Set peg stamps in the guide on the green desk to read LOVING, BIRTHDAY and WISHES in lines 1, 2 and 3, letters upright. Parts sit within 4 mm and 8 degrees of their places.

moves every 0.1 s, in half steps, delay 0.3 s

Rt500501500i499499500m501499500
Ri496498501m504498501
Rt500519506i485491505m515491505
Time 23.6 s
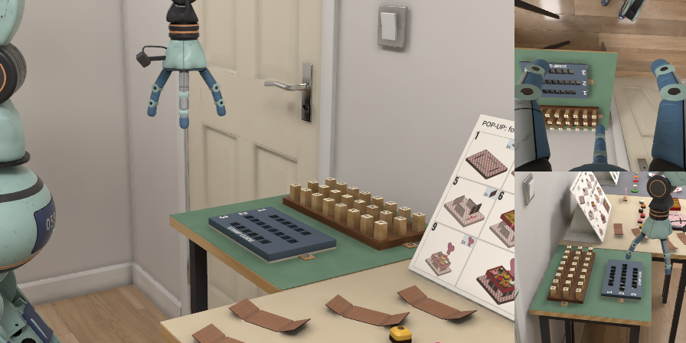C515 R468568626501600500494500600142t500418647i571541647m429541647e397454616

Rt500522506i485491504m515491504
Ri485491504m515491504
Rt500510501i484491502m516491502
Rt500507500i484491501m516491501
Rt500507500i484491500m516491500
Rt500507499i485491499m515491499
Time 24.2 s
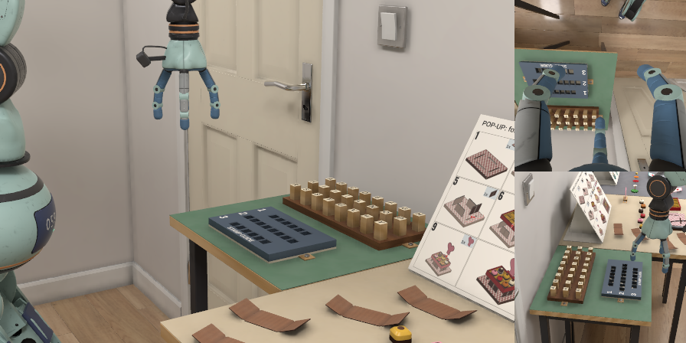C515 R468568626501600500494500600105t500440653i553530652m447530652e397454616

Rt500508499i485491498m515491498
Rt500509498i485492497m515492497
Rt500509497i485492496m515492496
Rt500509497i487493496m513493496
Rt500509496
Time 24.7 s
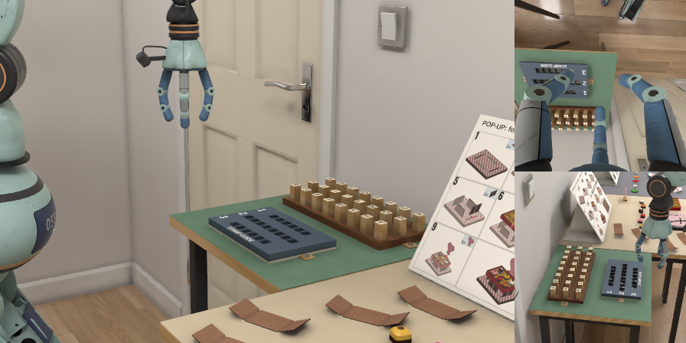C515 R468568626501600500494500600060t500452652i529516651m471516651e397454616

R502492499
R503476501e500478500
R504460501499500498500i499499500m501499500e503458501
R506454500e504448501
R502464499e509452501
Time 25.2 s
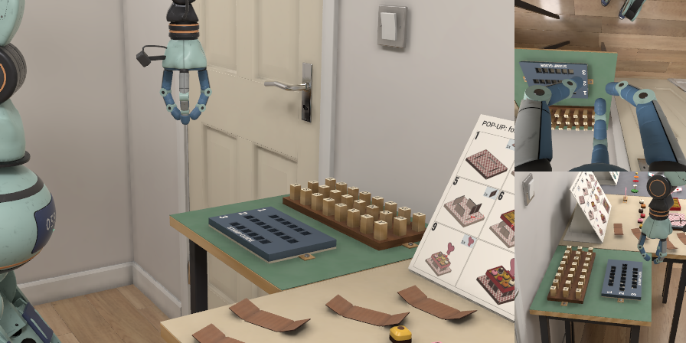C515 R468566626501600500494500600029t500466647i514508647m486508647e396453616

R496476499501500502500e511460501
R494494500
hold
R494502500
hold
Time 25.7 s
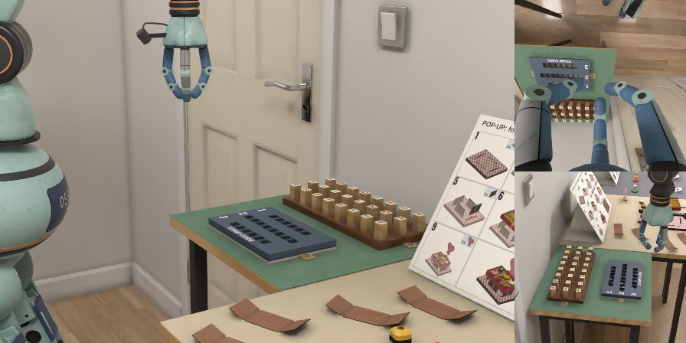C515 R468557626501600500494500600027t500466646i514508647m486508647e398442617

hold
hold
B502497502
B504493505
B507488509
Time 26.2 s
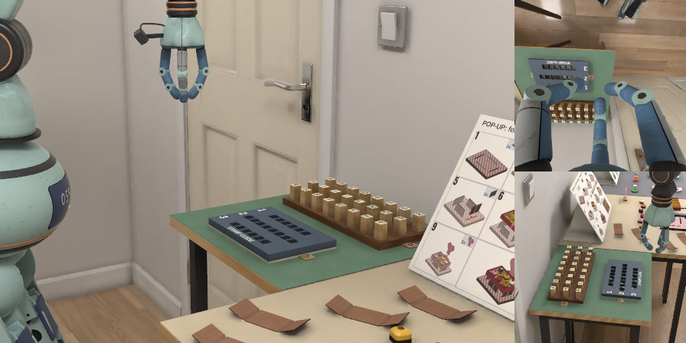C515 R468557626501600500494500600027t500466646i514508647m486508647e397442617

B510483513
B513479517
B515475520
B517472522
B520469524
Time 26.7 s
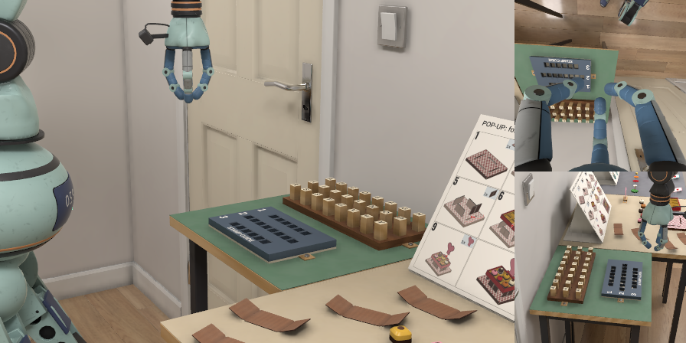C515 R472557622501600500490500600027t500466646i514508647m486508647e402442610

B521467525
B521465527
B522464528
B523464529
B522465528
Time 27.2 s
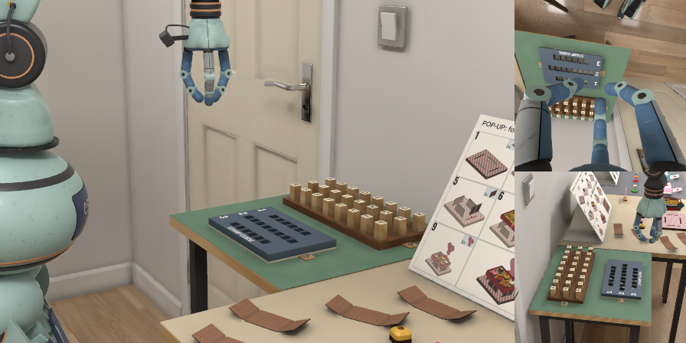C515 R482557615501600500482500598027t500466646i514508647m486508647e415442596

B521466527
B520468525
B518470523
B516473521
B514477518
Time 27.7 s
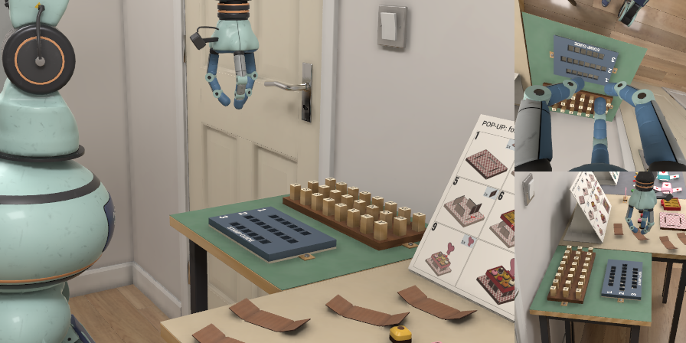C515 R496557607501600500471500596027t500466646i514508647m486508647e430442581

B512481515
B509485512
B506490508
B503495504
hold
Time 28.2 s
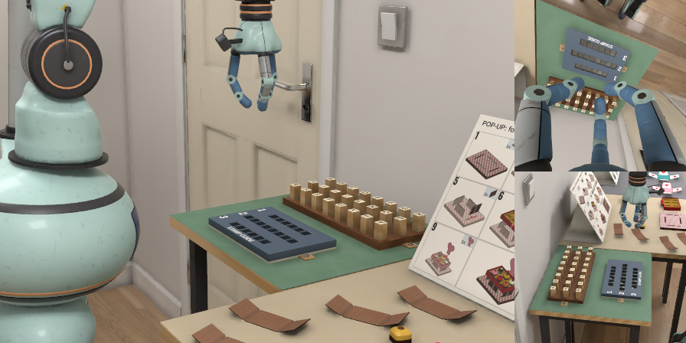C515 R504557603501600500465500594027t500466646i514508647m486508647e440442573

hold
hold
hold
hold
R518506510500504500500
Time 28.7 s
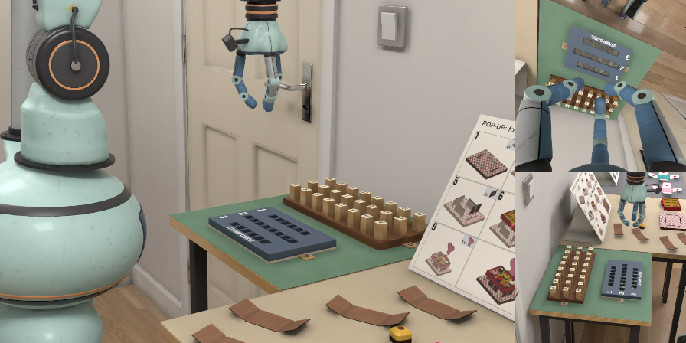C515 R505557603501600500464500593027t500466646i514508647m486508647e441442572

R540512523500508500500
R563518535500512500500
R577522541500514500500
R581526545500514500500
R583526547500516500500
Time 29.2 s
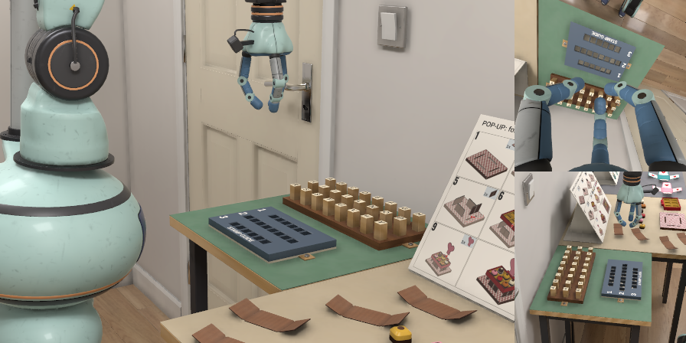C515 R513559607501600500469500595027t500466646i514508647m486508647e450445576

R581524545500516500500
R581524545500516498500
R581524545502516498500
R581524545502516498500
R581524545500514498500
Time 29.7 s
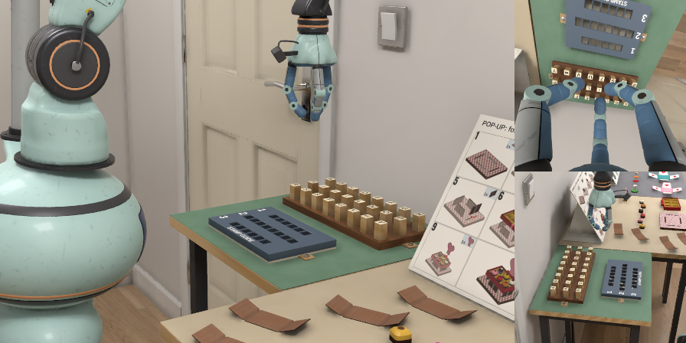C515 R536566619500600500484500599027t500466646i514508647m486508647e471456587

R579524545500514500500
R563520535500512500500
R544514523502508498500
R522506512502504498500
hold
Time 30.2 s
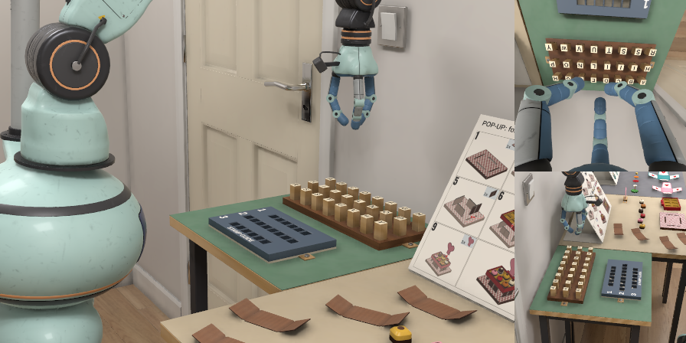C515 R556572630499600499497501600027t500466646i514508647m486508647e487472595

hold
hold
hold
R512512492500516500500
R524528482500534500500
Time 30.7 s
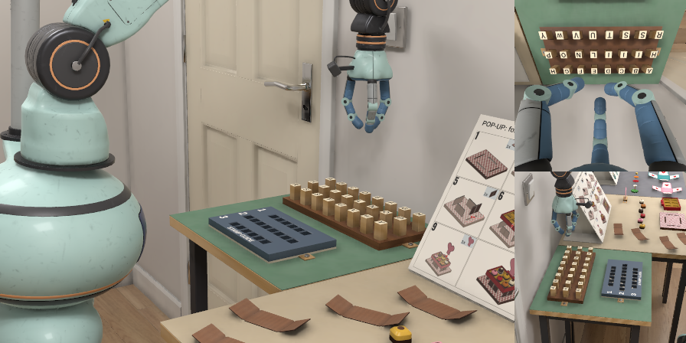C515 R559573632500600500499500600027t500466646i514508647m486508647e489474596

R538548469500550500500
R545560463500562498500
R547570461500566498500
R547576459498568500500
R547584461498568500500
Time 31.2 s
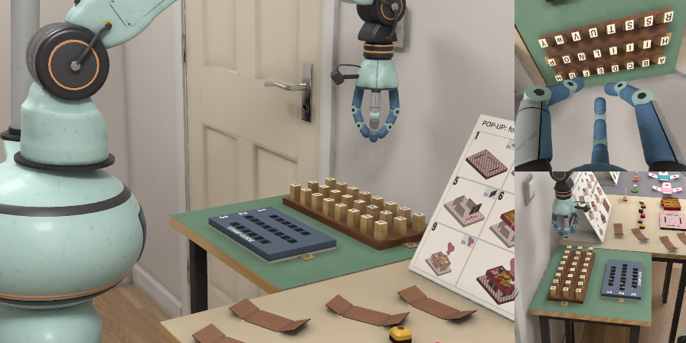C515 R565581627500600500528500596027t500466646i514508647m486508647e495481595

R547588463500566498500
R538572471500552498500
R524548480500534498500
R512524490500518498500
R504508496
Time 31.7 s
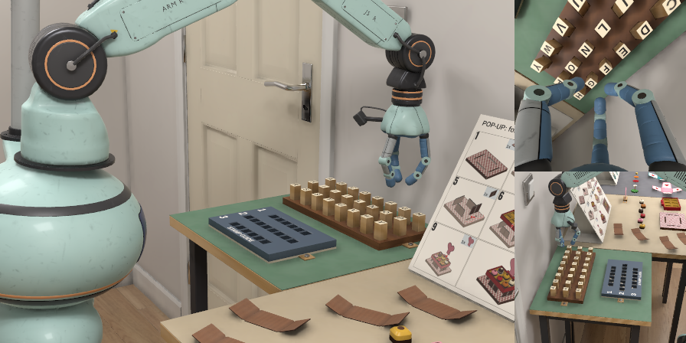C515 R578603616500600500579500561027t500466646i514508647m486508647e507499592

hold
hold
R498518502500498500500
R496534502
R496534500
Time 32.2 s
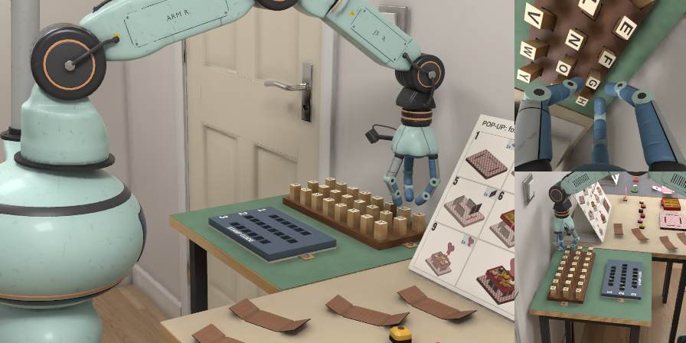C515 R581608614500600500586500551027t500466646i514508647m486508647e508502591

R498522500
R500512500
R500504500
hold
hold
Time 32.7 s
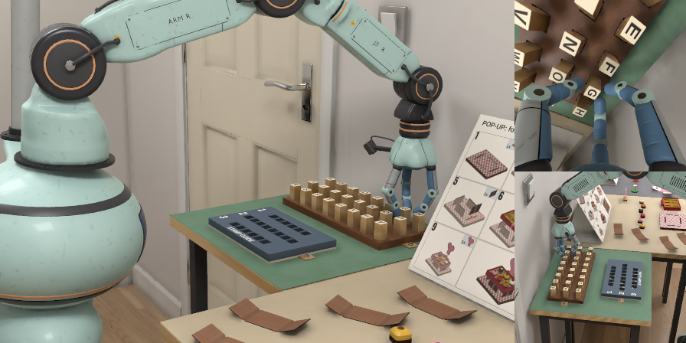C515 R580614615500600500586500552027t500466646i514508647m486508647e509506592

Rt500503501i497499500m503499500
hold
Rt500503501i497499500m503499500
Rt500503501i497498500m503498500
Rt500504501i497498500m503498500
Rt500504500i496498499m504498499
Rt500506499i496497498m504497498
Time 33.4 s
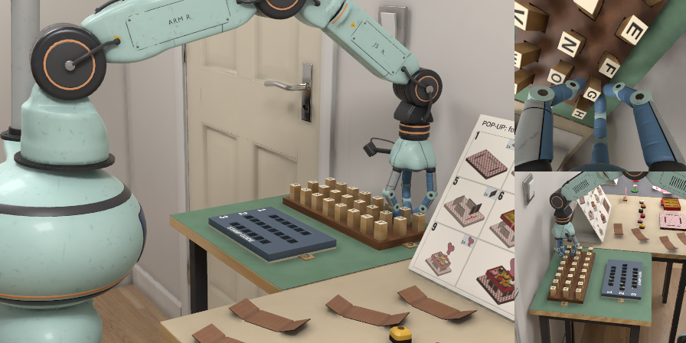C515 R580615615500600500586500552021t500470647i511507647m489507647e509506592

Rt500506499i496497498
Ri496496498m504497498
Rt500506500m504496498
Rt500507499i495495497
Rt500508498m505495497
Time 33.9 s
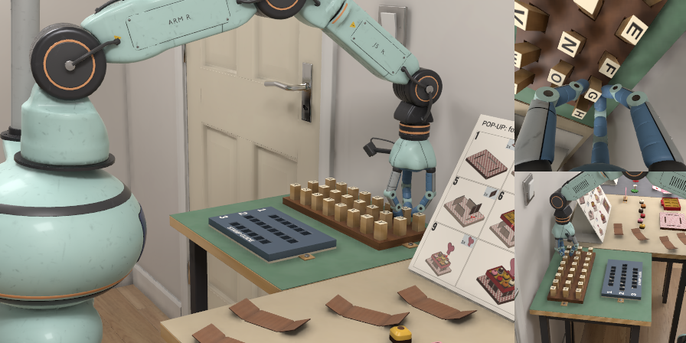C515 R580615615500600500586500552013t500474648i507505646m493505646e509506592

R500498500t500511496
R500486500i496495497
R500468500
R498452500
R494442498
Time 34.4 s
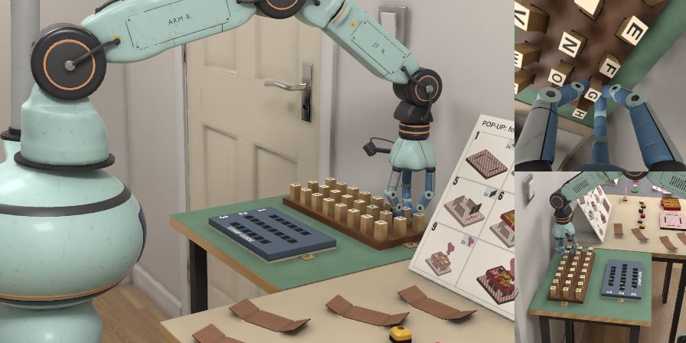C515 R580613615500600500586500552011t500475649i507504646m493504646e509505592

R482450492
R464464487
R442476481
R422486473
R413494469
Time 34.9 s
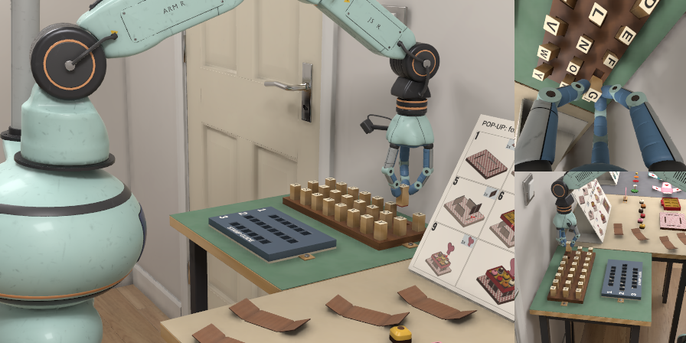C515 R574600612501600500586499552011t500475649i507504646m493505646e504493590

R413498469
R416500471
R414500471500500502500
R412498471
R414500471
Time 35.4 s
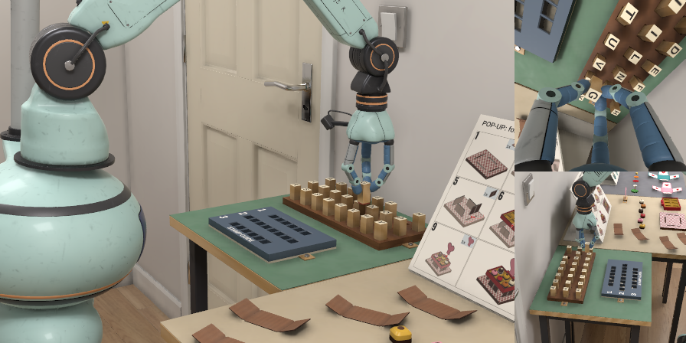C515 R551599605501600500586499552011t500475649i507504646m493505646e493475587

R424500477
R442504485
R462520491
R482536494
R494546494
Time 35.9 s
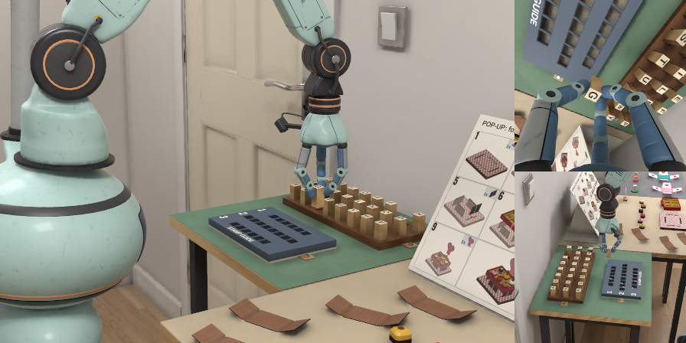C515 R532599599501600500586499552011t500475649i507504646m493505646e484465584

R502546494
R502528496
R500508500
R500500500
hold
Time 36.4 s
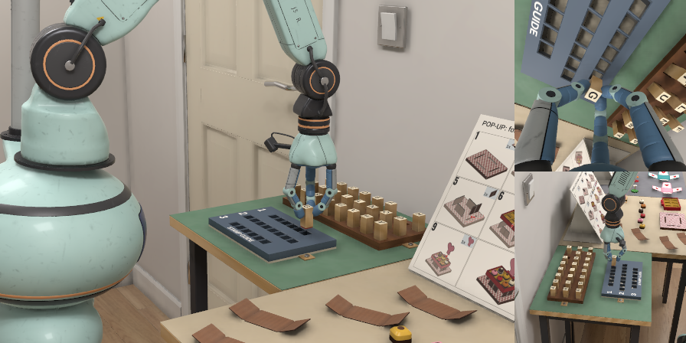C515 R530609597500600500586500552011t500475649i507504646m493505646e489470585

hold
R500504502498500500500
R500508506496502500500
R500510504
R500510500
R500508500
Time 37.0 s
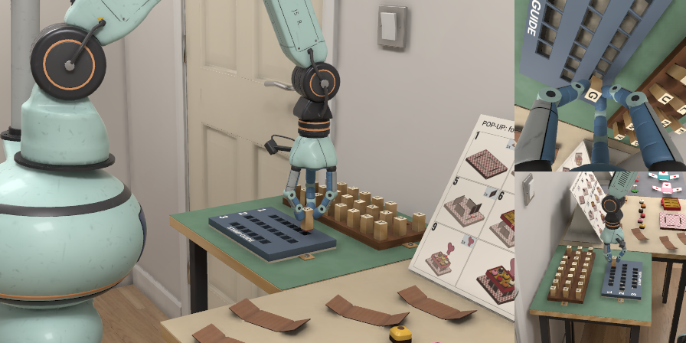C515 R529610598500600499586501551011t500475649i507504646m493505646e490471586

R500508500
R500510500
R500510500
R500508500
R500508500
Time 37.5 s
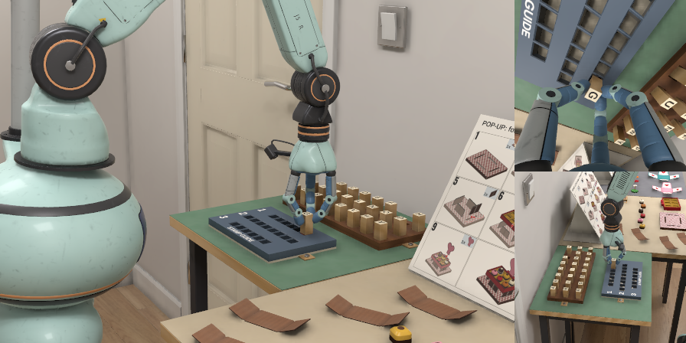C515 R529613598500600498586501551011t500475649i507504646m493505646e491473587

R500506500
hold
hold
Rt500498499i503501500m497501500
Rt500497499
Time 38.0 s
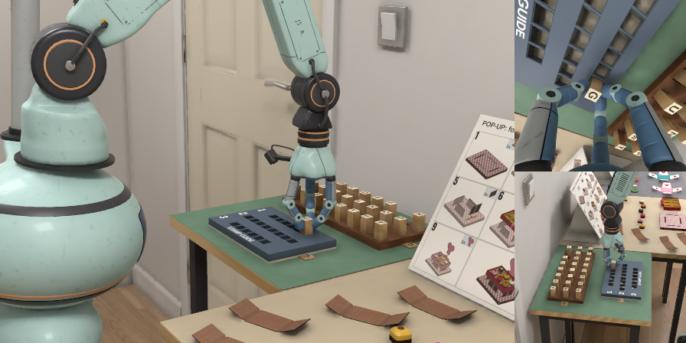C515 R529615598500600498586501551011t500475649i507504646m493505646e492474587

Rt500497499i503501500m497501500
Rt500497499i503501500m497501500
Rt500495500i503502500m498502500
Rt500495500m497502500
Rt500495499i502501500m497502500
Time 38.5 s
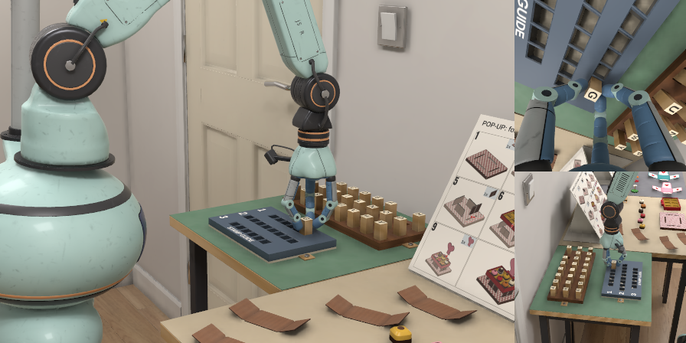C515 R529615598500600499586501551018t500471648i510506646m490506646e492474587

Rt500498499
hold
hold
R500480500
R502462500
R506458502
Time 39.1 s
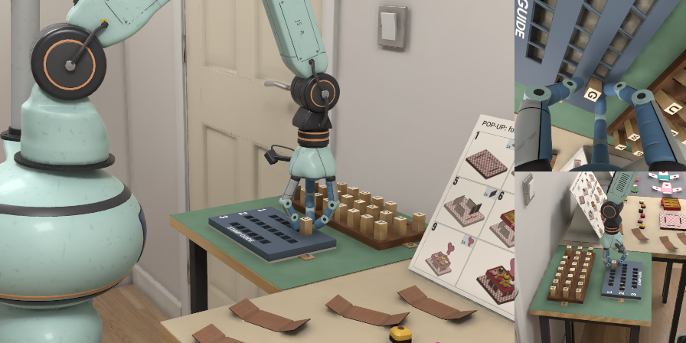C515 R529615598500600499586501551027t500466647i513507646m487508646e492474587

R514466508m500499500
R538478521500500502500
R563488535
R579496545
R589500551
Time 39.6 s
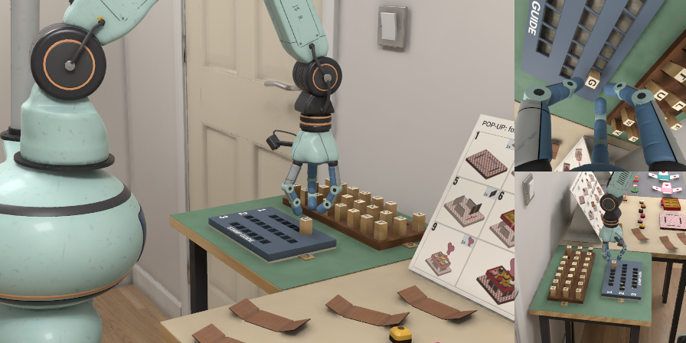C515 R534605600500600499586501551027t500466647i513507646m487508646e489470586

R593502552502498500500
R589504549
R571516537
R550524527
R524518516
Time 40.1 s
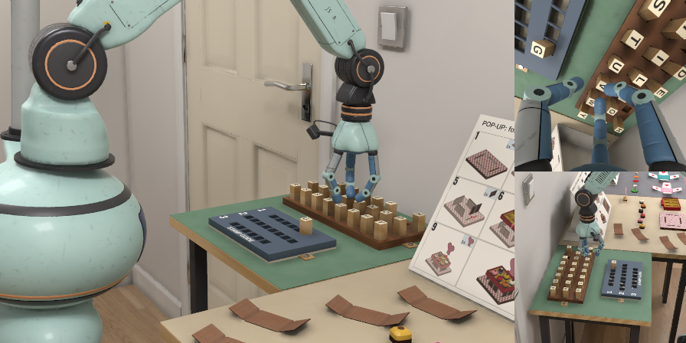C515 R555605612498600499586502552027t500466647i513507646m487507646e498483592

R506506504
R500500500
hold
R500502500
R500514500502500498500
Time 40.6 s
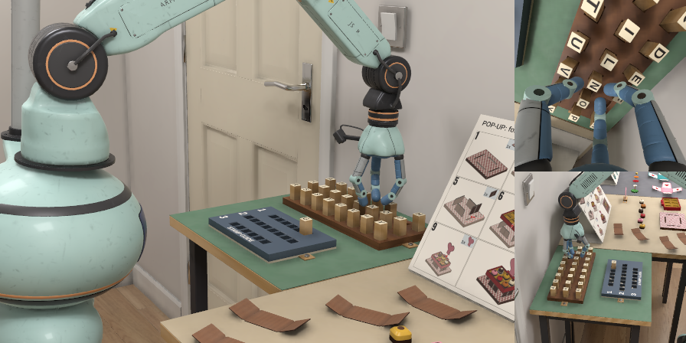C515 R564609617499600499586501552027t500466647i513507646m487507646e502491594

R502528502
R502528502502500498500
R500522500
hold
R500504500
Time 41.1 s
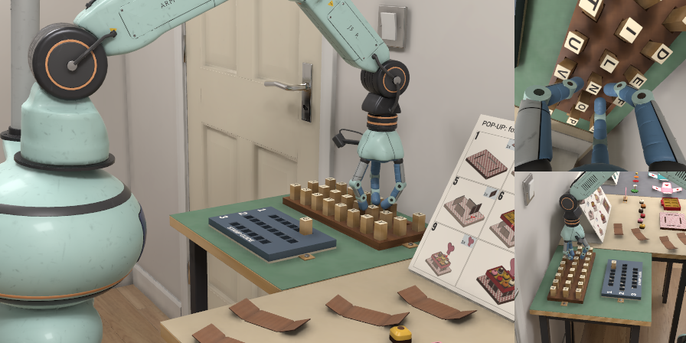C515 R565613618500600500586500552027t500466647i513507646m487507646e503493594

R500500500
hold
Rt500504501i497499500m503499500
Rt500503501
Rt500503501i497499500m503499500
Rt500504501i498498500m502498500
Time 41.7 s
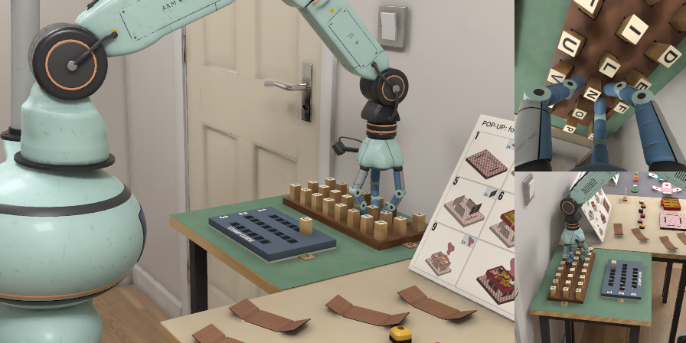C515 R564615617501600501586499552025t500467647i512507646m487507646e503494594

Rt500504501i497498500m502498500
Rt500505500m503498500
Rt500506499i496498499m503498499
Rt500507499m504498499
Rt500508498i496496498
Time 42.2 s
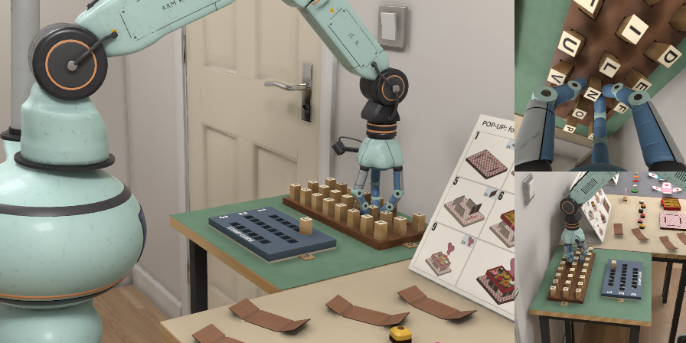C515 R564615617501600501586499552015t500472649i508505647m491505646e503494594

Rt500509497i496495497m504497498
Rt500510497i496494497m504496498
Rt500511496m504495497
Ri497493497m504494497
R500498500
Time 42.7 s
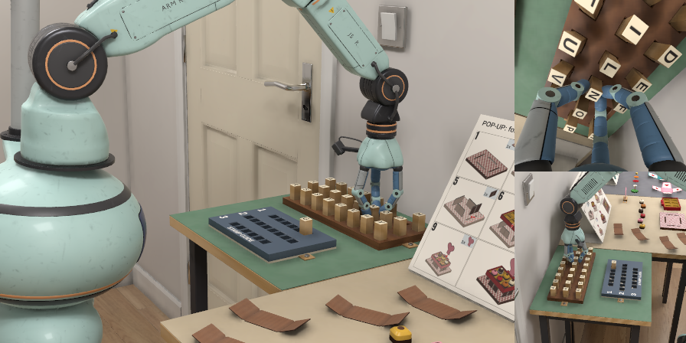C515 R564615617500600501586499552012t500475648i507505646m493505647e503494594

R500484500
R500468502
R498452500
R494444498
R482450492
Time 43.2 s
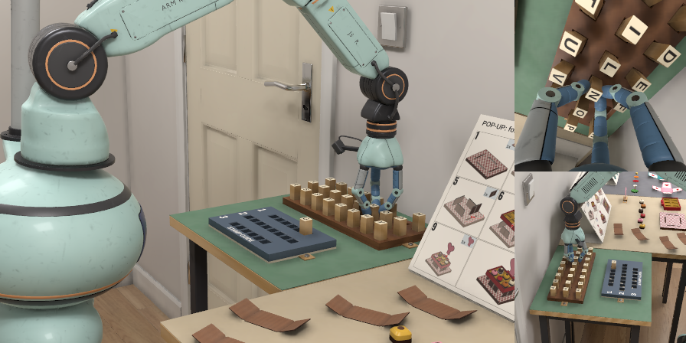C515 R564612617501600501586499552012t500475648i507505646m493505647e502491594

R466464487
R446478479
R428488473
R417496469
R417498469498500502500
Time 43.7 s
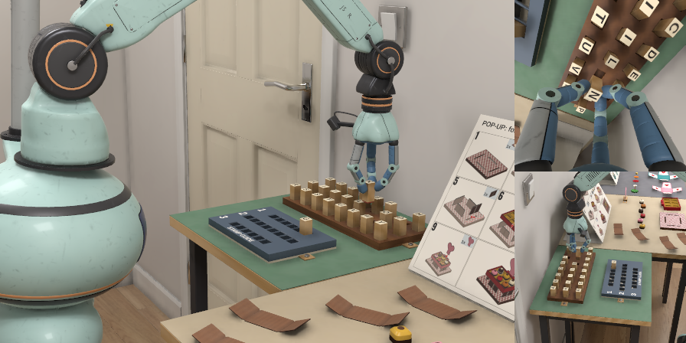C515 R557600615501600501586499552012t500475648i507505646m493505647e495479591

R419500469
R420500471
R432500477
R444504485
R464520491
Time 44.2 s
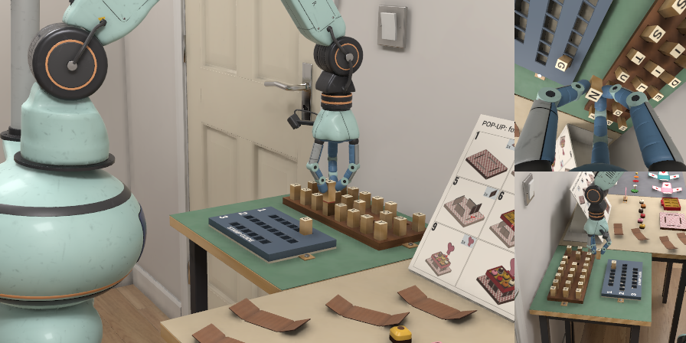C515 R537599607501600500586499552012t500475648i507505646m493505647e485467588

R482538494
R496548496
R502544496
R502528496
hold
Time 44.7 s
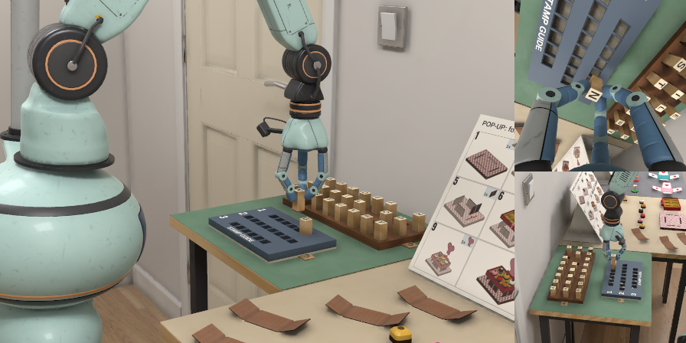C515 R526605604500600500586500552012t500475648i507505646m493505647e486468588

hold
hold
hold
R502502498500502498500
R504506498500504496500
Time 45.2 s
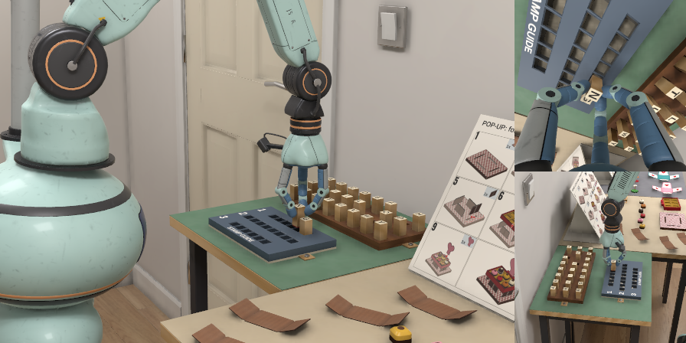C515 R526610603500600500586500552012t500475648i507505646m493505647e488470589

R502508498
R500510498
R500510500
R500510500
R500508500
R500508500
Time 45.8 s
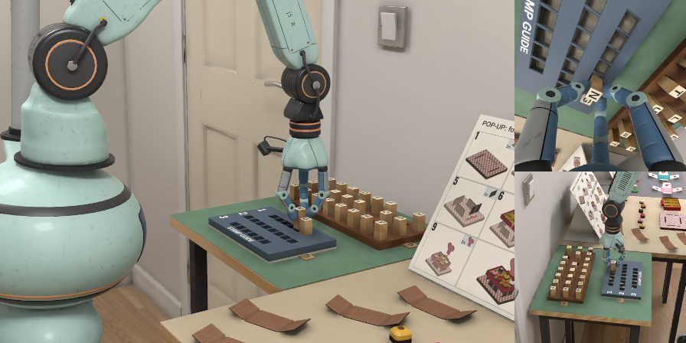C515 R526612603502600500587498550012t500475648i507505646m493505647e489471589

R502508500
R502508500
R500506500
hold
hold
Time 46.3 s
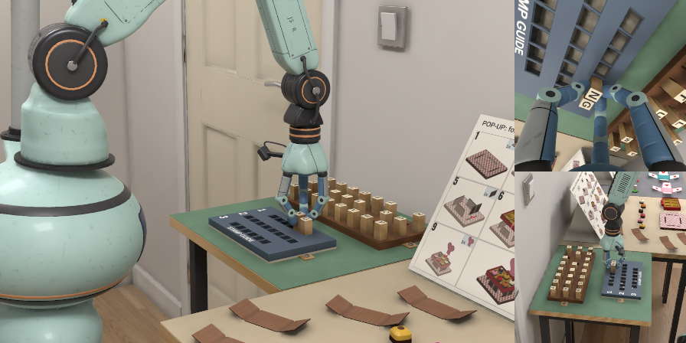C515 R527614603502600500587498550012t500475648i507505646m493505647e491473589

hold
Rt500497499i503501500m497501500
hold
Rt500497499i503501500
Rt500497499i503501500m497502500
Rt500495500i503502500
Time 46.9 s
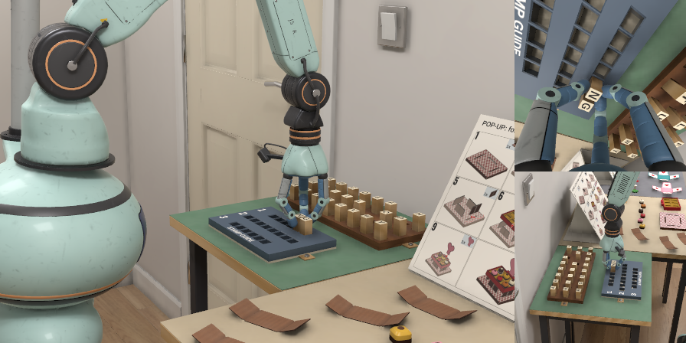C515 R527615603502600500587498550014t500473648i508505646m492505646e491473590

Rt500495500m497502500
Rt500495500i502501500
Rt500498499
hold
hold
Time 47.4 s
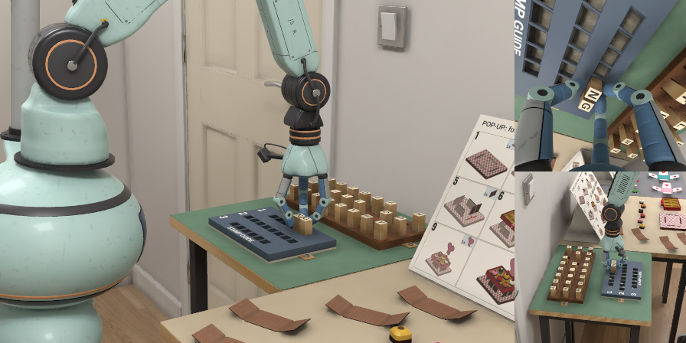C515 R526615603502600500587498550025t500466647i512507646m488508646e491473590

hold
R500480500
R500460500
R504458504
R508466510
R522476528
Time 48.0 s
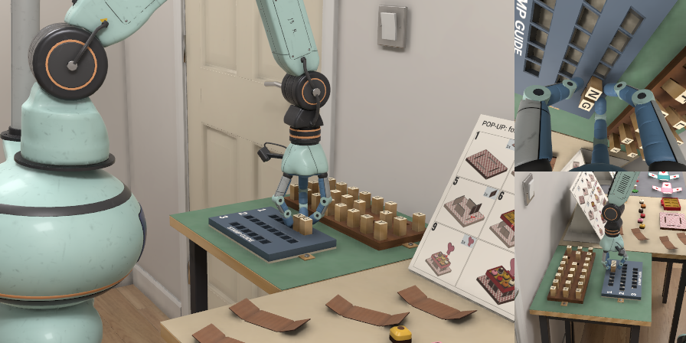C515 R527610603502600500587498550027t500466646i513507646m487508646e488470589

R537488545500500502500
R549496559
R555500565
R557500567
R557500567502498500500
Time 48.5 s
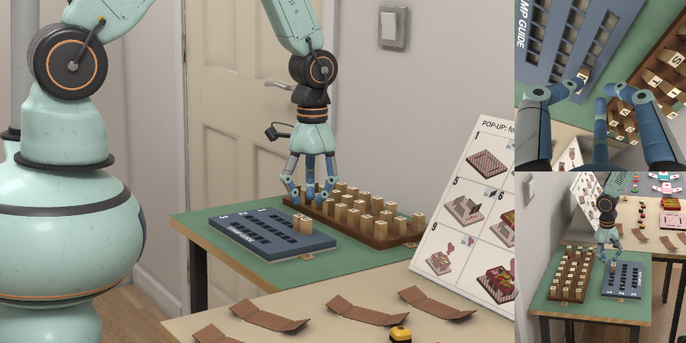C515 R533605610501600500587499550027t500466646i513507646m487508646e488471592

R557500567
R555504565500498500500
R541516551
R529524538
R514518518502500500500
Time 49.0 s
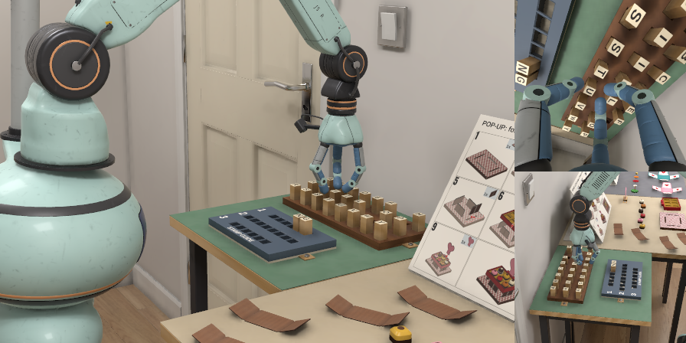C515 R548605629500600500586500551027t500466646i513507646m487508646e494482600

R504506504
hold
hold
R502516502
R502530502
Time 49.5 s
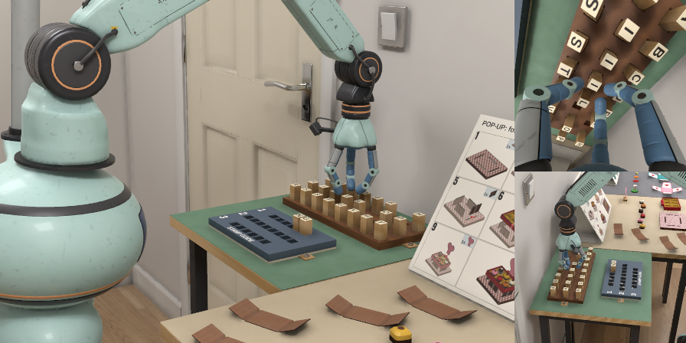C515 R553608635500600500586500551027t500466646i513507646m487508646e496488603

R502530502
R500522500
R498512500
hold
R500500500
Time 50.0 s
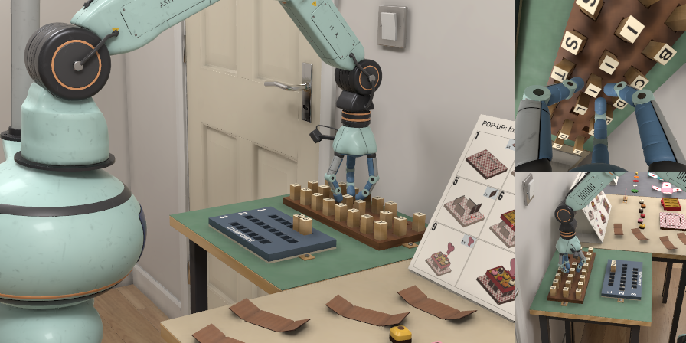C515 R554614636500600500586500551027t500466646i513507646m487508646e498492604

hold
Rt500504501i497499500m502498500
Rt500503501
Rt500503501i497498500m502498500
Rt500503501i498498500m502498500
Rt500503501i497498500m503499500
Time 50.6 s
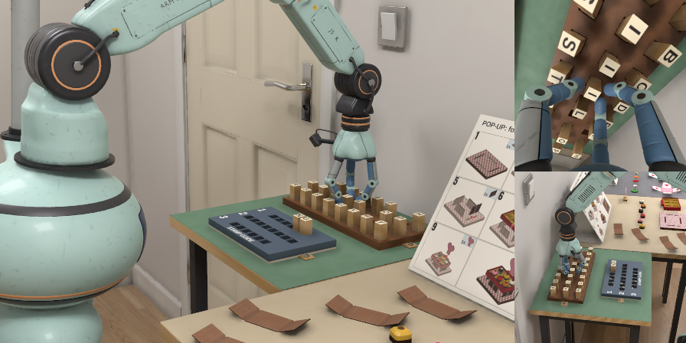C515 R554615636500600501586500551023t500468647i511507646m488507647e498492604

Rt500504501i497498500m503498500
Rt500505500i496498499m504498499
Rt500506499m504498499
Rt500508498i496497497m504498498
Rt500508498i495496497m504497498
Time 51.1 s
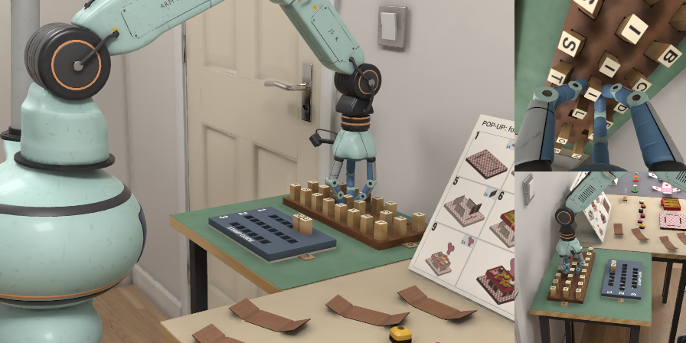C515 R554615636500600501586500551014t500473649i507505647m492505647e498492604

Rt500509497i495495497m505496497
Rt500510497m505495497
Rt500511496i496494497m504494497
R500498500
R500484500
R500468500
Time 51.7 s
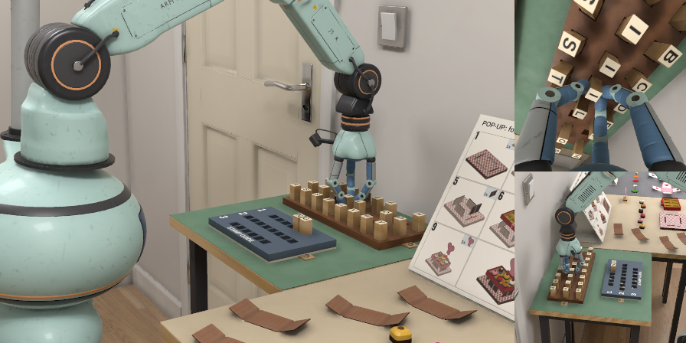C515 R554615636500600500586500551012t500475648i507505646m493505646e498492604

R500452500
R496444496
R486450486498500500500
R472462476
R455478461
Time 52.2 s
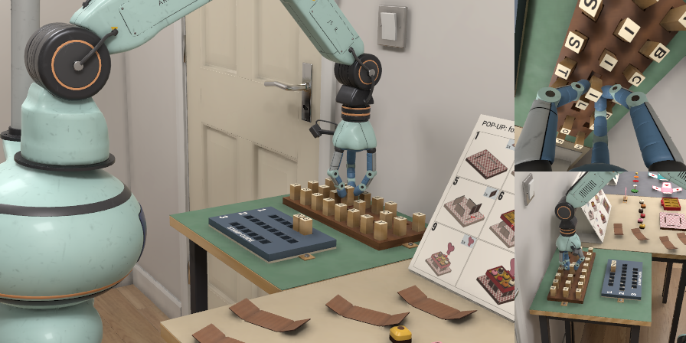C515 R553605635500600501586500551011t500475648i507505646m493505646e495486602

R443488447
R437494441
R435498441
R435500441
R437500445
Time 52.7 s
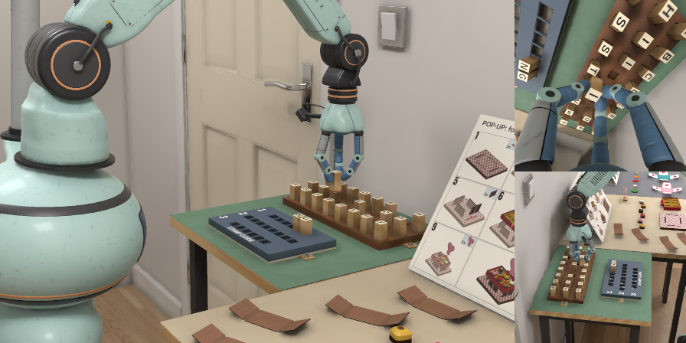C515 R541599624501600500586499551011t500475648i507505646m493505646e487472596

R445500453
R457504465
R472520478
R486538490
R496546494
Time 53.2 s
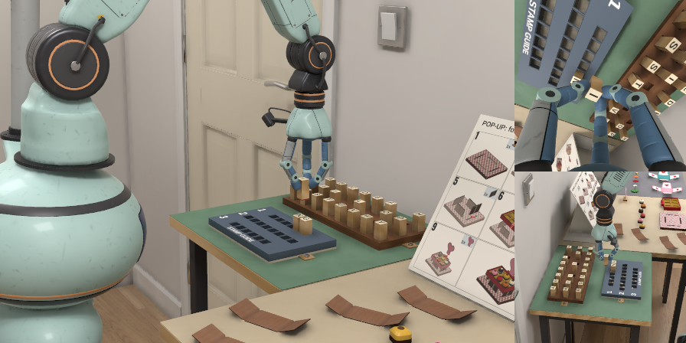C515 R526599611501600500586499551011t500475648i507505646m493505646e481464590

R502546494
R502528496
hold
R500500500
hold
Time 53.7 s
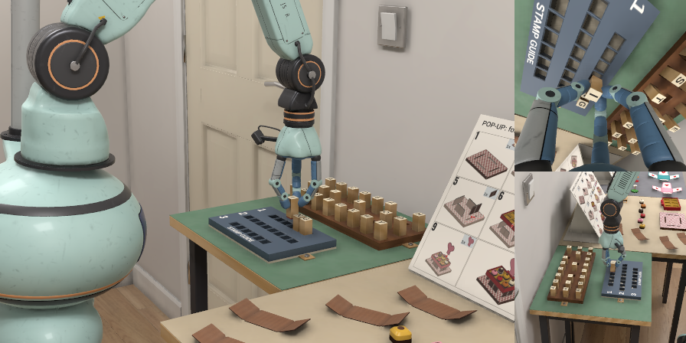C515 R523609608500600500586500551011t500475648i507505646m493505646e487470592

hold
R500504500500498500500
R500508500
R502512500
R502512500
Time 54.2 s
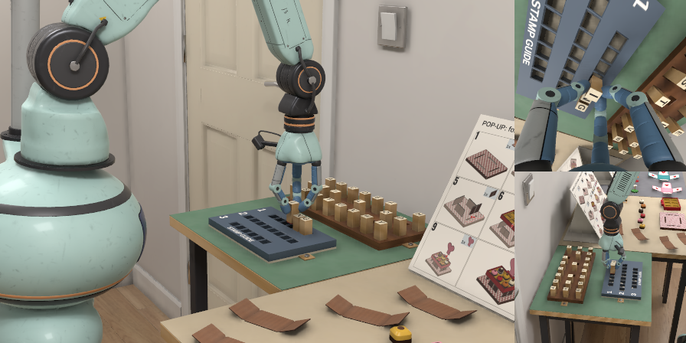C515 R523610608500600500585500552011t500475648i507505646m493505646e487470592

R500512500
R500510500502500498500
R500510500
R500510498500500500500
R500510500
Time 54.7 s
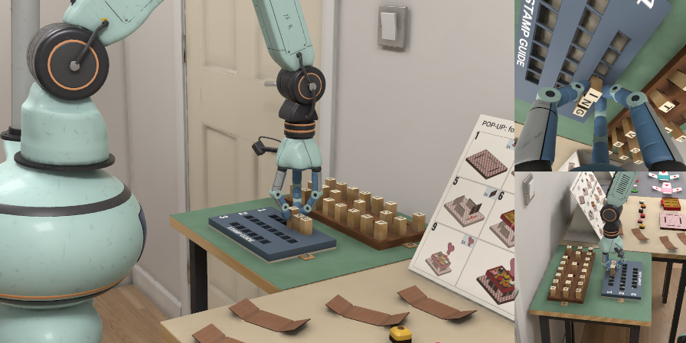C515 R523613608501600500585499552011t500475648i507505646m493505646e489472592

hold
hold
hold
Rt500497499i503501500m497501500
hold
Rt500497499i503501500m497501500
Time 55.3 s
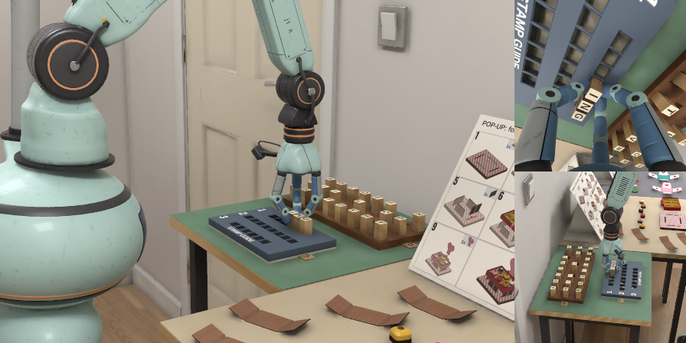C515 R523615608501600500585499552011t500475648i507505646m493505646e490473593

Rt500497499i503502500m497502500
Rt500495500m497502500
Rt500494500i503502500
Rt500495500
Rt500498500i502501501m499500501
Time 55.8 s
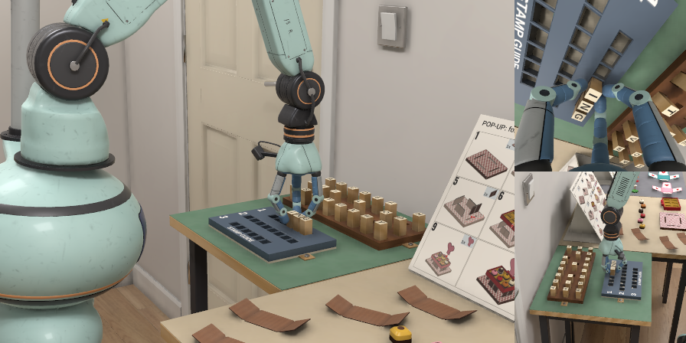C515 R523615608501600500585499552021t500470647i510507646m489507646e490473593

hold
Rm499500500
hold
Ri500499500
R500496500
R500480500
R500462500
R504458500
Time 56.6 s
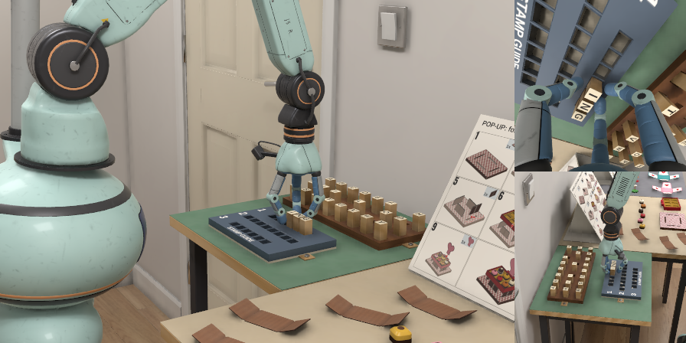C515 R523615608501600500585499552027t500465647i513508647m487508646e489473593

R514466502
R534478503
R554488505
R572494509
R582498511
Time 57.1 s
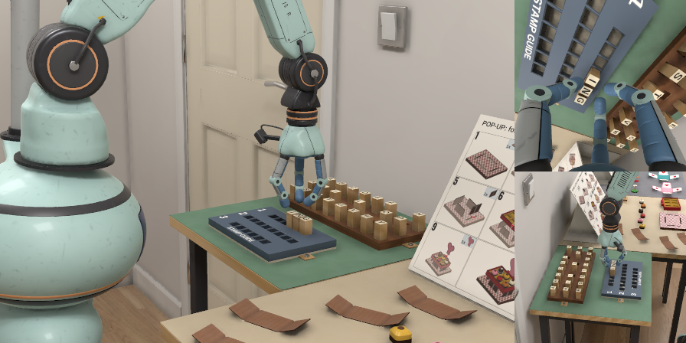C515 R529605608501600500585499552027t500465647i513508647m487508646e486468590

R584502509500502500500
R578504509
R562512509
R544520505
R522516502
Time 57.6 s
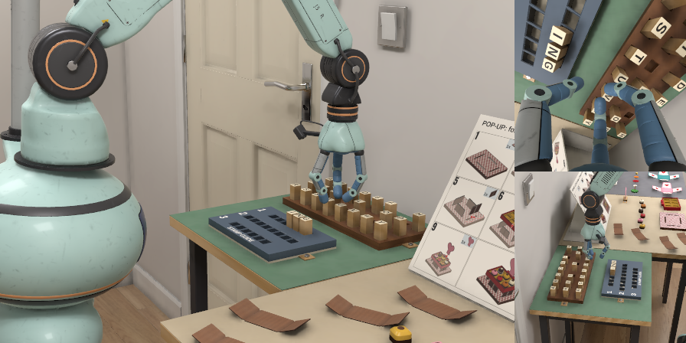C515 R550605611500600500586500551027t500465647i513508647m487508646e494477590

R506506500500500500500
hold
hold
R500516500
R500532500
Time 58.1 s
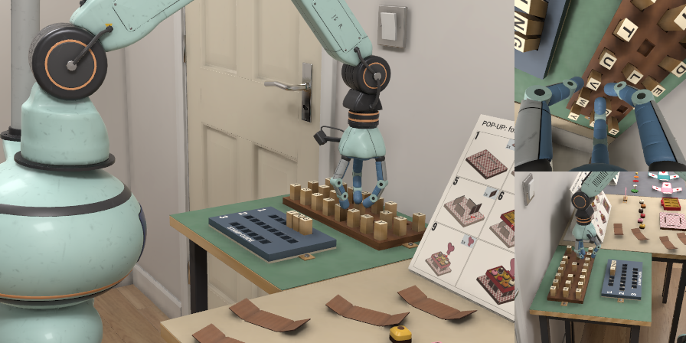C515 R554608611500600500586500551027t500465647i513508647m487508646e498482591

R498532500
R498524500
R498512500
hold
R500500500
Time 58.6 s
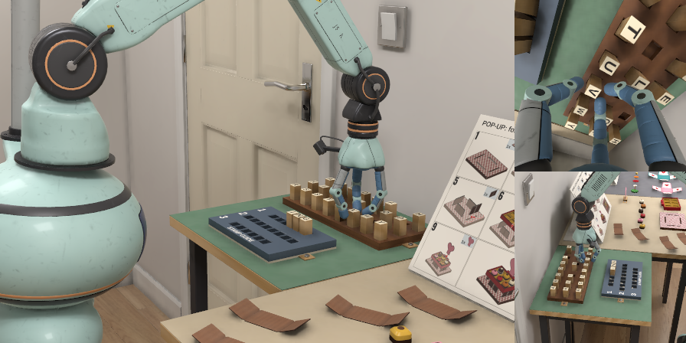C515 R554614611500600500586500551027t500465647i513508647m487508646e500486592

hold
Rt500505500i497499500m503498500
Rt500503501
Rt500503501i497498500
Rt500504501i497498499m503498500
Rt500505500i496498499m503498500
Rt500506500i496498499m503498499
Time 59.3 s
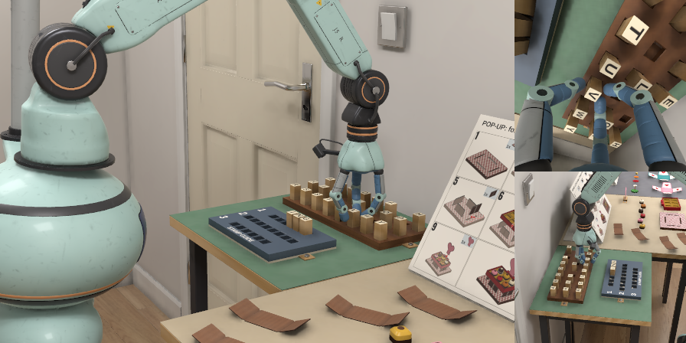C515 R554615611500600500586500551022t500469648i511507647m489506647e500486592

Rt500506500i497498499m504498499
Rt500506499i496497498m505497498
Rt500508498i496496498
Rt500510497i496495498m505496497
Rt500511496i496494497m505495497
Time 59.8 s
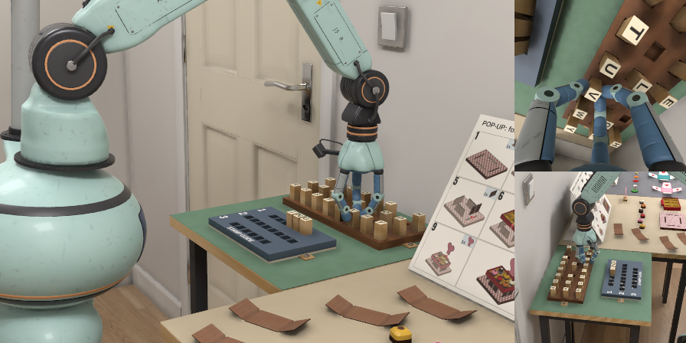C515 R554615611500600500586500551013t500474649i507505646m493505647e500486592

Rm504494497
hold
R502498500
R500484500
R500468500
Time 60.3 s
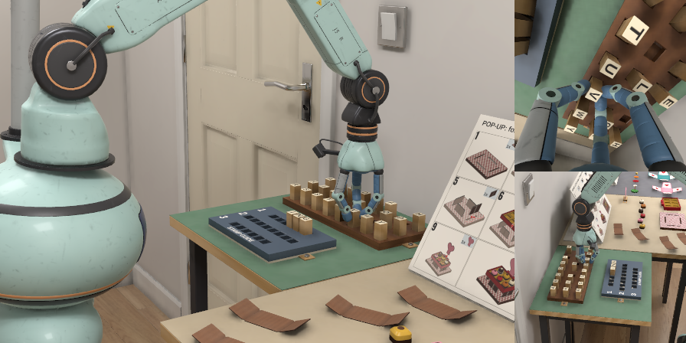C515 R554615611500600500586500551011t500475649i507505647m493505647e500486592

R498452500
R492444500
R480450502
R462462503
R436476503
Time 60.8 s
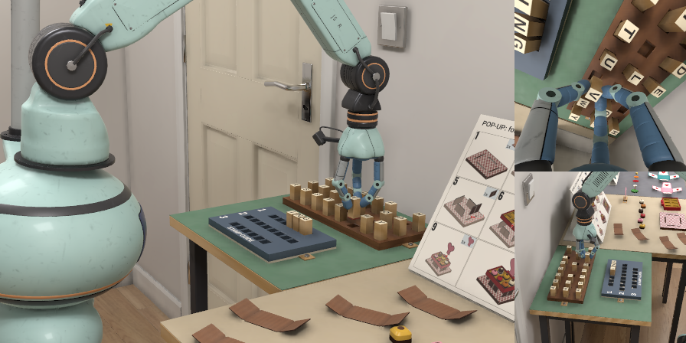C515 R553605611500600500586500551011t500475649i507505646m493505647e496480590

R416488505
R406496506
R406500506500500500500
R418500507
R434504509
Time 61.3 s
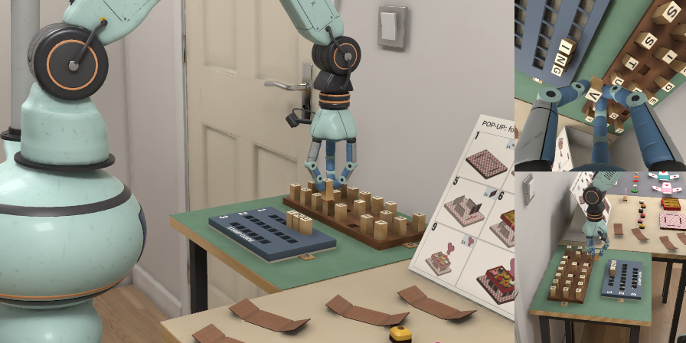C515 R532599613500600500586499551011t500475649i507505646m493505647e485468591

R460520505
R480538500
R496548496
R504546494
R502528496
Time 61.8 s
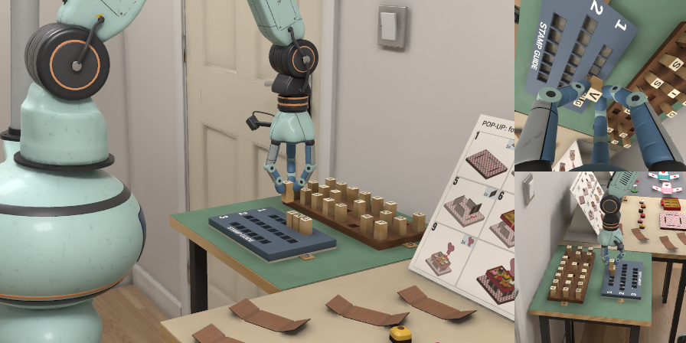C515 R520604614500600500586500551011t500475649i507505646m493505647e481465593

R500508498
hold
R500500500
hold
R502504500498500502500
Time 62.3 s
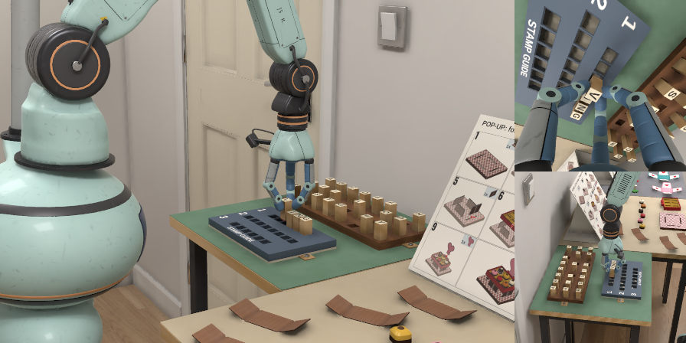C515 R520610613500600500586500551011t500475649i507505646m493505647e485469595

R502508500
R502512500
R500512500
R500512500
R500510500
R500510500
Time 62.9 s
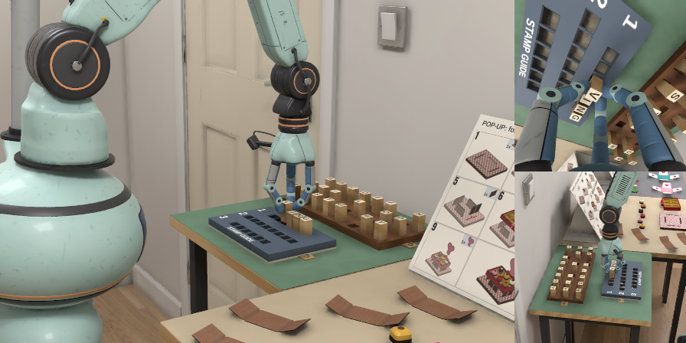C515 R520612613499600499586501551011t500475649i507505646m493505647e487471595

R500510500
R500508500
hold
hold
Rt500496499i503501500m497501500
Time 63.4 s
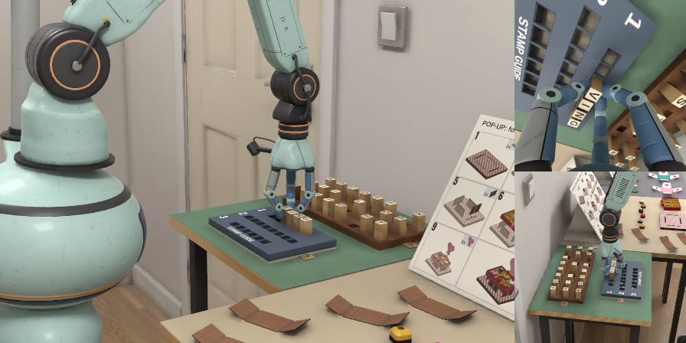C515 R520615613499600499586501551011t500476648i507505646m493505647e488473596

Rt500497499
Rt500497499i503502500
Rt500497499m497502500
Rt500495500i503502500m497502500
Rt500494500
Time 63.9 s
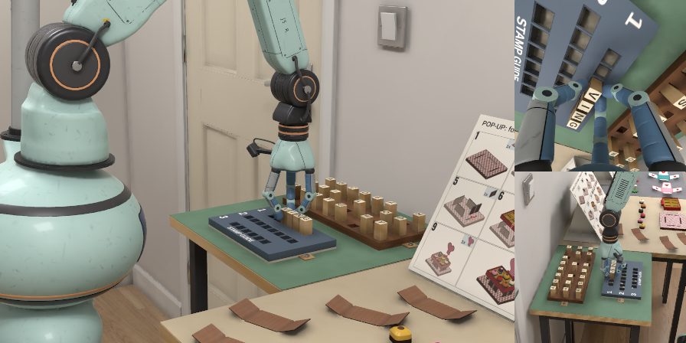C515 R520615613499600499586501551017t500472648i509506646m491506646e488473596

Ri503501500m498501500
hold
Rm499500500
Rt500500499
hold
hold
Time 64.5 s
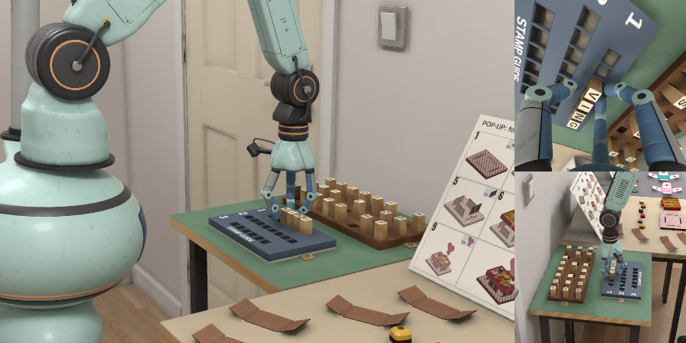C515 R520615613499600499586501551027t500466647i513508646m487508646e488473596

R500480500
R502460500
R506458498t500501500
R516466498
R544476497
R568486495
R586496493
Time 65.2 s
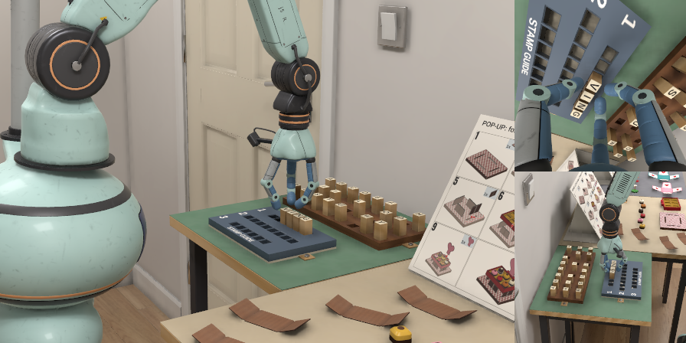C515 R521608613499600499586501551027t500466646i513508646m487508646e484468594

R598500492
R602502490
R604502490
R604502490
R596502492502500498500
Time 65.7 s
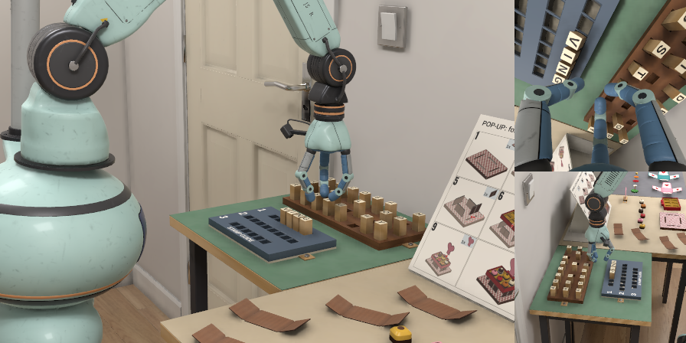C515 R543605611499600499586501551026t500466646i513508646m487508646e493476591

R578512495
R554522495
R526518498
hold
hold
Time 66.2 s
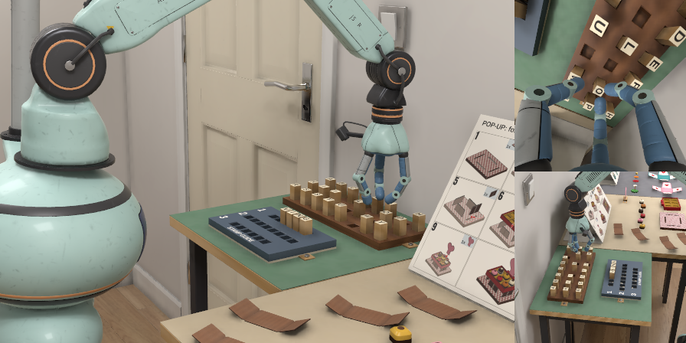C515 R569607608499600500586501551026t500466646i513508646m487508646e504491589

hold
R502516500
R502530500500500498500
R500530500
R500520500
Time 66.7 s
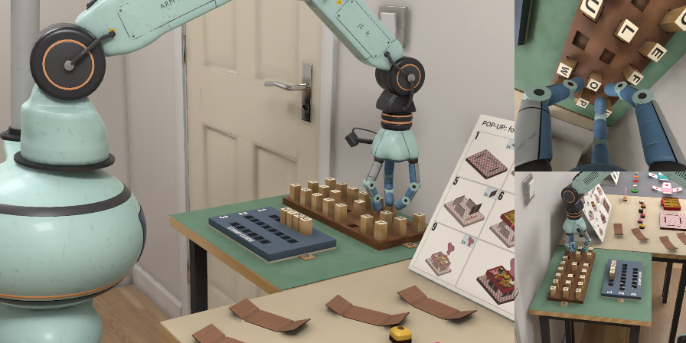C515 R570610608500600500586500551026t500466646i513508646m487508646e505493589

R500512500
R500504500
hold
hold
Rt500503501i498498500m502498500
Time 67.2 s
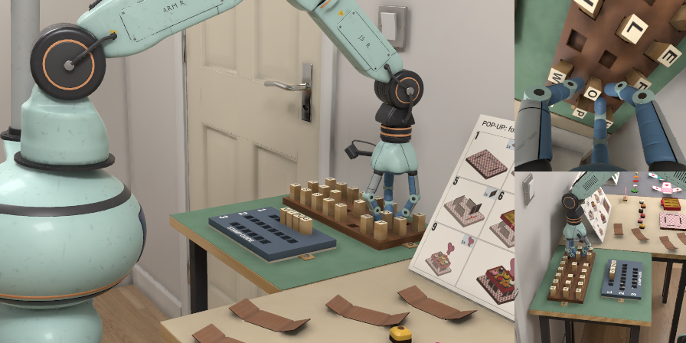C515 R570615608500600500586500551026t500466646i513508646m487508646e506495589

hold
Rt500503501i497498500m503499500
Rt500503501i497499500m503499500
Rt500504501i497499500m503499500
Rt500504501i497498500m503498500
Rt500506500i497498500m504498499
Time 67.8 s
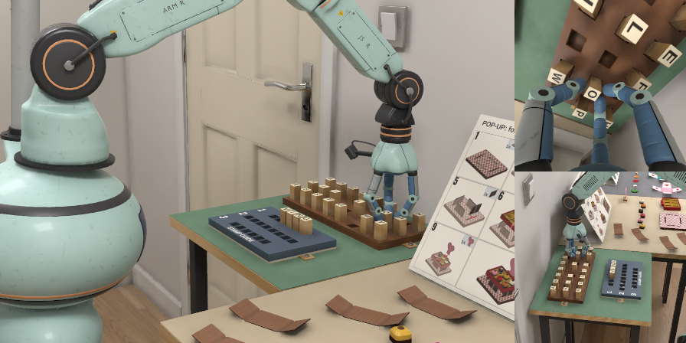C515 R570615608500600500586500551020t500470648i510506646m490506647e506495589

Rt500507499i496498499m504498499
Rt500509498i495497498m505496498
Rt500510497i495496497m505495497
Rt500511496i495495497m504494497
Ri496494497
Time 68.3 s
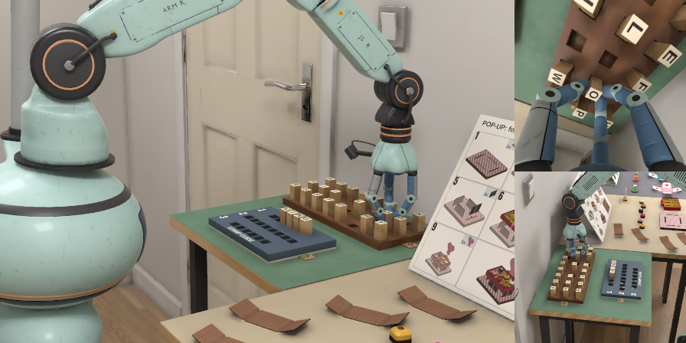C515 R570614608500600500586500551012t500475649i507505647m493505647e506495589

R500498500i496493497m503493497
R500486500
R500470500
R498452500
R494442502
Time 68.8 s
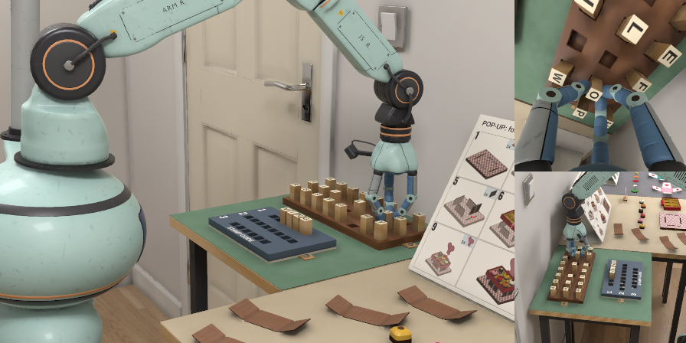C515 R570612608500600500586500551012t500475649i507505647m493505647e505494589

R478450504
R462462507
R438478511
R420488515
R410496515
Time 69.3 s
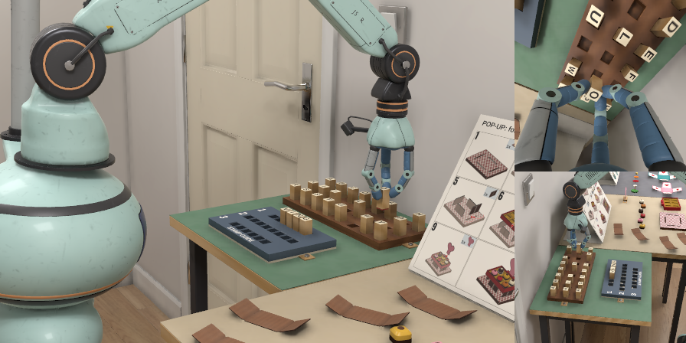C515 R565601609501600500586499551011t500475649i507505647m493505647e500484589

R410498515
R410500515
R408500518
R408500518
R410500517
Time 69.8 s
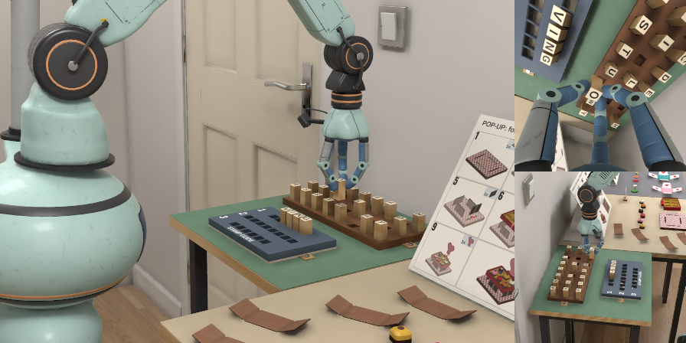C515 R539599614501600500586499551011t500475649i507505647m493505647e488471591

R424500517
R436504517
R460520511
R480538502
R496548496500500502500
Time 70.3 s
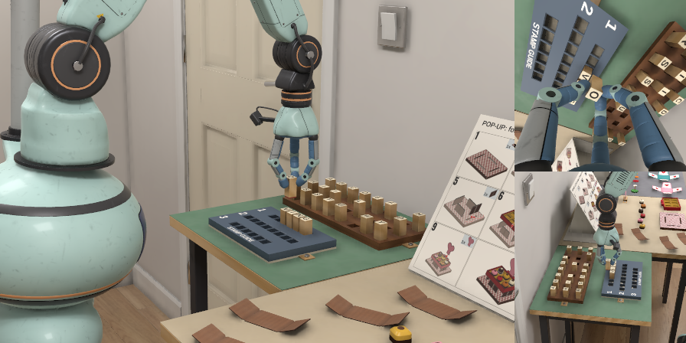C515 R519599619501600500586499551011t500475649i507505647m493505647e478463594

R504544494
R502526496
R500508498
hold
hold
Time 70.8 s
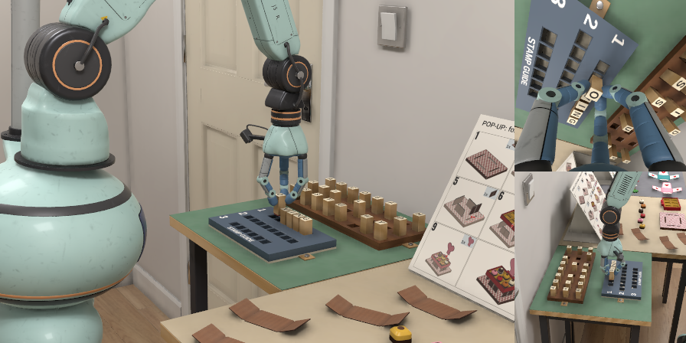C515 R517610618500600500586500551011t500475649i507505647m493505647e483469597

hold
R502502500500500498500
R502506500502500496500
R502508500
R500508500
R500510500
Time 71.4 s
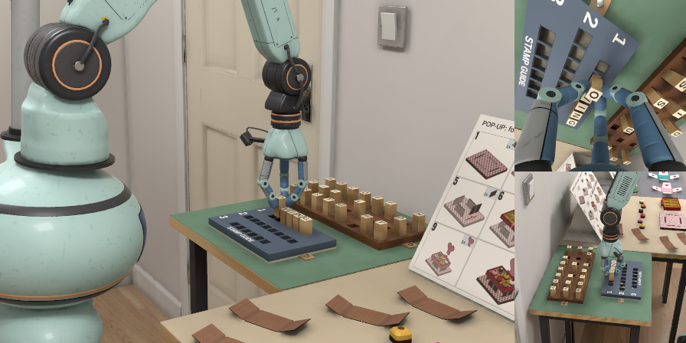C515 R517611618502600501586498551011t500475649i507505647m493505647e484469598

R500510500
R500510500
R500508500
R500508500
R500508500
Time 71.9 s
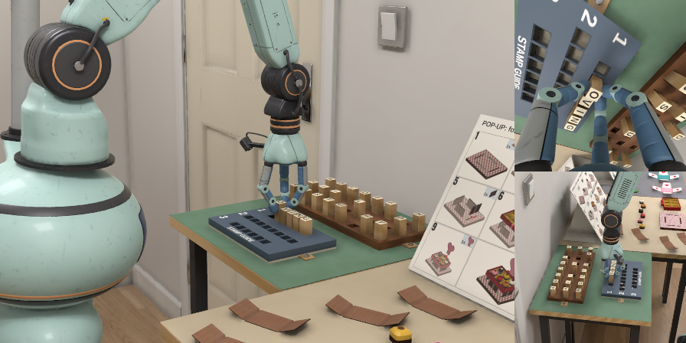C515 R517613618502600501586498551011t500475649i507505647m493505647e485471598

R500506500
hold
hold
Rt500497499i503501500m497501500
hold
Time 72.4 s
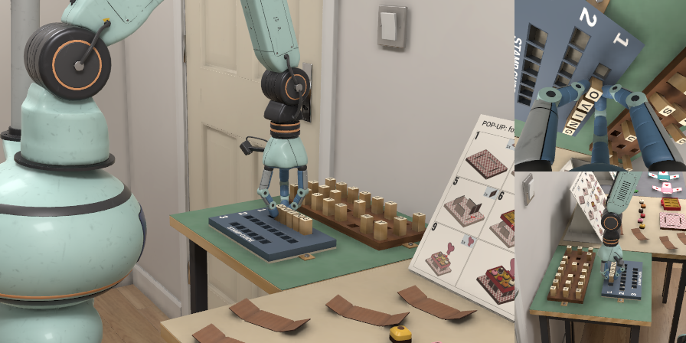C515 R517615618502600501586498551012t500475649i507505647m493505647e486472599

Rt500497499m497501500
Rt500497499i503501500m497502500
Rt500495500i503502500m497502500
Rt500495500i503502500
Rt500495500m498501500
Rt500498499
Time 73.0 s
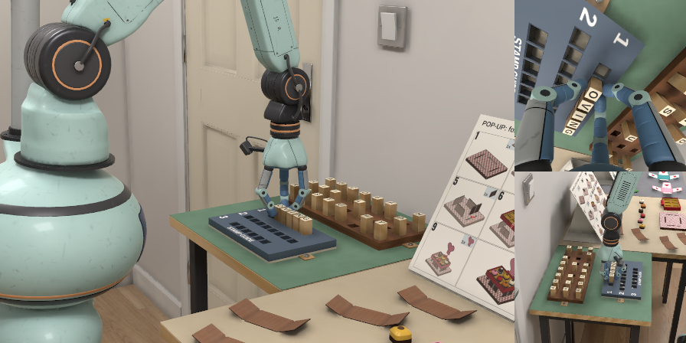C515 R517615618502600501586498551021t500470647i511506647m489507647e486472599

Rm499500500
hold
hold
R500480500
R502460500
R506458500
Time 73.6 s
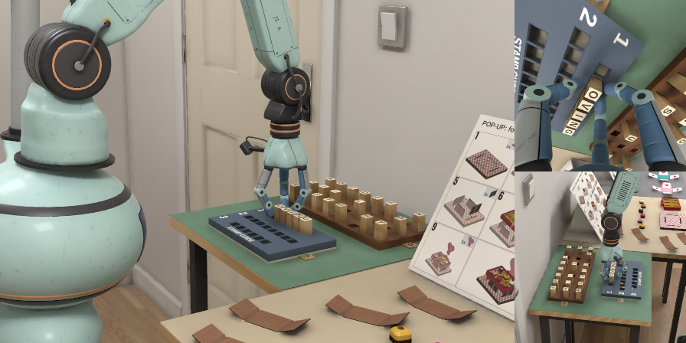C515 R517615618502600501586498551026t500466647i513508647m487508647e486472599

R514466502
R534476507
R556488513
R574496517498500502500
R582500517
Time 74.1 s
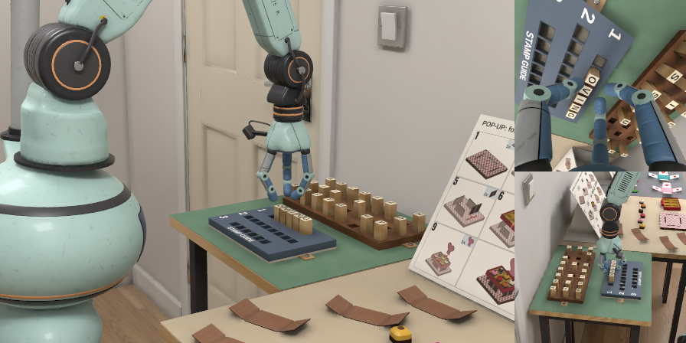C515 R523605619502600501586498551026t500466647i513508647m487507647e482467596

R586500519
R586500519
R584500519500500500500
R584504517
R566516513
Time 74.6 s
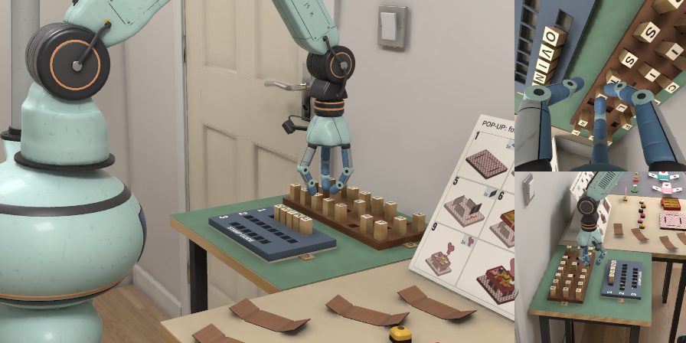C515 R543605623500600500586500552027t500466647i513508647m487507647e491477597

R544524509
R522518506
hold
hold
hold
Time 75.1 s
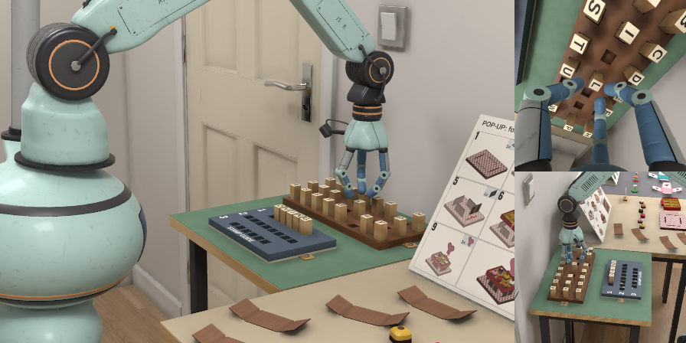C515 R559608626500600500586500551027t500466647i513508647m487507647e499489598

R500516500
R502530502
R500532500500500502500
R500522500
hold
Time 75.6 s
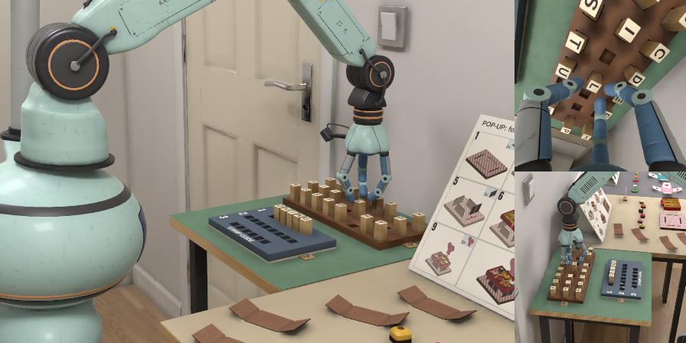C515 R559612626500600500586500551027t500466647i513508647m487507647e500491599

R500504500
hold
hold
Rt500504501i498498500m503498500
Rt500503501
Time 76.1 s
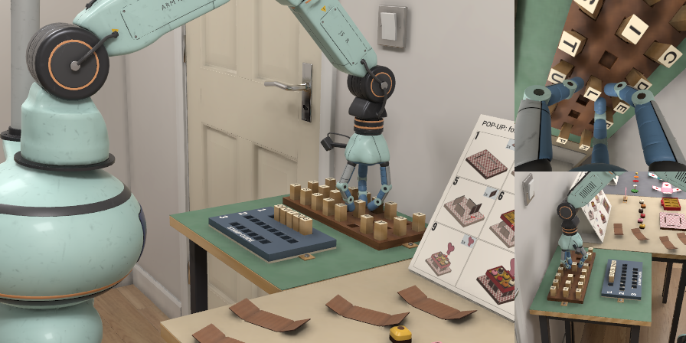C515 R559615626500600500586500551027t500466647i513508647m487507647e501493599

Rt500503501i498498500
Rt500503501i497498500m503498500
Rt500504501i497498500m503498500
Rt500505500i496498499m504498499
Rt500506499i496498498
Rt500507499i496498498m504498498
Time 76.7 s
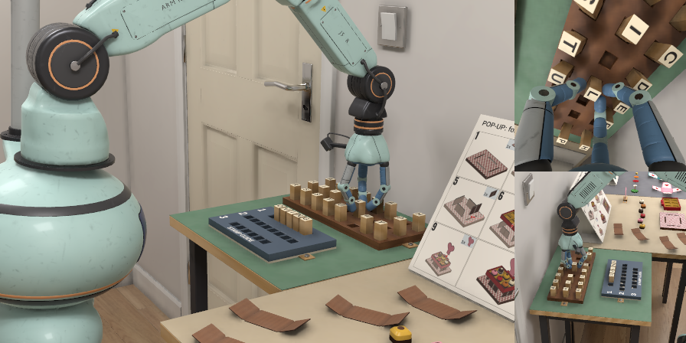C515 R559615626500600500586500551018t500471648i510505647m491505647e501493599

Rt500507499i495497498m505496497
Rt500507499
Rt500509497i496496497m505495496
Rt500511496i495495497m504494497
R500496500i496494497
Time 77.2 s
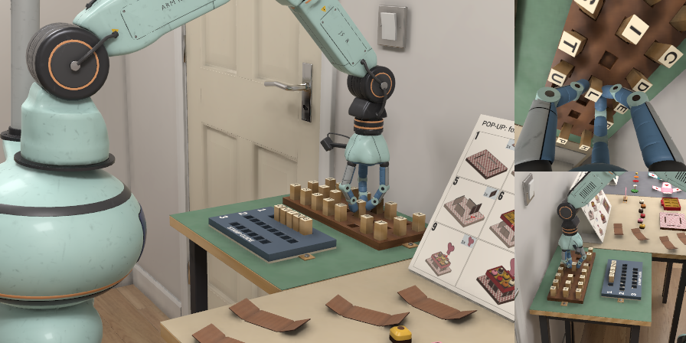C515 R559615626500600500586500551012t500474649i507505646m493505646e501493599

R500484500
R500468500
R498452500
R492444500
R478450498
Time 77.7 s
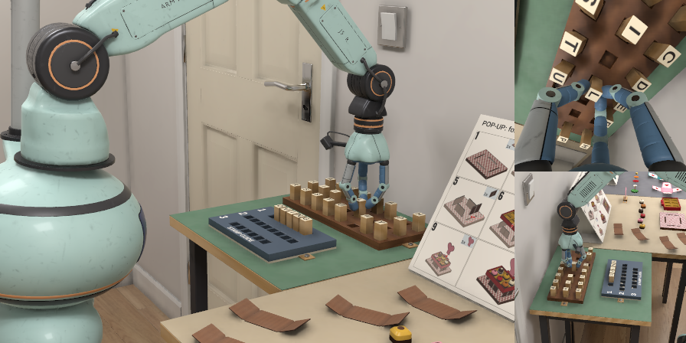C515 R559611626500600500586500551011t500475649i507505646m493505646e500491599

R460462497
R436478495
R416490493
R406496492
R404498492498500500500
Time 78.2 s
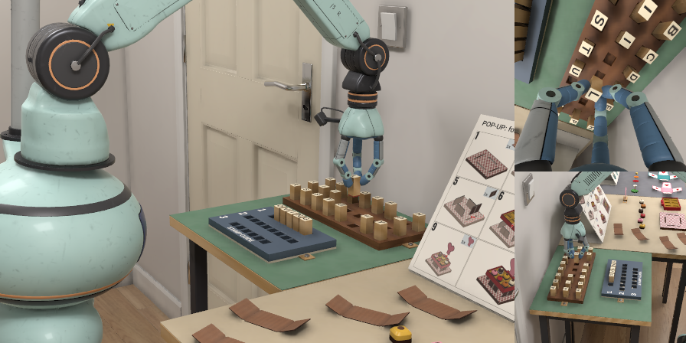C515 R550600626500600500586500551011t500475649i507505646m493505646e492478597

R406500492
R408500496
R418500497
R434504499
R458520499
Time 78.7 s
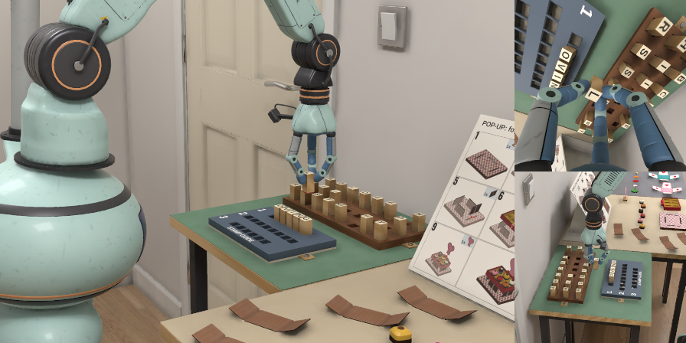C515 R526599624501600500586500551011t500475649i507505646m493505646e480466597

R480538498
R496548496
R502546494
R502528496
hold
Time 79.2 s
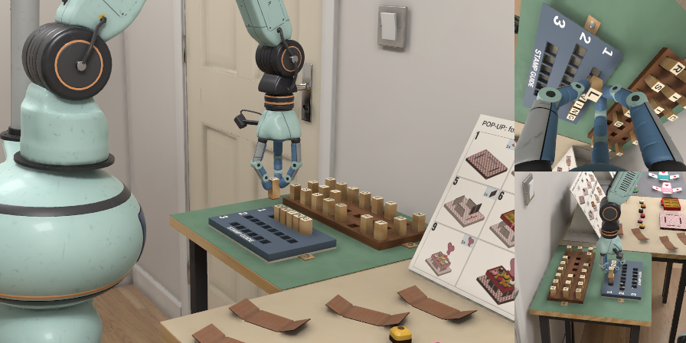C515 R514605624500600499586500551011t500475649i507505646m493505646e480467600

hold
hold
hold
R504502500
R504506500500500502500
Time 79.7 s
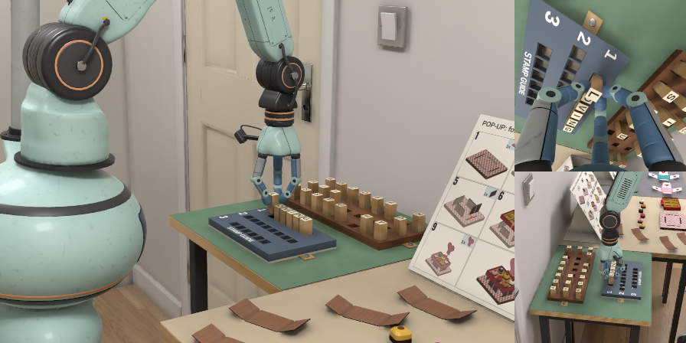C515 R514610623500600500586500551011t500475649i507505646m493505646e482469601

R502510500
R502510500
R502508500
R500508500
R500510500
R500510500
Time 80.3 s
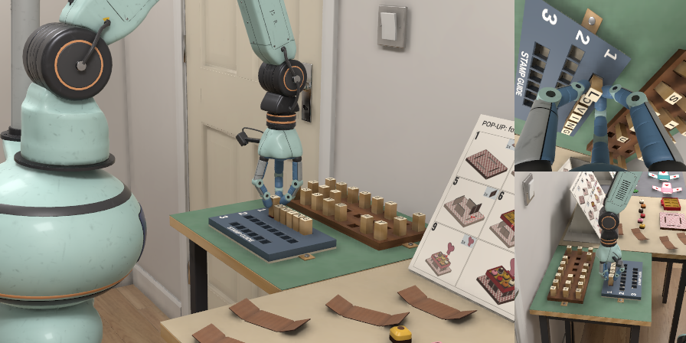C515 R515612623499600499586501551011t500475649i507505646m493505646e483471601

R500508500
R500508500
R500506500
hold
hold
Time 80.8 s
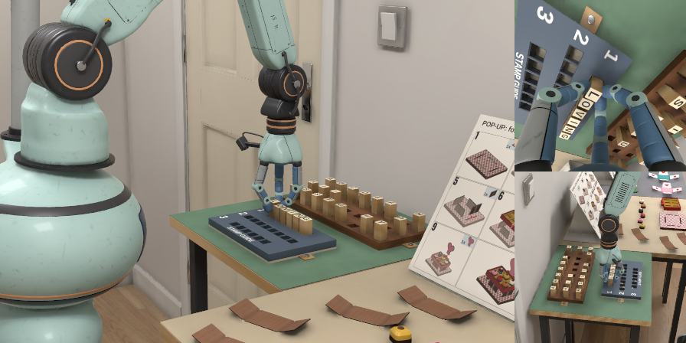C515 R515614623499600500586501551011t500475649i507505646m493505646e485473602

Rt500497499i503501500m497501500
hold
Rt500497499i503501500m497501500
Rt500497499i503502500m497502500
Rt500495500i503502500
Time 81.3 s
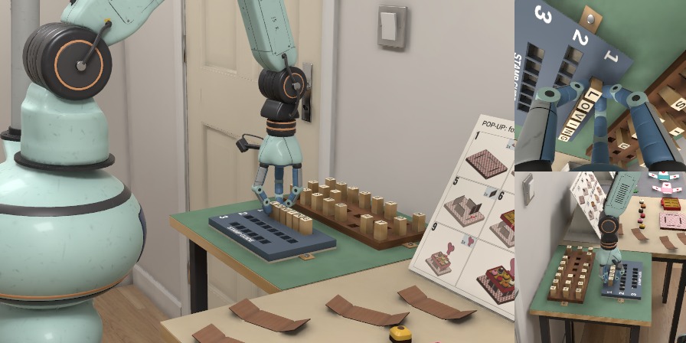C515 R515615623499600500586501551015t500473648i508506646m492505646e485473602

Rt500495500m497502500
Rt500495500
Rt500498499i502500500
hold
hold
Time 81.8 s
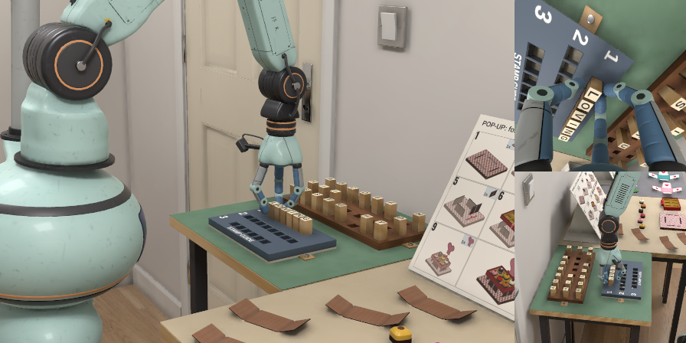C515 R515615623499600500586501551025t500466647i512508646m488508646e485473602

Rm499500500
hold
R500496500
R500480500
R502462500
R506460498
R514466492
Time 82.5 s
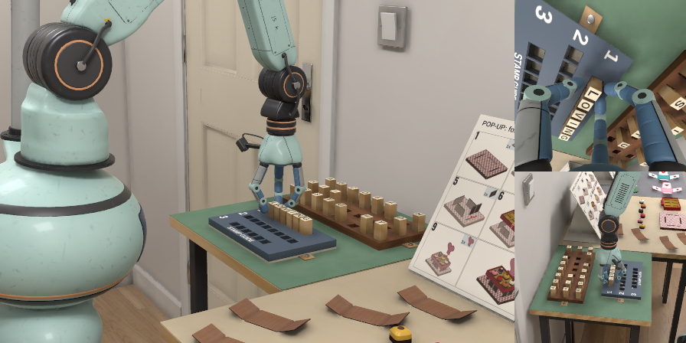C515 R515612623499600500586501552027t500466646i513507646m487508646e484472601

R536478479
R555488467
R571496459
R581498453
R583500451
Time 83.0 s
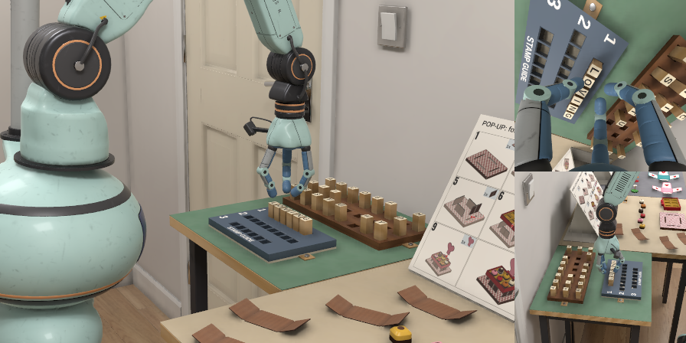C515 R524605617499600500586501551027t500466646i513507646m487508646e483468596

R585500451
R585500451
R585500451500500498500
R585500451
R581502453
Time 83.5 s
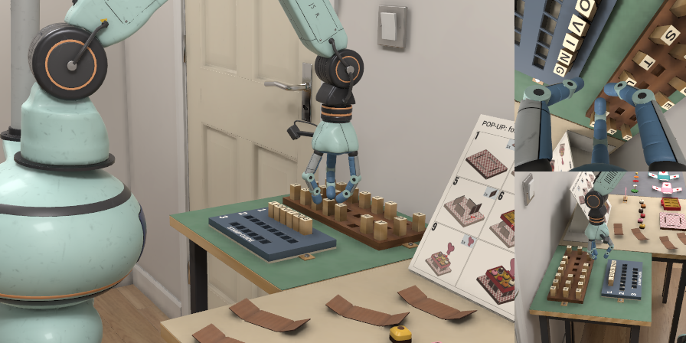C515 R545605605499600500586501551027t500466646i513507646m487508646e493475588

R563514463
R544522475
R522516488
R506506496
hold
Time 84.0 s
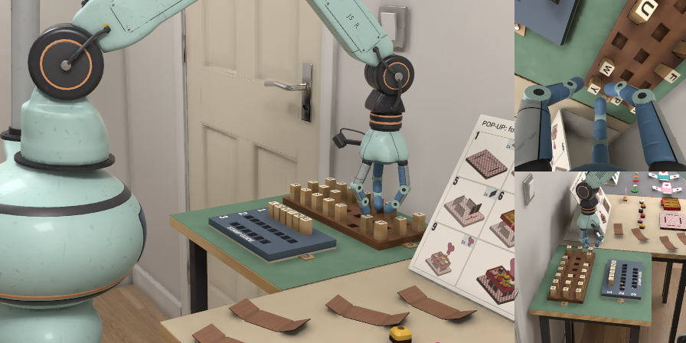C515 R564607594499600500586501551027t500466646i513507646m487508646e502485581

hold
R500516500
R500532500502500498500
R500534500
R500522500
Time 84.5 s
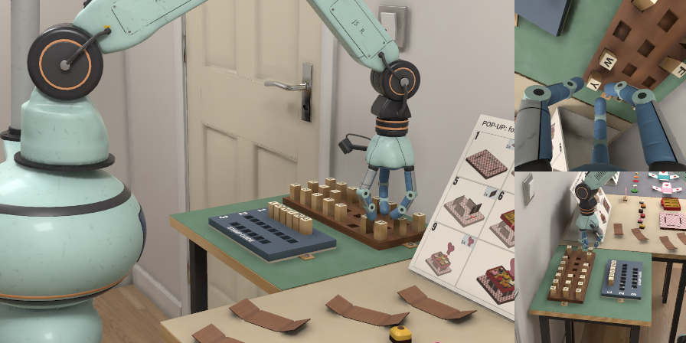C515 R565609593500600499586501551027t500466646i513507646m487508646e503486581

R500512500
hold
hold
hold
Rt500503501i497499500m502498500
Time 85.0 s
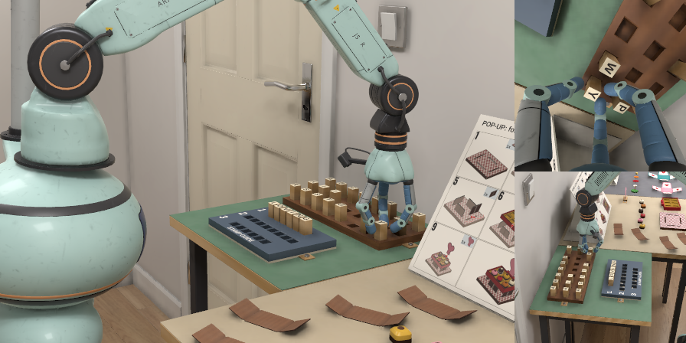C515 R565615593500600500586499552027t500466646i513507646m487508646e505490581

hold
Rt500503501m503498500
Rt500503501i497498500m503499500
Rt500504501m503499500
Rt500505500i497498500m503499500
Rt500506499i496498499m503498499
Rt500506499m503498499
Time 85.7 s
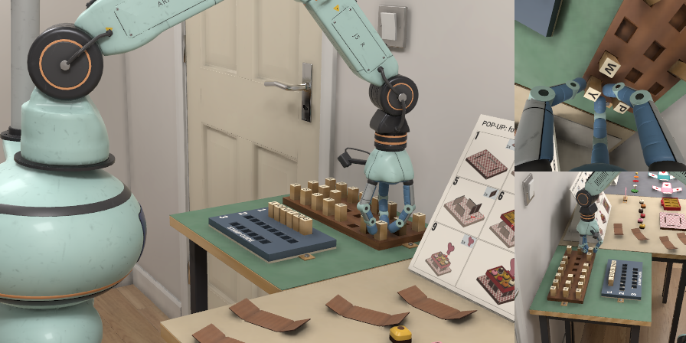C515 R565615593500600500586499551018t500471648i510505647m490506646e505489581

Rt500506499i496497498m503497499
Rt500506499i496496498
Rt500507499i496495498m503496499
Rt500508498i496494497m503496498
R500498500t500510497m504495497
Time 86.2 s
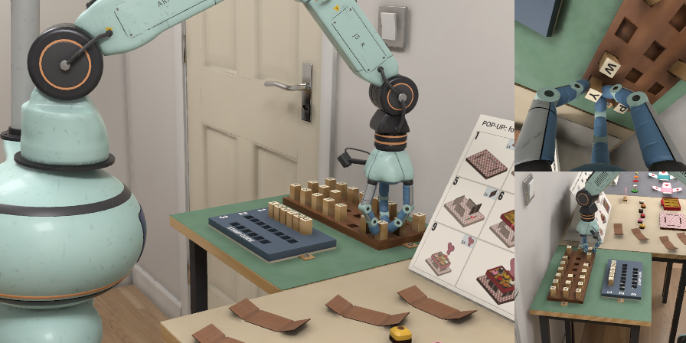C515 R565615593500600500586499551013t500474648i507505646m492505647e505489581

R500484500t500511496i496493497m504494497
R500468502
R500452500
R494442498
R480448496
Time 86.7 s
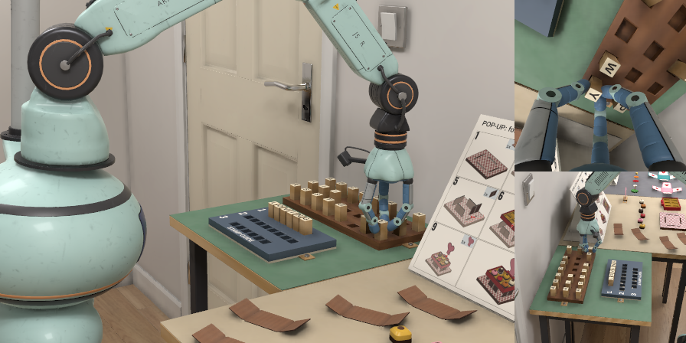C515 R565612593500600500586500551012t500475649i507504647m493505647e504487581

R462462497
R438478493
R420490489
R410494487
R408498488
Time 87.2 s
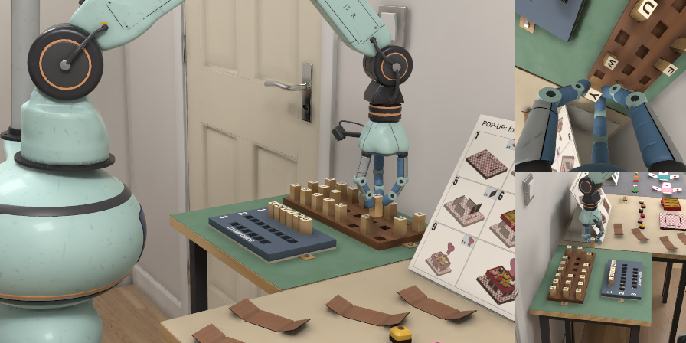C515 R559600592501600500586499552012t500475649i507504647m493505647e495475580

R408500490
R412500491
R420500493
R438504495
R462520497
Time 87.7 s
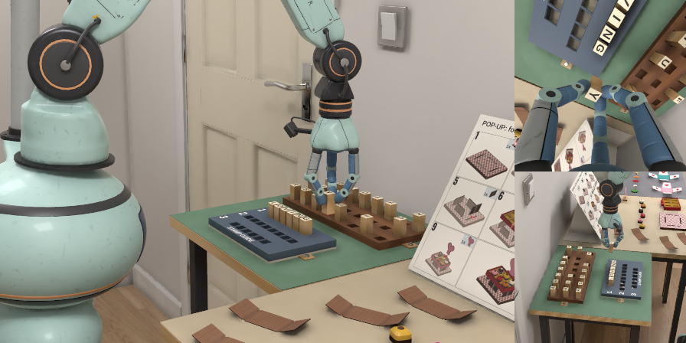C515 R534599589501600500586499552012t500475649i507504647m493505647e484463579

R482538498
R494548496498500502500
R502544496
R502528496
hold
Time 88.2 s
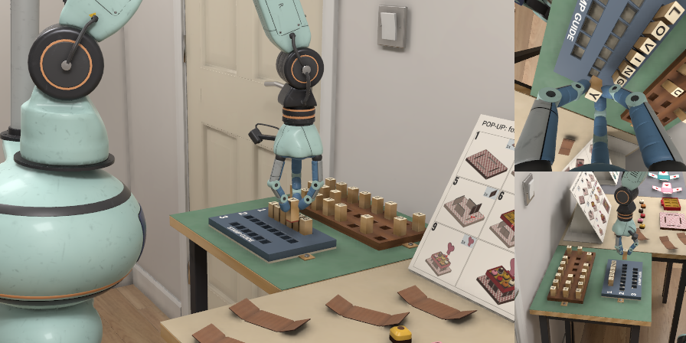C515 R522606588500600500586500551012t500475649i507504647m493505647e485465580

hold
hold
hold
R502504498502500500500
R504508496
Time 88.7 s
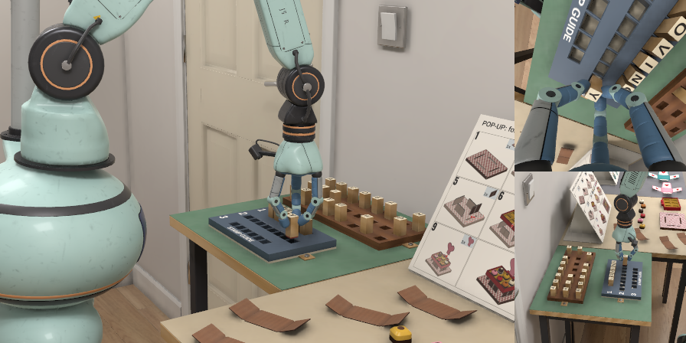C515 R522610588500600500586500551012t500475649i507504647m493505647e488467580

R504510496
R502510500500498502500
R500510500
R500508500500500500500
R500508500
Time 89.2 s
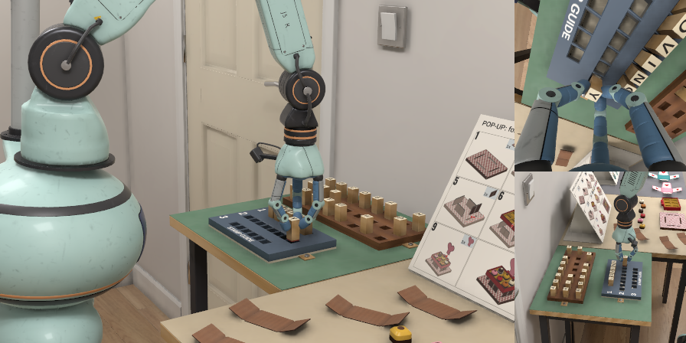C515 R523612587499600500585500552012t500475649i507504647m493505647e490469580

R500508500
R500510500
R500510500
hold
hold
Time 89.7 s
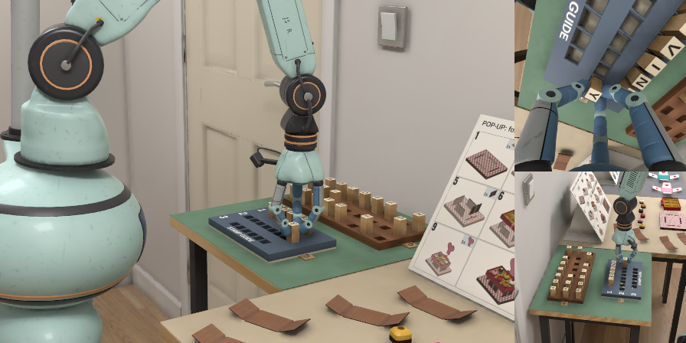C515 R523614587499600500585500552012t500475649i507504647m493504647e491470580

hold
Rt500496499i503501500m497501500
Rt500497499
Rt500497499
Rt500497499i503502500m497502500
Rt500495500i503502500m497502500
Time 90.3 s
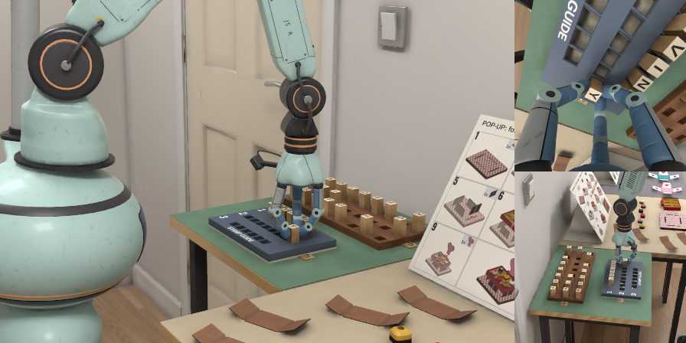C515 R523615587499600500585500552014t500473648i507505647m492505646e492471580

Rt500495500i503502500
Rt500496499m498501500
Rt500498499i502501500
hold
hold
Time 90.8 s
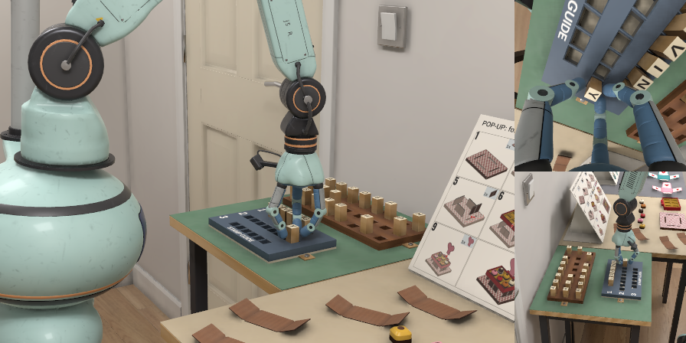C515 R523615587499600500585500552025t500466647i512507647m488507647e492471580

Rt500501500
hold
R500498500
R500480500
R500462502
R500460506
R504466516
R515476540
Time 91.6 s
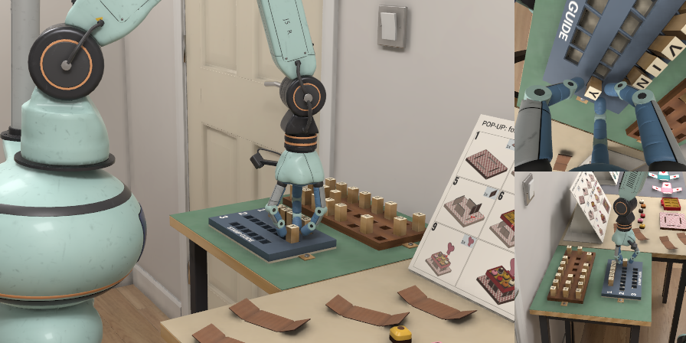C515 R523612587499600500585500552027t500466647i513508647m487507646e489468580

R521488566
R525496586
R530500596
R530500600
R530500600
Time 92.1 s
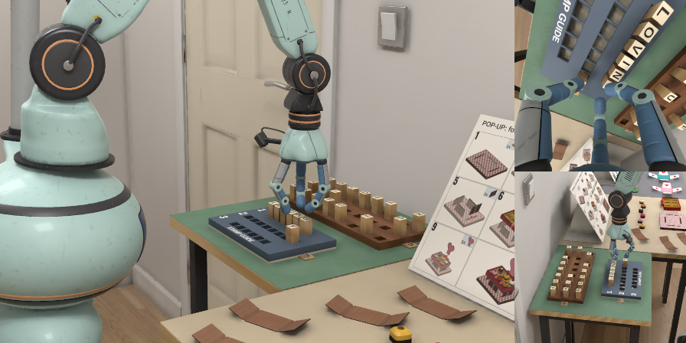C515 R527605601499600500585500552027t500466647i513508647m487507646e486467586

R530500600500500498500
R530502598
R532500597
R532500599
R530500602
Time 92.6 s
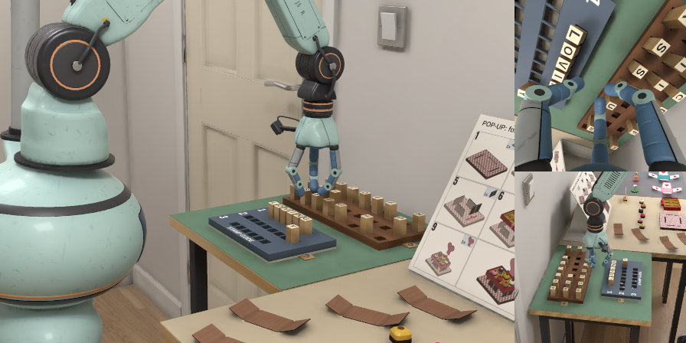C515 R534605626500600499585501552027t500466647i513508647m487507646e488475600

R530500600
R532500597
R530504596
R523516576
R517526554
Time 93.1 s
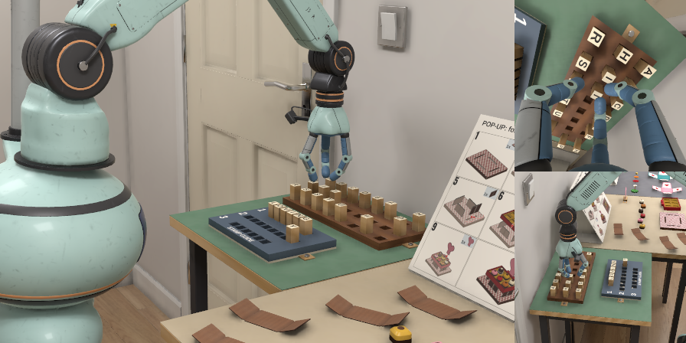C515 R544605656500600499585501552027t500466647i513508647m487507646e490489614

R508518526
hold
R500500498
hold
R502504500
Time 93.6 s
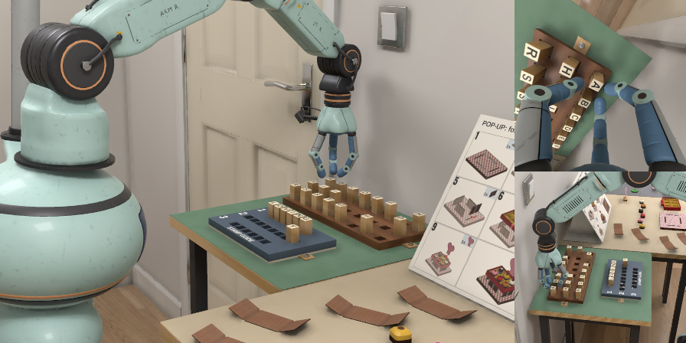C515 R547608669500600500585500552027t500466647i513508647m487507646e492500620

R502516502500502500500
R502530502
R502530502
R502522500
hold
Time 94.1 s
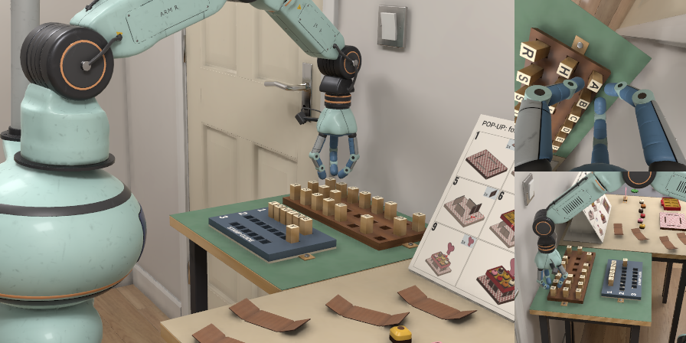C515 R547611669500600500586500551027t500466647i513508647m487507646e492502621

R500502500
hold
hold
Rt500504501i498498500m503499500
Rt500503501
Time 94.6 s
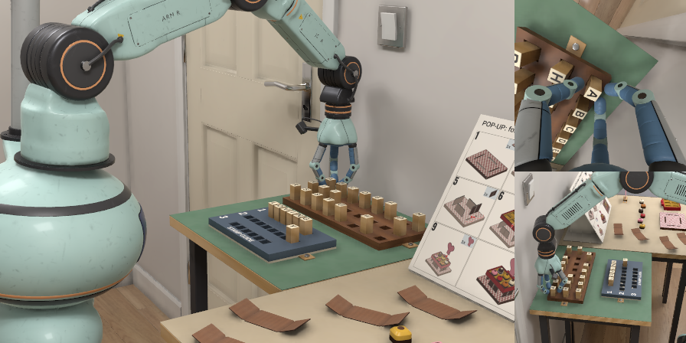C515 R548615669500600500586500551027t500466647i513508647m487507646e493504621

Rt500503501i497498500m503498500
Rt500504501i497499500m502498500
Rt500504501i497499500m503498500
Rt500505500i497498499m503498499
Rt500507499i496498499m504498499
Rt500508498i496498499m504497498
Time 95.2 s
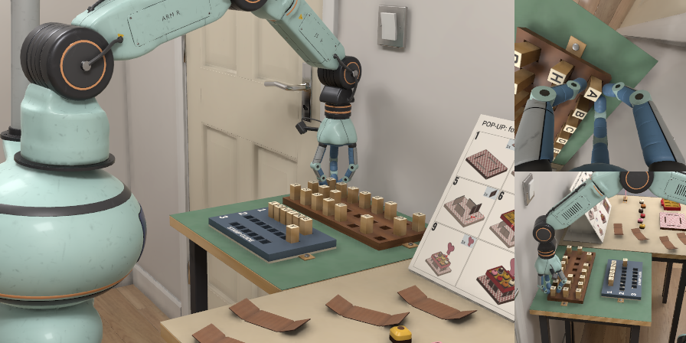C515 R548615669500600500586500551018t500472648i510506647m490506647e493504621

Rt500508498i497497499m504497498
Rt500509497i496496498m504496498
Rt500510496i496494497m504495497
Rt500511496i496493497m504494497
R500498500i497493497m504493497
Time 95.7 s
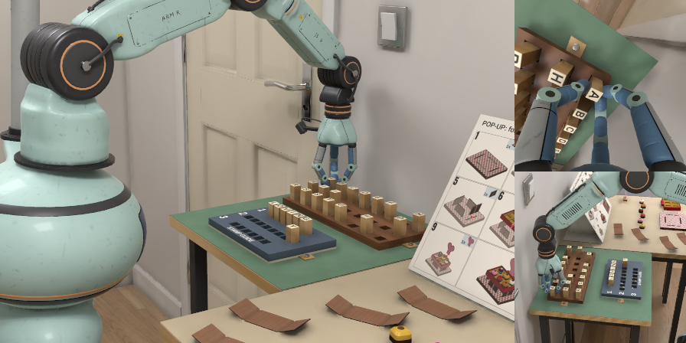C515 R548615669500600500586500551013t500475648i507506647m492505647e493504621

R500484500
R500468500
R500452498
R496444492
R492450478
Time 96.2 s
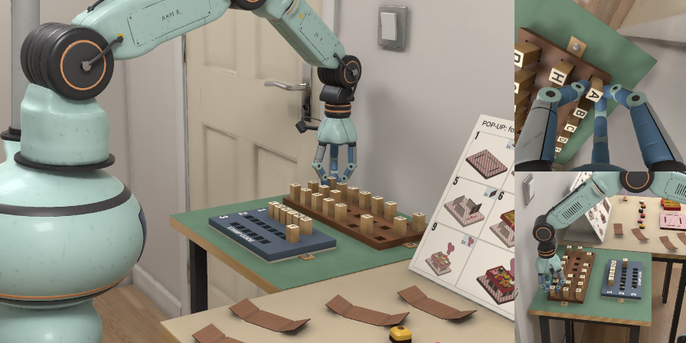C515 R548612669500600500586500551012t500476648i507505647m493505647e492502620

R485462460
R477476434
R467488415
R462496405
R464498403
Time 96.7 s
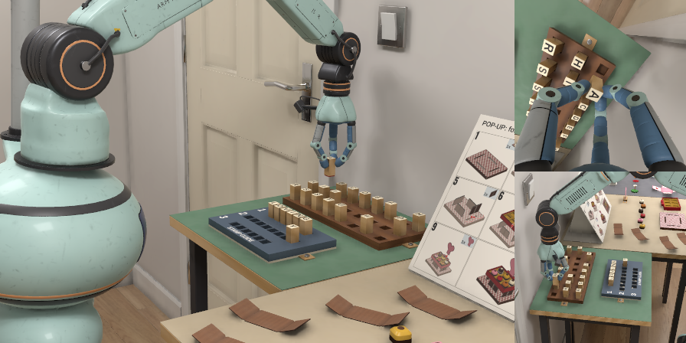C515 R545600662500600500586500551012t500476648i507505647m493505647e489487614

R464500403
R464500407
R464500405
R464500405
R464500407
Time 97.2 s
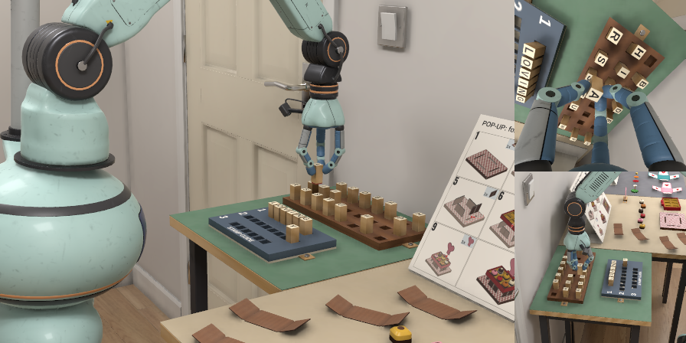C515 R534599633500600501586499551012t500476648i507505647m493505647e485472601

R464500405
R464500405
R466500409
R469500421
R475504440
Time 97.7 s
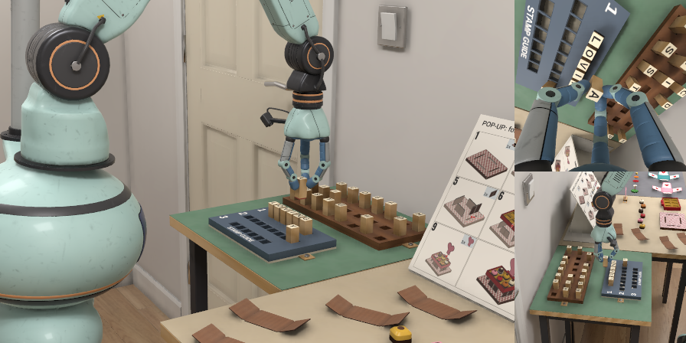C515 R526599610500600500586500551012t500476648i507505647m493505647e481463588

R485520464
R492538482
R498546492
R502546494
R502528496
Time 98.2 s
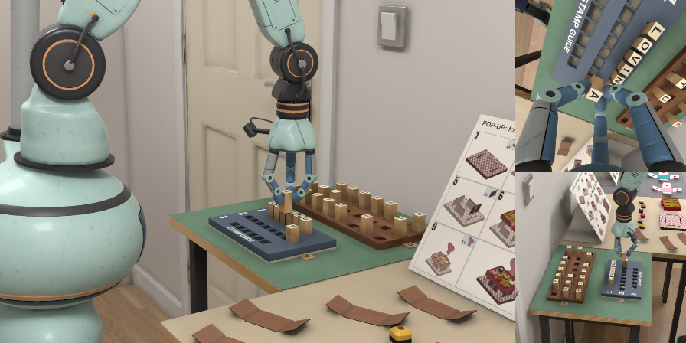C515 R519604593500600500586500551012t500476648i507505647m493505647e482463582

hold
hold
hold
hold
R502502500502500498500
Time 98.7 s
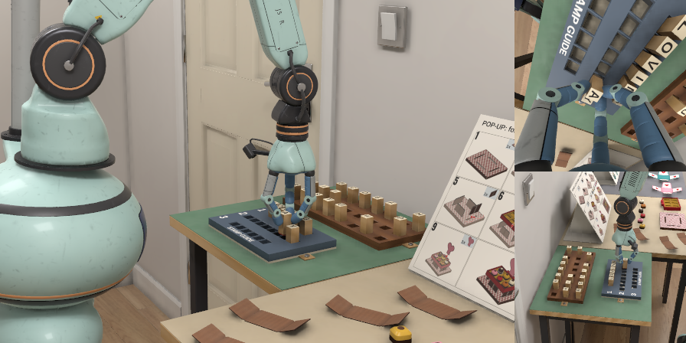C515 R519610592500600500586500551012t500476648i507505647m493505647e487467583

R504504500502500496500
R502506498502502496500
R502508500
R500510500
R500510500
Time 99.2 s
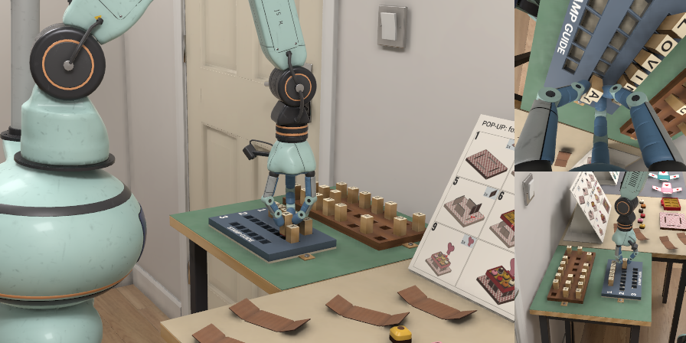C515 R520611592502600501586497551012t500476648i507505647m493505647e487467583

R500510500
R500508500
R500508500
R500510500
R500508500
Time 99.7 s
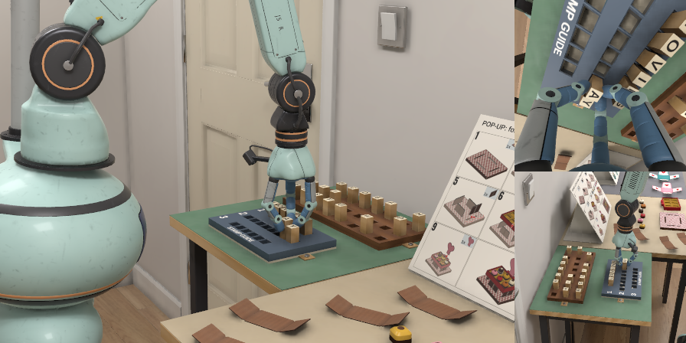C515 R520613592502600501586497551012t500476648i507505647m493505647e489469583

hold
hold
Rt500497499i503501500m497501500
hold
Rt500497499i503501500m497501500
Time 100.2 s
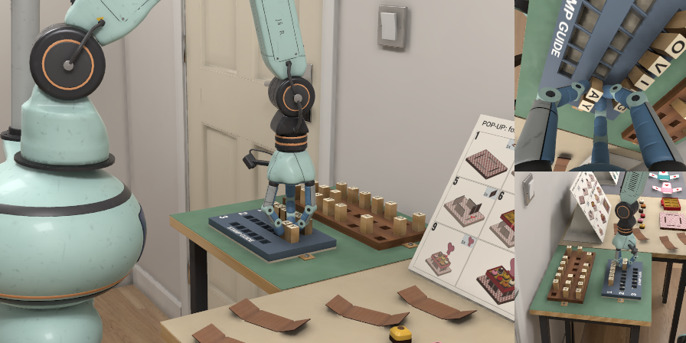C515 R520615592502600501586497551012t500475648i507505647m493505647e490470583

Rt500497499i503502500m497501500
Rt500495500i503502500m497502500
Rt500495500
Rt500495500i502501500m498501500
Rt500498500
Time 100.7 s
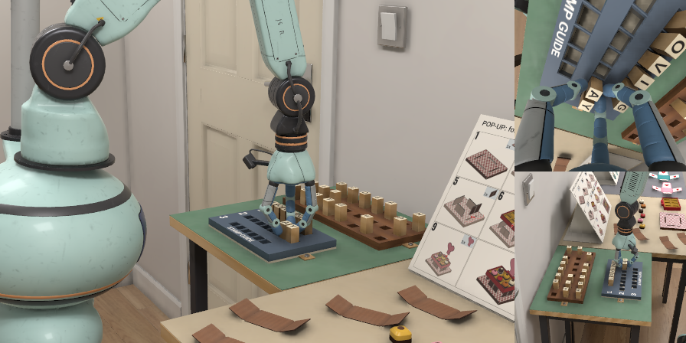C515 R520615592502600501586497551023t500469647i512507646m488507646e490470583

hold
hold
R500480500
R500460502
R504456506
R510466512
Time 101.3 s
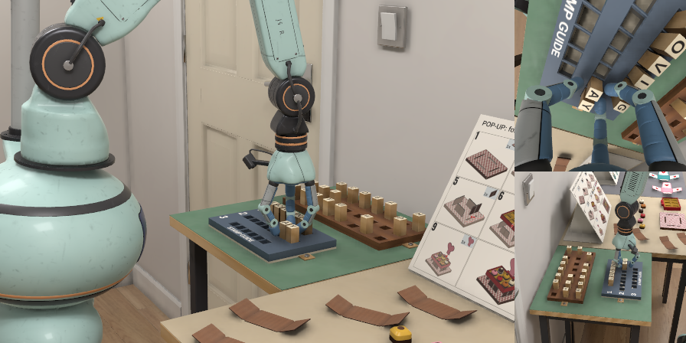C515 R520615592502600501586497551027t500466647i513508646m487508646e489469583

R526478528
R543488545500500502500
R555496561
R561500571
R561502573500498500500
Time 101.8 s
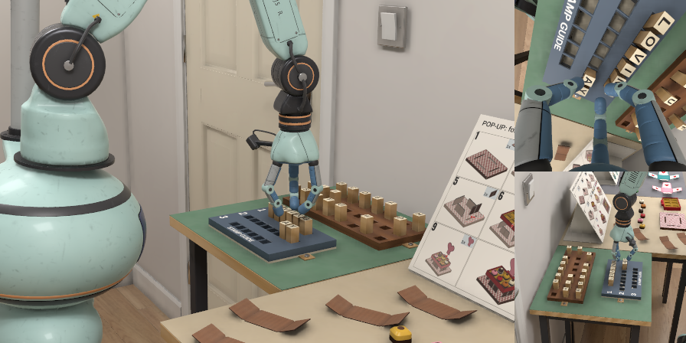C515 R524605596502600501586497551027t500466647i513508646m487508646e485466585

R563500571
R563500571500500500500
R561500571
R563502571500500500500
R563502571
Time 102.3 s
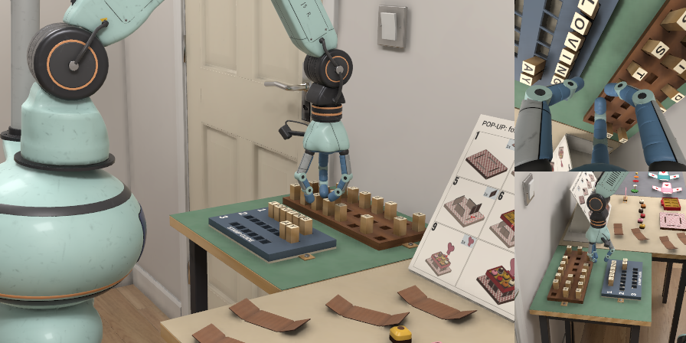C515 R540605615501600501586499551027t500466647i513508646m487508646e491475594

R563500573500500500500
R561502569
R549514553500498500500
R533522537
R516516520
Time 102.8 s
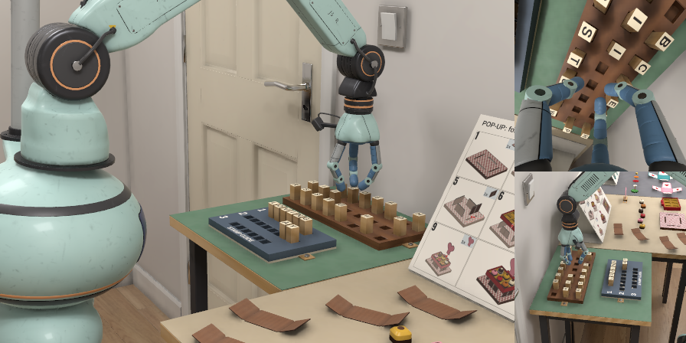C515 R559605637500600500586500551027t500466647i513508646m487508646e498491603

hold
hold
hold
R502516498
R502530496502502500500
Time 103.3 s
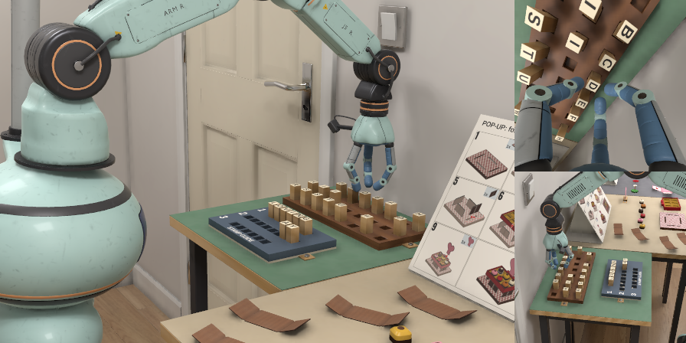C515 R564608642500600500585501552027t500466647i513508646m487508646e500498606

R502530498
R500522498
R498512500
hold
hold
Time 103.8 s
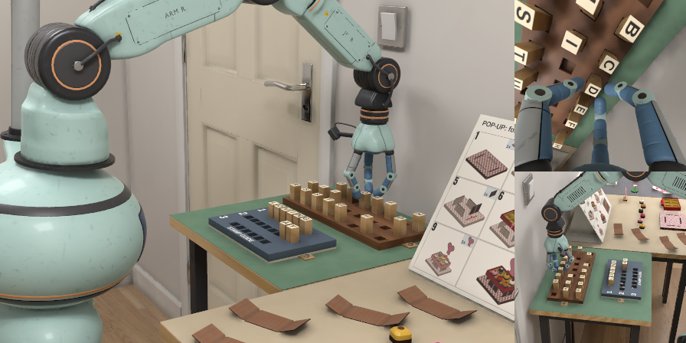C515 R564614642500600501586500551027t500466647i513508646m487508646e502502606

hold
Rt500503501i498498500m502498500
hold
Rt500503501i498498500m503498500
Rt500505500i497499500m503499500
Rt500505500i497499500m503499500
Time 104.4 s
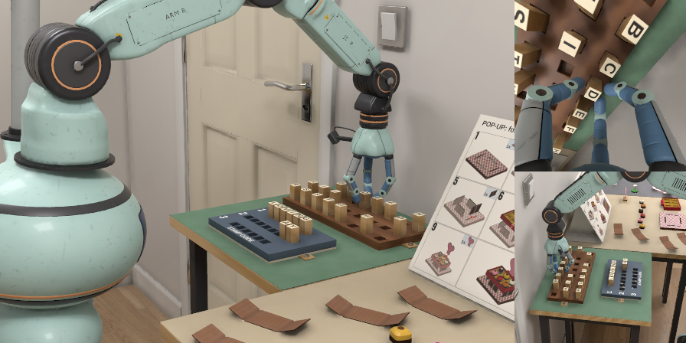C515 R564615642500600501586500551022t500469648i512506647m489506647e502502606

Rt500506500i497498500m503498500
Rt500506499i497498499m504498499
Rt500507499i496497499m504497498
Rt500508498i496497498m505496497
Rt500508498i496496498m505495497
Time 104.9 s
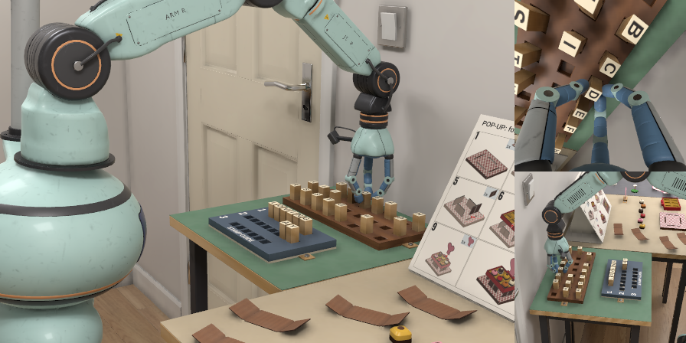C515 R564615642500600501586500551014t500474648i509505647m492505647e502502606

Rt500510497i495495497m504494497
Rt500511496
R502498500i496494497m503493497
R502484500
R500468500
R498452500
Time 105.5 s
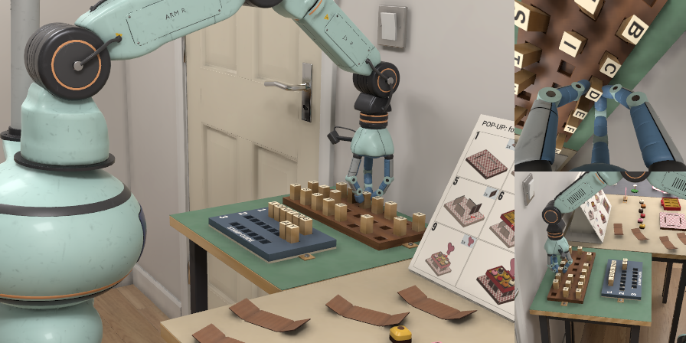C515 R564614642500600501586500551012t500476648i507505647m493505646e502502606

R494446496
R484452484
R472462472
R453476457
R437488443
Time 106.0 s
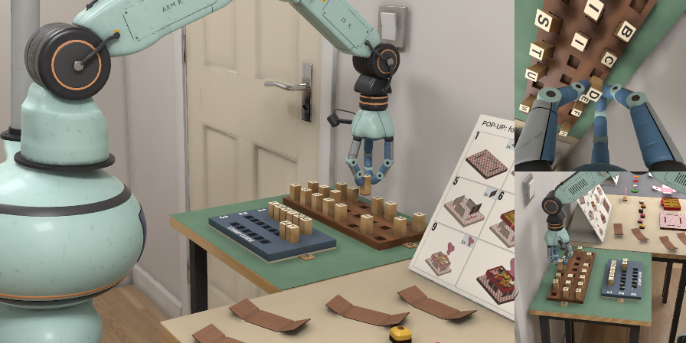C515 R561602639500600501586500551012t500476648i507505647m493505646e498492604

R433496435
R433498435498500500500
R431500435
R429500435
R431500435
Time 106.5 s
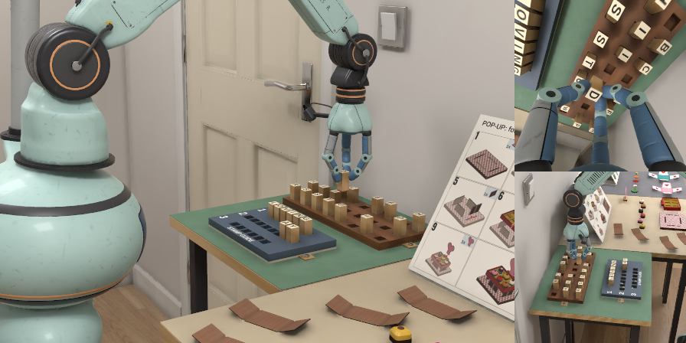C515 R544599623501600500586499551012t500476648i507505647m493505646e490476597

R433500437
R433500437
R433500437
R441500449
R455504461
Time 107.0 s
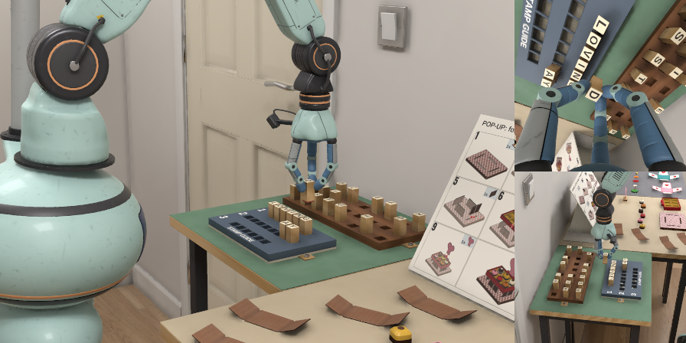C515 R527599607501600500586499551012t500476648i507505647m493505646e482464588

R470520476
R484538488
R496548494
R502544494
R502526496
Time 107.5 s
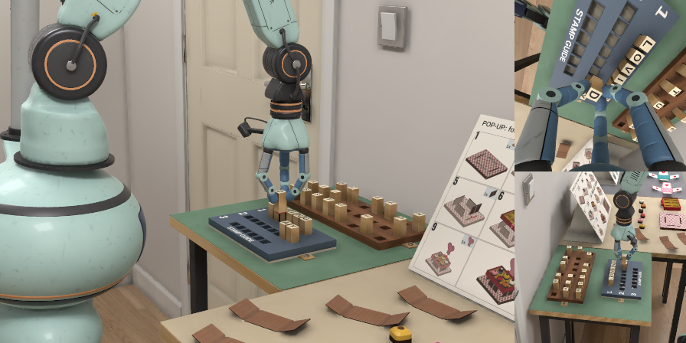C515 R516604598500600500586500551012t500476648i507505647m493505646e481462585

hold
hold
R500500500
R500502500500498500500
R502506500
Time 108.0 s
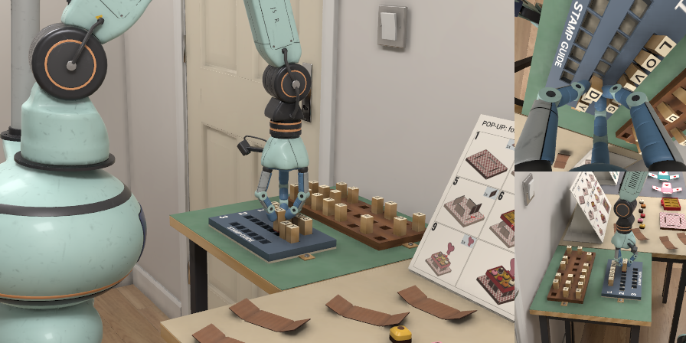C515 R516610597500600500586500551012t500476648i507505647m493505646e485466586

R502508500500498502500
R502510500
R500512500
R500512500
R500510502
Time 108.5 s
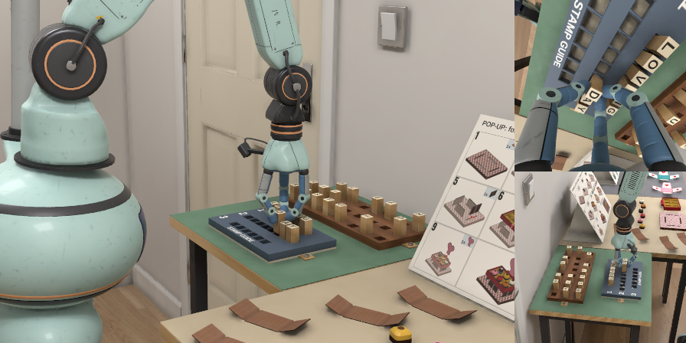C515 R517612597499600500585501552012t500476648i507505647m493505646e487468586

R500510502
R500510500
hold
hold
R500502500
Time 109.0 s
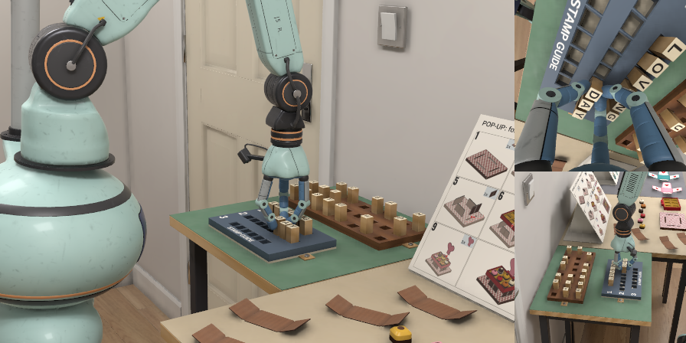C515 R517615597499600500585501552012t500476648i507505647m493505646e489470587

hold
Rt500497499i503501500m497501500
hold
Rt500497499m497501500
Rt500497499i503501500m497501500
Rt500495500i503502500m497502500
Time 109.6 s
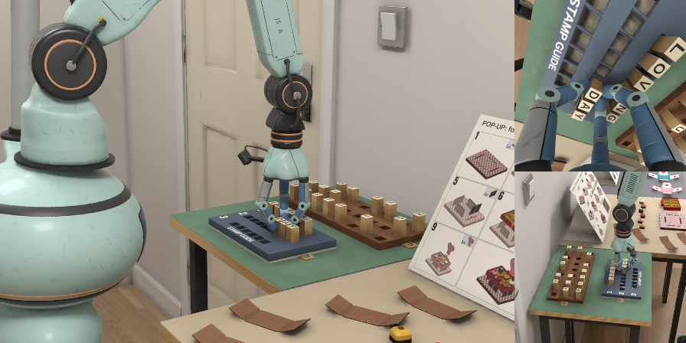C515 R517615597499600500585501552015t500473648i509506646m492506646e489470587

Rt500494500
Rt500495500i502501500
Rm499501500
Rt500500499
Rm499500500
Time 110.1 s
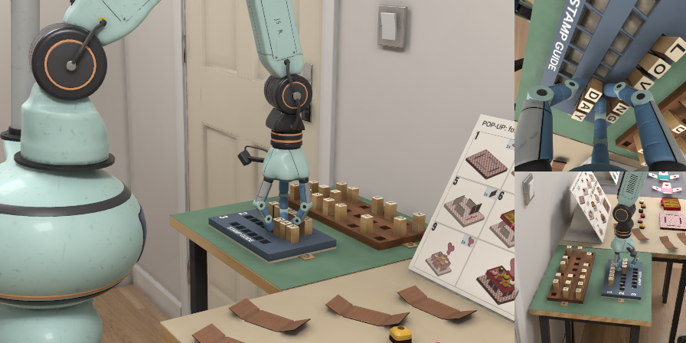C515 R517615597499600500585501552025t500466647i512508646m488507646e489470587

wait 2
R500480500
R502460500
R506456500
R516464502
R540478505
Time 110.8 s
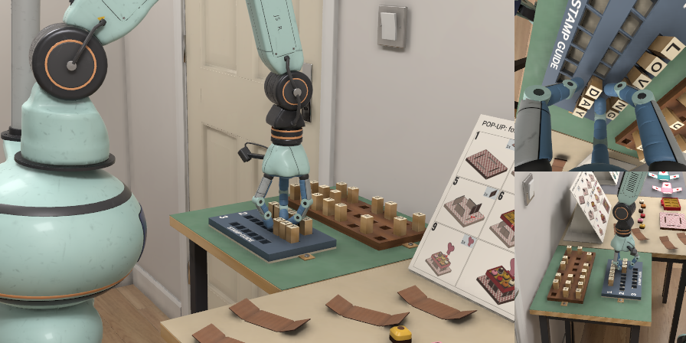C515 R517609597499600500585500552026t500466646i513508646m487508646e486467586

R564490509
R584496511
R594498512
R600500512
R600502512
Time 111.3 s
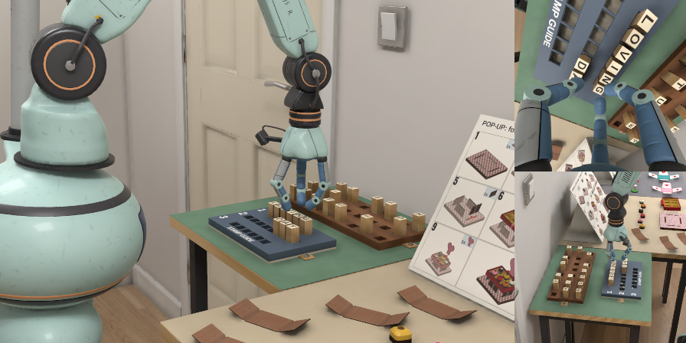C515 R530605599499600500585501552026t500466646i513508646m487508646e487468585

R598502512500502498500
R596500512
R598500512
R596502512
R598502514
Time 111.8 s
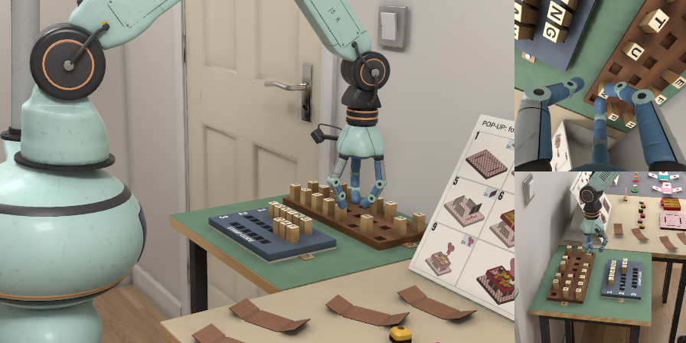C515 R560605602499600500586501551026t500466646i513508646m487508646e498481586

R596502512
R576510509
R552520507
R526514504
hold
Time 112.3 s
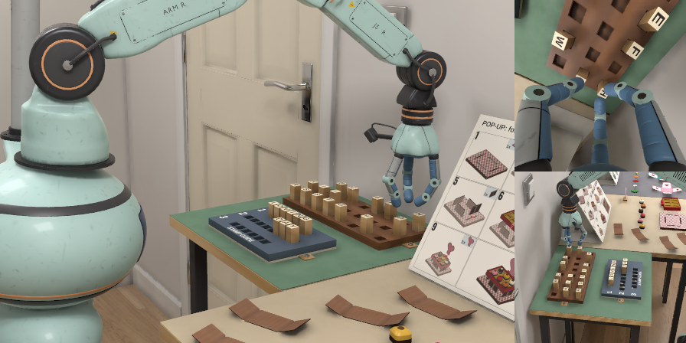C515 R583607605499600500586501552026t500466646i513508646m487508646e509501587

hold
hold
R502518502
R502534502502500498500
R500534500
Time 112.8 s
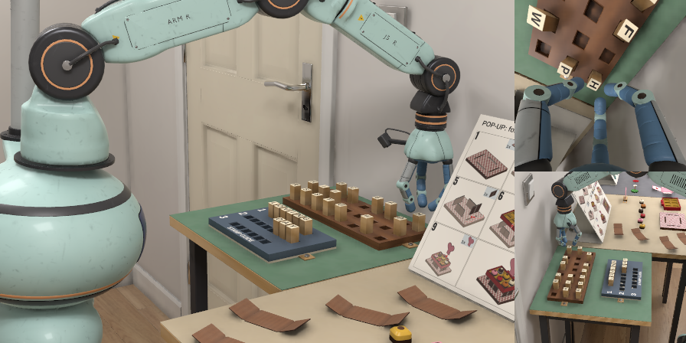C515 R585608605500600500586500552026t500466646i513508646m487508646e511505587

R500520498
R500510500
R500504500
hold
hold
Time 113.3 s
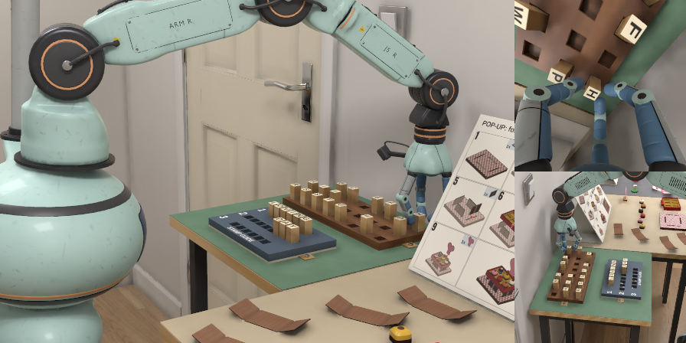C515 R585615605500600501586499551026t500466646i513508646m487508646e512509587

Rt500503501i498498500m503498500
hold
Rt500503501i497498500
Rt500503501i497499500m503499500
Rt500503501i497499500m503498500
Rt500504501i497498500m503498500
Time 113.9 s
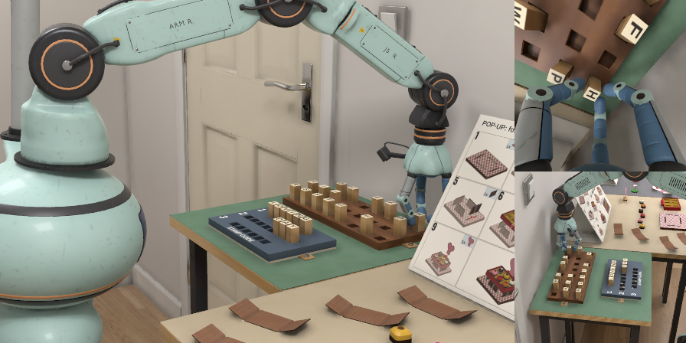C515 R585615605500600501586499552022t500469647i511506646m489506646e512509587

Rt500505500i496498499m504498499
Rt500506499i497498499m503498499
Rt500508498i496498498m504497498
Rt500509498i495496497m505496497
Rt500509497
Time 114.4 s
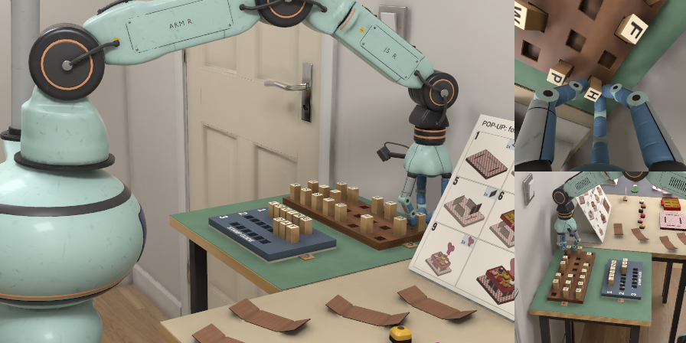C515 R585615605500600501586499552013t500473649i507505647m493505646e512509587

Rt500510496i495495497m505495497
R500498500t500511496i496494497
R500484500m504494497
R500468502
R498452500
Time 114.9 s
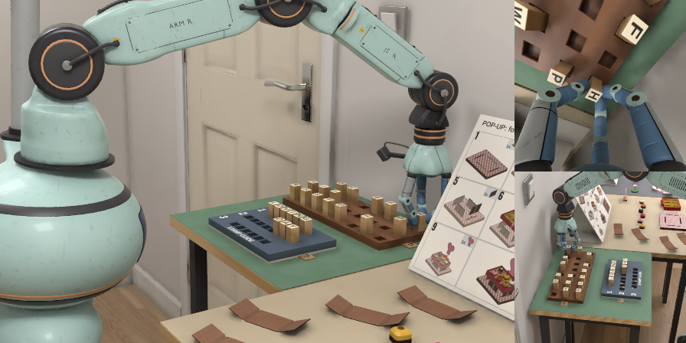C515 R585615605500600501586499552012t500475648i507505646m493505646e512509587

R494444500
R478450498
R456462499
R428476497
R404488496
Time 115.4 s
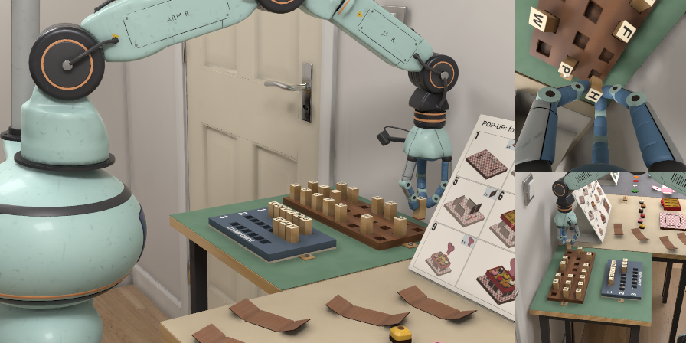C515 R584604606501600501586499552011t500475648i507505646m493505646e508499586

R396496494498500502500
R396498494
R396500496
R396500496
R394500494
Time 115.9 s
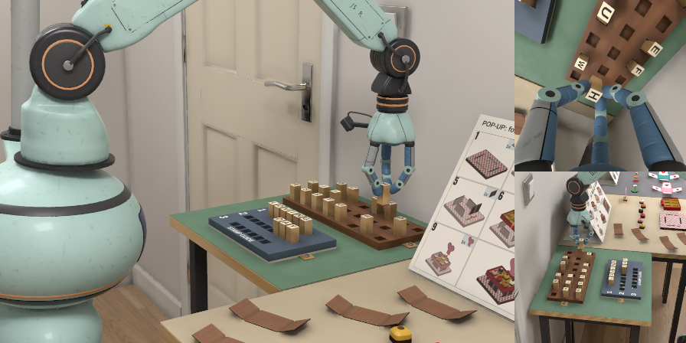C515 R558599604501600500586499552011t500475648i507505646m493505646e496478586

R396500494
R396500496
R398500498
R410500499
R428504501
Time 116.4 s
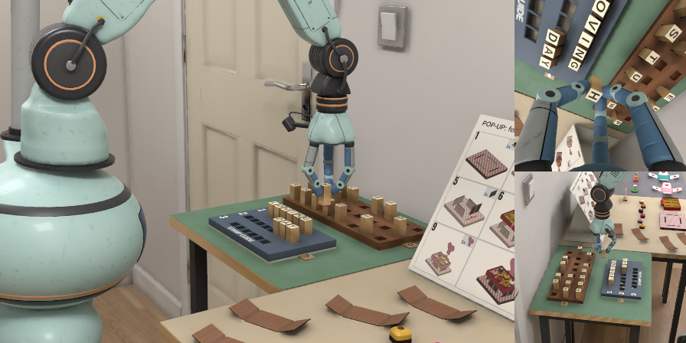C515 R530599603501600500586499552011t500475648i507505646m493505646e483465586

R456520501
R480538498
R494548496
R502544494
R504528496
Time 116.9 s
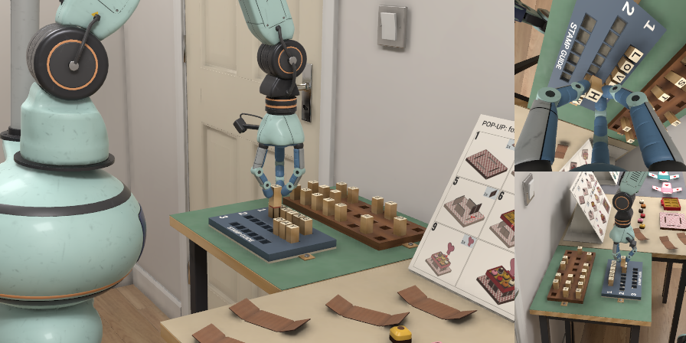C515 R513602603500600500586500552011t500475648i507505646m493505646e479462588

hold
hold
hold
R498502498
R498506498504502496500
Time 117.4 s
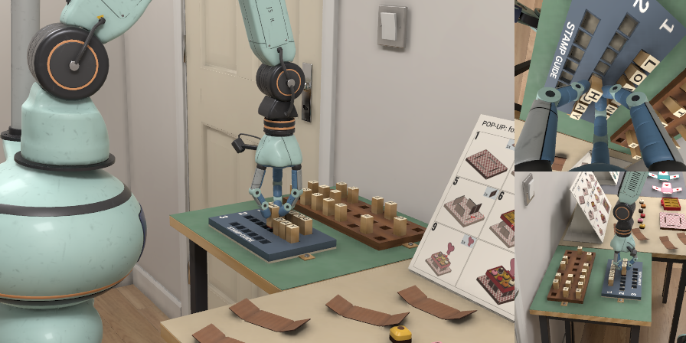C515 R513610602500600500586500552011t500475648i507505646m493505646e484466589

R500510498
R500510498502500498500
R500510500
R500510500
R500512500
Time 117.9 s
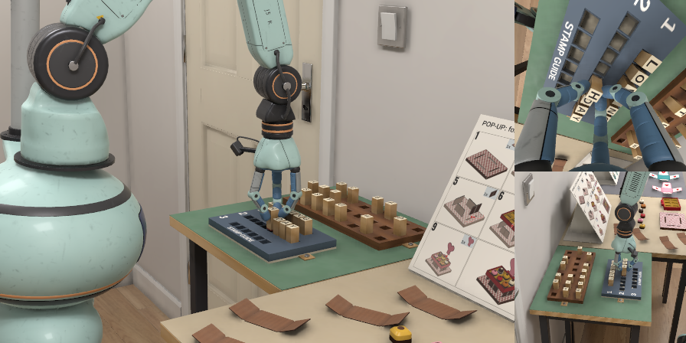C515 R513612602502600502586497551011t500475648i507505646m493505646e485467589

R500512498
R500508498
R500504500
hold
hold
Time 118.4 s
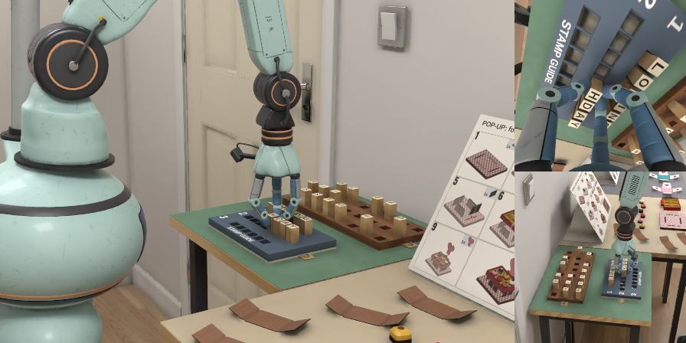C515 R513615602502600502586497551011t500475648i507505646m493505646e487469590

hold
Rt500497499i503501500m497501500
hold
Rt500497499i503501500m497501500
Rt500497499i503502500m497501500
Rt500495500i503502500m497502500
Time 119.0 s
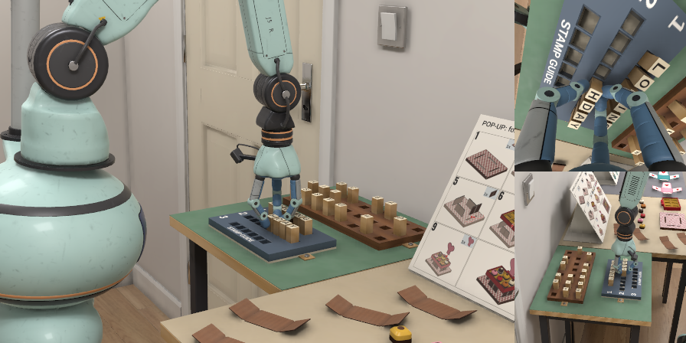C515 R513615602502600502586497551016t500472647i509506646m491506646e487469590

Rt500494500
Rt500495500m498501500
Ri501500500
Rt500500499i501500500m499500500
hold
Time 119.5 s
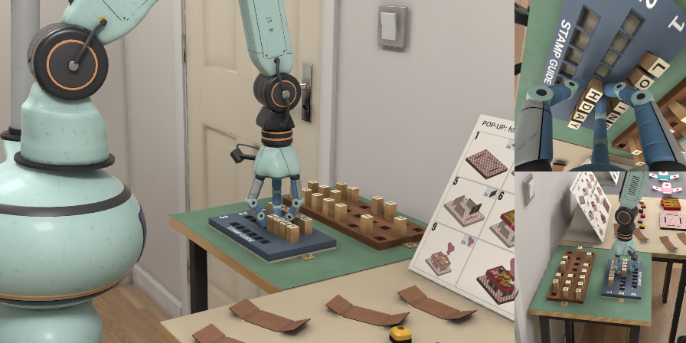C515 R513615602502600502586497551025t500466647i512508646m488508646e487469590

Rt500501500
hold
R500496500
R500480500
R500462500
R504458504
R514466512
R534478529
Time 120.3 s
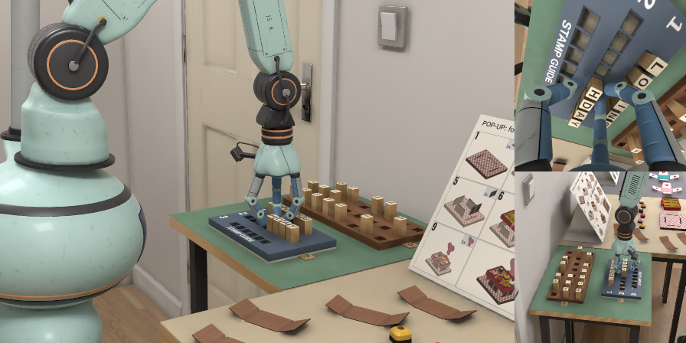C515 R513612602502600502586497551026t500466647i513508646m487508646e484466589

R553488549
R567496563498500502500
R577500571
R581500573498500502500
R579502571
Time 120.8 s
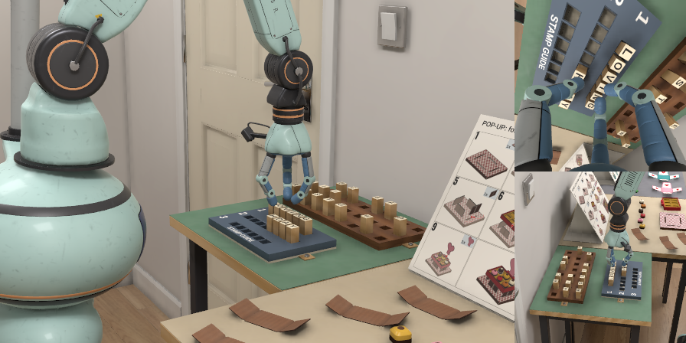C515 R524605612501600501586498551026t500466647i513508646m487508646e484467592

R561514557
R543526539500498500500
R522520520
hold
hold
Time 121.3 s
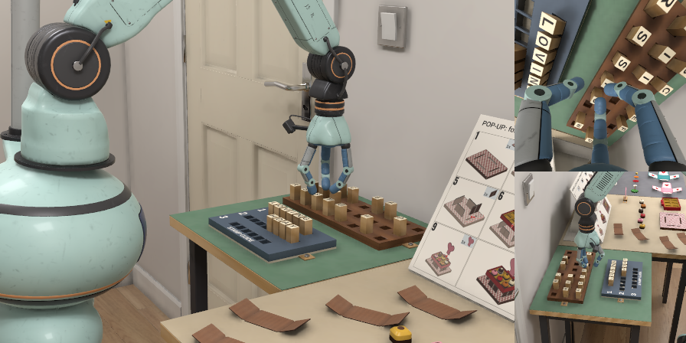C515 R542607628500600500586500551026t500466647i513508646m487508646e492480600

hold
R502516502
R502530504500502500500
R502530504
R500522502
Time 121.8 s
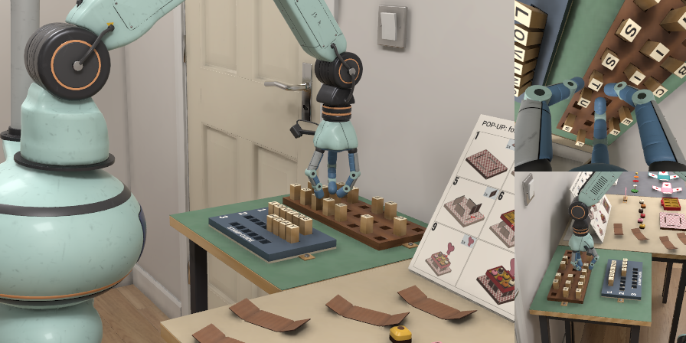C515 R543609629500600500586500552026t500466647i513508646m487508646e493482601

R498512500
hold
hold
hold
Rt500503501i498498500m502498500
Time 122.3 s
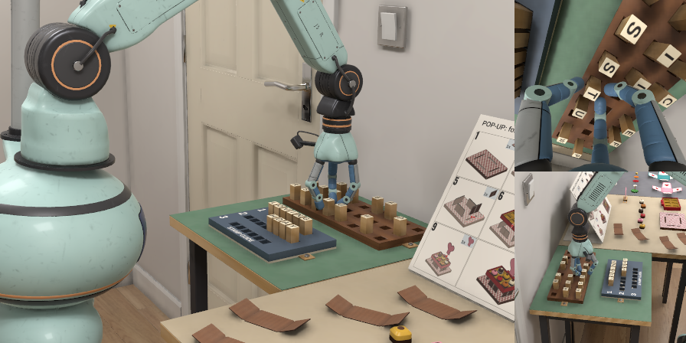C515 R543615630500600500586500551026t500466647i513508646m487508646e495485602

hold
Rt500503501i497498500m503499500
Rt500504501i497499500m503499500
Rt500504500i497499500m503499500
Rt500505500i497498500m503498500
Rt500506499i496498499m504498499
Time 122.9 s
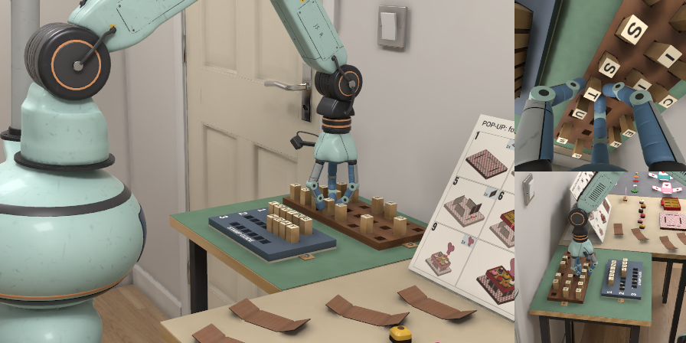C515 R543615630500600500586500551019t500470648i510506647m490506646e495485602

Ri496498499m503498499
Rt500506499i495497497m504496497
Rt500506499i495495497m505495497
Rt500507499
Rt500508498i496494497m504495497
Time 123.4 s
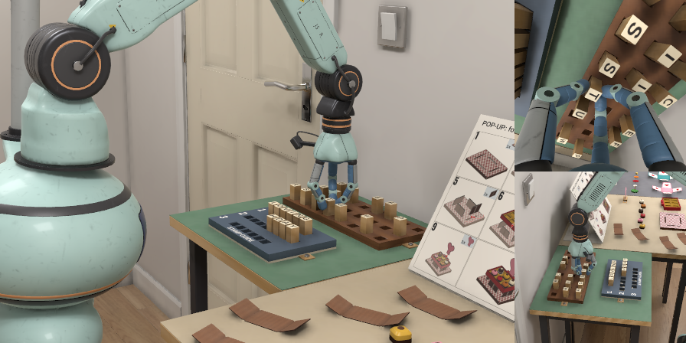C515 R543615629500600500586500551012t500474648i507505646m493505646e495485602

R500498500t500510497m504494497
R500484500t500511496i496494497
R500468500
R500452498
R496444496
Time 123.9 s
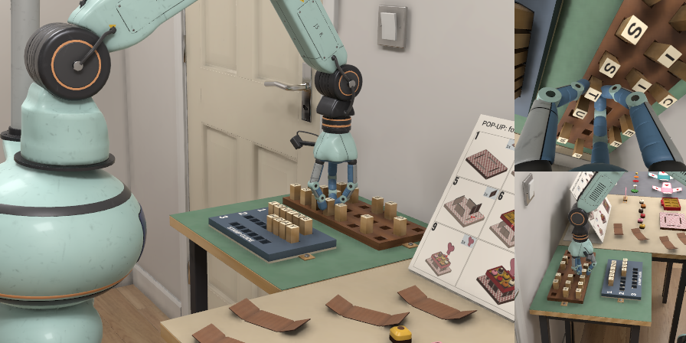C515 R543613629500600500586500551011t500475649i507504646m493504646e494484602

R484450490
R470464480500500500500
R453478467
R437488457
R431496453
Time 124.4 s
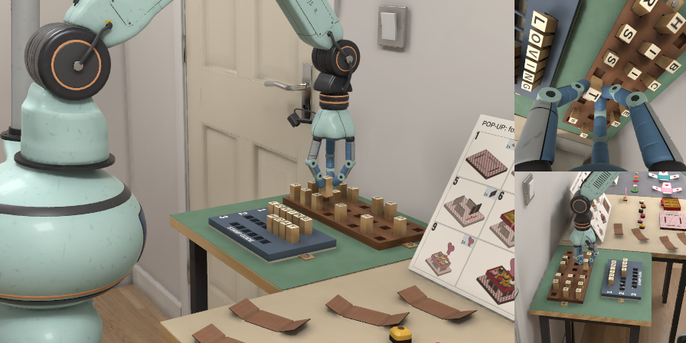C515 R538600626500600500586499551011t500475649i507504646m493504646e488474598

R431500453
R431500453
R431500453
R439500461
R454504473
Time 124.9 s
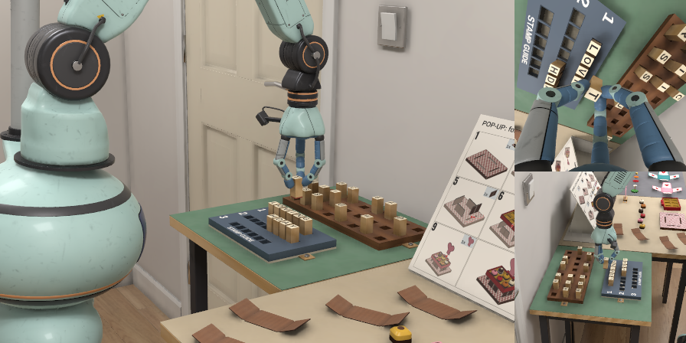C515 R521599615501600501586499551011t500475649i507504646m493504646e479463592

R468520483
R484538492
R496548496
R502546496
R502528496
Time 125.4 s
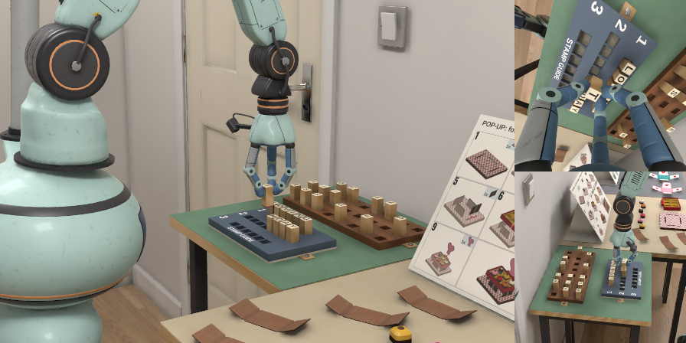C515 R510604608500600500586500551011t500475649i507504646m493504646e478462591

hold
hold
R500500500
R502504502498498502500
R504508502496498506500
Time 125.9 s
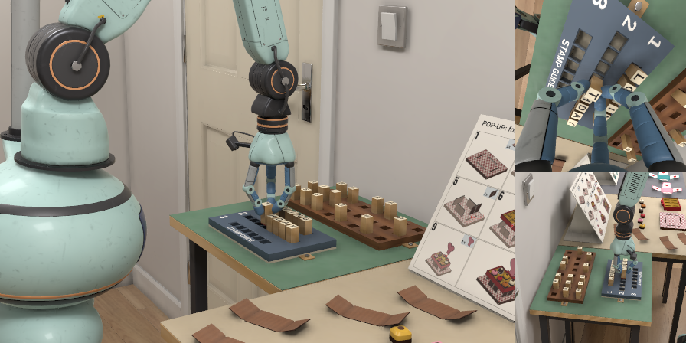C515 R510610607500600500586500551011t500475649i507504646m493504646e482466592

R504510502
R502512500
R500512500
R500512500
R500510500
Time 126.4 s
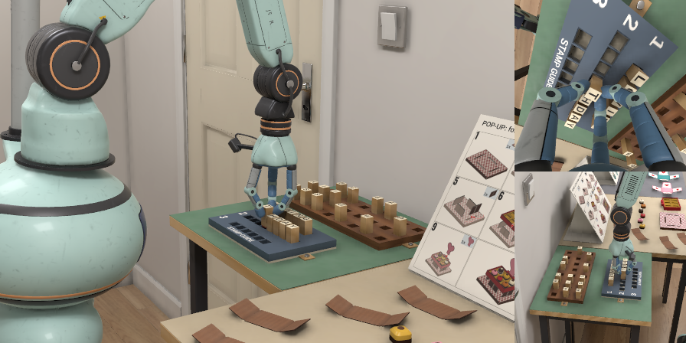C515 R511612607497600498585503552011t500475649i507504646m493504646e484468594

R500510500
hold
hold
hold
Rt500497499i503501500m497501500
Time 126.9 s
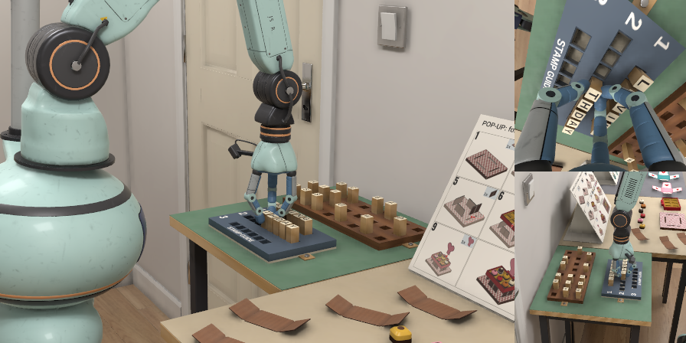C515 R511615607497600498586503552011t500475649i507504646m493504646e486470594

hold
Rt500497499
Rt500497499i503502500m497502500
Rt500495500
Rt500495500i503502500m497502500
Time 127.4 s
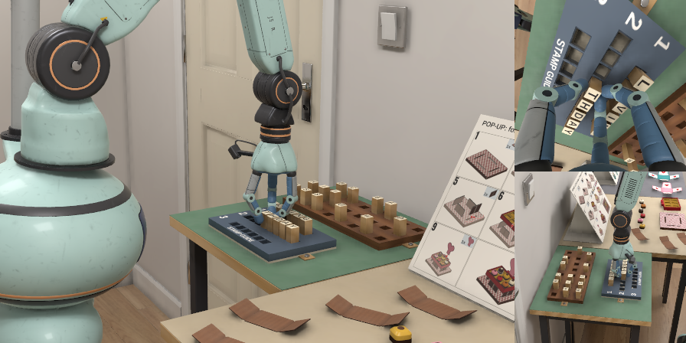C515 R511615607497600498586503552017t500472648i509505646m491505646e486470594

Rt500495500i503502501
Rt500498499
Rt500500499
Ri501500500
hold
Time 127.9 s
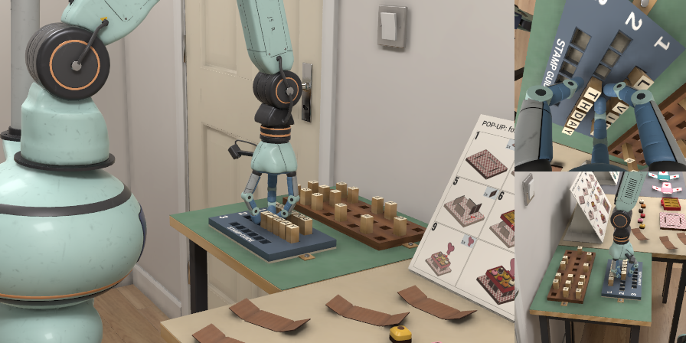C515 R511615607497600498586503552027t500466647i513508647m487507646e486470594

hold
R500480500
R500462500
R502458506
R506466518
R515476542
R523486568
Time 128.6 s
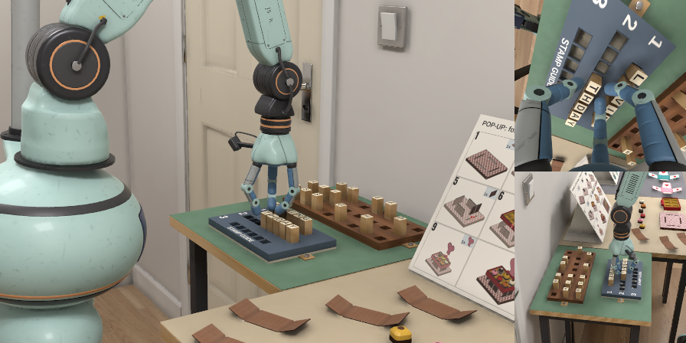C515 R511607608498600499586503552027t500466647i513508647m487507646e482466593

R527496586502500498500
R534500597
R534500601
R534500601502500498500
R534500603
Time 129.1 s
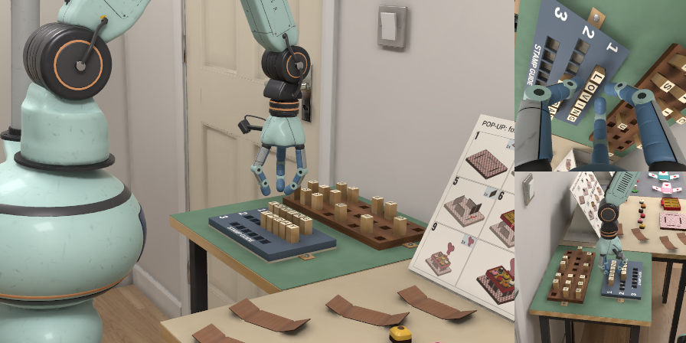C515 R518605630498600499586502552027t500466647i513508647m487507646e481468601

R532502597502500498500
R527514578
R519524552502500498500
R508518528
hold
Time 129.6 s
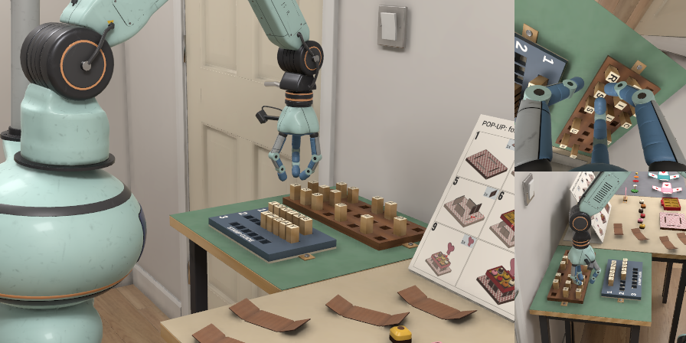C515 R526606653499600499586501552027t500466647i513508647m487507646e483479613

R500500498
hold
R500502500
R502516500
R502532500
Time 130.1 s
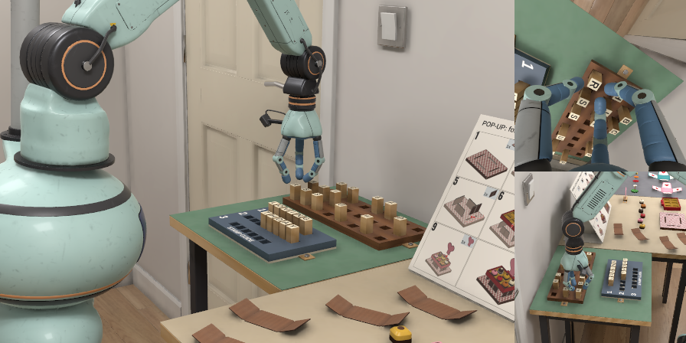C515 R527608656500600500586500552027t500466647i513508647m487507646e484482615

R500532500
R500522500
R500510500
hold
hold
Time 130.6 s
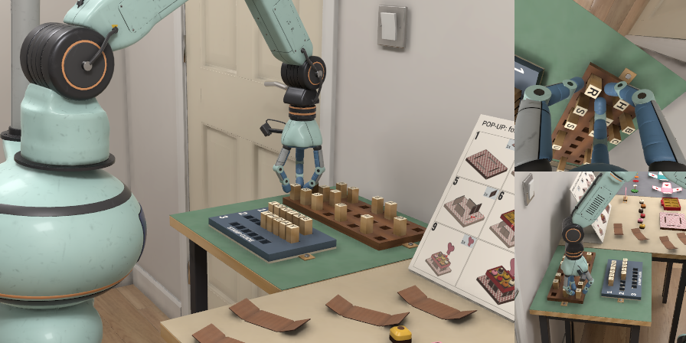C515 R527614657500600500586500552027t500466647i513508647m487507646e485486617

Rt500504501i497499500m503498500
Rt500503501
Rt500503501i497499500
Rt500504501i497498500m503499500
Rt500504501i497498500m503498500
Rt500505500i497498499m503498500
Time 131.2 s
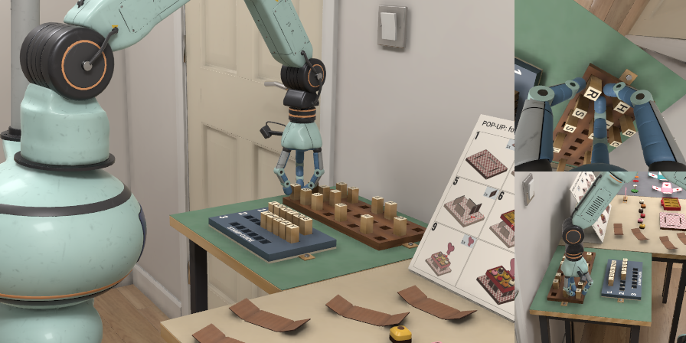C515 R527615656500600500586500552020t500469648i511507647m490506646e486486617

Rt500506499i496497498m503498499
Rt500507498m504497498
Rt500508498i496497498m505497497
Rt500508498m505496497
Rt500508498i497496499m505495497
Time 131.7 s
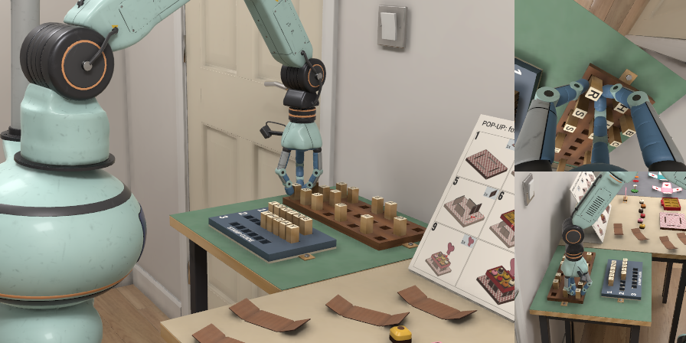C515 R527615656500600500586500552013t500474648i508505646m492505647e486486617

Rt500509497i497495498m504494497
R500498500t500510496
R500484500
R500468500
R500452498
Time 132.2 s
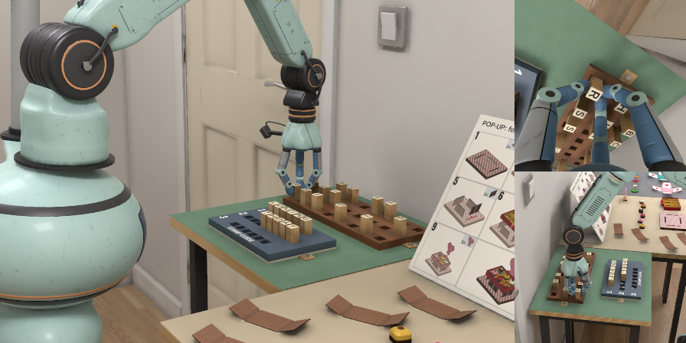C515 R527615656500600500586500552012t500475648i507505647m493505646e486486617

R496444494
R492448480
R481462460
R471476436
R461488415
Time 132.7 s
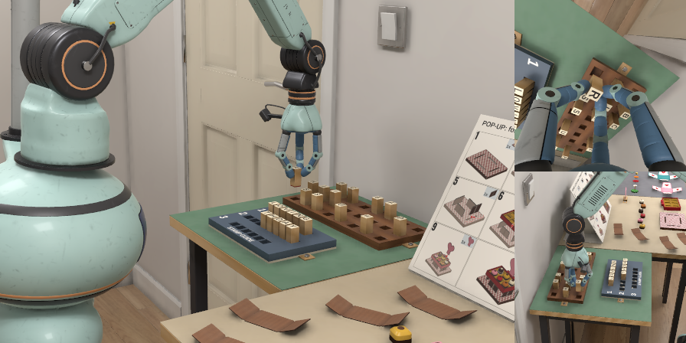C515 R526602654500600500586500552012t500475648i507505647m493505646e481477613

R458496407
R458498407
R458500407
R459500411
R463502423
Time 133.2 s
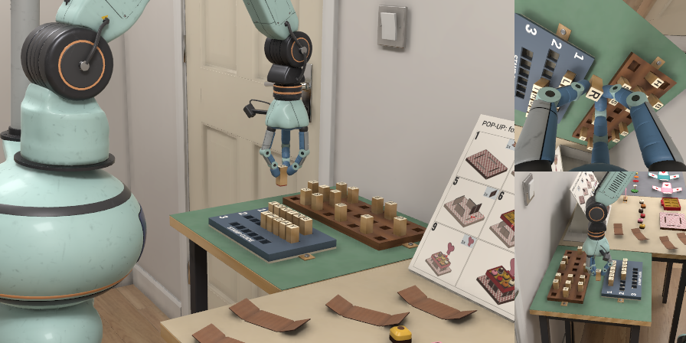C515 R516599632500600501586499552012t500475648i507505647m493505646e476465601

R469504440
R479520464
R490538482
R498548492
R502544494
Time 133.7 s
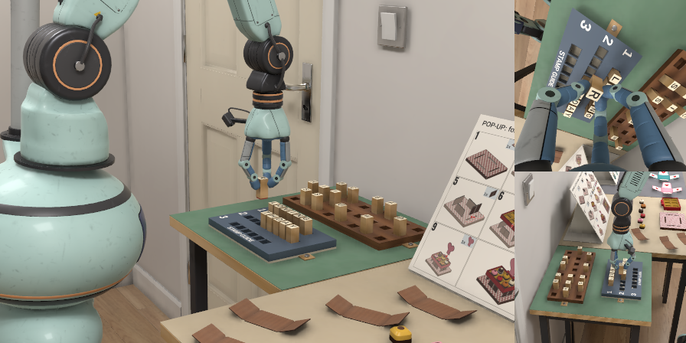C515 R507601614500600501586499552012t500475648i507505647m493505646e474460593

R502528496
hold
hold
hold
R500502500502502500500
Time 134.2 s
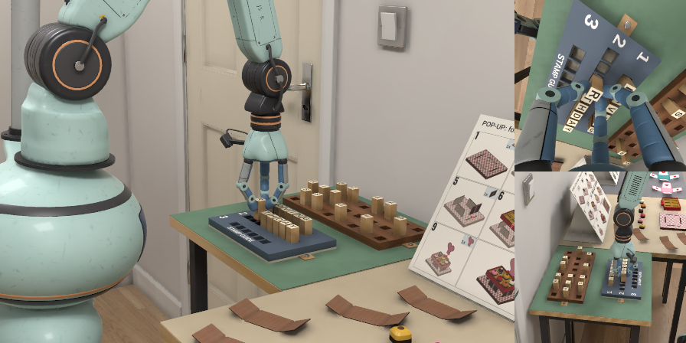C515 R507610612500600500586500552012t500475648i507505647m493505646e480466596

R502504498504502500500
R504508496504502500500
R502510498
R500510500
R500508500
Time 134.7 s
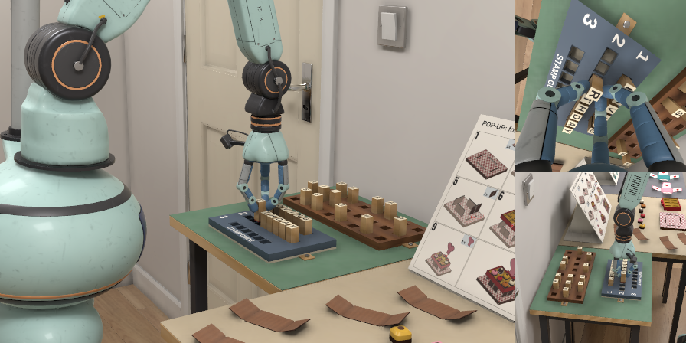C515 R508611612500600502586499551012t500475648i507505647m493505646e481466595

R500508500
R500508500
R500510500
R500510500
R500506500
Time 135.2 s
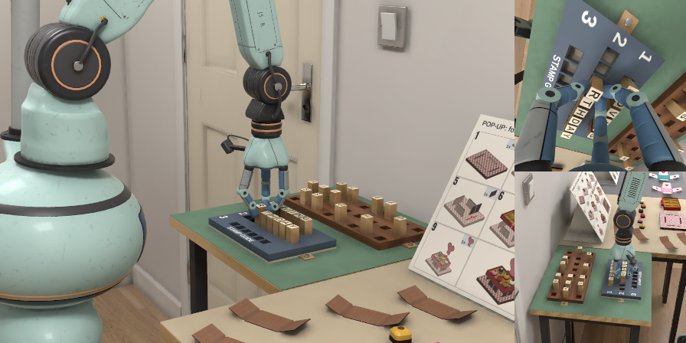C515 R508614612500600502586499550012t500475648i507505647m493505646e483468596

R500502500
hold
hold
Rt500497499i503501500m497501500
hold
Rt500497499i503502500
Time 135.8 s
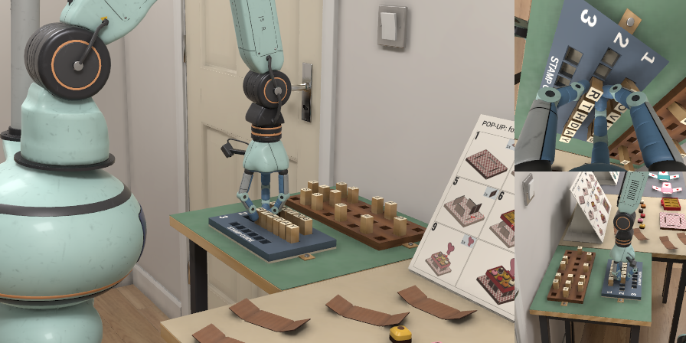C515 R508615612500600502586499550012t500475648i507505647m493505646e484469596

Rt500496499m497502500
Rt500495500i503502500
Rt500494500m497502500
Ri502501500m497501500
Rt500498500
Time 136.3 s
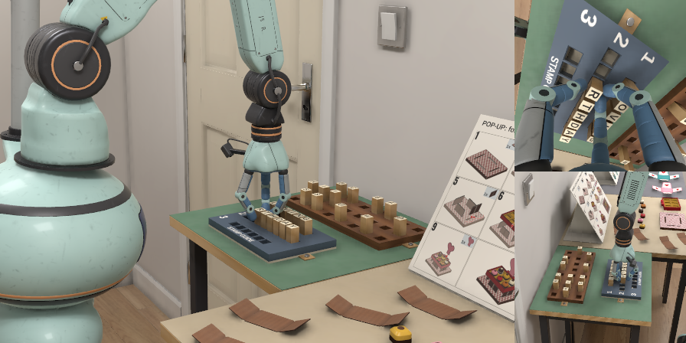C515 R508615612500600502586499550021t500469647i511507646m490507646e484469596

Ri501500500m499500501
Rt500501500
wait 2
R500480500
R500460500
R502458504
R510466512
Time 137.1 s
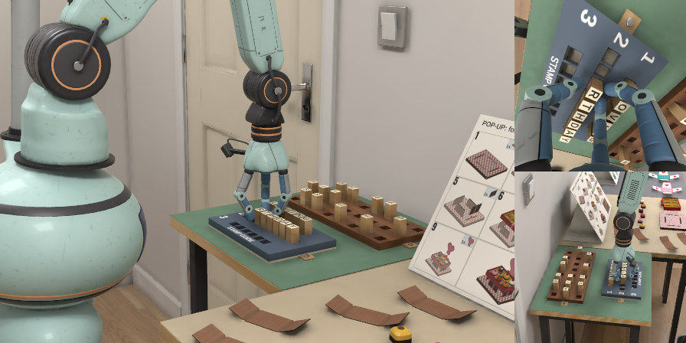C515 R508613612500600502586498550027t500466647i513508647m487508647e483468596

R526476530
R539488547
R551496561
R557500567498498500500
R559500571
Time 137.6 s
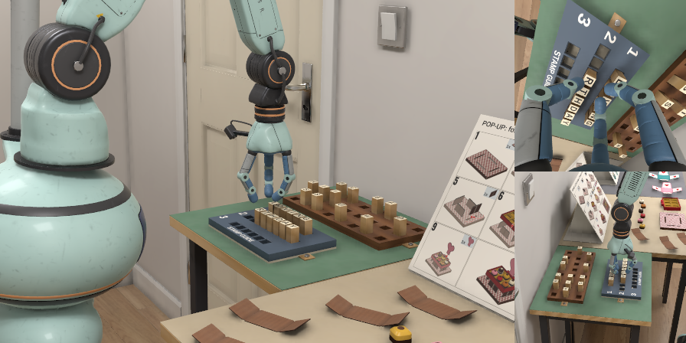C515 R513605618500600502586499550027t500466647i513508647m487508647e479465596

R559500573
R559500573
R559500573
R559500569500498500500
R557502567
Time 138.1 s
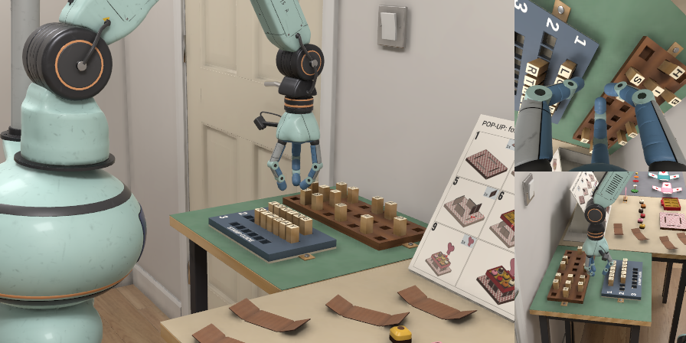C515 R527605635500600501586500551027t500466647i513508647m487508647e484474605

R545514555500500498500
R531524537500500498500
R516516518
R504506506
R500500500
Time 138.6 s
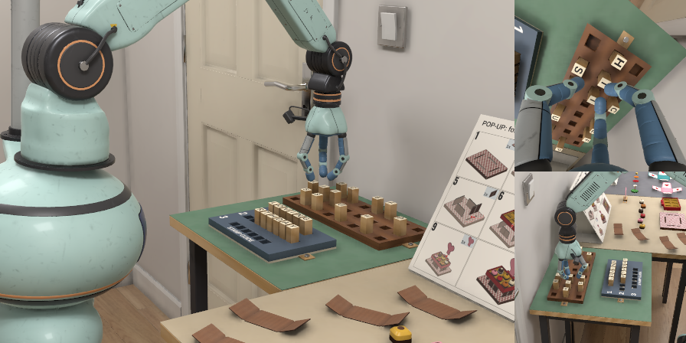C515 R542607653500600500586500552027t500466647i513508647m487508647e490488612

hold
R500502500
R500516500
R502532498
R502532498498500500500
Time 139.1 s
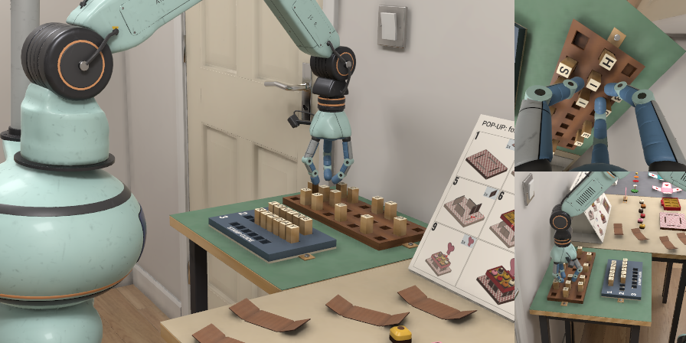C515 R543608654500600501586500552027t500466647i513508647m487508647e490489613

R500522498
R498512500
hold
hold
hold
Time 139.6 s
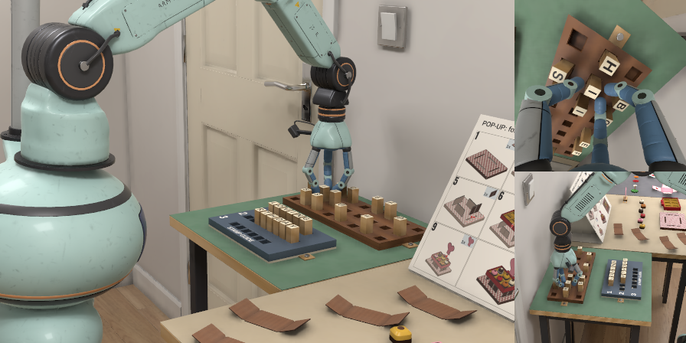C515 R543615654500600500586500552027t500466647i513508647m487508647e492493614

Rt500503501i498498500m502498500
hold
Rt500503501i497499500m503498500
Rt500504500i497499500m503498499
Rt500505500i497499500m504498499
Rt500505500i497498500m504498499
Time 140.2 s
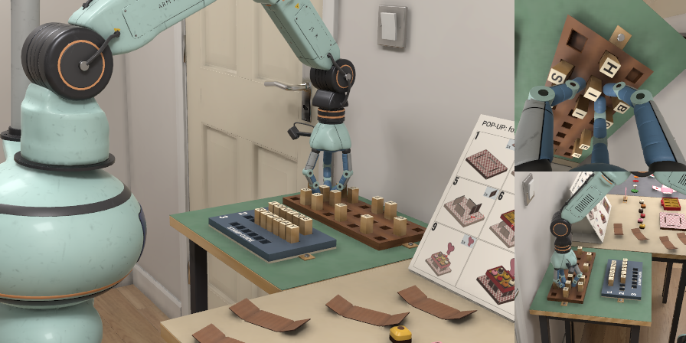C515 R543615654500600500586500552022t500469648i511506647m489506647e492493614

Rt500505500i496498499m504498499
Rt500506500i496498499m504498499
Rt500507499i495497498m504497498
Rt500509497i495495497m504496497
Rt500511496m504495497
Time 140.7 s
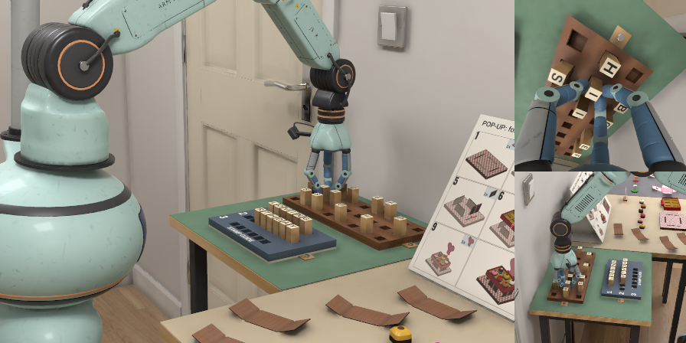C515 R543615654500600500586500552013t500474649i508505647m493505647e492493614

Ri496494497m504494497
R500498500i496493497
R500486500
R500468500
R500452498
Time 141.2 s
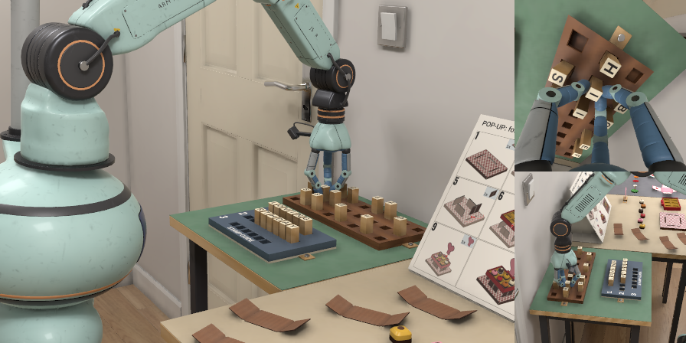C515 R543614654500600500586500552011t500475649i507505647m493505646e492493614

R496442496
R484450486
R472464474
R455478457
R441488443
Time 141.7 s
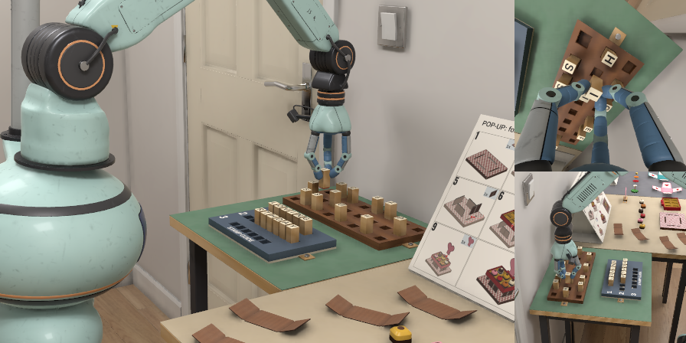C515 R541602652500600500586500552011t500475649i507505647m493505646e488484611

R435496437
R435498437
R433500437500502502500
R433500437
R435500439
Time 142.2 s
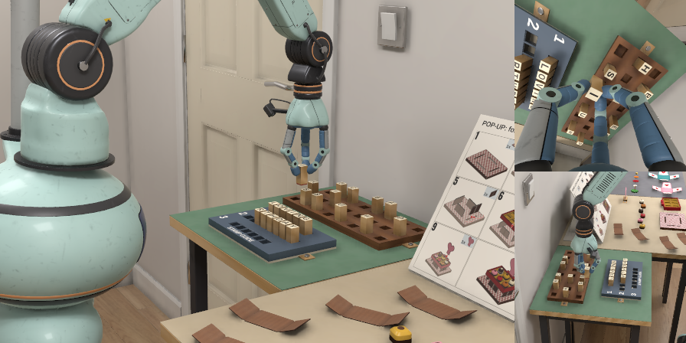C515 R524599636500600500586499552011t500475649i507505647m493505646e480470603

R437500441
R443500449
R455504463
R472520476
R486538488
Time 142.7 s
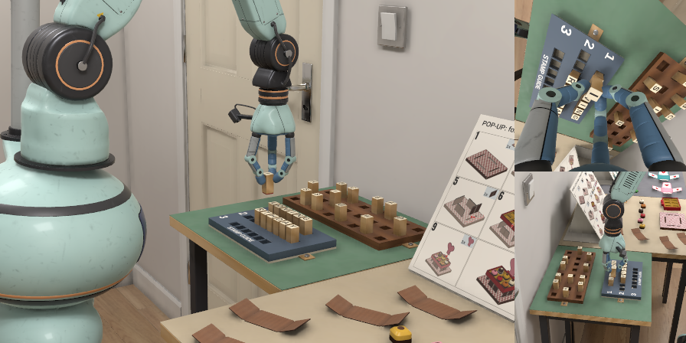C515 R508599621500600501586500551011t500475649i507505647m493505646e473461596

R496548494
R500546496
R502528498
hold
R500500500
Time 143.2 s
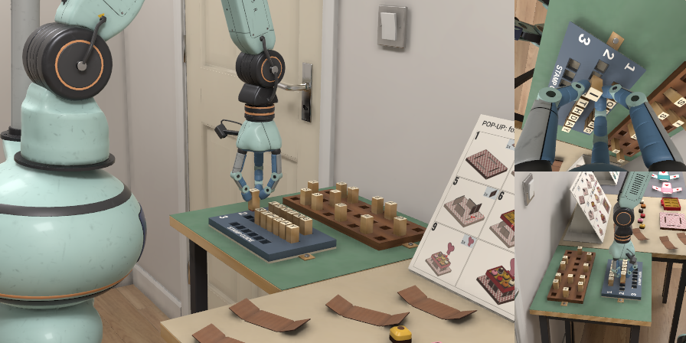C515 R504610617499600500586500551011t500475649i507505647m493505646e478465598

hold
R500502500
R502504498
R504506496
R502508498
R500510500
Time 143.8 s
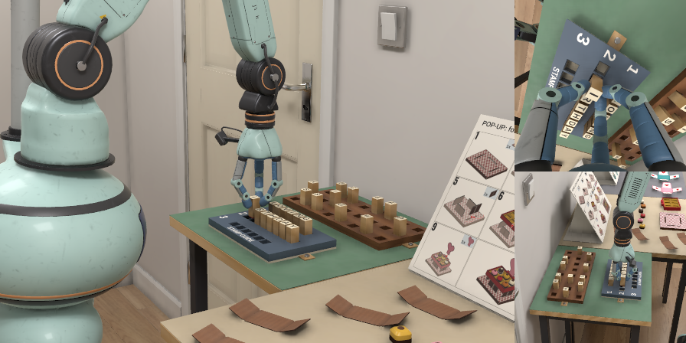C515 R504610617500600500586500551011t500475649i507505647m493505646e479466599

R500508500
R500508500
R500510500
R500510500
R500508500
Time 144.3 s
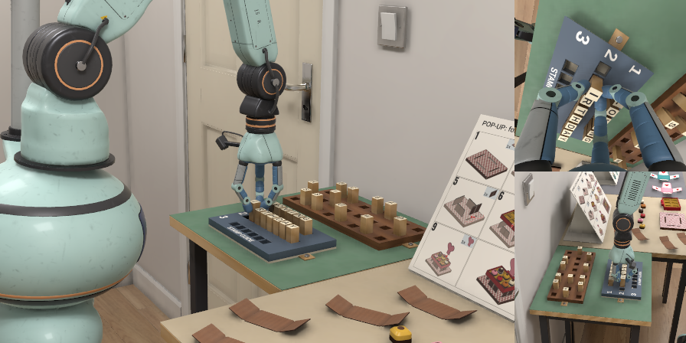C515 R505612617500600500586500551011t500475649i507505647m493505646e481468600

R500508500
hold
hold
Rt500497499i503501500m497501500
hold
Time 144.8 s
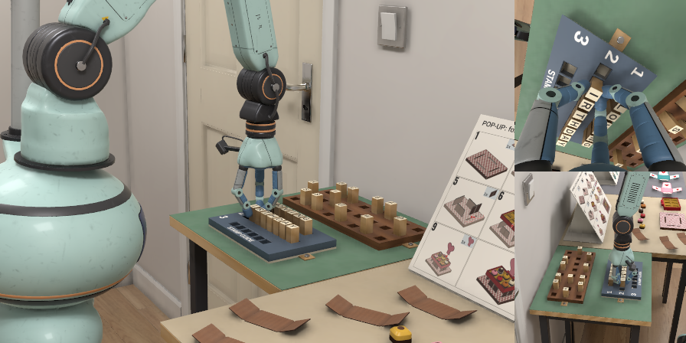C515 R505615617500600500586500551011t500475649i507505647m493505646e482470600

Rt500497499i503501500m497501500
Rt500497499i503501500m497501500
Rt500495500i503502500m497502500
Rt500494500
Rt500495500i502501500m498501500
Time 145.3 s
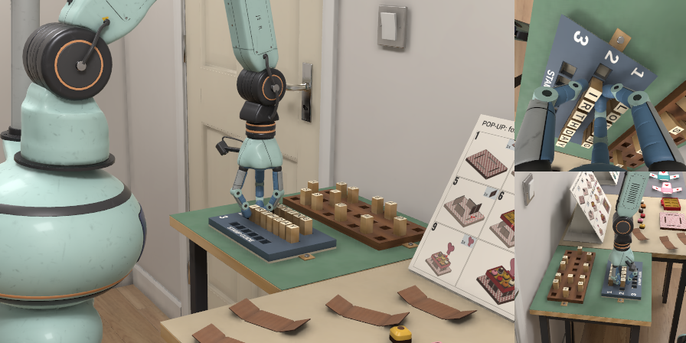C515 R504615617500600500586500551017t500472648i509506647m490506646e482470601

Rt500498499
Ri501500500
hold
Ri501500500m499500500
hold
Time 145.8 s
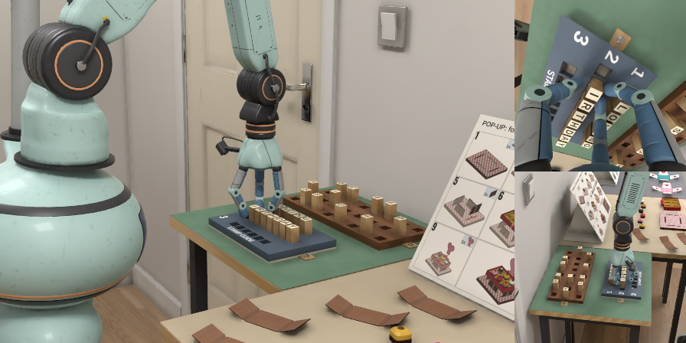C515 R504615617500600500586500551027t500466647i513507647m487507646e482470600

R500498500
R500480500
R502462500
R504458504
R510466510
R528478526
R547488541
R559496553
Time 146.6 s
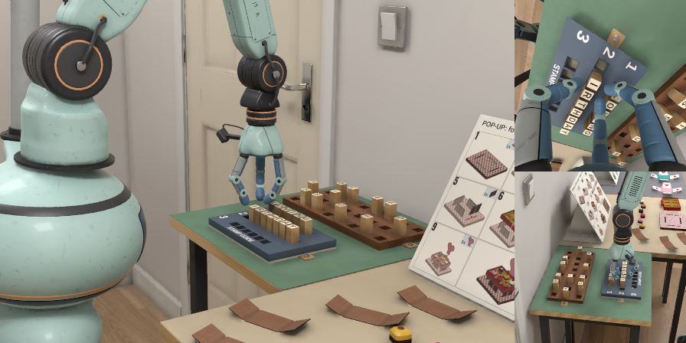C515 R506607618500600500586500551027t500466647i513507647m487508646e477464598

R567500559
R569502561500498500500
R569500563
R567500561
R567502561
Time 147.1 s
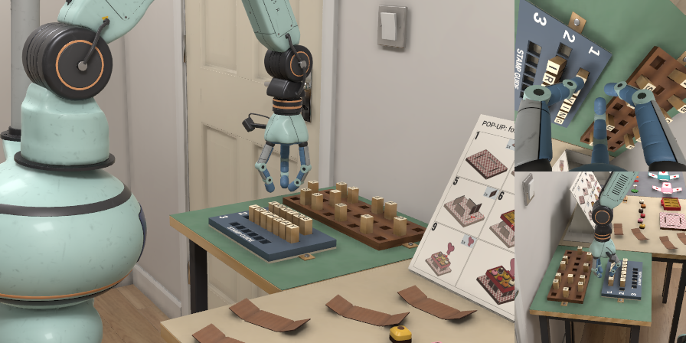C515 R524605634499600500586501552027t500466647i513507647m487508646e482471603

R569502561
R569502563
R569500561
R567502559
R553514547
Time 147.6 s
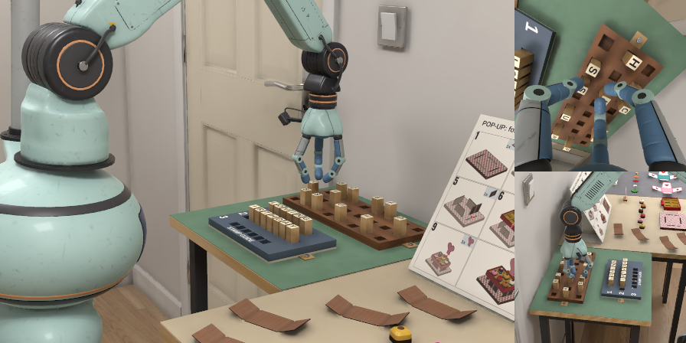C515 R541605649499600500586501552027t500466647i513507647m487508646e489484610

R535522531
R518516516
hold
hold
hold
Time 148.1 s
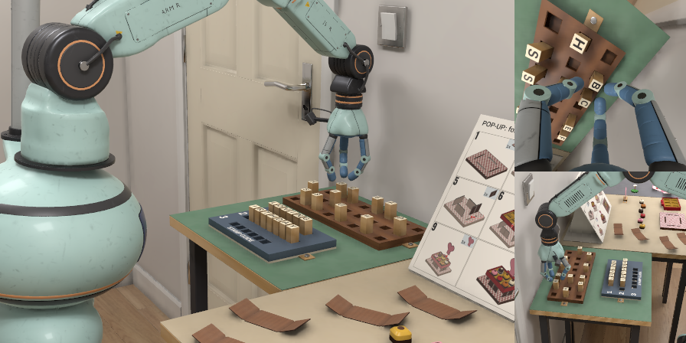C515 R553609660499600500586501552027t500466647i513507647m487508646e495499616

R502516500
R502530500500500498500
R502530498
R500520500
R498512500
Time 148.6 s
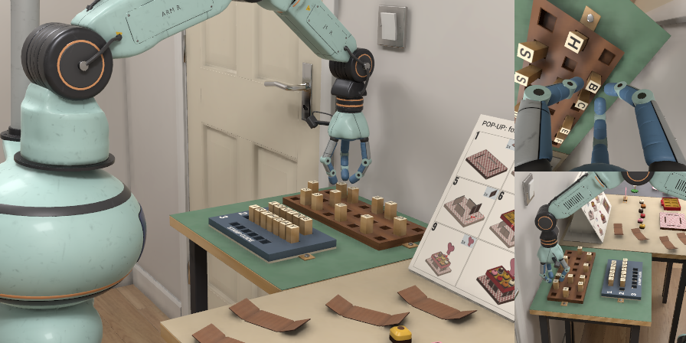C515 R553613660500600500586500552027t500466647i513507647m487508646e495501616

hold
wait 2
Rt500503501i497499500m503499500
hold
Rt500503501i497499500m503499500
Rt500503501i497498500m502498500
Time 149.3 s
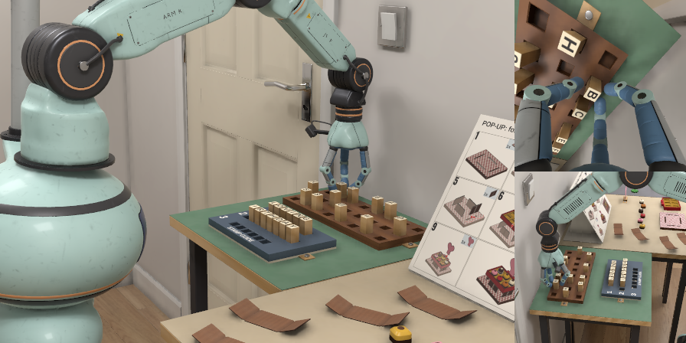C515 R553615660500600500586500552026t500466647i513507647m487507646e496503616

Rt500504501i497498500m502498500
Rt500505500i497498499m503498500
Rt500506499i496498498m503498499
Rt500506499i497498499m504498499
Rt500506499i497497499m504498499
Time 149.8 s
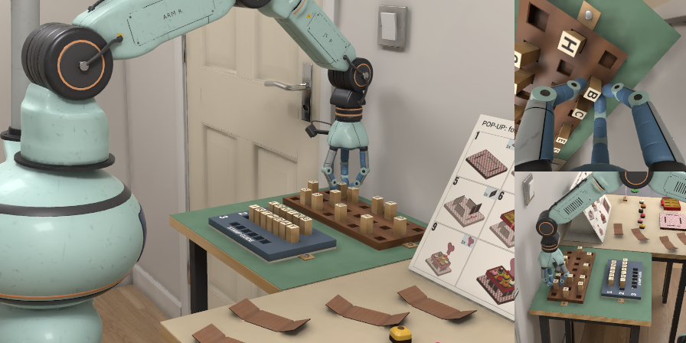C515 R553615660500600500586500552017t500471648i509505647m491505646e496503616

Rt500507499
Rt500507498i497495498m504496497
Rt500509497i496494497m505495497
R502498500t500510496m504494497
R502484500t500511496i496494497m504494497
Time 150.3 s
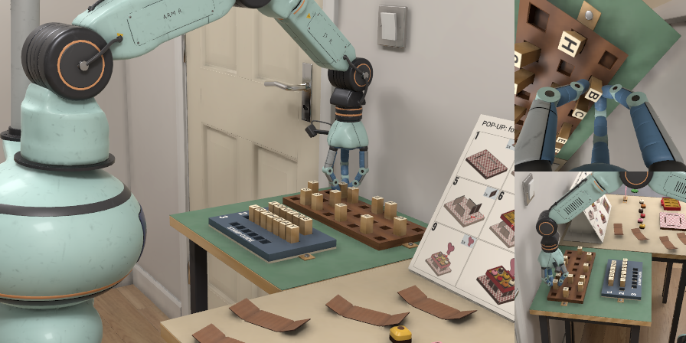C515 R553615660500600500586500552012t500475649i507505647m493505647e496503616

R500468500
R498452498
R494444496
R484448488
R468464477
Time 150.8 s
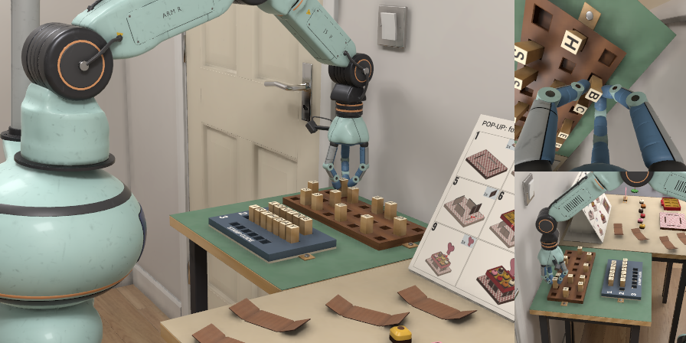C515 R553610660500600500586500552012t500475648i507505647m493505647e494498615

R449478463
R433488451
R425494447
R423498445
R425500445
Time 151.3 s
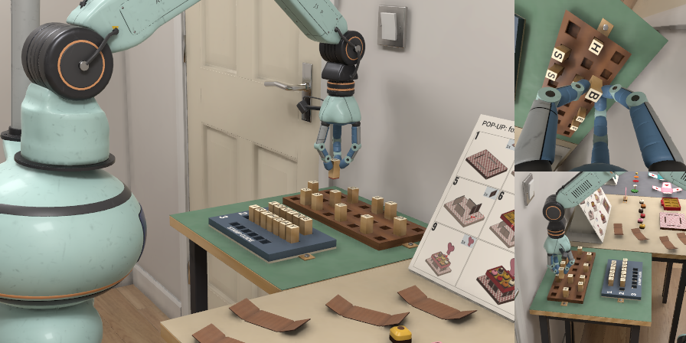C515 R544600653501600500586499552012t500475648i507505647m493505647e488482610

R427500445
R425500445
R425500445
R425500447
R429500449500502502500
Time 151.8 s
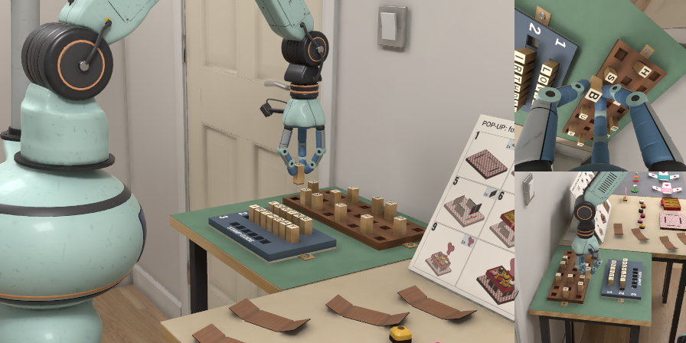C515 R521599637501600500586499552012t500475648i507505647m493505647e478468603

R437500457
R449504467
R468520481
R484538490
R496546494
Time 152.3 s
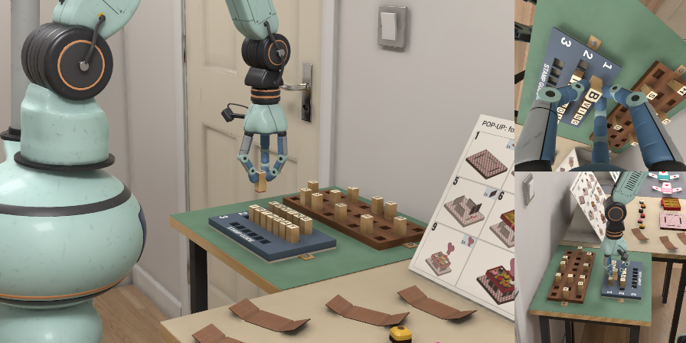C515 R503600624501600501586499551012t500475648i507505647m493505647e471460598

R500544496
R502528498
R500510498
hold
R500500500
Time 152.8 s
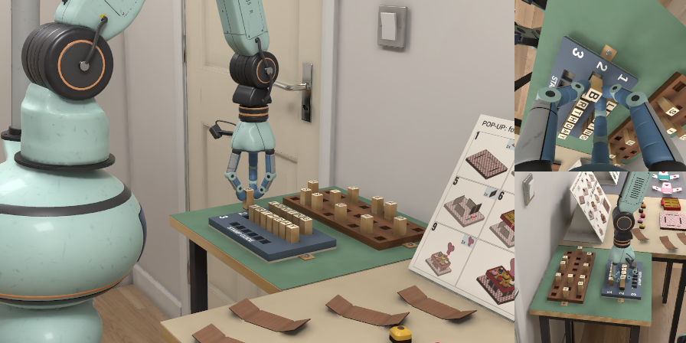C515 R501610623500600500586500551012t500475648i507505647m493505647e477466602

hold
R502504500
R504506500500498498500
R504508500
R500508500
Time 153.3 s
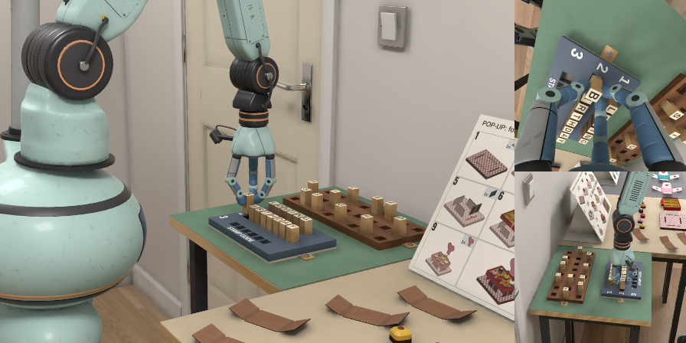C515 R501610622500600500586500551012t500475648i507505647m493505647e477466602

R500508500
R500508500
R500510500
R500510500
R500510500
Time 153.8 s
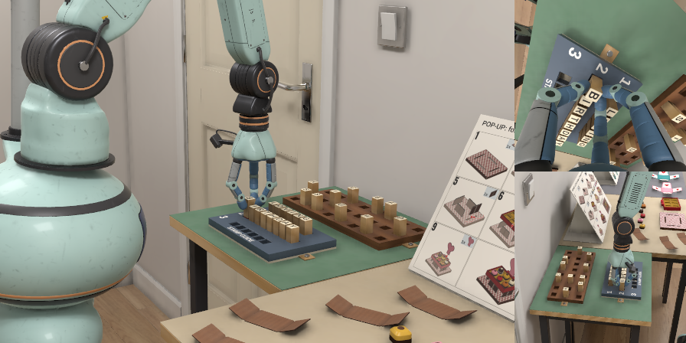C515 R502613622501600500586499552012t500475648i507505647m493505647e478468603

R500508500
hold
hold
hold
Rt500497499i503501500m497501500
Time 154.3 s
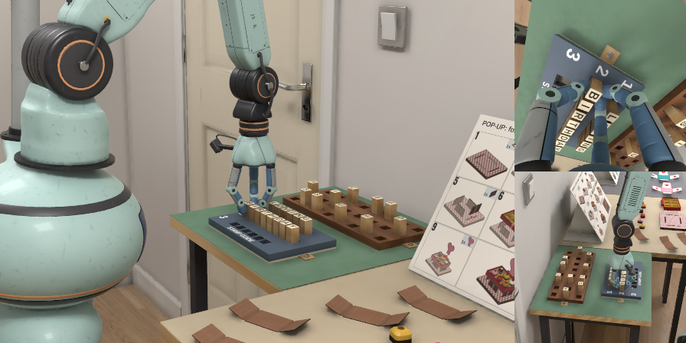C515 R502615622501600500586499552012t500475648i507505647m493505647e480470604

hold
Rt500497499
Rt500497499i503502500m497502500
Rt500495500m497502500
Rt500494500i503502500m497502500
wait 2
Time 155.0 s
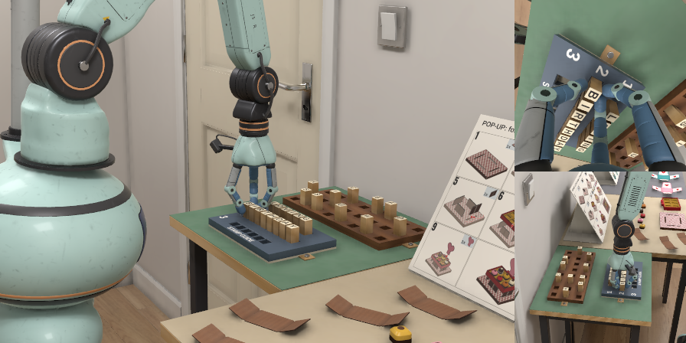C515 R502615622501600500586499552021t500469647i511507646m489507646e480470604

Rt500500499m499500500
hold
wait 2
R500480500
R502462500
R506458502
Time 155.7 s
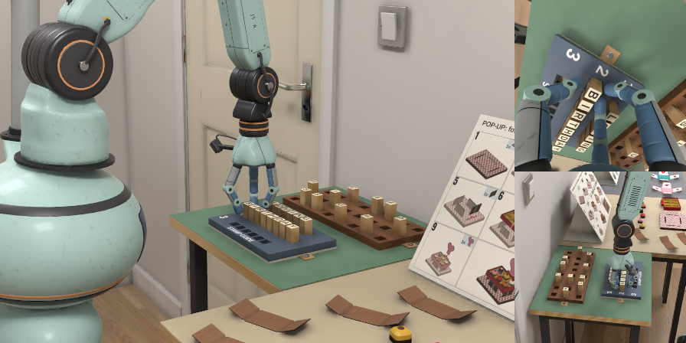C515 R502615622501600500586499552027t500466646i513508646m487508646e480470604

R514466506
R540476519
R566488529
R585496537
R593498542500502500500
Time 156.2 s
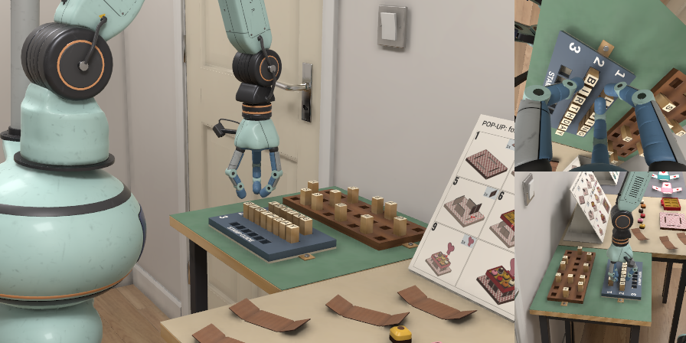C515 R506605624501600501586499552027t500466646i513508646m487508646e476464600

R597500544
R593504540500500500500
R575514533
R552524523
R524518512500500498500
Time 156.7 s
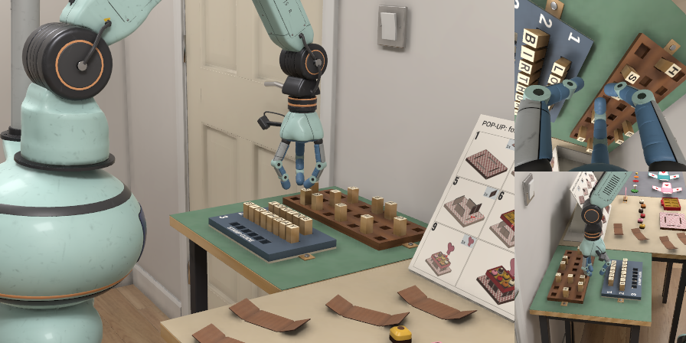C515 R533605636500600500586500551027t500466646i513508646m487508646e485475604

R506506504
hold
hold
R502516500
R502530502
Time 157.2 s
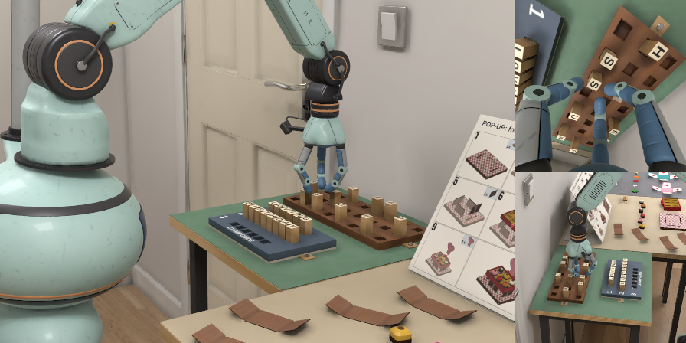C515 R538608638500600500586500551027t500466646i513508646m487508646e489481606

R500530502
R498522500
R498512500
hold
hold
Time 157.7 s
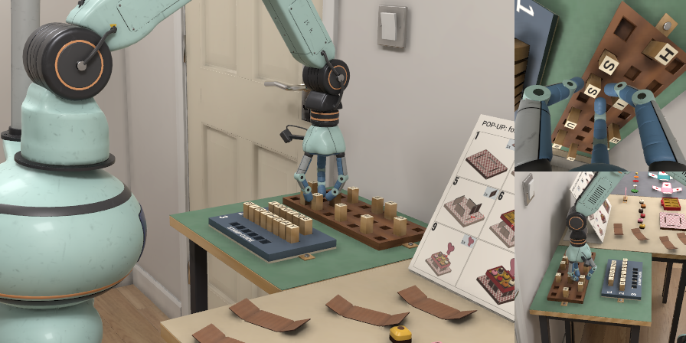C515 R538614639501600500586500551027t500466646i513508646m487508646e491484607

Rt500504501i498498500m503498500
Rt500503501
Rt500503501i498498500
Rt500503501i497499500m503498500
Rt500503501i497499500m503498500
Rt500504500i497498499m503498499
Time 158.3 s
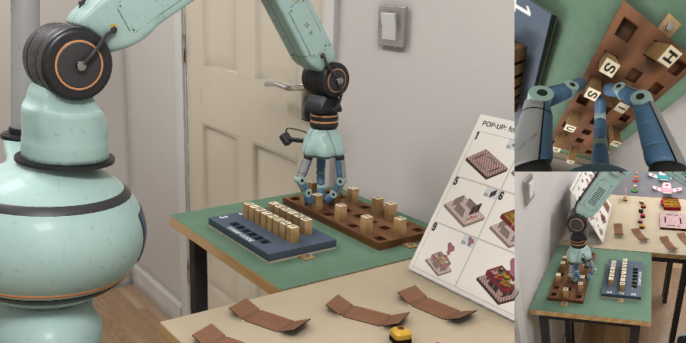C515 R538615639501600500586500551021t500469647i511506647m489506647e492485607

Rt500505500i496498499m504498499
Rt500506500i497498499
Ri496498499m504497498
Rt500507498i496497498m505496497
Rt500509497i496496498
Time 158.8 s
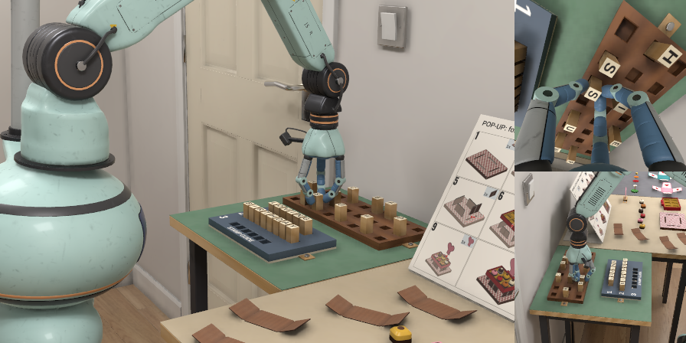C515 R538615639501600500586500551013t500474649i508505646m493505647e492485607

Rt500510496i496495497m505495497
R500498500t500511496
R500484500i496494497m504494497
R502468500
R500452498
R496444494
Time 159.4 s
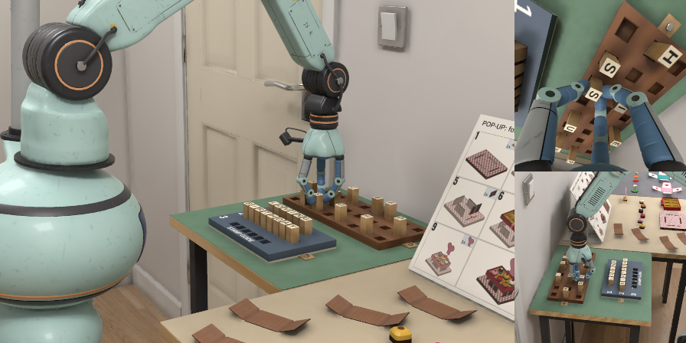C515 R538613639500600500586500551011t500475648i507505646m493505647e491484607

R490450480500500502500
R479464462
R467478439
R457488421
R451496411
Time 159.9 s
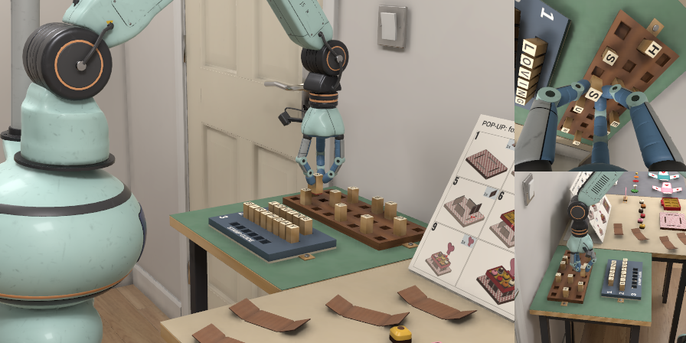C515 R535600634500600500586500551011t500475648i507505646m493505647e486474602

R453500411
R453500411
R451498411
R451500411500498502500
R453500415
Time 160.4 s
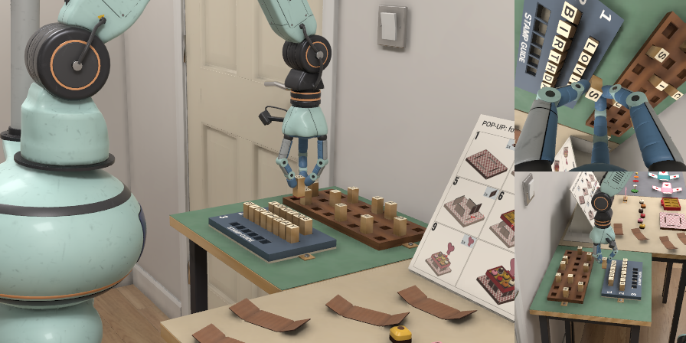C515 R523599610500600500586500551011t500475648i507505646m493505647e480463590

R459500429
R465504445
R477520466
R490538482
R498548492
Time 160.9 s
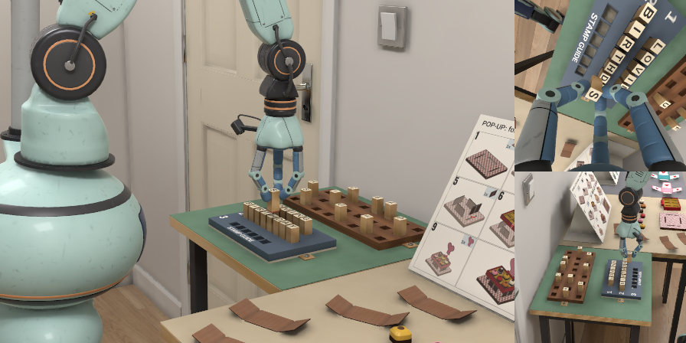C515 R511599589500600501585500552011t500475648i507505646m493505647e476457580

R502546494
R502528496
hold
hold
hold
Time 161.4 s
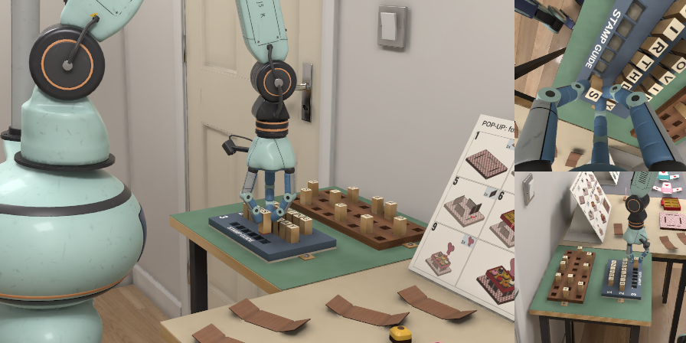C515 R510609586499600500585501552011t500475648i507505646m493505647e484464580

hold
R500502500
R500506498500502498500
R500508498
R500508498500502498500
R500508498
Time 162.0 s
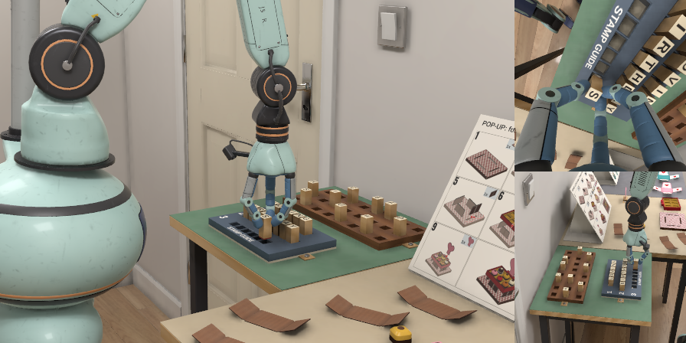C515 R510610586500600500586500552011t500475648i507505646m493505647e485464580

R500510500
R500510500
R500508500
R500508500
R500510500
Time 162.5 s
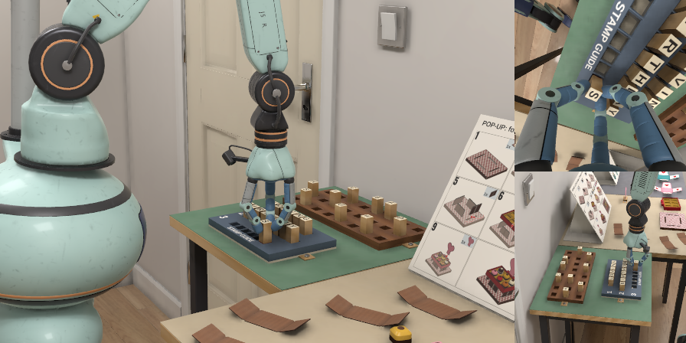C515 R510613586501600500586499551011t500475648i507505646m493505647e487466581

R500508500
hold
hold
Rt500497499i503501500m497501500
hold
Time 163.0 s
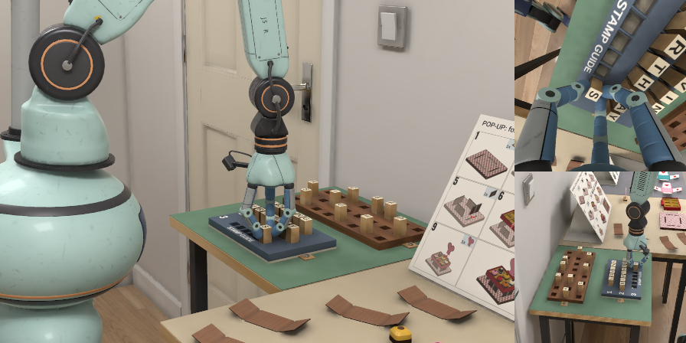C515 R510615586501600500586499551011t500475648i507505646m493505647e488468581

Rt500497499i503501500m497501500
Rt500497499i503502500m497501500
Rt500495500i503502500m497502500
Rt500494500m497502500
Ri502501500
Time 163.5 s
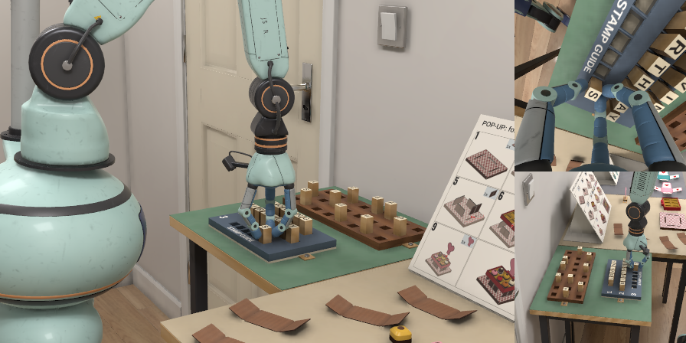C515 R510615586501600500586499551018t500471647i510506646m490506646e488468581

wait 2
Rt500501499m499500500
hold
Ri501500500
R500496500
R500480500
R500462502
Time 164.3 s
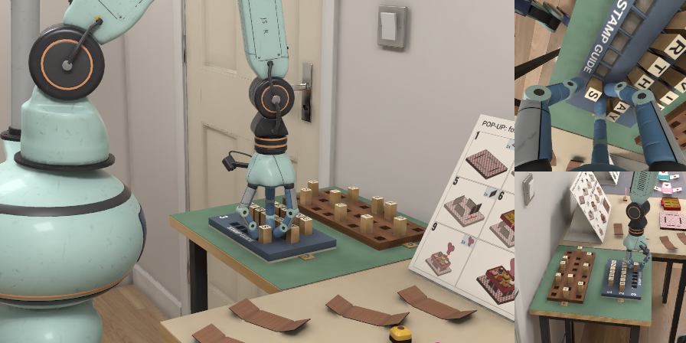C515 R510615586501600500586499551026t500466646i513508646m487508646e488468581

R504460504
R514466512
R536478527
R557488543498500502500
R573496557
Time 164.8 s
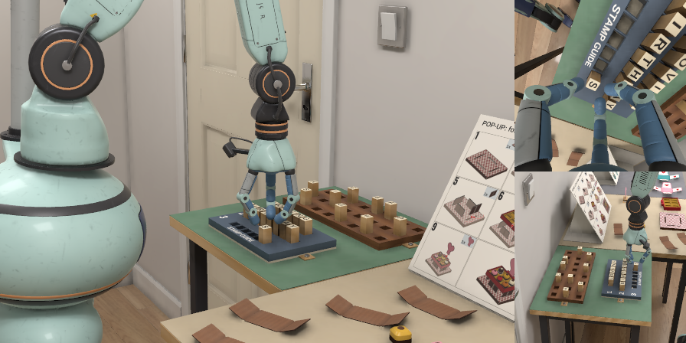C515 R512606588501600500586499551027t500466646i513508646m487508646e482462580

R581500565
R585500569
R585500567
R585502567
R585502567
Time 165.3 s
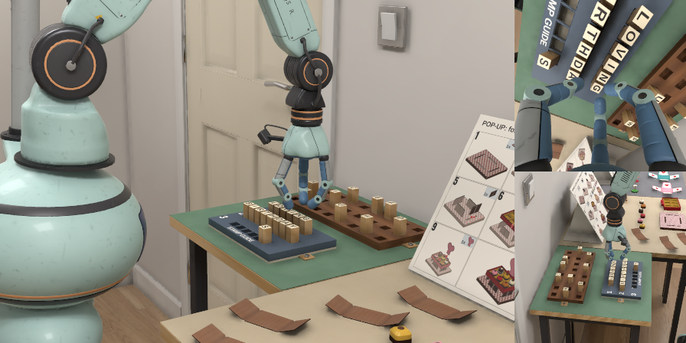C515 R531605603500600499586501551027t500466646i513508646m487508646e487468587

R585502567
R585502567502498500500
R585500569
R581502565
R565514551
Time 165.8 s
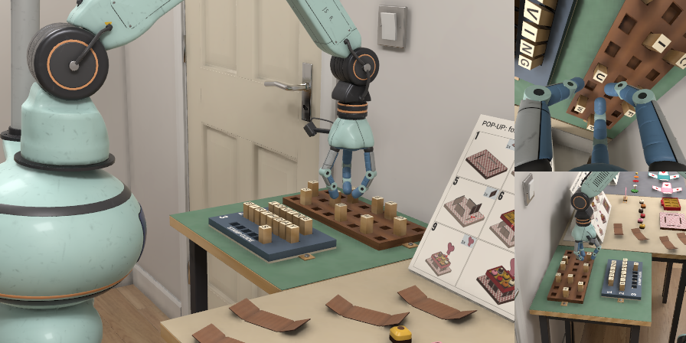C515 R554605621499600499586501551027t500466646i513508646m487508646e496483596

R547522535
R524516518
hold
hold
hold
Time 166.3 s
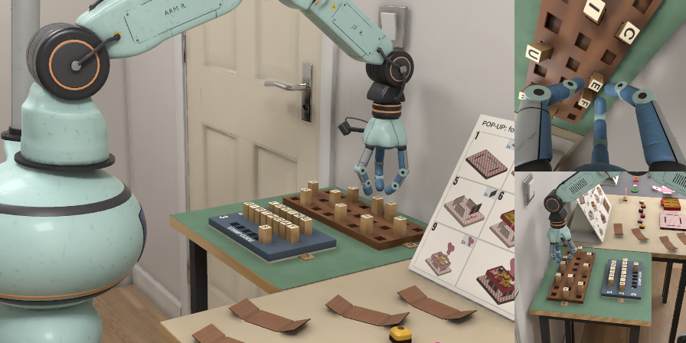C515 R569608633499600500586501552027t500466646i513508646m487508646e503499601

R500514498
R500528498500500498500
R500530498
R500522498
R500512498
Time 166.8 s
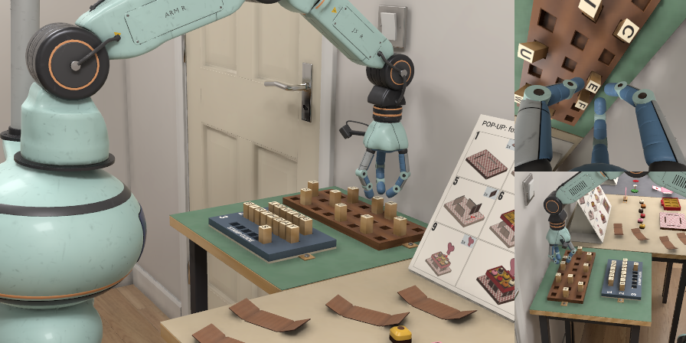C515 R569611633500600500586500552027t500466646i513508646m487508646e504501601

R500504500
hold
hold
Rt500503501i497499500m503499500
hold
Rt500503501i497498500m503499500
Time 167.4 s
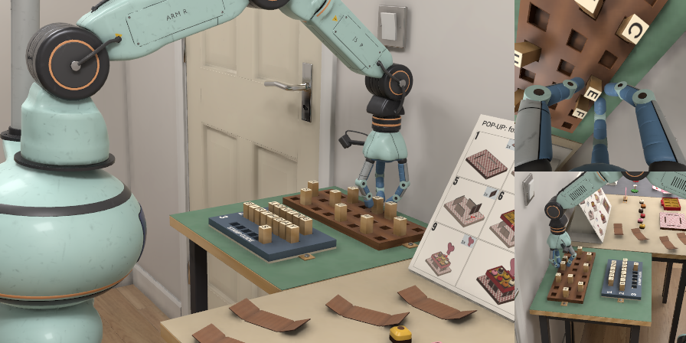C515 R569615633500600500586500552027t500467646i513508646m487508646e504502602

Rt500503501i498498500m502498500
Rt500503501i498498500m502498500
Rt500504501i497498500m503498500
Rt500505500i497498499m503498499
Rt500506499i496498499m504498499
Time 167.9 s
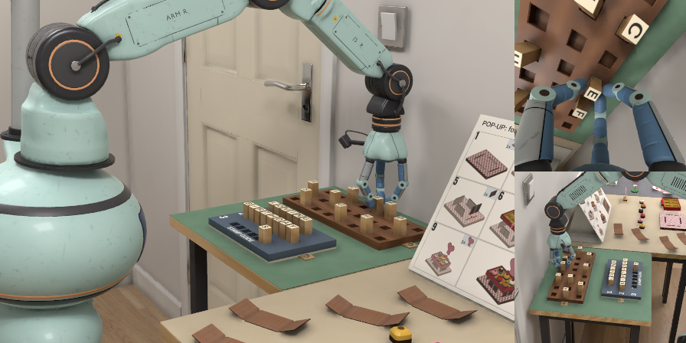C515 R569615633500600500586500552018t500471648i510506646m490506647e504502602

Rt500507498i496498498m504497498
Rt500508498m504497498
Rt500509497i496496498m504496497
Rt500509497m504495497
R500498500t500510496i497495498
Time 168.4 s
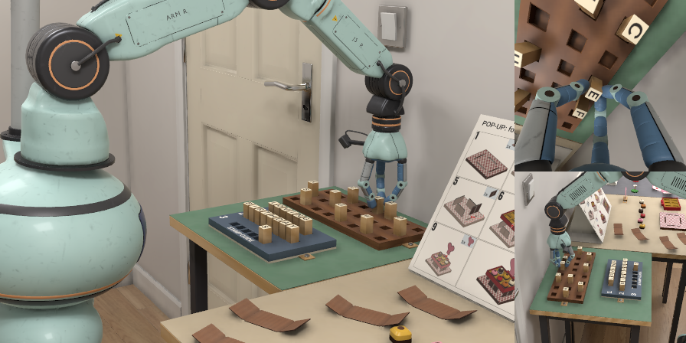C515 R569615633500600500586500552012t500475648i507505646m493505646e504502602

R500484500i497493497m504494497
R500468500
R498452500
R494444496
R484450488
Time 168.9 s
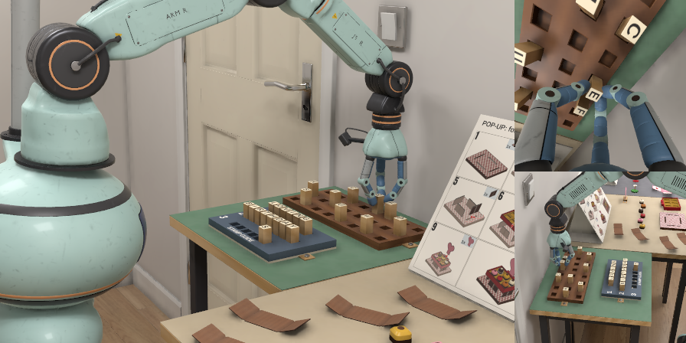C515 R569611633501600500586499552012t500475648i507505646m493505646e503500601

R468464479
R447476465
R429488453
R421494447
R421498447
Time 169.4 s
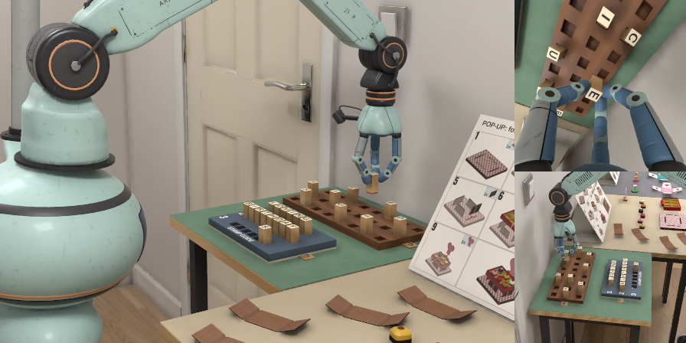C515 R562600628501600500586499552012t500475648i507505646m493505646e497486598

R421500449
R421500449
R421500447
R423500447
R423498449
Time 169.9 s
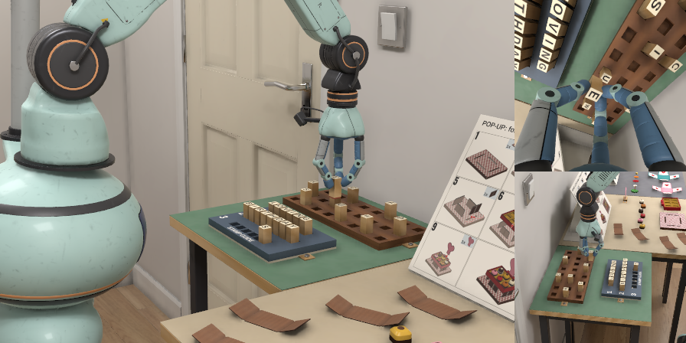C515 R538599612501600500586499552012t500475648i507505646m493505646e487470591

R423498449
R423500449
R423500451500500502500
R433500459
R447504469
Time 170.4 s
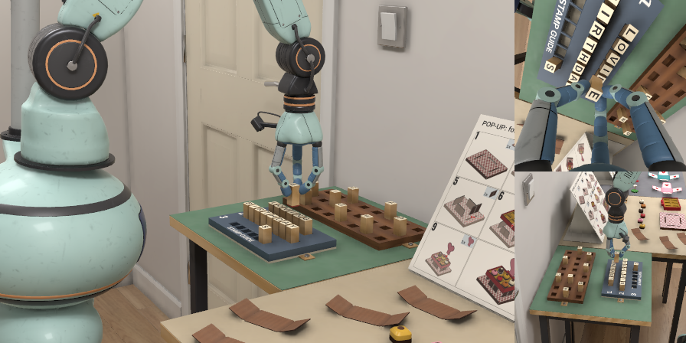C515 R517599598501600500586499552012t500475648i507505646m493505646e478460584

R466520483
R482538490
R494548494
R500546494
R502528496
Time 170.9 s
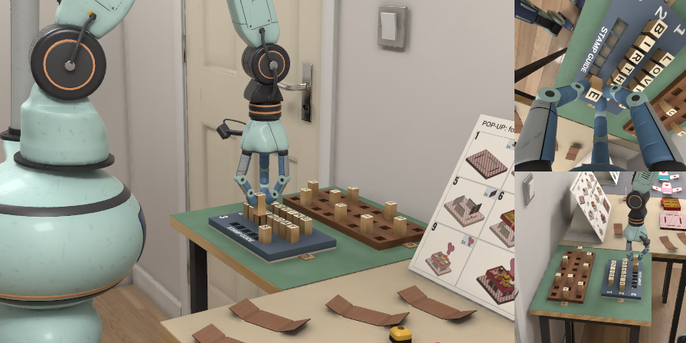C515 R506605592500600500586500552012t500475648i507505646m493505646e477459582

hold
hold
hold
hold
R500502500500502500500
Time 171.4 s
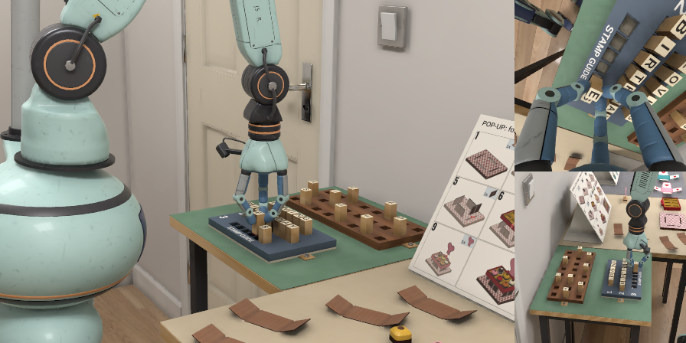C515 R506610591500600500586500552012t500475648i507505646m493505646e483463584

R502506500502504500500
R502510498
R502510498
R500510500
R500508502
R500508502
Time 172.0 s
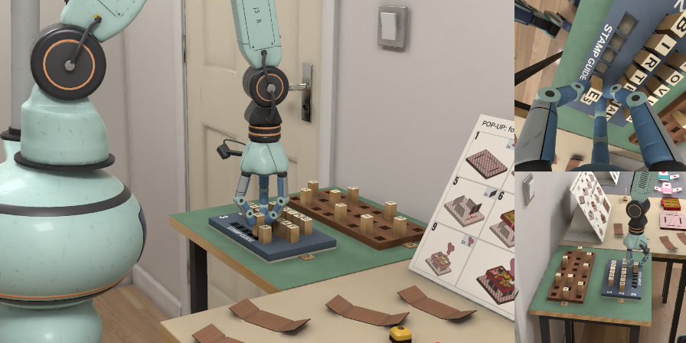C515 R507611591500600501587499550012t500475648i507505646m493505646e484465584

R500508500
R500510500
R500510500
R500508500
hold
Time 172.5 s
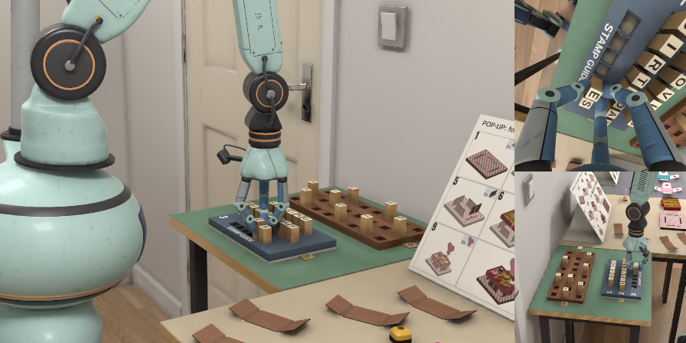C515 R507613591500600501587499550012t500475648i507505646m493505646e486467584

hold
Rt500496499i503501500m497501500
Rt500497499
Rt500497499i503502500
Rt500496499m497502500
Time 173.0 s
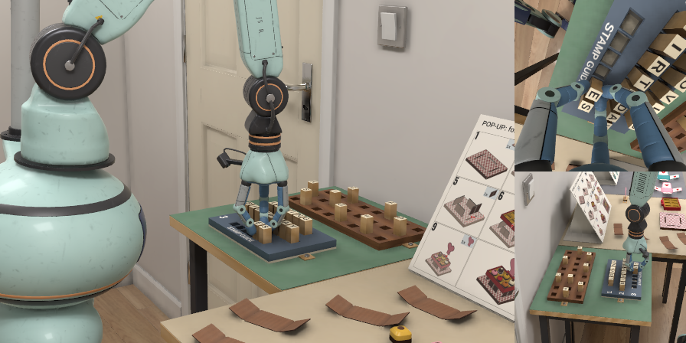C515 R507615591500600501587499550013t500474648i508505646m493505646e487467585

Rt500494500i503502500
Rt500494500m497502500
Rt500497500
Rm498501501
Ri501500501
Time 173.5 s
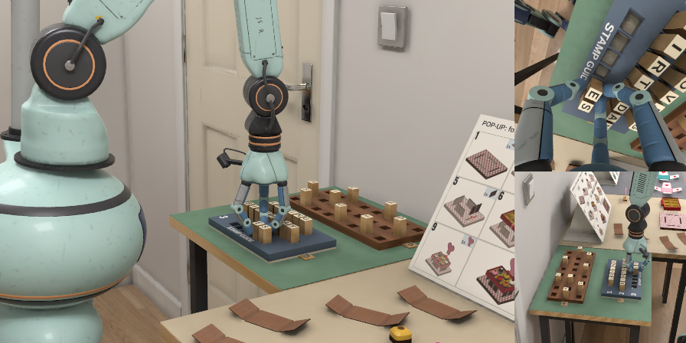C515 R507615591500600501587499550024t500467647i512507646m489507646e487467585

Ri501500500
Ri501500500
Rm500499500
R500496500
R500480500
R500462500
R502458504
R506466514
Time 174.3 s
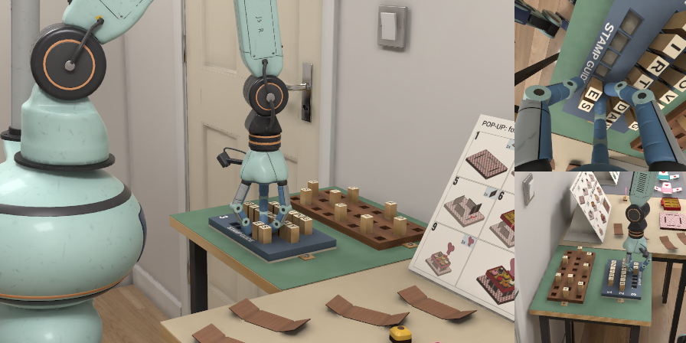C515 R507613591500600501587499550027t500466647i513508646m487508647e485466584

R517478536
R527488558
R531494573
R535498585
R537500587
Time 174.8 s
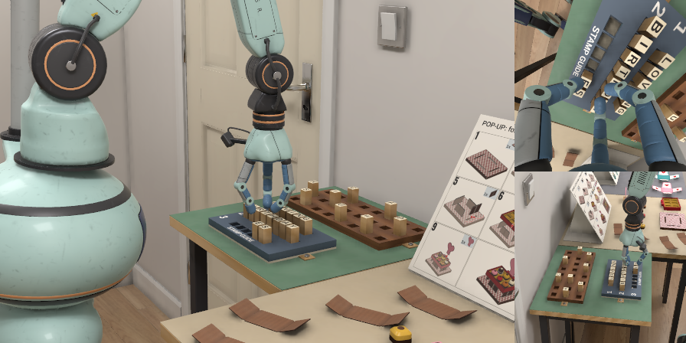C515 R510605598500600501587499550027t500466647i513508646m487507647e479461586

R537500587
R537500587500498500500
R537500587
R537500587
R537500587
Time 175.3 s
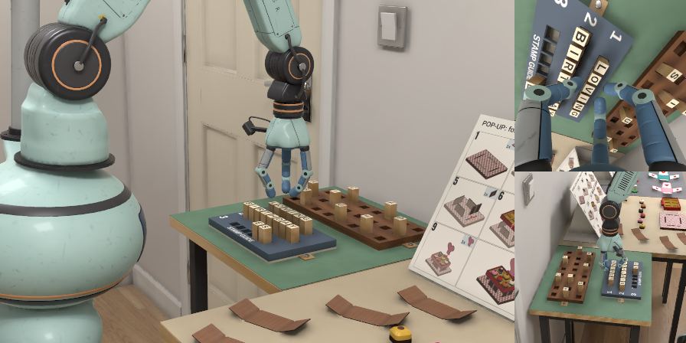C515 R520605622500600500586500551027t500466647i513508646m487507647e482468598

R537502585
R537502587
R539500587
R537502585
R527514566500498498500
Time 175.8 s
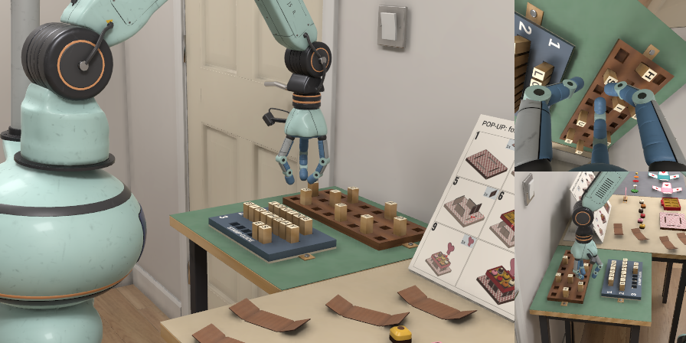C515 R530605646500600500586500551027t500466647i513508646m487507647e485478609

R519524546
R510516522
R504506508502500500500
hold
hold
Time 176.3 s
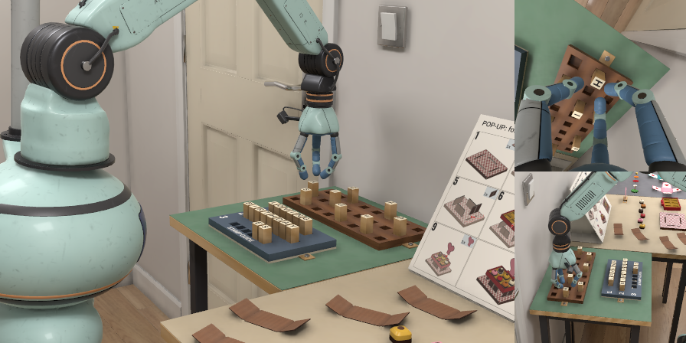C515 R537608662500600500586500551027t500466647i513508646m487507647e487489617

R500516500
R500532502
R502534502
R500524502
R498512500
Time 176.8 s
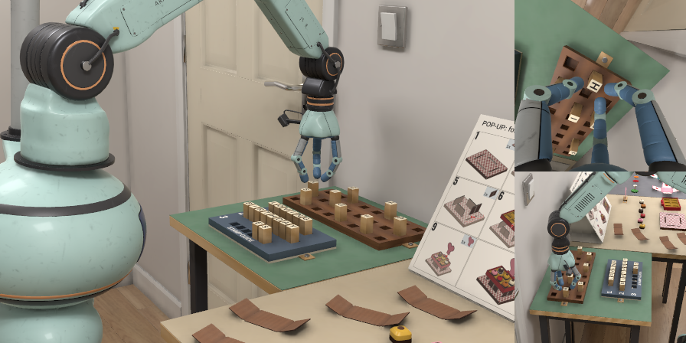C515 R537611663500600500586500551027t500466647i513508646m487507647e488492618

hold
hold
hold
Rt500503501i497499500m503499500
hold
Rt500503501i497499500m503499500
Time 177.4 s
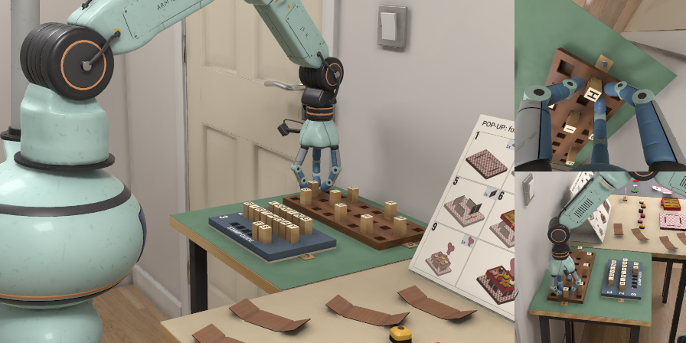C515 R537615663500600501586500551027t500466647i513508646m487507647e489494619

Rt500504501i498498500m503498500
Rt500504500i497498500m503498499
Rt500505500m504497499
Rt500506500i496498499m504498499
Rt500506500m503498499
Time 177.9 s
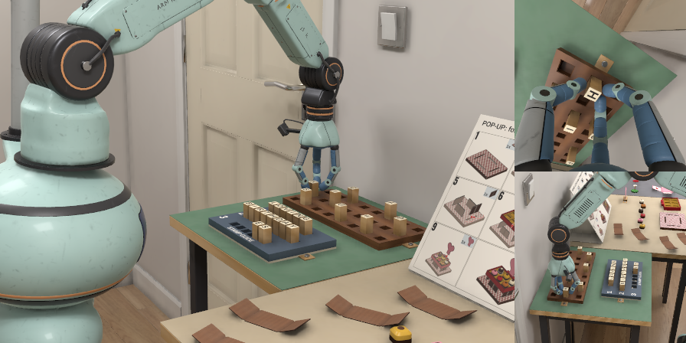C515 R537615663500600501586500551018t500471648i510506647m491505647e489494619

Rt500507499i496497498m505496497
Rt500509498i496496498m505495497
Rt500510496i496495497
Rt500511496m504494497
R502498500i496494497m504493497
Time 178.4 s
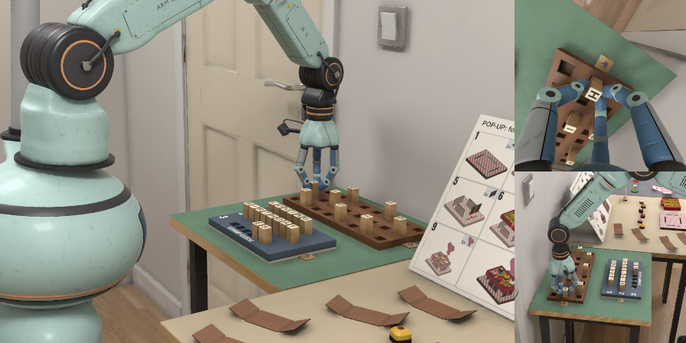C515 R537615663500600500586500551012t500475649i507505647m493505646e489494619

R502484500
R500468500
R498452498
R496444494
R490448480
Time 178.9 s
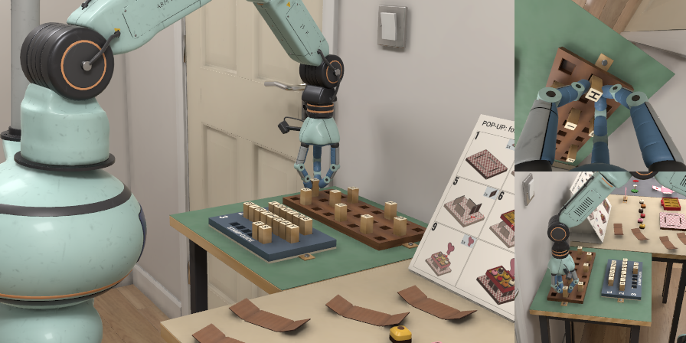C515 R537610663500600501586500551011t500475649i507505646m493505647e488491618

R479462460
R467478435
R457488413
R450494403498500500500
R450498401
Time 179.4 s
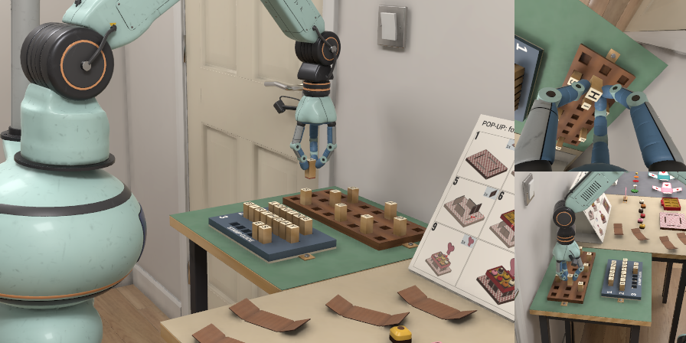C515 R533600654500600501586499551011t500475649i507505646m493505647e484479611

R452500405
R450500405
R450500403
R450500403
R450500403
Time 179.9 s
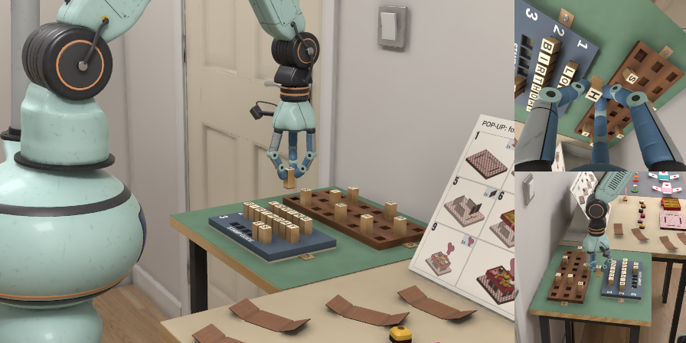C515 R518599625501600500586499552011t500475649i507505646m493505647e478465598

R452498409
R459500423
R467504443
R479520464
R490538482
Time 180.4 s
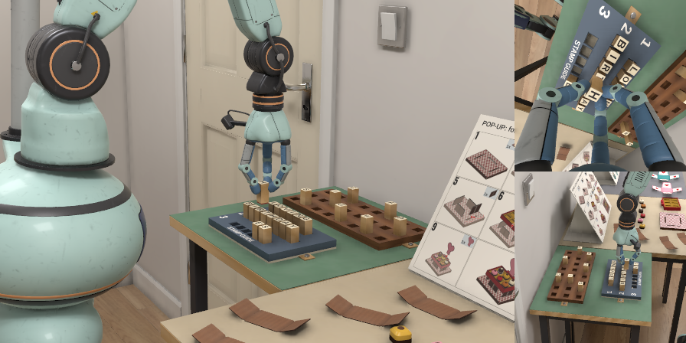C515 R505599601501600500586499551011t500475649i507505646m493505647e473457586

R496548490
R502546494
R502528496
hold
hold
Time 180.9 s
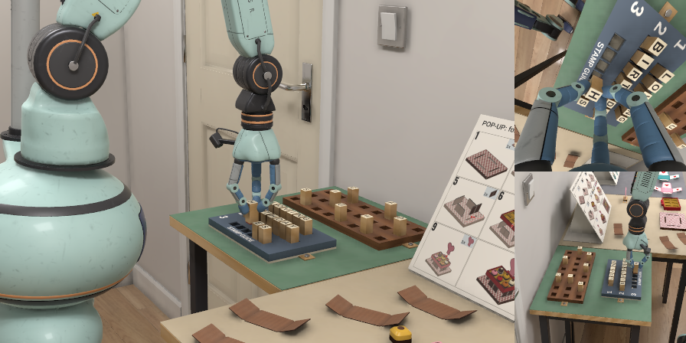C515 R503608596500600500586500552011t500475649i507505646m493505647e480462587

hold
hold
R502502502
R504506502500500502500
R504510500
R502510498
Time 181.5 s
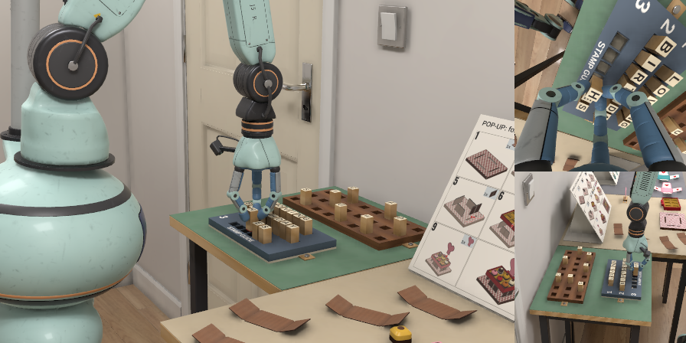C515 R503610596500600500586500551011t500475649i507505646m493505647e481463587

R500510500
R500508500
R500508500
R500510500
R500510500
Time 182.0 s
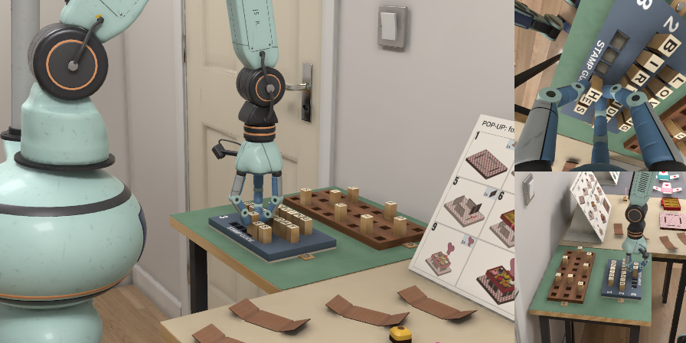C515 R504612596499600500586501551011t500475649i507505646m493505647e484465588

R500508500
R500506500
hold
hold
hold
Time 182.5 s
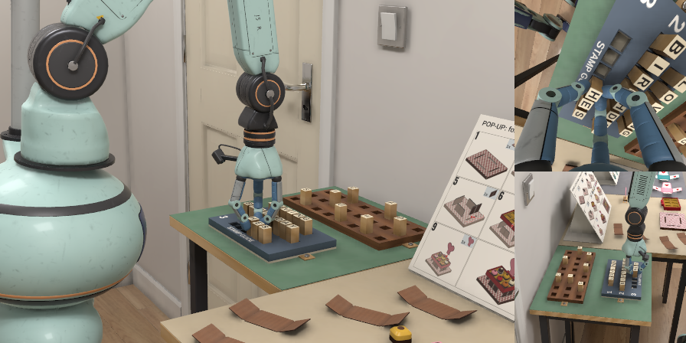C515 R504615596499600500586501551011t500475649i507505646m493505647e485467589

Rt500497499i503501500m497501500
hold
Rt500497499i503501500
Rt500497499i503502500m497502500
Rt500495500i503502500m497502500
Rt500495500m497502500
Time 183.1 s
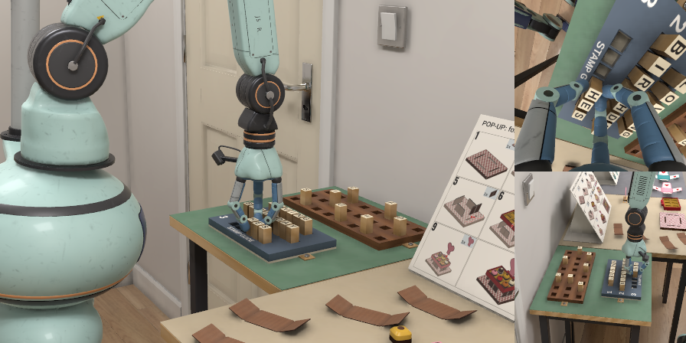C515 R504615596499600500586501551016t500472648i509506646m491506647e485467589

Rt500495499
Rt500498499i501500500
Rm499500500
hold
hold
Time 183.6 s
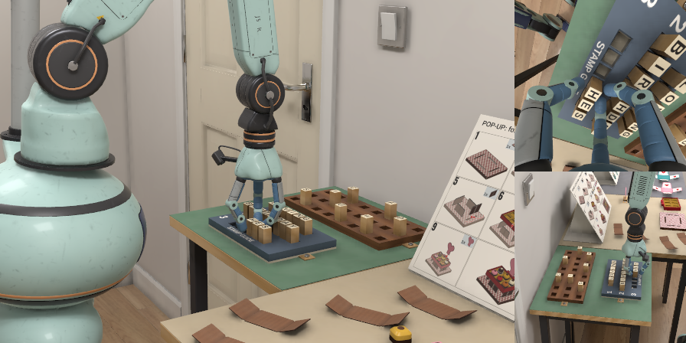C515 R504615596499600500586501551026t500466647i513507646m487508647e485467589

R500480500
R500462502
R502458506500502500500
R508466514
R521478536
R533488557
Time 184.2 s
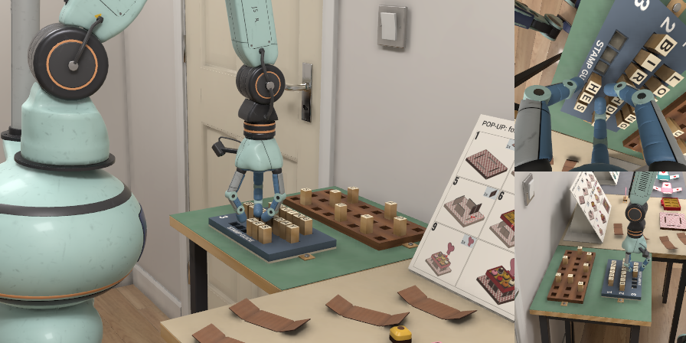C515 R504607597500600500586500551026t500466647i513507646m487508647e480462587

R541496573
R547498583
R547500585
R547500585
R547500585
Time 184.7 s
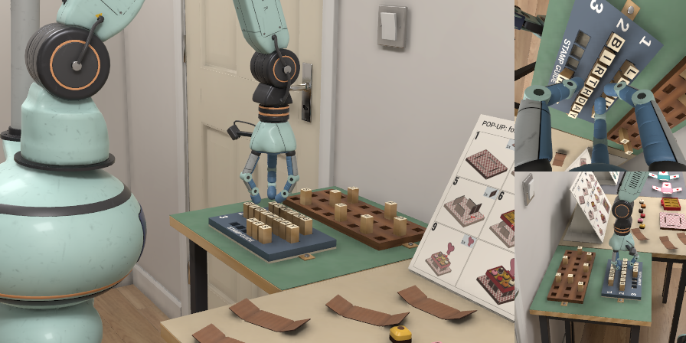C515 R513605613499600499586501551026t500466647i513507646m487508647e480464594

R549502587
R549502585
R545502583502500498500
R537514567
R527524546
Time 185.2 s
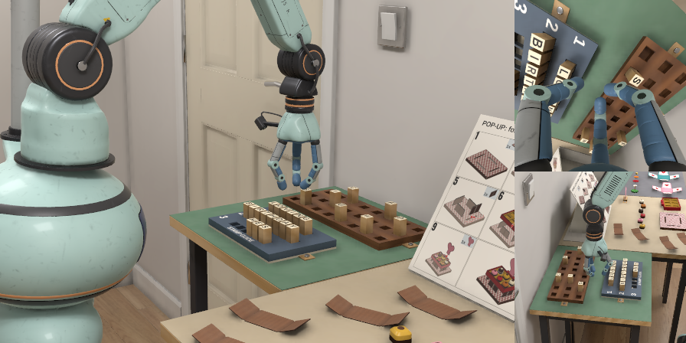C515 R527605637499600499586501551026t500466647i513507646m487508647e484474605

R512518522
hold
hold
hold
R500516500500498500500
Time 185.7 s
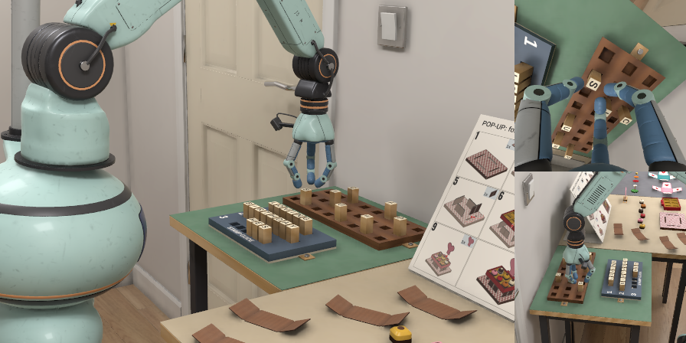C515 R533608648500600500586500551026t500466647i513507646m487508647e487482611

R500530500
R500532500
R500522500
hold
R500502500
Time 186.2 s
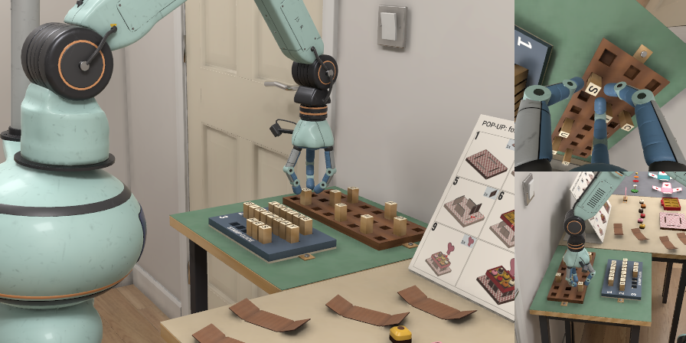C515 R533614648500600500586500551026t500466647i513507646m487508647e488485612

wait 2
Rt500503501i497498500m503498500
hold
Rt500503501
Rt500503501i497498500m503498500
Rt500504501i497498500m503498500
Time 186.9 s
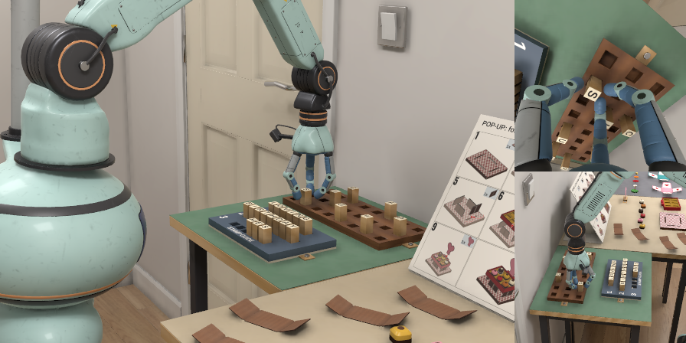C515 R533615648500600500586500551024t500467647i512507646m488507647e489485612

Rt500505500i497498499m504498499
Rt500506500i497498499m504498499
Rt500507499i497498499m503498499
Rt500507498i496498498m504497497
Rt500509497i495497497m505496497
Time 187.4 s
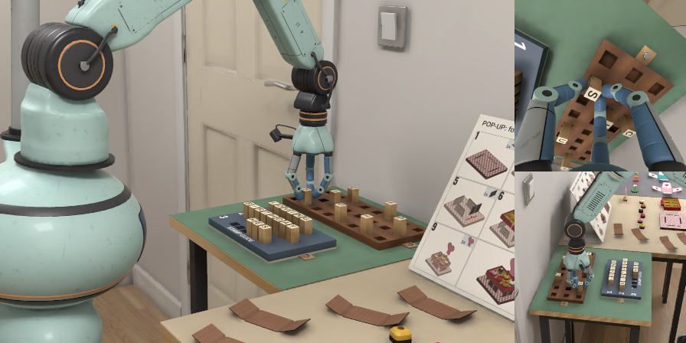C515 R533615648500600500586500551014t500472648i508504646m493505647e489485612

Rt500510497i495496497m505495497
Rt500510496
R500498500t500511496i496495497m504494497
R500484500i496494497
R500468500
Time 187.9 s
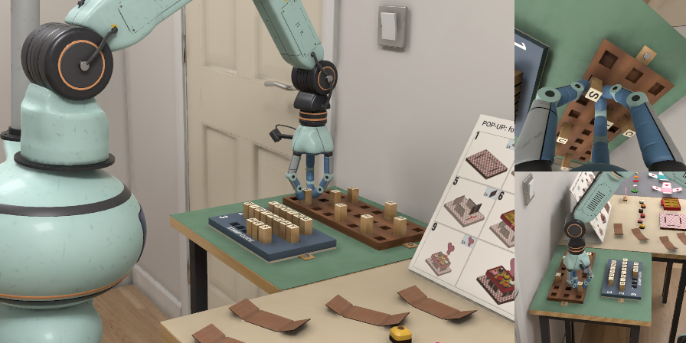C515 R532615647500600500586500551011t500475648i507505646m493505647e489485612

R500452498
R496444494
R488448482
R477462466
R461478445
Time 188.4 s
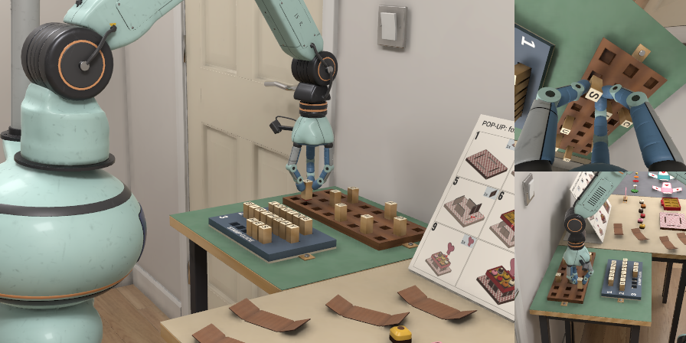C515 R532607647500600500586500551011t500475648i507505646m493505647e485479609

R449488429
R447496421
R445500419
R445500419
R445500421
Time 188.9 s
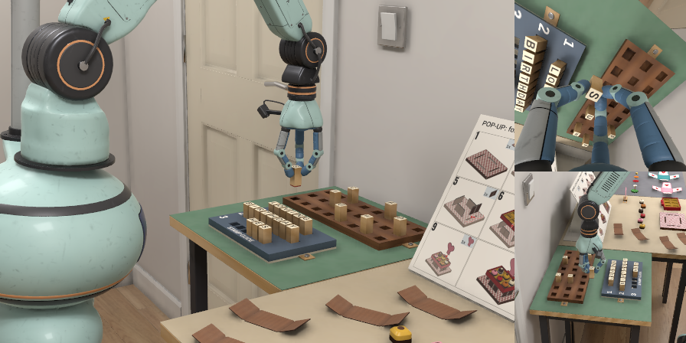C515 R521599631500600500586499552011t500475648i507505646m493505647e479467600

R445500421
R445500423
R453500435
R463504453
R476520470
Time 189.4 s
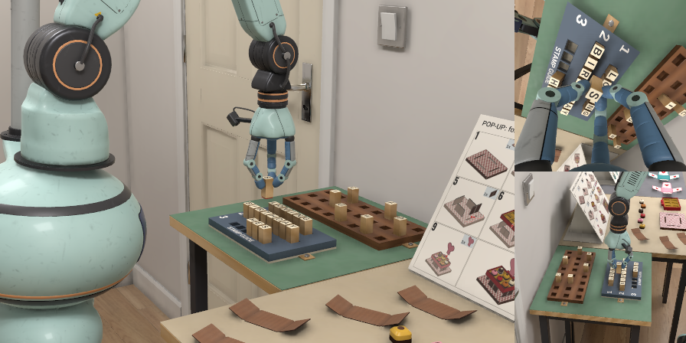C515 R507599611500600500586499552011t500475648i507505646m493505647e473458590

R488538484
R498546494
R502546496
R502528496
hold
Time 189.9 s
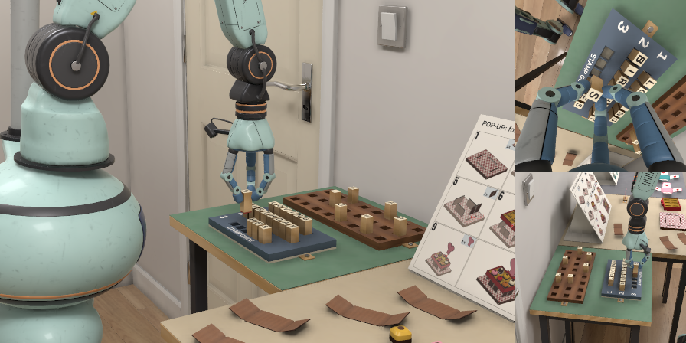C515 R500606602500600500586500552011t500475648i507505646m493505647e477461589

R500500500
hold
hold
R502502500502500500500
R502506500502500498500
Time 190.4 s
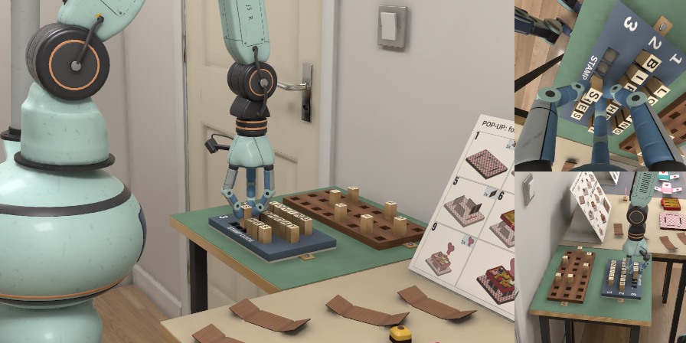C515 R500610601500600500586500551011t500475648i507505646m493505647e480463591

R502508500
R500508502
R500510500
R500510500
R500510500
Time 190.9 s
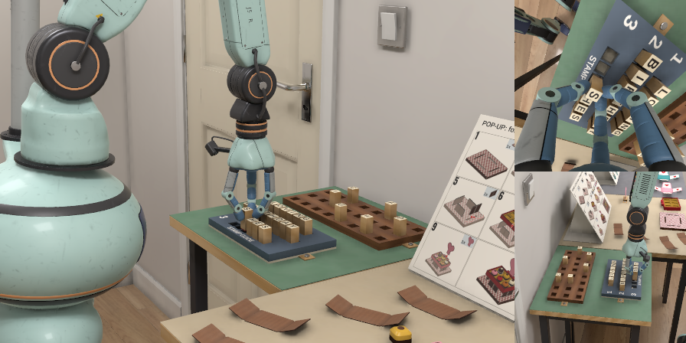C515 R501612601501600501586499552011t500475648i507505646m493505647e481464591

R500508500
R500508500
R500508500
R500506500
hold
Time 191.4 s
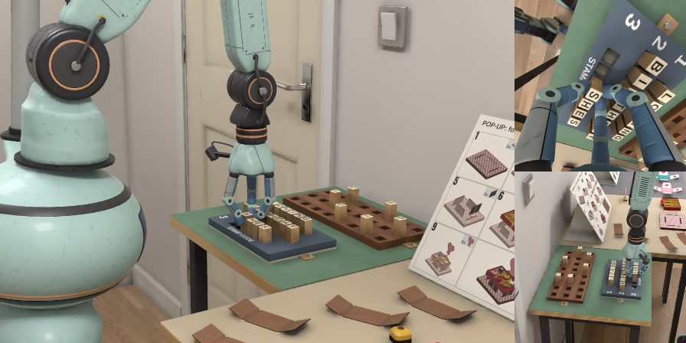C515 R501614601501600501586499552011t500475648i507505646m493505647e483466592

hold
Rt500497499i503501500m497501500
hold
Rt500497499i503501500m497501500
Rt500497499i503502500m497502500
Rt500495500i503502500m497502500
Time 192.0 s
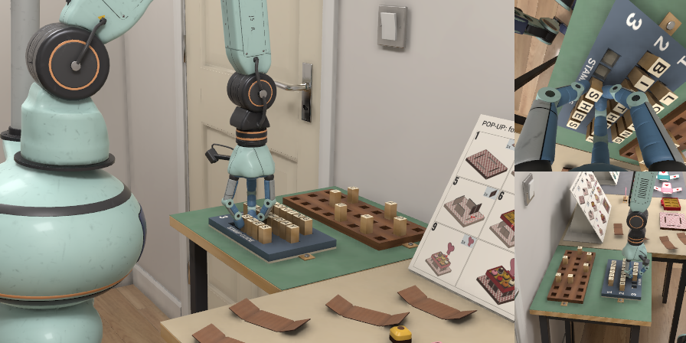C515 R501615601501600501586499551014t500473648i508505646m492505646e484467592

Rt500494500
Rt500495500i502501500m498501500
Rt500498499m498500500
hold
Rt500501500
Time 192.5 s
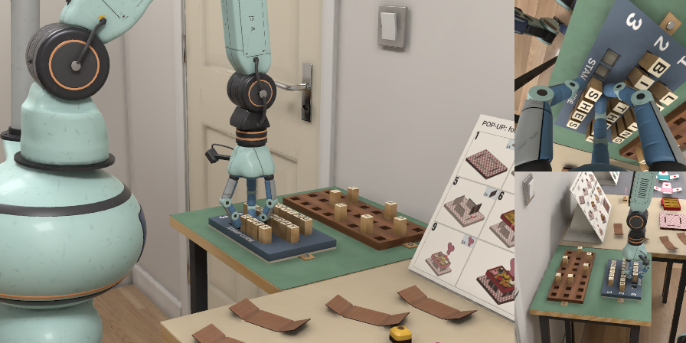C515 R501615601501600501586499551025t500466647i512508646m488508646e484467592

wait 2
R500480500
R500460500
R504458504
R512466510
R528478526
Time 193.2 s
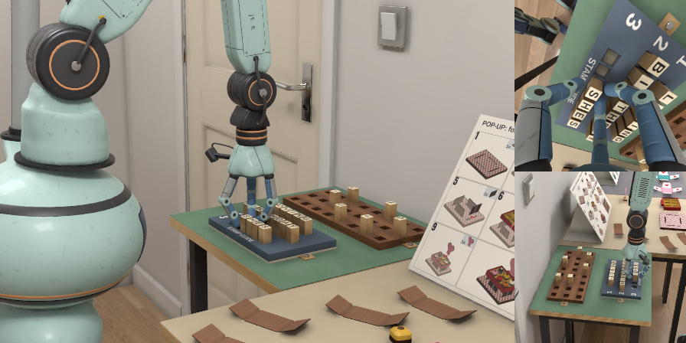C515 R501611601501600501586499551026t500466647i513508646m487507646e480464591

R545488541
R557496553
R565498559
R567500561
R569500563
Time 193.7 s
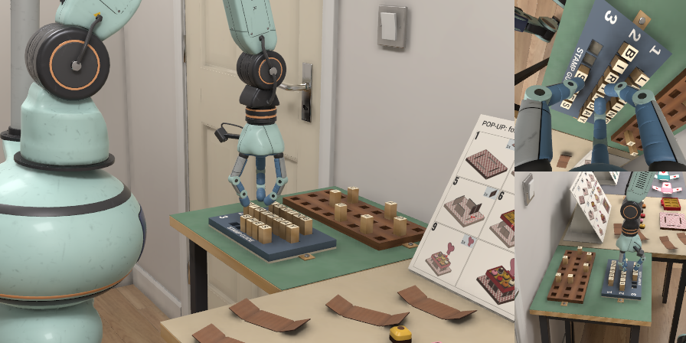C515 R508605608501600501586499551026t500466647i513508646m487507646e478463592

R569500563500500500500
R569500563
R567502563
R567502561
R567500561
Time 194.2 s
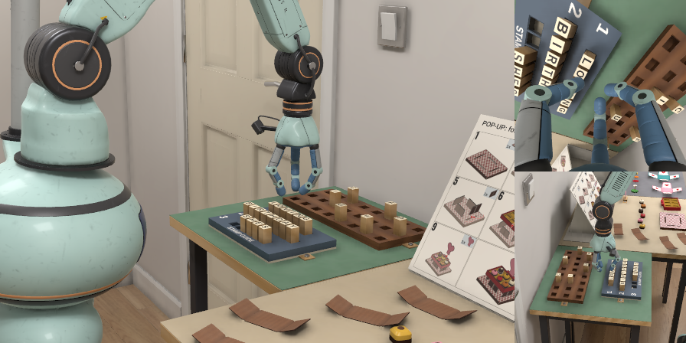C515 R527605625500600500586500551026t500466647i513508646m487507646e485472600

R565502561
R551512547500500500500
R537522531
R518516516
hold
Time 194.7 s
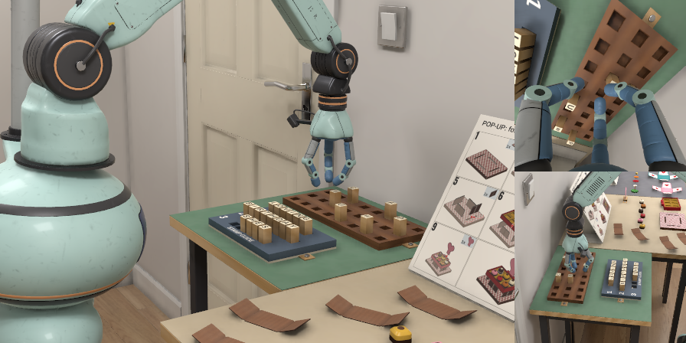C515 R545605642500600500586500551026t500466647i513508646m487507646e492485607

hold
hold
R500518500
R500534500
R500532500
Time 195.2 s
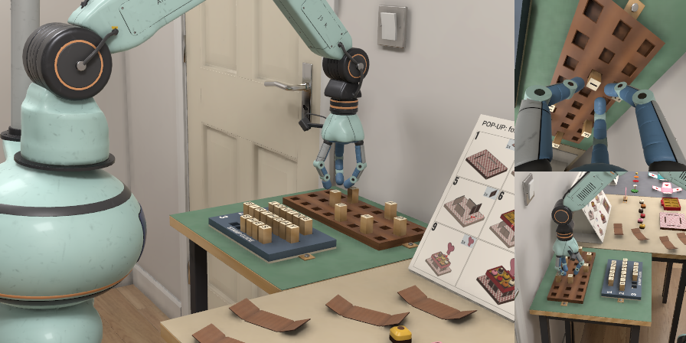C515 R548608645500600500586500551026t500466647i513508646m487507646e493488608

R500522500
R498512498
hold
hold
hold
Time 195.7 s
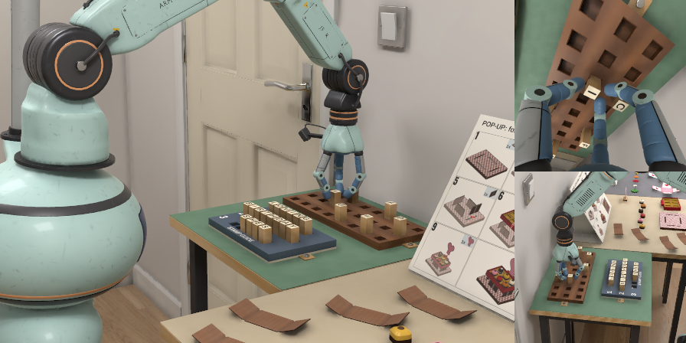C515 R548614645500600500586500551026t500466647i513508646m487507646e495492609

Rt500503501i498498500m503499500
hold
Rt500503501i498498500m503499500
Rt500504501i497498500m502498500
Rt500504500m503498500
Rt500505500i497499500
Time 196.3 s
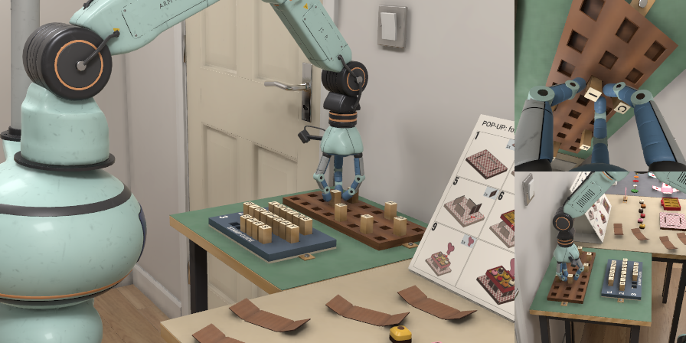C515 R548615645500600500586500551021t500469648i511506646m489507646e495492609

Rt500506499i497498499m504498499
Ri496498499m504497498
Rt500506499i497497499m504496498
Rt500506499m504495497
Rt500507499i497496498m504495497
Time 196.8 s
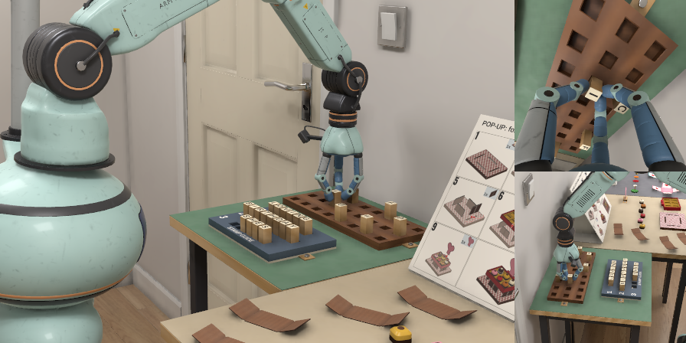C515 R548615645500600500586500551013t500474648i508505646m492505647e495492609

Rt500508498i496495498m504494497
R502498500t500510497i496494497
R502486500
R500470500
R498452500
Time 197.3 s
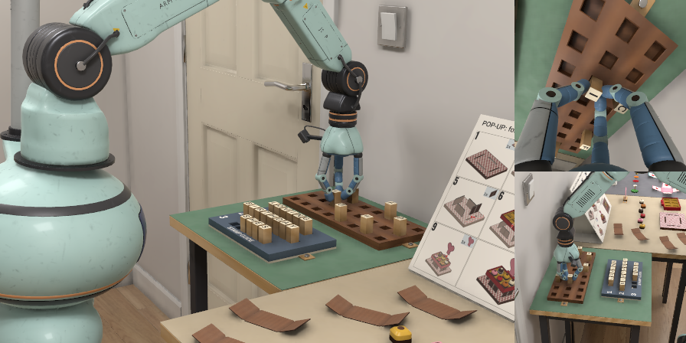C515 R548614644500600500586500551012t500475649i507505647m493505646e495492609

R494442496
R484450486
R470464476
R449478463
R433488451500500500500
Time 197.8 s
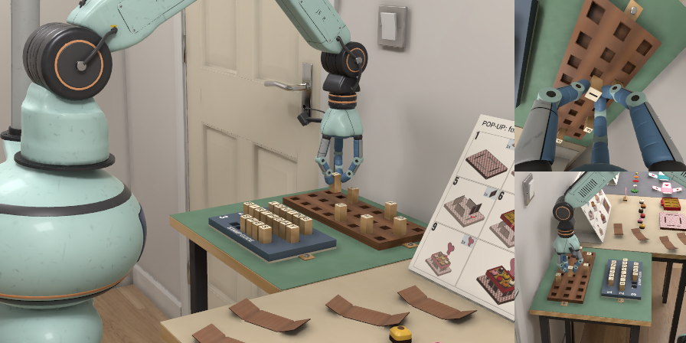C515 R546602643500600500586500551012t500475649i507505646m493505646e491483606

R427496445
R427498445
R427500443
R427500443
R427500445
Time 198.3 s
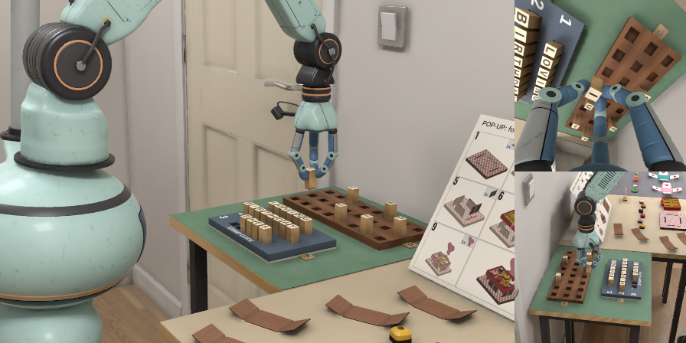C515 R529599630501600501586499551012t500475649i507505646m493505646e482469600

R427500445
R427500445
R429500447
R437502455
R449506467
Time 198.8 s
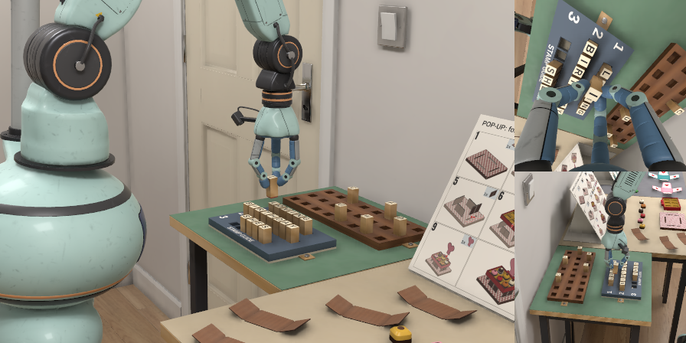C515 R507599614501600501586499551012t500475649i507505646m493505646e474460593

R468520481
R484536490
R496546494
R502546496
R502528498
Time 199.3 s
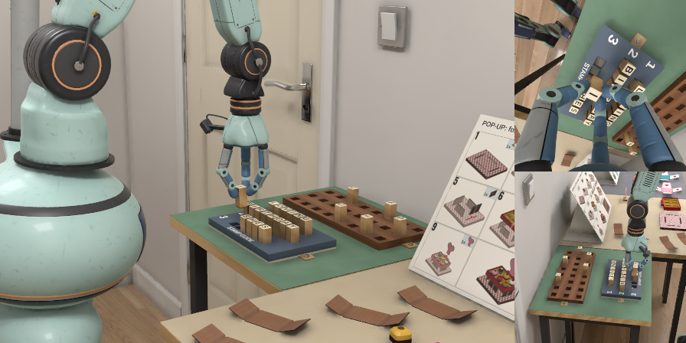C515 R497605607500600500586500551012t500475649i507505646m493505646e473459592

hold
R500500500
hold
hold
R502502498498500504500
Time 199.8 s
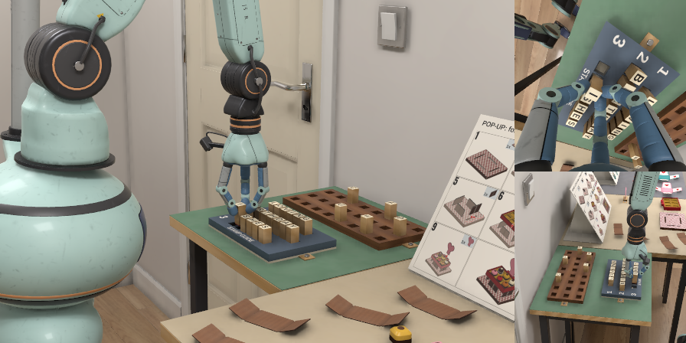C515 R497610606500600500586500551012t500475649i507504646m493505646e478463594

R504504498496500508500
R504506500
R502508500
R500510500
R500510500
R500508500
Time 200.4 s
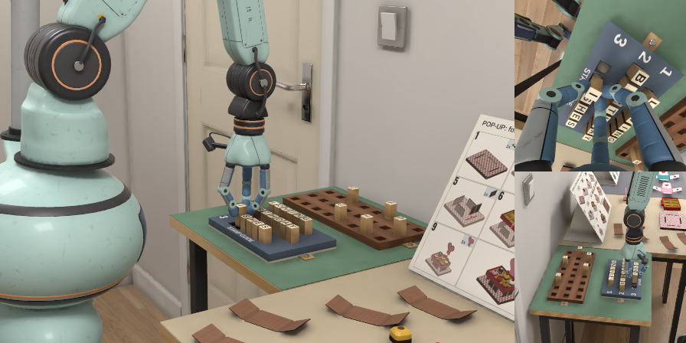C515 R498611606497600499586504551012t500475649i507505646m493505646e480465595

R500508500
R500510500
R500510500
hold
hold
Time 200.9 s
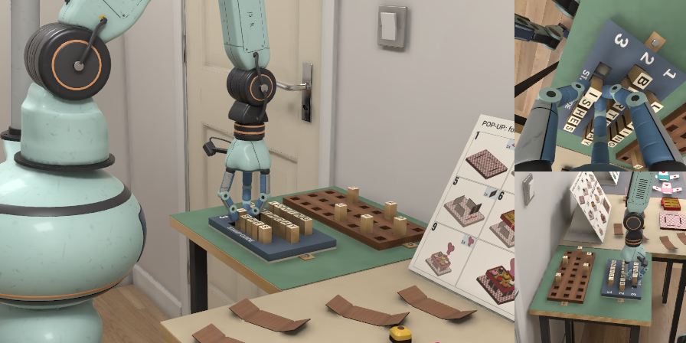C515 R498614606497600499586504551012t500475649i507505646m493505646e482467596

hold
Rt500497499i503501500m497501500
hold
Rt500497499i503501500m497501500
Rt500497499i503502500m497502500
Rt500495500i503502500m497502500
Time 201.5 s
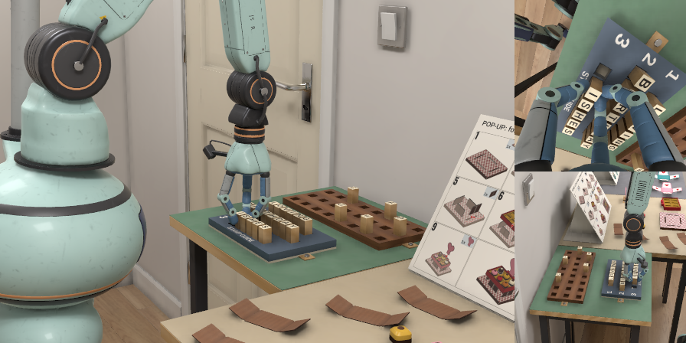C515 R498615606497600499586504551015t500472648i508505646m491505646e482468596

Rt500495499
Rt500495499i502501500
Rt500498499m499501500
hold
hold
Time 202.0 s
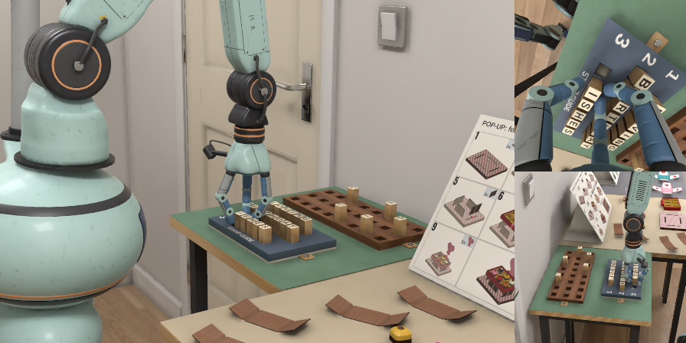C515 R498615606497600499586504551026t500465647i512507646m488507646e482467596

R500480500t500501500
R500460500
R506458500i501500500
R518466500
R544478499
R568488497
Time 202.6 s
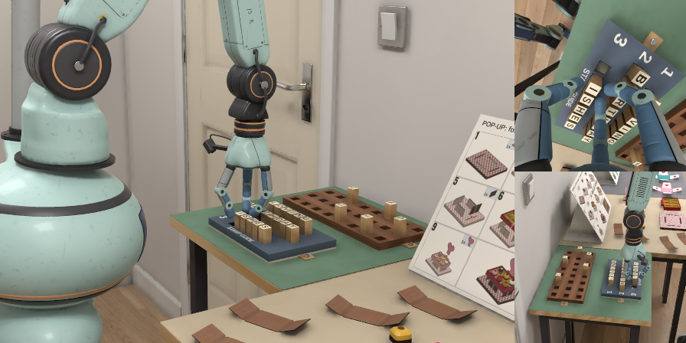C515 R498608606497600499586503552026t500466647i513508646m487508646e478463593

R590496495
R600500494500498498500
R604500494
R602500494502500496500
R602500496
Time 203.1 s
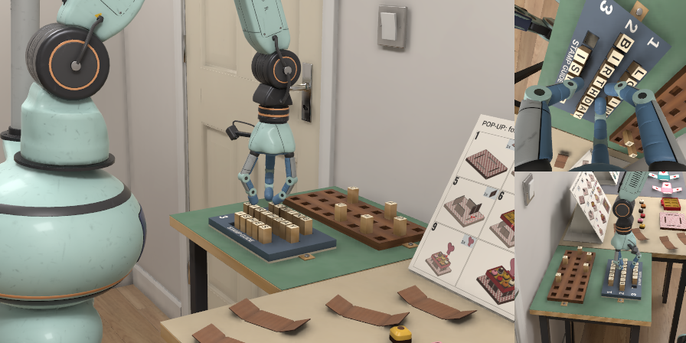C515 R518605605497600499585503552027t500466647i513508646m487508646e483465589

R602500496
R606502494
R600504494500500496500
R578514497
R552522497
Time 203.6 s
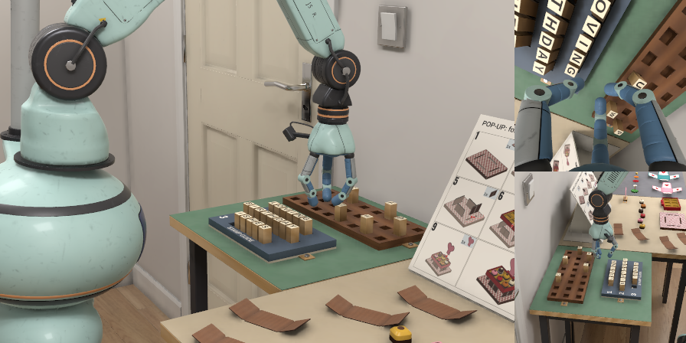C515 R544605604498600499585502552027t500466647i513508646m487508646e494476587

R526516498
R508506500
hold
hold
hold
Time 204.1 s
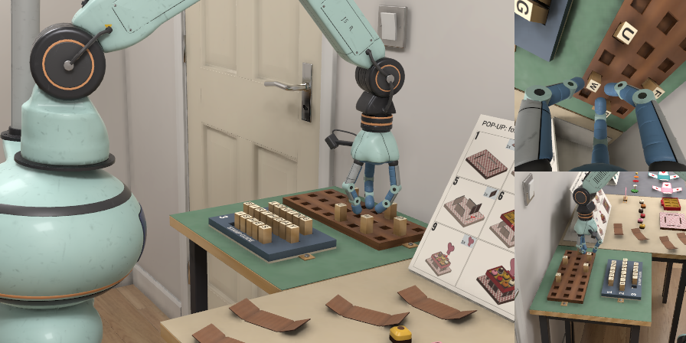C515 R559608603499600499585501552027t500466647i513508646m487508646e500484586

hold
R500516498502502500500
R502530496
R502532496
R500522500
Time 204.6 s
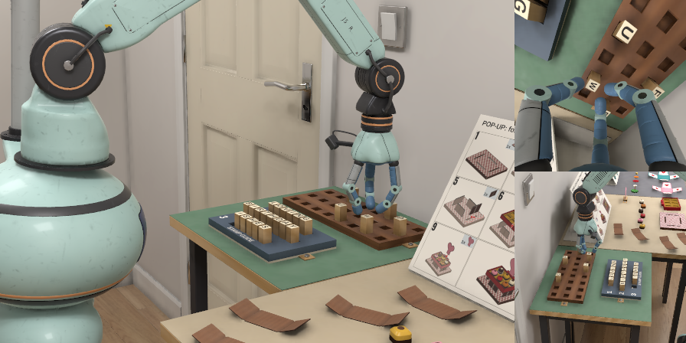C515 R559609603500600500586500551027t500466647i513508646m487508646e501485586

R498512500
hold
hold
Rt500504501i497499500m502498500
Rt500503501
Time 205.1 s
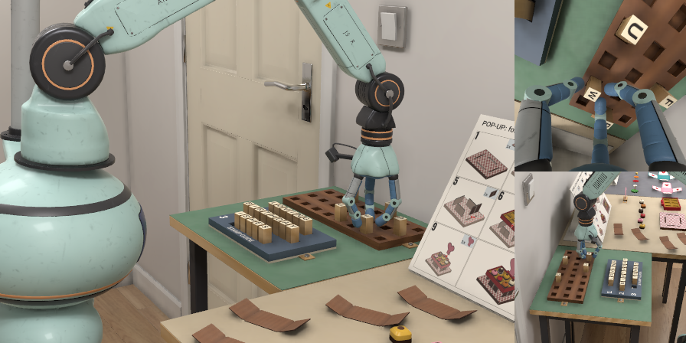C515 R559615602500600500586500551027t500466647i513508646m487508646e503488587

Rt500503501i497499500m502498500
Rt500504501i498498500m503499500
Rt500504500i498498500m503499500
Rt500505500i497498500m503499500
Rt500506499i497498499m503498499
Ri496498499m504497499
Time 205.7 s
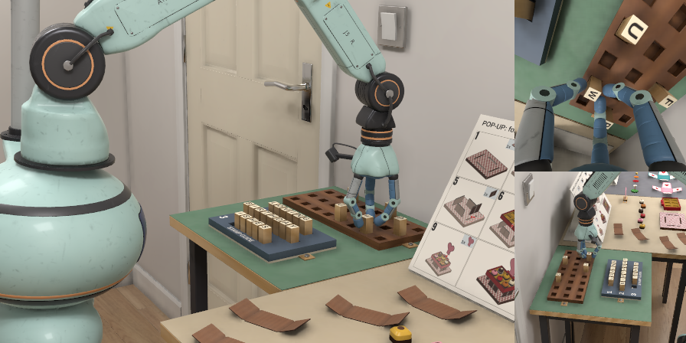C515 R559615602500600500586500551018t500472648i510506646m490506646e503488587

Rt500506499i496497499
Rt500506499m503496499
Rt500507499i496496498m504495498
Rt500508498i496495497m504494497
R500498500t500510497i496494497m504494497
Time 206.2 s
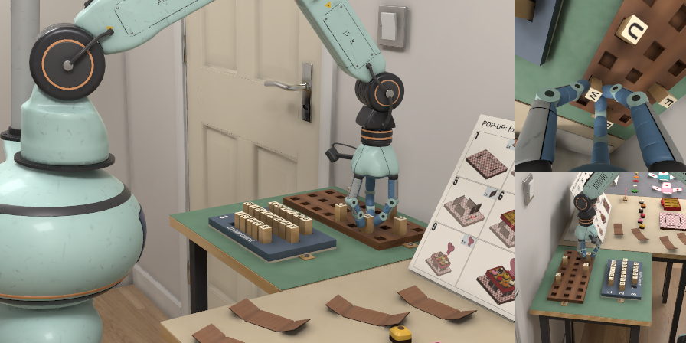C515 R559615602500600500586500551013t500475649i507505647m493505647e503488587

R502486500
R500470500
R498454500
R492444502
R478450502
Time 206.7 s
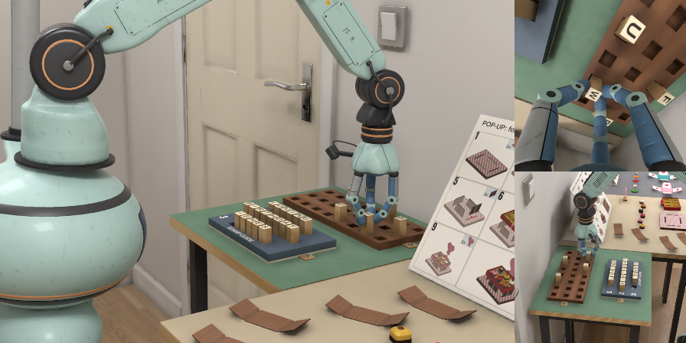C515 R559610602500600500586500551012t500475649i507505647m493505647e501486586

R460462505
R436478509
R416488511500500500500
R406496512
R404498512
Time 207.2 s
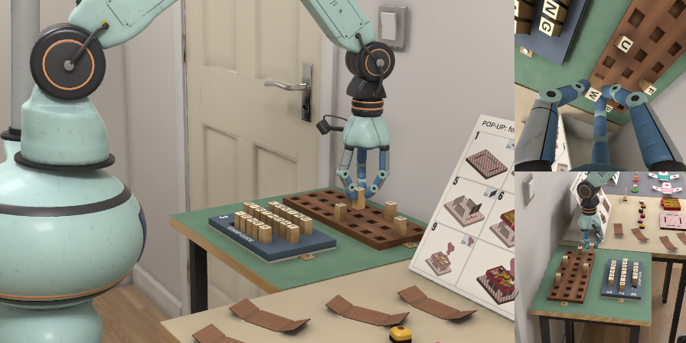C515 R551600603500600500586500551012t500475649i507505647m493505647e493474586

R404500514
R406500514
R404500514
R406500512
R406502512
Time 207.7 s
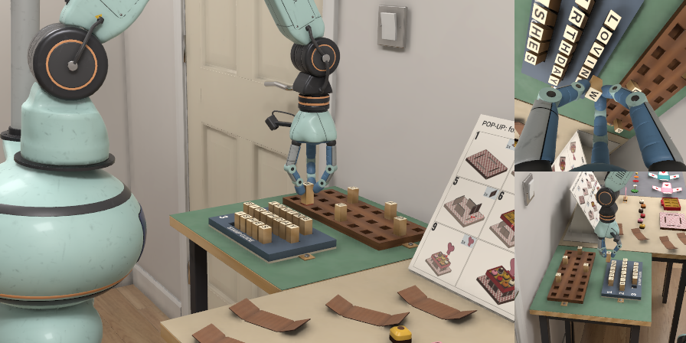C515 R525599607501600500586499551012t500475649i507505647m493505647e481463588

R408502514
R418500515500498500500
R436504513
R458520509
R482538502
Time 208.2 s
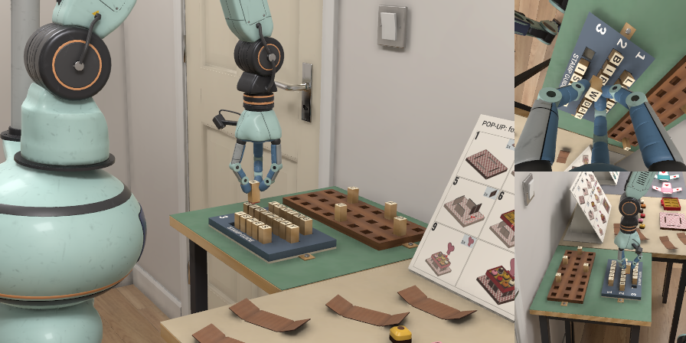C515 R500599611501600500586499552012t500475649i507505647m493505647e470457591

R496546498
R502546494
R502528494
hold
hold
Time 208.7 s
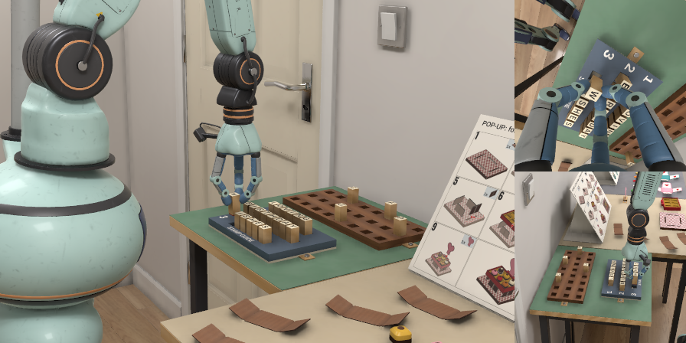C515 R494609612500600500585499552012t500475649i507505647m493505647e475462597

R500500500
R502504502498502502500
R504506502496502504500
R502510502498502504500
R500512500
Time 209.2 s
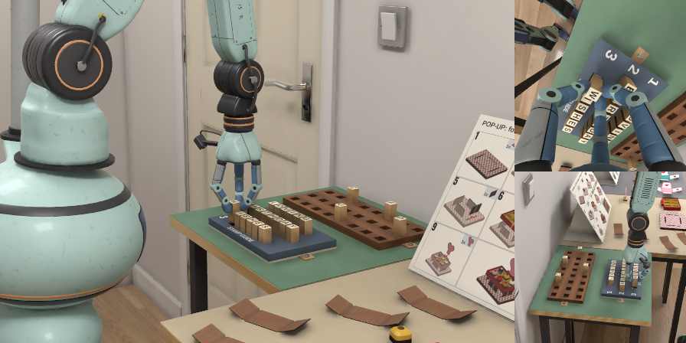C515 R495611611499600500586501551012t500475649i507505647m493505647e477464598

R500510498
R502510500
R500512500
R500510500
R500506500
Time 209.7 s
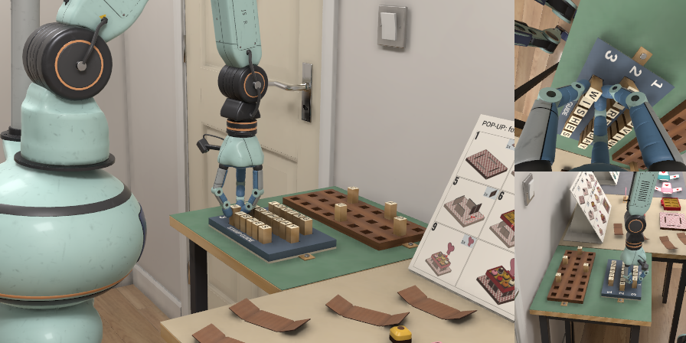C515 R495613611498600499586502551012t500475649i507505647m493505647e479466599

hold
hold
Rt500497499i503501500m497501500
hold
Rt500497499i503501500m497501500
Rt500497499i503502500m497502500
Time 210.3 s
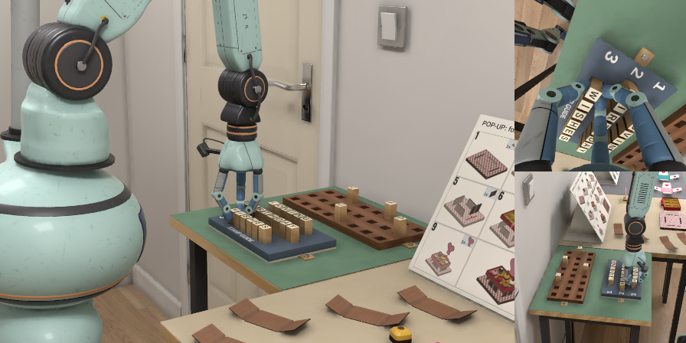C515 R495615611498600499586502551013t500474649i507505647m493505647e480467600

Rt500495500i503502500m497502500
Rt500495500
Rt500495499i502501500m498501500
Rt500498499
hold
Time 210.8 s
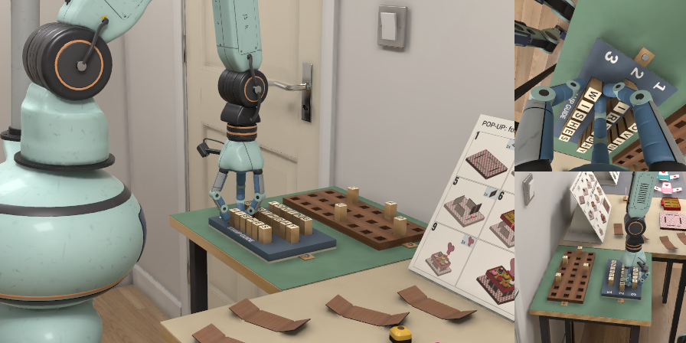C515 R495615611498600499586502551024t500468648i512507647m488507647e480467600

Rm499500500
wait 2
R500480500
R500462500
R502456498
R504458496
R504474498
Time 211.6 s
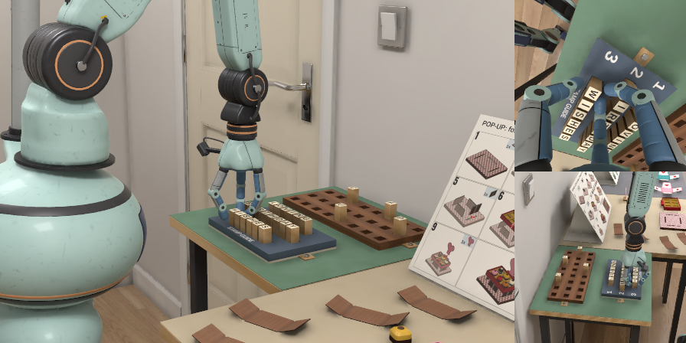C515 R495612611498600499586502551027t500466647i513508647m487508647e477464598

hold
hold
R506472496t500504500i513507500m487508500
R514442492t500492500i524513500m477514500
R522430486500498498500t500479500i532518500m469518500
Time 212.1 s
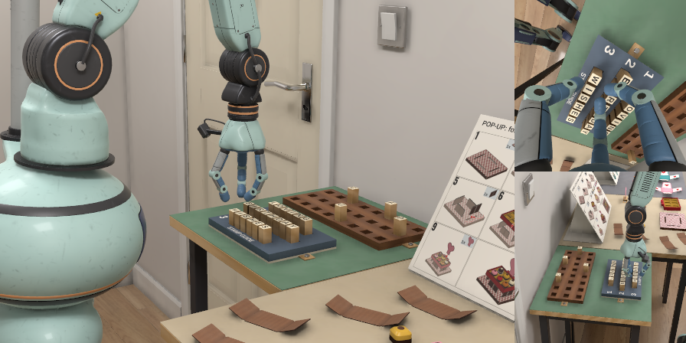C515 R496605611498600499586502551027t500466647i513508647m487508647e473460595

R526436484t500468500i534520500m466519500
R528444486t500465499i534520499m466519499
R524456488500500498500t500474500i523513500m477513500
R516470492t500485500i516509499m484509499
R510482494t500494500i507504499
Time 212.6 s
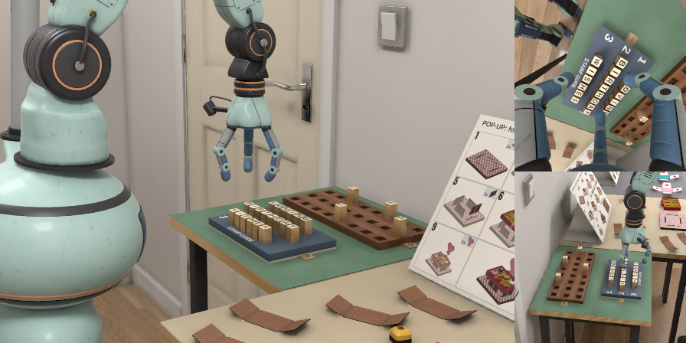C515 R501588607499600499586501552113t500434648i555532648m445532648e463451585

R506492498t500497499
hold
hold
hold
hold
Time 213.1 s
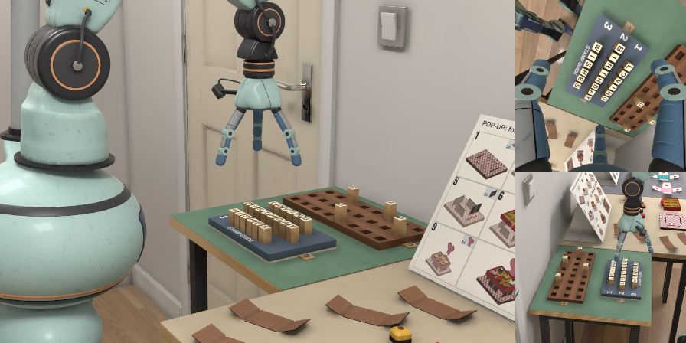C515 R504583606500600499586500552142t500418647i571541647m429541647e460449583

hold
hold
hold
hold
hold
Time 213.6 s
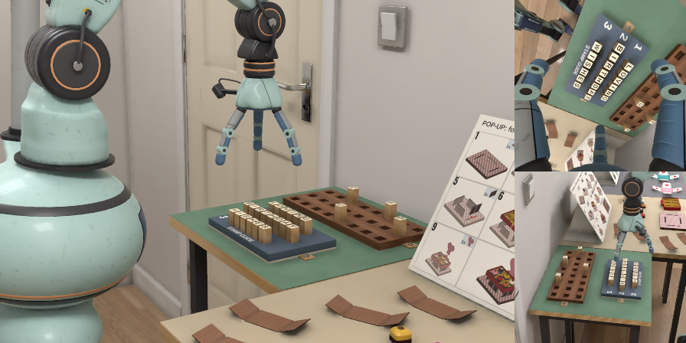C515 R504583606500600499586500552142t500418646i571541647m429541647e460449583

hold
hold
hold
hold
hold
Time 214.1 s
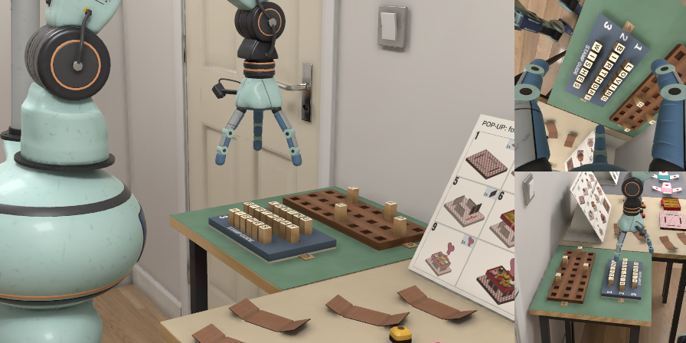C515 R504583606500600499586500552142t500418646i571541647m429541647e460449583

done
